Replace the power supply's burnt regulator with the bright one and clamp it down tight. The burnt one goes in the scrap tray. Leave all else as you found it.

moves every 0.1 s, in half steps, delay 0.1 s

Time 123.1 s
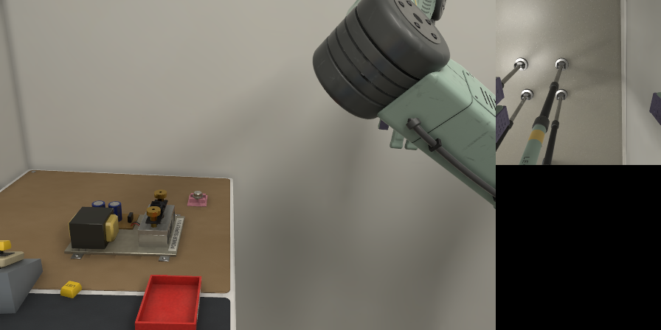C521 R572545419500600500508500600120e531504341

hold
R493500499
R481500495500502500500
R457500490500504500500
R432500488500508500500
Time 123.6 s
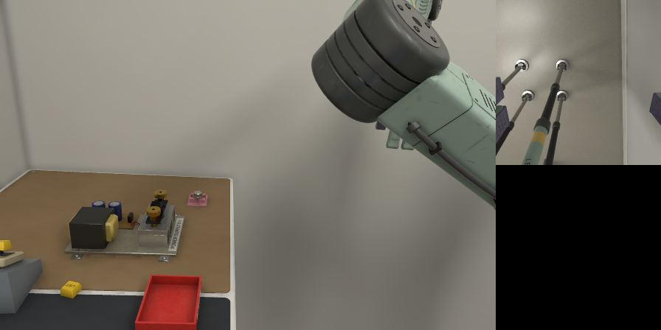C521 R570545418500600500509500600120e530505340

R410500482500510500500
R398500481500512500500
R393500479500512500500
R394502480498512501500e496526465
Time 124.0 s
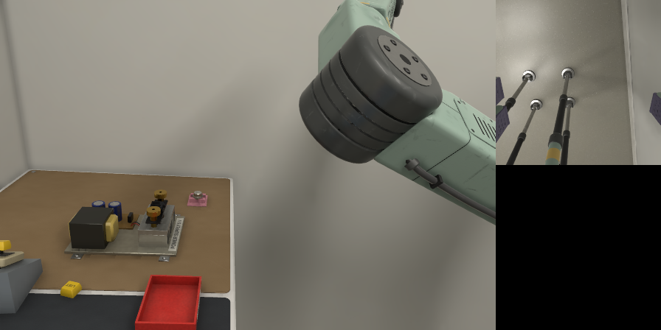C521 R551545415501600500517499599120e527513333

R391502479499510503500e509498461
R390500477499512503500e511496465
R393498479501512502500e512490471
R391500479501512502500e511490480
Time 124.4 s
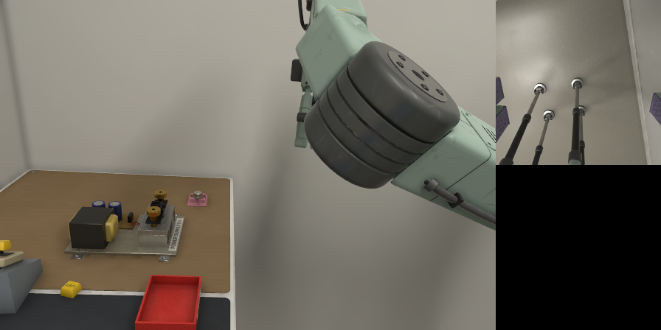C521 R529546410501600500525500597120e528516326

R388498478501510502500e504496489
R391500479499512503500e496512500
R392500481499512503500e492512508
R389500480499512503500
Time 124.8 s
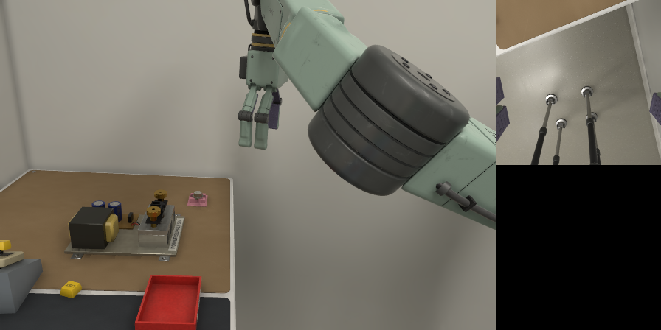C521 R510545406501600500532500595120e528516324

R391500479501512502500e500492515
R391500479502512504500e502484519
R389502480500512504500e497490529
R391504479499512503500
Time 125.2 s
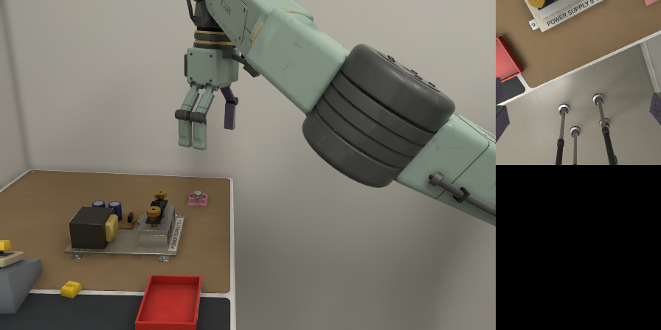C521 R485545401501600500541499591120e527516327

R399516482499510503500
R410528484502510504500
R433534490500508504500
R463532494499506503500
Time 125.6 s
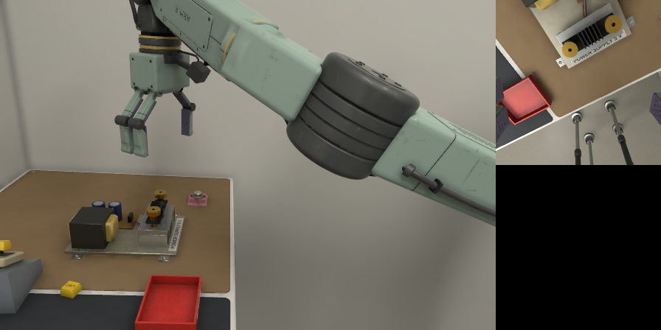C521 R465550397501600500548499588120e525518336

R487522501
hold
hold
R498500501
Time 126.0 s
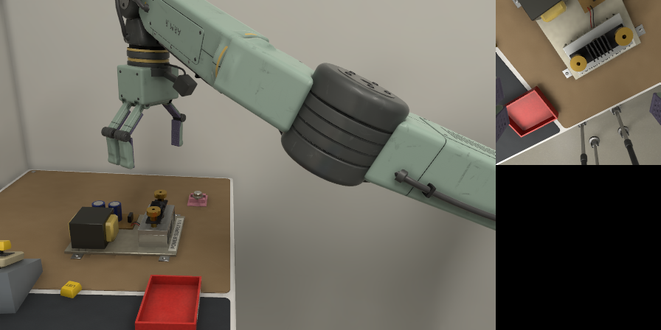C521 R463553397500600500549500587120e524521337

hold
R500500500500500500460
R500500500500500500460
R500504500500502500460
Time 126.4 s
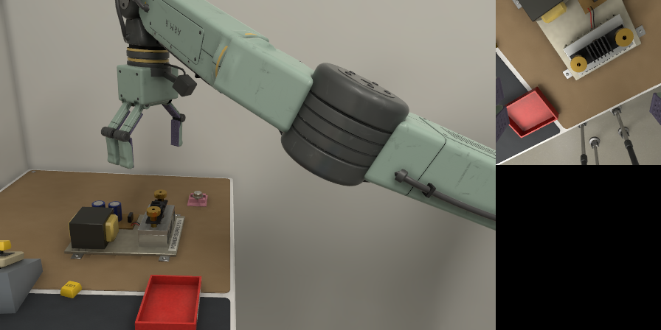C521 R462553397500600500549500587119e524521337

R500506500501502502460
R500508500500502500460
R500506500500500500460
R501506502500500500460
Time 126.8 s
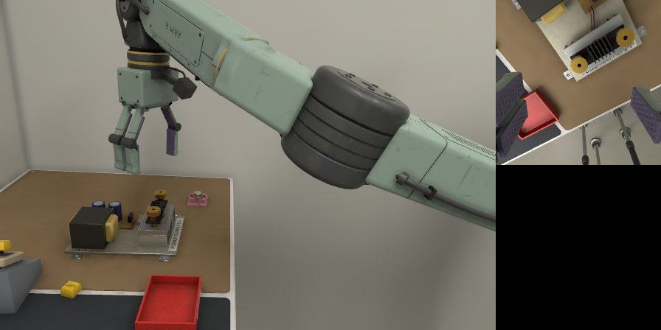C521 R462554397500600500550500586089e524521336

R500506500500502500460
R500506500500502500461
R500522500500504500500
R500548500500510500500
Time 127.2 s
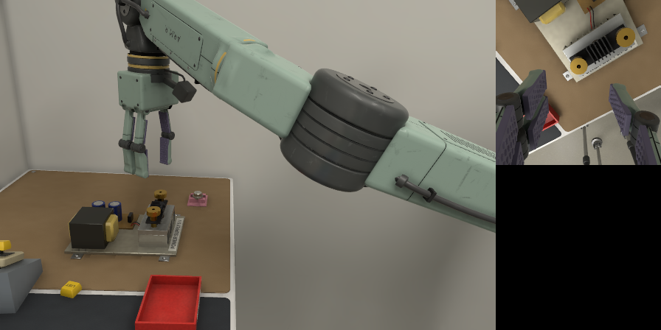C521 R462556397500600500551500586052e523522336

R500570500500514500500
R500576500502514499500
R500564500502512499500
R500548500500508500500
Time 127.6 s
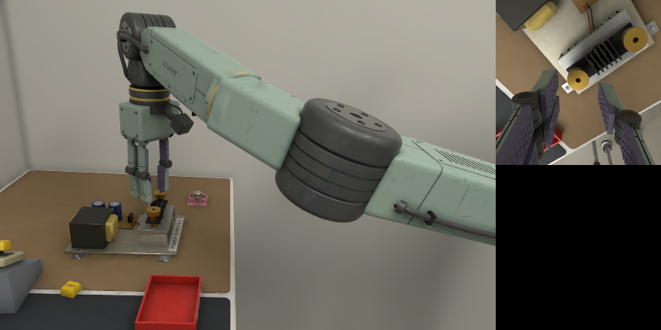C521 R462570397500600500559500581036e522528333

R500534500
R500524500
R500516500
hold
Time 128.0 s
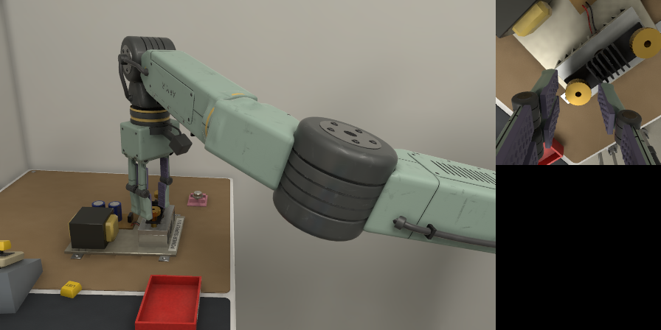C521 R462576397500600500561500580036e522532331

hold
hold
R500500500500500500476
hold
hold
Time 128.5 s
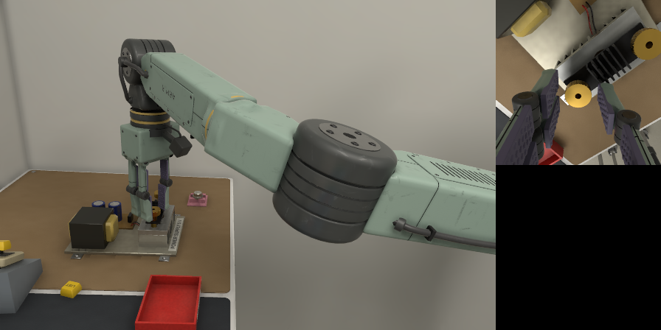C521 R462577397500600500561500580036e521532331

hold
hold
hold
hold
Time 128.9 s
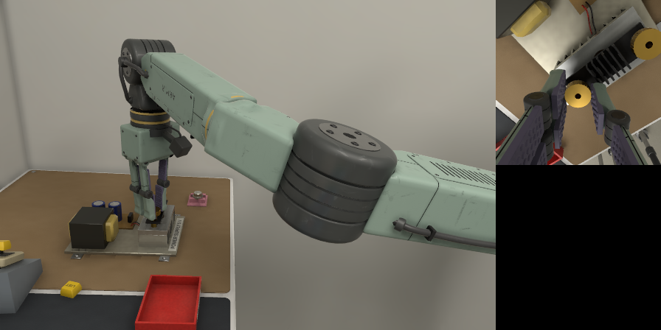C521 R462577397500600500561500580022e521532331

hold
R500500500500490500500
R502500499500450500500
R502500499500408500500
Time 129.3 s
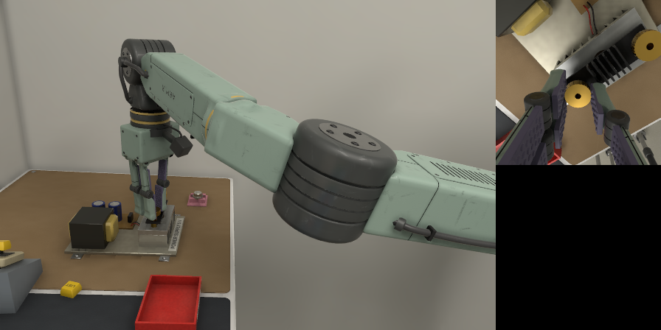C521 R462577397500600500556500583022e521532331

R502500499500386500500
R502500499500386500500
R502500499500384500500
R502500499502384499500
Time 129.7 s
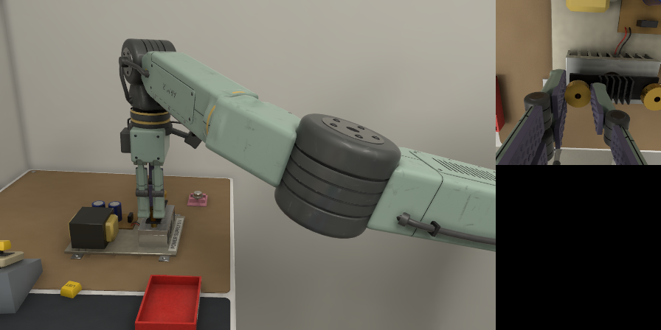C521 R462577397499600500482500598022e522531330

R502500499502382499500
R503500501502382499500
R503500501500384500500
R503500501500382500500
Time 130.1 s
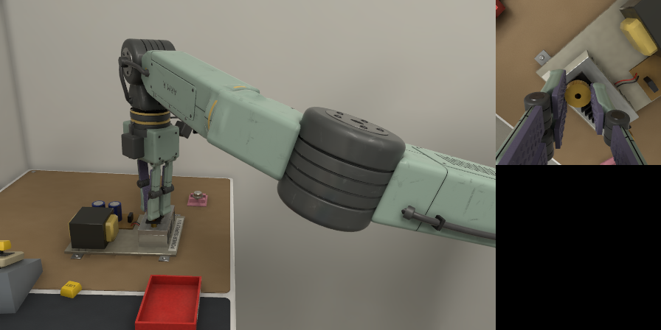C521 R462577397500600500415499553022e522529330

R503500501500384500500
R501500502502384499500
R501500502502384499500
R501500502502384499500
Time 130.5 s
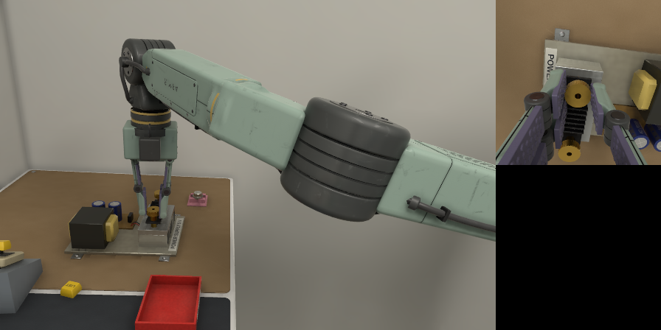C521 R463577397500600500403500474022e523527330

R501500502500382500500
R501500502502382499500
R499500503502382499500
R499500503500384500500
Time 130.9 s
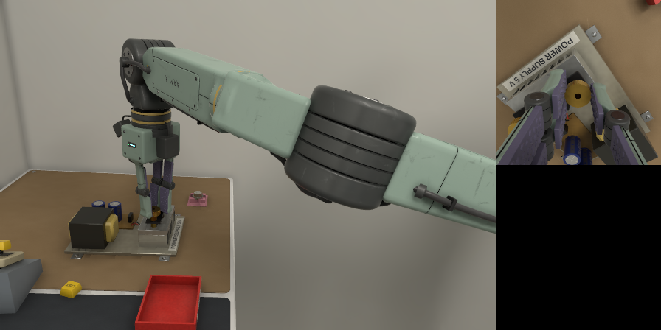C521 R463577397500600500454500411022e524524330

R498500501500384500500
R498500501500384500500
R498500501500382500500
R498500501500382500500
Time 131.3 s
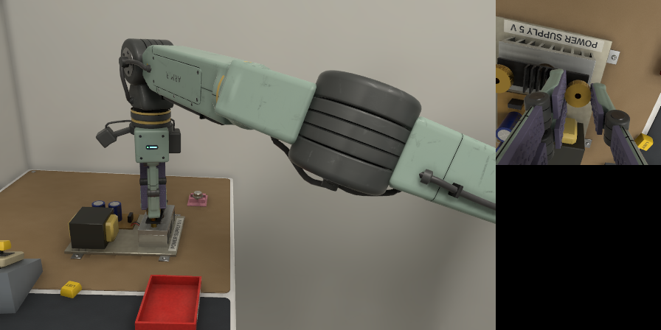C521 R463577397500600500533500406022e524521331

R498500501500382500500
R500500500500384500500e503490501
R499500498500382500500e499502498
R499500498500382500500
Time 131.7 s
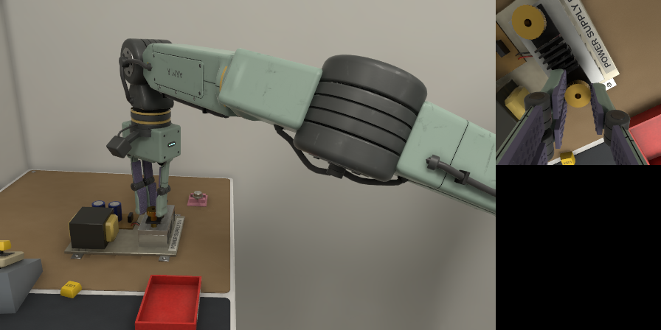C521 R463577397500600500592500461022e525518332

R499500498500382500500
R499500498500392500500
R499500498500434500500
hold
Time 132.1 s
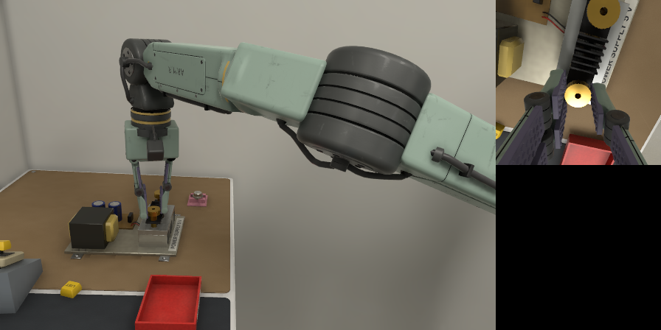C521 R463577397500600501593500536022e526516332

hold
R499500498499500498510
R501500497497500499508
hold
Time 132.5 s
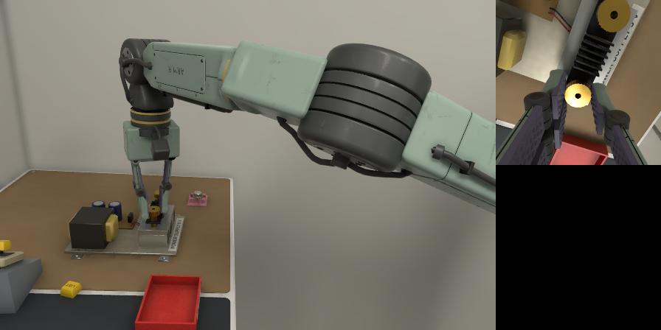C521 R463577397500600500592500540024e526516332

R500500500500500500500
hold
R500500500500528500500
R501500502500574500500
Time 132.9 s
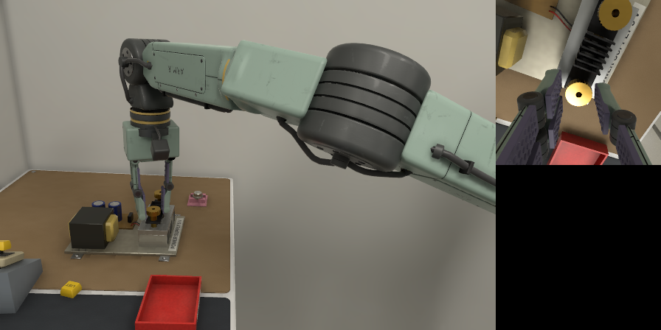C521 R463577397500600500592500539030e526516333

R500500500500608500500
R500500500500616500500
R500500500500620500500
R501500502500620500500
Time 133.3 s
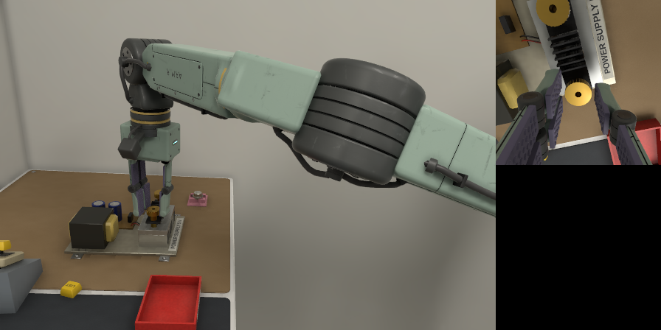C521 R463577397500600500595500468030e525519332

R498500501501620502500
R500502500500618500500
R500500500500620500500
R500500500500620500500
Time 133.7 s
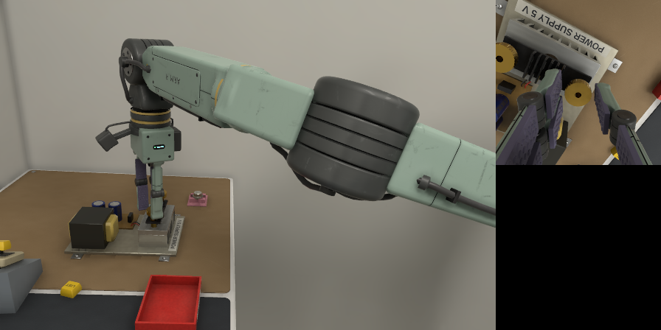C521 R463577397500600500540500408030e524522331

R500500500500620500500
R500500500500618500500
R500500500500618500500
R500500500500620500500
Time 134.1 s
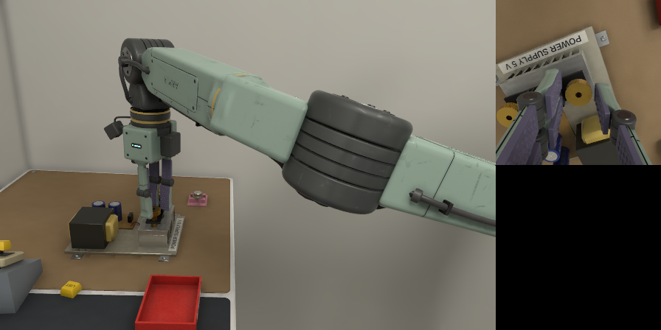C521 R463577397500600500457500410030e523525331

R500500500500618500500
R500500500501618502500
R500502500501618502500
R500500500500618500500
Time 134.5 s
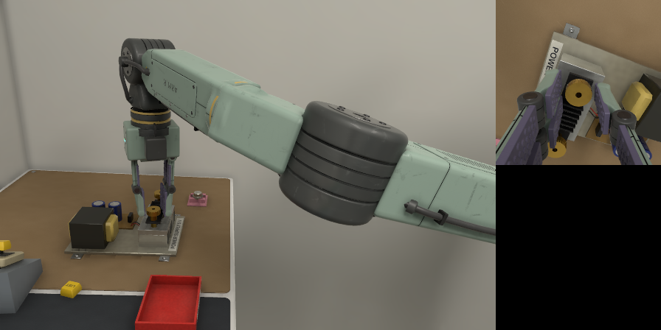C521 R463577397500600500404500471030e523528330

R500500500498618501500
R500500500500620500500
R500500500500618500500
R500500500500618500500
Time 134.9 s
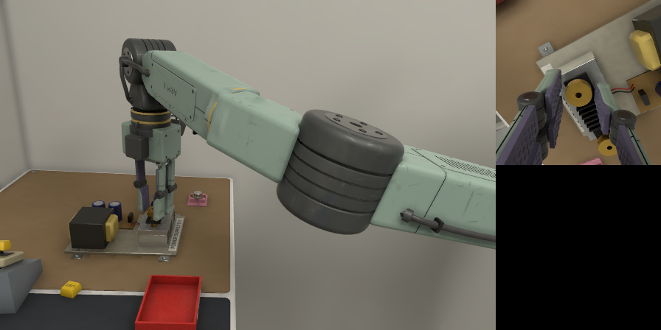C521 R463577397500600501414500552030e522530330

R501500502500618500500
R500500500500618500500
R500500500498620501500
R500500500498620501500
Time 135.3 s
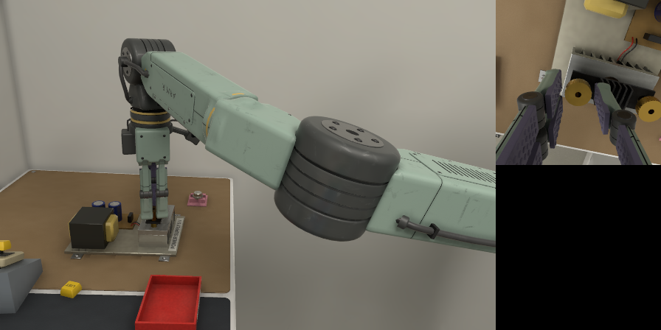C521 R463577397500600500481500598030e522532330

R501500502500588500500
R500500500500546500500
hold
R500500500500500500482
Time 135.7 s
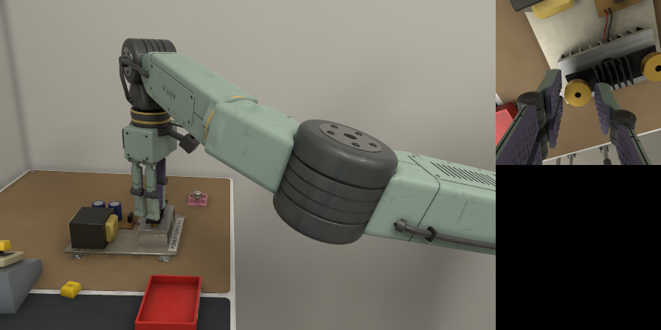C521 R463577397500600500532500595030e522533330

hold
hold
hold
hold
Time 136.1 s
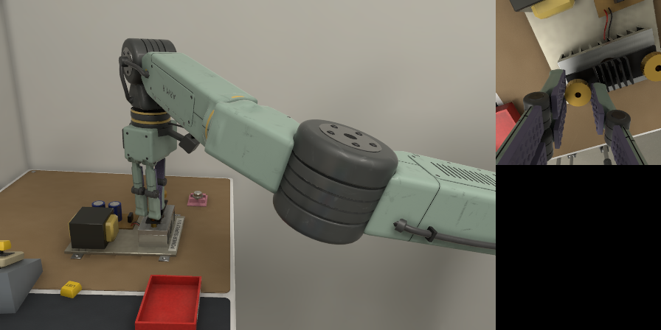C521 R463577397500600500531500595022e522533330

hold
hold
R500500500500472500500
R500500500500426500500
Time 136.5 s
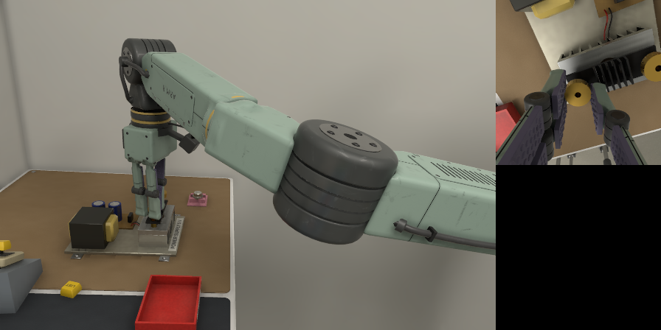C521 R463577397500600500530500595022e522533330

R500500500500394500500
R500500500500384500500
R500500500500382500500
R500500500500380500500
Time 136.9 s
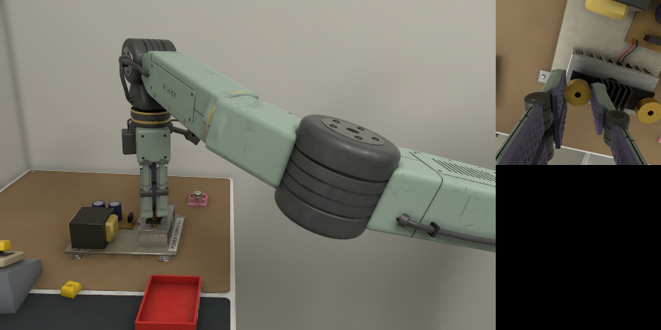C521 R463577397500600500459500591022e522531330

R500500500500380500500
R500500500500384500500
R502500499500382500500
R502500499500380500500e501498497
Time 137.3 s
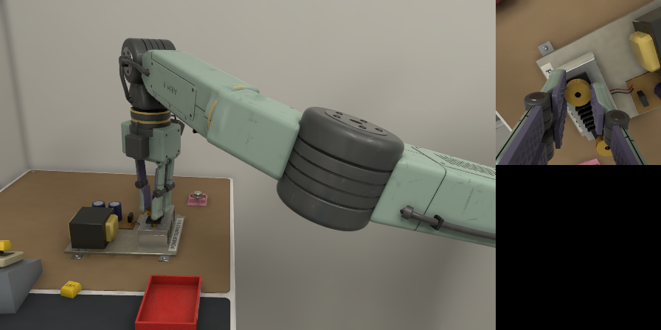C521 R463577397500600500405500531022e522529331

R502500499500380500500
R502500499500382500500
R502500499500382500500
R502500499500380500500
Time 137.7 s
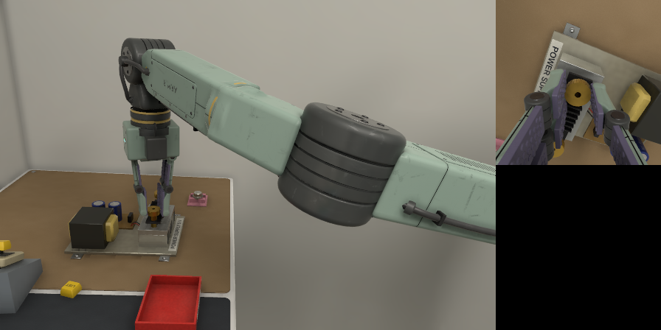C521 R462577397500600500414500449022e522528331

R502500499500382500500
R502500499500382500500
R502500499500380500500
R500500500500384500500
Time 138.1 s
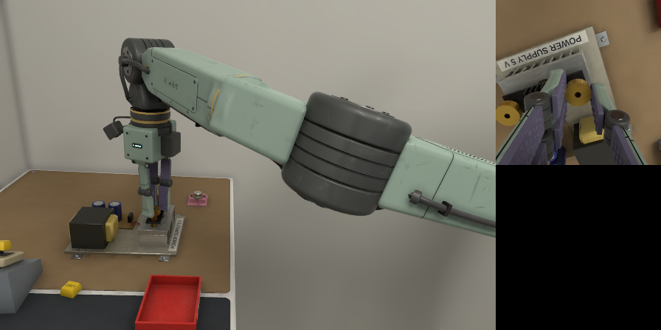C521 R463577397500600500480500402022e523526331

R501500502500380500500
R501500502500382500500
R500500500500380500500
R500500500500382500500
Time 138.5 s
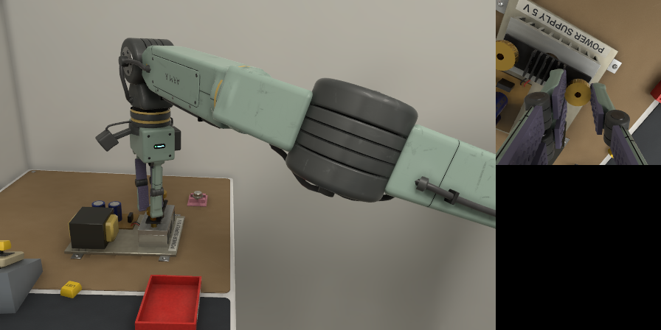C521 R463576397500600500560500420022e524523331

R500500500500382500500
R500500500500380500500
R500500500500382500500
R500500500500380500500
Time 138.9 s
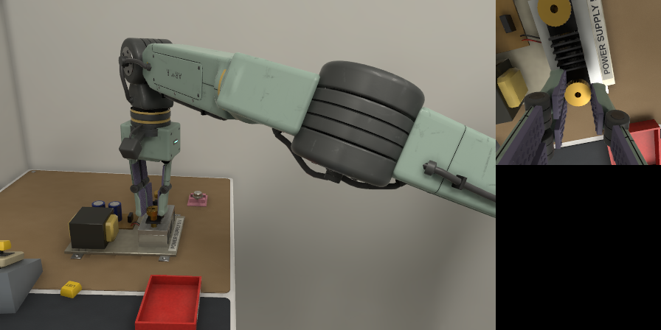C521 R463576397500600500600500490022e525519332

R500500500500410500500
R500500500500454500500
hold
hold
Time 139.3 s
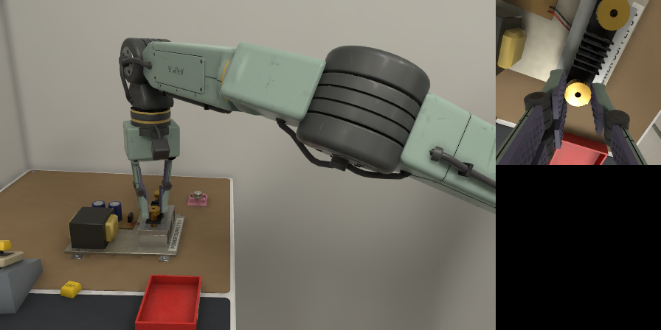C521 R463576397500600500591500541022e526516332

R500500500500502500510
R500500500500502500508
hold
hold
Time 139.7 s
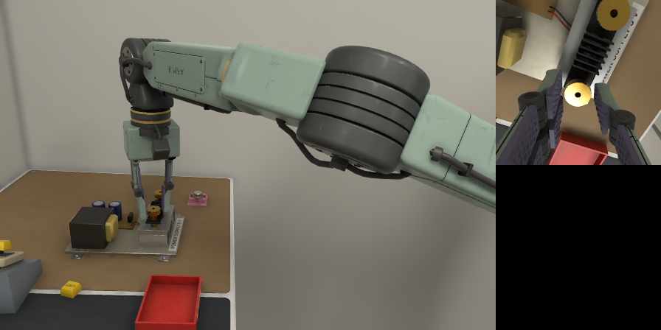C521 R463576397500600500592500540030e526516332

hold
R500500500500528500500
R500500500500574500500
R500500500500606500500
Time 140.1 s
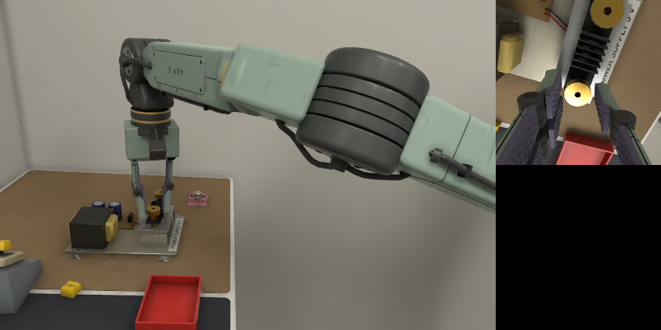C521 R463576397500600500596500528030e526517332

R500500500500618500500
R500502500500616500500
R500502500501616502500
R500500500500620500500
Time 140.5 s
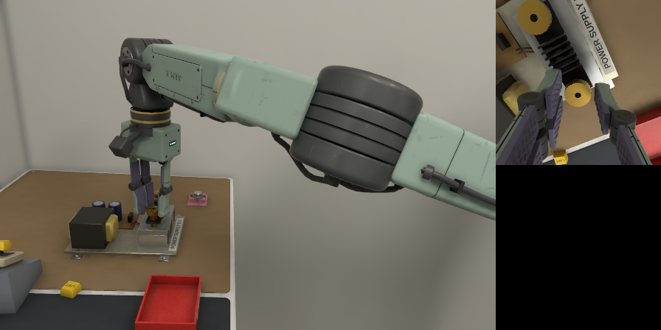C521 R463576397500600500586500449030e525520331

R500500500500620500500
R500500500500618500500
R500500500500620500500
R500500500500616500500
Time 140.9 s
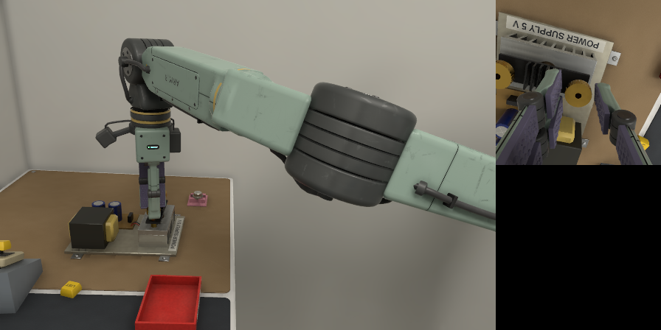C521 R463577397500600500518500402030e524523331

R498500501501616502500
R500500500501620502500
R500500500500618500500
R500500500498620501500
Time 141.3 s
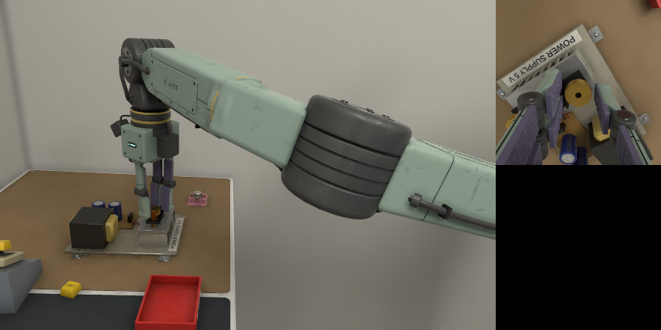C521 R463576397500600501440500420030e523526330

R500502500498620501500
R500500500500620500500
R500500500500618500500
R500500500500620500500
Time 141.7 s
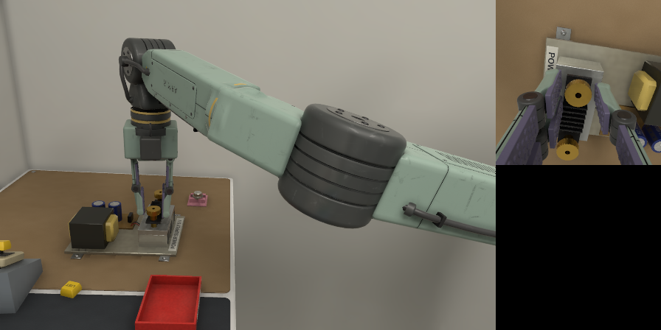C521 R463576397500600500400500491030e522528330

R500500500500618500500
R500500500500618500500
R501500502500620500500
R500500500500620500500
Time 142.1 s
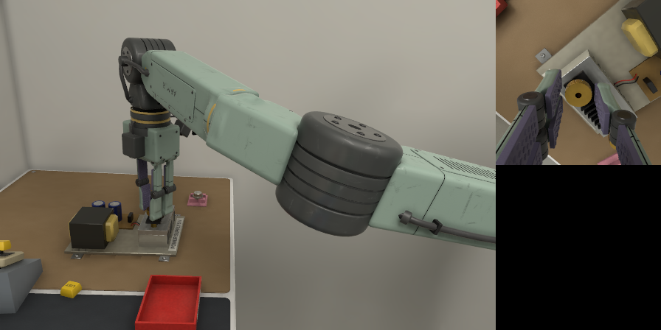C521 R463576397500600500427500568030e522530330

R500500500500618500500
R500500500500590500500
R500500500500544500500
hold
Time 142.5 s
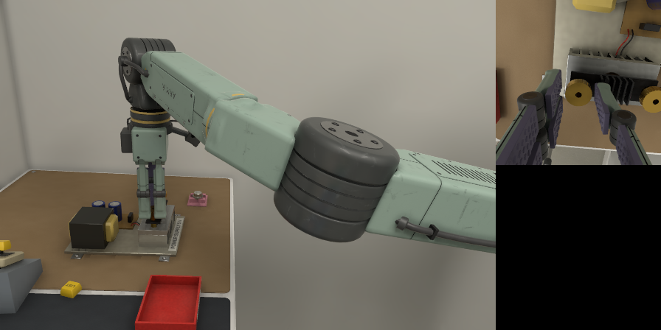C521 R463576397500600500489500599030e522532330

R500502500500500500482
hold
hold
hold
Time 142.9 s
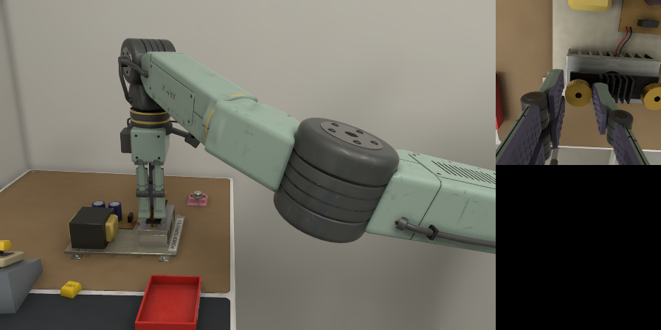C521 R463577397500600500490500599023e522532330

hold
hold
hold
R500498500500472500500
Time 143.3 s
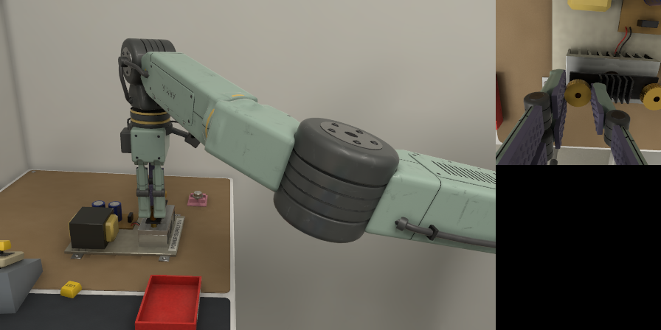C521 R463577397500600501490499599022e522532330

R500498500500426500500
R500498500500394500500
R500498500500380500500
R500498500500380500500
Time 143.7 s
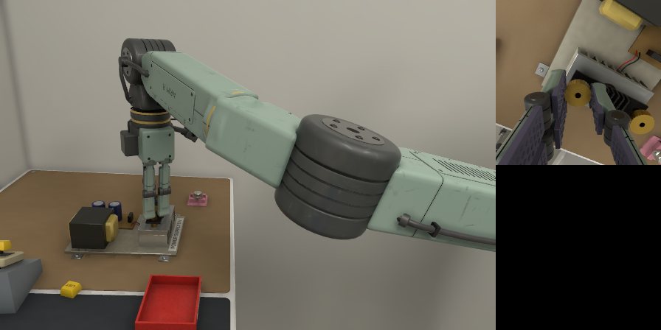C521 R463577397500600500440499580022e522531330

R500498500500382500500
R502498499500382500500
R502498499500380500500
R502498499500382500500e499496503
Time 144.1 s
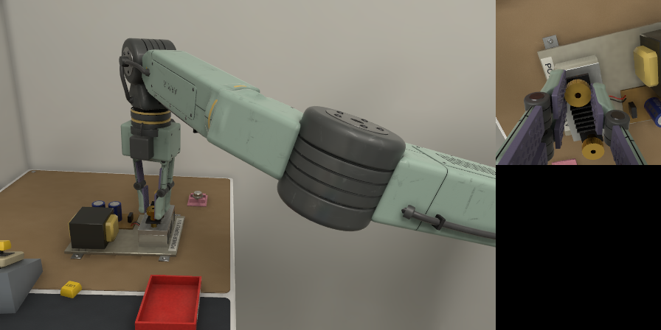C521 R463577397499600500400499509022e522529330

R500498500500382500500
R500498500502380499500
R500498500502380499500
R500498500502382499500
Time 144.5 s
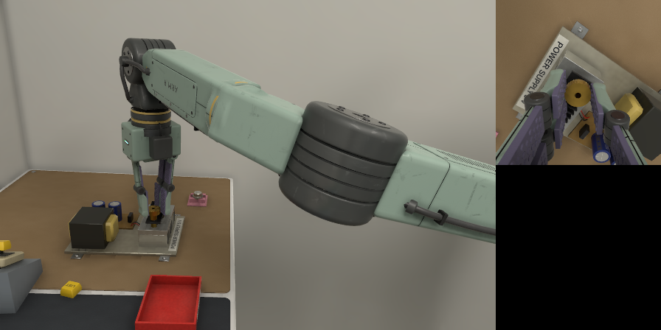C521 R463577397499600500427500432022e523528330

R500498500502382499500
R500498500502380499500
R500498500502382499500
R500498500502382499500
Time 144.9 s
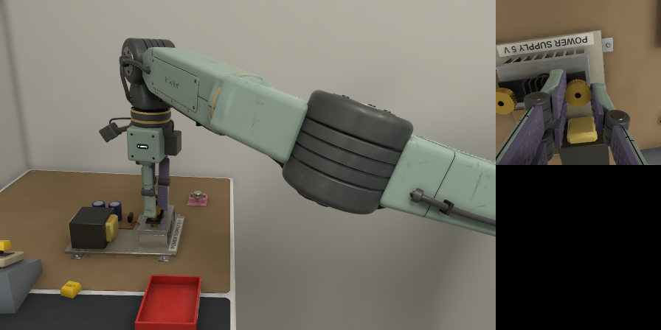C521 R463577397500600500501500400022e523525330

R500498500502380499500
R500498500500380500500
R500498500500382500500
R500498500500382500500
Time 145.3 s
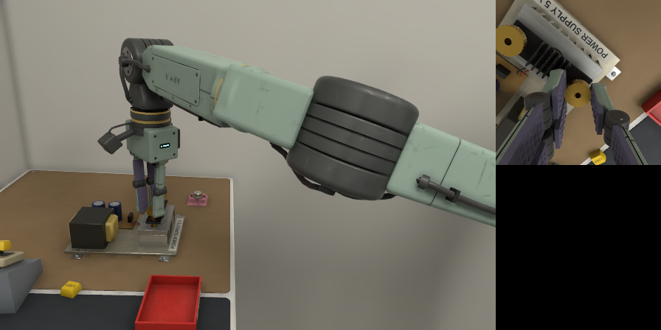C521 R463577397500600500575500434022e524522331

R500498500500382500500
R500498500500382500500
R500498500500380500500
R500498500500412500500
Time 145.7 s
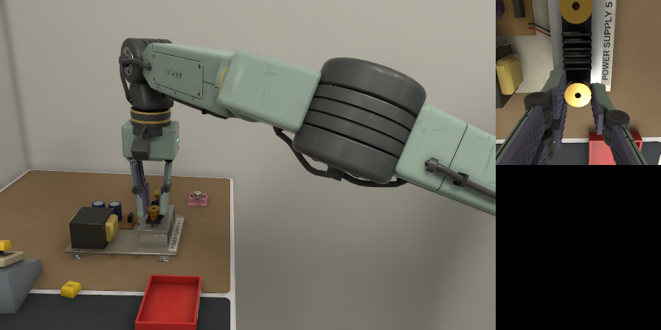C521 R463576397500600500599500512022e525519332

R500498500500456500500
hold
hold
hold
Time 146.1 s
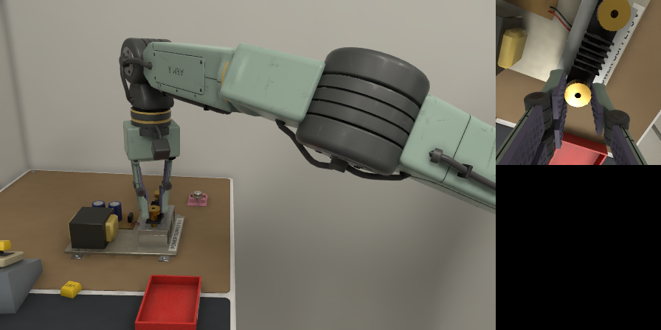C521 R463576397500600500591500540022e526517332

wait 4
R500498500500500500510
R500498500500500500508
hold
hold
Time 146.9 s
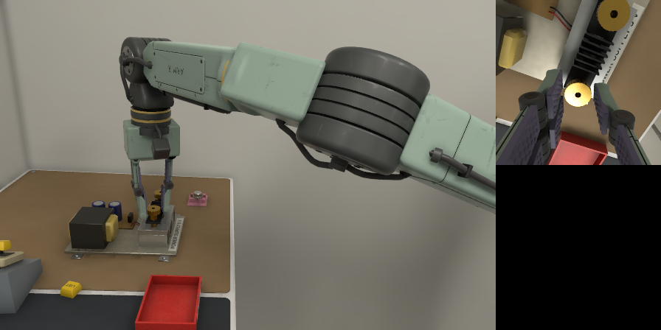C521 R463576397500600500591500541030e526517332

R500500500500510500500
R500500500500552500500
R500500500500594500500
R500500500500614500500
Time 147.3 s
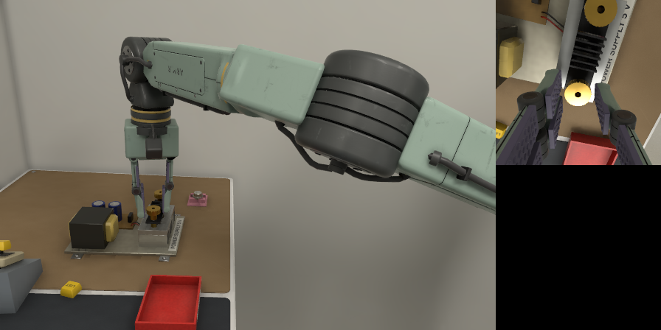C521 R463576397500600500596500527030e526517332

R500500500500618500500
R500500500500618500500
R500500500500618500500
R500502500500618500500
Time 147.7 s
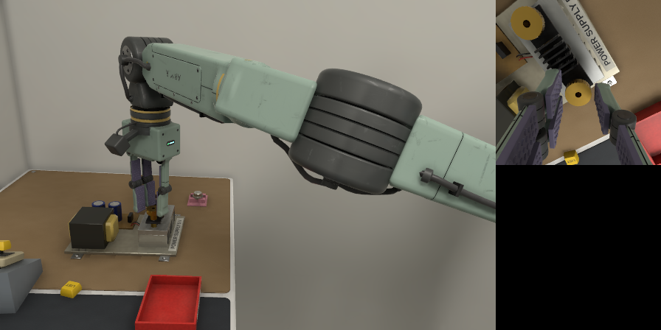C521 R463576397500600500580500440030e525521331

R500500500501620502500
R500500500501620502500
R500500500498620501500
R500500500498618501500
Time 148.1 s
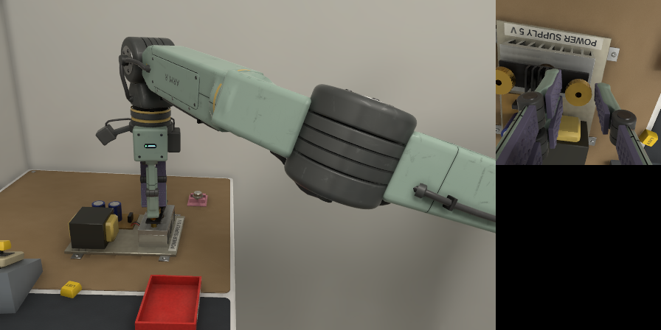C521 R463576397500600501508501400030e524524330

R500500500500618500500
R499500498500620500500
R500500500500616500500
R501500502500618500500
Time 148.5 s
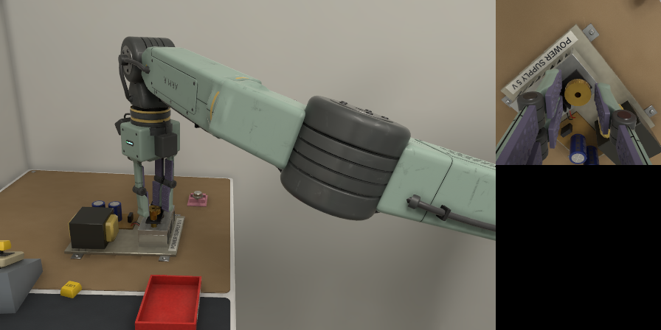C521 R463576397500600500432500427030e523526330

R500502500500618500500
R500500500500618500500
R500500500500618500500
R500500500500618500500
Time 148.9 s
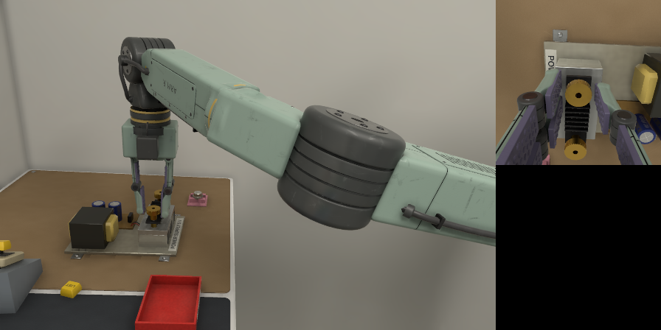C521 R463576397500600500400500502030e522529330

R500500500500618500500
R500500500500618500500
R500500500500618500500
R500500500501618502500
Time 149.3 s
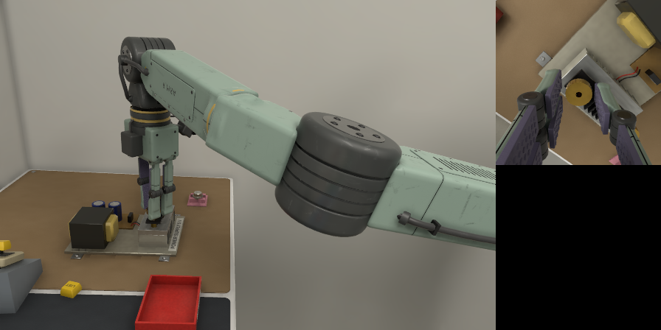C521 R463576397500600500434500575030e522531330

R500500500501608502500
R500500500500566500500
hold
R501500502500504500500
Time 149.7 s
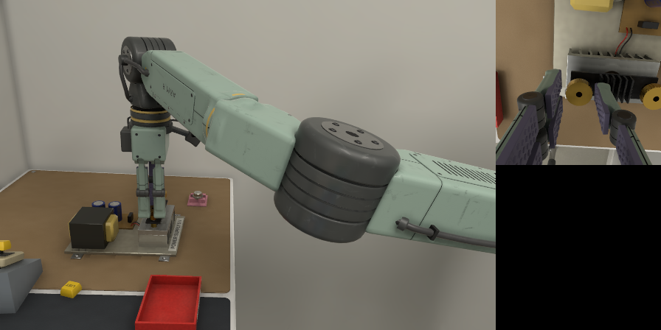C521 R463576397500600501489499599030e522532330

R500500500500500500482
hold
hold
hold
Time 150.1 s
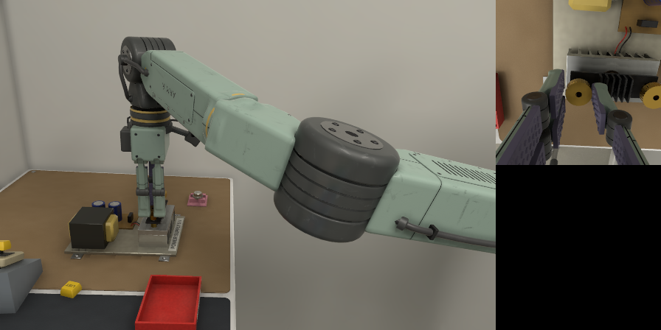C521 R463576397500600501490499599025e522532330

hold
hold
hold
hold
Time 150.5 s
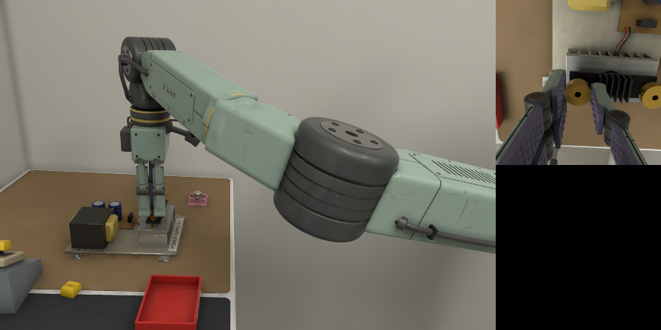C521 R463576397500600501490499599022e522532330

R500500500498490501500
R500500500500450500500
R500500500500408500500
R500500500500384500500
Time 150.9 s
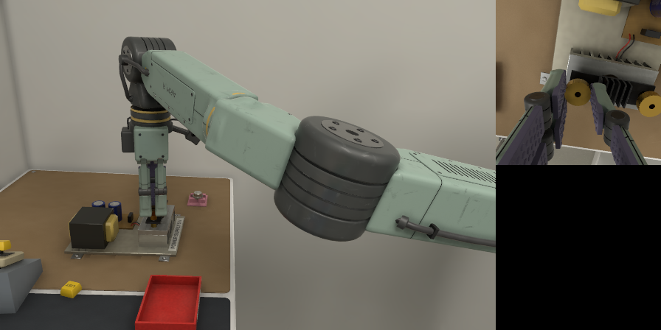C521 R463576397500600501468499595022e522532330

R502500499500382500500
R502500499500382500500
R502500499499382498500
R502500499499380498500
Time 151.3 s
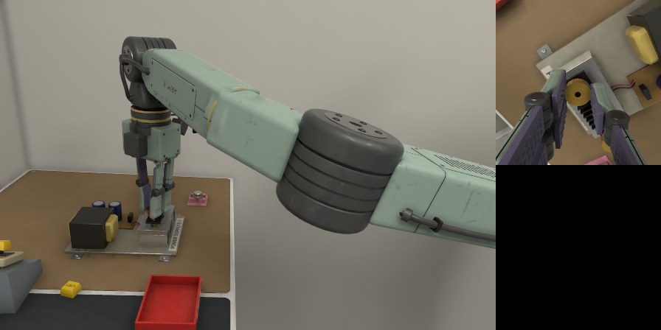C521 R463576397499600500409499540022e522530330

R502500499500380500500e500498500
R502500499502382499500
R502500499502380499500
R502500499500380500500
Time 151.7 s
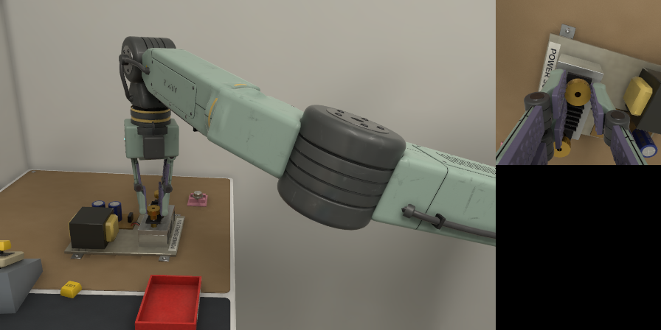C521 R463576397499600500409500459022e522529330

R500500500499382498500
R500500500501384497500
R500500500502382499500
R500500500500382500500
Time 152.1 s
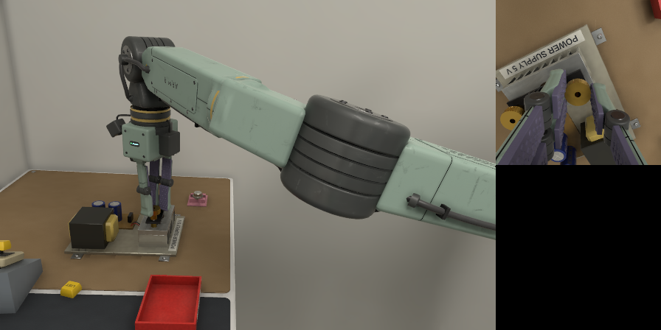C521 R463576397500600500469500405022e523526331

R500500500500380500500
R500500500500380500500
R500500500500382500500
R500500500500380500500
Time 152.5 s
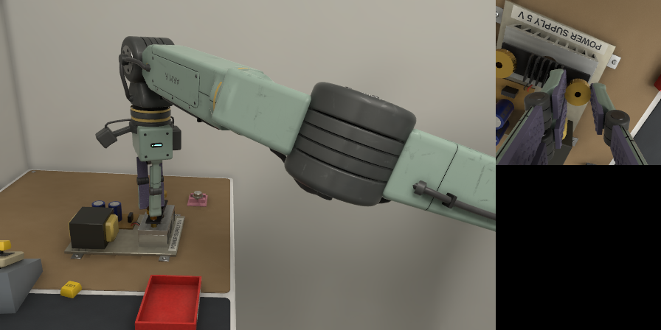C521 R463576397500600500550500414022e524523331

R500500500500380500500
R500500500500380500500
R500500500500380500500
R500500500500380500500
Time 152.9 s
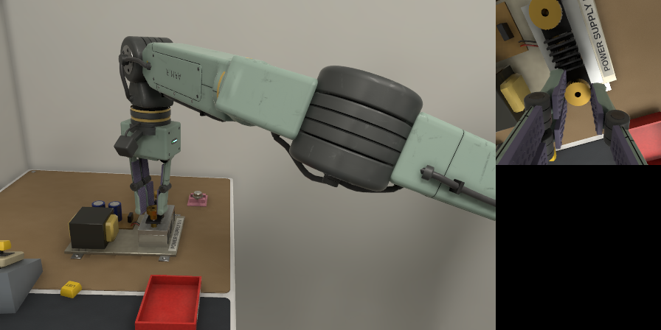C521 R463576397500600500598500481022e525520331

R500500500500394500500
R500500500500434500500
hold
R500500500500496500500
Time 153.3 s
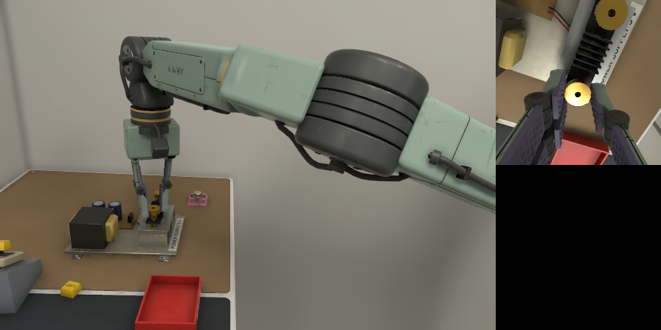C521 R463576397500600500592500540022e526517332

hold
R500500500500500500510
R500500500500500500508
hold
hold
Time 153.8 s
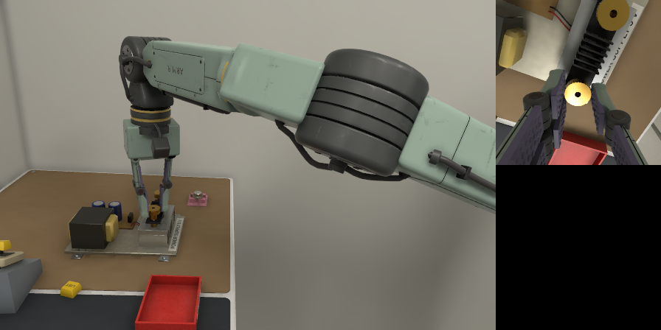C521 R463576397500600500591500540026e526517332

R500500500500510500500
R500500500500552500500
R500500500500594500500
R499502498500614500500
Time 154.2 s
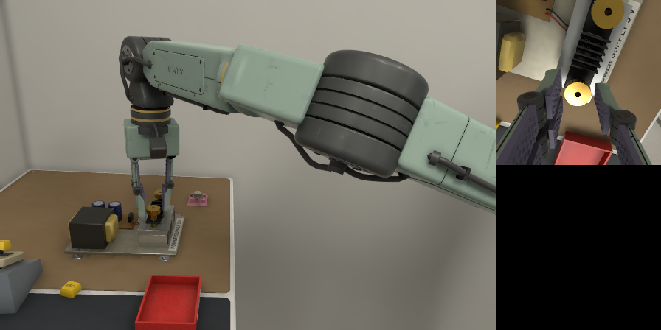C521 R463576397500600500596500527030e526518332

R500502500500616500500
R500500500501618502500
R500500500500618500500
R500500500500620500500
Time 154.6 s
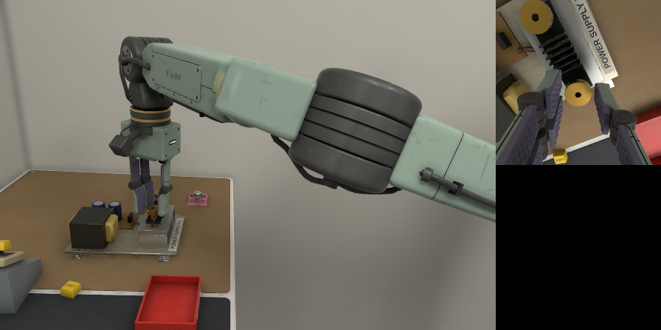C521 R463576397500600500586500449030e525521331

R501500502500620500500
R500500500501620502500
R499500498500618500500
R500500500500620500500
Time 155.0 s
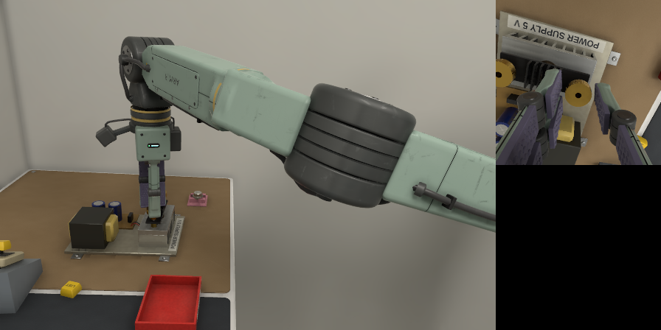C521 R463576397500600500520500402030e524524330

R501502502498620501500
R500500500501618502500
R500500500500620500500
R500500500500618500500
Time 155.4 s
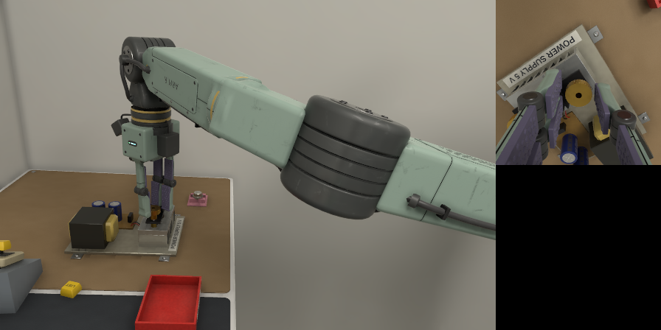C521 R463576397500600500440500420030e523527330

R500500500500618500500
R500500500500620500500
R500500500500620500500
R499500503500620500500
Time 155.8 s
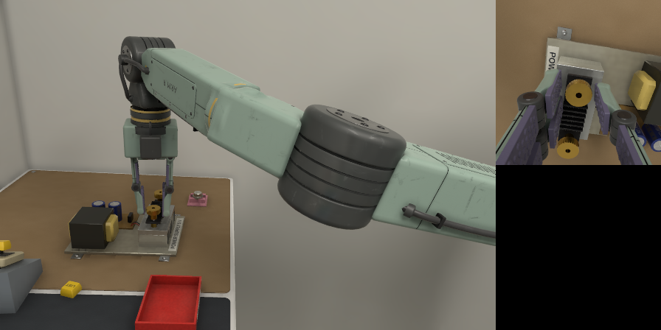C521 R463576397500600500400500490030e522529330

R500500500500620500500
R500500500500618500500
R500500500501622502500
R500500500501620502500
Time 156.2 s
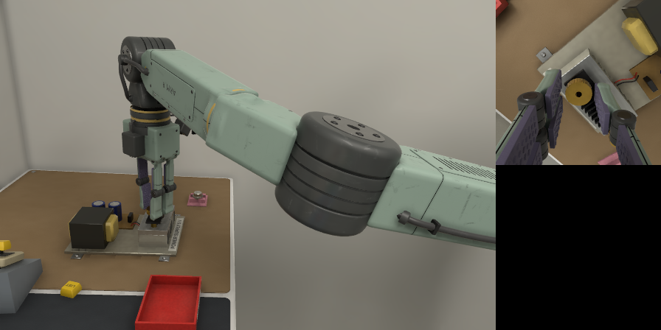C521 R463576397500600500427500568030e522531331

R500500500498608501500
R500500500498568501500
hold
hold
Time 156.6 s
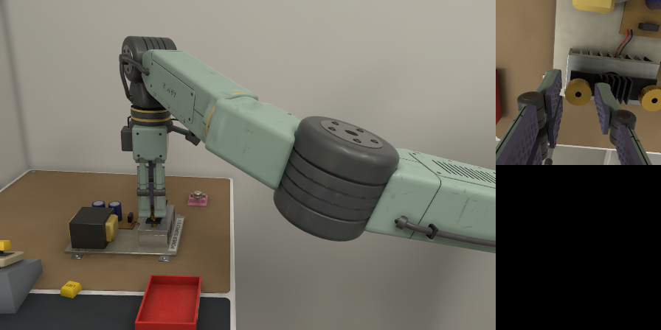C521 R463576397500600500488500599030e522532331

R500500500500500500482
hold
hold
hold
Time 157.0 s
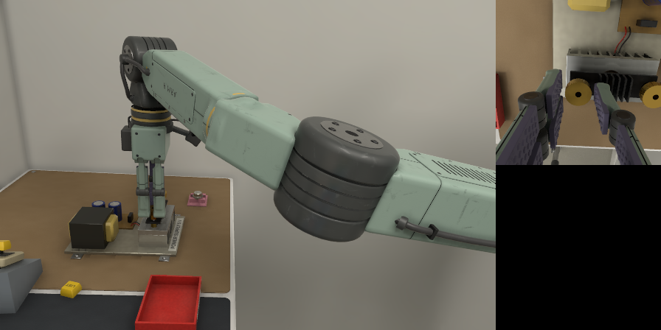C521 R463576397499600500490500600027e522532330

hold
hold
hold
hold
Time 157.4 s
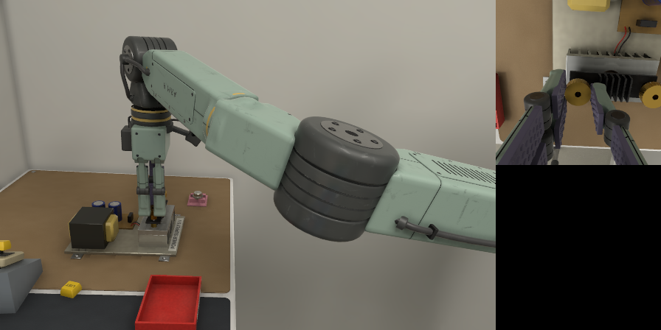C521 R463576397499600500490500600022e522532330

R500500500500488500500
R500500500500448500500
R500500500502406499500
R500500500502386499500
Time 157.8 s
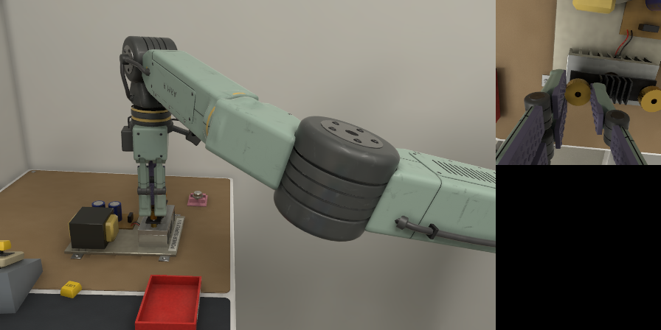C521 R463576397499600500476500597021e522532330

R500500500502384499500
R500500500500382500500
R500500500500382500500
R502500499500382500500
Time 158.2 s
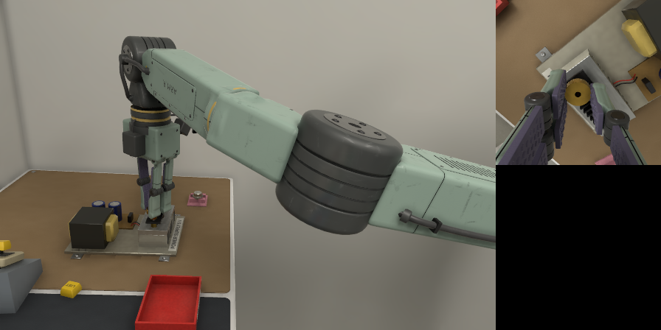C521 R463576397500600500413500549021e522530331

R502500499502380499500e501498497
R502500499502380499500
R502500499500382500500
R500500500500382500500
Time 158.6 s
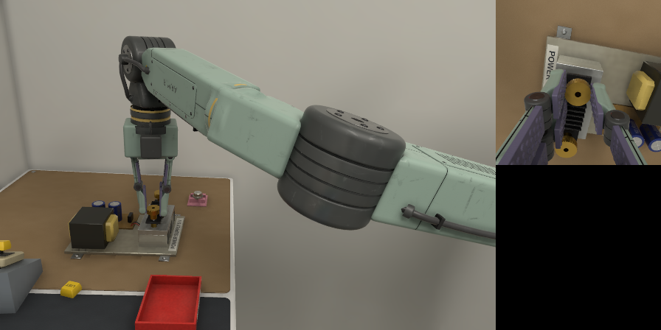C521 R463576397500600500405500468021e522529330

R500500500500382500500
R500500500500380500500
R500500500500382500500
R500500500502382499500
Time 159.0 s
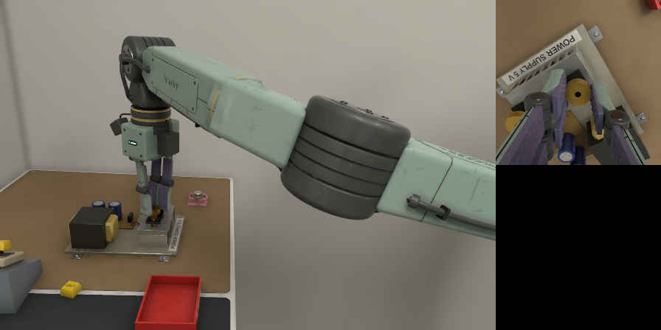C521 R463576397500600500460500408021e523526331

R500500500502380499500
R500500500500382500500
R500500500500380500500
R500500500500380500500
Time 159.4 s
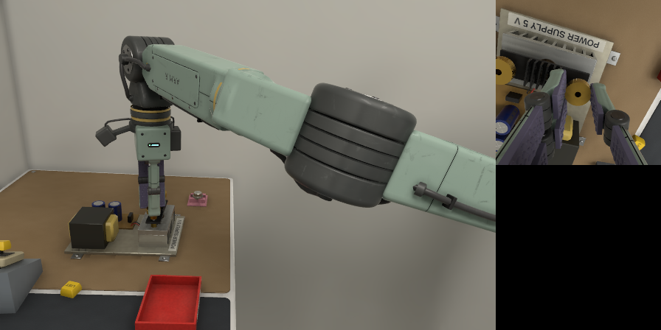C521 R463576397500600500541500409021e524523331

R500500500500380500500
R500500500500384500500
R500500500500380500500
R500500500500380500500
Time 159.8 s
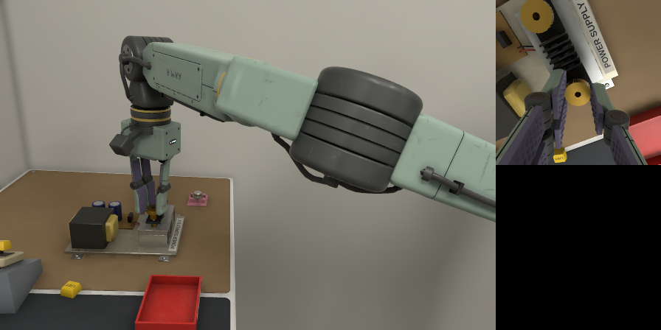C521 R463576397500600500595500469021e525520332

R500500500500392500500
R500496500500434500500
R500494500500474500500
R500494500
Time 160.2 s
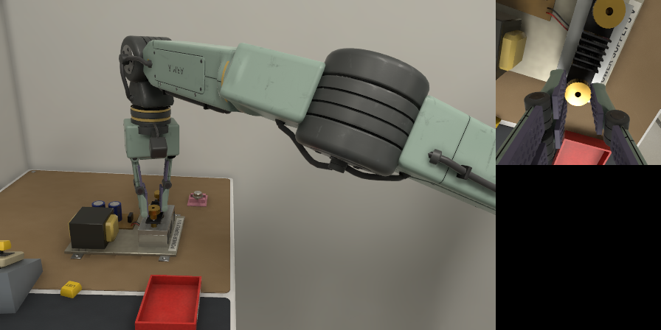C521 R463576397500600500592500538021e526517332

hold
hold
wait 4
R500502500
hold
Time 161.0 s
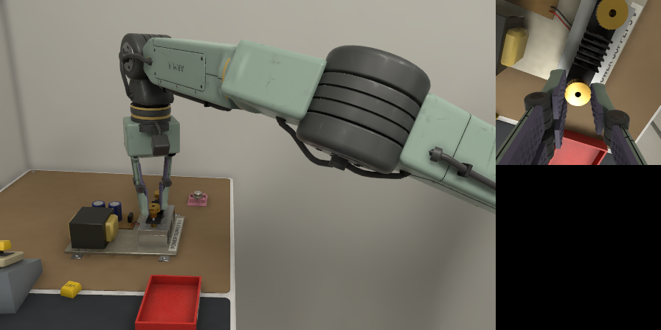C521 R463575397500600500592500540021e526516333

hold
hold
R500490500500504500500
R502480499500512500500
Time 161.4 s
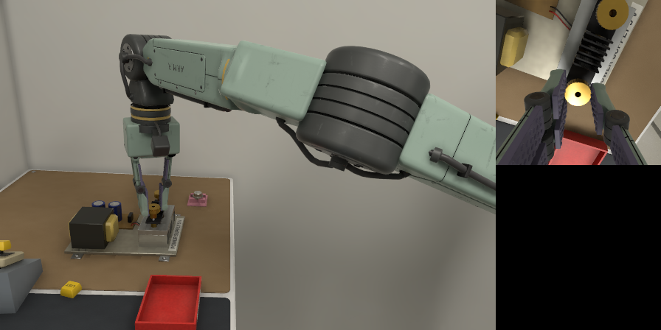C521 R463575397500600500592500540021e526516333

R507472497500536500500
R515470494500564500500
R527474491500590500500
R539480485500606500500e508504457
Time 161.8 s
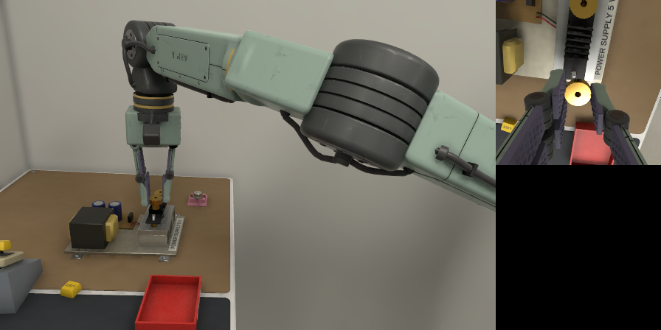C521 R465570396500600500600500509021e527515331

R546488480500614500500
R548496479499616498500
R550504481499618498500
R549512481499616498500
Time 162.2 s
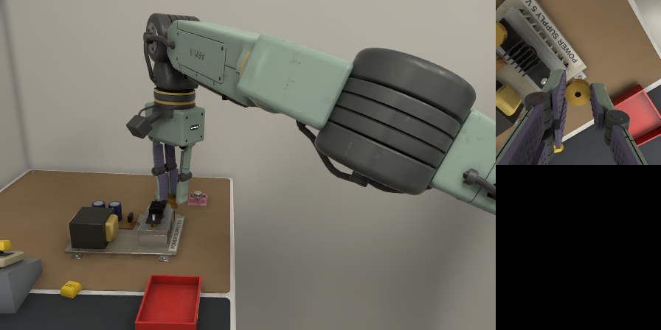C521 R474568392499600500575500434021e529516322

R543522484499616498500
R536532487499616498500
R527542491499616498500
R520548491500616500500
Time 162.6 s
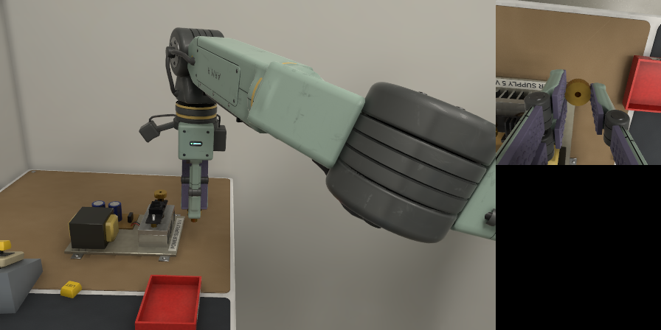C521 R483573389500600500502500400021e530521314

R513550494500614500500
R509550496500614500500
R506544498500598500500
R504538500500578500500
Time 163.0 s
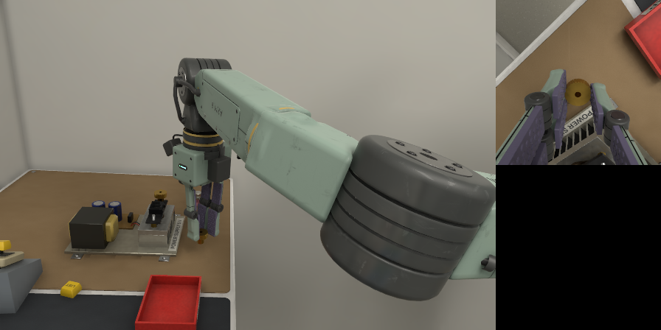C521 R485583388500600500430500428021e529530310

R503528501500552500500
R500524500500530500500
R498520501500512500500
R500522500500504500512e497520499
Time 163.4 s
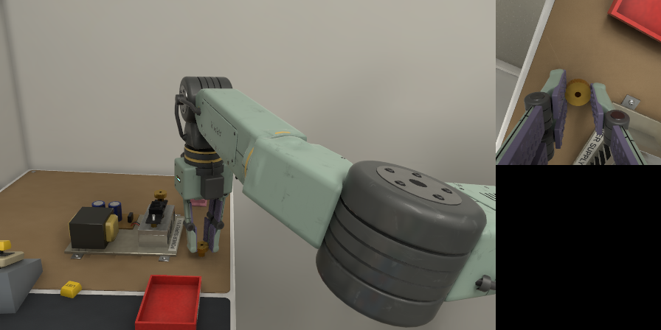C521 R485589388500600500411500455021e529535309

R500514500
hold
hold
hold
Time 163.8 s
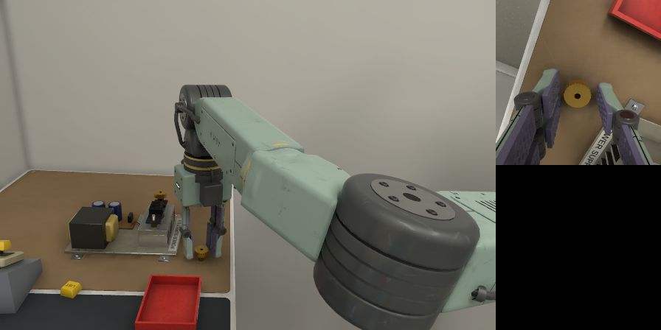C521 R485591388500600500410500455034e528537309

hold
R500488500
R500474500500504500500
R498460501500526500503
R497454503500552500500
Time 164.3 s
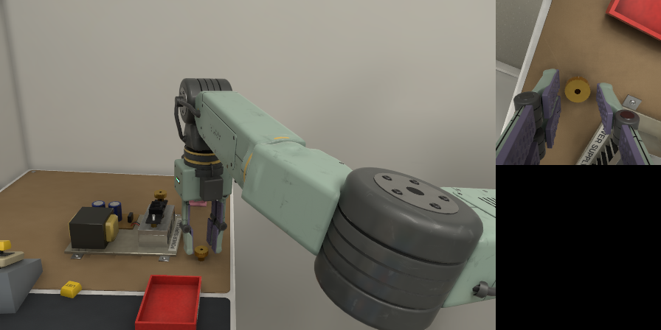C521 R485588388500600500409500458034e528536309

R494446507500580500500
R490436513500602500500
R481436521500612500500e492464536
R470442532500618500500e490458548
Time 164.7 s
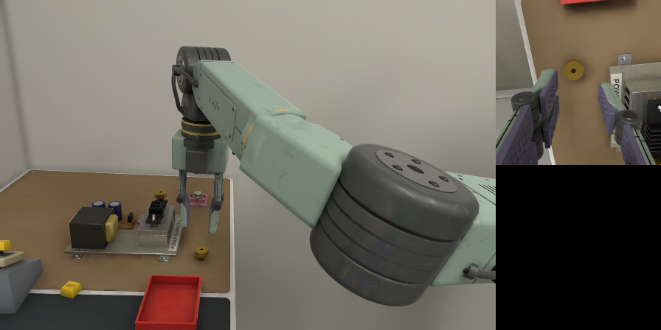C521 R484576390500600500401500516037e528532312

R462458544500618500500e481480563
R458472549500616500500e476498571
R454486555500616500500
R451496554499616503500
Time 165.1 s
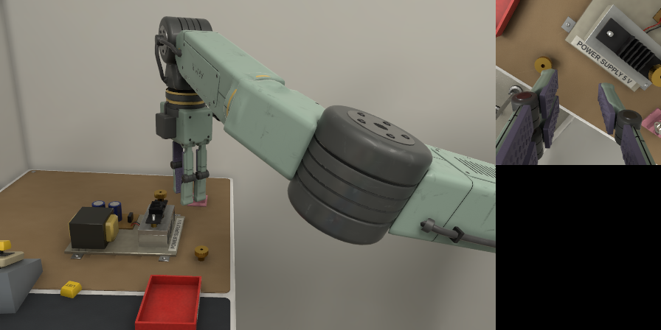C521 R476568399501600500445500584037e524528324

R452504555501616502500
R452510555501614502500
R456518549501608502500
R464526542499596503500
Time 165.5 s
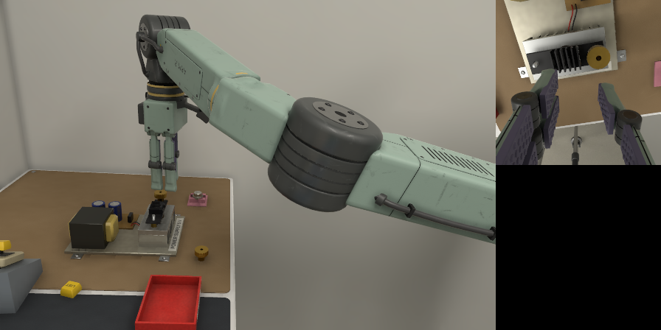C521 R466568410501600500523499597037e521529340

R476530525501572502500
R488530514501546502500
R494528502501522502500
R498526501
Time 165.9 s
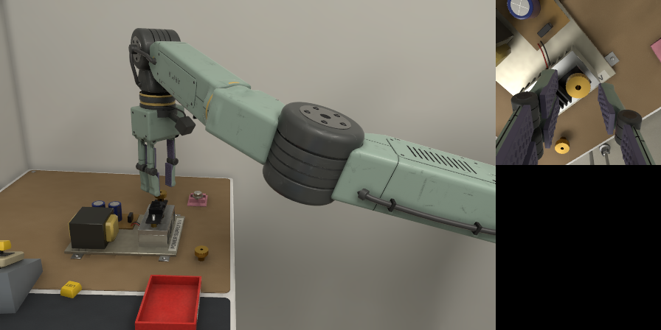C521 R462574415501600500563499578037e520532349

R500516500
hold
R500500500
hold
R500500500501500502475
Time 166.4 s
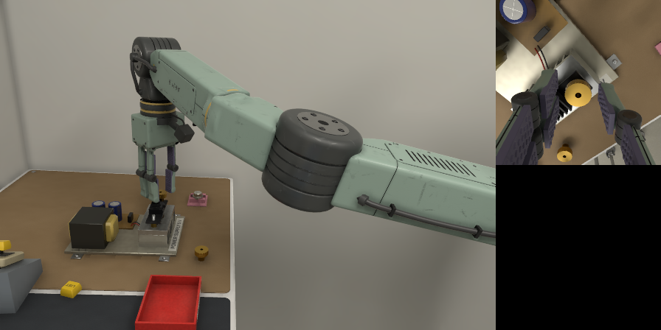C521 R462577415500600500564500577037e519534348

R500500500
R500500500500492500500
R500502500500454500500
R502502499500412500500
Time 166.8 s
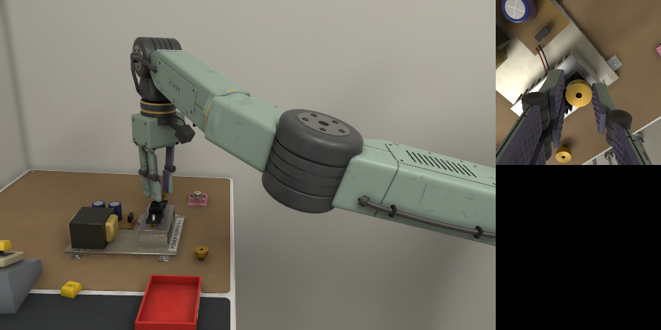C521 R462577415500600500560500580023e519534348

R499502498500390500500
R499502498499382498500
R500502500500382500500
R502502499500380500500
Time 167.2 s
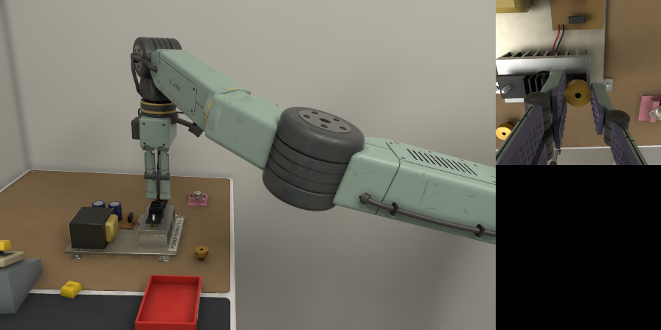C521 R462577415500600500488500599022e520533347

R502502499500382500500
R502502499500380500500
R502502499502384499500
R500502500502382499500
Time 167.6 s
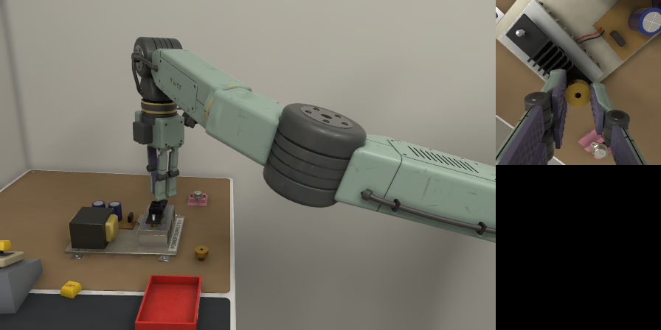C521 R462577415499600500418499557022e520532347

R500502500502384499500
R500502500500384500500e499502503
R500502500499384498500
R500502500500384500500
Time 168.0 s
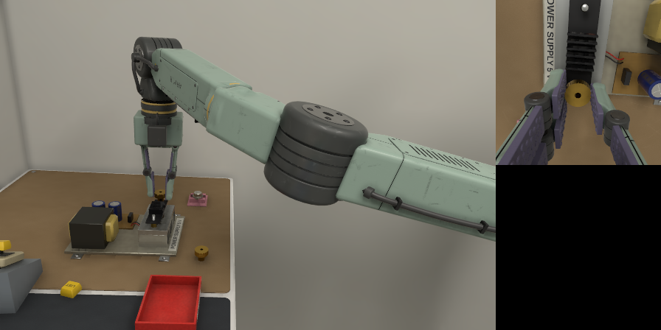C521 R462577415499600500402499478022e520531347

R500502500502382499500
R500502500502380499500
R500502500500380500500
R500502500500382500500
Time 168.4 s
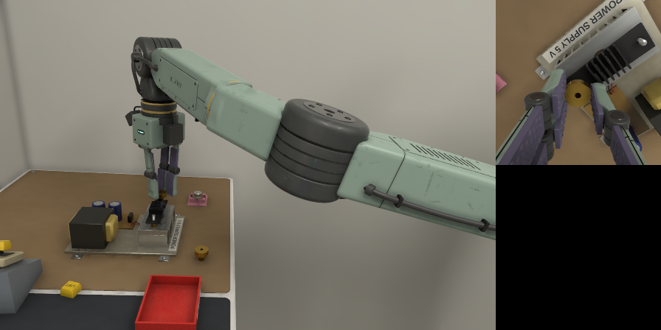C521 R462577415500600500449500414022e520531347

R500502500500382500500
R500502500500380500500
R500502500500380500500
R498502501500382500500
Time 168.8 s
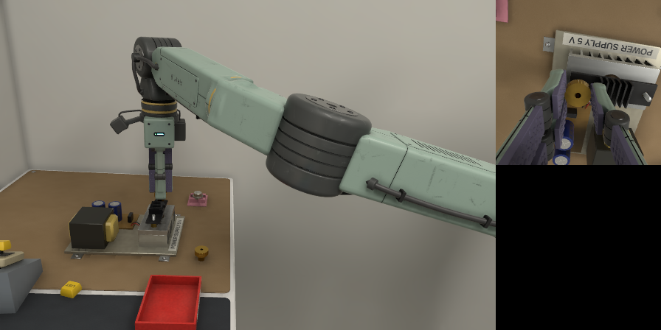C521 R462577415500600500531500405022e520529347

R498502501502384499500
R500502500502382499500
R499502498500380500500
R499502498500380500500
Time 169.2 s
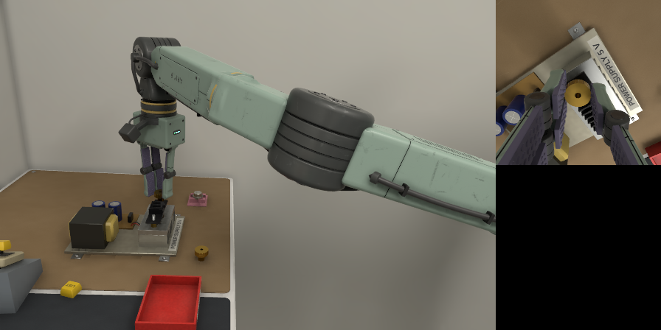C521 R462577415500600500590500457022e521527347

R499502498500382500500e498498501
R499502498500392500500
R499502498500428500500
R499502498500470500500
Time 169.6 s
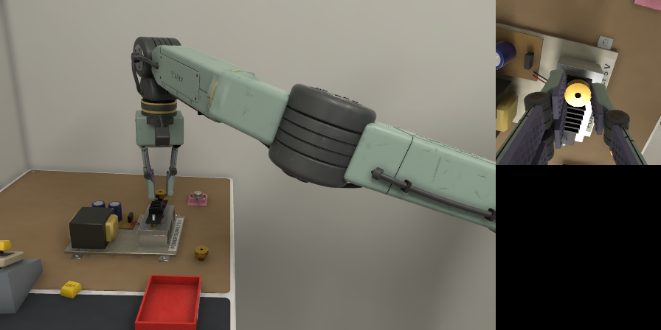C521 R462577415500600501594500534022e521526347

hold
hold
R499502498500500500510
R499502498500500500508
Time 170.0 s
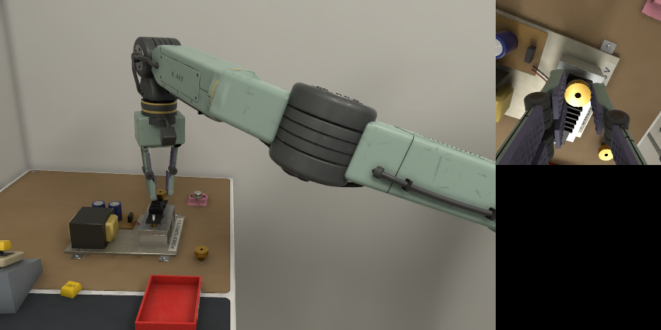C521 R462577415500600501592500540022e521526347

hold
hold
R501498502500510500500
R501498502498548501500
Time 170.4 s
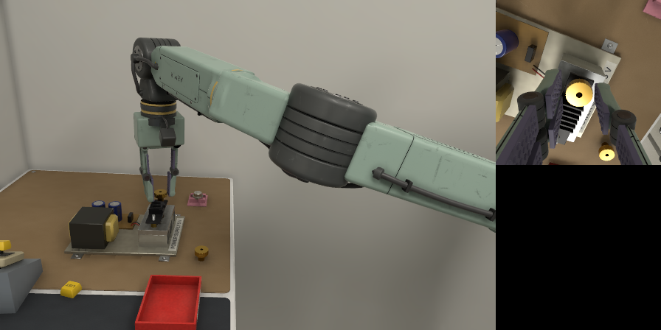C521 R462577415500600501592500539030e521526347

R500500500498590501500
R500500500500612500500
R500500500500618500500
R500500500500616500500
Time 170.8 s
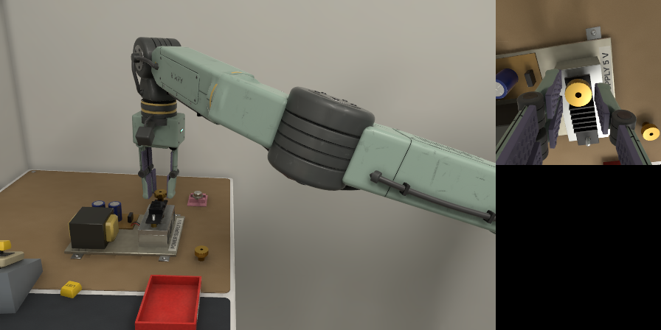C521 R462577415500600500598500478030e521527347

R500502500498618501500
R500500500500618500500
R501500502500620500500
R500500500500620500500
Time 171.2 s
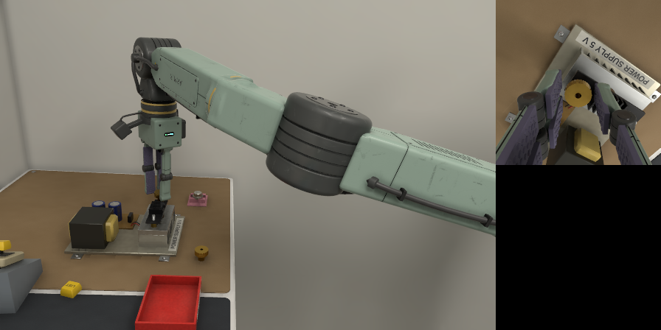C521 R462577415500600500549500413030e520529347

R500500500498618501500
R500500500500620500500
R500500500500618500500
R500500500500620500500
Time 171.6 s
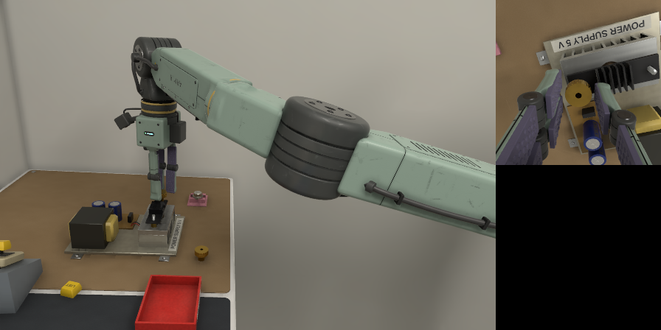C521 R462577415500600500469500405030e520530347

R500500500500620500500
R500500500500618500500
R500500500500618500500
R500500500500620500500
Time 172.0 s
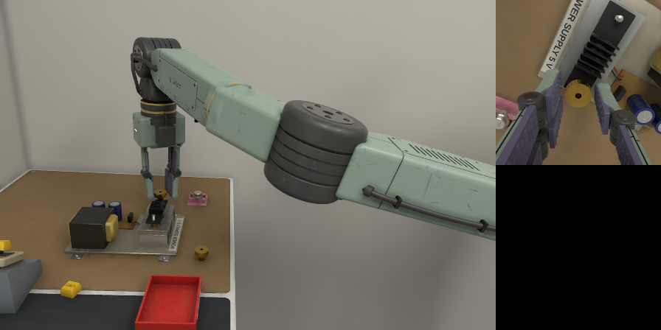C521 R462577415500600500408500460030e520531347

R500500500500618500500
R500500500500618500500
R500500500500618500500
R500500500500620500500
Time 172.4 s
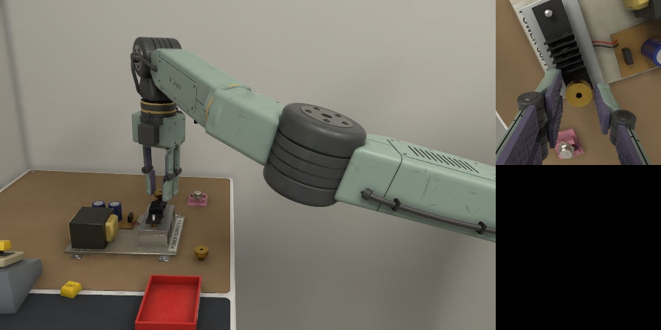C521 R462577415500600500409500541030e520532347

R500500500500618500500
R500500500500620500500
R500500500500618500500
R500502500500618500500
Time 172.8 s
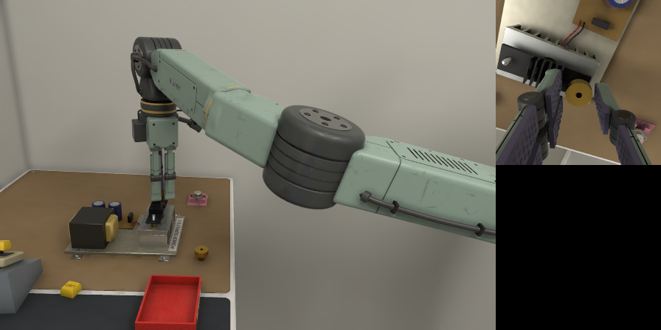C521 R462577415500600500470500595030e520533347

R500502500500612500500
R500500500500572500500
R500498500500532500500
hold
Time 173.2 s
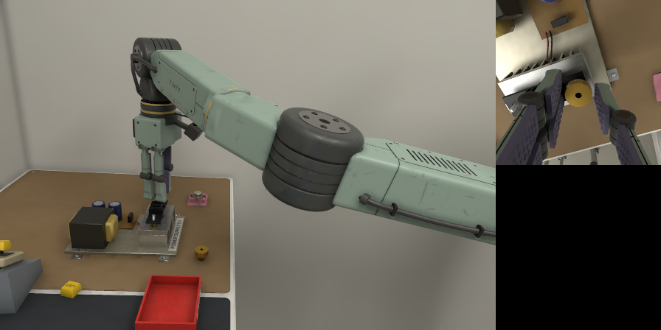C521 R462577415500600500532500595030e519533347

R500500500500500500482
hold
hold
hold
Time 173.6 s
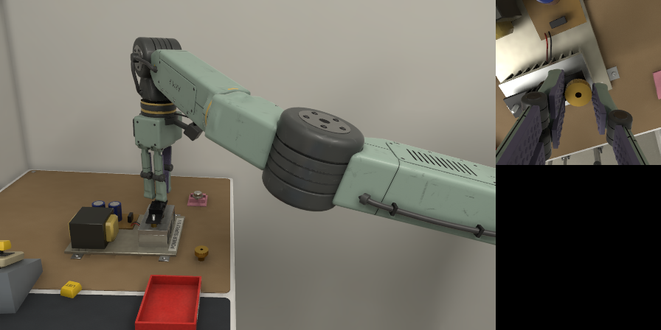C521 R462577415500600500533500594023e519533347

hold
hold
hold
hold
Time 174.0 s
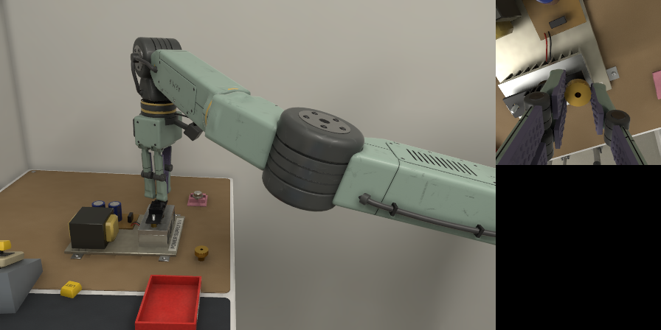C521 R462577415500600500533500595022e519533347

R499500498500492500500
R499500498500454500500
R499500498500410500500
R499500498500386500500
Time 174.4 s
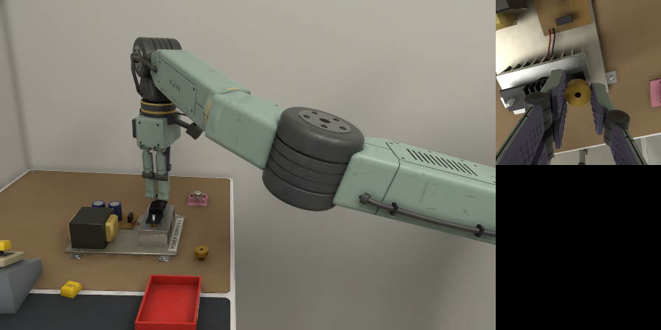C521 R462577415500600500513500599022e520533347

R499500498500380500500e498502501
R499500498500378500500
R499500498500380500500
R499500498500380500500
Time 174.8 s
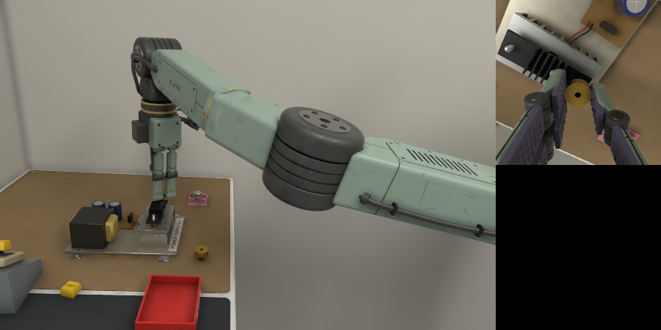C521 R462577415500600500436500577022e520533347

R499500498500378500500
R499500498500380500500
R501500497500380500500
R501500497500380500500
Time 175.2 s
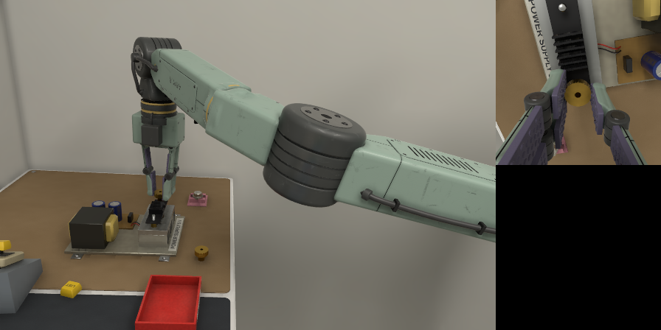C521 R462577415500600500400500503022e520532347

R501500497500380500500
R502500499500380500500
R502500499500382500500
R502500499500380500500
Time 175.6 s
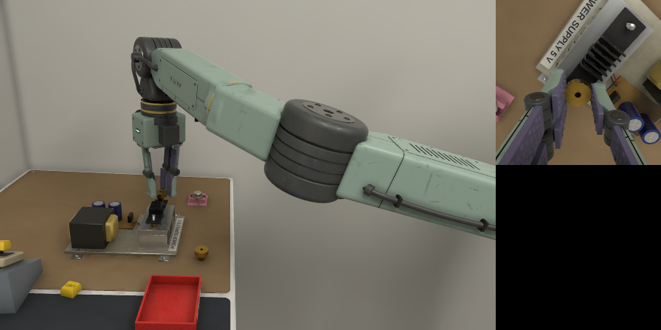C521 R462577415500600500431500428022e520531347

R502500499500380500500
R502500499502380499500
R502500499502380499500
R500500500502378499500
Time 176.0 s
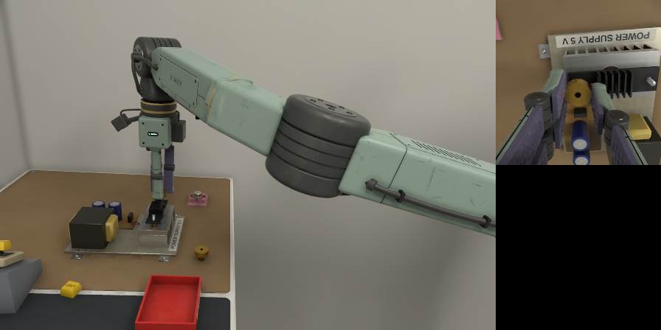C521 R462577415500600500507500400022e520529347

R500500500500378500500e502498499
R500500500500382500500
R500500500500382500500
R500500500500380500500
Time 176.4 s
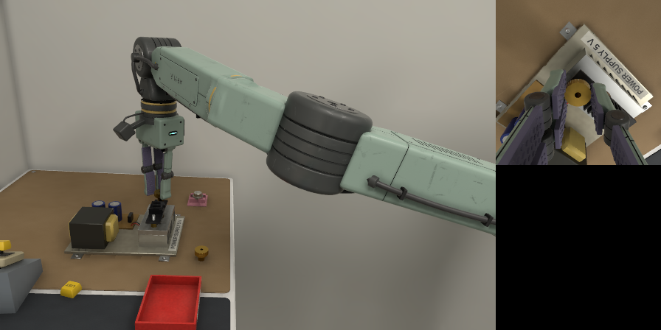C521 R462577415500600500572500431022e521528347

R500500500500378500500
R500500500500380500500
R500500500500390500500
R500500500500428500500
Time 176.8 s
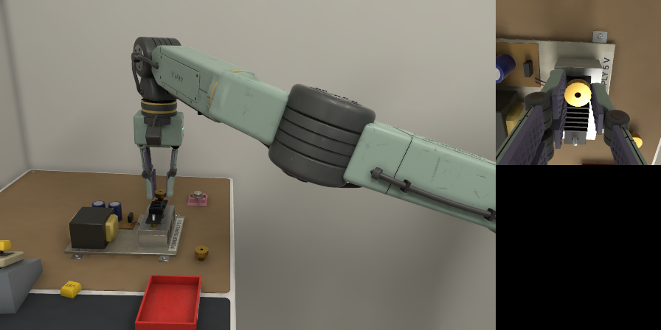C521 R462577415500600500598500518022e521526347

R498500501500470500500
hold
hold
R500500500500502500510
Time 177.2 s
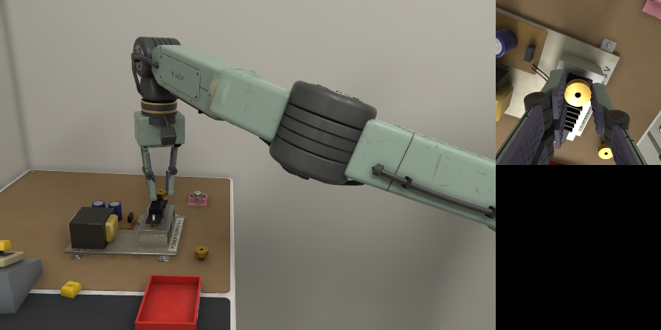C521 R462577415500600500592500540022e521526348

R500500500500502500508
hold
hold
R500500500500508500500
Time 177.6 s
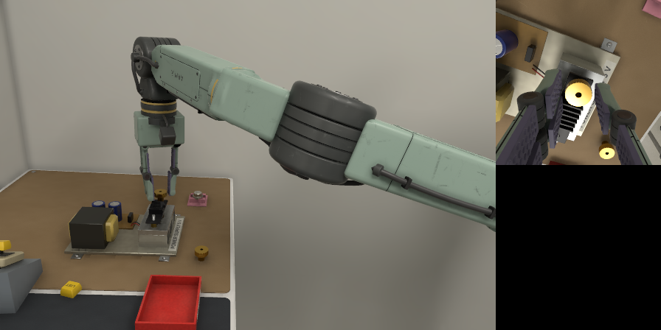C521 R462577415500600500592500539030e521526348

R500500500500546500500
R500500500500588500500
R500500500500612500500
R500500500500620500500
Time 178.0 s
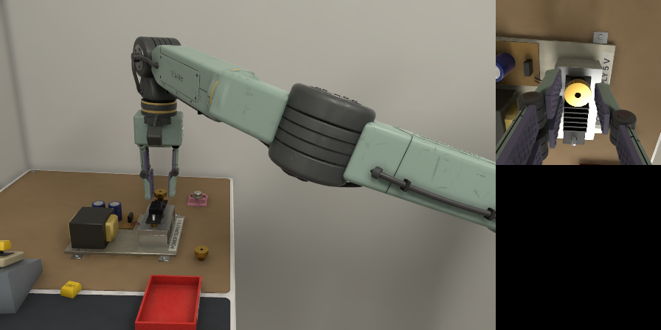C521 R462577415500600500600500499030e521526348

R500500500500618500500
R500500500500620500500
R500500500500620500500
R500500500500620500500
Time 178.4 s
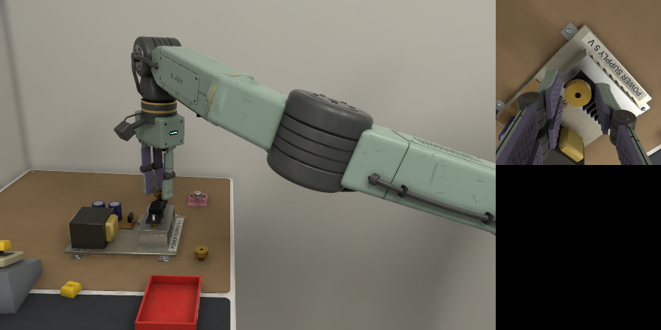C521 R462577415500600500566500425030e521528347

R500500500500618500500
R500500500500618500500
R500500500500620500500
R500500500500620500500
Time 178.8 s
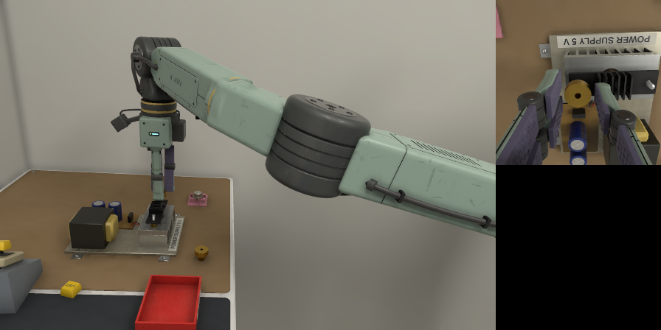C521 R462577415500600500489500401030e520529347

R500500500500620500500
R500502500500620500500
R500502500500618500500
R500500500500618500500
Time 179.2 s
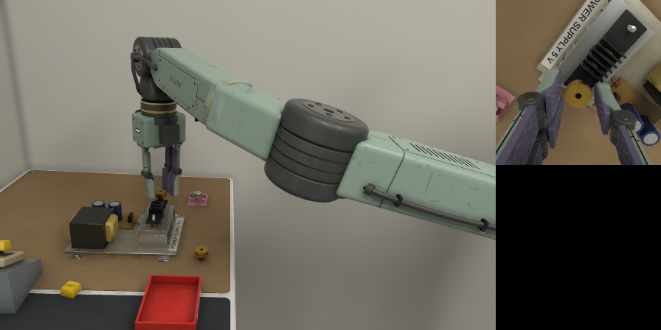C521 R462577415500600500419500442030e520531347

R500498500500620500500
R500500500500616500500
R498500501500618500500
R498500501500618500500
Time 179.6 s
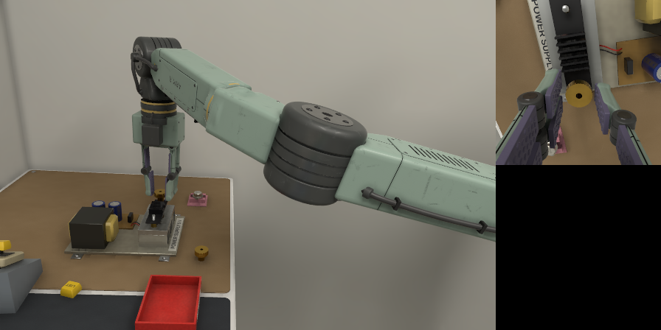C521 R462577415500600500402500521030e520532347

R500500500500620500500
R502500499500618500500
R500500500500618500500
R500500500500610500500
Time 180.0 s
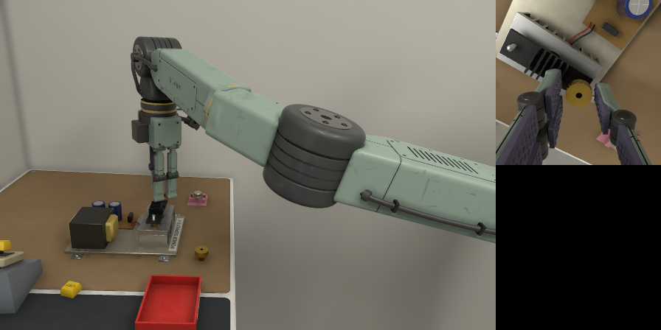C521 R462576415500600500451500587030e520532347

R500500500500572500500
R500500500500530500500
hold
R500500500500500500482
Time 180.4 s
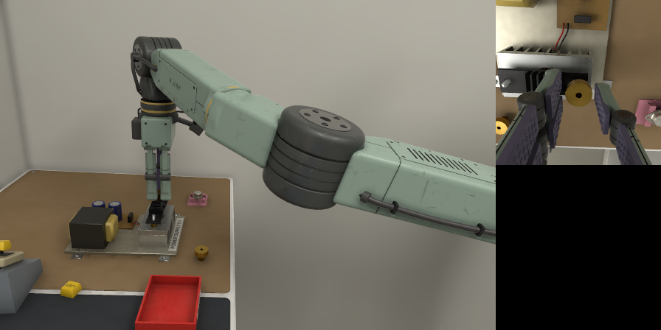C521 R462576415500600500491500600030e520533347

hold
hold
hold
hold
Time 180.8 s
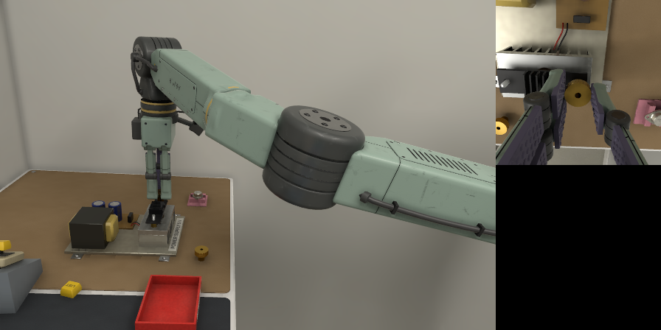C521 R462577415500600500491500600022e520533347

hold
hold
hold
R500500500500492500500
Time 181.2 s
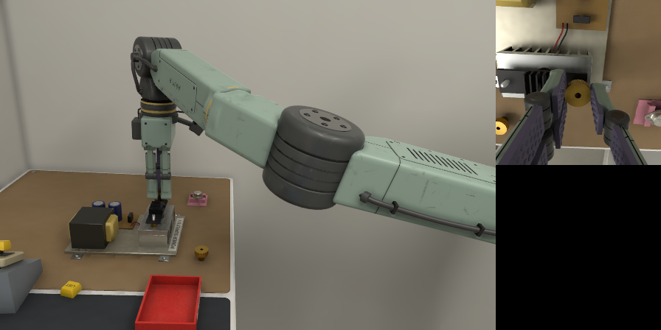C521 R462577415500600500491500600022e520533347

R500500500500454500500
R500500500500410500500
R502500499500388500500e499504498
R502500499500380500500
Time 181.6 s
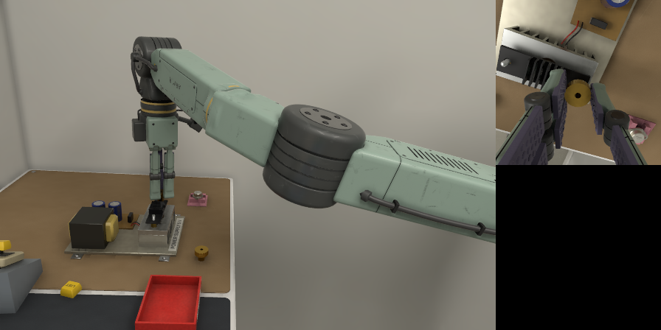C521 R462577415500600500452500588022e520532348

R502500499500382500500
R500500500500380500500
R500500500500382500500
R500500500500382500500
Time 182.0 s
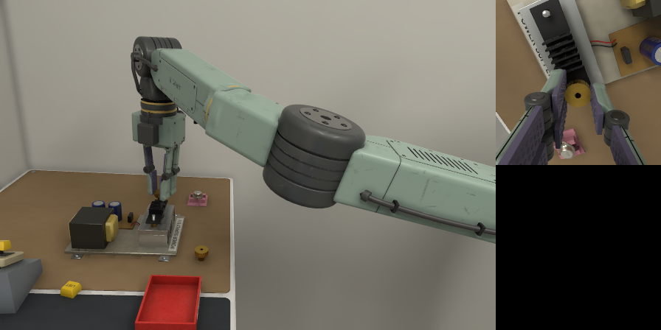C521 R462577415500600500403500523022e520532348

R500500500500382500500
R500500500500380500500
R500500500500382500500
R500500500500380500500
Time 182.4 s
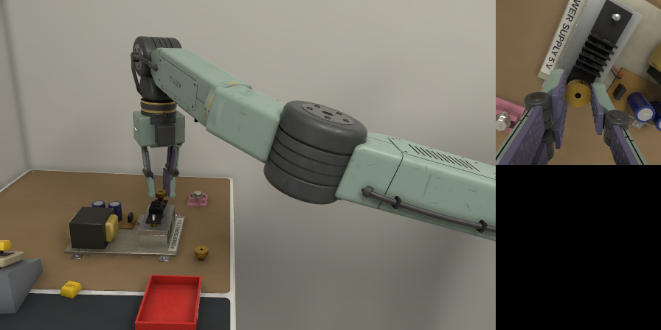C521 R462576415500600500417500444022e520531348

R500500500500380500500
R500500500500380500500
R500500500500380500500
R500500500501382502500
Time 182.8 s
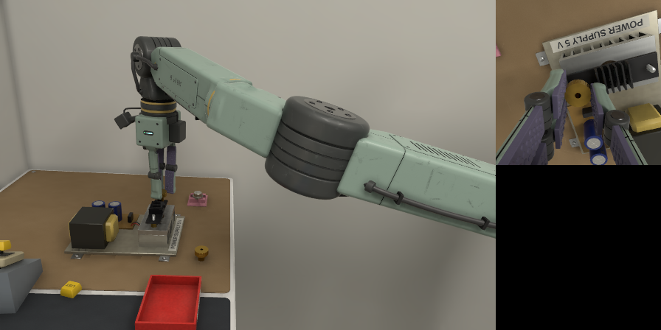C521 R462576415500600500477500403022e520530348

R500500500501382502500
R500500500500382500500
R500500500502382499500
R500500500500380500500
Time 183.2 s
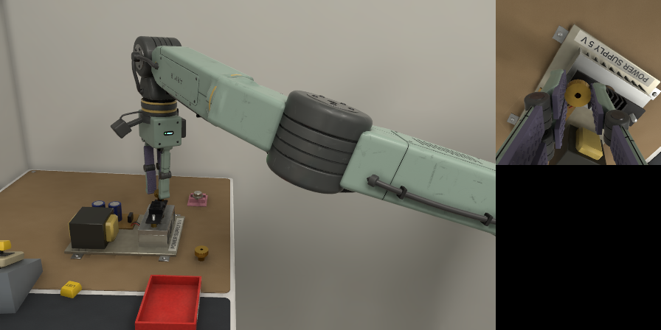C521 R462576415500600500564500424022e521528347

R500500500500380500500e500498500
R500500500500382500500
R500500500500380500500
R499500498500388500500
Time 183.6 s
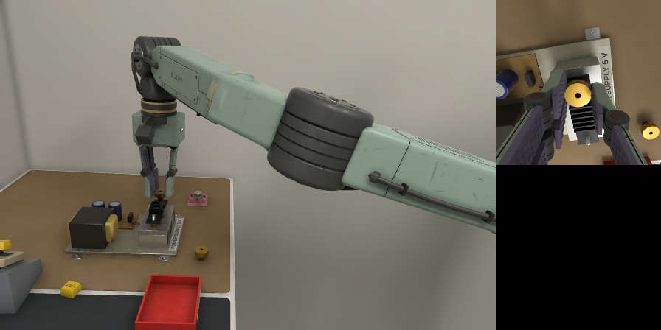C521 R462576415500600500600500497022e521527347

R499500498500428500500
R499500498500470500500
hold
hold
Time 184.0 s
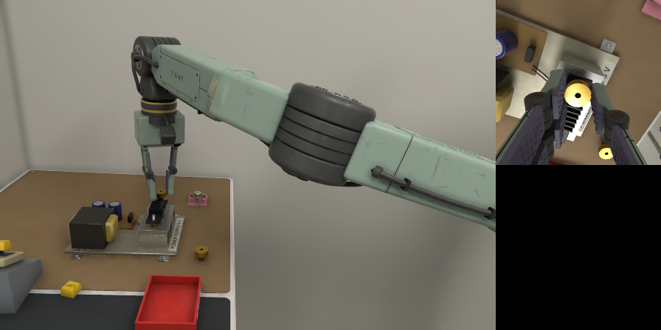C521 R462576415500600500592500540021e521526347

R499500498500500500510
R499500498500500500508
R500500500
R501500502500502500500
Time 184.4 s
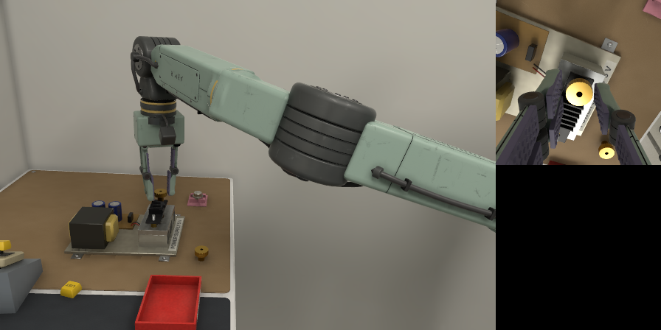C521 R462576415500600500592500540030e521526347

R501500502500510500500
R500500500500546500500
R500500500500588500500
R500500500500614500500
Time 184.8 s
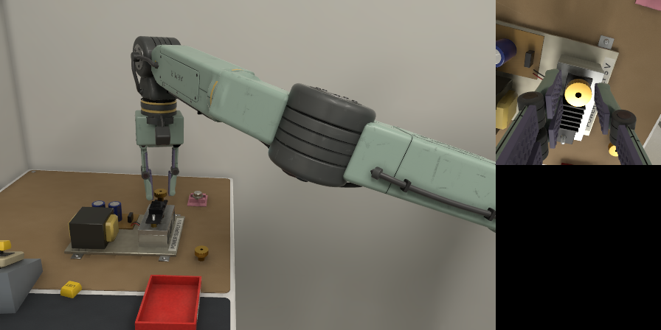C521 R462576415500600500598500520030e521526347

R500500500500620500500
R500500500500618500500
R500502500500618500500
R500500500500618500500
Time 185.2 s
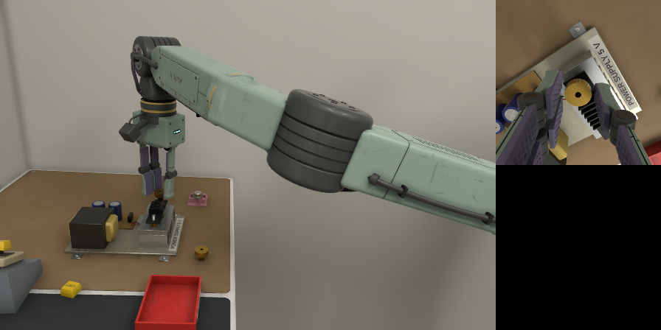C521 R462576415500600500581500441030e521528347

R500500500500620500500
R500500500500620500500
R500500500501618502500
R501500502501618502500
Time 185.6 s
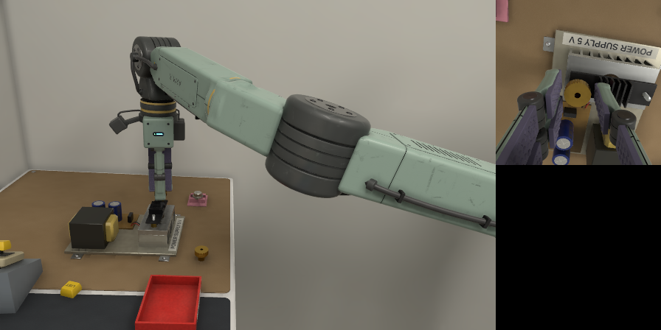C521 R462576415500600500509500400030e520529347

R500500500500616500500
R500500500498618501500
R500500500498618501500
R500500500500620500500
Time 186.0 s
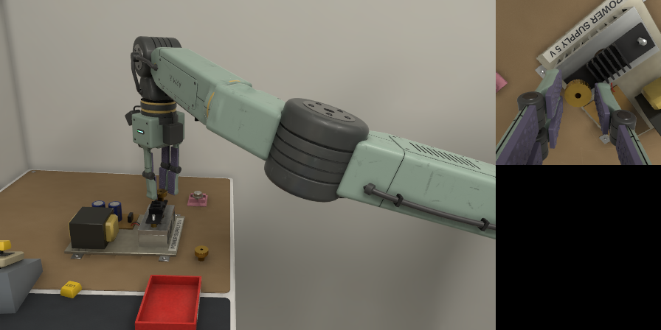C521 R462576415500600500432500426030e520530347

R500500500500618500500
R500500500500620500500
R500500500500620500500
R500500500500618500500
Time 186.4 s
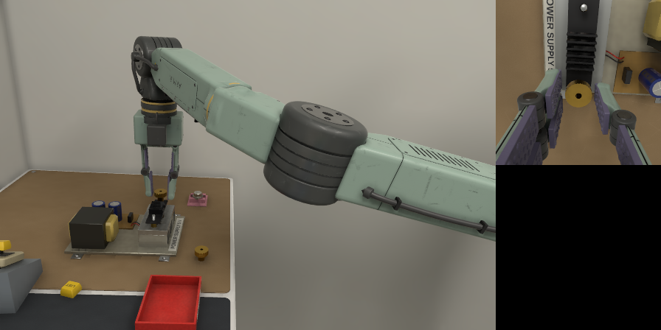C521 R462576415500600500400500500030e520531347

R500500500500620500500
R500500500500618500500
R500500500500618500500
R500500500500616500500
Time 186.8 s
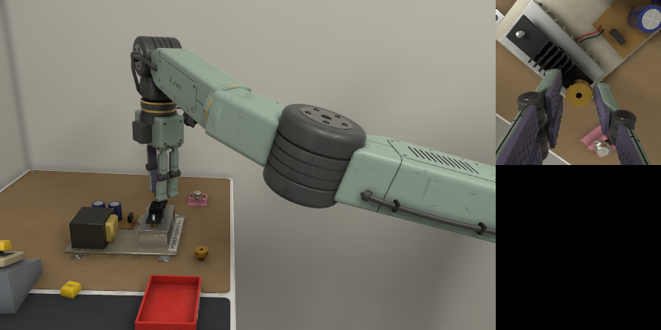C521 R462576415500600500433500575030e520532347

R500500500500612500500
R500500500500574500500
hold
R500500500498506501500
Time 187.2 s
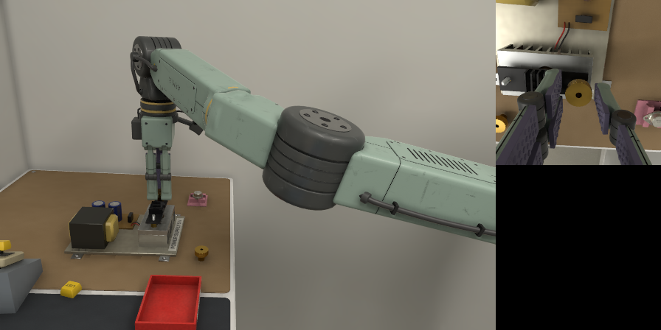C521 R462576415500600500491500600030e520533347

R500500500498500501482
R500500500500500500500
hold
hold
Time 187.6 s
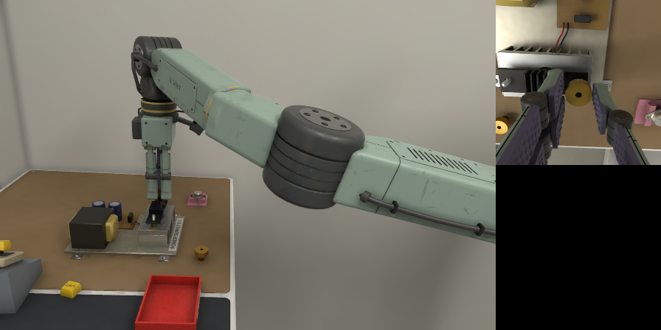C521 R462576415500600500491500600023e520533348

hold
hold
hold
hold
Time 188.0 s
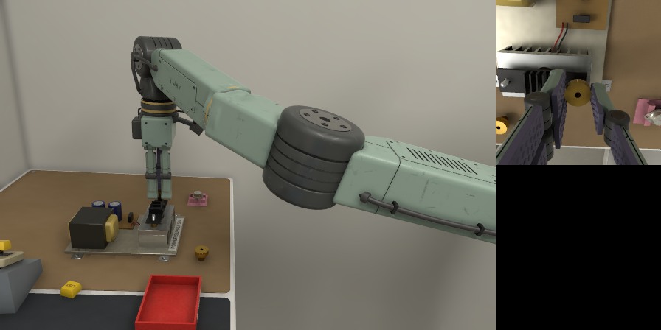C521 R462576415500600500491500600022e520533347

R499500498500492500500
R499500498500454500500
R499500498500410500500
R499500498500384500500e501502497
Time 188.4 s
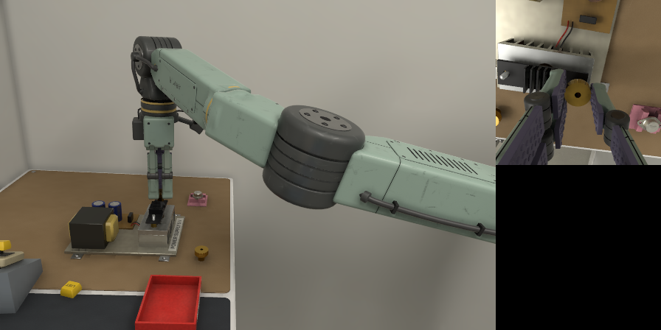C521 R462576415500600500471500596022e520533347

R499500498500380500500
R499500498500380500500
R499500498500382500500
R501500497500380500500
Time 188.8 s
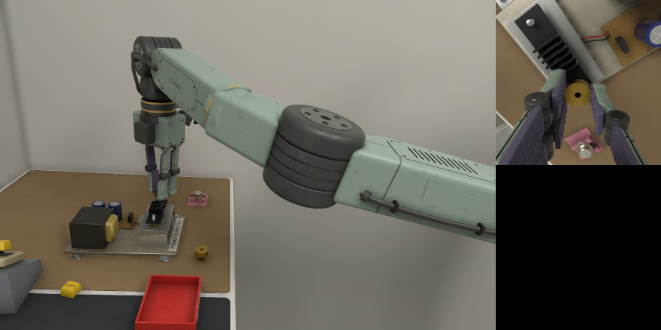C521 R462576415500600500410500544022e520532347

R502500499500378500500
R502500499500380500500
R502500499500382500500
R502500499500380500500
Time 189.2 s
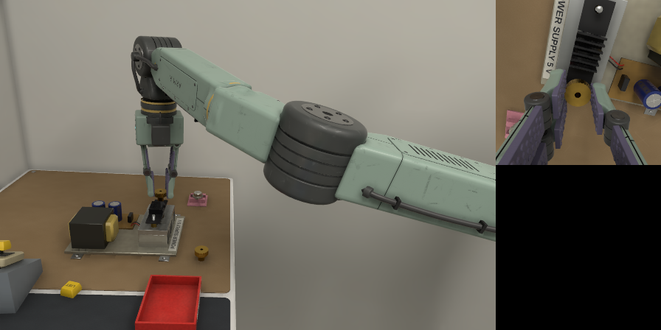C521 R462576415500600500407500462022e520531347

R502500499500378500500
R502500499502378499500
R500500500502382499500
R500500500500382500500e500500500
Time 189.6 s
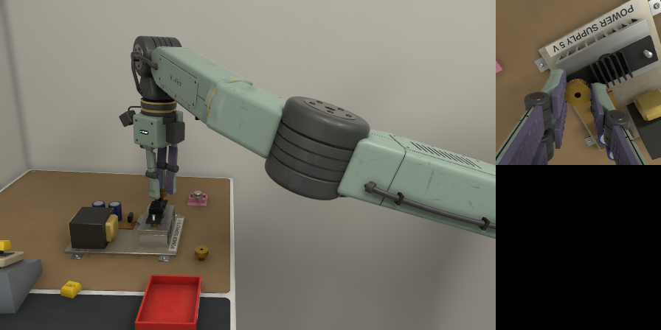C521 R462576415499600500467500406022e520530347

R500500500500382500500
R500500500502380499500
R500500500502380499500
R500500500500382500500
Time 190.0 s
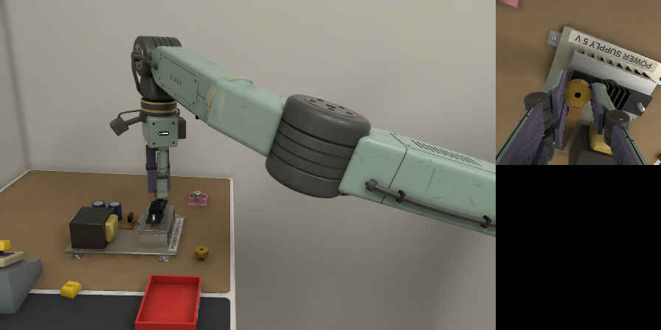C521 R462576415500600500548500412022e520529347

R500500500500384500500
R500500500500382500500
R500500500500378500500
R500500500500380500500
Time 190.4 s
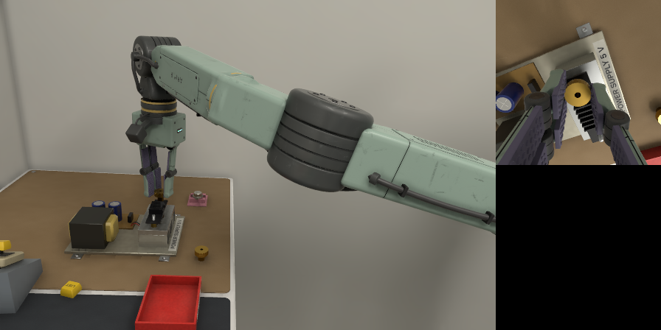C521 R462576415500600500597500477022e521528347

R500500500500390500500
R498500501500430500500
R498500501500472500500
hold
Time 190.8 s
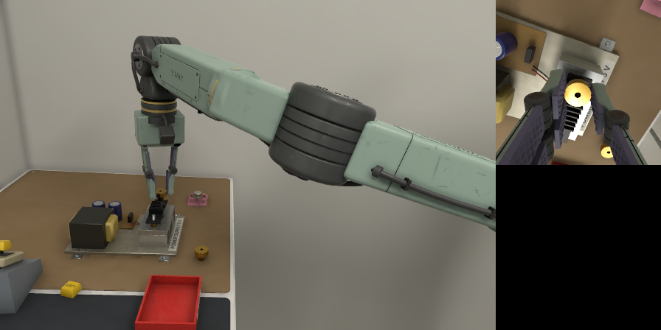C521 R462576415500600500592500538022e521526347

hold
R499500498500500500510
R499500498500500500508
hold
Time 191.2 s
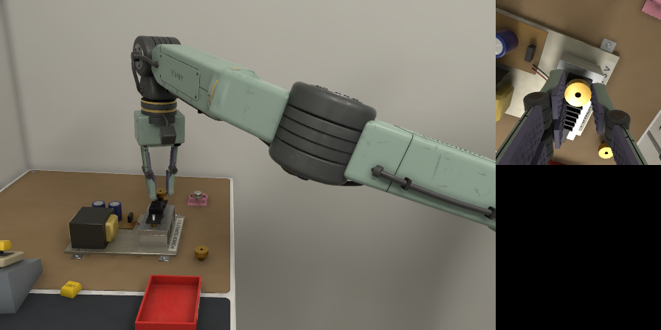C521 R462576415500600500592500540025e521526347

hold
R501500502500508500500
R501500502500546500500
R500500500500590500500
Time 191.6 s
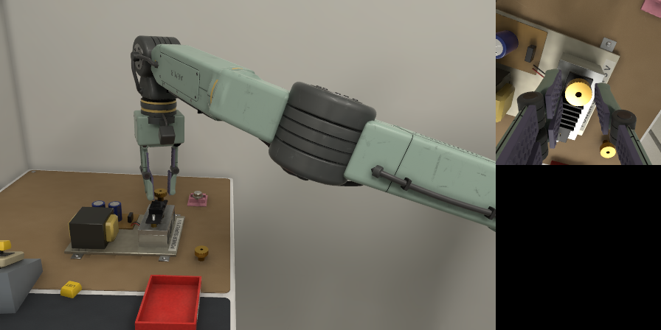C521 R462576415500600500594500535030e521526347

R500500500500614500500
R500500500500618500500
R500500500500618500500
R500502500500620500500
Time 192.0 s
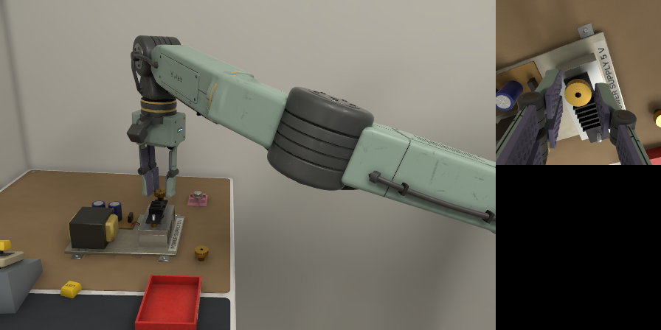C521 R462576415500600500591500459030e521527347

R500502500500620500500
R500500500500620500500
R500498500500618500500
R500500500500620500500
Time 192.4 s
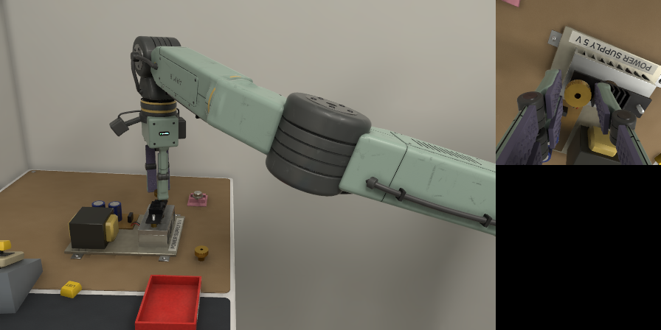C521 R462576415500600500531500405030e520529347

R500500500500620500500
R500500500500618500500
R500500500500618500500
R500502500500620500500
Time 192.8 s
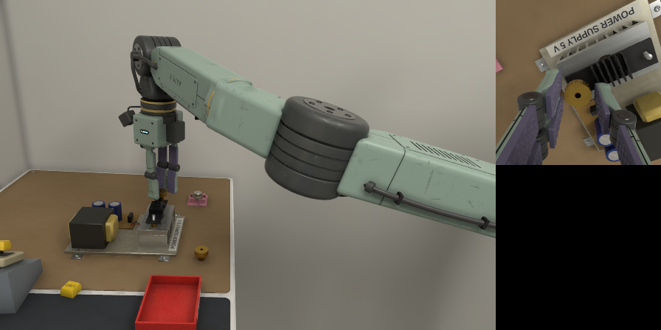C521 R462576415500600500459500409030e520530347

R500500500501618502500
R500500500501620502500
R500500500500618500500
R500500500500618500500
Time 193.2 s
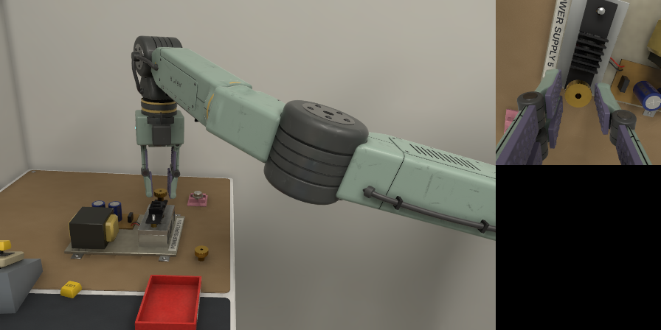C521 R462576415499600500402500480030e520531347

R498500501500618500500
R500500500500618500500
R501500502498620501500
R500500500498618501500
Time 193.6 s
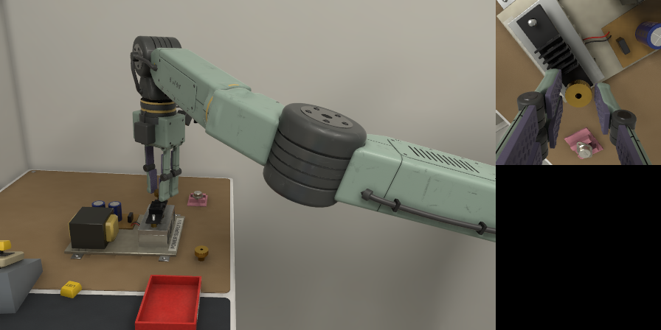C521 R462576415500600500420500559030e520532347

R500500500500618500500
R500500500500610500500
R500500500500574500500
R500500500500528500500
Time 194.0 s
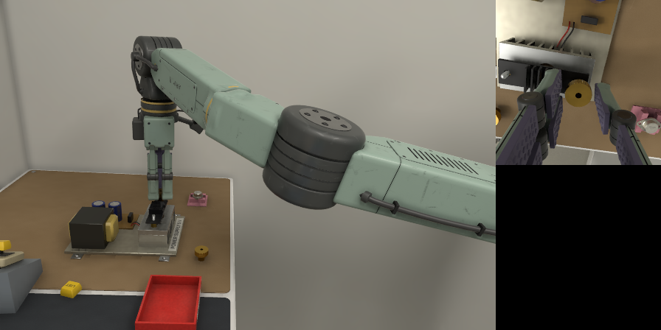C521 R462576415500600500486500599030e520533347

hold
R500500500500500500482
hold
hold
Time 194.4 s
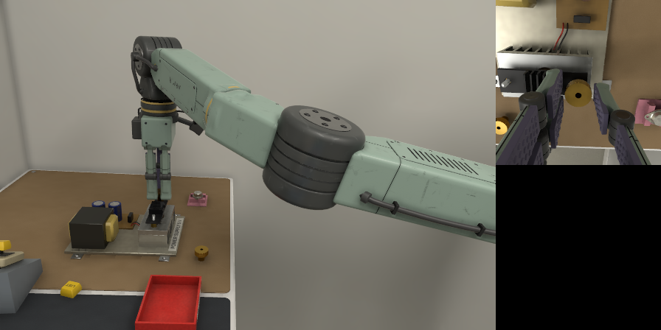C521 R462576415500600500491500600025e520533347

hold
hold
hold
R499500498500492500500
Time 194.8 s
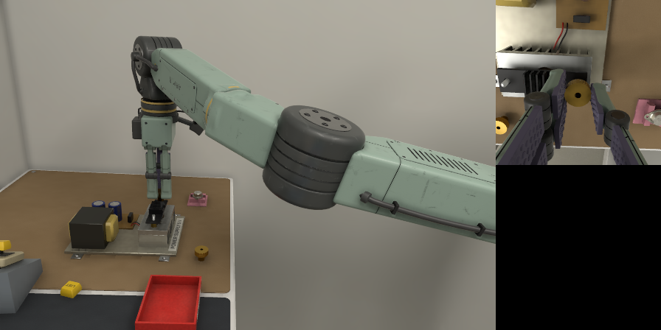C521 R462576415500600500491500600022e520533347

R499500498500454500500e497506503
R499500498500410500500
R500500500500384500500
R500500500500380500500
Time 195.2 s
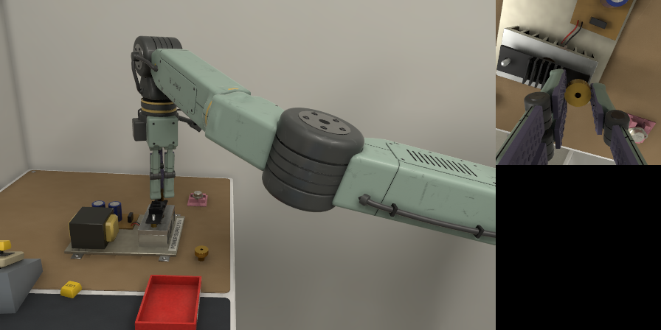C521 R462576415500600500452499588022e519533347

R500500500500384500500
R499500498500380500500
R499500498500382500500
R499500498502382499500
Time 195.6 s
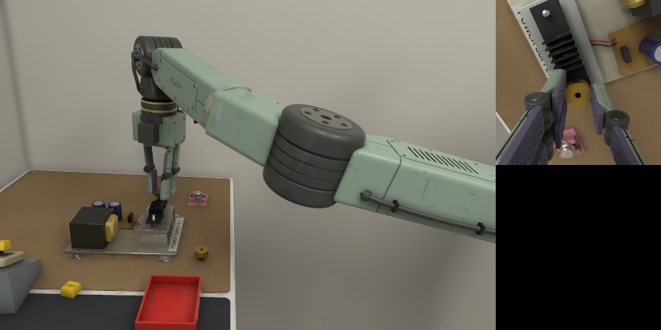C521 R462576415499600500403500524022e520532347

R500500500502380499500
R502500499500382500500
R502500499500380500500
R500500500500380500500
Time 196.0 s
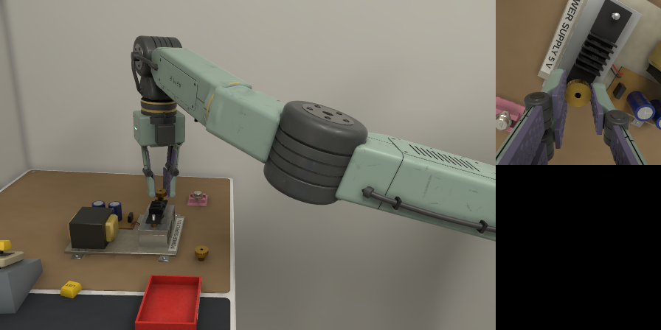C521 R462576415499600500418500443022e520531347

R500500500500380500500
R500500500500380500500
R500500500502382499500
R500500500502382499500
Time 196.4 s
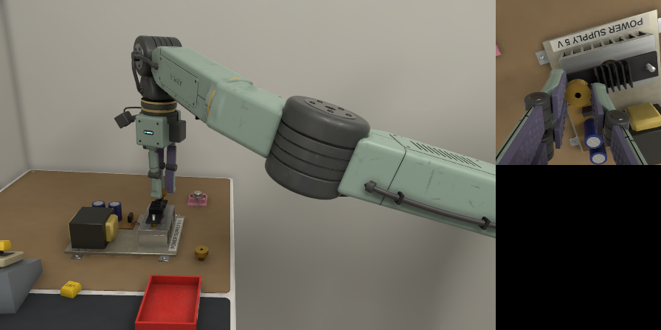C521 R462576415500600500487500401021e520530347

R500500500500382500500
R500500500500380500500
R500500500502382499500e498500501
R500500500502382499500
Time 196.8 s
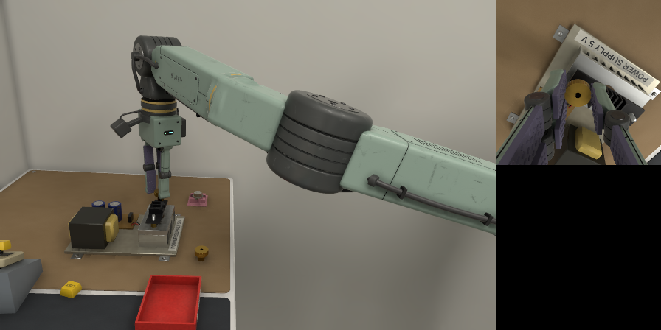C521 R462576415500600500565500424021e521528347

R500500500500380500500
R500500500500382500500
R500500500500382500500
R500500500500390500500
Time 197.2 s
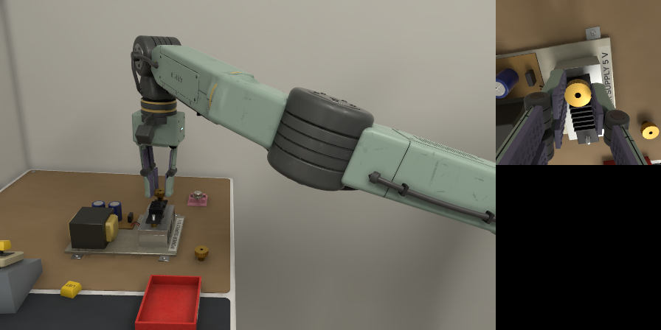C521 R462576415500600500600500498021e521527347

R500496500500428500500
R500492500
hold
R500498500500500500500
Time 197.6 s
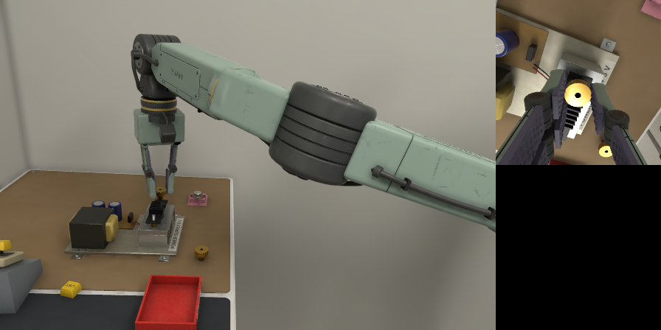C521 R462575415500600500592500539021e521526347

hold
hold
R500488500500504500500
R503478501500510500500
R514466507500534500500
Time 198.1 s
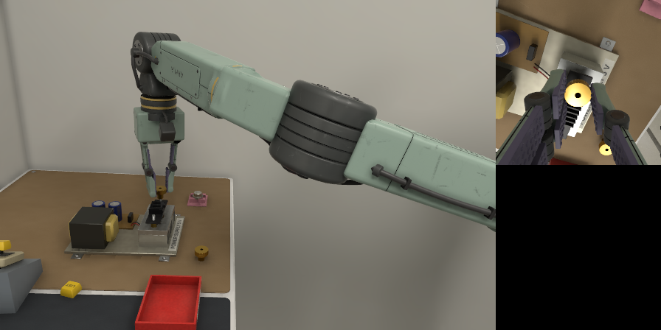C521 R462574415500600500593500538021e521525348

R532466514500560500500
R555472527500586500500
R571488533500602500500
R574512536500610500500
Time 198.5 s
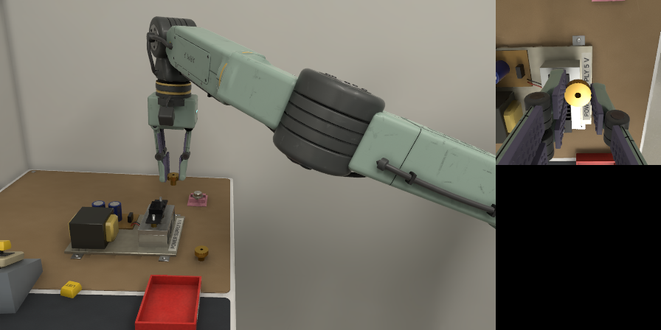C521 R470568419499600500600501492022e522523347

R568536532499612498500
R551560524499610498500e489542490
R533574516499608498500e487554490
R516572506500592500500
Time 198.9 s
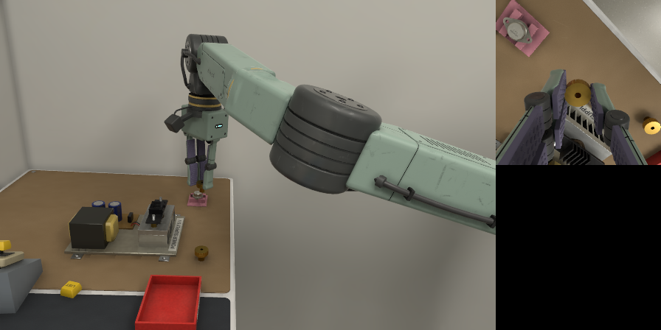C521 R482576425499600500565500424021e521526344

R508560503500574500500
R503544501500548500500
R500530500500524500500
R500524500500510500500
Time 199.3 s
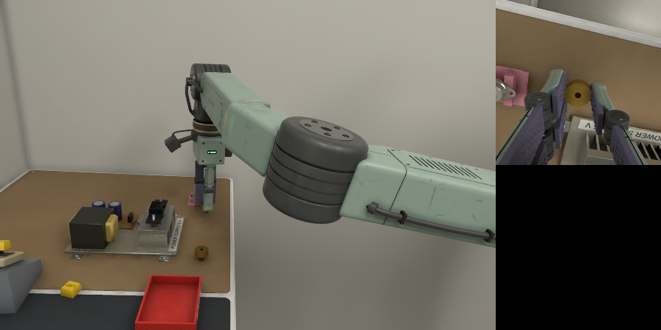C521 R484587425500600500526500403021e519535343

R500520500500502500512
R500514500
hold
hold
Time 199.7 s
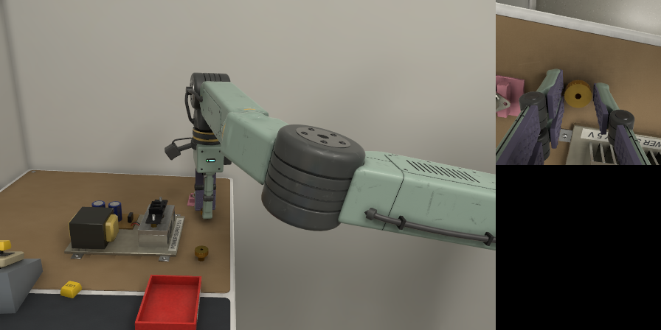C521 R484591425500600500522500402031e519537342

hold
hold
R500486500
R500472500500506500504
R499454498500526500500
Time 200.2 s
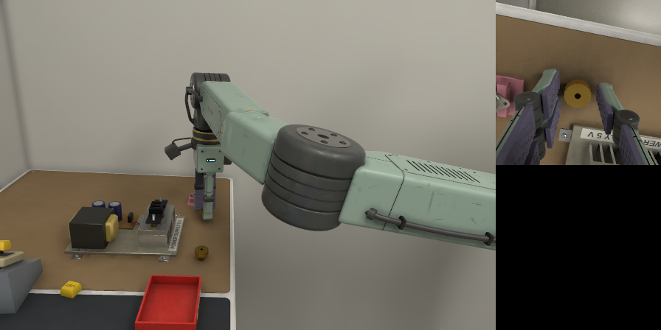C521 R484591425500600500522500403034e519536342

R497440497500552500500
R486424488500580500500
R473412477500602500500
R454428459500612500500
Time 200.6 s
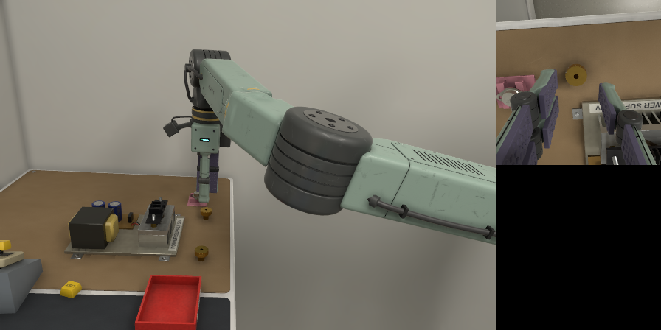C521 R483579424500600500488500401038e520531343

R437452444500616500500
R425486432500618500500
R426510434498614501500
R440534447498600501500
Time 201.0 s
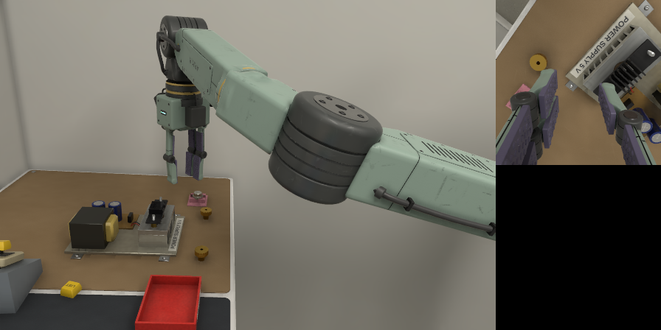C521 R471568414500600501421501439038e521528341

R462546466498580501500
R482546484501550502500
R493538494501526502500
R500532500
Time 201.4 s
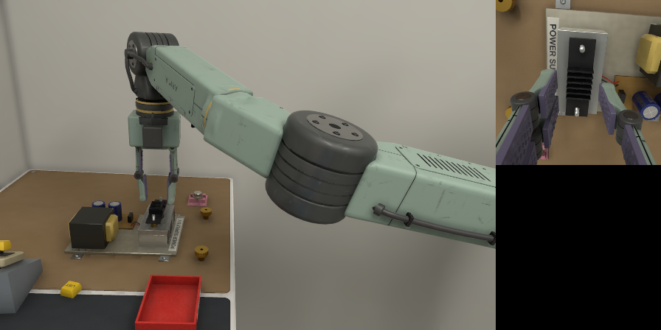C521 R462576406500600500400500492038e520533339

R501526502500502500476
R501516502
hold
hold
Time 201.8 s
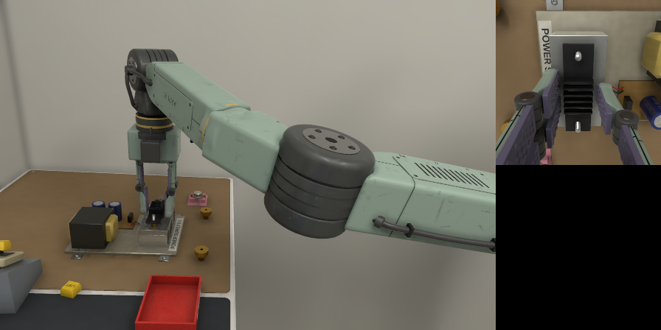C521 R462581406500600501400500496030e520536338

hold
hold
hold
hold
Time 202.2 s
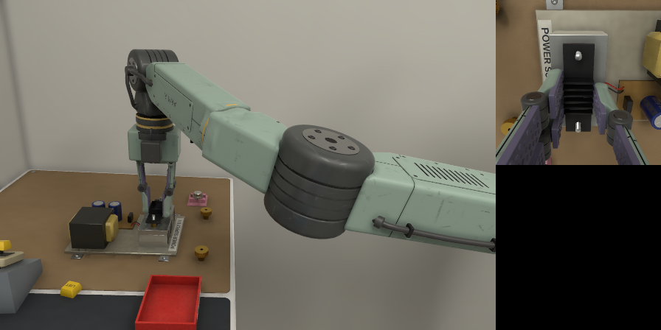C521 R462581406500600501400500496025e520536338

hold
hold
R499490498498500501500
R500476500
R503460501
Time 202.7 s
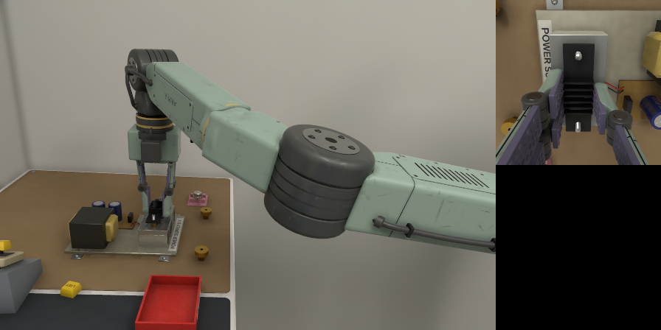C521 R462580406500600500400500496025e520535338

R511452500
R537448499e512458482
R564454501e515458465
R584482503
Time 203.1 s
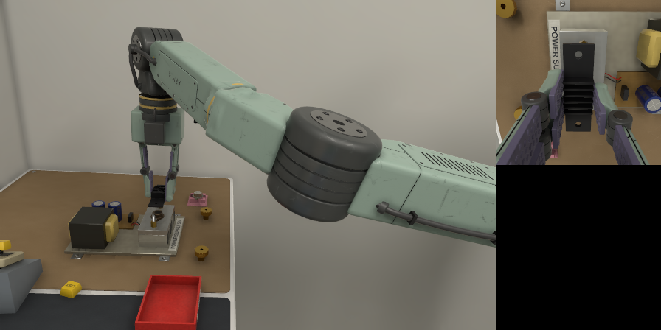C521 R465571406500600500400500496025e521530337

R589518503
R574562501
R550588500
R527594502
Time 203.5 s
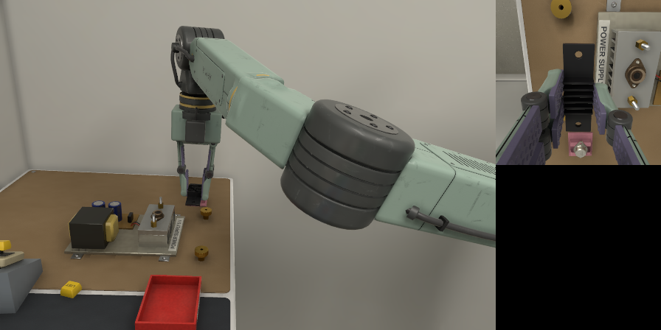C521 R481573407499600500400499496025e523528328

R512580502
R506558499
R502538499
R500526500
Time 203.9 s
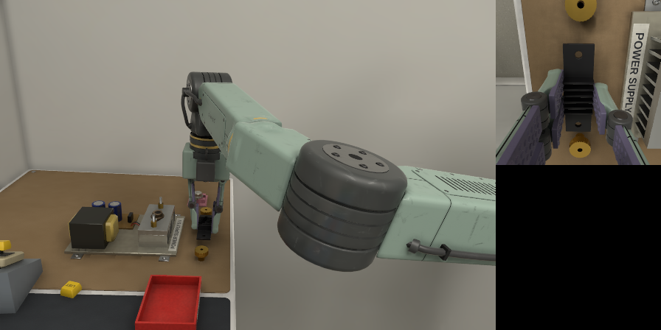C521 R485590407500600500400500496025e522536325

R500520500500500500512
hold
R500504500
hold
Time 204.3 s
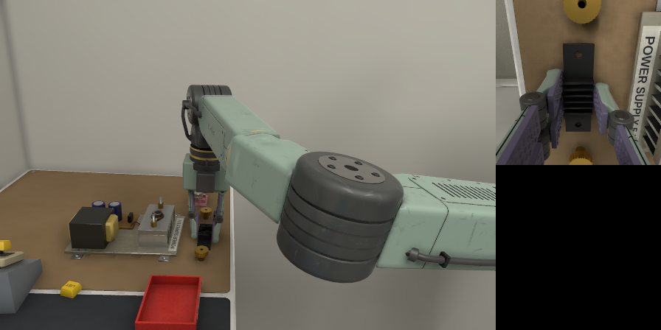C521 R485594407500600500400500496030e522538324

hold
hold
R500488500
R500476500500500500494
R500458500
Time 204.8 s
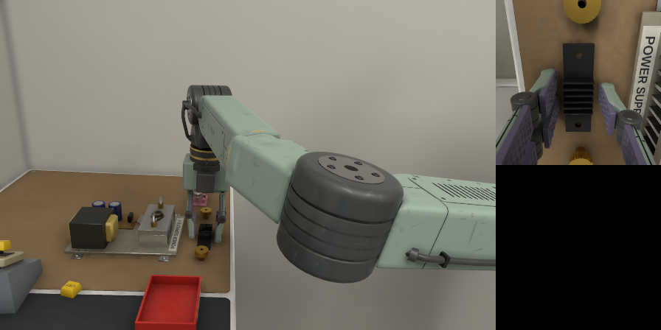C521 R485594407500600500400500496037e522538324

R498444501
R489422500
R476412499
R452420499
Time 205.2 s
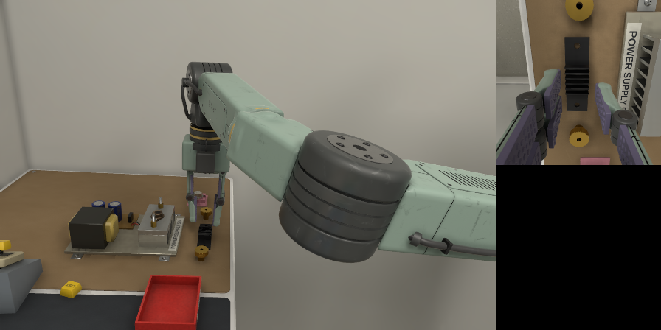C521 R484582407500600500400500496031e523532326

R429442498
R414482498
R411512497
R436538497
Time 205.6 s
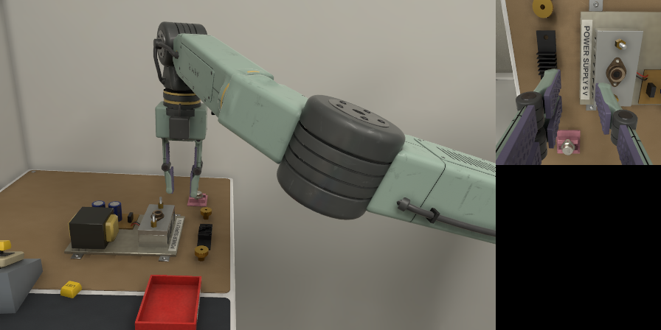C521 R472570406500600500400500496031e522527334

R464548498
R485546500
R496538500501500502500
R500530500
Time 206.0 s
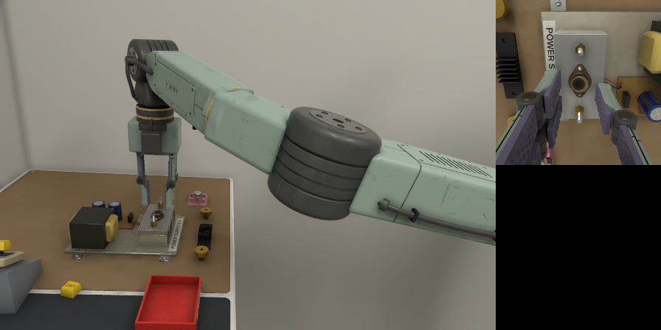C521 R462578406500600500400500496031e520532339

R499524498
R500514500
hold
hold
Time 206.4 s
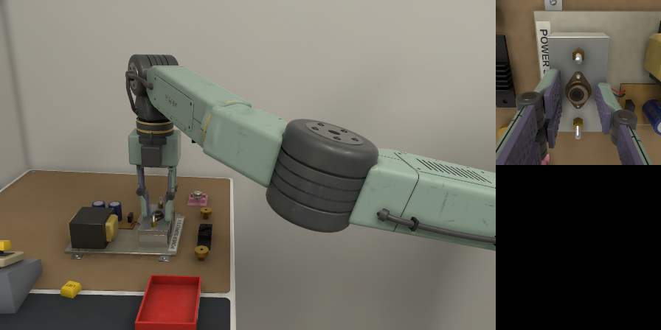C521 R462583406500600500400500496031e520534337

R500500500500500500477
hold
hold
hold
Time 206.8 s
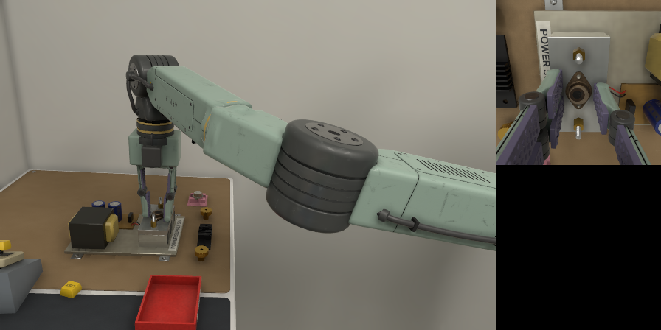C521 R462583406500600500400500496025e520534337

hold
hold
hold
hold
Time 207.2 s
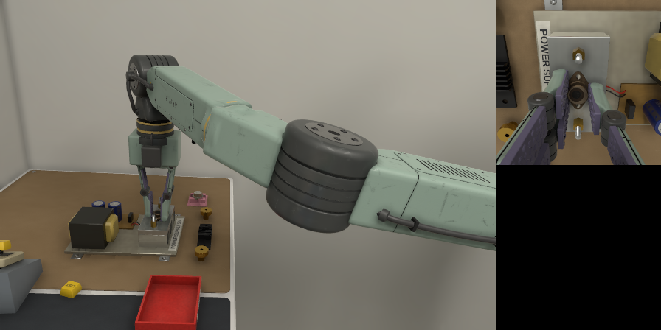C521 R462583406500600500400500496017e520534337

hold
hold
R500490500
R500478500
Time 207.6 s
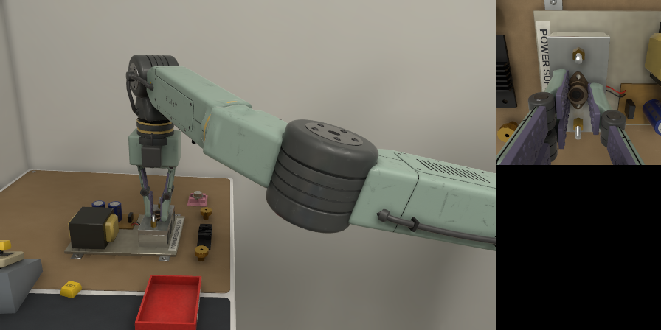C521 R462583406500600500400500496017e520534337

R501462497
R501450493
R508434477
R516424456
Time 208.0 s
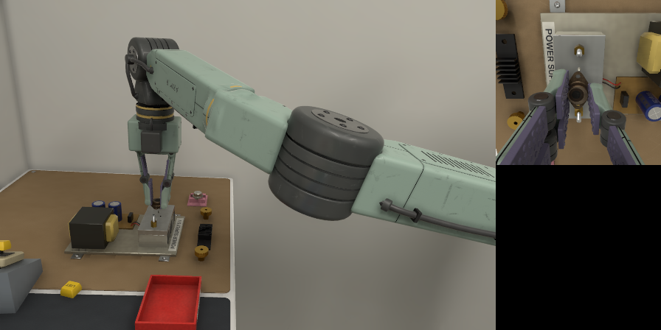C521 R463575405500600500400500496017e521531338

R527434432
R533456414499502498500
R536478402
R538494397e532506402
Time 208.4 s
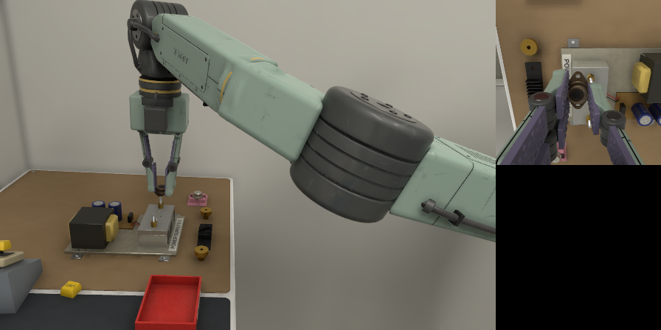C521 R468563390499600500400499497017e525524326

R539512398e538512401
R537528404e549498405
R530548418e546500419
R523558438
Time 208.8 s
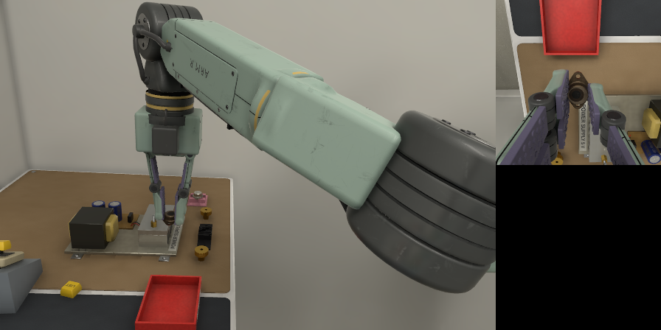C521 R476566370499600500400499497017e533524306

R514556466
R505540487
R501520497500502500500
hold
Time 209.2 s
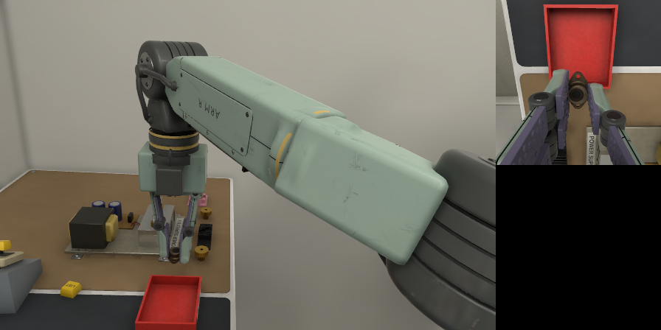C521 R478576364500600500400500497017e537528297

hold
hold
R499504487500498500500
R498514475
R497538467
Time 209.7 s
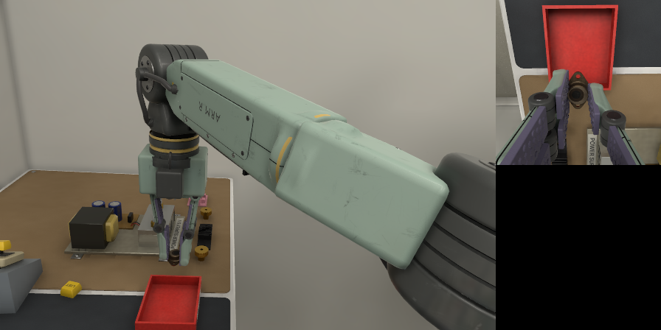C521 R478576363500600500400500497017e538528296

R498558470
R498558481
R499544494
R500530500
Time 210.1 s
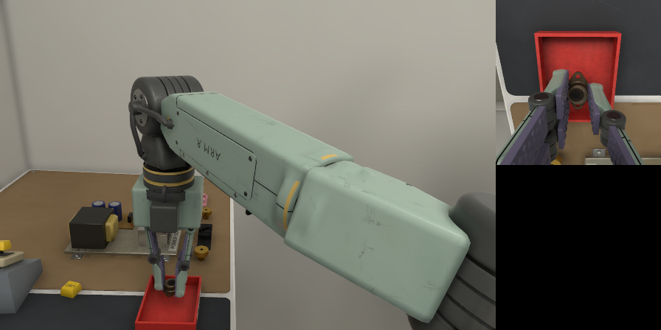C521 R478586357500600500400500497017e540533292

R500522500500500500513
R500514500
hold
R500500500
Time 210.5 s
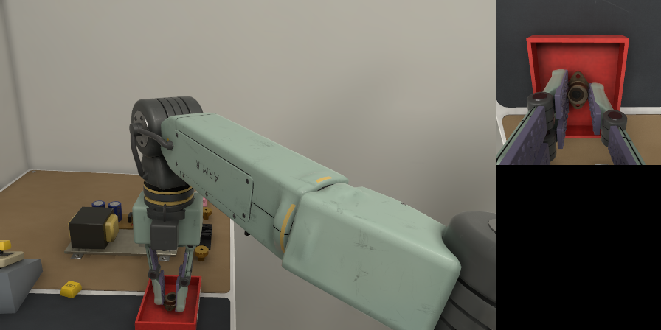C521 R478591357500600500400500497021e540536292

hold
hold
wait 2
R500488500
R500472500500498500510
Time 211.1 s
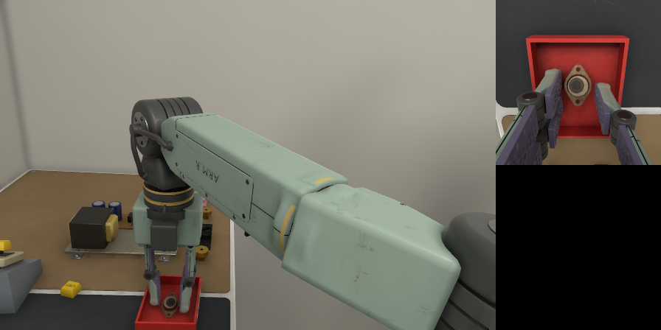C521 R478591357500600500400500497030e540536292

R500454500
R500440504500500500500
R500420515
R501410532
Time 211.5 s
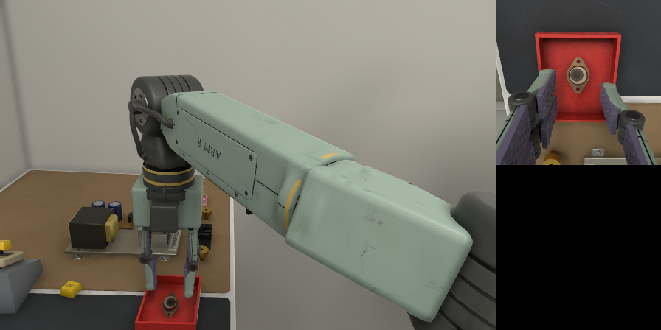C521 R478582358500600500400500496040e540531293

R498414557
R498430581
R500454600
R500476611
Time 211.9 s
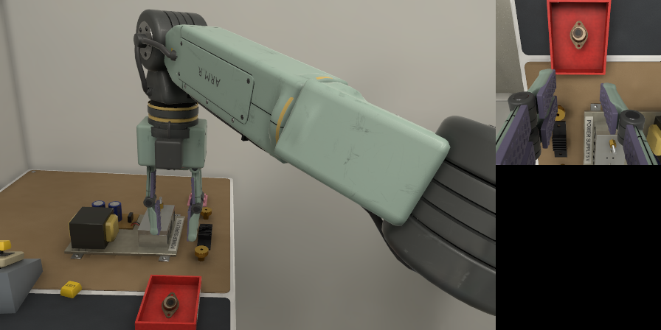C521 R478565368500600500400500496040e536523302

R498494612
R499500614
R500500616
R500500616
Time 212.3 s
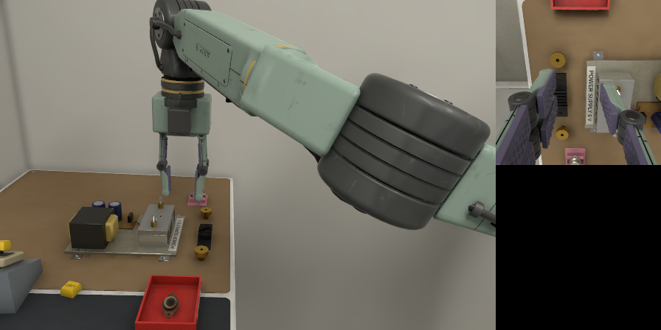C521 R477562391501600500400501496040e528520319

R499500614
R498500616
R498502618
R499508614
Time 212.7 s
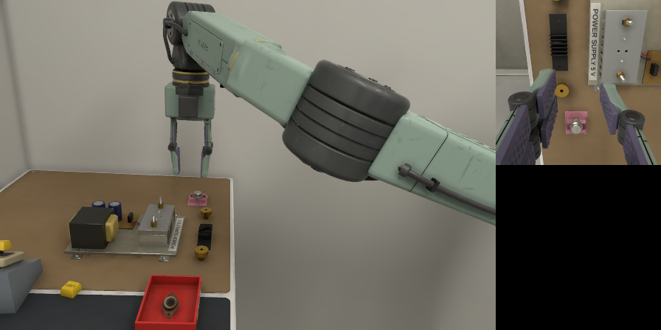C521 R477562415501600500400501496040e523520340

R499522609
R497538606
R497562584
R498576555
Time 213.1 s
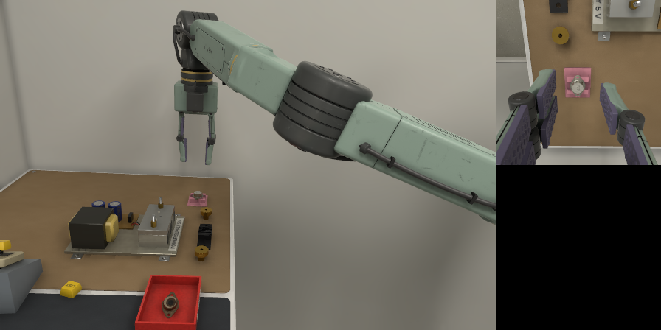C521 R477566438501600500400501496040e523523363

R498566527
R498546512
R499522503
R500508500501502502500
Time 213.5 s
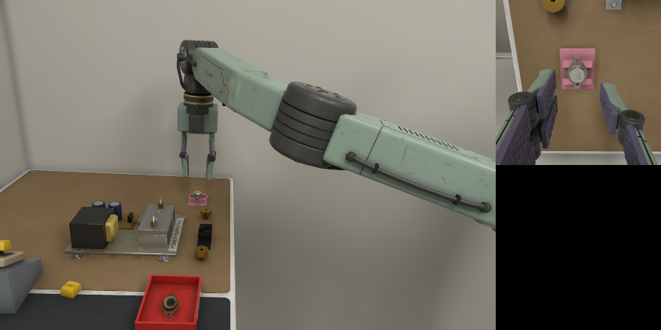C521 R476579445500600500400500496040e523529369

hold
hold
R499512498500498500490
R502526499
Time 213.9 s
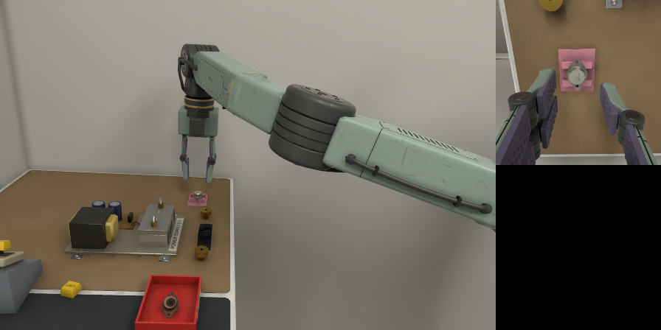C521 R477580446500600500400500497040e522530368

R502538499
R500542500
R500538500
R500528500
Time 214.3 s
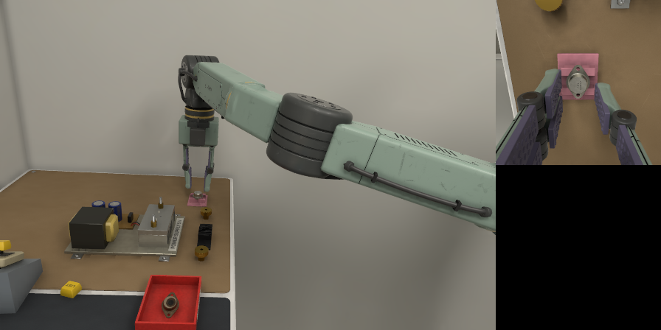C521 R477586445500600500400500496030e522533367

R500514500
hold
hold
R500500500502500499479
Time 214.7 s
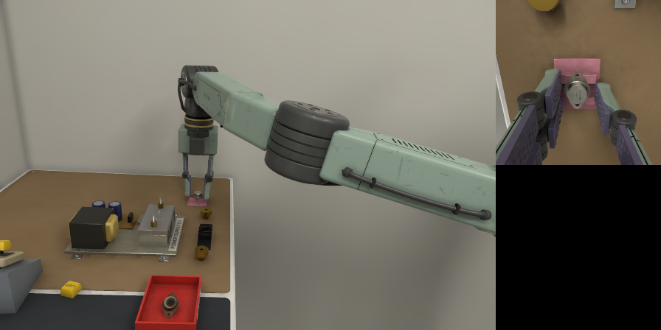C521 R477590445500600500400500496030e521534367

hold
R500500500500500500500
hold
hold
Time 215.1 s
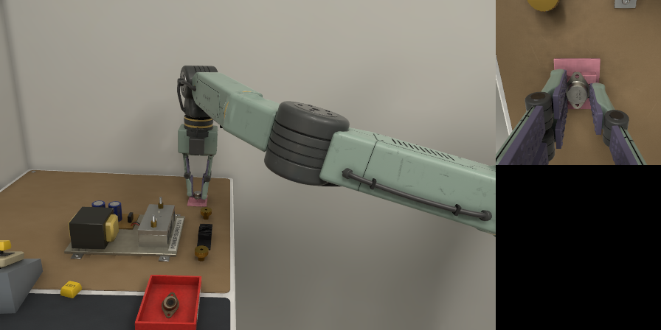C521 R477590445500600500400500496018e521535367

hold
hold
hold
hold
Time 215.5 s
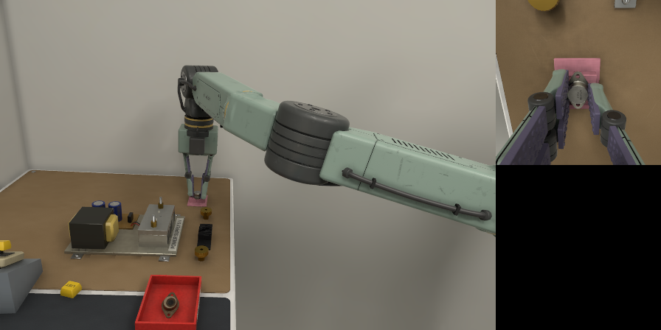C521 R477590445500600500400500496017e521534367

hold
R500486500
R499468498
R499442492
R494426481
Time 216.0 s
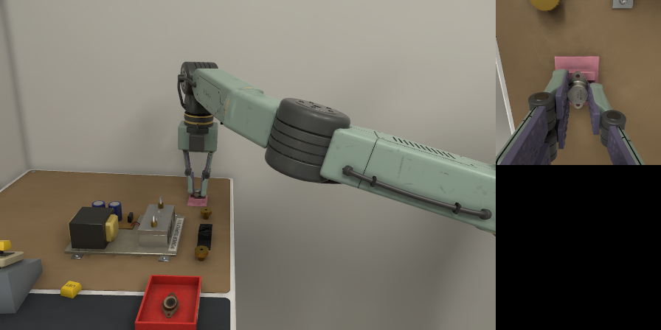C521 R477587445500600500400500496017e521533367

R482420453
R473430427
R463454403
R460478397499502498500
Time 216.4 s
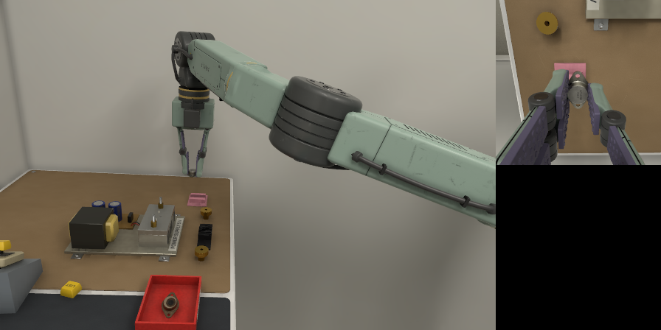C521 R474572437499600500400499496017e522526361

R461500393
R461512395
R467532408
R476544434
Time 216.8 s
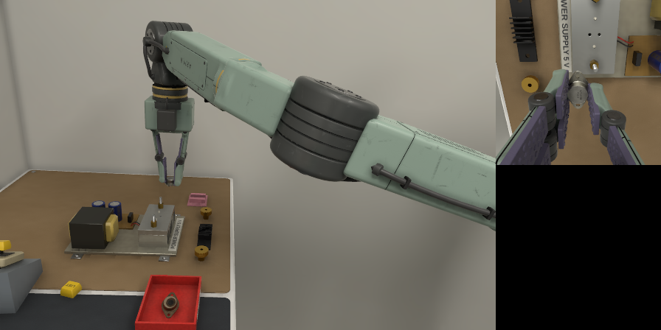C521 R465571415500600500400500497017e522525346

R487546464
R494534487
R500518500
hold
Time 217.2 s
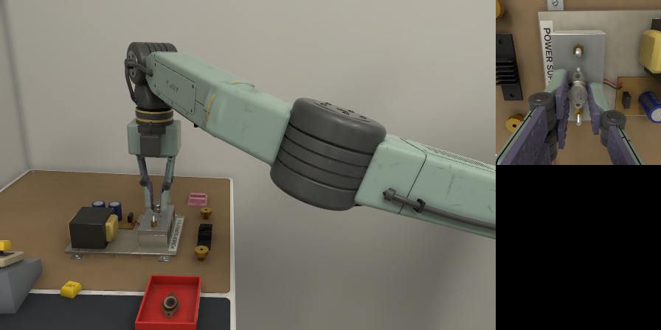C521 R462579406500600500400500497017e521529338

R500500500
hold
hold
R500506500
R498514501
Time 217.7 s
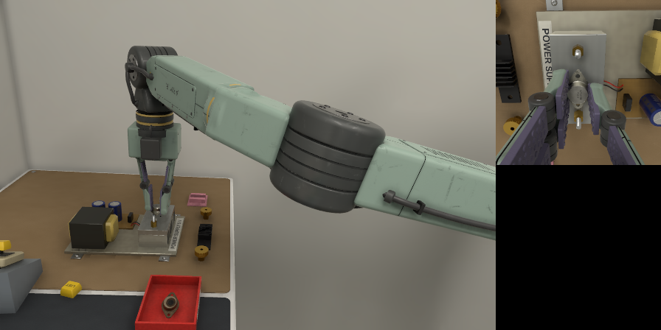C521 R462580406500600500400500497017e521529338

R498520501500502500500
R500518500
R502512499
hold
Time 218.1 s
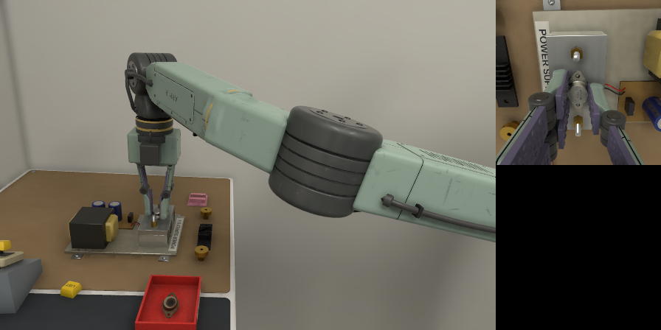C521 R462583406500600500400500498017e521531338

hold
R500502500500500500513
hold
hold
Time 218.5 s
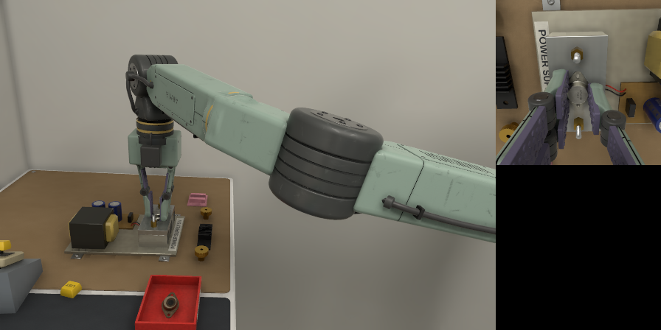C521 R462583406500600500400500498018e521531338

hold
hold
hold
R500494500
R500482500
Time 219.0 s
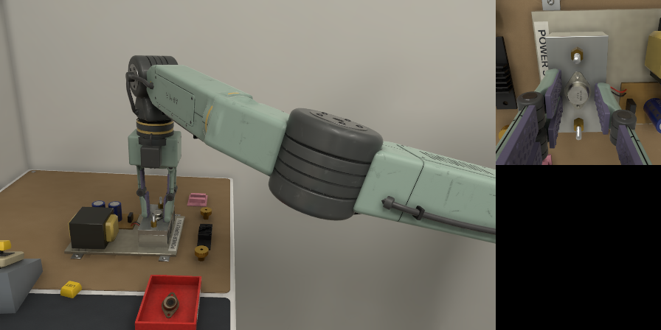C521 R462583406500600500400500498030e521531338

R500464500500500500518
R504448500
R522438501500498500500
R551438502
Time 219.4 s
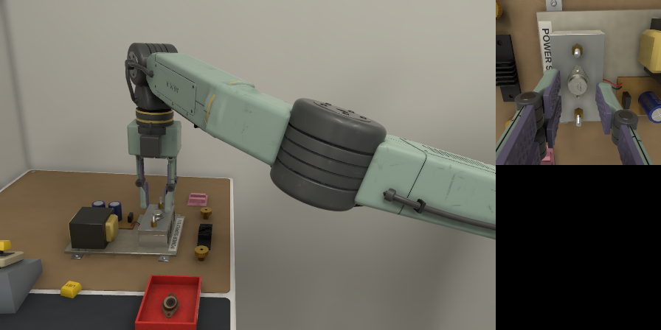C521 R462577406500600500400500498035e521528338

R579460501500498500500
R597494502
R586536502
R562568502499498498500
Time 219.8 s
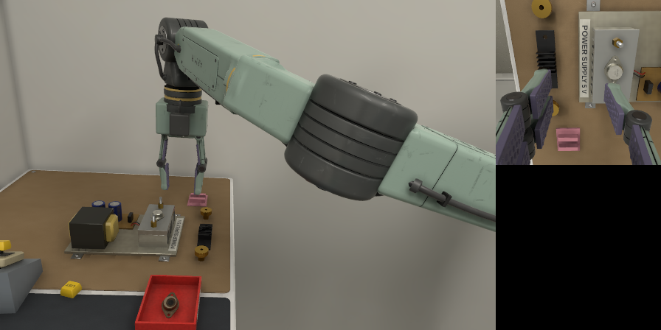C521 R476569406499600500400499497048e524522331

R531574502
R513558501
R504532500
R502514499
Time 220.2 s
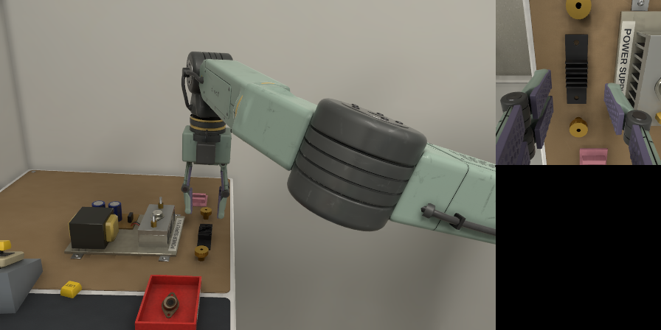C521 R485582407499600500400499496048e524527326

hold
hold
R500512500502500499490
R500526500
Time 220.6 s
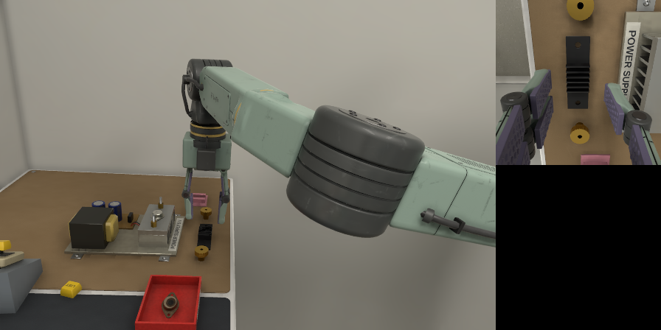C521 R485583407500600500400500496048e524528325

R500540500
R500542500
R500538500
R500528500
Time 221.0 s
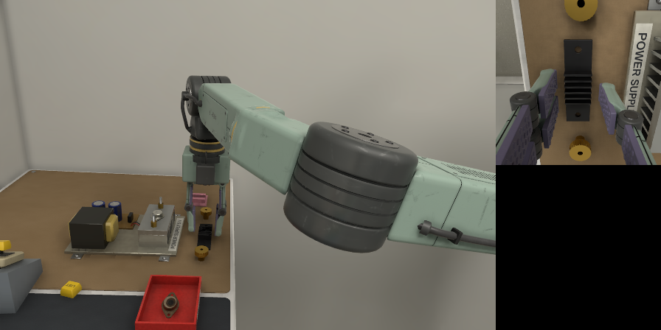C521 R485591407500600501400500496038e523531325

R500514500
hold
hold
R500500500500500500477
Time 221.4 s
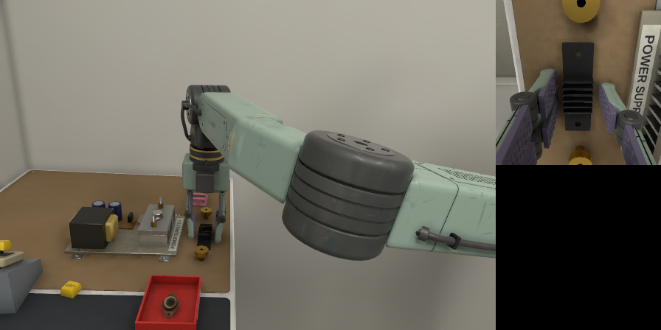C521 R485594407500600501400500496038e523533324

hold
hold
hold
hold
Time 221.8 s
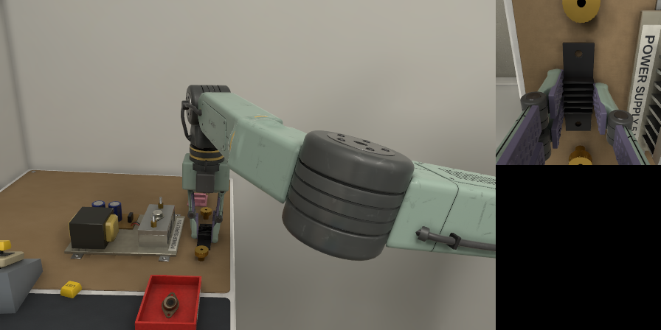C521 R485594407500600501400500496026e523533324

hold
hold
hold
hold
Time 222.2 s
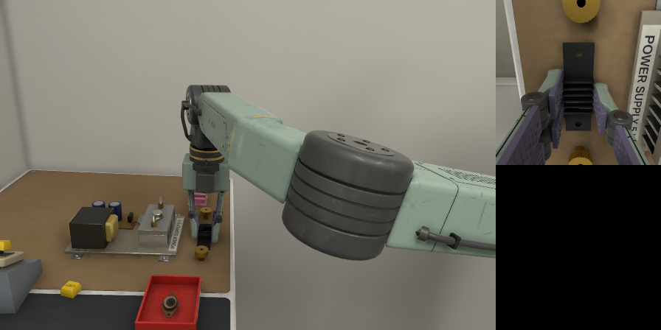C521 R485594407500600501400500496025e523533324

hold
R500486500
R500468500
R498440501
R494416501
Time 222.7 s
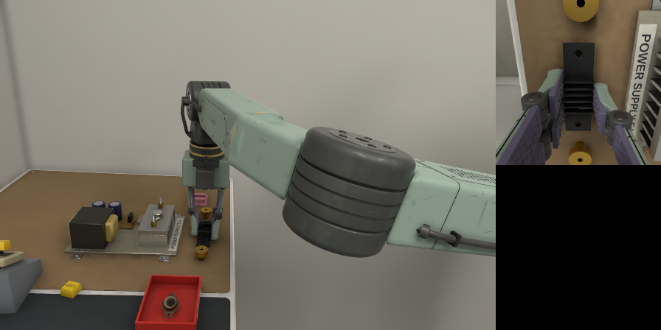C521 R485591407500600501400500496025e523531324

R478400499
R458398498
R429426498
R408464498498500501500
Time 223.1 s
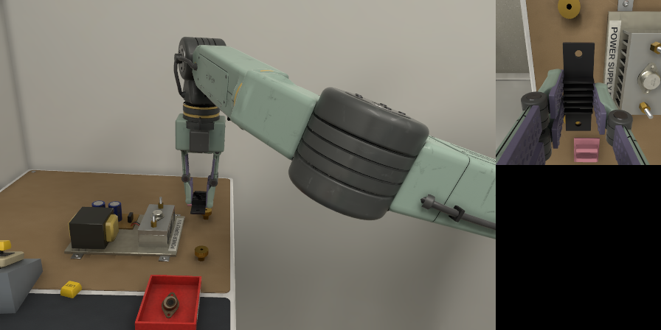C521 R481573407500600501400500496025e524523328

R410510497
R428540498
R460550498
R484540498
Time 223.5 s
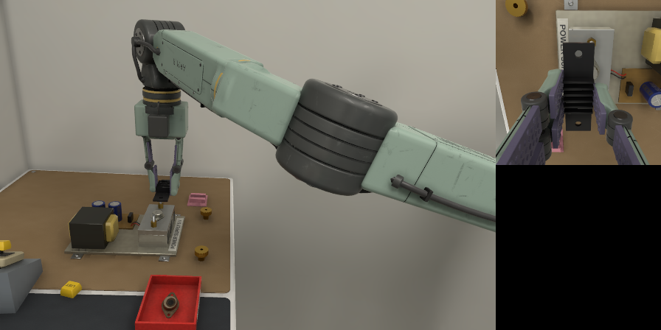C521 R464571406501600500400501496025e522525339

R497522499
hold
R500502500
hold
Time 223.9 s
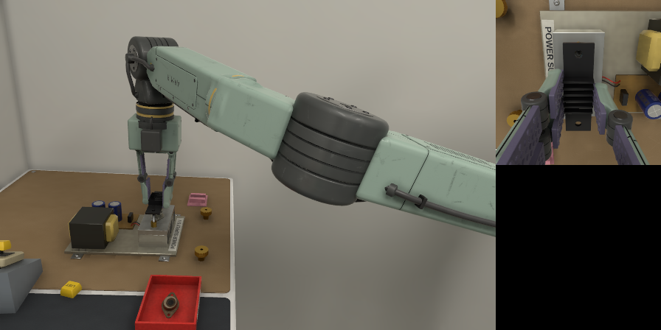C521 R462576406500600500400500496025e521527338

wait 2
R500506500
R500512500
R500516500
R500516500
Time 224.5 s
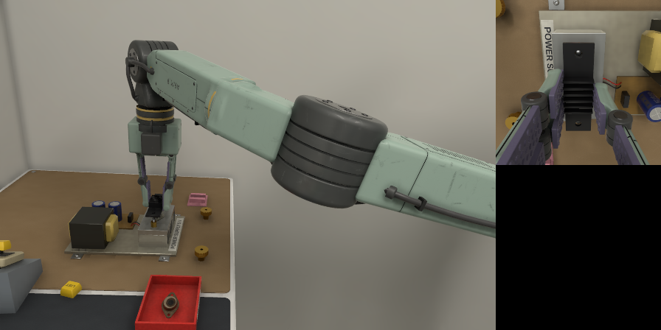C521 R462578406500600500400500496025e521528338

R500516500
R500516500
hold
hold
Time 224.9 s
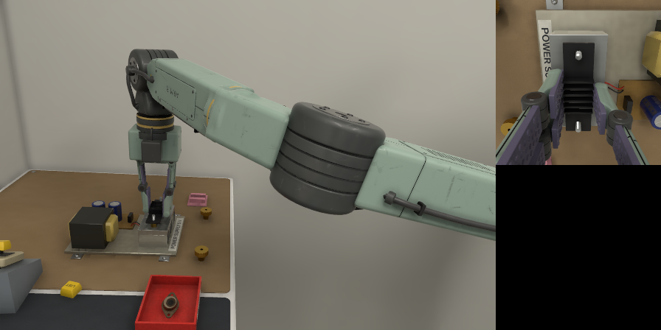C521 R462581406500600500400500496025e521529338

R500504500499498498513
hold
hold
hold
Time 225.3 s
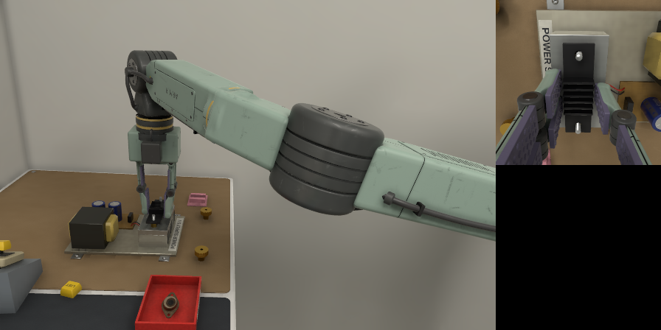C521 R462582406501600500400501495033e521530338

R500496500
R500488500
R500476500500498500507
R501462502500486500500
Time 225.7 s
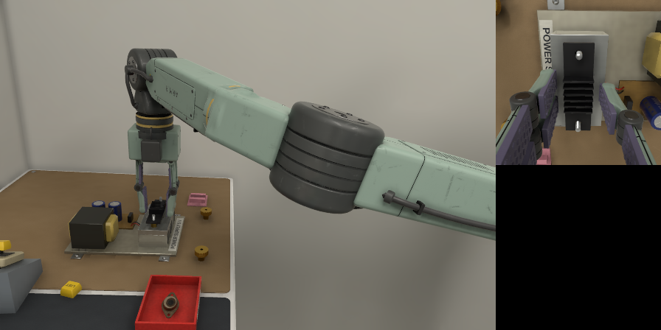C521 R462580406501600500400501495038e521529338

R505452507501470502500
R522450521500442500500
R542454536500418500500
R557470552498402501500
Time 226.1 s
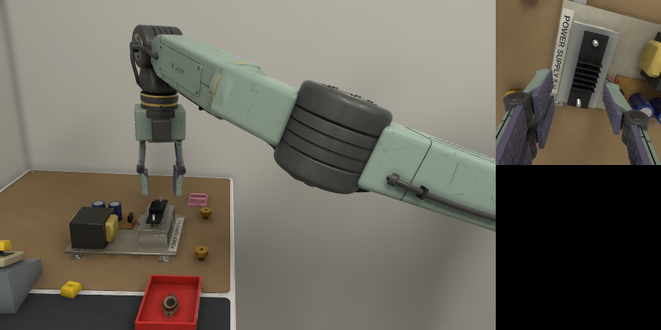C521 R465571409500600500406500466045e522524340

R565488559500394500500
R570510561500388500500
R562530554500392500500
R546548541499402498500
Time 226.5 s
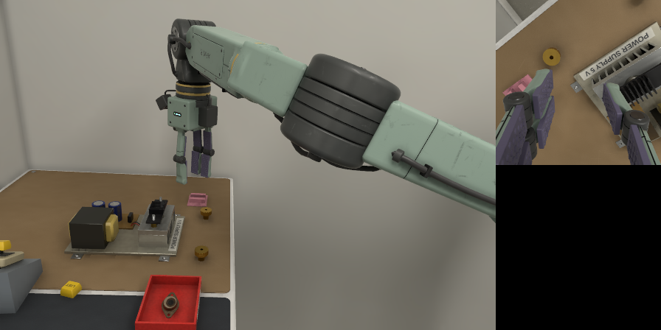C521 R478569421499600500454499411045e524519343

R529556527502414499500
R514546512502440499500
R506532504502462499500
R500514500500482500500
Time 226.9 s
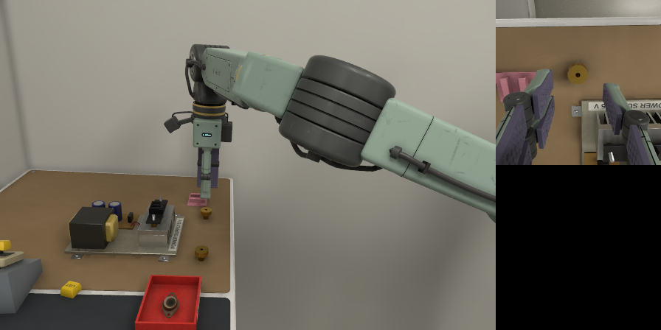C521 R484579425500600500505500400045e523519344

R500506500
hold
hold
R500512500502500499490
R500526500
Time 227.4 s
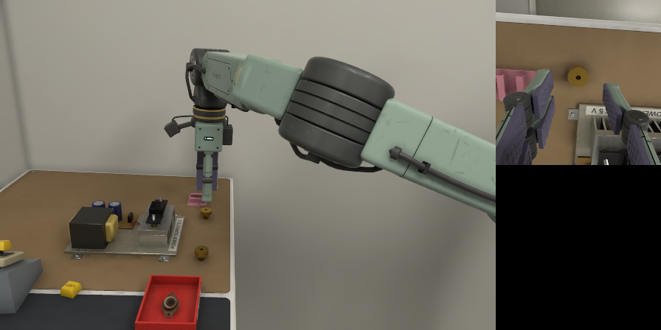C521 R484580426500600500510500401045e523520344

R499538498
R500542500
R500536500
R500528500
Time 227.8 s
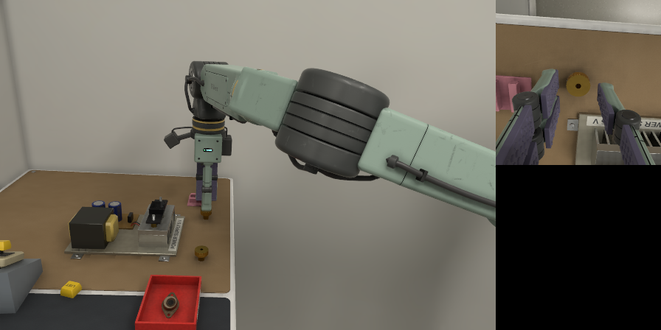C521 R484587425500600500510500401035e522523344

R500514500
R500506500
hold
R500500500500500500477
hold
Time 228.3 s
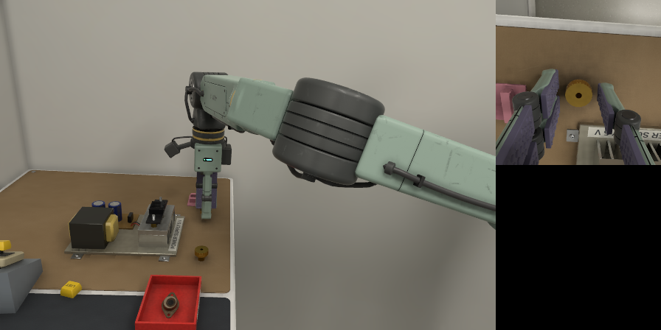C521 R484591426500600500510500401035e522524343

hold
hold
hold
hold
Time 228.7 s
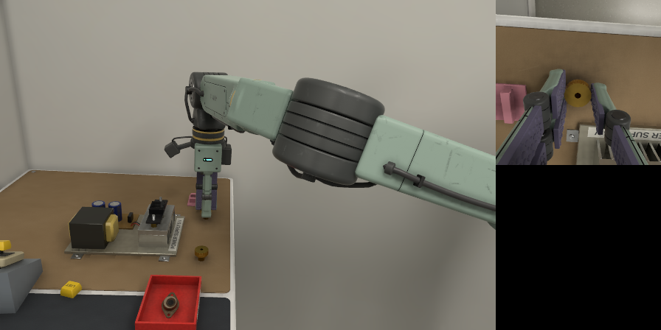C521 R484591426500600500510500401023e522524343

hold
hold
hold
hold
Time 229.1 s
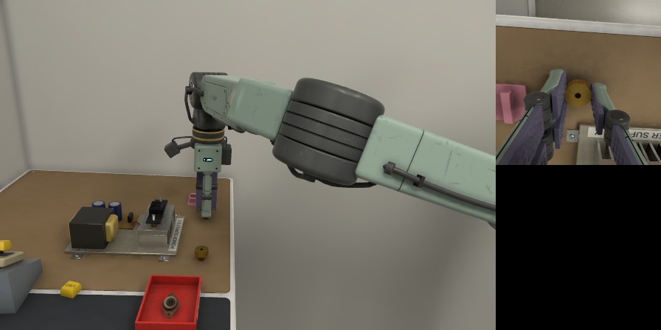C521 R484591426500600500510500401022e522524343

R500486500
R500472500500492500500
R497454499500466500500
R497444497500436500500
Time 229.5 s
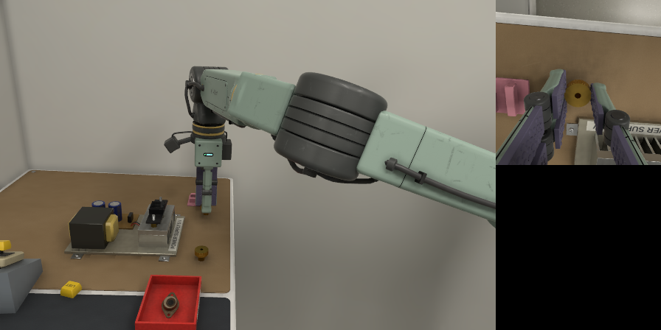C521 R484587426500600500515500401022e522523343

R489428496497410499500e507482506
R479420492499394498500e507482510
R460430482499386498500e510476513
R443446474498384501500e512474517
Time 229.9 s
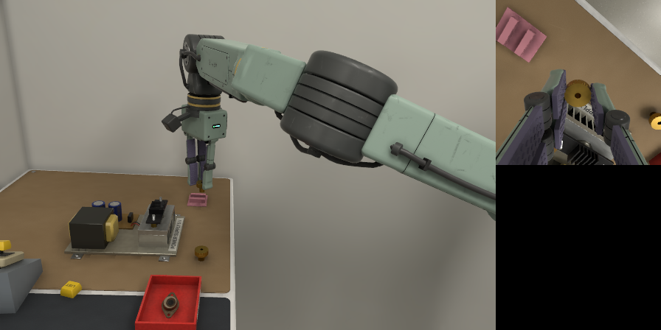C521 R480573424501600500572500430022e524518345

R431470466498382501500
R423492463498384501500
R436514469500402500500
R454526478501422502500
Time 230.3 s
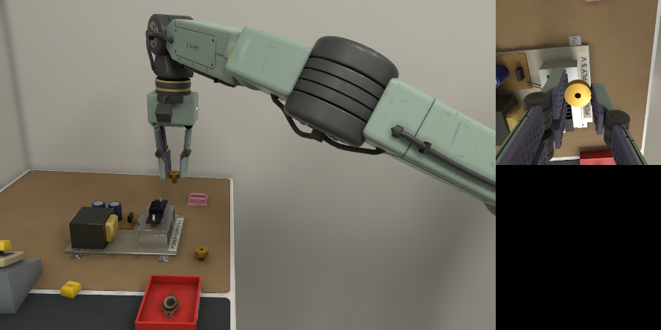C521 R466568417501600500600499505022e525515349

R476532489499452503500
R489528496499478503500
R498516501
R500506500
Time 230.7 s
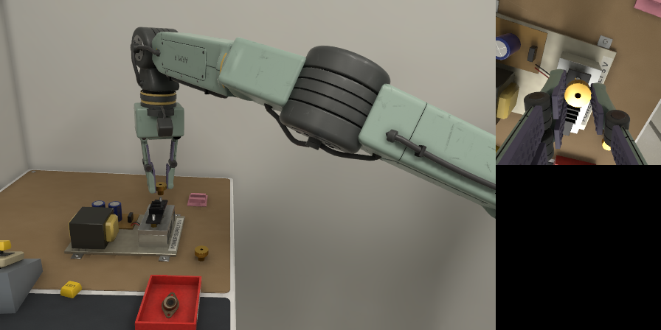C521 R462573415500600500594500534022e524517350

hold
hold
R500506500
R499510498
R499514498
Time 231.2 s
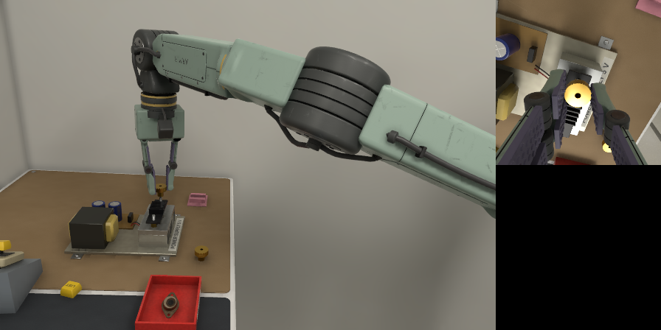C521 R462574415500600500594500534022e524518349

R500514500
hold
hold
hold
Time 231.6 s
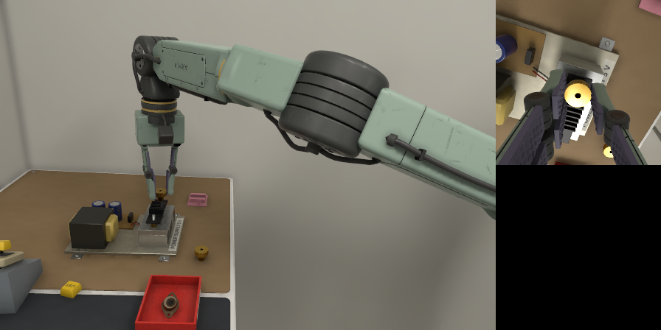C521 R462576415500600500594500534022e524519349

R500502500499546498500
R500502500499592498500
R500502500502618499500
R500502500502620499500
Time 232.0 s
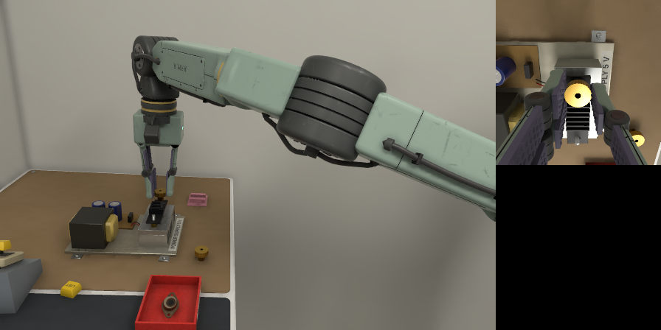C521 R462576415500600499600500495022e523520349

R500502500502620499500
R500502500500618500500
R500502500500618500500
R500502500500622500500
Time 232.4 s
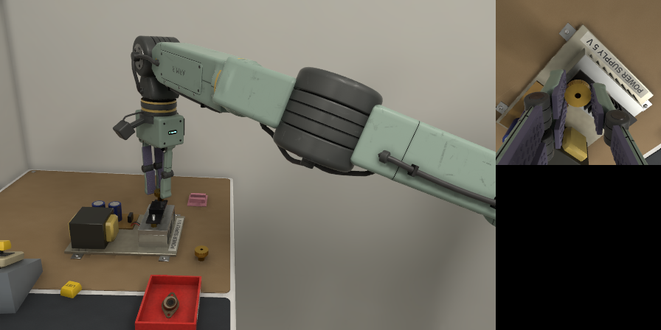C521 R462576415500600500563500422022e522522348

R500502500500620500500
R500502500500618500500
R500502500499616498500
R500502500499616498500
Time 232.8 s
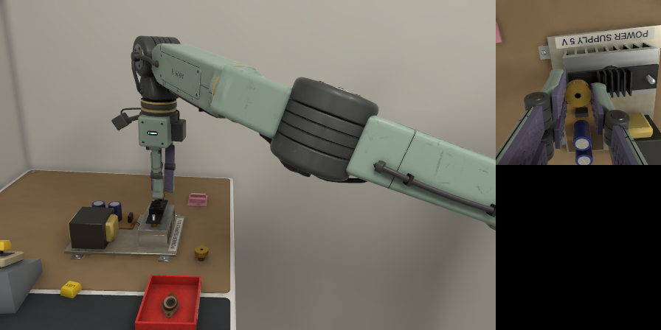C521 R462576415500600500484500401022e522525348

R500502500500616500500
R500502500502614499500
R500502500500616500500
R500502500500614500500
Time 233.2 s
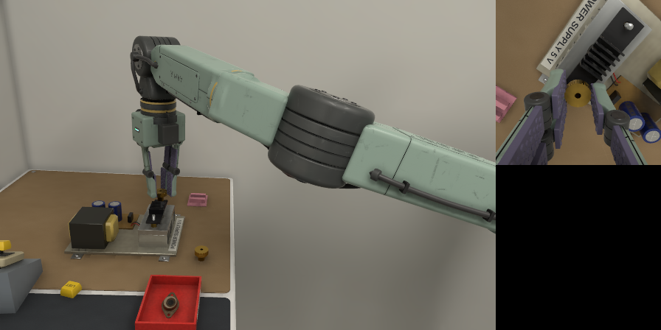C521 R462576415500600500417500445022e521527348

R500502500500614500500
R500502500500616500500
R502502499500616500500
R502500499500614500500
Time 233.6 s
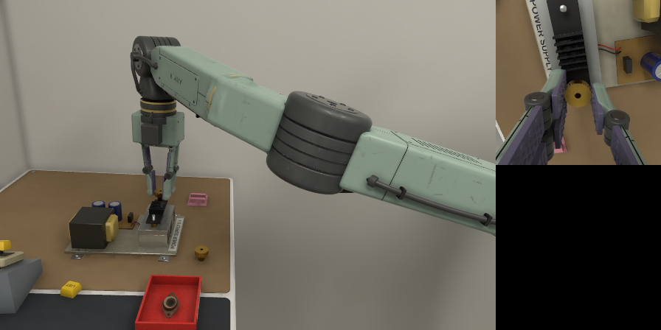C521 R462576415500600500402500522022e521528348

R502500499500616500500
R502500499500614500500
R502500499499616498500
R502500499500618500500
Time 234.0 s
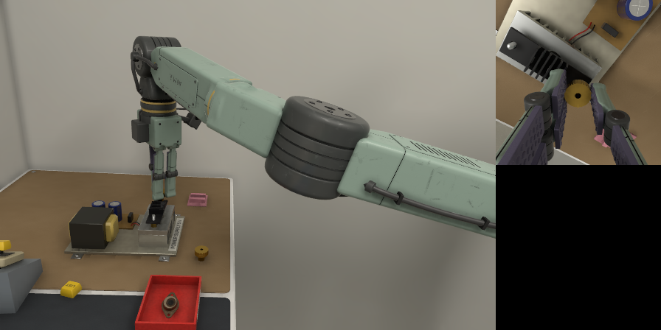C521 R462576415500600500449500586022e520530347

R502500499500616500500
R501500497500614500500
R499500498499616498500
R499500498500606500500
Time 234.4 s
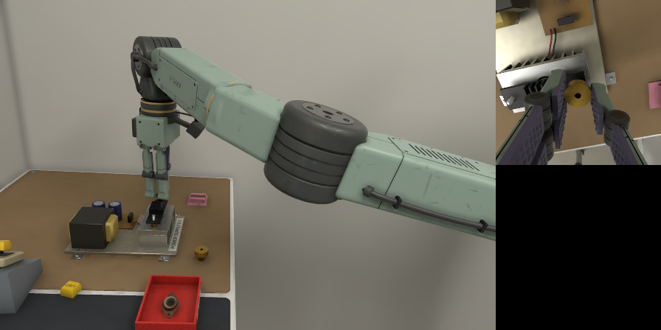C521 R462576415500600500528500596022e520531347

R499500498500570500500
hold
hold
hold
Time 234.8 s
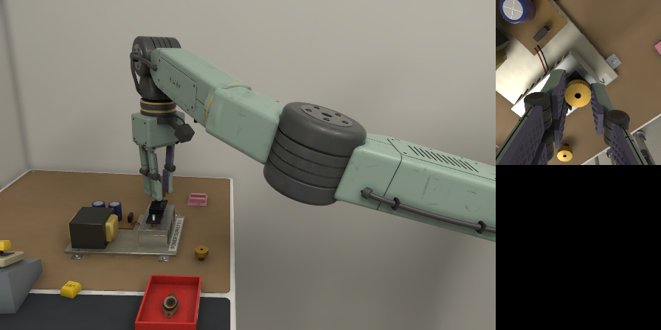C521 R462576415500600500565500576022e520532348

R499500498500500500510
R499500498500500500508
hold
hold
R501500502500474500500
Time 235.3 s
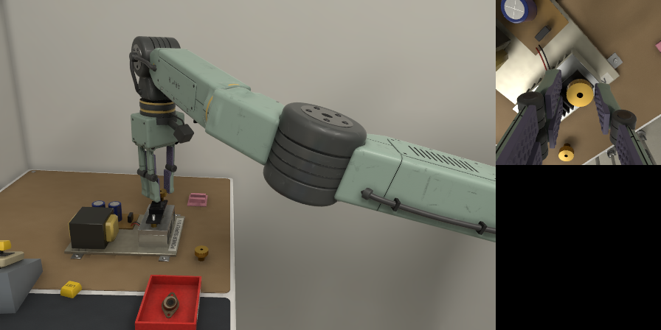C521 R462576415500600500565499576030e520532347

R501500502500430500500
R500500500498396501500
R500498500498384501500
R500498500500380500500
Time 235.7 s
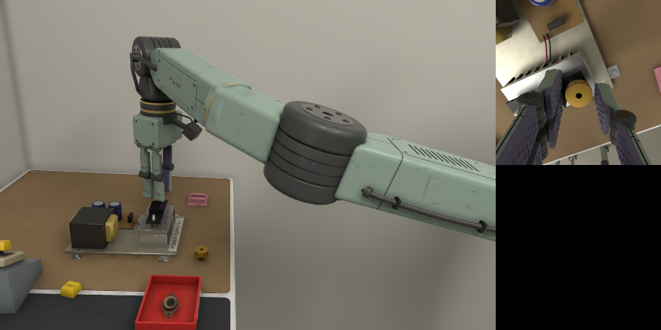C521 R462577415500600500529500596030e520531348

R500500500500382500500
R500500500500382500500
R500500500500382500500
R500500500500384500500
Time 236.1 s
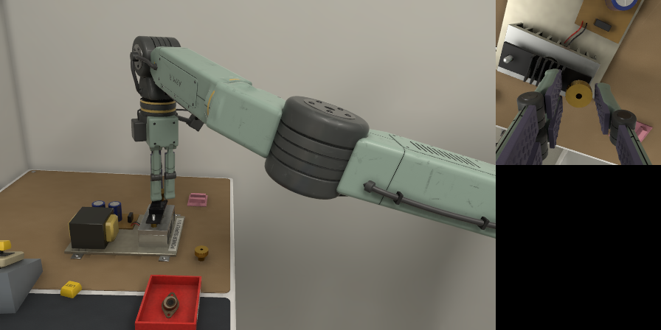C521 R462576415500600500447500585030e520530348

R500500500500380500500
R500500500500380500500
R500500500500382500500
R500500500500384500500
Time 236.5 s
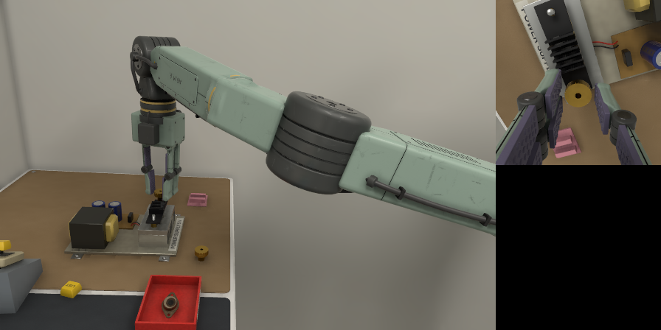C521 R462576415500600500402500517030e521528348

R500500500500380500500
R500500500500380500500
R500500500500382500500
R500500500500382500500
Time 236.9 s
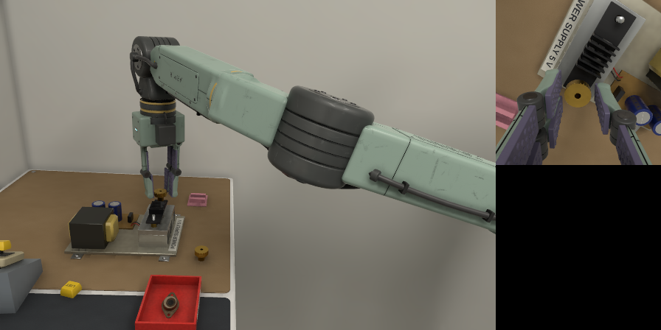C521 R462576415500600500421500439030e521527348

R500500500500384500500
R502500499500382500500
R500500500500380500500
R500500500499380498500
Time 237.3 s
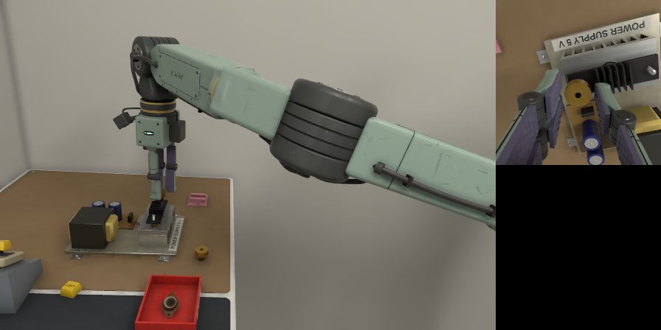C521 R462576415500600500491500400030e522525347

R500498500499380498500
R500500500498382501500
R500500500498380501500
R500500500500380500500
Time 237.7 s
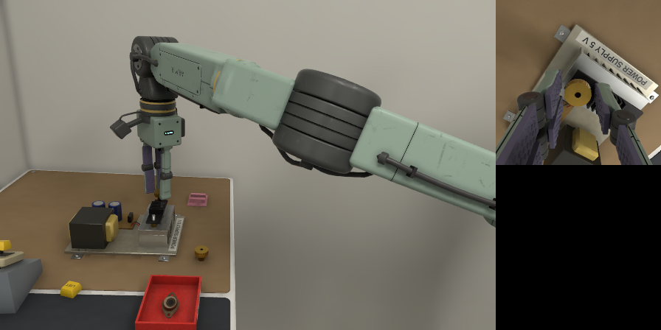C521 R462576415500600500569500427030e522522348

R500498500500382500500
R499500498500408500500
R500500500500454500500
R500500500500486500500
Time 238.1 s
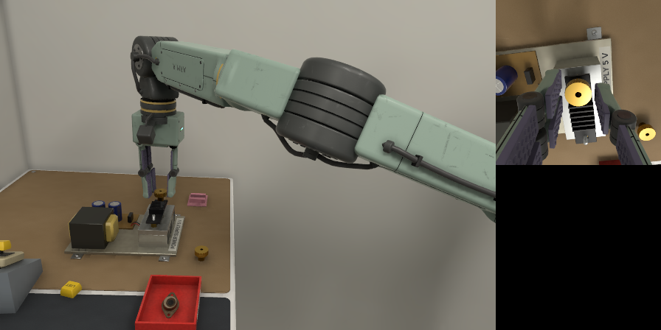C521 R462576415500600500600500497030e523520349

hold
R500500500500500500482
hold
hold
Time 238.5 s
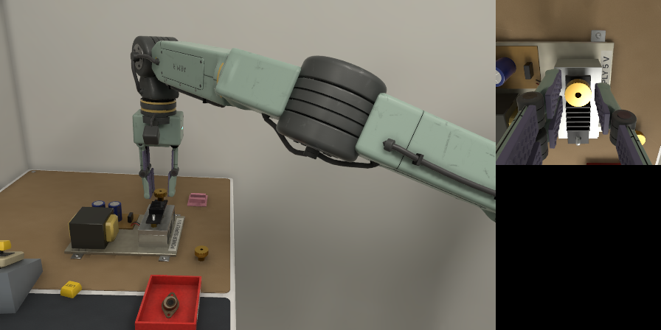C521 R462576415500600500600500504029e523520349

hold
hold
hold
hold
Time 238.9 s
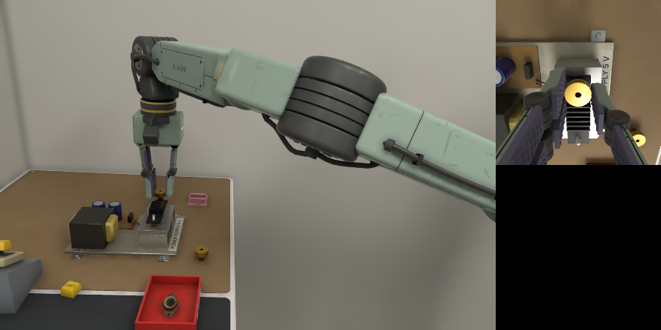C521 R462576415500600500600500504022e523520349

hold
R500500500500526500500
R500500500500570500500
R500500500500604500500
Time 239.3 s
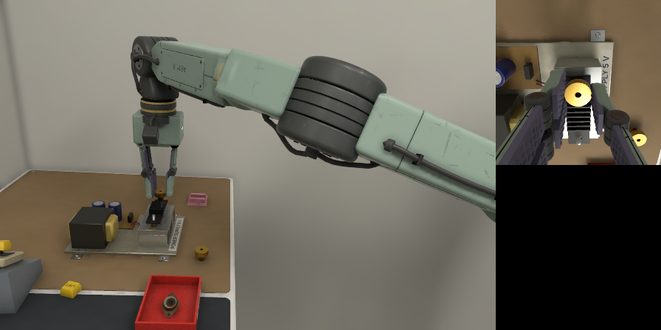C521 R462576415500600500600500498022e523520349

R500500500500618500500
R500500500500618500500
R500500500502620499500
R500500500502620499500
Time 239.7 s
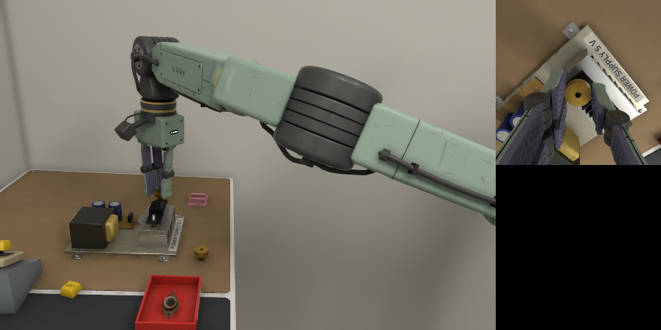C521 R462576415500600500570500429022e522522348

R500500500500620500500
R500500500500618500500
R500500500500620500500
R502500499500618500500
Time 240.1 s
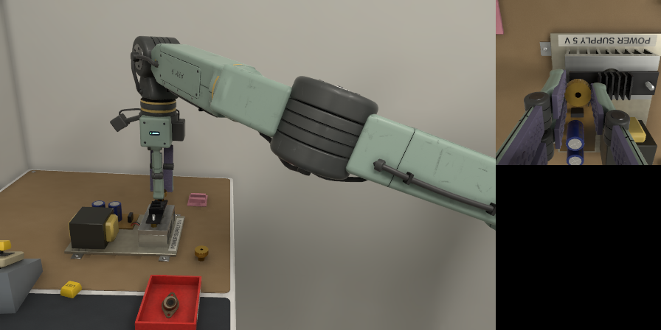C521 R462576415500600500493500400022e522525348

R502500499502620499500
R502500499500618500500
R502500499499618498500
R502500499499618498500
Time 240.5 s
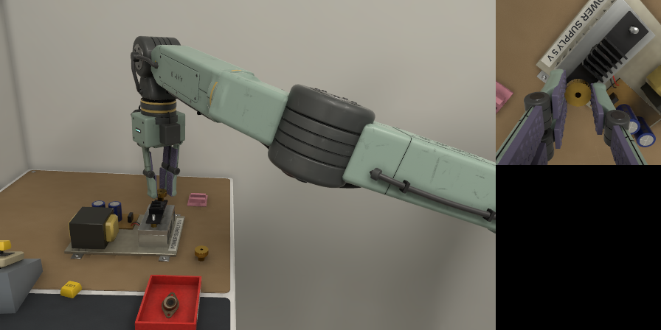C521 R462576415500600500421500438022e521527347

R502500499500618500500
R501500497500618500500
R501500497499618498500
R501500497499620498500
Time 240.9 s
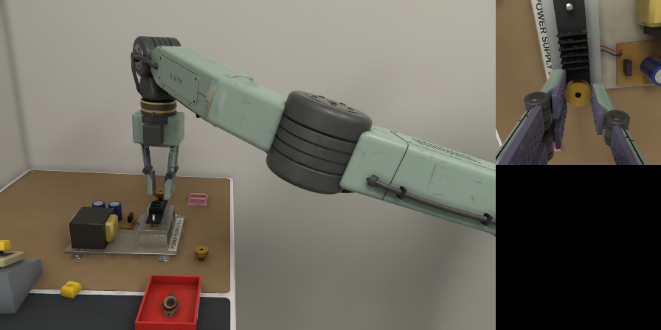C521 R462576415500600500401500516022e521529347

R499500498500620500500
R499500498500618500500
R499500498500618500500
R499500498500618500500
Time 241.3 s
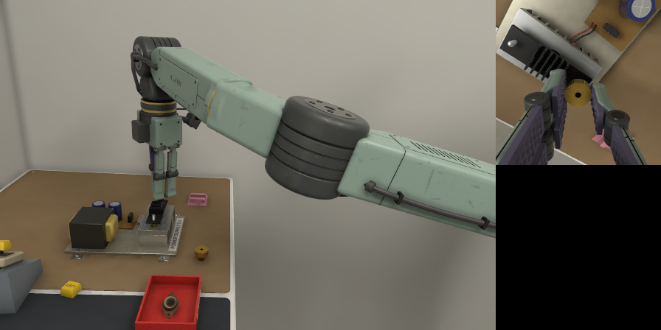C521 R462576415500600500447500585022e520530347

R499500498500616500500
R499500498500616500500
R499500498500618500500
R499500498500594500500
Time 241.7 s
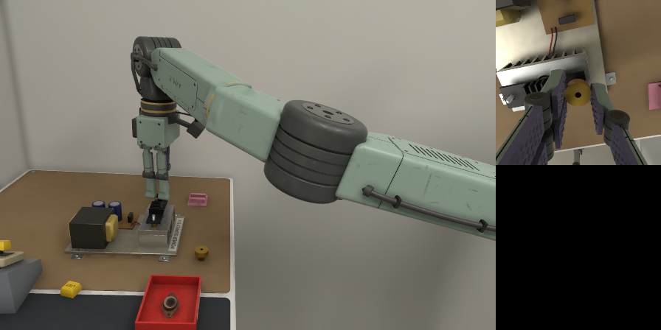C521 R462576415500600500527500596022e520531347

R499500498500548500500
hold
hold
hold
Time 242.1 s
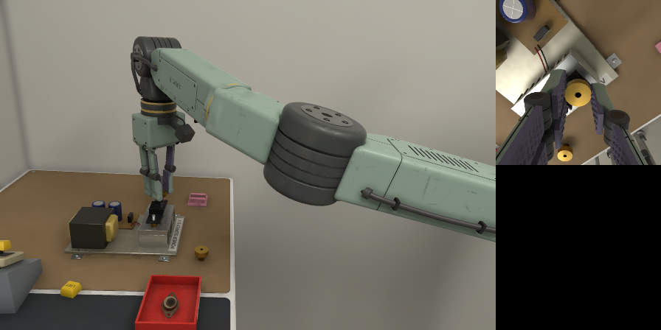C521 R462576415500600500565500576022e520532348

R499500498500500500510
R499500498500500500508
hold
hold
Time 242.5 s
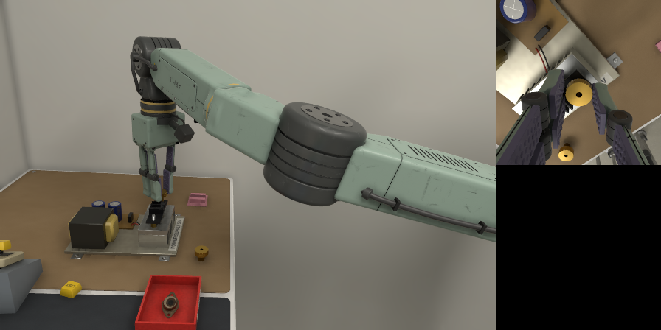C521 R462576415500600500565500576028e520532347

R501500502500474500500
R501500502500430500500
R501500502500394500500
R500500500500382500500
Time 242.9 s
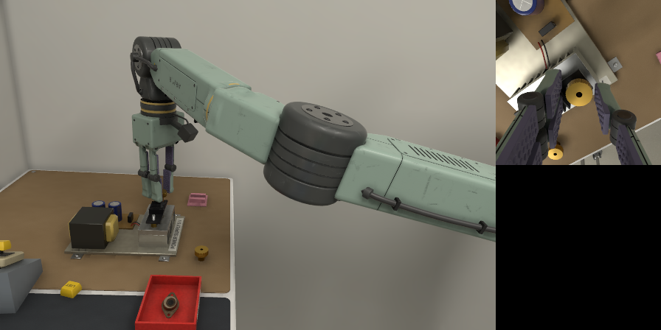C521 R462576415500600500547500588030e520531347

R500500500500382500500
R500500500500380500500
R500500500500382500500
R500500500500382500500
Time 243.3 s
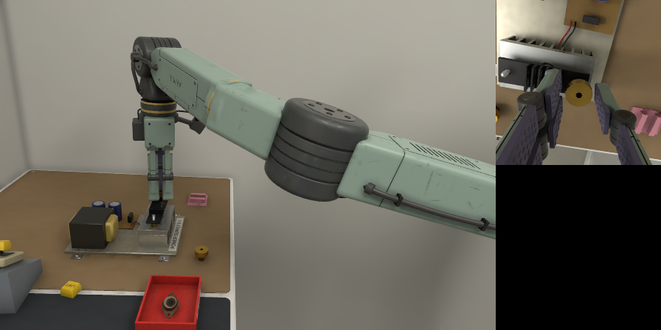C521 R462577415500600500467500594030e520530347

R500500500500380500500
R500500500500380500500
R500500500500382500500
R500500500500382500500
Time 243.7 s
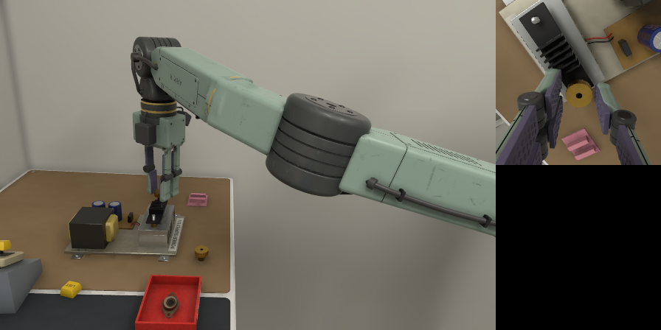C521 R462577415500600500407500538030e520529347

R500498500500380500500
R500498500500380500500
R500500500500382500500
R500502500500380500500
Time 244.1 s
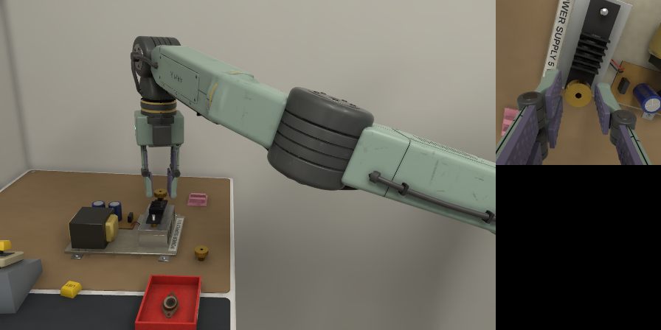C521 R462576415500600500409500458030e521527347

R500500500500382500500
R500500500500380500500
R500500500500380500500
R500500500500380500500
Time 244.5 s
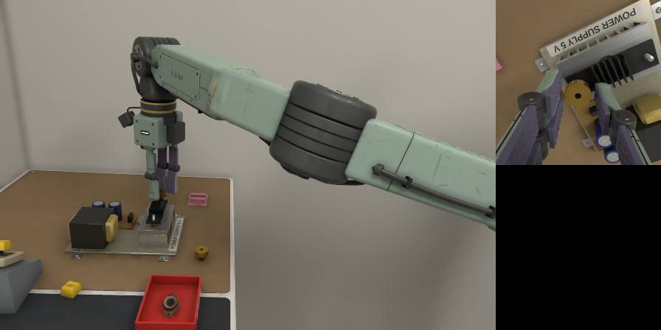C521 R462577415500600500471500404030e521525347

R500500500500382500500
R500498500500382500500
R500500500499382498500
R500500500500382500500
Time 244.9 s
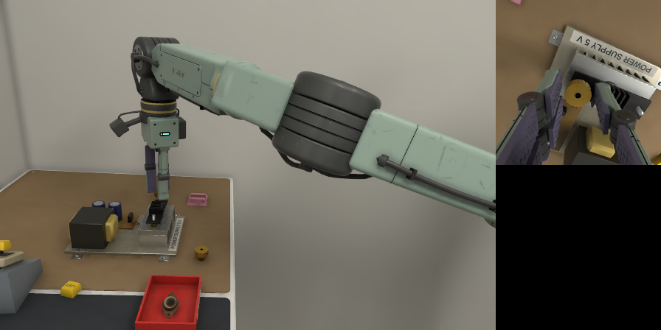C521 R462577415500600500552500415030e522523348

R500500500500380500500
R500498500500382500500
R499500498500406500500
R500500500500452500500
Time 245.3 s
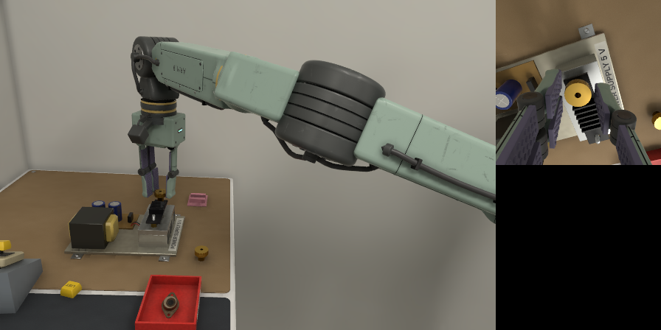C521 R462576415500600500598500482030e523520348

hold
hold
R500500500500500500482
hold
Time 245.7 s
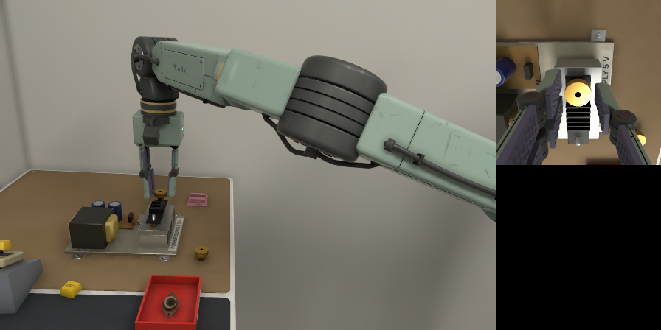C521 R462576415500600500600500503030e523520348

hold
hold
hold
hold
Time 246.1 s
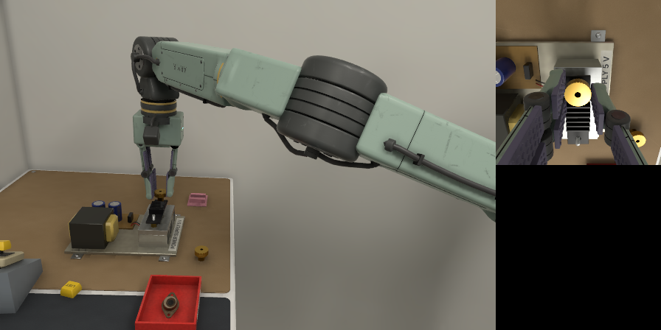C521 R462576415500600500600500504022e523520348

hold
hold
R500500500500526500500
R500500500500570500500
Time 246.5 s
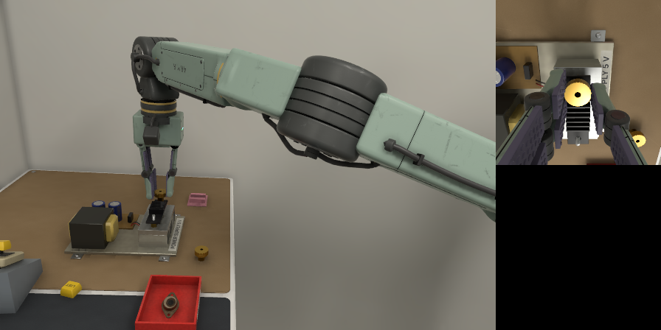C521 R462576415500600500600500504022e523520348

R500500500500604500500
R500500500500618500500
R500500500500616500500
R500500500500620500500
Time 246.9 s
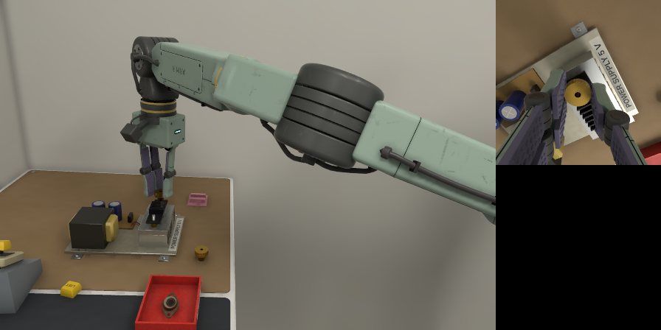C521 R462576415500600500583500445022e522522348

R500500500500618500500
R500500500500618500500
R500500500500618500500
R500500500500622500500
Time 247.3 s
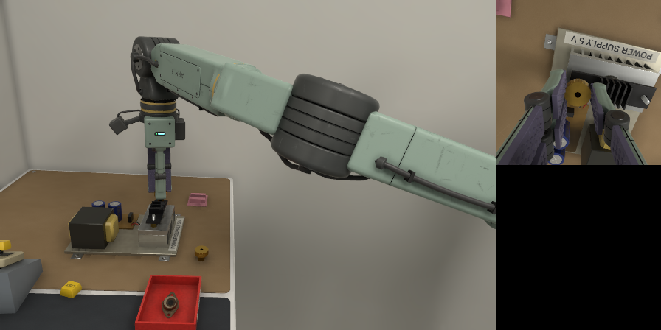C521 R462576415500600500516500401022e522524348

R500500500500618500500
R502500499500620500500
R502500499500618500500
R502500499499620498500
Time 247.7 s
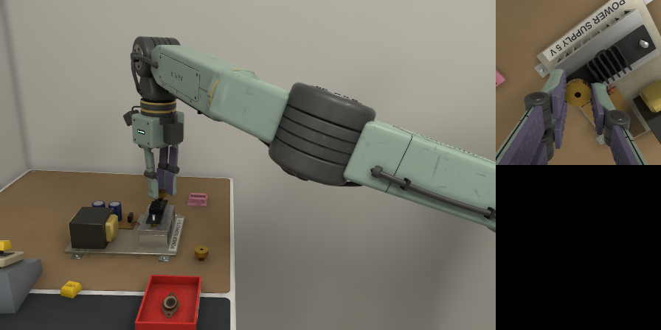C521 R462577415500600500437500423022e521526348

R502500499499618498500
R502500499499618498500
R502500499500618500500
R501500497500620500500
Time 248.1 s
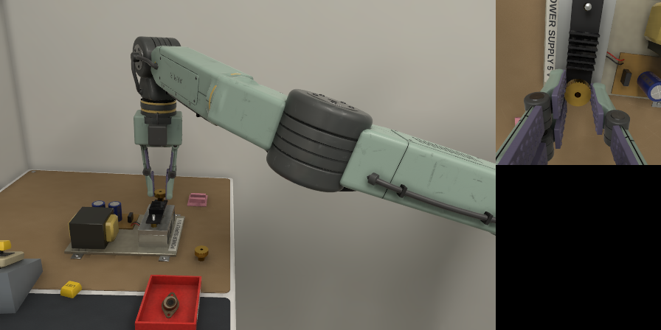C521 R462577415500600500400500495022e521528348

R501500497499622498500
R501500497499618498500
R501500497500620500500
R499500498500618500500
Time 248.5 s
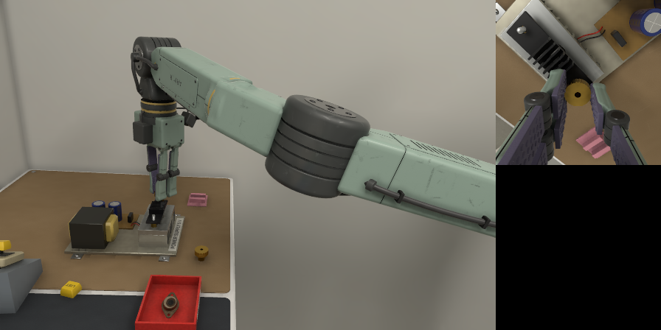C521 R462577415500600500430500572022e520530347

R499500498500620500500
R499500498500618500500
R499500498500616500500
R499500498500618500500
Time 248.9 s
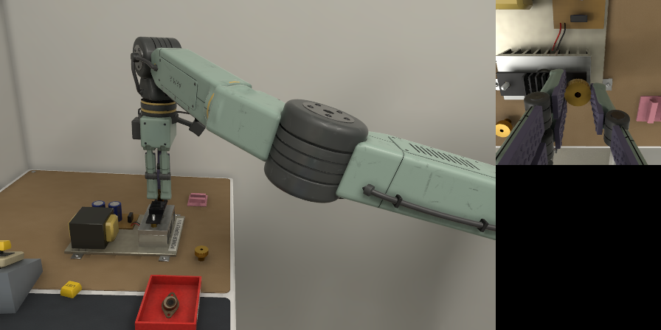C521 R462577415500600500506500600022e520531347

R499500498500592500500
R499500498500552500500
hold
hold
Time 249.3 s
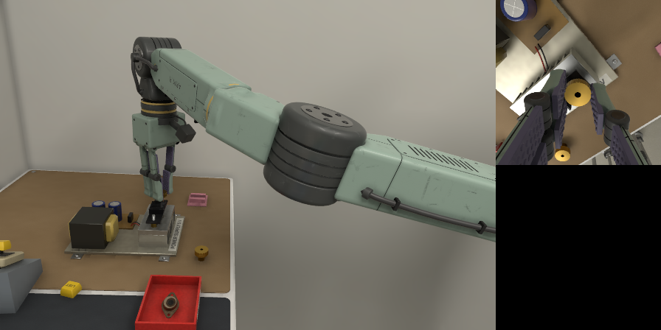C521 R462577415500600500564500577022e520532347

hold
R499500498500498500510
R499500498500498500508
hold
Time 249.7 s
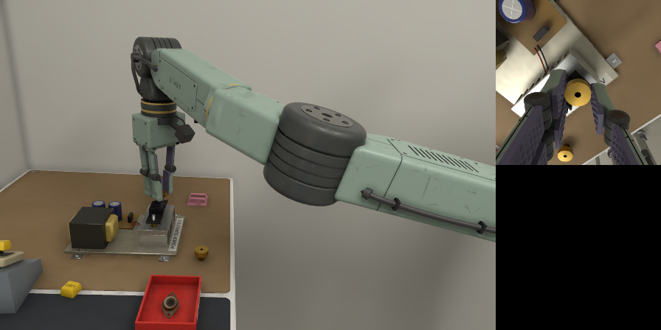C521 R462577415500600500565500576024e520532347

hold
R499500503500474500500
R501500502500430500500
R500500500500396500500
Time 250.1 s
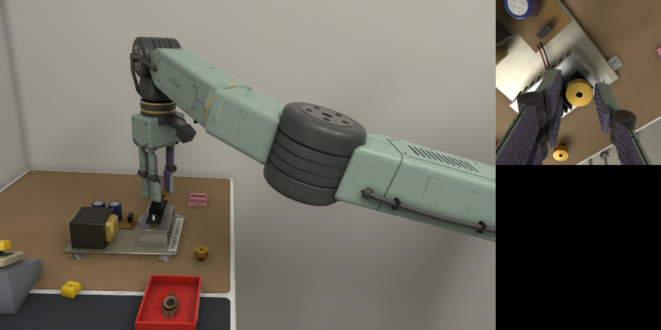C521 R462577415500600500560500580030e520532347

R500500500500382500500
R500500500500380500500
R500500500500382500500
R500500500500384500500
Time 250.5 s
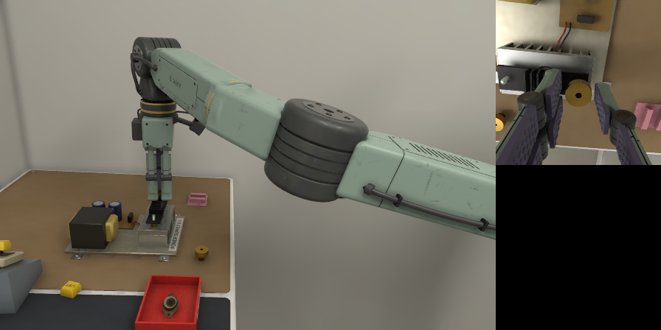C521 R462577415500600500477500597030e520531347

R500500500500380500500
R500500500500382500500
R500500500500384500500
R500500500500384500500
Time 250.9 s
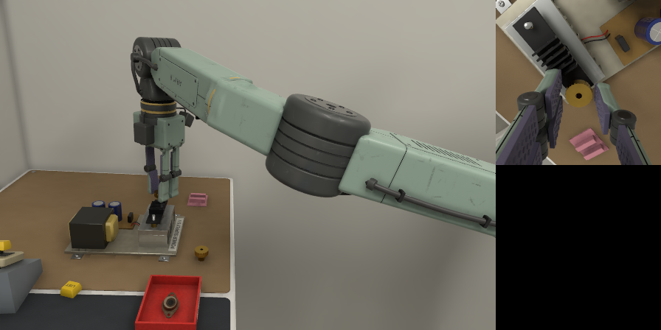C521 R462577415500600500412500548030e520529347

R500500500500380500500
R500500500500382500500
R500500500500382500500
R500500500500380500500
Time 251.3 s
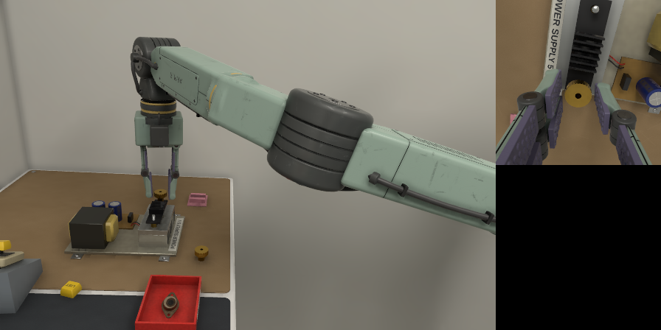C521 R462577415500600500406500467030e521528347

R500500500500380500500
R500498500500380500500
R500500500500382500500
R500500500500382500500
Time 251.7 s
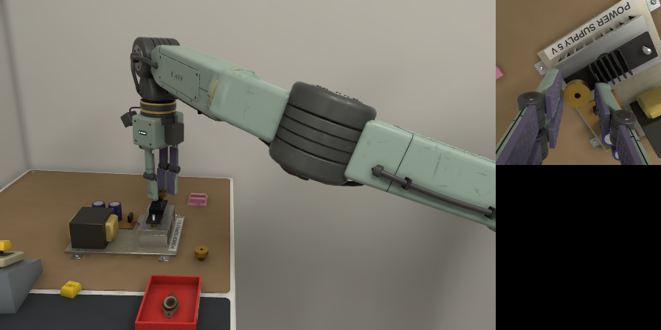C521 R462577415500600500461500408030e521526347

R500500500500380500500
R500500500500380500500
R500500500500382500500
R500500500499382498500
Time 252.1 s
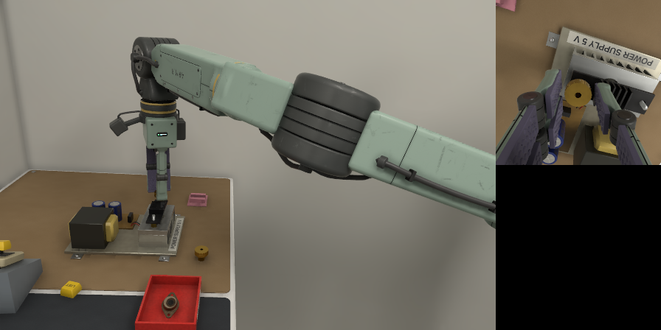C521 R462577415500600500544500410030e522524348

R500500500500384500500
R500500500500380500500e502494499
R500498500500382500500
R500500500500408500500
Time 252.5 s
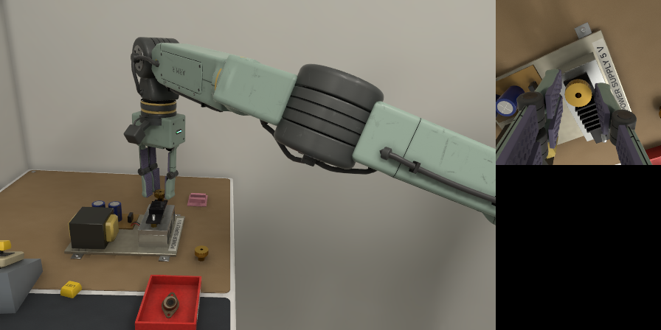C521 R462577415500600500593500462030e522522348

R500500500500452500500
R502500499500486500500
hold
R500500500500500500482
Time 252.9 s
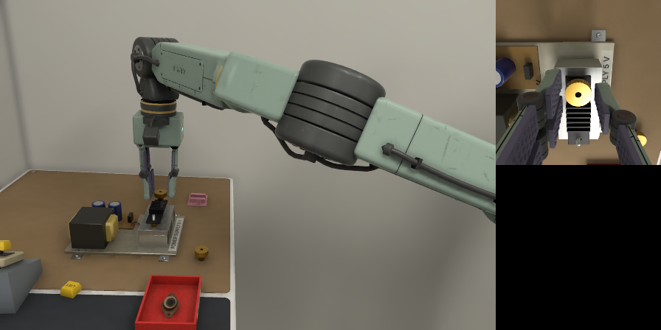C521 R462577415500600500600500503030e523521348

hold
hold
hold
hold
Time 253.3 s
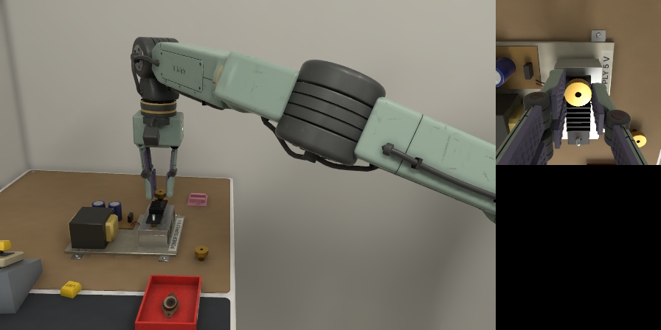C521 R462577415500600500600500504022e523521348

hold
hold
hold
R500500500500526500500
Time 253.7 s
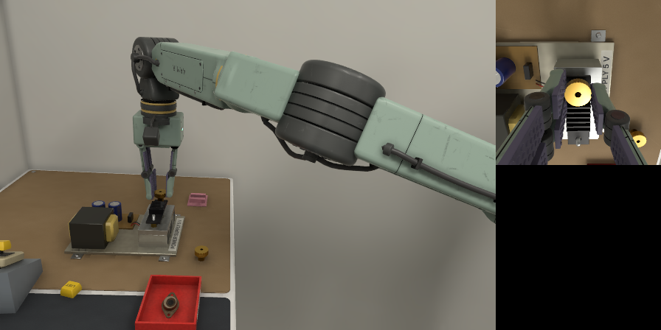C521 R462577415500600500600500503022e523521348

R500500500500570500500
R500500500500604500500
R500500500500616500500
R500500500500620500500
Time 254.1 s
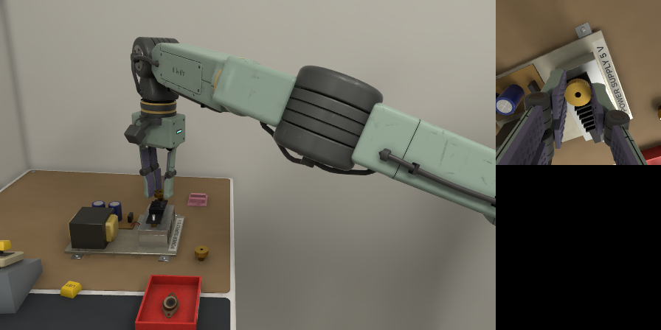C521 R462577415500600500589500454022e522522348

R500500500500620500500
R500500500500618500500
R500500500500620500500
R500500500500618500500
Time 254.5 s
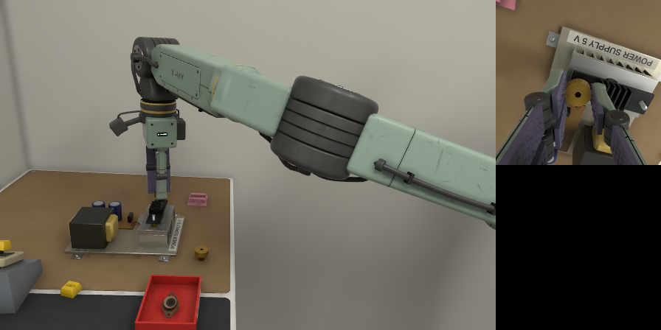C521 R462577415500600500526500403022e522524348

R502500499500622500500
R502500499500620500500
R502500499499618498500
R502500499499618498500
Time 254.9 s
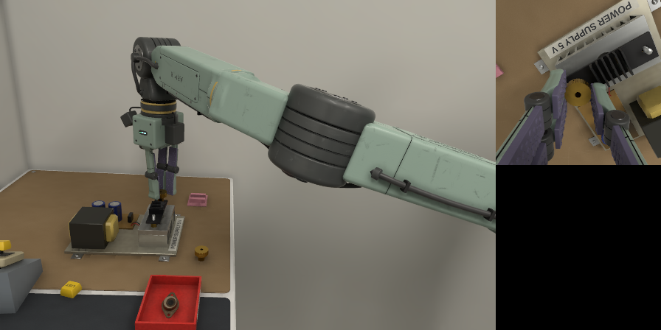C521 R462577415500600500445500417022e521526347

R502500499499618498500
R502500499500620500500
R502500499500620500500
R501500497499618498500
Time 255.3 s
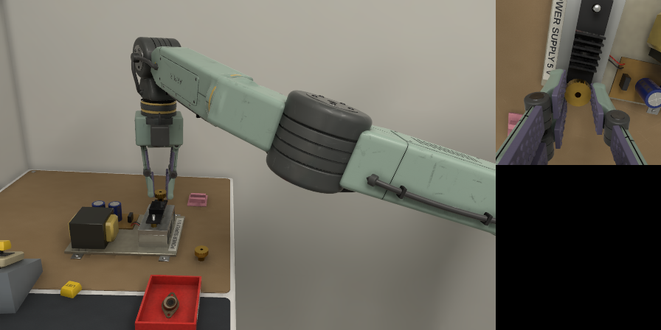C521 R462577415500600500401500486022e521528348

R501500497499616498500
R501500497500618500500
R501500497500618500500
R499500498500620500500
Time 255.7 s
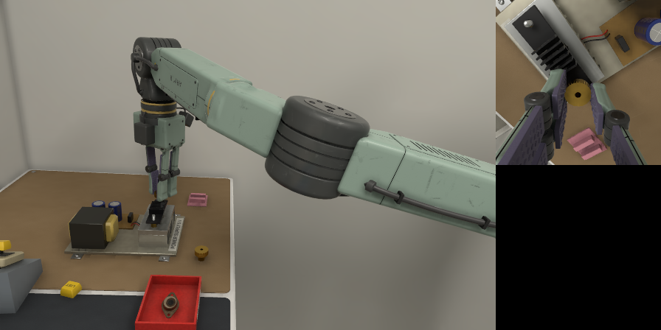C521 R462577415500600500423500563022e520530347

R499500498500620500500
R499500498500618500500
R499500498500620500500
R499500498500616500500
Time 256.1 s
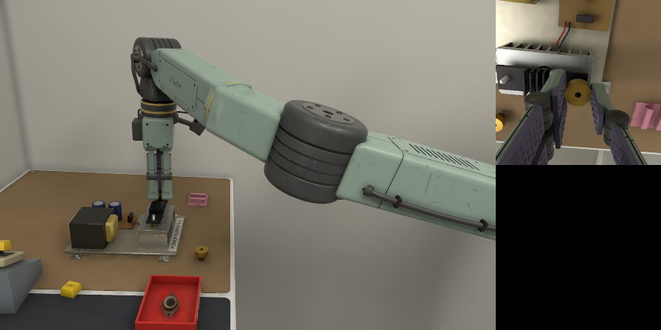C521 R462577415500600500497500600022e520531347

R499500498500616500500
R499500498500594500500
R499500498500552500500
hold
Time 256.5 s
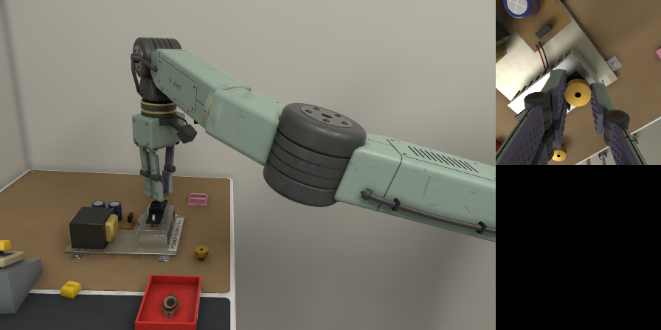C521 R462577415500600500563500578022e520532347

hold
hold
R499500498500500500510
R499500498500500500508
hold
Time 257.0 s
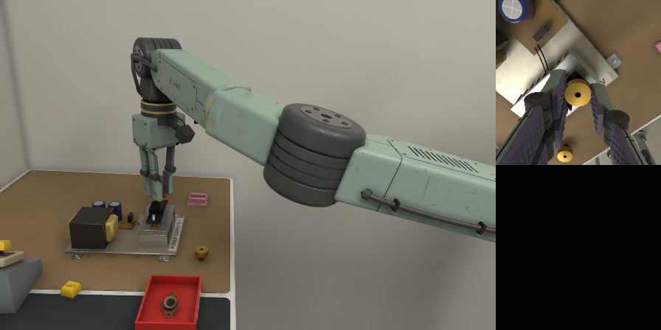C521 R462577415500600500565500576022e520532347

hold
R501500502500474500500
R501500502500430500500
R501500502500396500500
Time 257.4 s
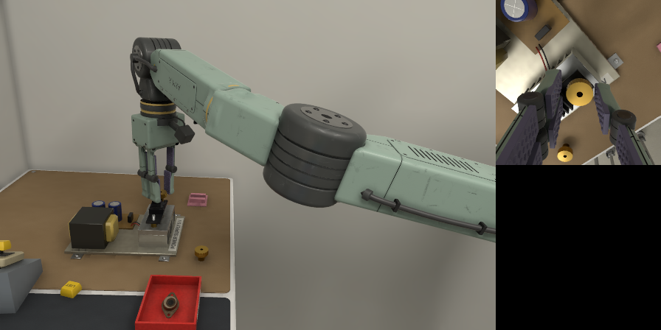C521 R462577415500600500560500580030e520532347

R500500500500382500500
R500500500500380500500
R500500500500380500500
R500500500500382500500
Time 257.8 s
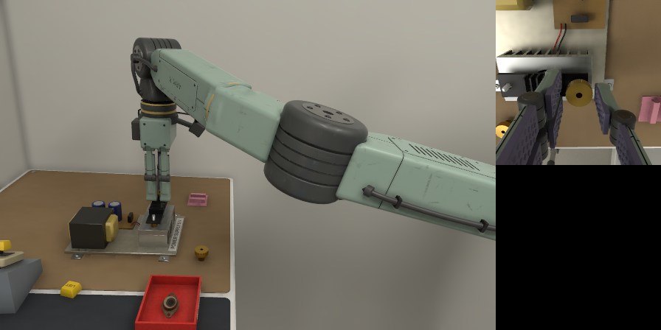C521 R462577415500600500487500599030e520531347

R500500500500382500500
R500500500500382500500
R500500500500382500500
R500500500500382500500
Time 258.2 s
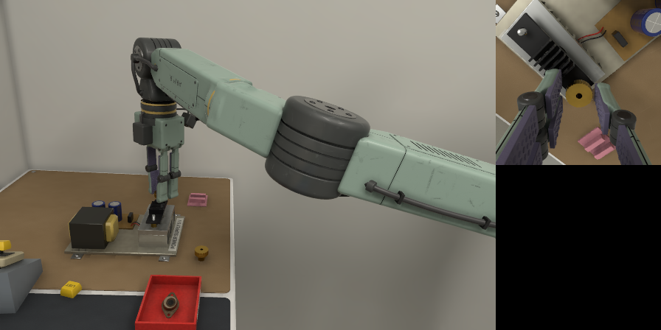C521 R462577415500600500418500557030e520530347

R500500500500380500500
R500498500500382500500
R500498500500380500500
R500500500500382500500
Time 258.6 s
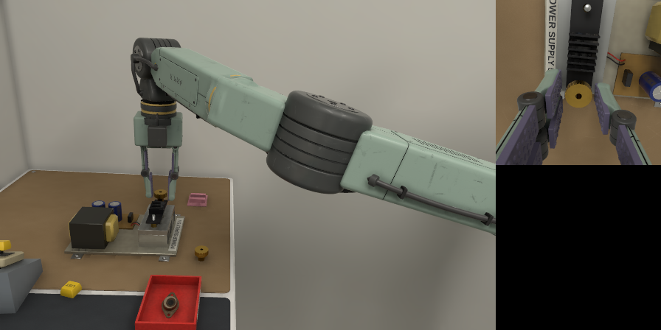C521 R462577415500600500403500476030e521528347

R500502500500382500500
R500500500500380500500
R500498500500382500500
R500500500500380500500
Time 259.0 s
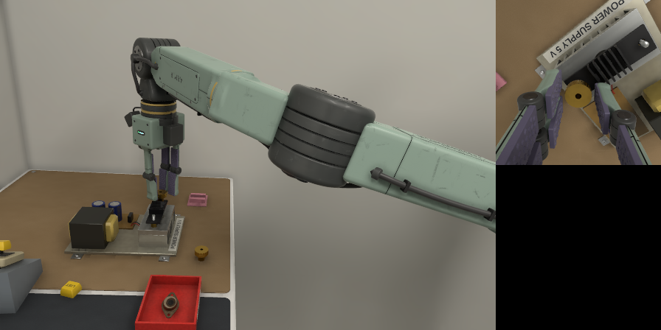C521 R462577415500600500443500418030e521526347

R500500500500380500500
R500500500500380500500
R500500500500380500500
R500500500500382500500
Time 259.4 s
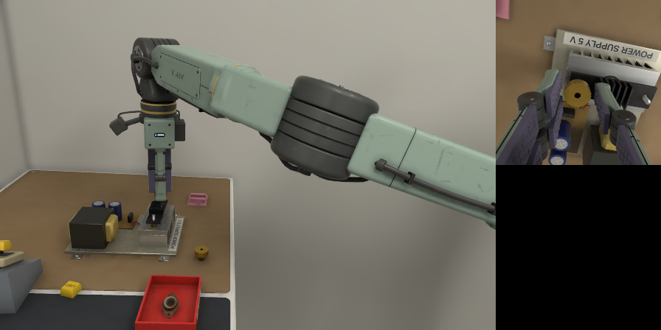C521 R462577415500600500534500406030e522524347

R500500500499382498500
R500500500500382500500
R500500500500382500500
R500500500500406500500
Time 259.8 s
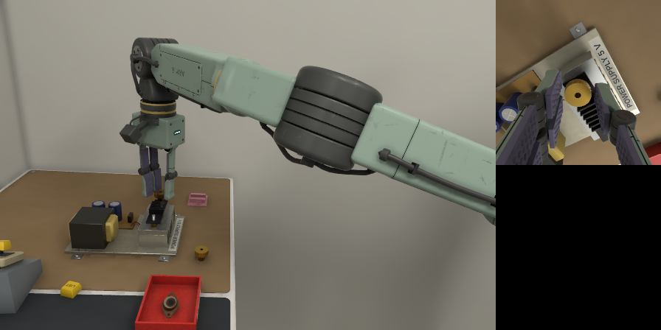C521 R462577415500600500592500461030e522522348

R500500500500452500500
R500500500
hold
R499500498500500500482
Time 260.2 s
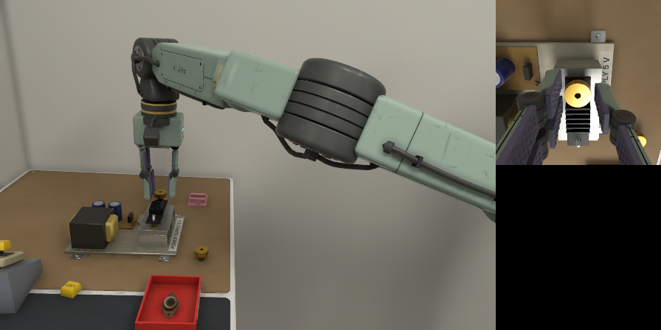C521 R462577415500600500600500504030e523520348

hold
R500500500
hold
hold
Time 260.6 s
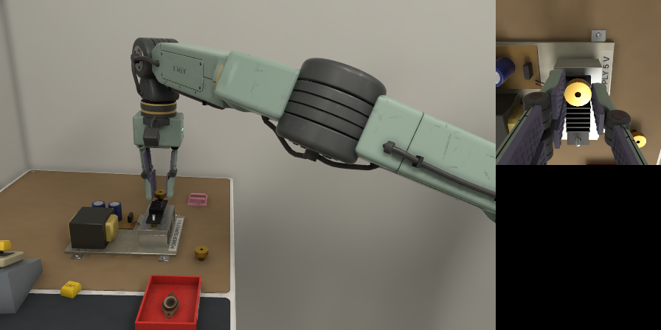C521 R462577415500600500600500504023e523520348

hold
hold
hold
R498500501500526500500
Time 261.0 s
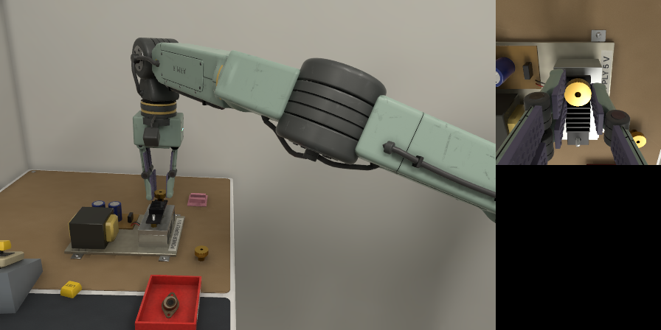C521 R462577415500600500600500504022e523520348

R498500501500570500500
R500500500500604500500
R500500500500616500500
R500500500500620500500
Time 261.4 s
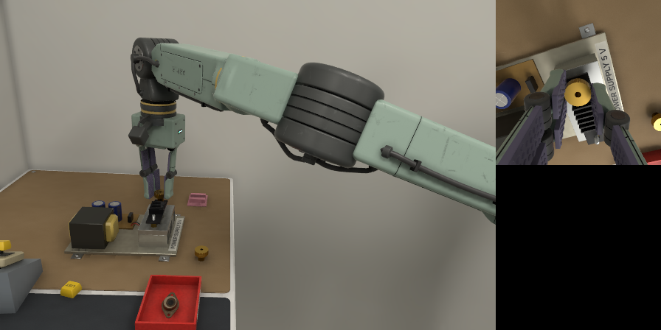C521 R462577415500600500593500464022e522522348

R501500502500618500500
R501500502502618499500
R501500502502618499500
R502500499500618500500
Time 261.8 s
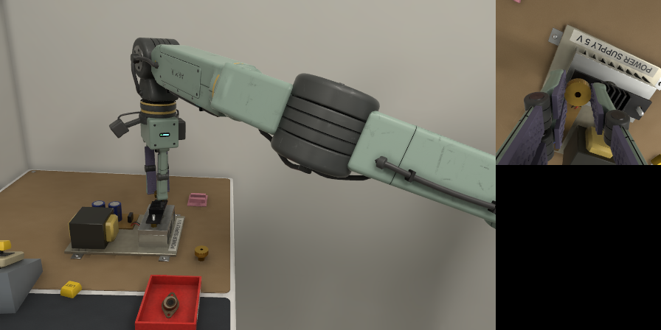C521 R462577415500600500534500406022e522524348

R502500499500618500500
R502500499500620500500
R502500499499620498500
R502500499499618498500
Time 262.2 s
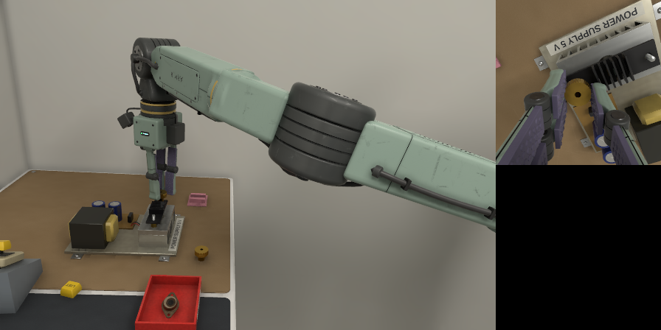C521 R462577415500600500453500412022e521526347

R502500499499618498500
R502500499500618500500
R501498497500620500500
R501498497499618498500
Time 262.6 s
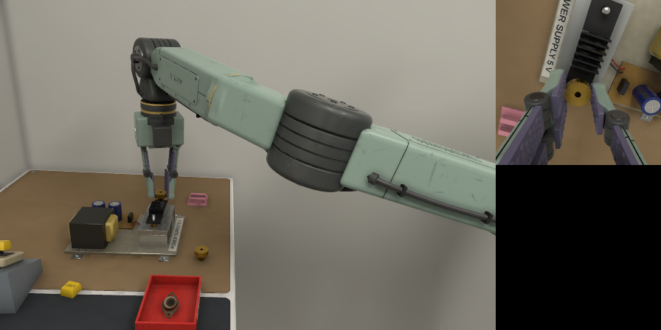C521 R462577415500600500403500475022e521528348

R501500497499620498500
R501500497500620500500
R501500497500618500500
R502500499500622500500
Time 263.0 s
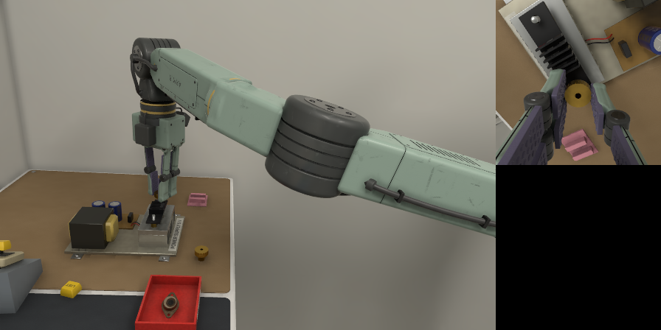C521 R462577415500600500416500554022e520530347

R501500497499622498500
R498500496500622500500
R500500500500622500500
R499500498501622502500
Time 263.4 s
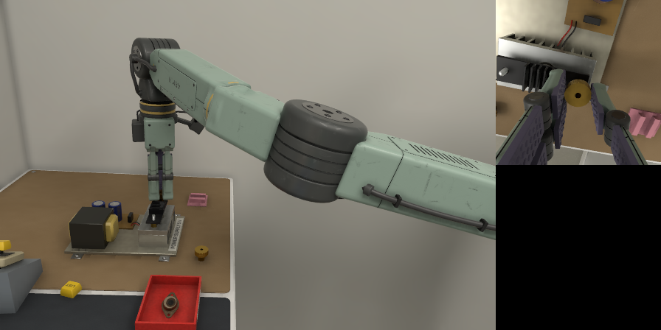C521 R462577415501600500484500599023e520531348

R499500498500622500500
R499500498500596500500
R497500499498554501500
hold
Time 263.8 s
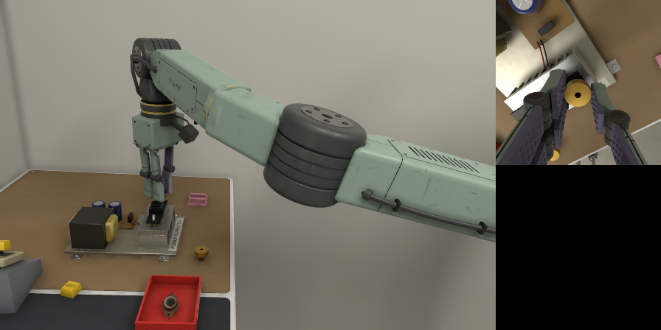C521 R462577415501600501558499581022e520532347

hold
hold
R499500498500500500510
R499500498500500500508
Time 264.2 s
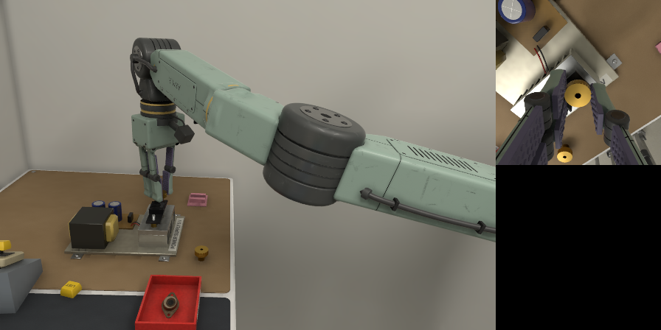C521 R462577415501600500565500576022e520532348

hold
hold
R501500502500474500500
R501500502500430500500
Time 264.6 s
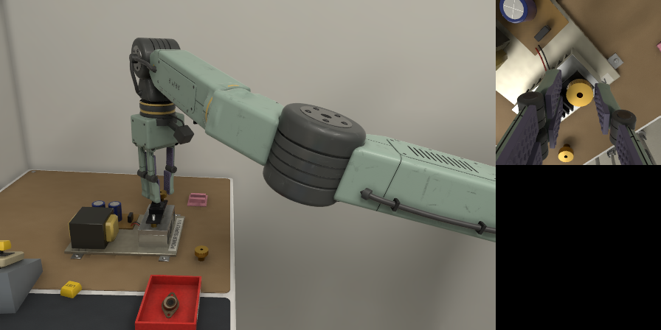C521 R462577415501600500565500576030e520532348

R500500500500394500500
R500500500500382500500
R500498500500380500500
R500498500500380500500
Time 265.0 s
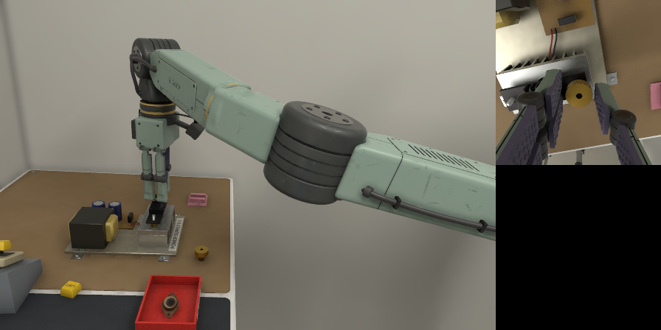C521 R462577415501600500508500600030e520531347

R500500500498382501500
R500500500500384500500
R500500500500406500500
R500500500500450500500
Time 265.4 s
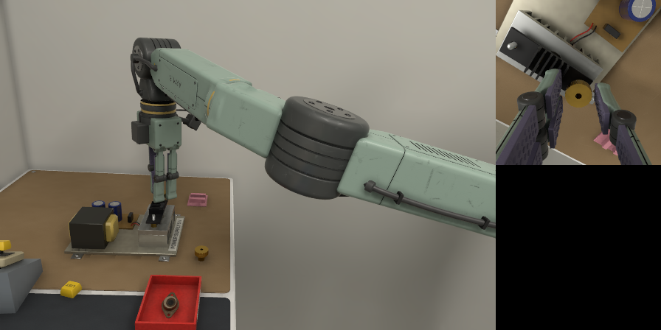C521 R462577415500600500431500573030e520530348

hold
hold
R499500498500500500482
hold
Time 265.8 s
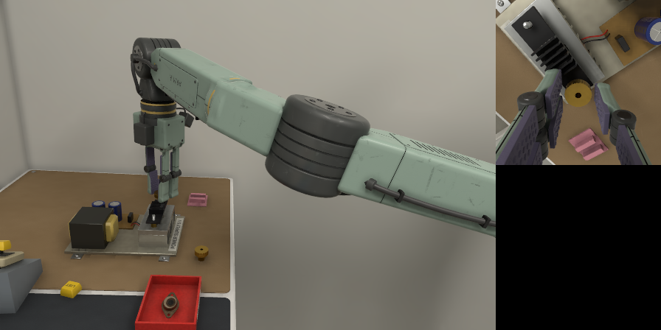C521 R462577415500600500417500556030e520529348

hold
hold
hold
hold
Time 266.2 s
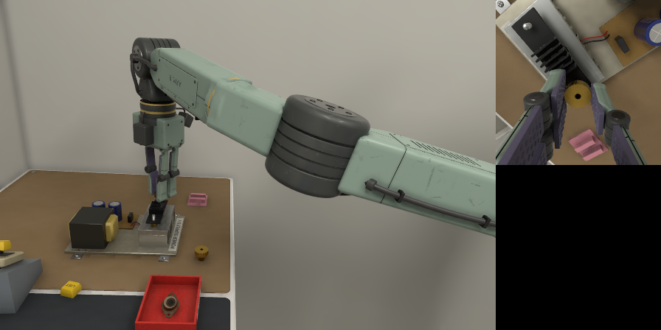C521 R462577415500600500417500556022e520529347

hold
hold
R502500499500526500500
R502500499500570500500
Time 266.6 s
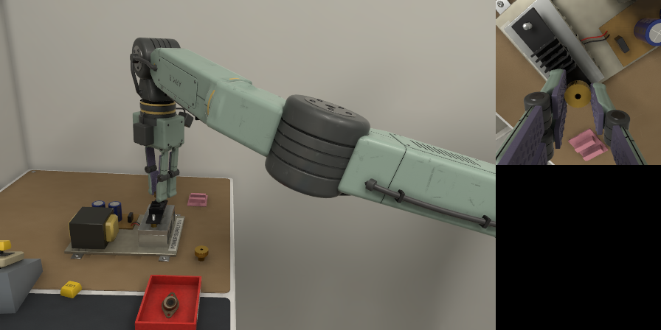C521 R462577415500600500417500556022e520529347

R502500499500606500500
R502500499499620498500
R499500498499620498500
R500500500500622500500
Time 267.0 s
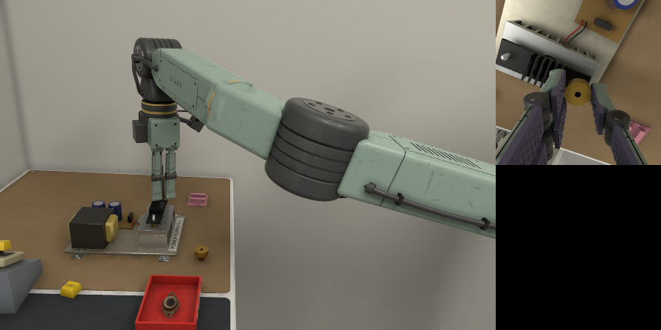C521 R462577415500600500464500593023e520530347

R499500498500622500500
R499500498500620500500
R499500498500596500500
R497500499500552500500
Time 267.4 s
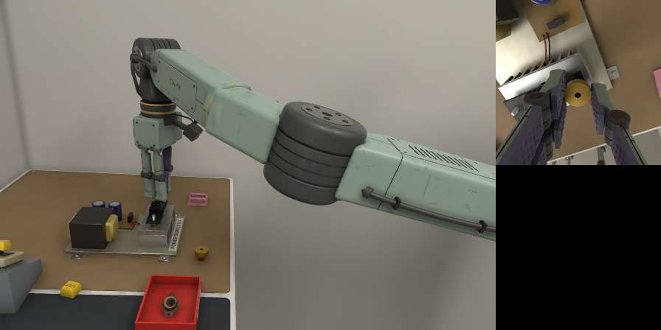C521 R462577415501600500536499593023e520532347

R499500498498518501500
hold
hold
R499500498500498500510
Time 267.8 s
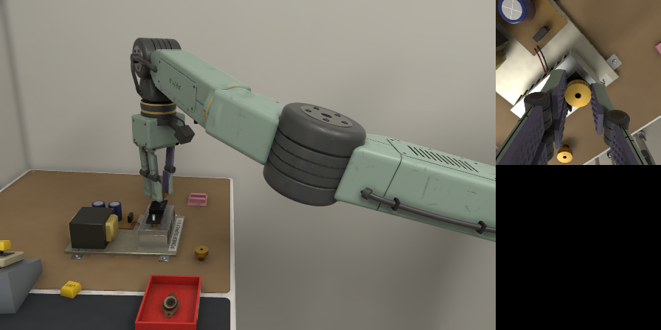C521 R462577415500600500565500576022e520532348

R499500498500498500508
hold
hold
R501500502500476500500
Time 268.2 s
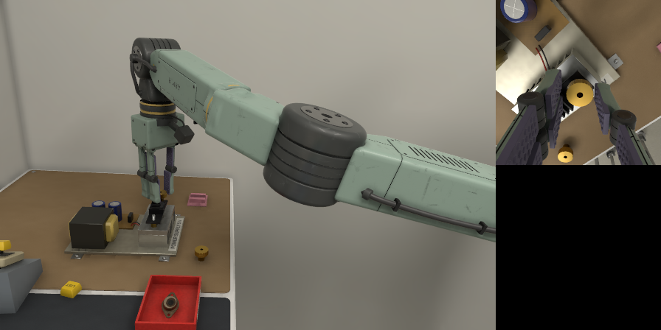C521 R462577415500600500564500577030e520532347

R501500502500432500500
R500500500500396500500
R500500500500384500500
R500498500500382500500
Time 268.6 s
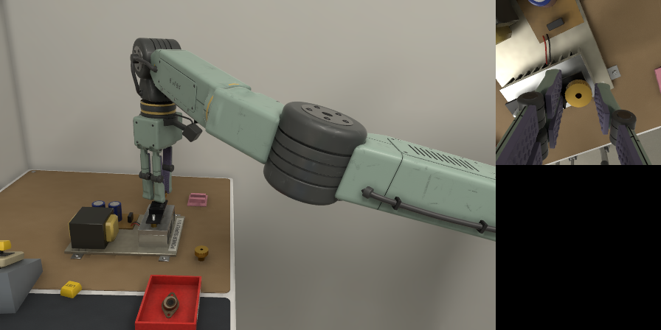C521 R462577415500600500528500596030e520531347

R500498500500382500500
R500500500500382500500
R500502500499380498500
R500500500500408500500
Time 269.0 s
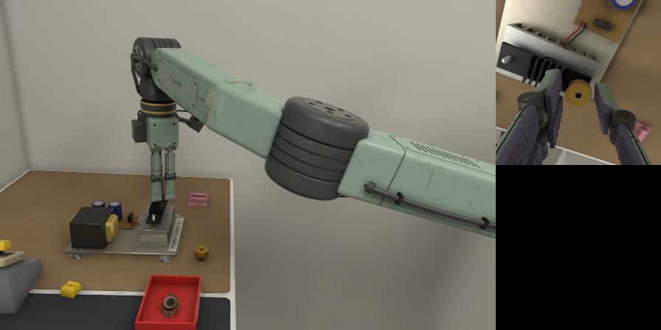C521 R462577415500600500447500585030e520530347

R500500500500452500500
R500500500500486500500
R500500500
R500500500500500500482
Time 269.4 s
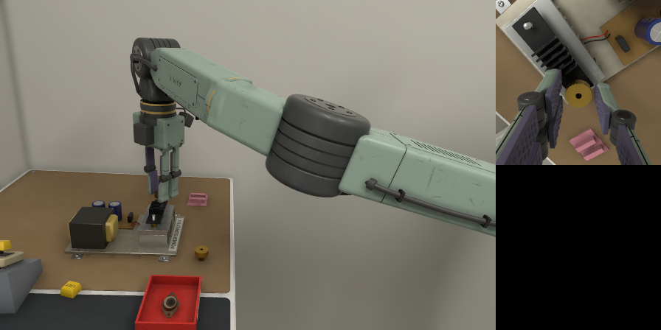C521 R462577415500600500417500556030e520529348

hold
hold
hold
hold
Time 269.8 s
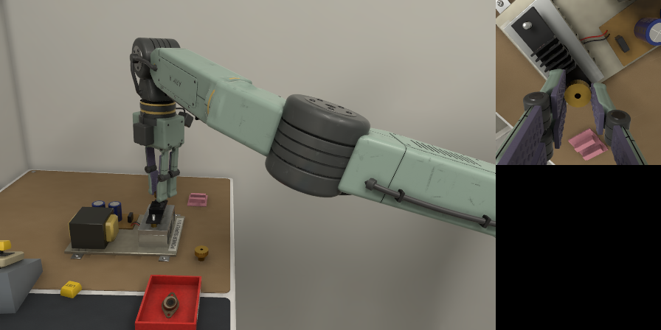C521 R462577415500600500417500556023e520529348

hold
hold
hold
R502500499500526500500
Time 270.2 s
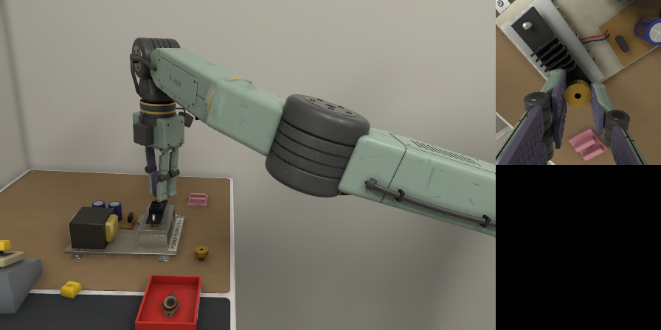C521 R462577415500600500417500556022e520529348

R502500499500570500500
R502500499500606500500
R499500498500620500500
R499500498499622498500
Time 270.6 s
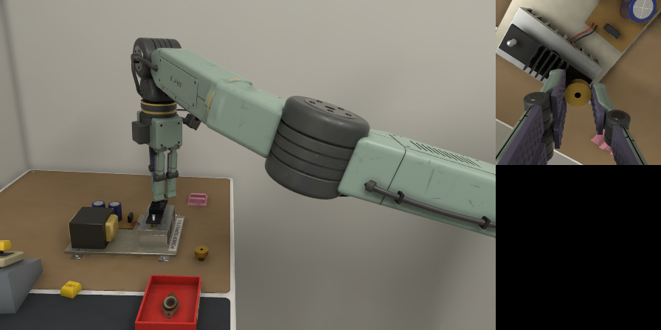C521 R462577415500600500445500584022e520530347

R500500500499622498500
R499500498500624500500
R499500498501622502500
R501500497501594502500
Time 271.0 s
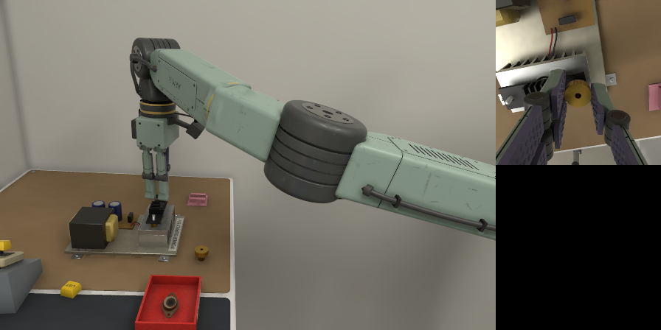C521 R462577415501600500527500596022e520531348

R497500499500550500500
hold
hold
hold
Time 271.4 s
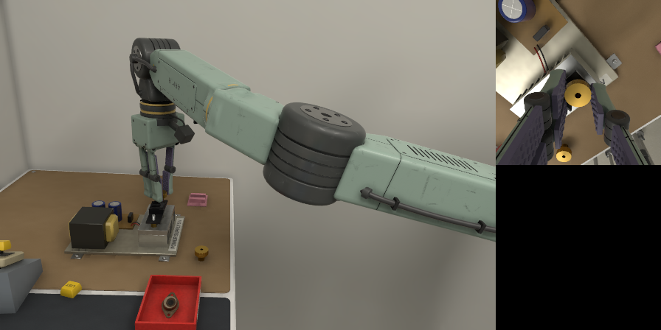C521 R462577415501600500564499577022e520532348

R499500498501502502513
hold
hold
hold
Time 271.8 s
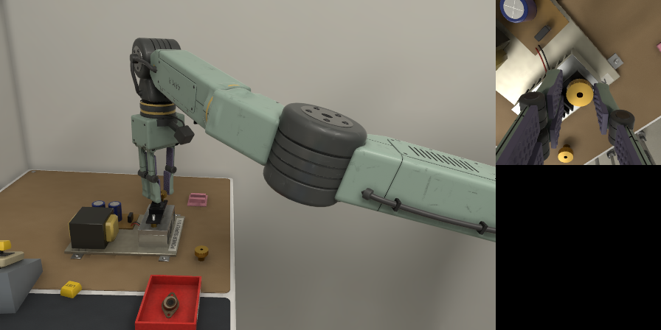C521 R462577415500600500564500576028e520532347

R501500502
hold
R500492500
R500480500
R502470499500486500510
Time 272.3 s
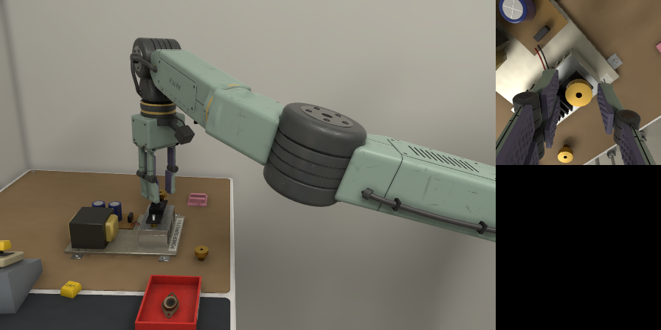C521 R462577415500600500565500576035e520532347

R507470495500462500500
R513472486500434500500
R523474473499410498500
R532478462499394498500
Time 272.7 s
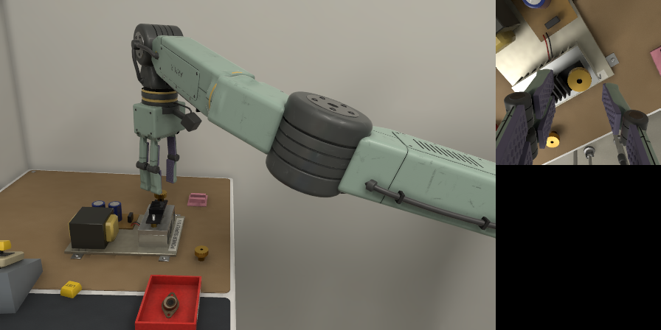C521 R463571414500600500544500590045e521528346

R536486458500386500500e507490440
R538494456500382500500
R538498456499384498500
R539500455499380498500
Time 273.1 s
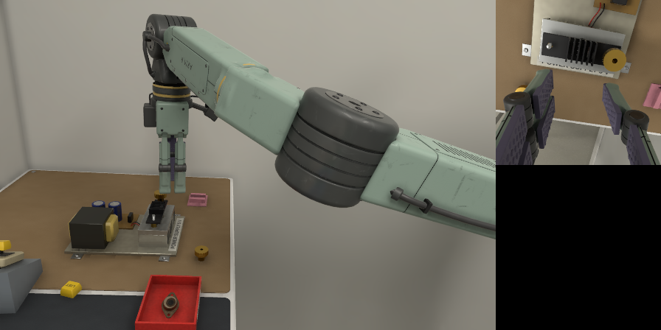C521 R470568406499600500469500595045e522526334

R539502455499382498500
R538508456499382498500
R538514456501380497500
R535524461500380500500
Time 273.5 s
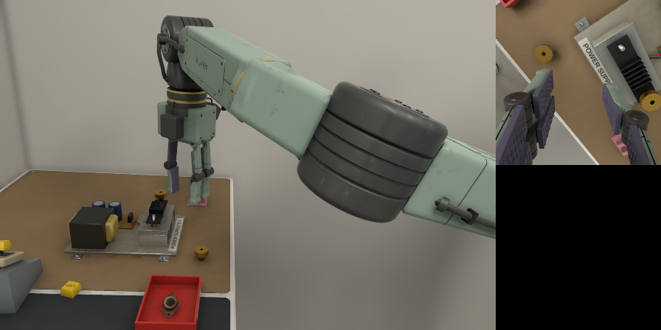C521 R478568397500600500409500541045e527522322

R531534465500384500500
R524540475499390498500
R514542483501400497500
R508536492500422500500
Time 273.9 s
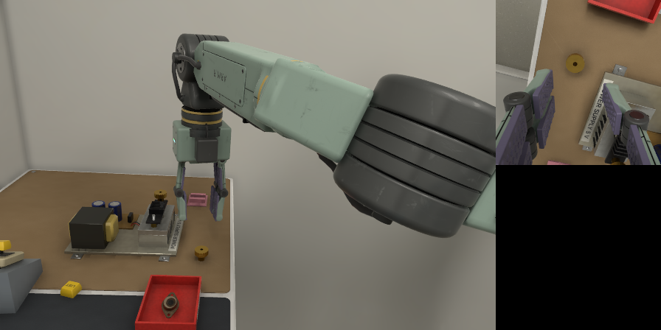C521 R484575389500600500408500460045e531519312

R503526497500446500500
R502514499500470500500e497510497
hold
hold
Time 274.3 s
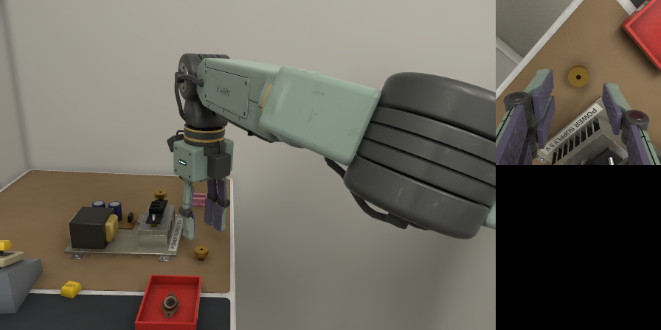C521 R486580388500600500432500426045e532519311

hold
R500512500500500500490
R498526501
R500538500
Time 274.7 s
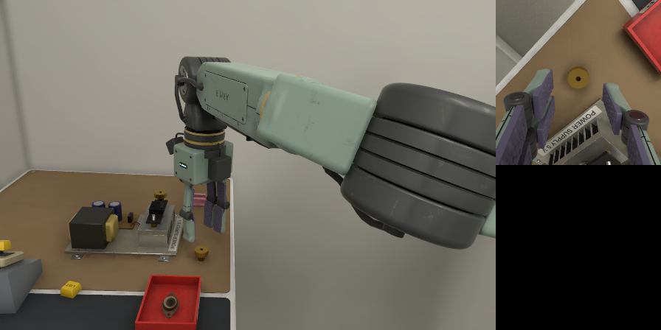C521 R485582388500600500433500425044e532520311

R500540500
R500538500
R500528500
R500514500
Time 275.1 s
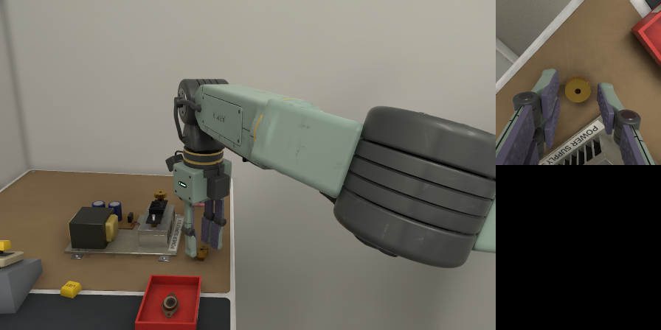C521 R485590388500600500433500425035e531524310

hold
hold
R500500500500500500477
hold
hold
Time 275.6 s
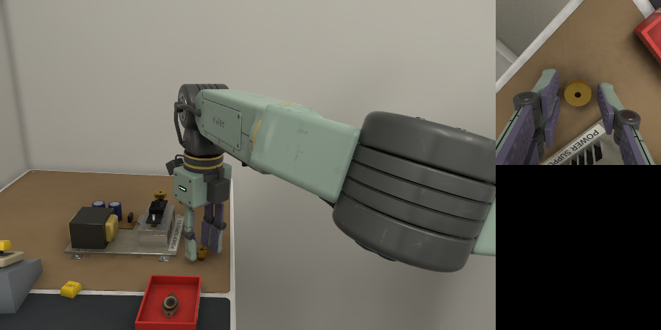C521 R485591388500600500433500425034e530525310

hold
hold
hold
hold
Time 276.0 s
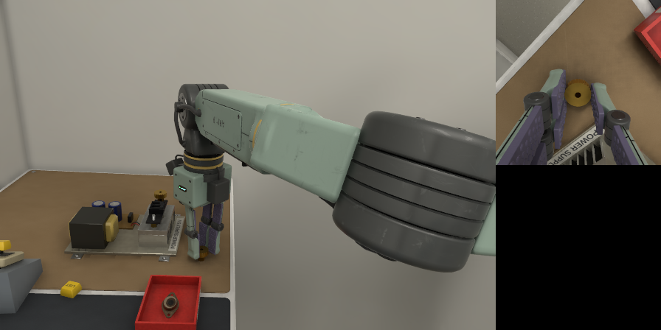C521 R485591388500600500433500425022e530525310

hold
hold
hold
R500488500500498500500
R500474500500492500500
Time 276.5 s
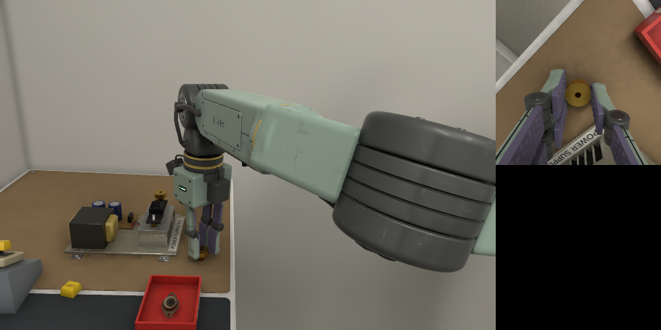C521 R485591388500600500433500425022e530525310

R500464500500466500500
R498458501500438500500
R494450502500410500500e503484507
R493442503500394500500e502484510
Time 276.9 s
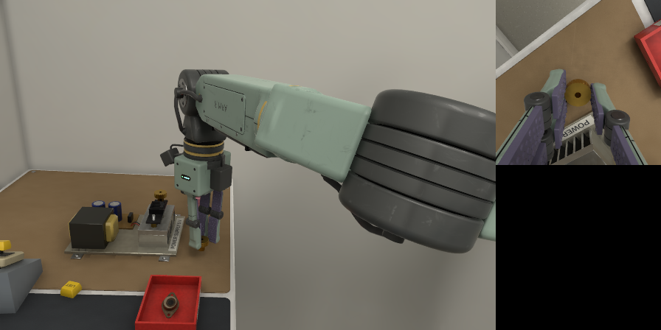C521 R485584388500600500452500412022e532520311

R485442504499382498500e496494515
R478444509499384498500e495484524
R467452514500380500500e493484534
R459462516498382501500e488492538
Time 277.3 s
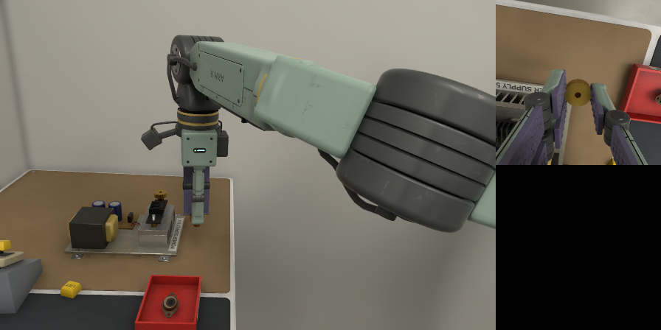C521 R482573389501600500529500404022e531518314

R450476519498380501500e483498546
R444490522500382500500
R442502523498382501500
R446508521499386503500
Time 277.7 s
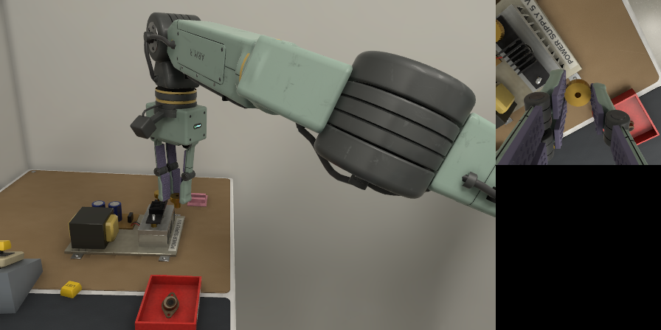C521 R473567393501600500590499457022e528516323

R455516517499398503500
R468522512501420502500
R483526505501452502500
R494526502501478502500
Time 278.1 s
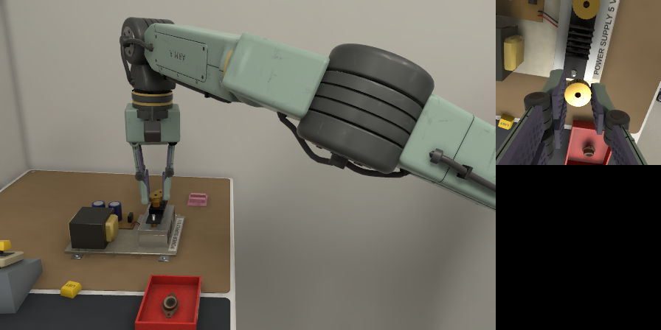C521 R463570397501600500596499526022e526516332

R500516500
hold
hold
hold
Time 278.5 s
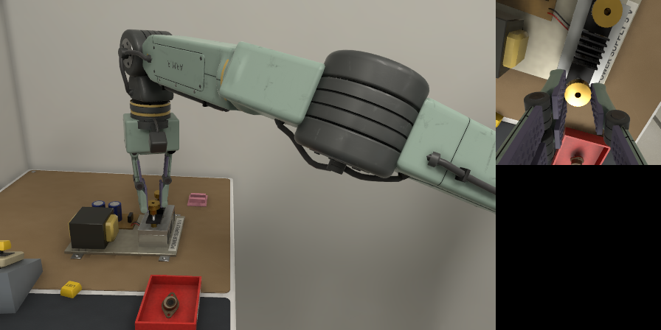C521 R463573397500600500593500536022e526517332

R500506500
R500510500
R500514500
R500514500
hold
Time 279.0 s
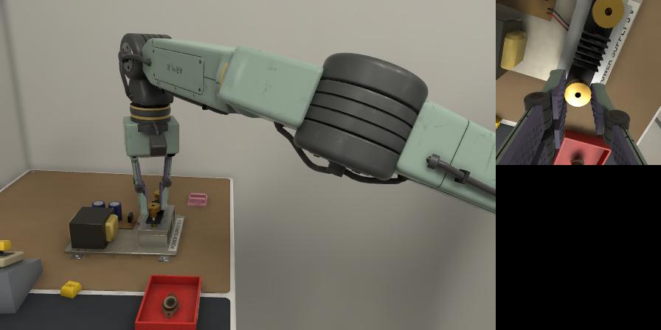C521 R463575397500600500593500536022e525518332

hold
R500504500499546498500
R500504500498592501500
R500504500500616500500
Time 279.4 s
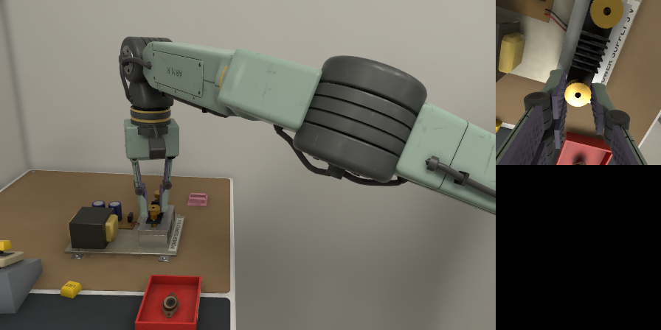C521 R463576397500600500597500526022e525519332

R500504500500622500500
R500504500500622500500
R500504500500620500500
R500504500500618500500
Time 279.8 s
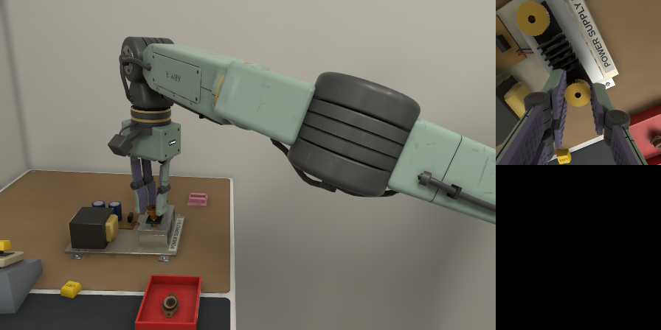C521 R463576397500600500584500446022e524522331

R500504500499622498500
R500504500499622498500
R500504500500622500500
R500502500500618500500
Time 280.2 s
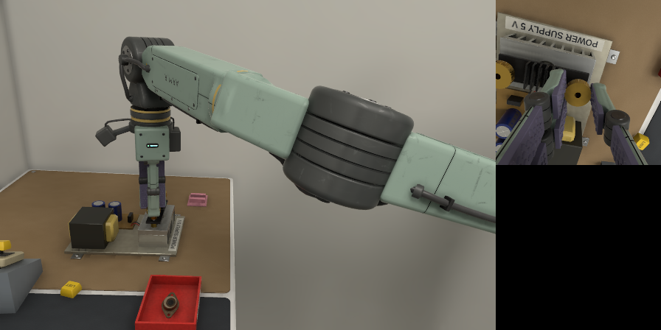C521 R463576397500600500516500401022e523525331

R500502500499618498500
R502502499499616498500
R502502499500616500500
R502502499500618500500
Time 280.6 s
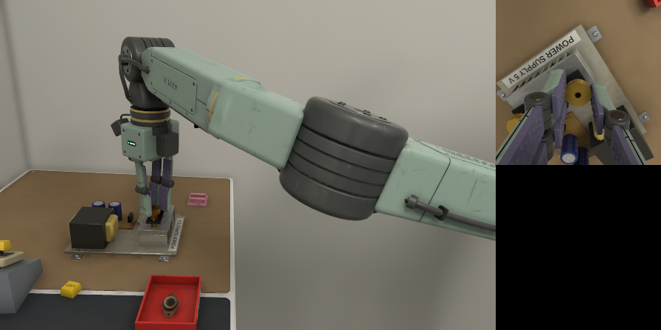C521 R463576397500600500440500420022e523527331

R502502499499618498500
R502502499499616498500
R502502499499616498500
R502502499499616498500
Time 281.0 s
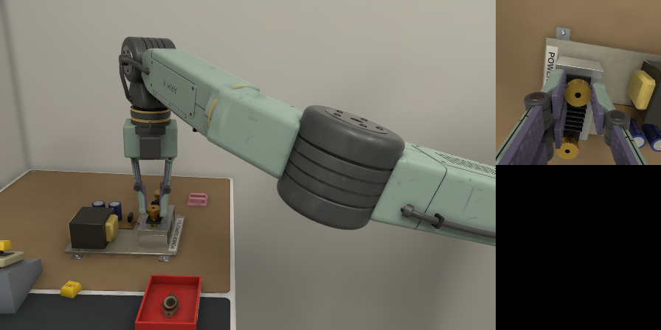C521 R463576397500600500400500491022e522529330

R502502499499614498500
R502502499499616498500
R502502499499616498500
R502502499499618498500
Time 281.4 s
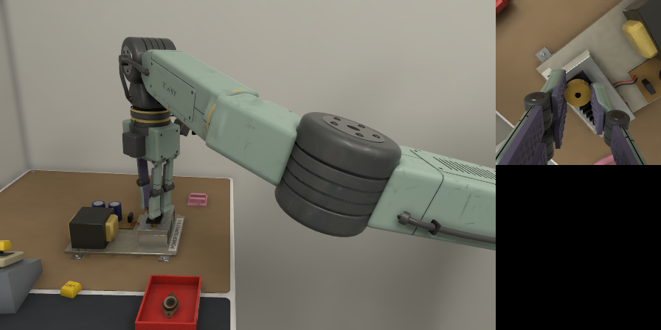C521 R463576397500600500424500565022e522531330

R502502499499616498500
R502500499499616498500
R501500497499616498500
R501500497500614500500
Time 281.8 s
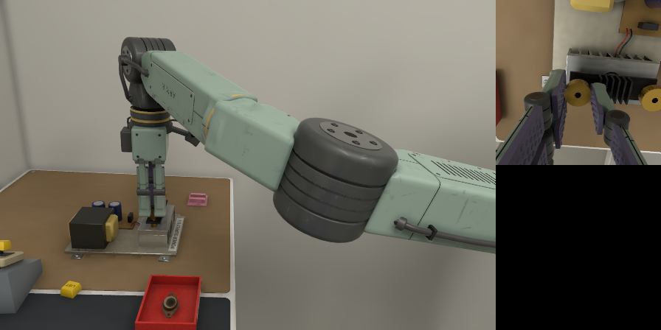C521 R463576397500600500497500600022e522532331

R499500498500610500500
R500500500498572501500
R500500500498530501500
hold
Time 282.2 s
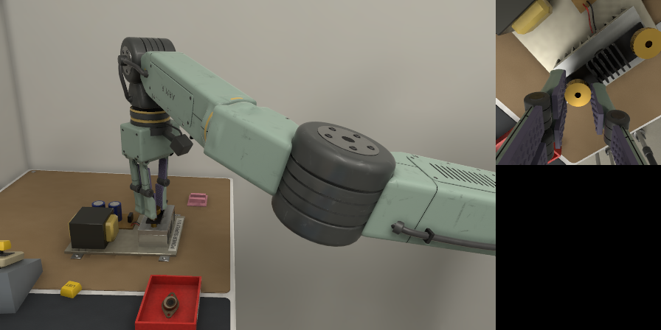C521 R463576397500600500561500579022e521533331

hold
R499500498500500500510
R499500498500500500508
hold
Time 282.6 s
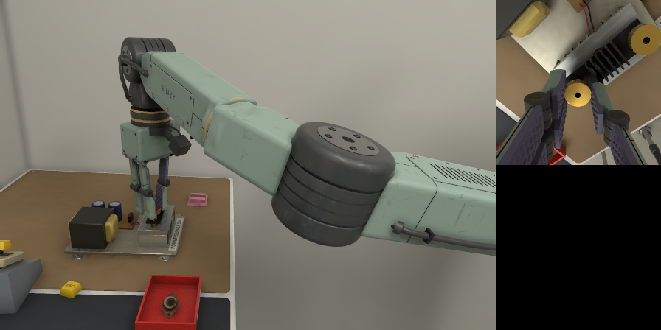C521 R463576397500600500563500578023e521533331

hold
R501500502500492500500
R501500502500454500500
R500500500500412500500
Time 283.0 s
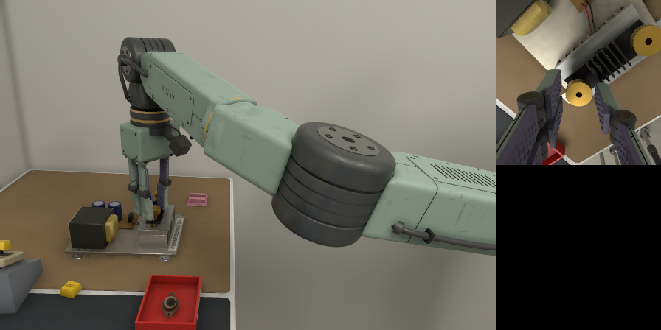C521 R463576397500600500560500580030e521533331

R500500500498386501500e502500499
R500500500498380501500
R501500502500380500500
R500500500500380500500
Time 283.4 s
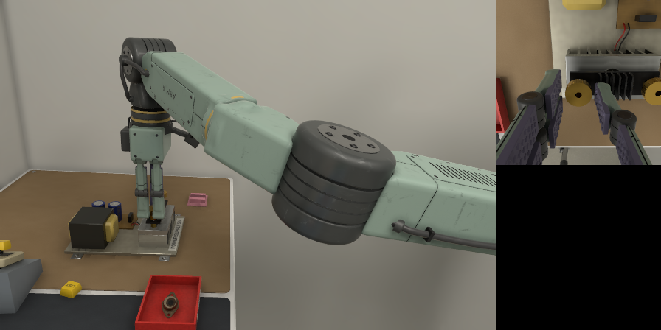C521 R463576397500600499486501599030e521533331

R499500498500380500500
R500500500500382500500
R500500500500380500500
R500500500500380500500
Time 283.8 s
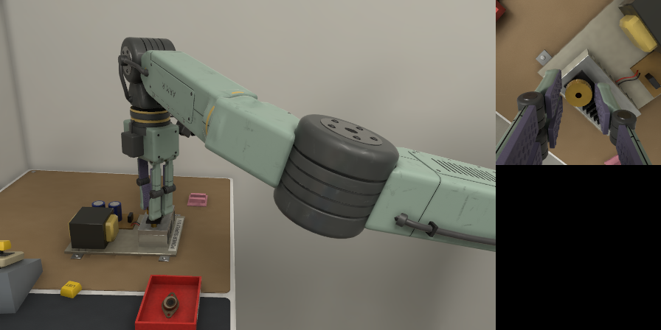C521 R463576397500600500417501556030e522531331

R500500500500382500500
R500500500500380500500
R500500500500382500500
R499500498498380501500
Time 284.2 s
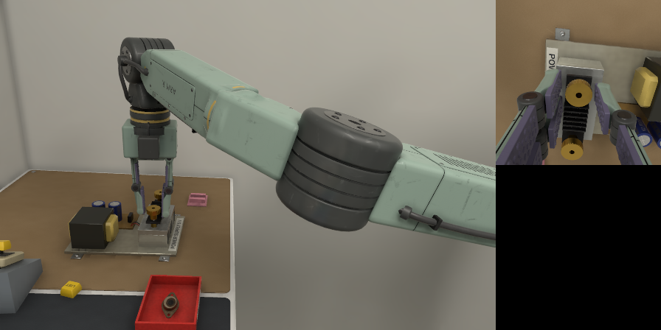C521 R463576397501600500403501475030e522529331

R500500500498384501500
R500500500500382500500
R500500500501380502500
R500500500500382500500
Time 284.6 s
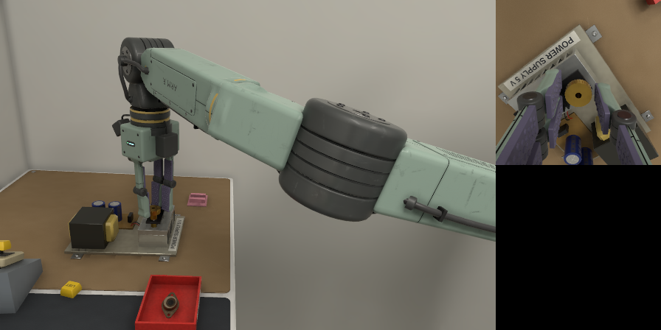C521 R463576397501600500453500411030e523527331

R500500500500380500500
R500498500500380500500e501494502
R502500499498382501500
R500500500500384500500
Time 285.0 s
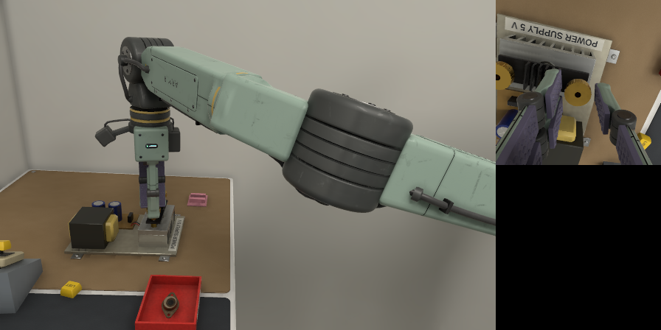C521 R463576397500600500534500406030e523525331

R500500500500380500500
R500500500500380500500
R500500500500380500500
R500500500500388500500
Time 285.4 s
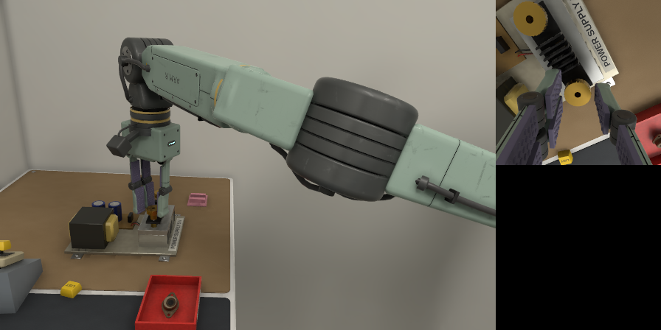C521 R463576397500600500593500462030e524522331

R500500500500426500500
R500500500500472500500
hold
R500500500500500500482
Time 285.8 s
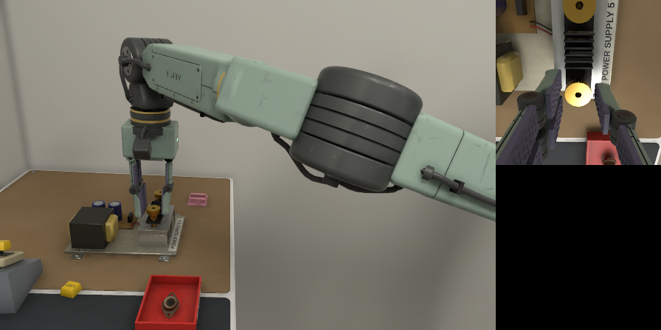C521 R463576397500600500600500505030e525520331

hold
hold
hold
hold
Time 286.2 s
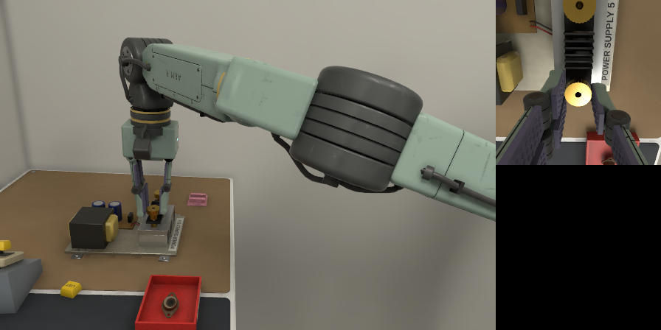C521 R463576397500600500600500505023e525520331

hold
R500500500500508500500
R500500500500546500500
R500500500500590500500
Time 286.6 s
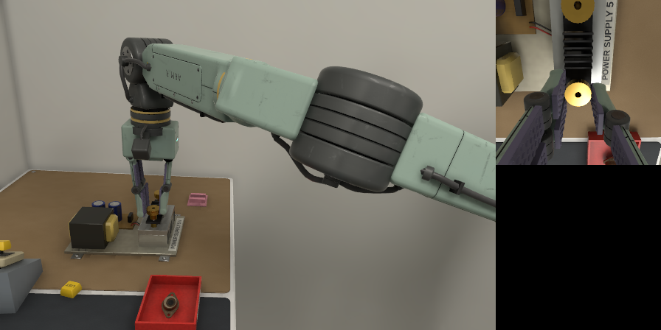C521 R463576397500600500600500500022e525520331

R500500500500614500500
R500500500500618500500
R500500500500616500500
R500500500500618500500
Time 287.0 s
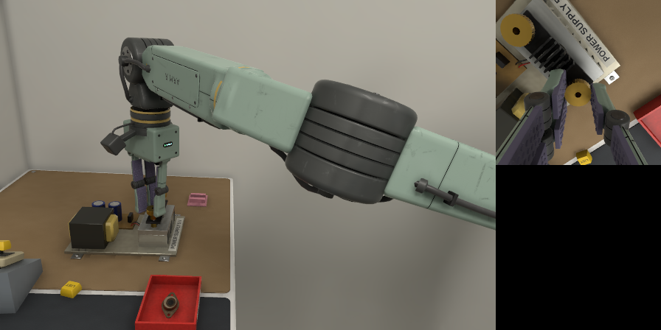C521 R463576397500600500571500430022e524523331

R500500500500620500500
R500500500499618498500
R502500499499620498500
R502500499500620500500
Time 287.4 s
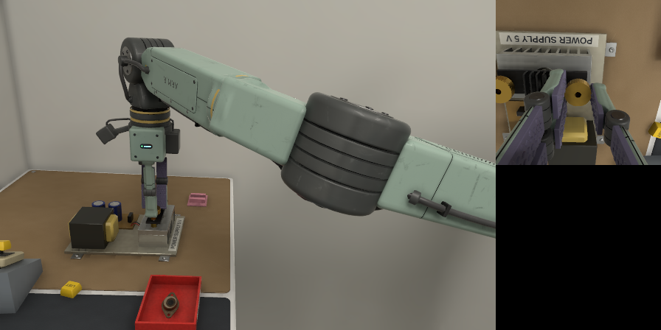C521 R462576397500600500506500400022e523526331

R502500499500620500500
R502500499500620500500
R502500499499618498500
R502500499499618498500
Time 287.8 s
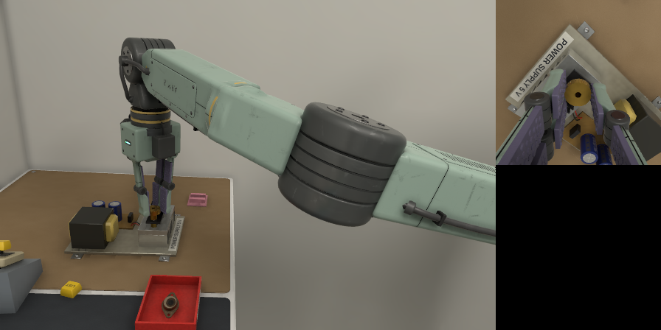C521 R462576397500600500423500436022e523528331

R502500499499620498500
R502500499500618500500
R501500497499618498500
R501500497499618498500
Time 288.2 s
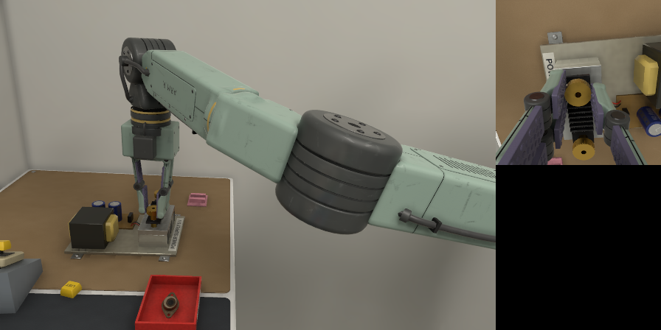C521 R463576397500600500401500514022e522530331

R501500497499620498500
R501500497499618498500
R499500498499618498500
R499500498500618500500
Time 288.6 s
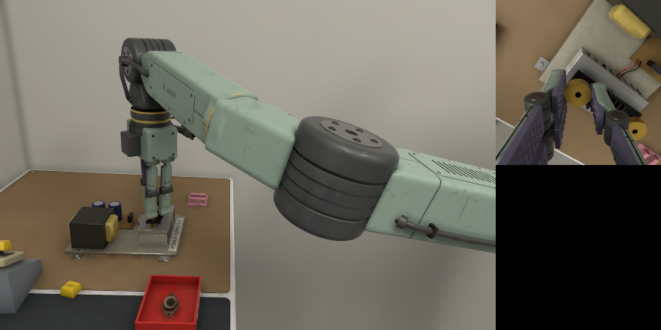C521 R463576397500600500445500584022e522532331

R499500498500618500500
R499500498500620500500
R499500498500620500500
R499500498500610500500
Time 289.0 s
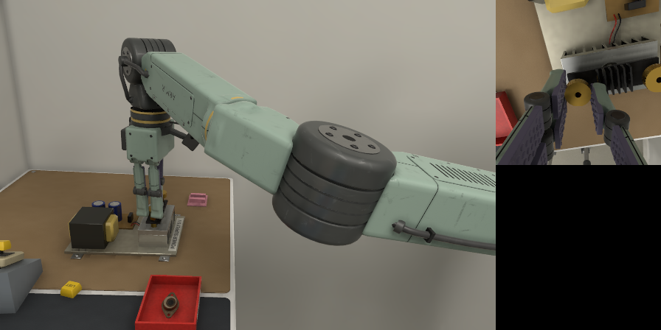C521 R463576397500600500526500597022e521533331

R499500498500572500500
R500500500500530500500
R500500500500506500500
hold
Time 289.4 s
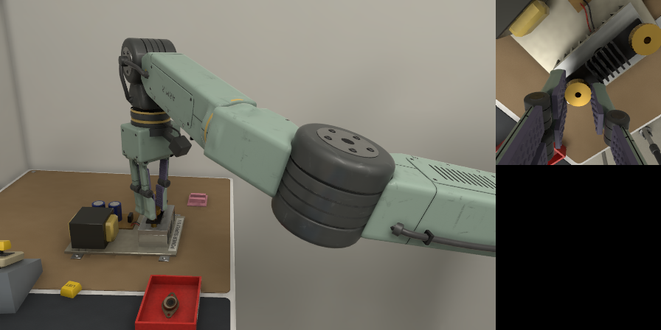C521 R463576397500600500563500578022e521534331

hold
R499500498500500500510
R500500500500500500508
hold
R500500500
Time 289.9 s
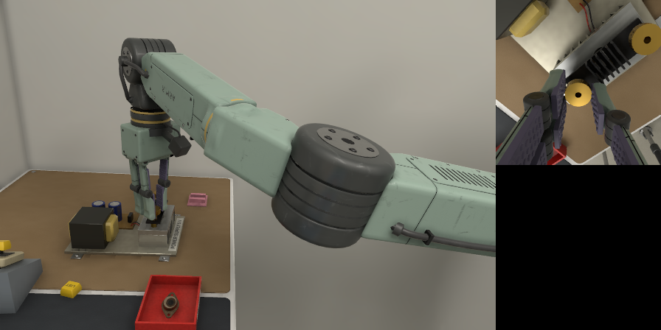C521 R463576397500600500564500577025e521534331

R500500500500492500500
R500500500500452500500
R500500500500410500500
R500500500500388500500
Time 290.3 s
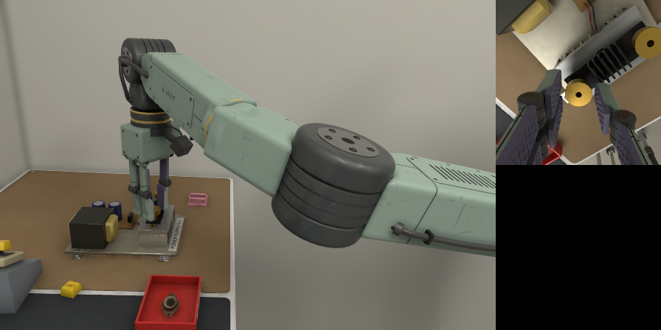C521 R463577397500600500559500580030e521533331

R500500500500382500500
R500500500500382500500e500500500
R500500500500380500500
R500500500500380500500
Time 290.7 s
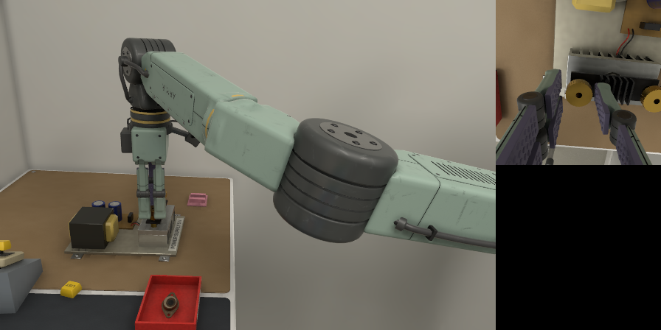C521 R463576397500600500476500597030e522532331

R500498500500382500500
R500500500500382500500
R500500500500380500500
R500500500500384500500
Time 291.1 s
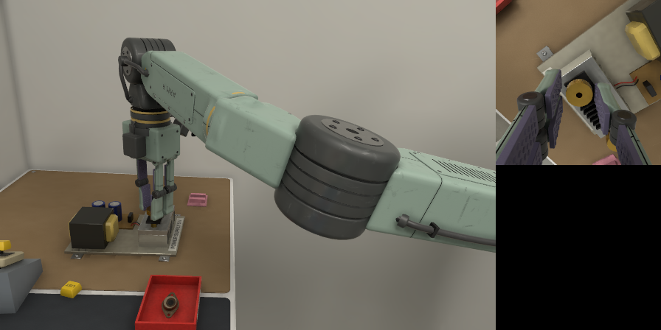C521 R463576397500600500411500546030e522531331

R500500500500384500500
R500500500500380500500
R500500500498382501500
R500500500500382500500
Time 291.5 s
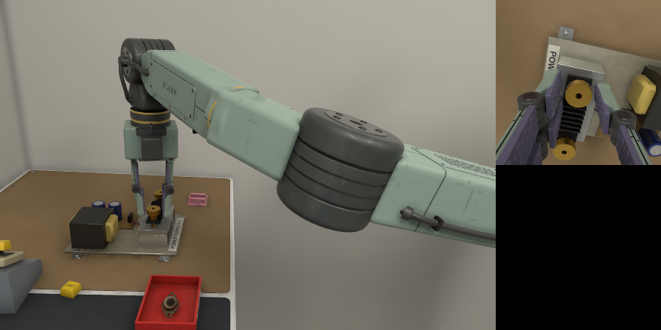C521 R463577397500600500406500465030e522529330

R500500500500382500500
R500500500500382500500
R500500500500380500500e499494503
R500500500500382500500
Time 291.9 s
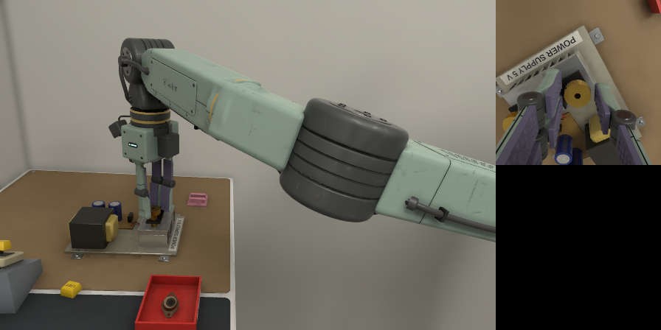C521 R463577397500600500454500411030e523527331

R500500500500382500500
R500500500498380501500
R500498500498382501500
R500500500500380500500
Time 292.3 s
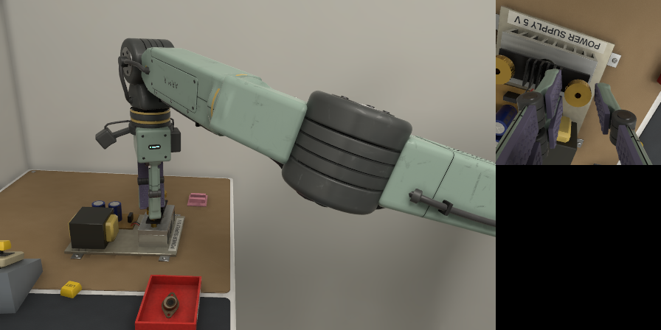C521 R463577397500600500544500410030e523525331

R500500500500380500500
R500500500500380500500
R500500500500390500500
R500500500500428500500
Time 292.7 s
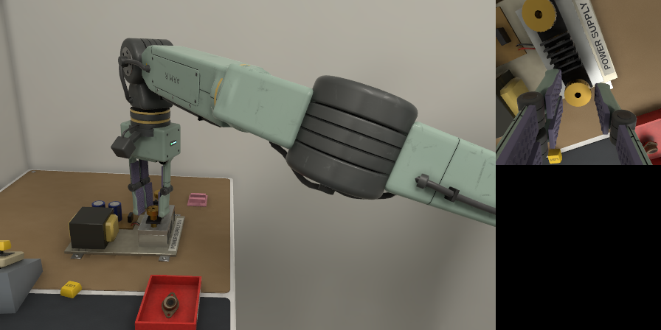C521 R463577397500600500596499474030e524522331

hold
hold
R500500500500500500482
hold
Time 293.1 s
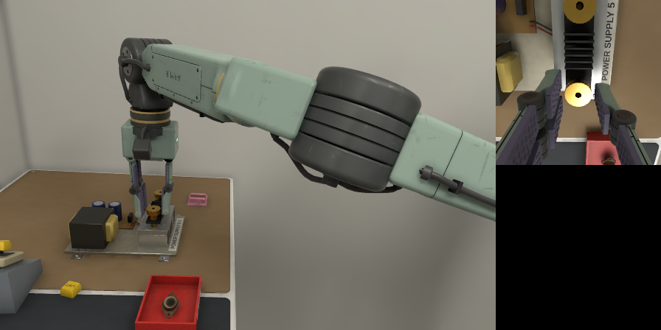C521 R463576397500600500600500505030e525520332

hold
hold
hold
hold
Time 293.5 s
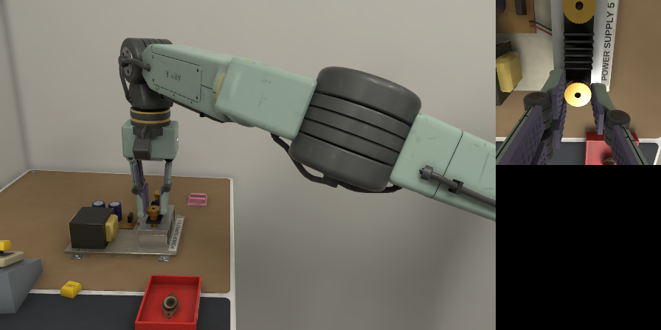C521 R463576397500600500600500505022e525520332

R500500500500508500500
R500500500500548500500
R500500500500590500500
R500500500500612500500
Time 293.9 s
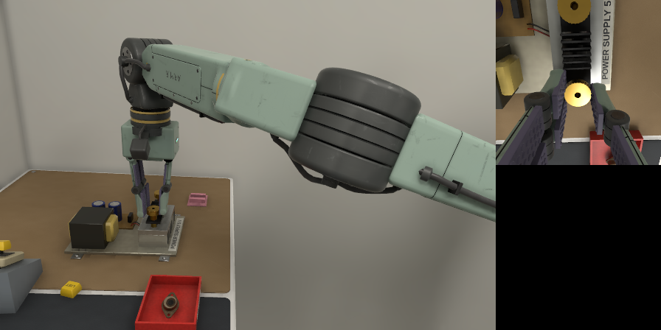C521 R463576397500600500600500492022e524521332

R500500500500618500500
R500500500502618499500
R500500500502620499500
R500500500500620500500
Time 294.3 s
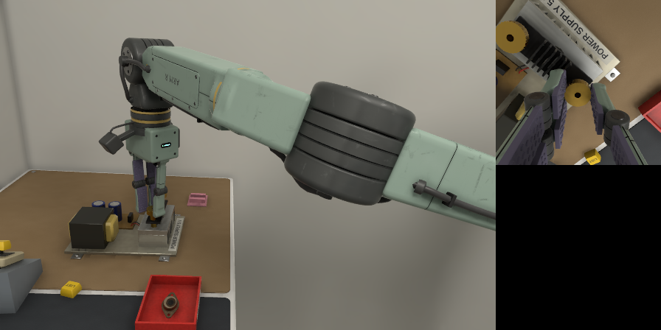C521 R463576397500600500564500423022e524524331

R500500500500620500500
R500500500500618500500
R500500500500618500500
R502500499500618500500
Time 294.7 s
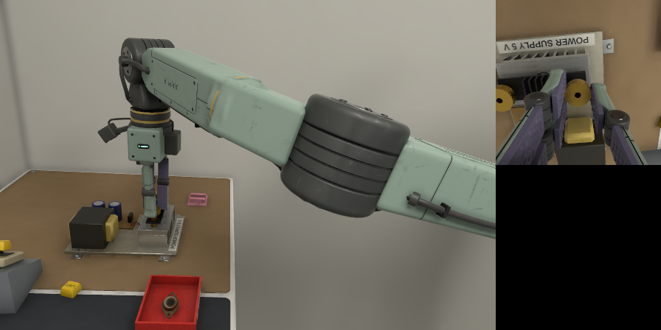C521 R463577397500600500484500401022e523526331

R502500499499618498500
R502500499499620498500
R502500499499620498500
R502500499501618497500
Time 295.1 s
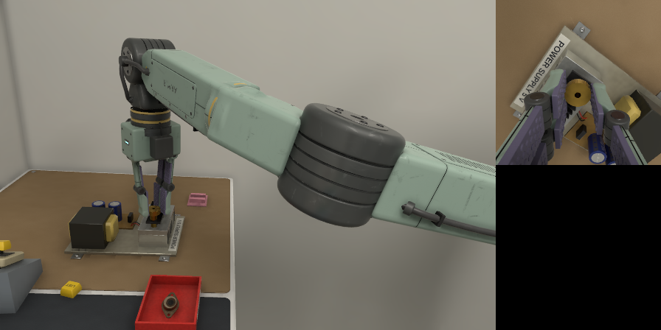C521 R462577397500600500416500445022e522529331

R502500499499620498500
R502500499499618498500
R502500499499616498500
R502500499499618498500
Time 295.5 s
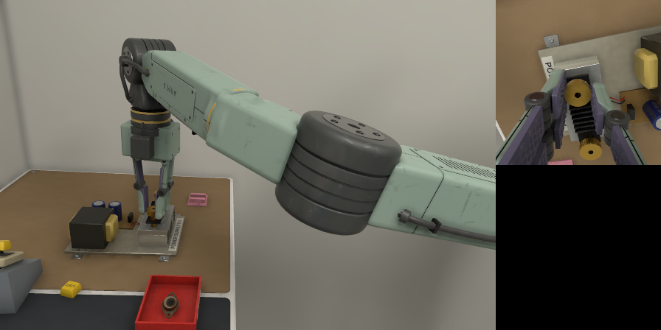C521 R462577397500600500403500526022e522530331

R501500497499618498500
R501500497499620498500
R501500497499618498500
R501500497499618498500
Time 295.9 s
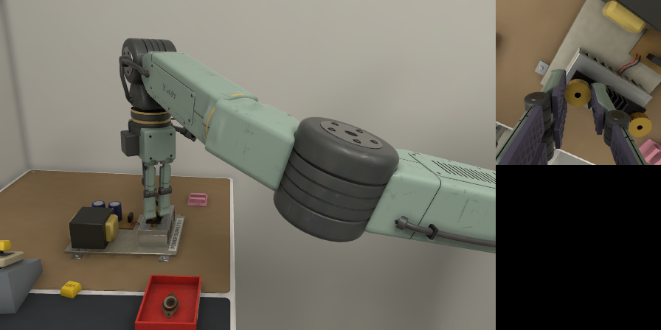C521 R463577397500600500454500589022e522532330

R499500498499618498500
R499500498500620500500
R499500498500612500500
R499500498500574500500
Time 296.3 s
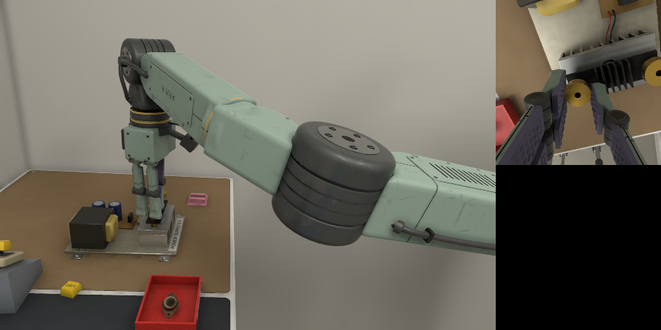C521 R463577397500600500535500594022e521533331

hold
R499500498500506500500
hold
hold
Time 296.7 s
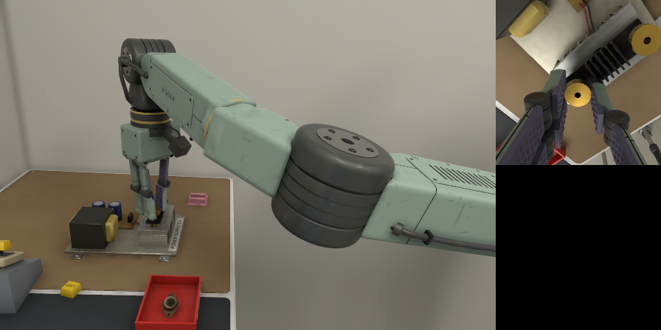C521 R463577397500600500563500577022e521534331

R499500498500498500510
R499500498500498500508
R500500500
hold
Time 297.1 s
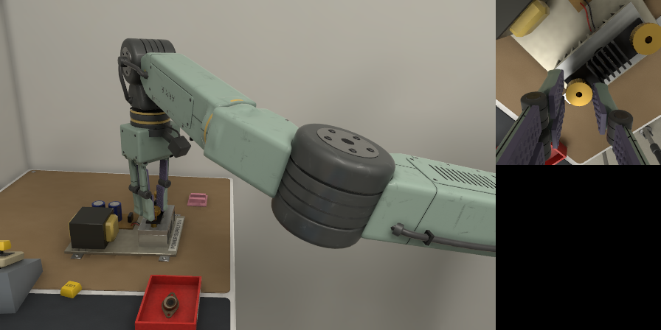C521 R463577397500600500563500577029e521534331

R501500502500492500500
R500500500500454500500
R500500500500410500500
R500500500498388501500e502498499
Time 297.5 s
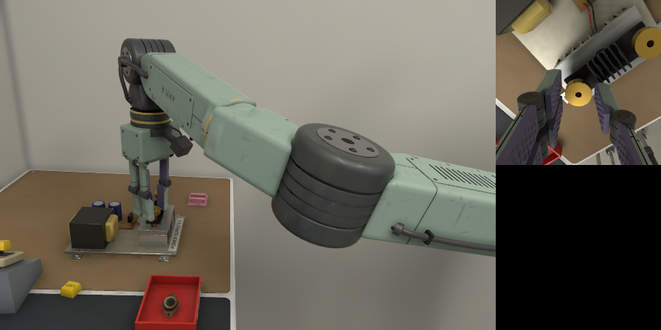C521 R463577397500600500553500585030e521534331

R500500500498384501500
R500500500500380500500
R500500500500382500500
R500500500500380500500
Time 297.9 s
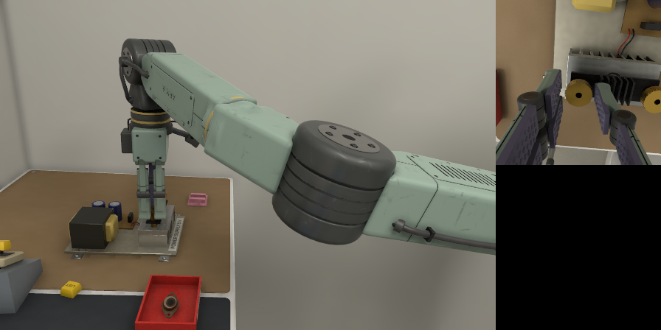C521 R463577397500600500476500597030e521533331

R500500500500380500500
R500500500500380500500
R500500500500380500500
R500500500500382500500
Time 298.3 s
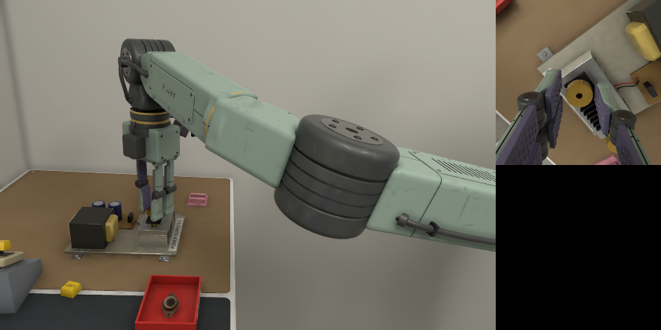C521 R463577397501600500411501546030e522531331

R500500500500382500500
R500500500498384501500e502498499
R500500500498382501500
R500500500500380500500
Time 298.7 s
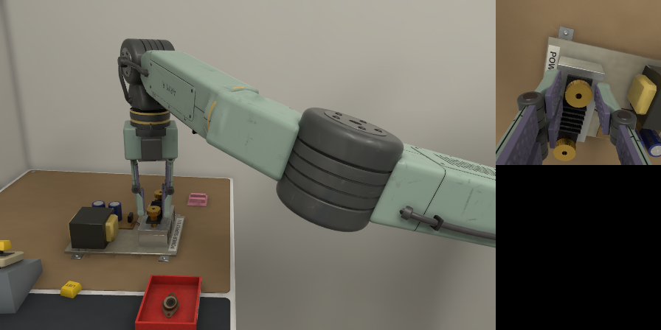C521 R463577397500600500406500465030e522530331

R500498500500380500500
R500498500500380500500
R500500500498382501500
R500500500498382501500
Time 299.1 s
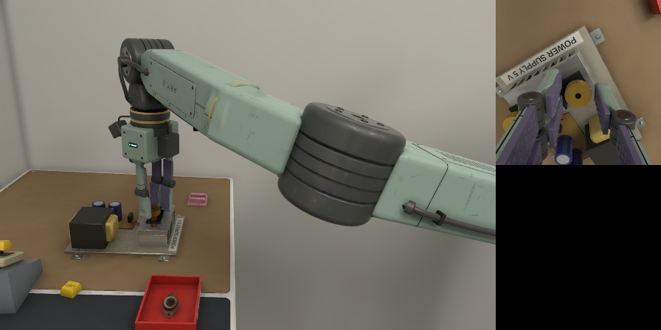C521 R463577397501600500464500407030e523528331

R500500500500380500500
R500500500501382502500
R500500500500382500500
R500500500500382500500
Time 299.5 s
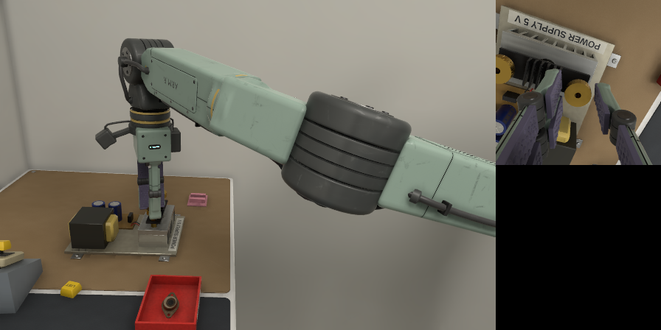C521 R463577397500600500545500411030e523525331

R500500500500382500500
R500500500500380500500
R500500500500388500500
R500500500500428500500
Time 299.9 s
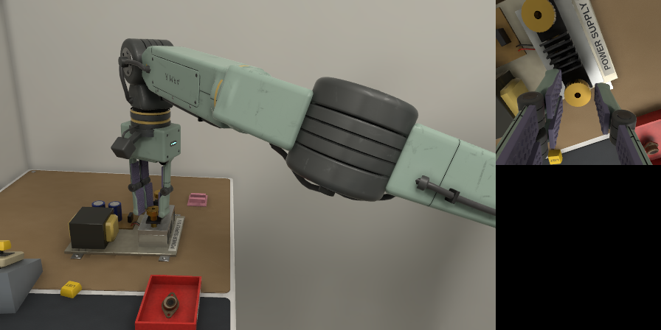C521 R463577397500600500596500474030e524522331

hold
hold
R500500500500500500482
hold
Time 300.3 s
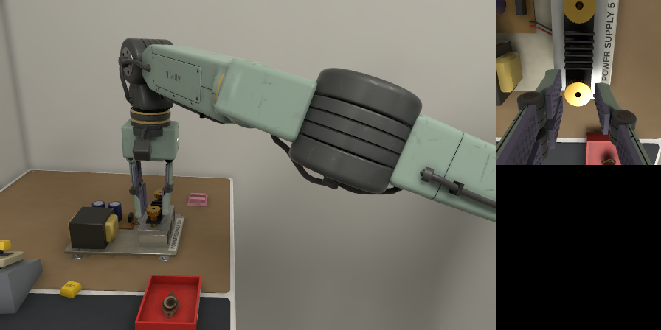C521 R463577397500600500600500505030e525521331

hold
hold
hold
hold
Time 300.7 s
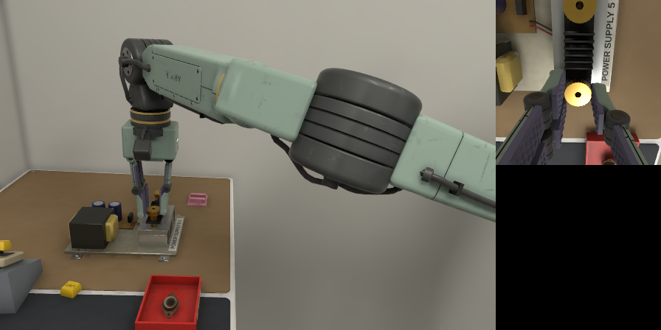C521 R463577397500600500600500505022e525521331

R500500500500508500500
R500500500500548500500
R500500500500590500500
R500500500500614500500
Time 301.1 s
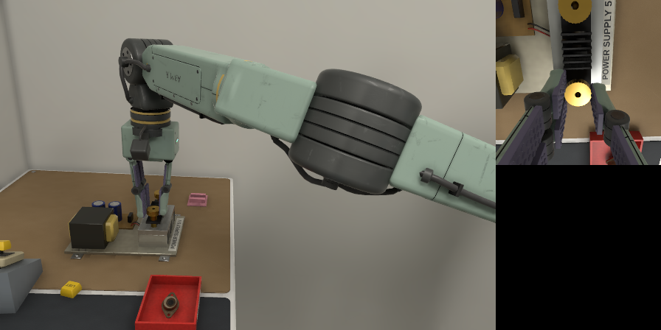C521 R463577397500600500600500493022e524521331

R500500500500616500500
R500500500500620500500
R500500500500618500500
R500500500500620500500
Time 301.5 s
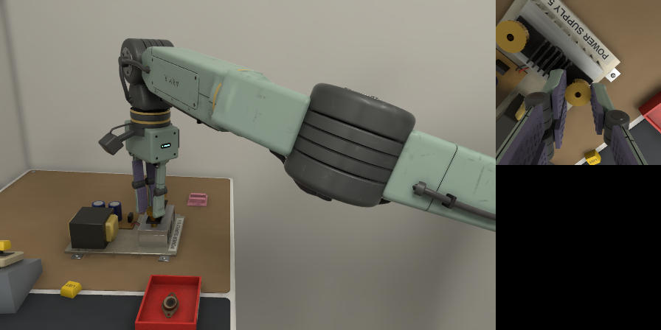C521 R463577397500600500564500423022e524524331

R500500500500618500500
R502500499500618500500
R502500499499618498500
R502500499499622498500
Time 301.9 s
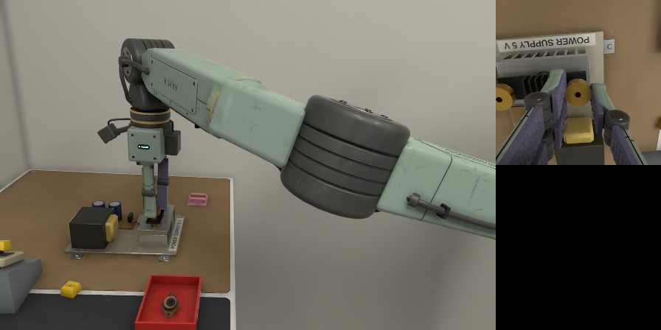C521 R462577397500600500486500401022e523527330

R502500499499618498500
R502500499500618500500
R502500499500618500500
R502500499499618498500
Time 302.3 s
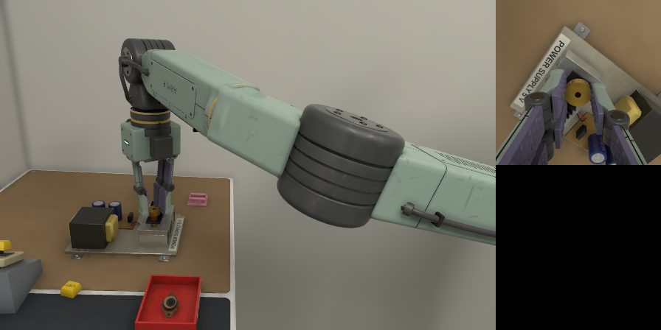C521 R462577397500600500416500445022e522529331

R502500499499618498500
R502500499499620498500
R501500497499620498500
R501500497499618498500
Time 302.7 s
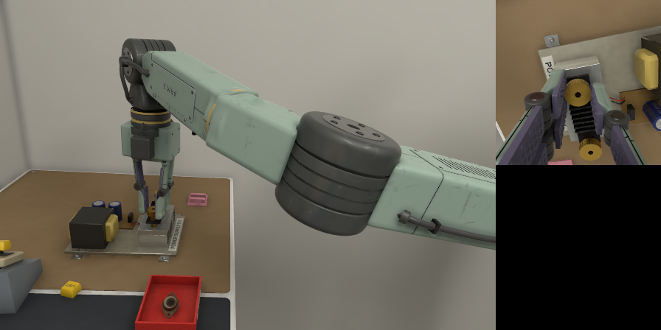C521 R463577397500600500403500526022e522531331

R501500497499618498500
R501500497499618498500
R499500498499620498500
R499500498499620498500
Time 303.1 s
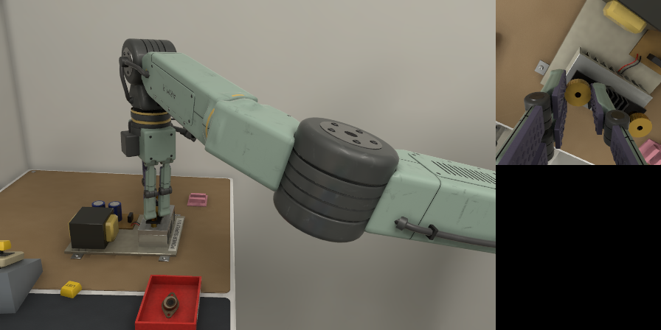C521 R463577397500600500454500589022e522532330

R499500498500618500500
R499500498500620500500
R499500498500610500500
R499500498500574500500
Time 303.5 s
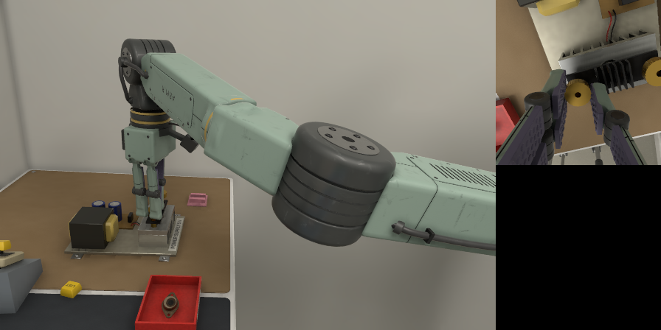C521 R463577397500600500535500594022e521533331

R500500500500528500500
hold
R500500500500500500500
R499500498500500500510
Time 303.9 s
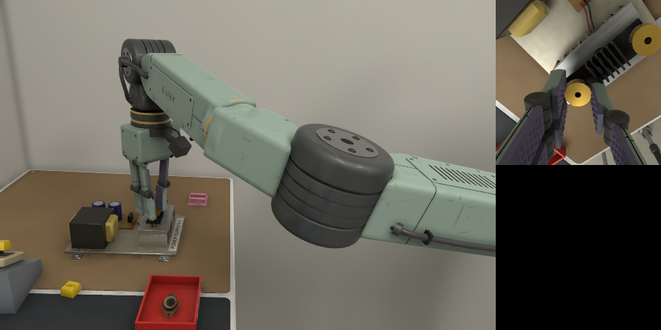C521 R463577397500600500563500578022e521534331

R499500498500500500508
hold
hold
R501500502500492500500
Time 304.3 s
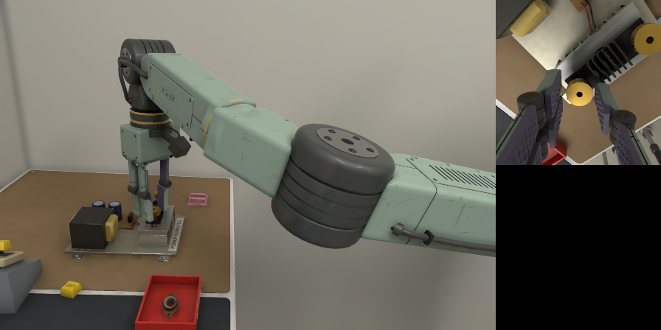C521 R463577397500600500563500578030e521534331

R501500502500454500500
R501500502500412500500e500502500
R500500500500386500500
R500500500500382500500
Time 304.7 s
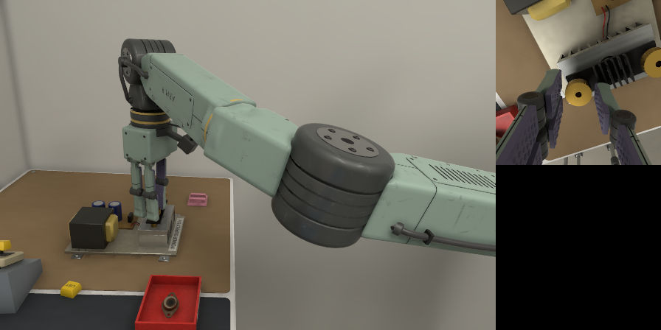C521 R463577397500600500527500596030e521534331

R500500500500382500500
R500500500500380500500
R500500500498384501500
R500500500498382501500
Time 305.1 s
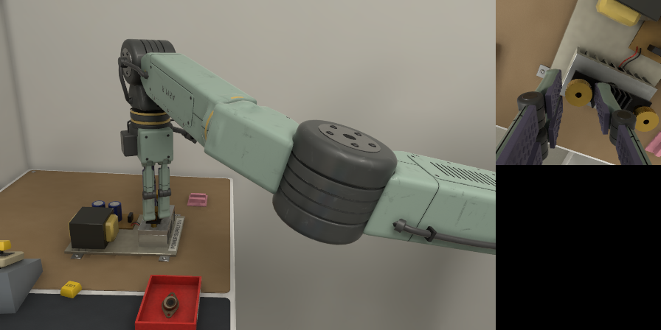C521 R463577397500600500446500584030e521533331

R500500500500382500500
R500500500500382500500
R499500498500384500500
R500500500500382500500
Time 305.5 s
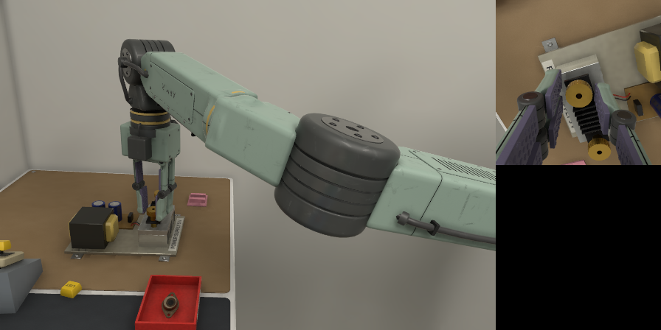C521 R463577397501600500402501517030e522531331

R500500500500380500500
R500500500498380501500e502496499
R500500500498380501500
R500500500500380500500
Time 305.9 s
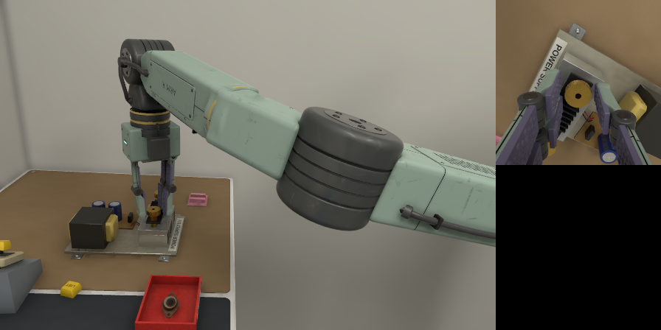C521 R463577397501600499422500437030e522529331

R500500500501382502500
R500500500501380502500
R500498500500384500500
R500498500500382500500
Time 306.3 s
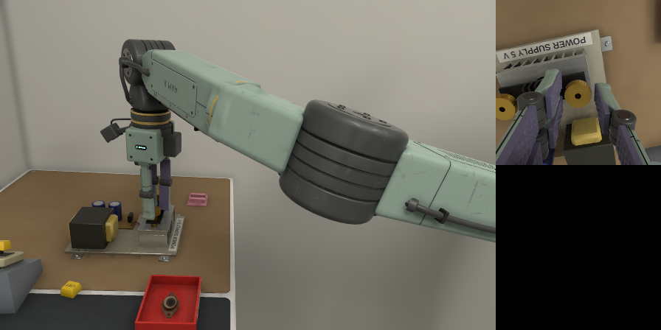C521 R463577397500600500494500400030e523527330

R500500500500382500500
R500500500500380500500
R500500500500382500500
R500500500500382500500
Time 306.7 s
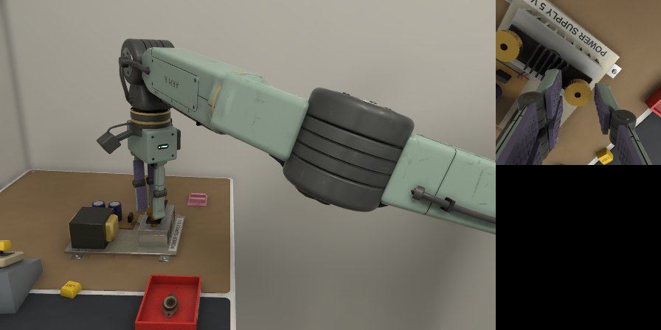C521 R463577397500600500570500429030e523525331

R500500500500382500500
R500500500500388500500
R500500500500430500500
R500500500500470500500
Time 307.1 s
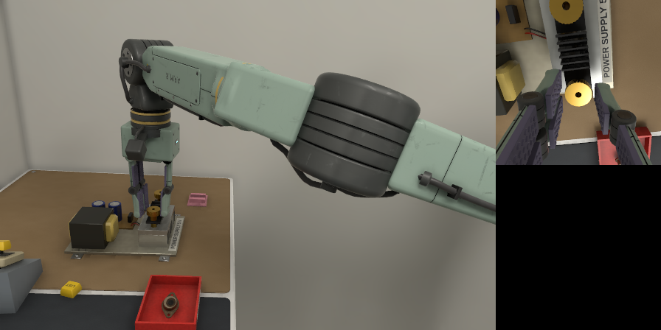C521 R463577397500600500600500500030e524521331

hold
R500500500500500500482
hold
hold
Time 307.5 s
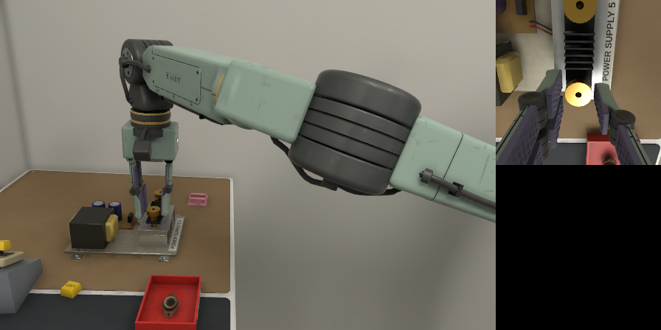C521 R463577397500600500600500505026e524521331

hold
hold
hold
R500500500500508500500
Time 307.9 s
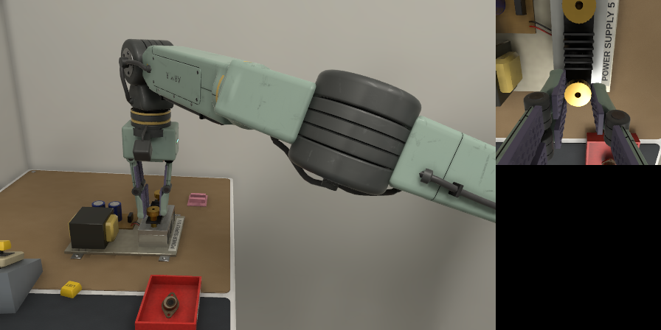C521 R463577397500600500600500505022e524521331

R500500500500546500500
R500500500500590500500
R500500500500614500500
R500500500500618500500
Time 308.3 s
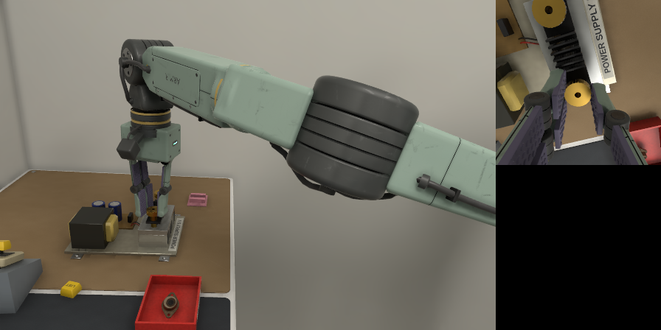C521 R463577397500600500594500465022e524522331

R500500500500618500500
R500500500500620500500
R500500500499620498500
R500500500499622498500
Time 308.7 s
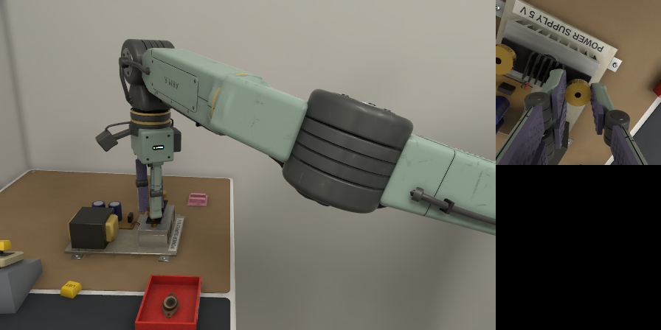C521 R463577397500600500537500407022e523525330

R502500499500618500500
R502500499500618500500
R502500499499618498500
R502500499499620498500
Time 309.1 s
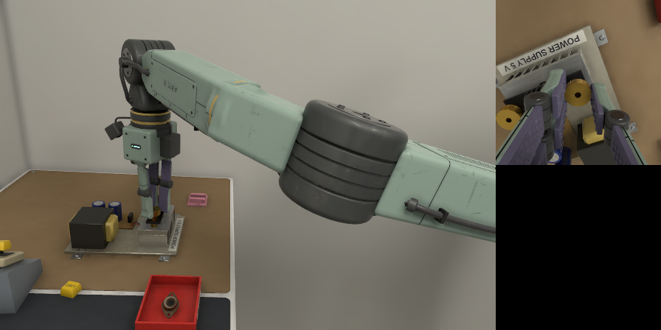C521 R462577397500600500455500410022e523527330

R502500499499620498500
R502500499499618498500
R502500499499618498500
R502500499499620498500
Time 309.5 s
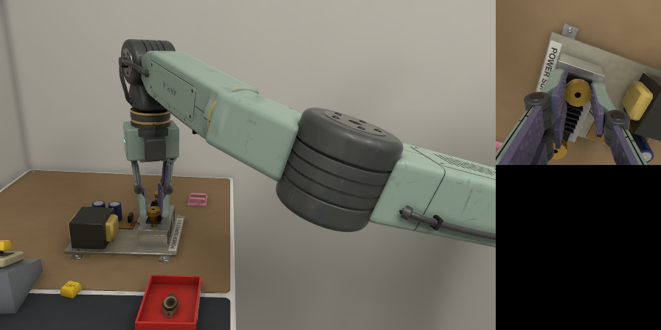C521 R462577397500600500404500473022e522529331

R502500499499618498500
R501500497499620498500
R501500497499622498500
R502500499500620500500
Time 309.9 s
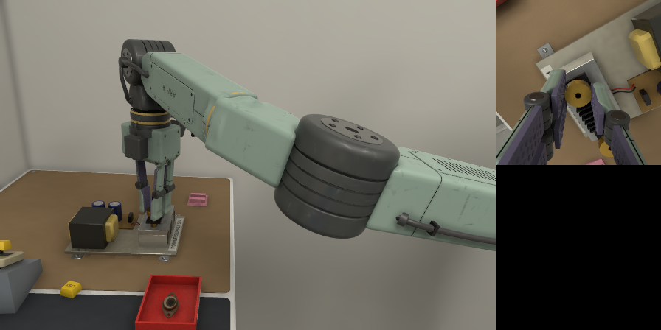C521 R463577397500600500415500553022e522531331

R502500499500622500500
R501500497499622498500
R502500499499622498500
R501500497500620500500
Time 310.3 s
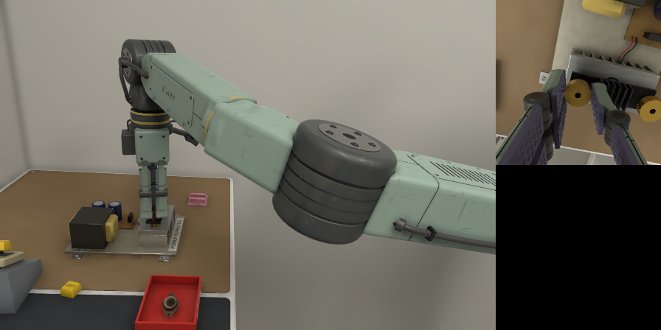C521 R463577397500600500483500599023e521533331

R499500498500620500500e498510501
R500500500499614498500
R499500498500576500500
R499500498500534500500
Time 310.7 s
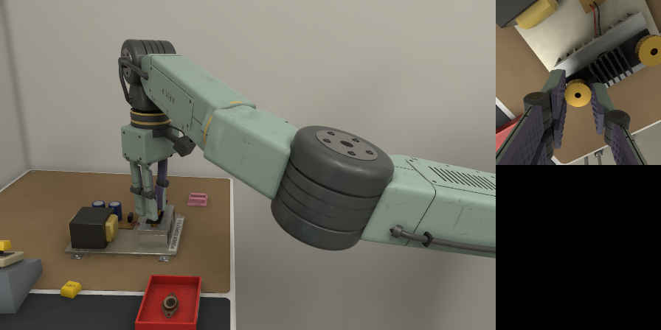C521 R463577397501600500558500582022e521534331

hold
hold
R499500498498500501513
hold
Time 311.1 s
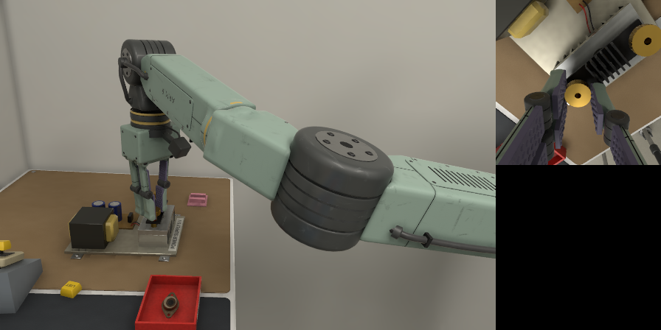C521 R463577397500600500563500577022e521534331

R500500500
hold
R501498502
R500486500
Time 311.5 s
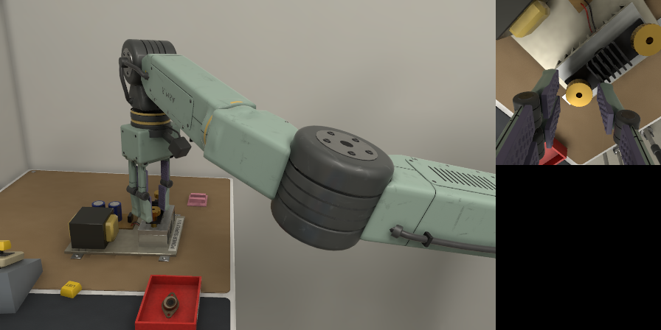C521 R463577397500600500563500577035e521534331

R500470500500496500540
R503446501500480500540
R506426504500458500540
R521410513500438500540
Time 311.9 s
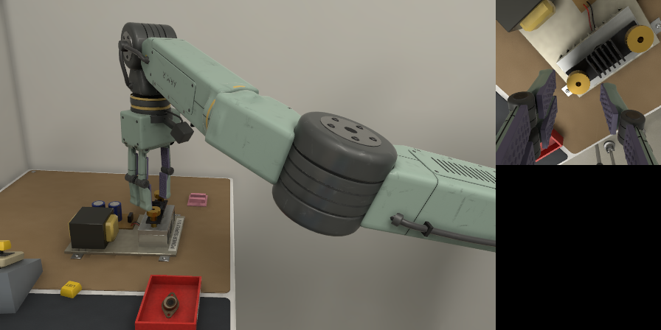C521 R463569397500600500556500583044e522531332

R538406523500428500540
R561434535500428500540
R572470541500434500540
R563494534499450498540
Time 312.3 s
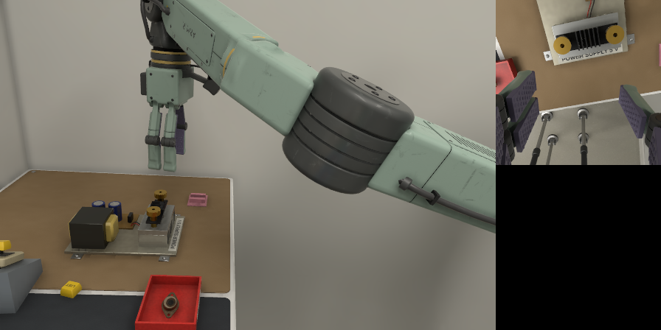C521 R472553402500600500510500599079e524521335

R543500525501468497537
R523502512501484497500
hold
R500500500500500500500
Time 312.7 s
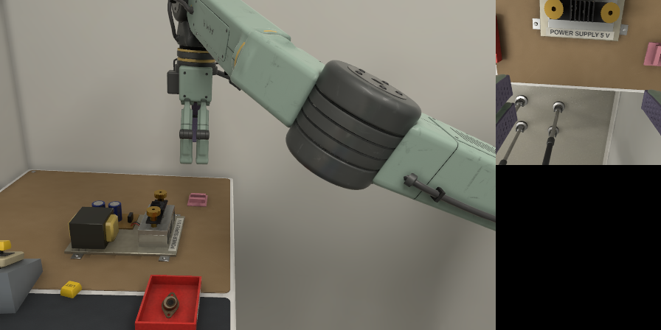C521 R480553407500600500489500599114e524520334

hold
hold
hold
hold
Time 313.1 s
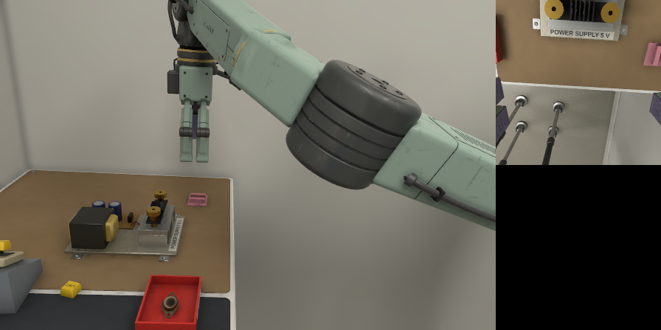C521 R480553407500600500490500599120e524520334

hold
hold
hold
hold
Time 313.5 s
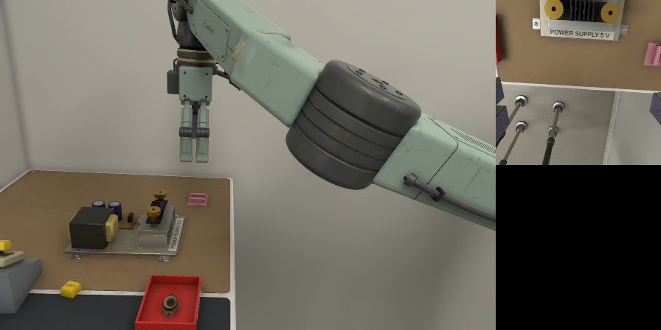C521 R480553407500600500490500599120e524520334

done
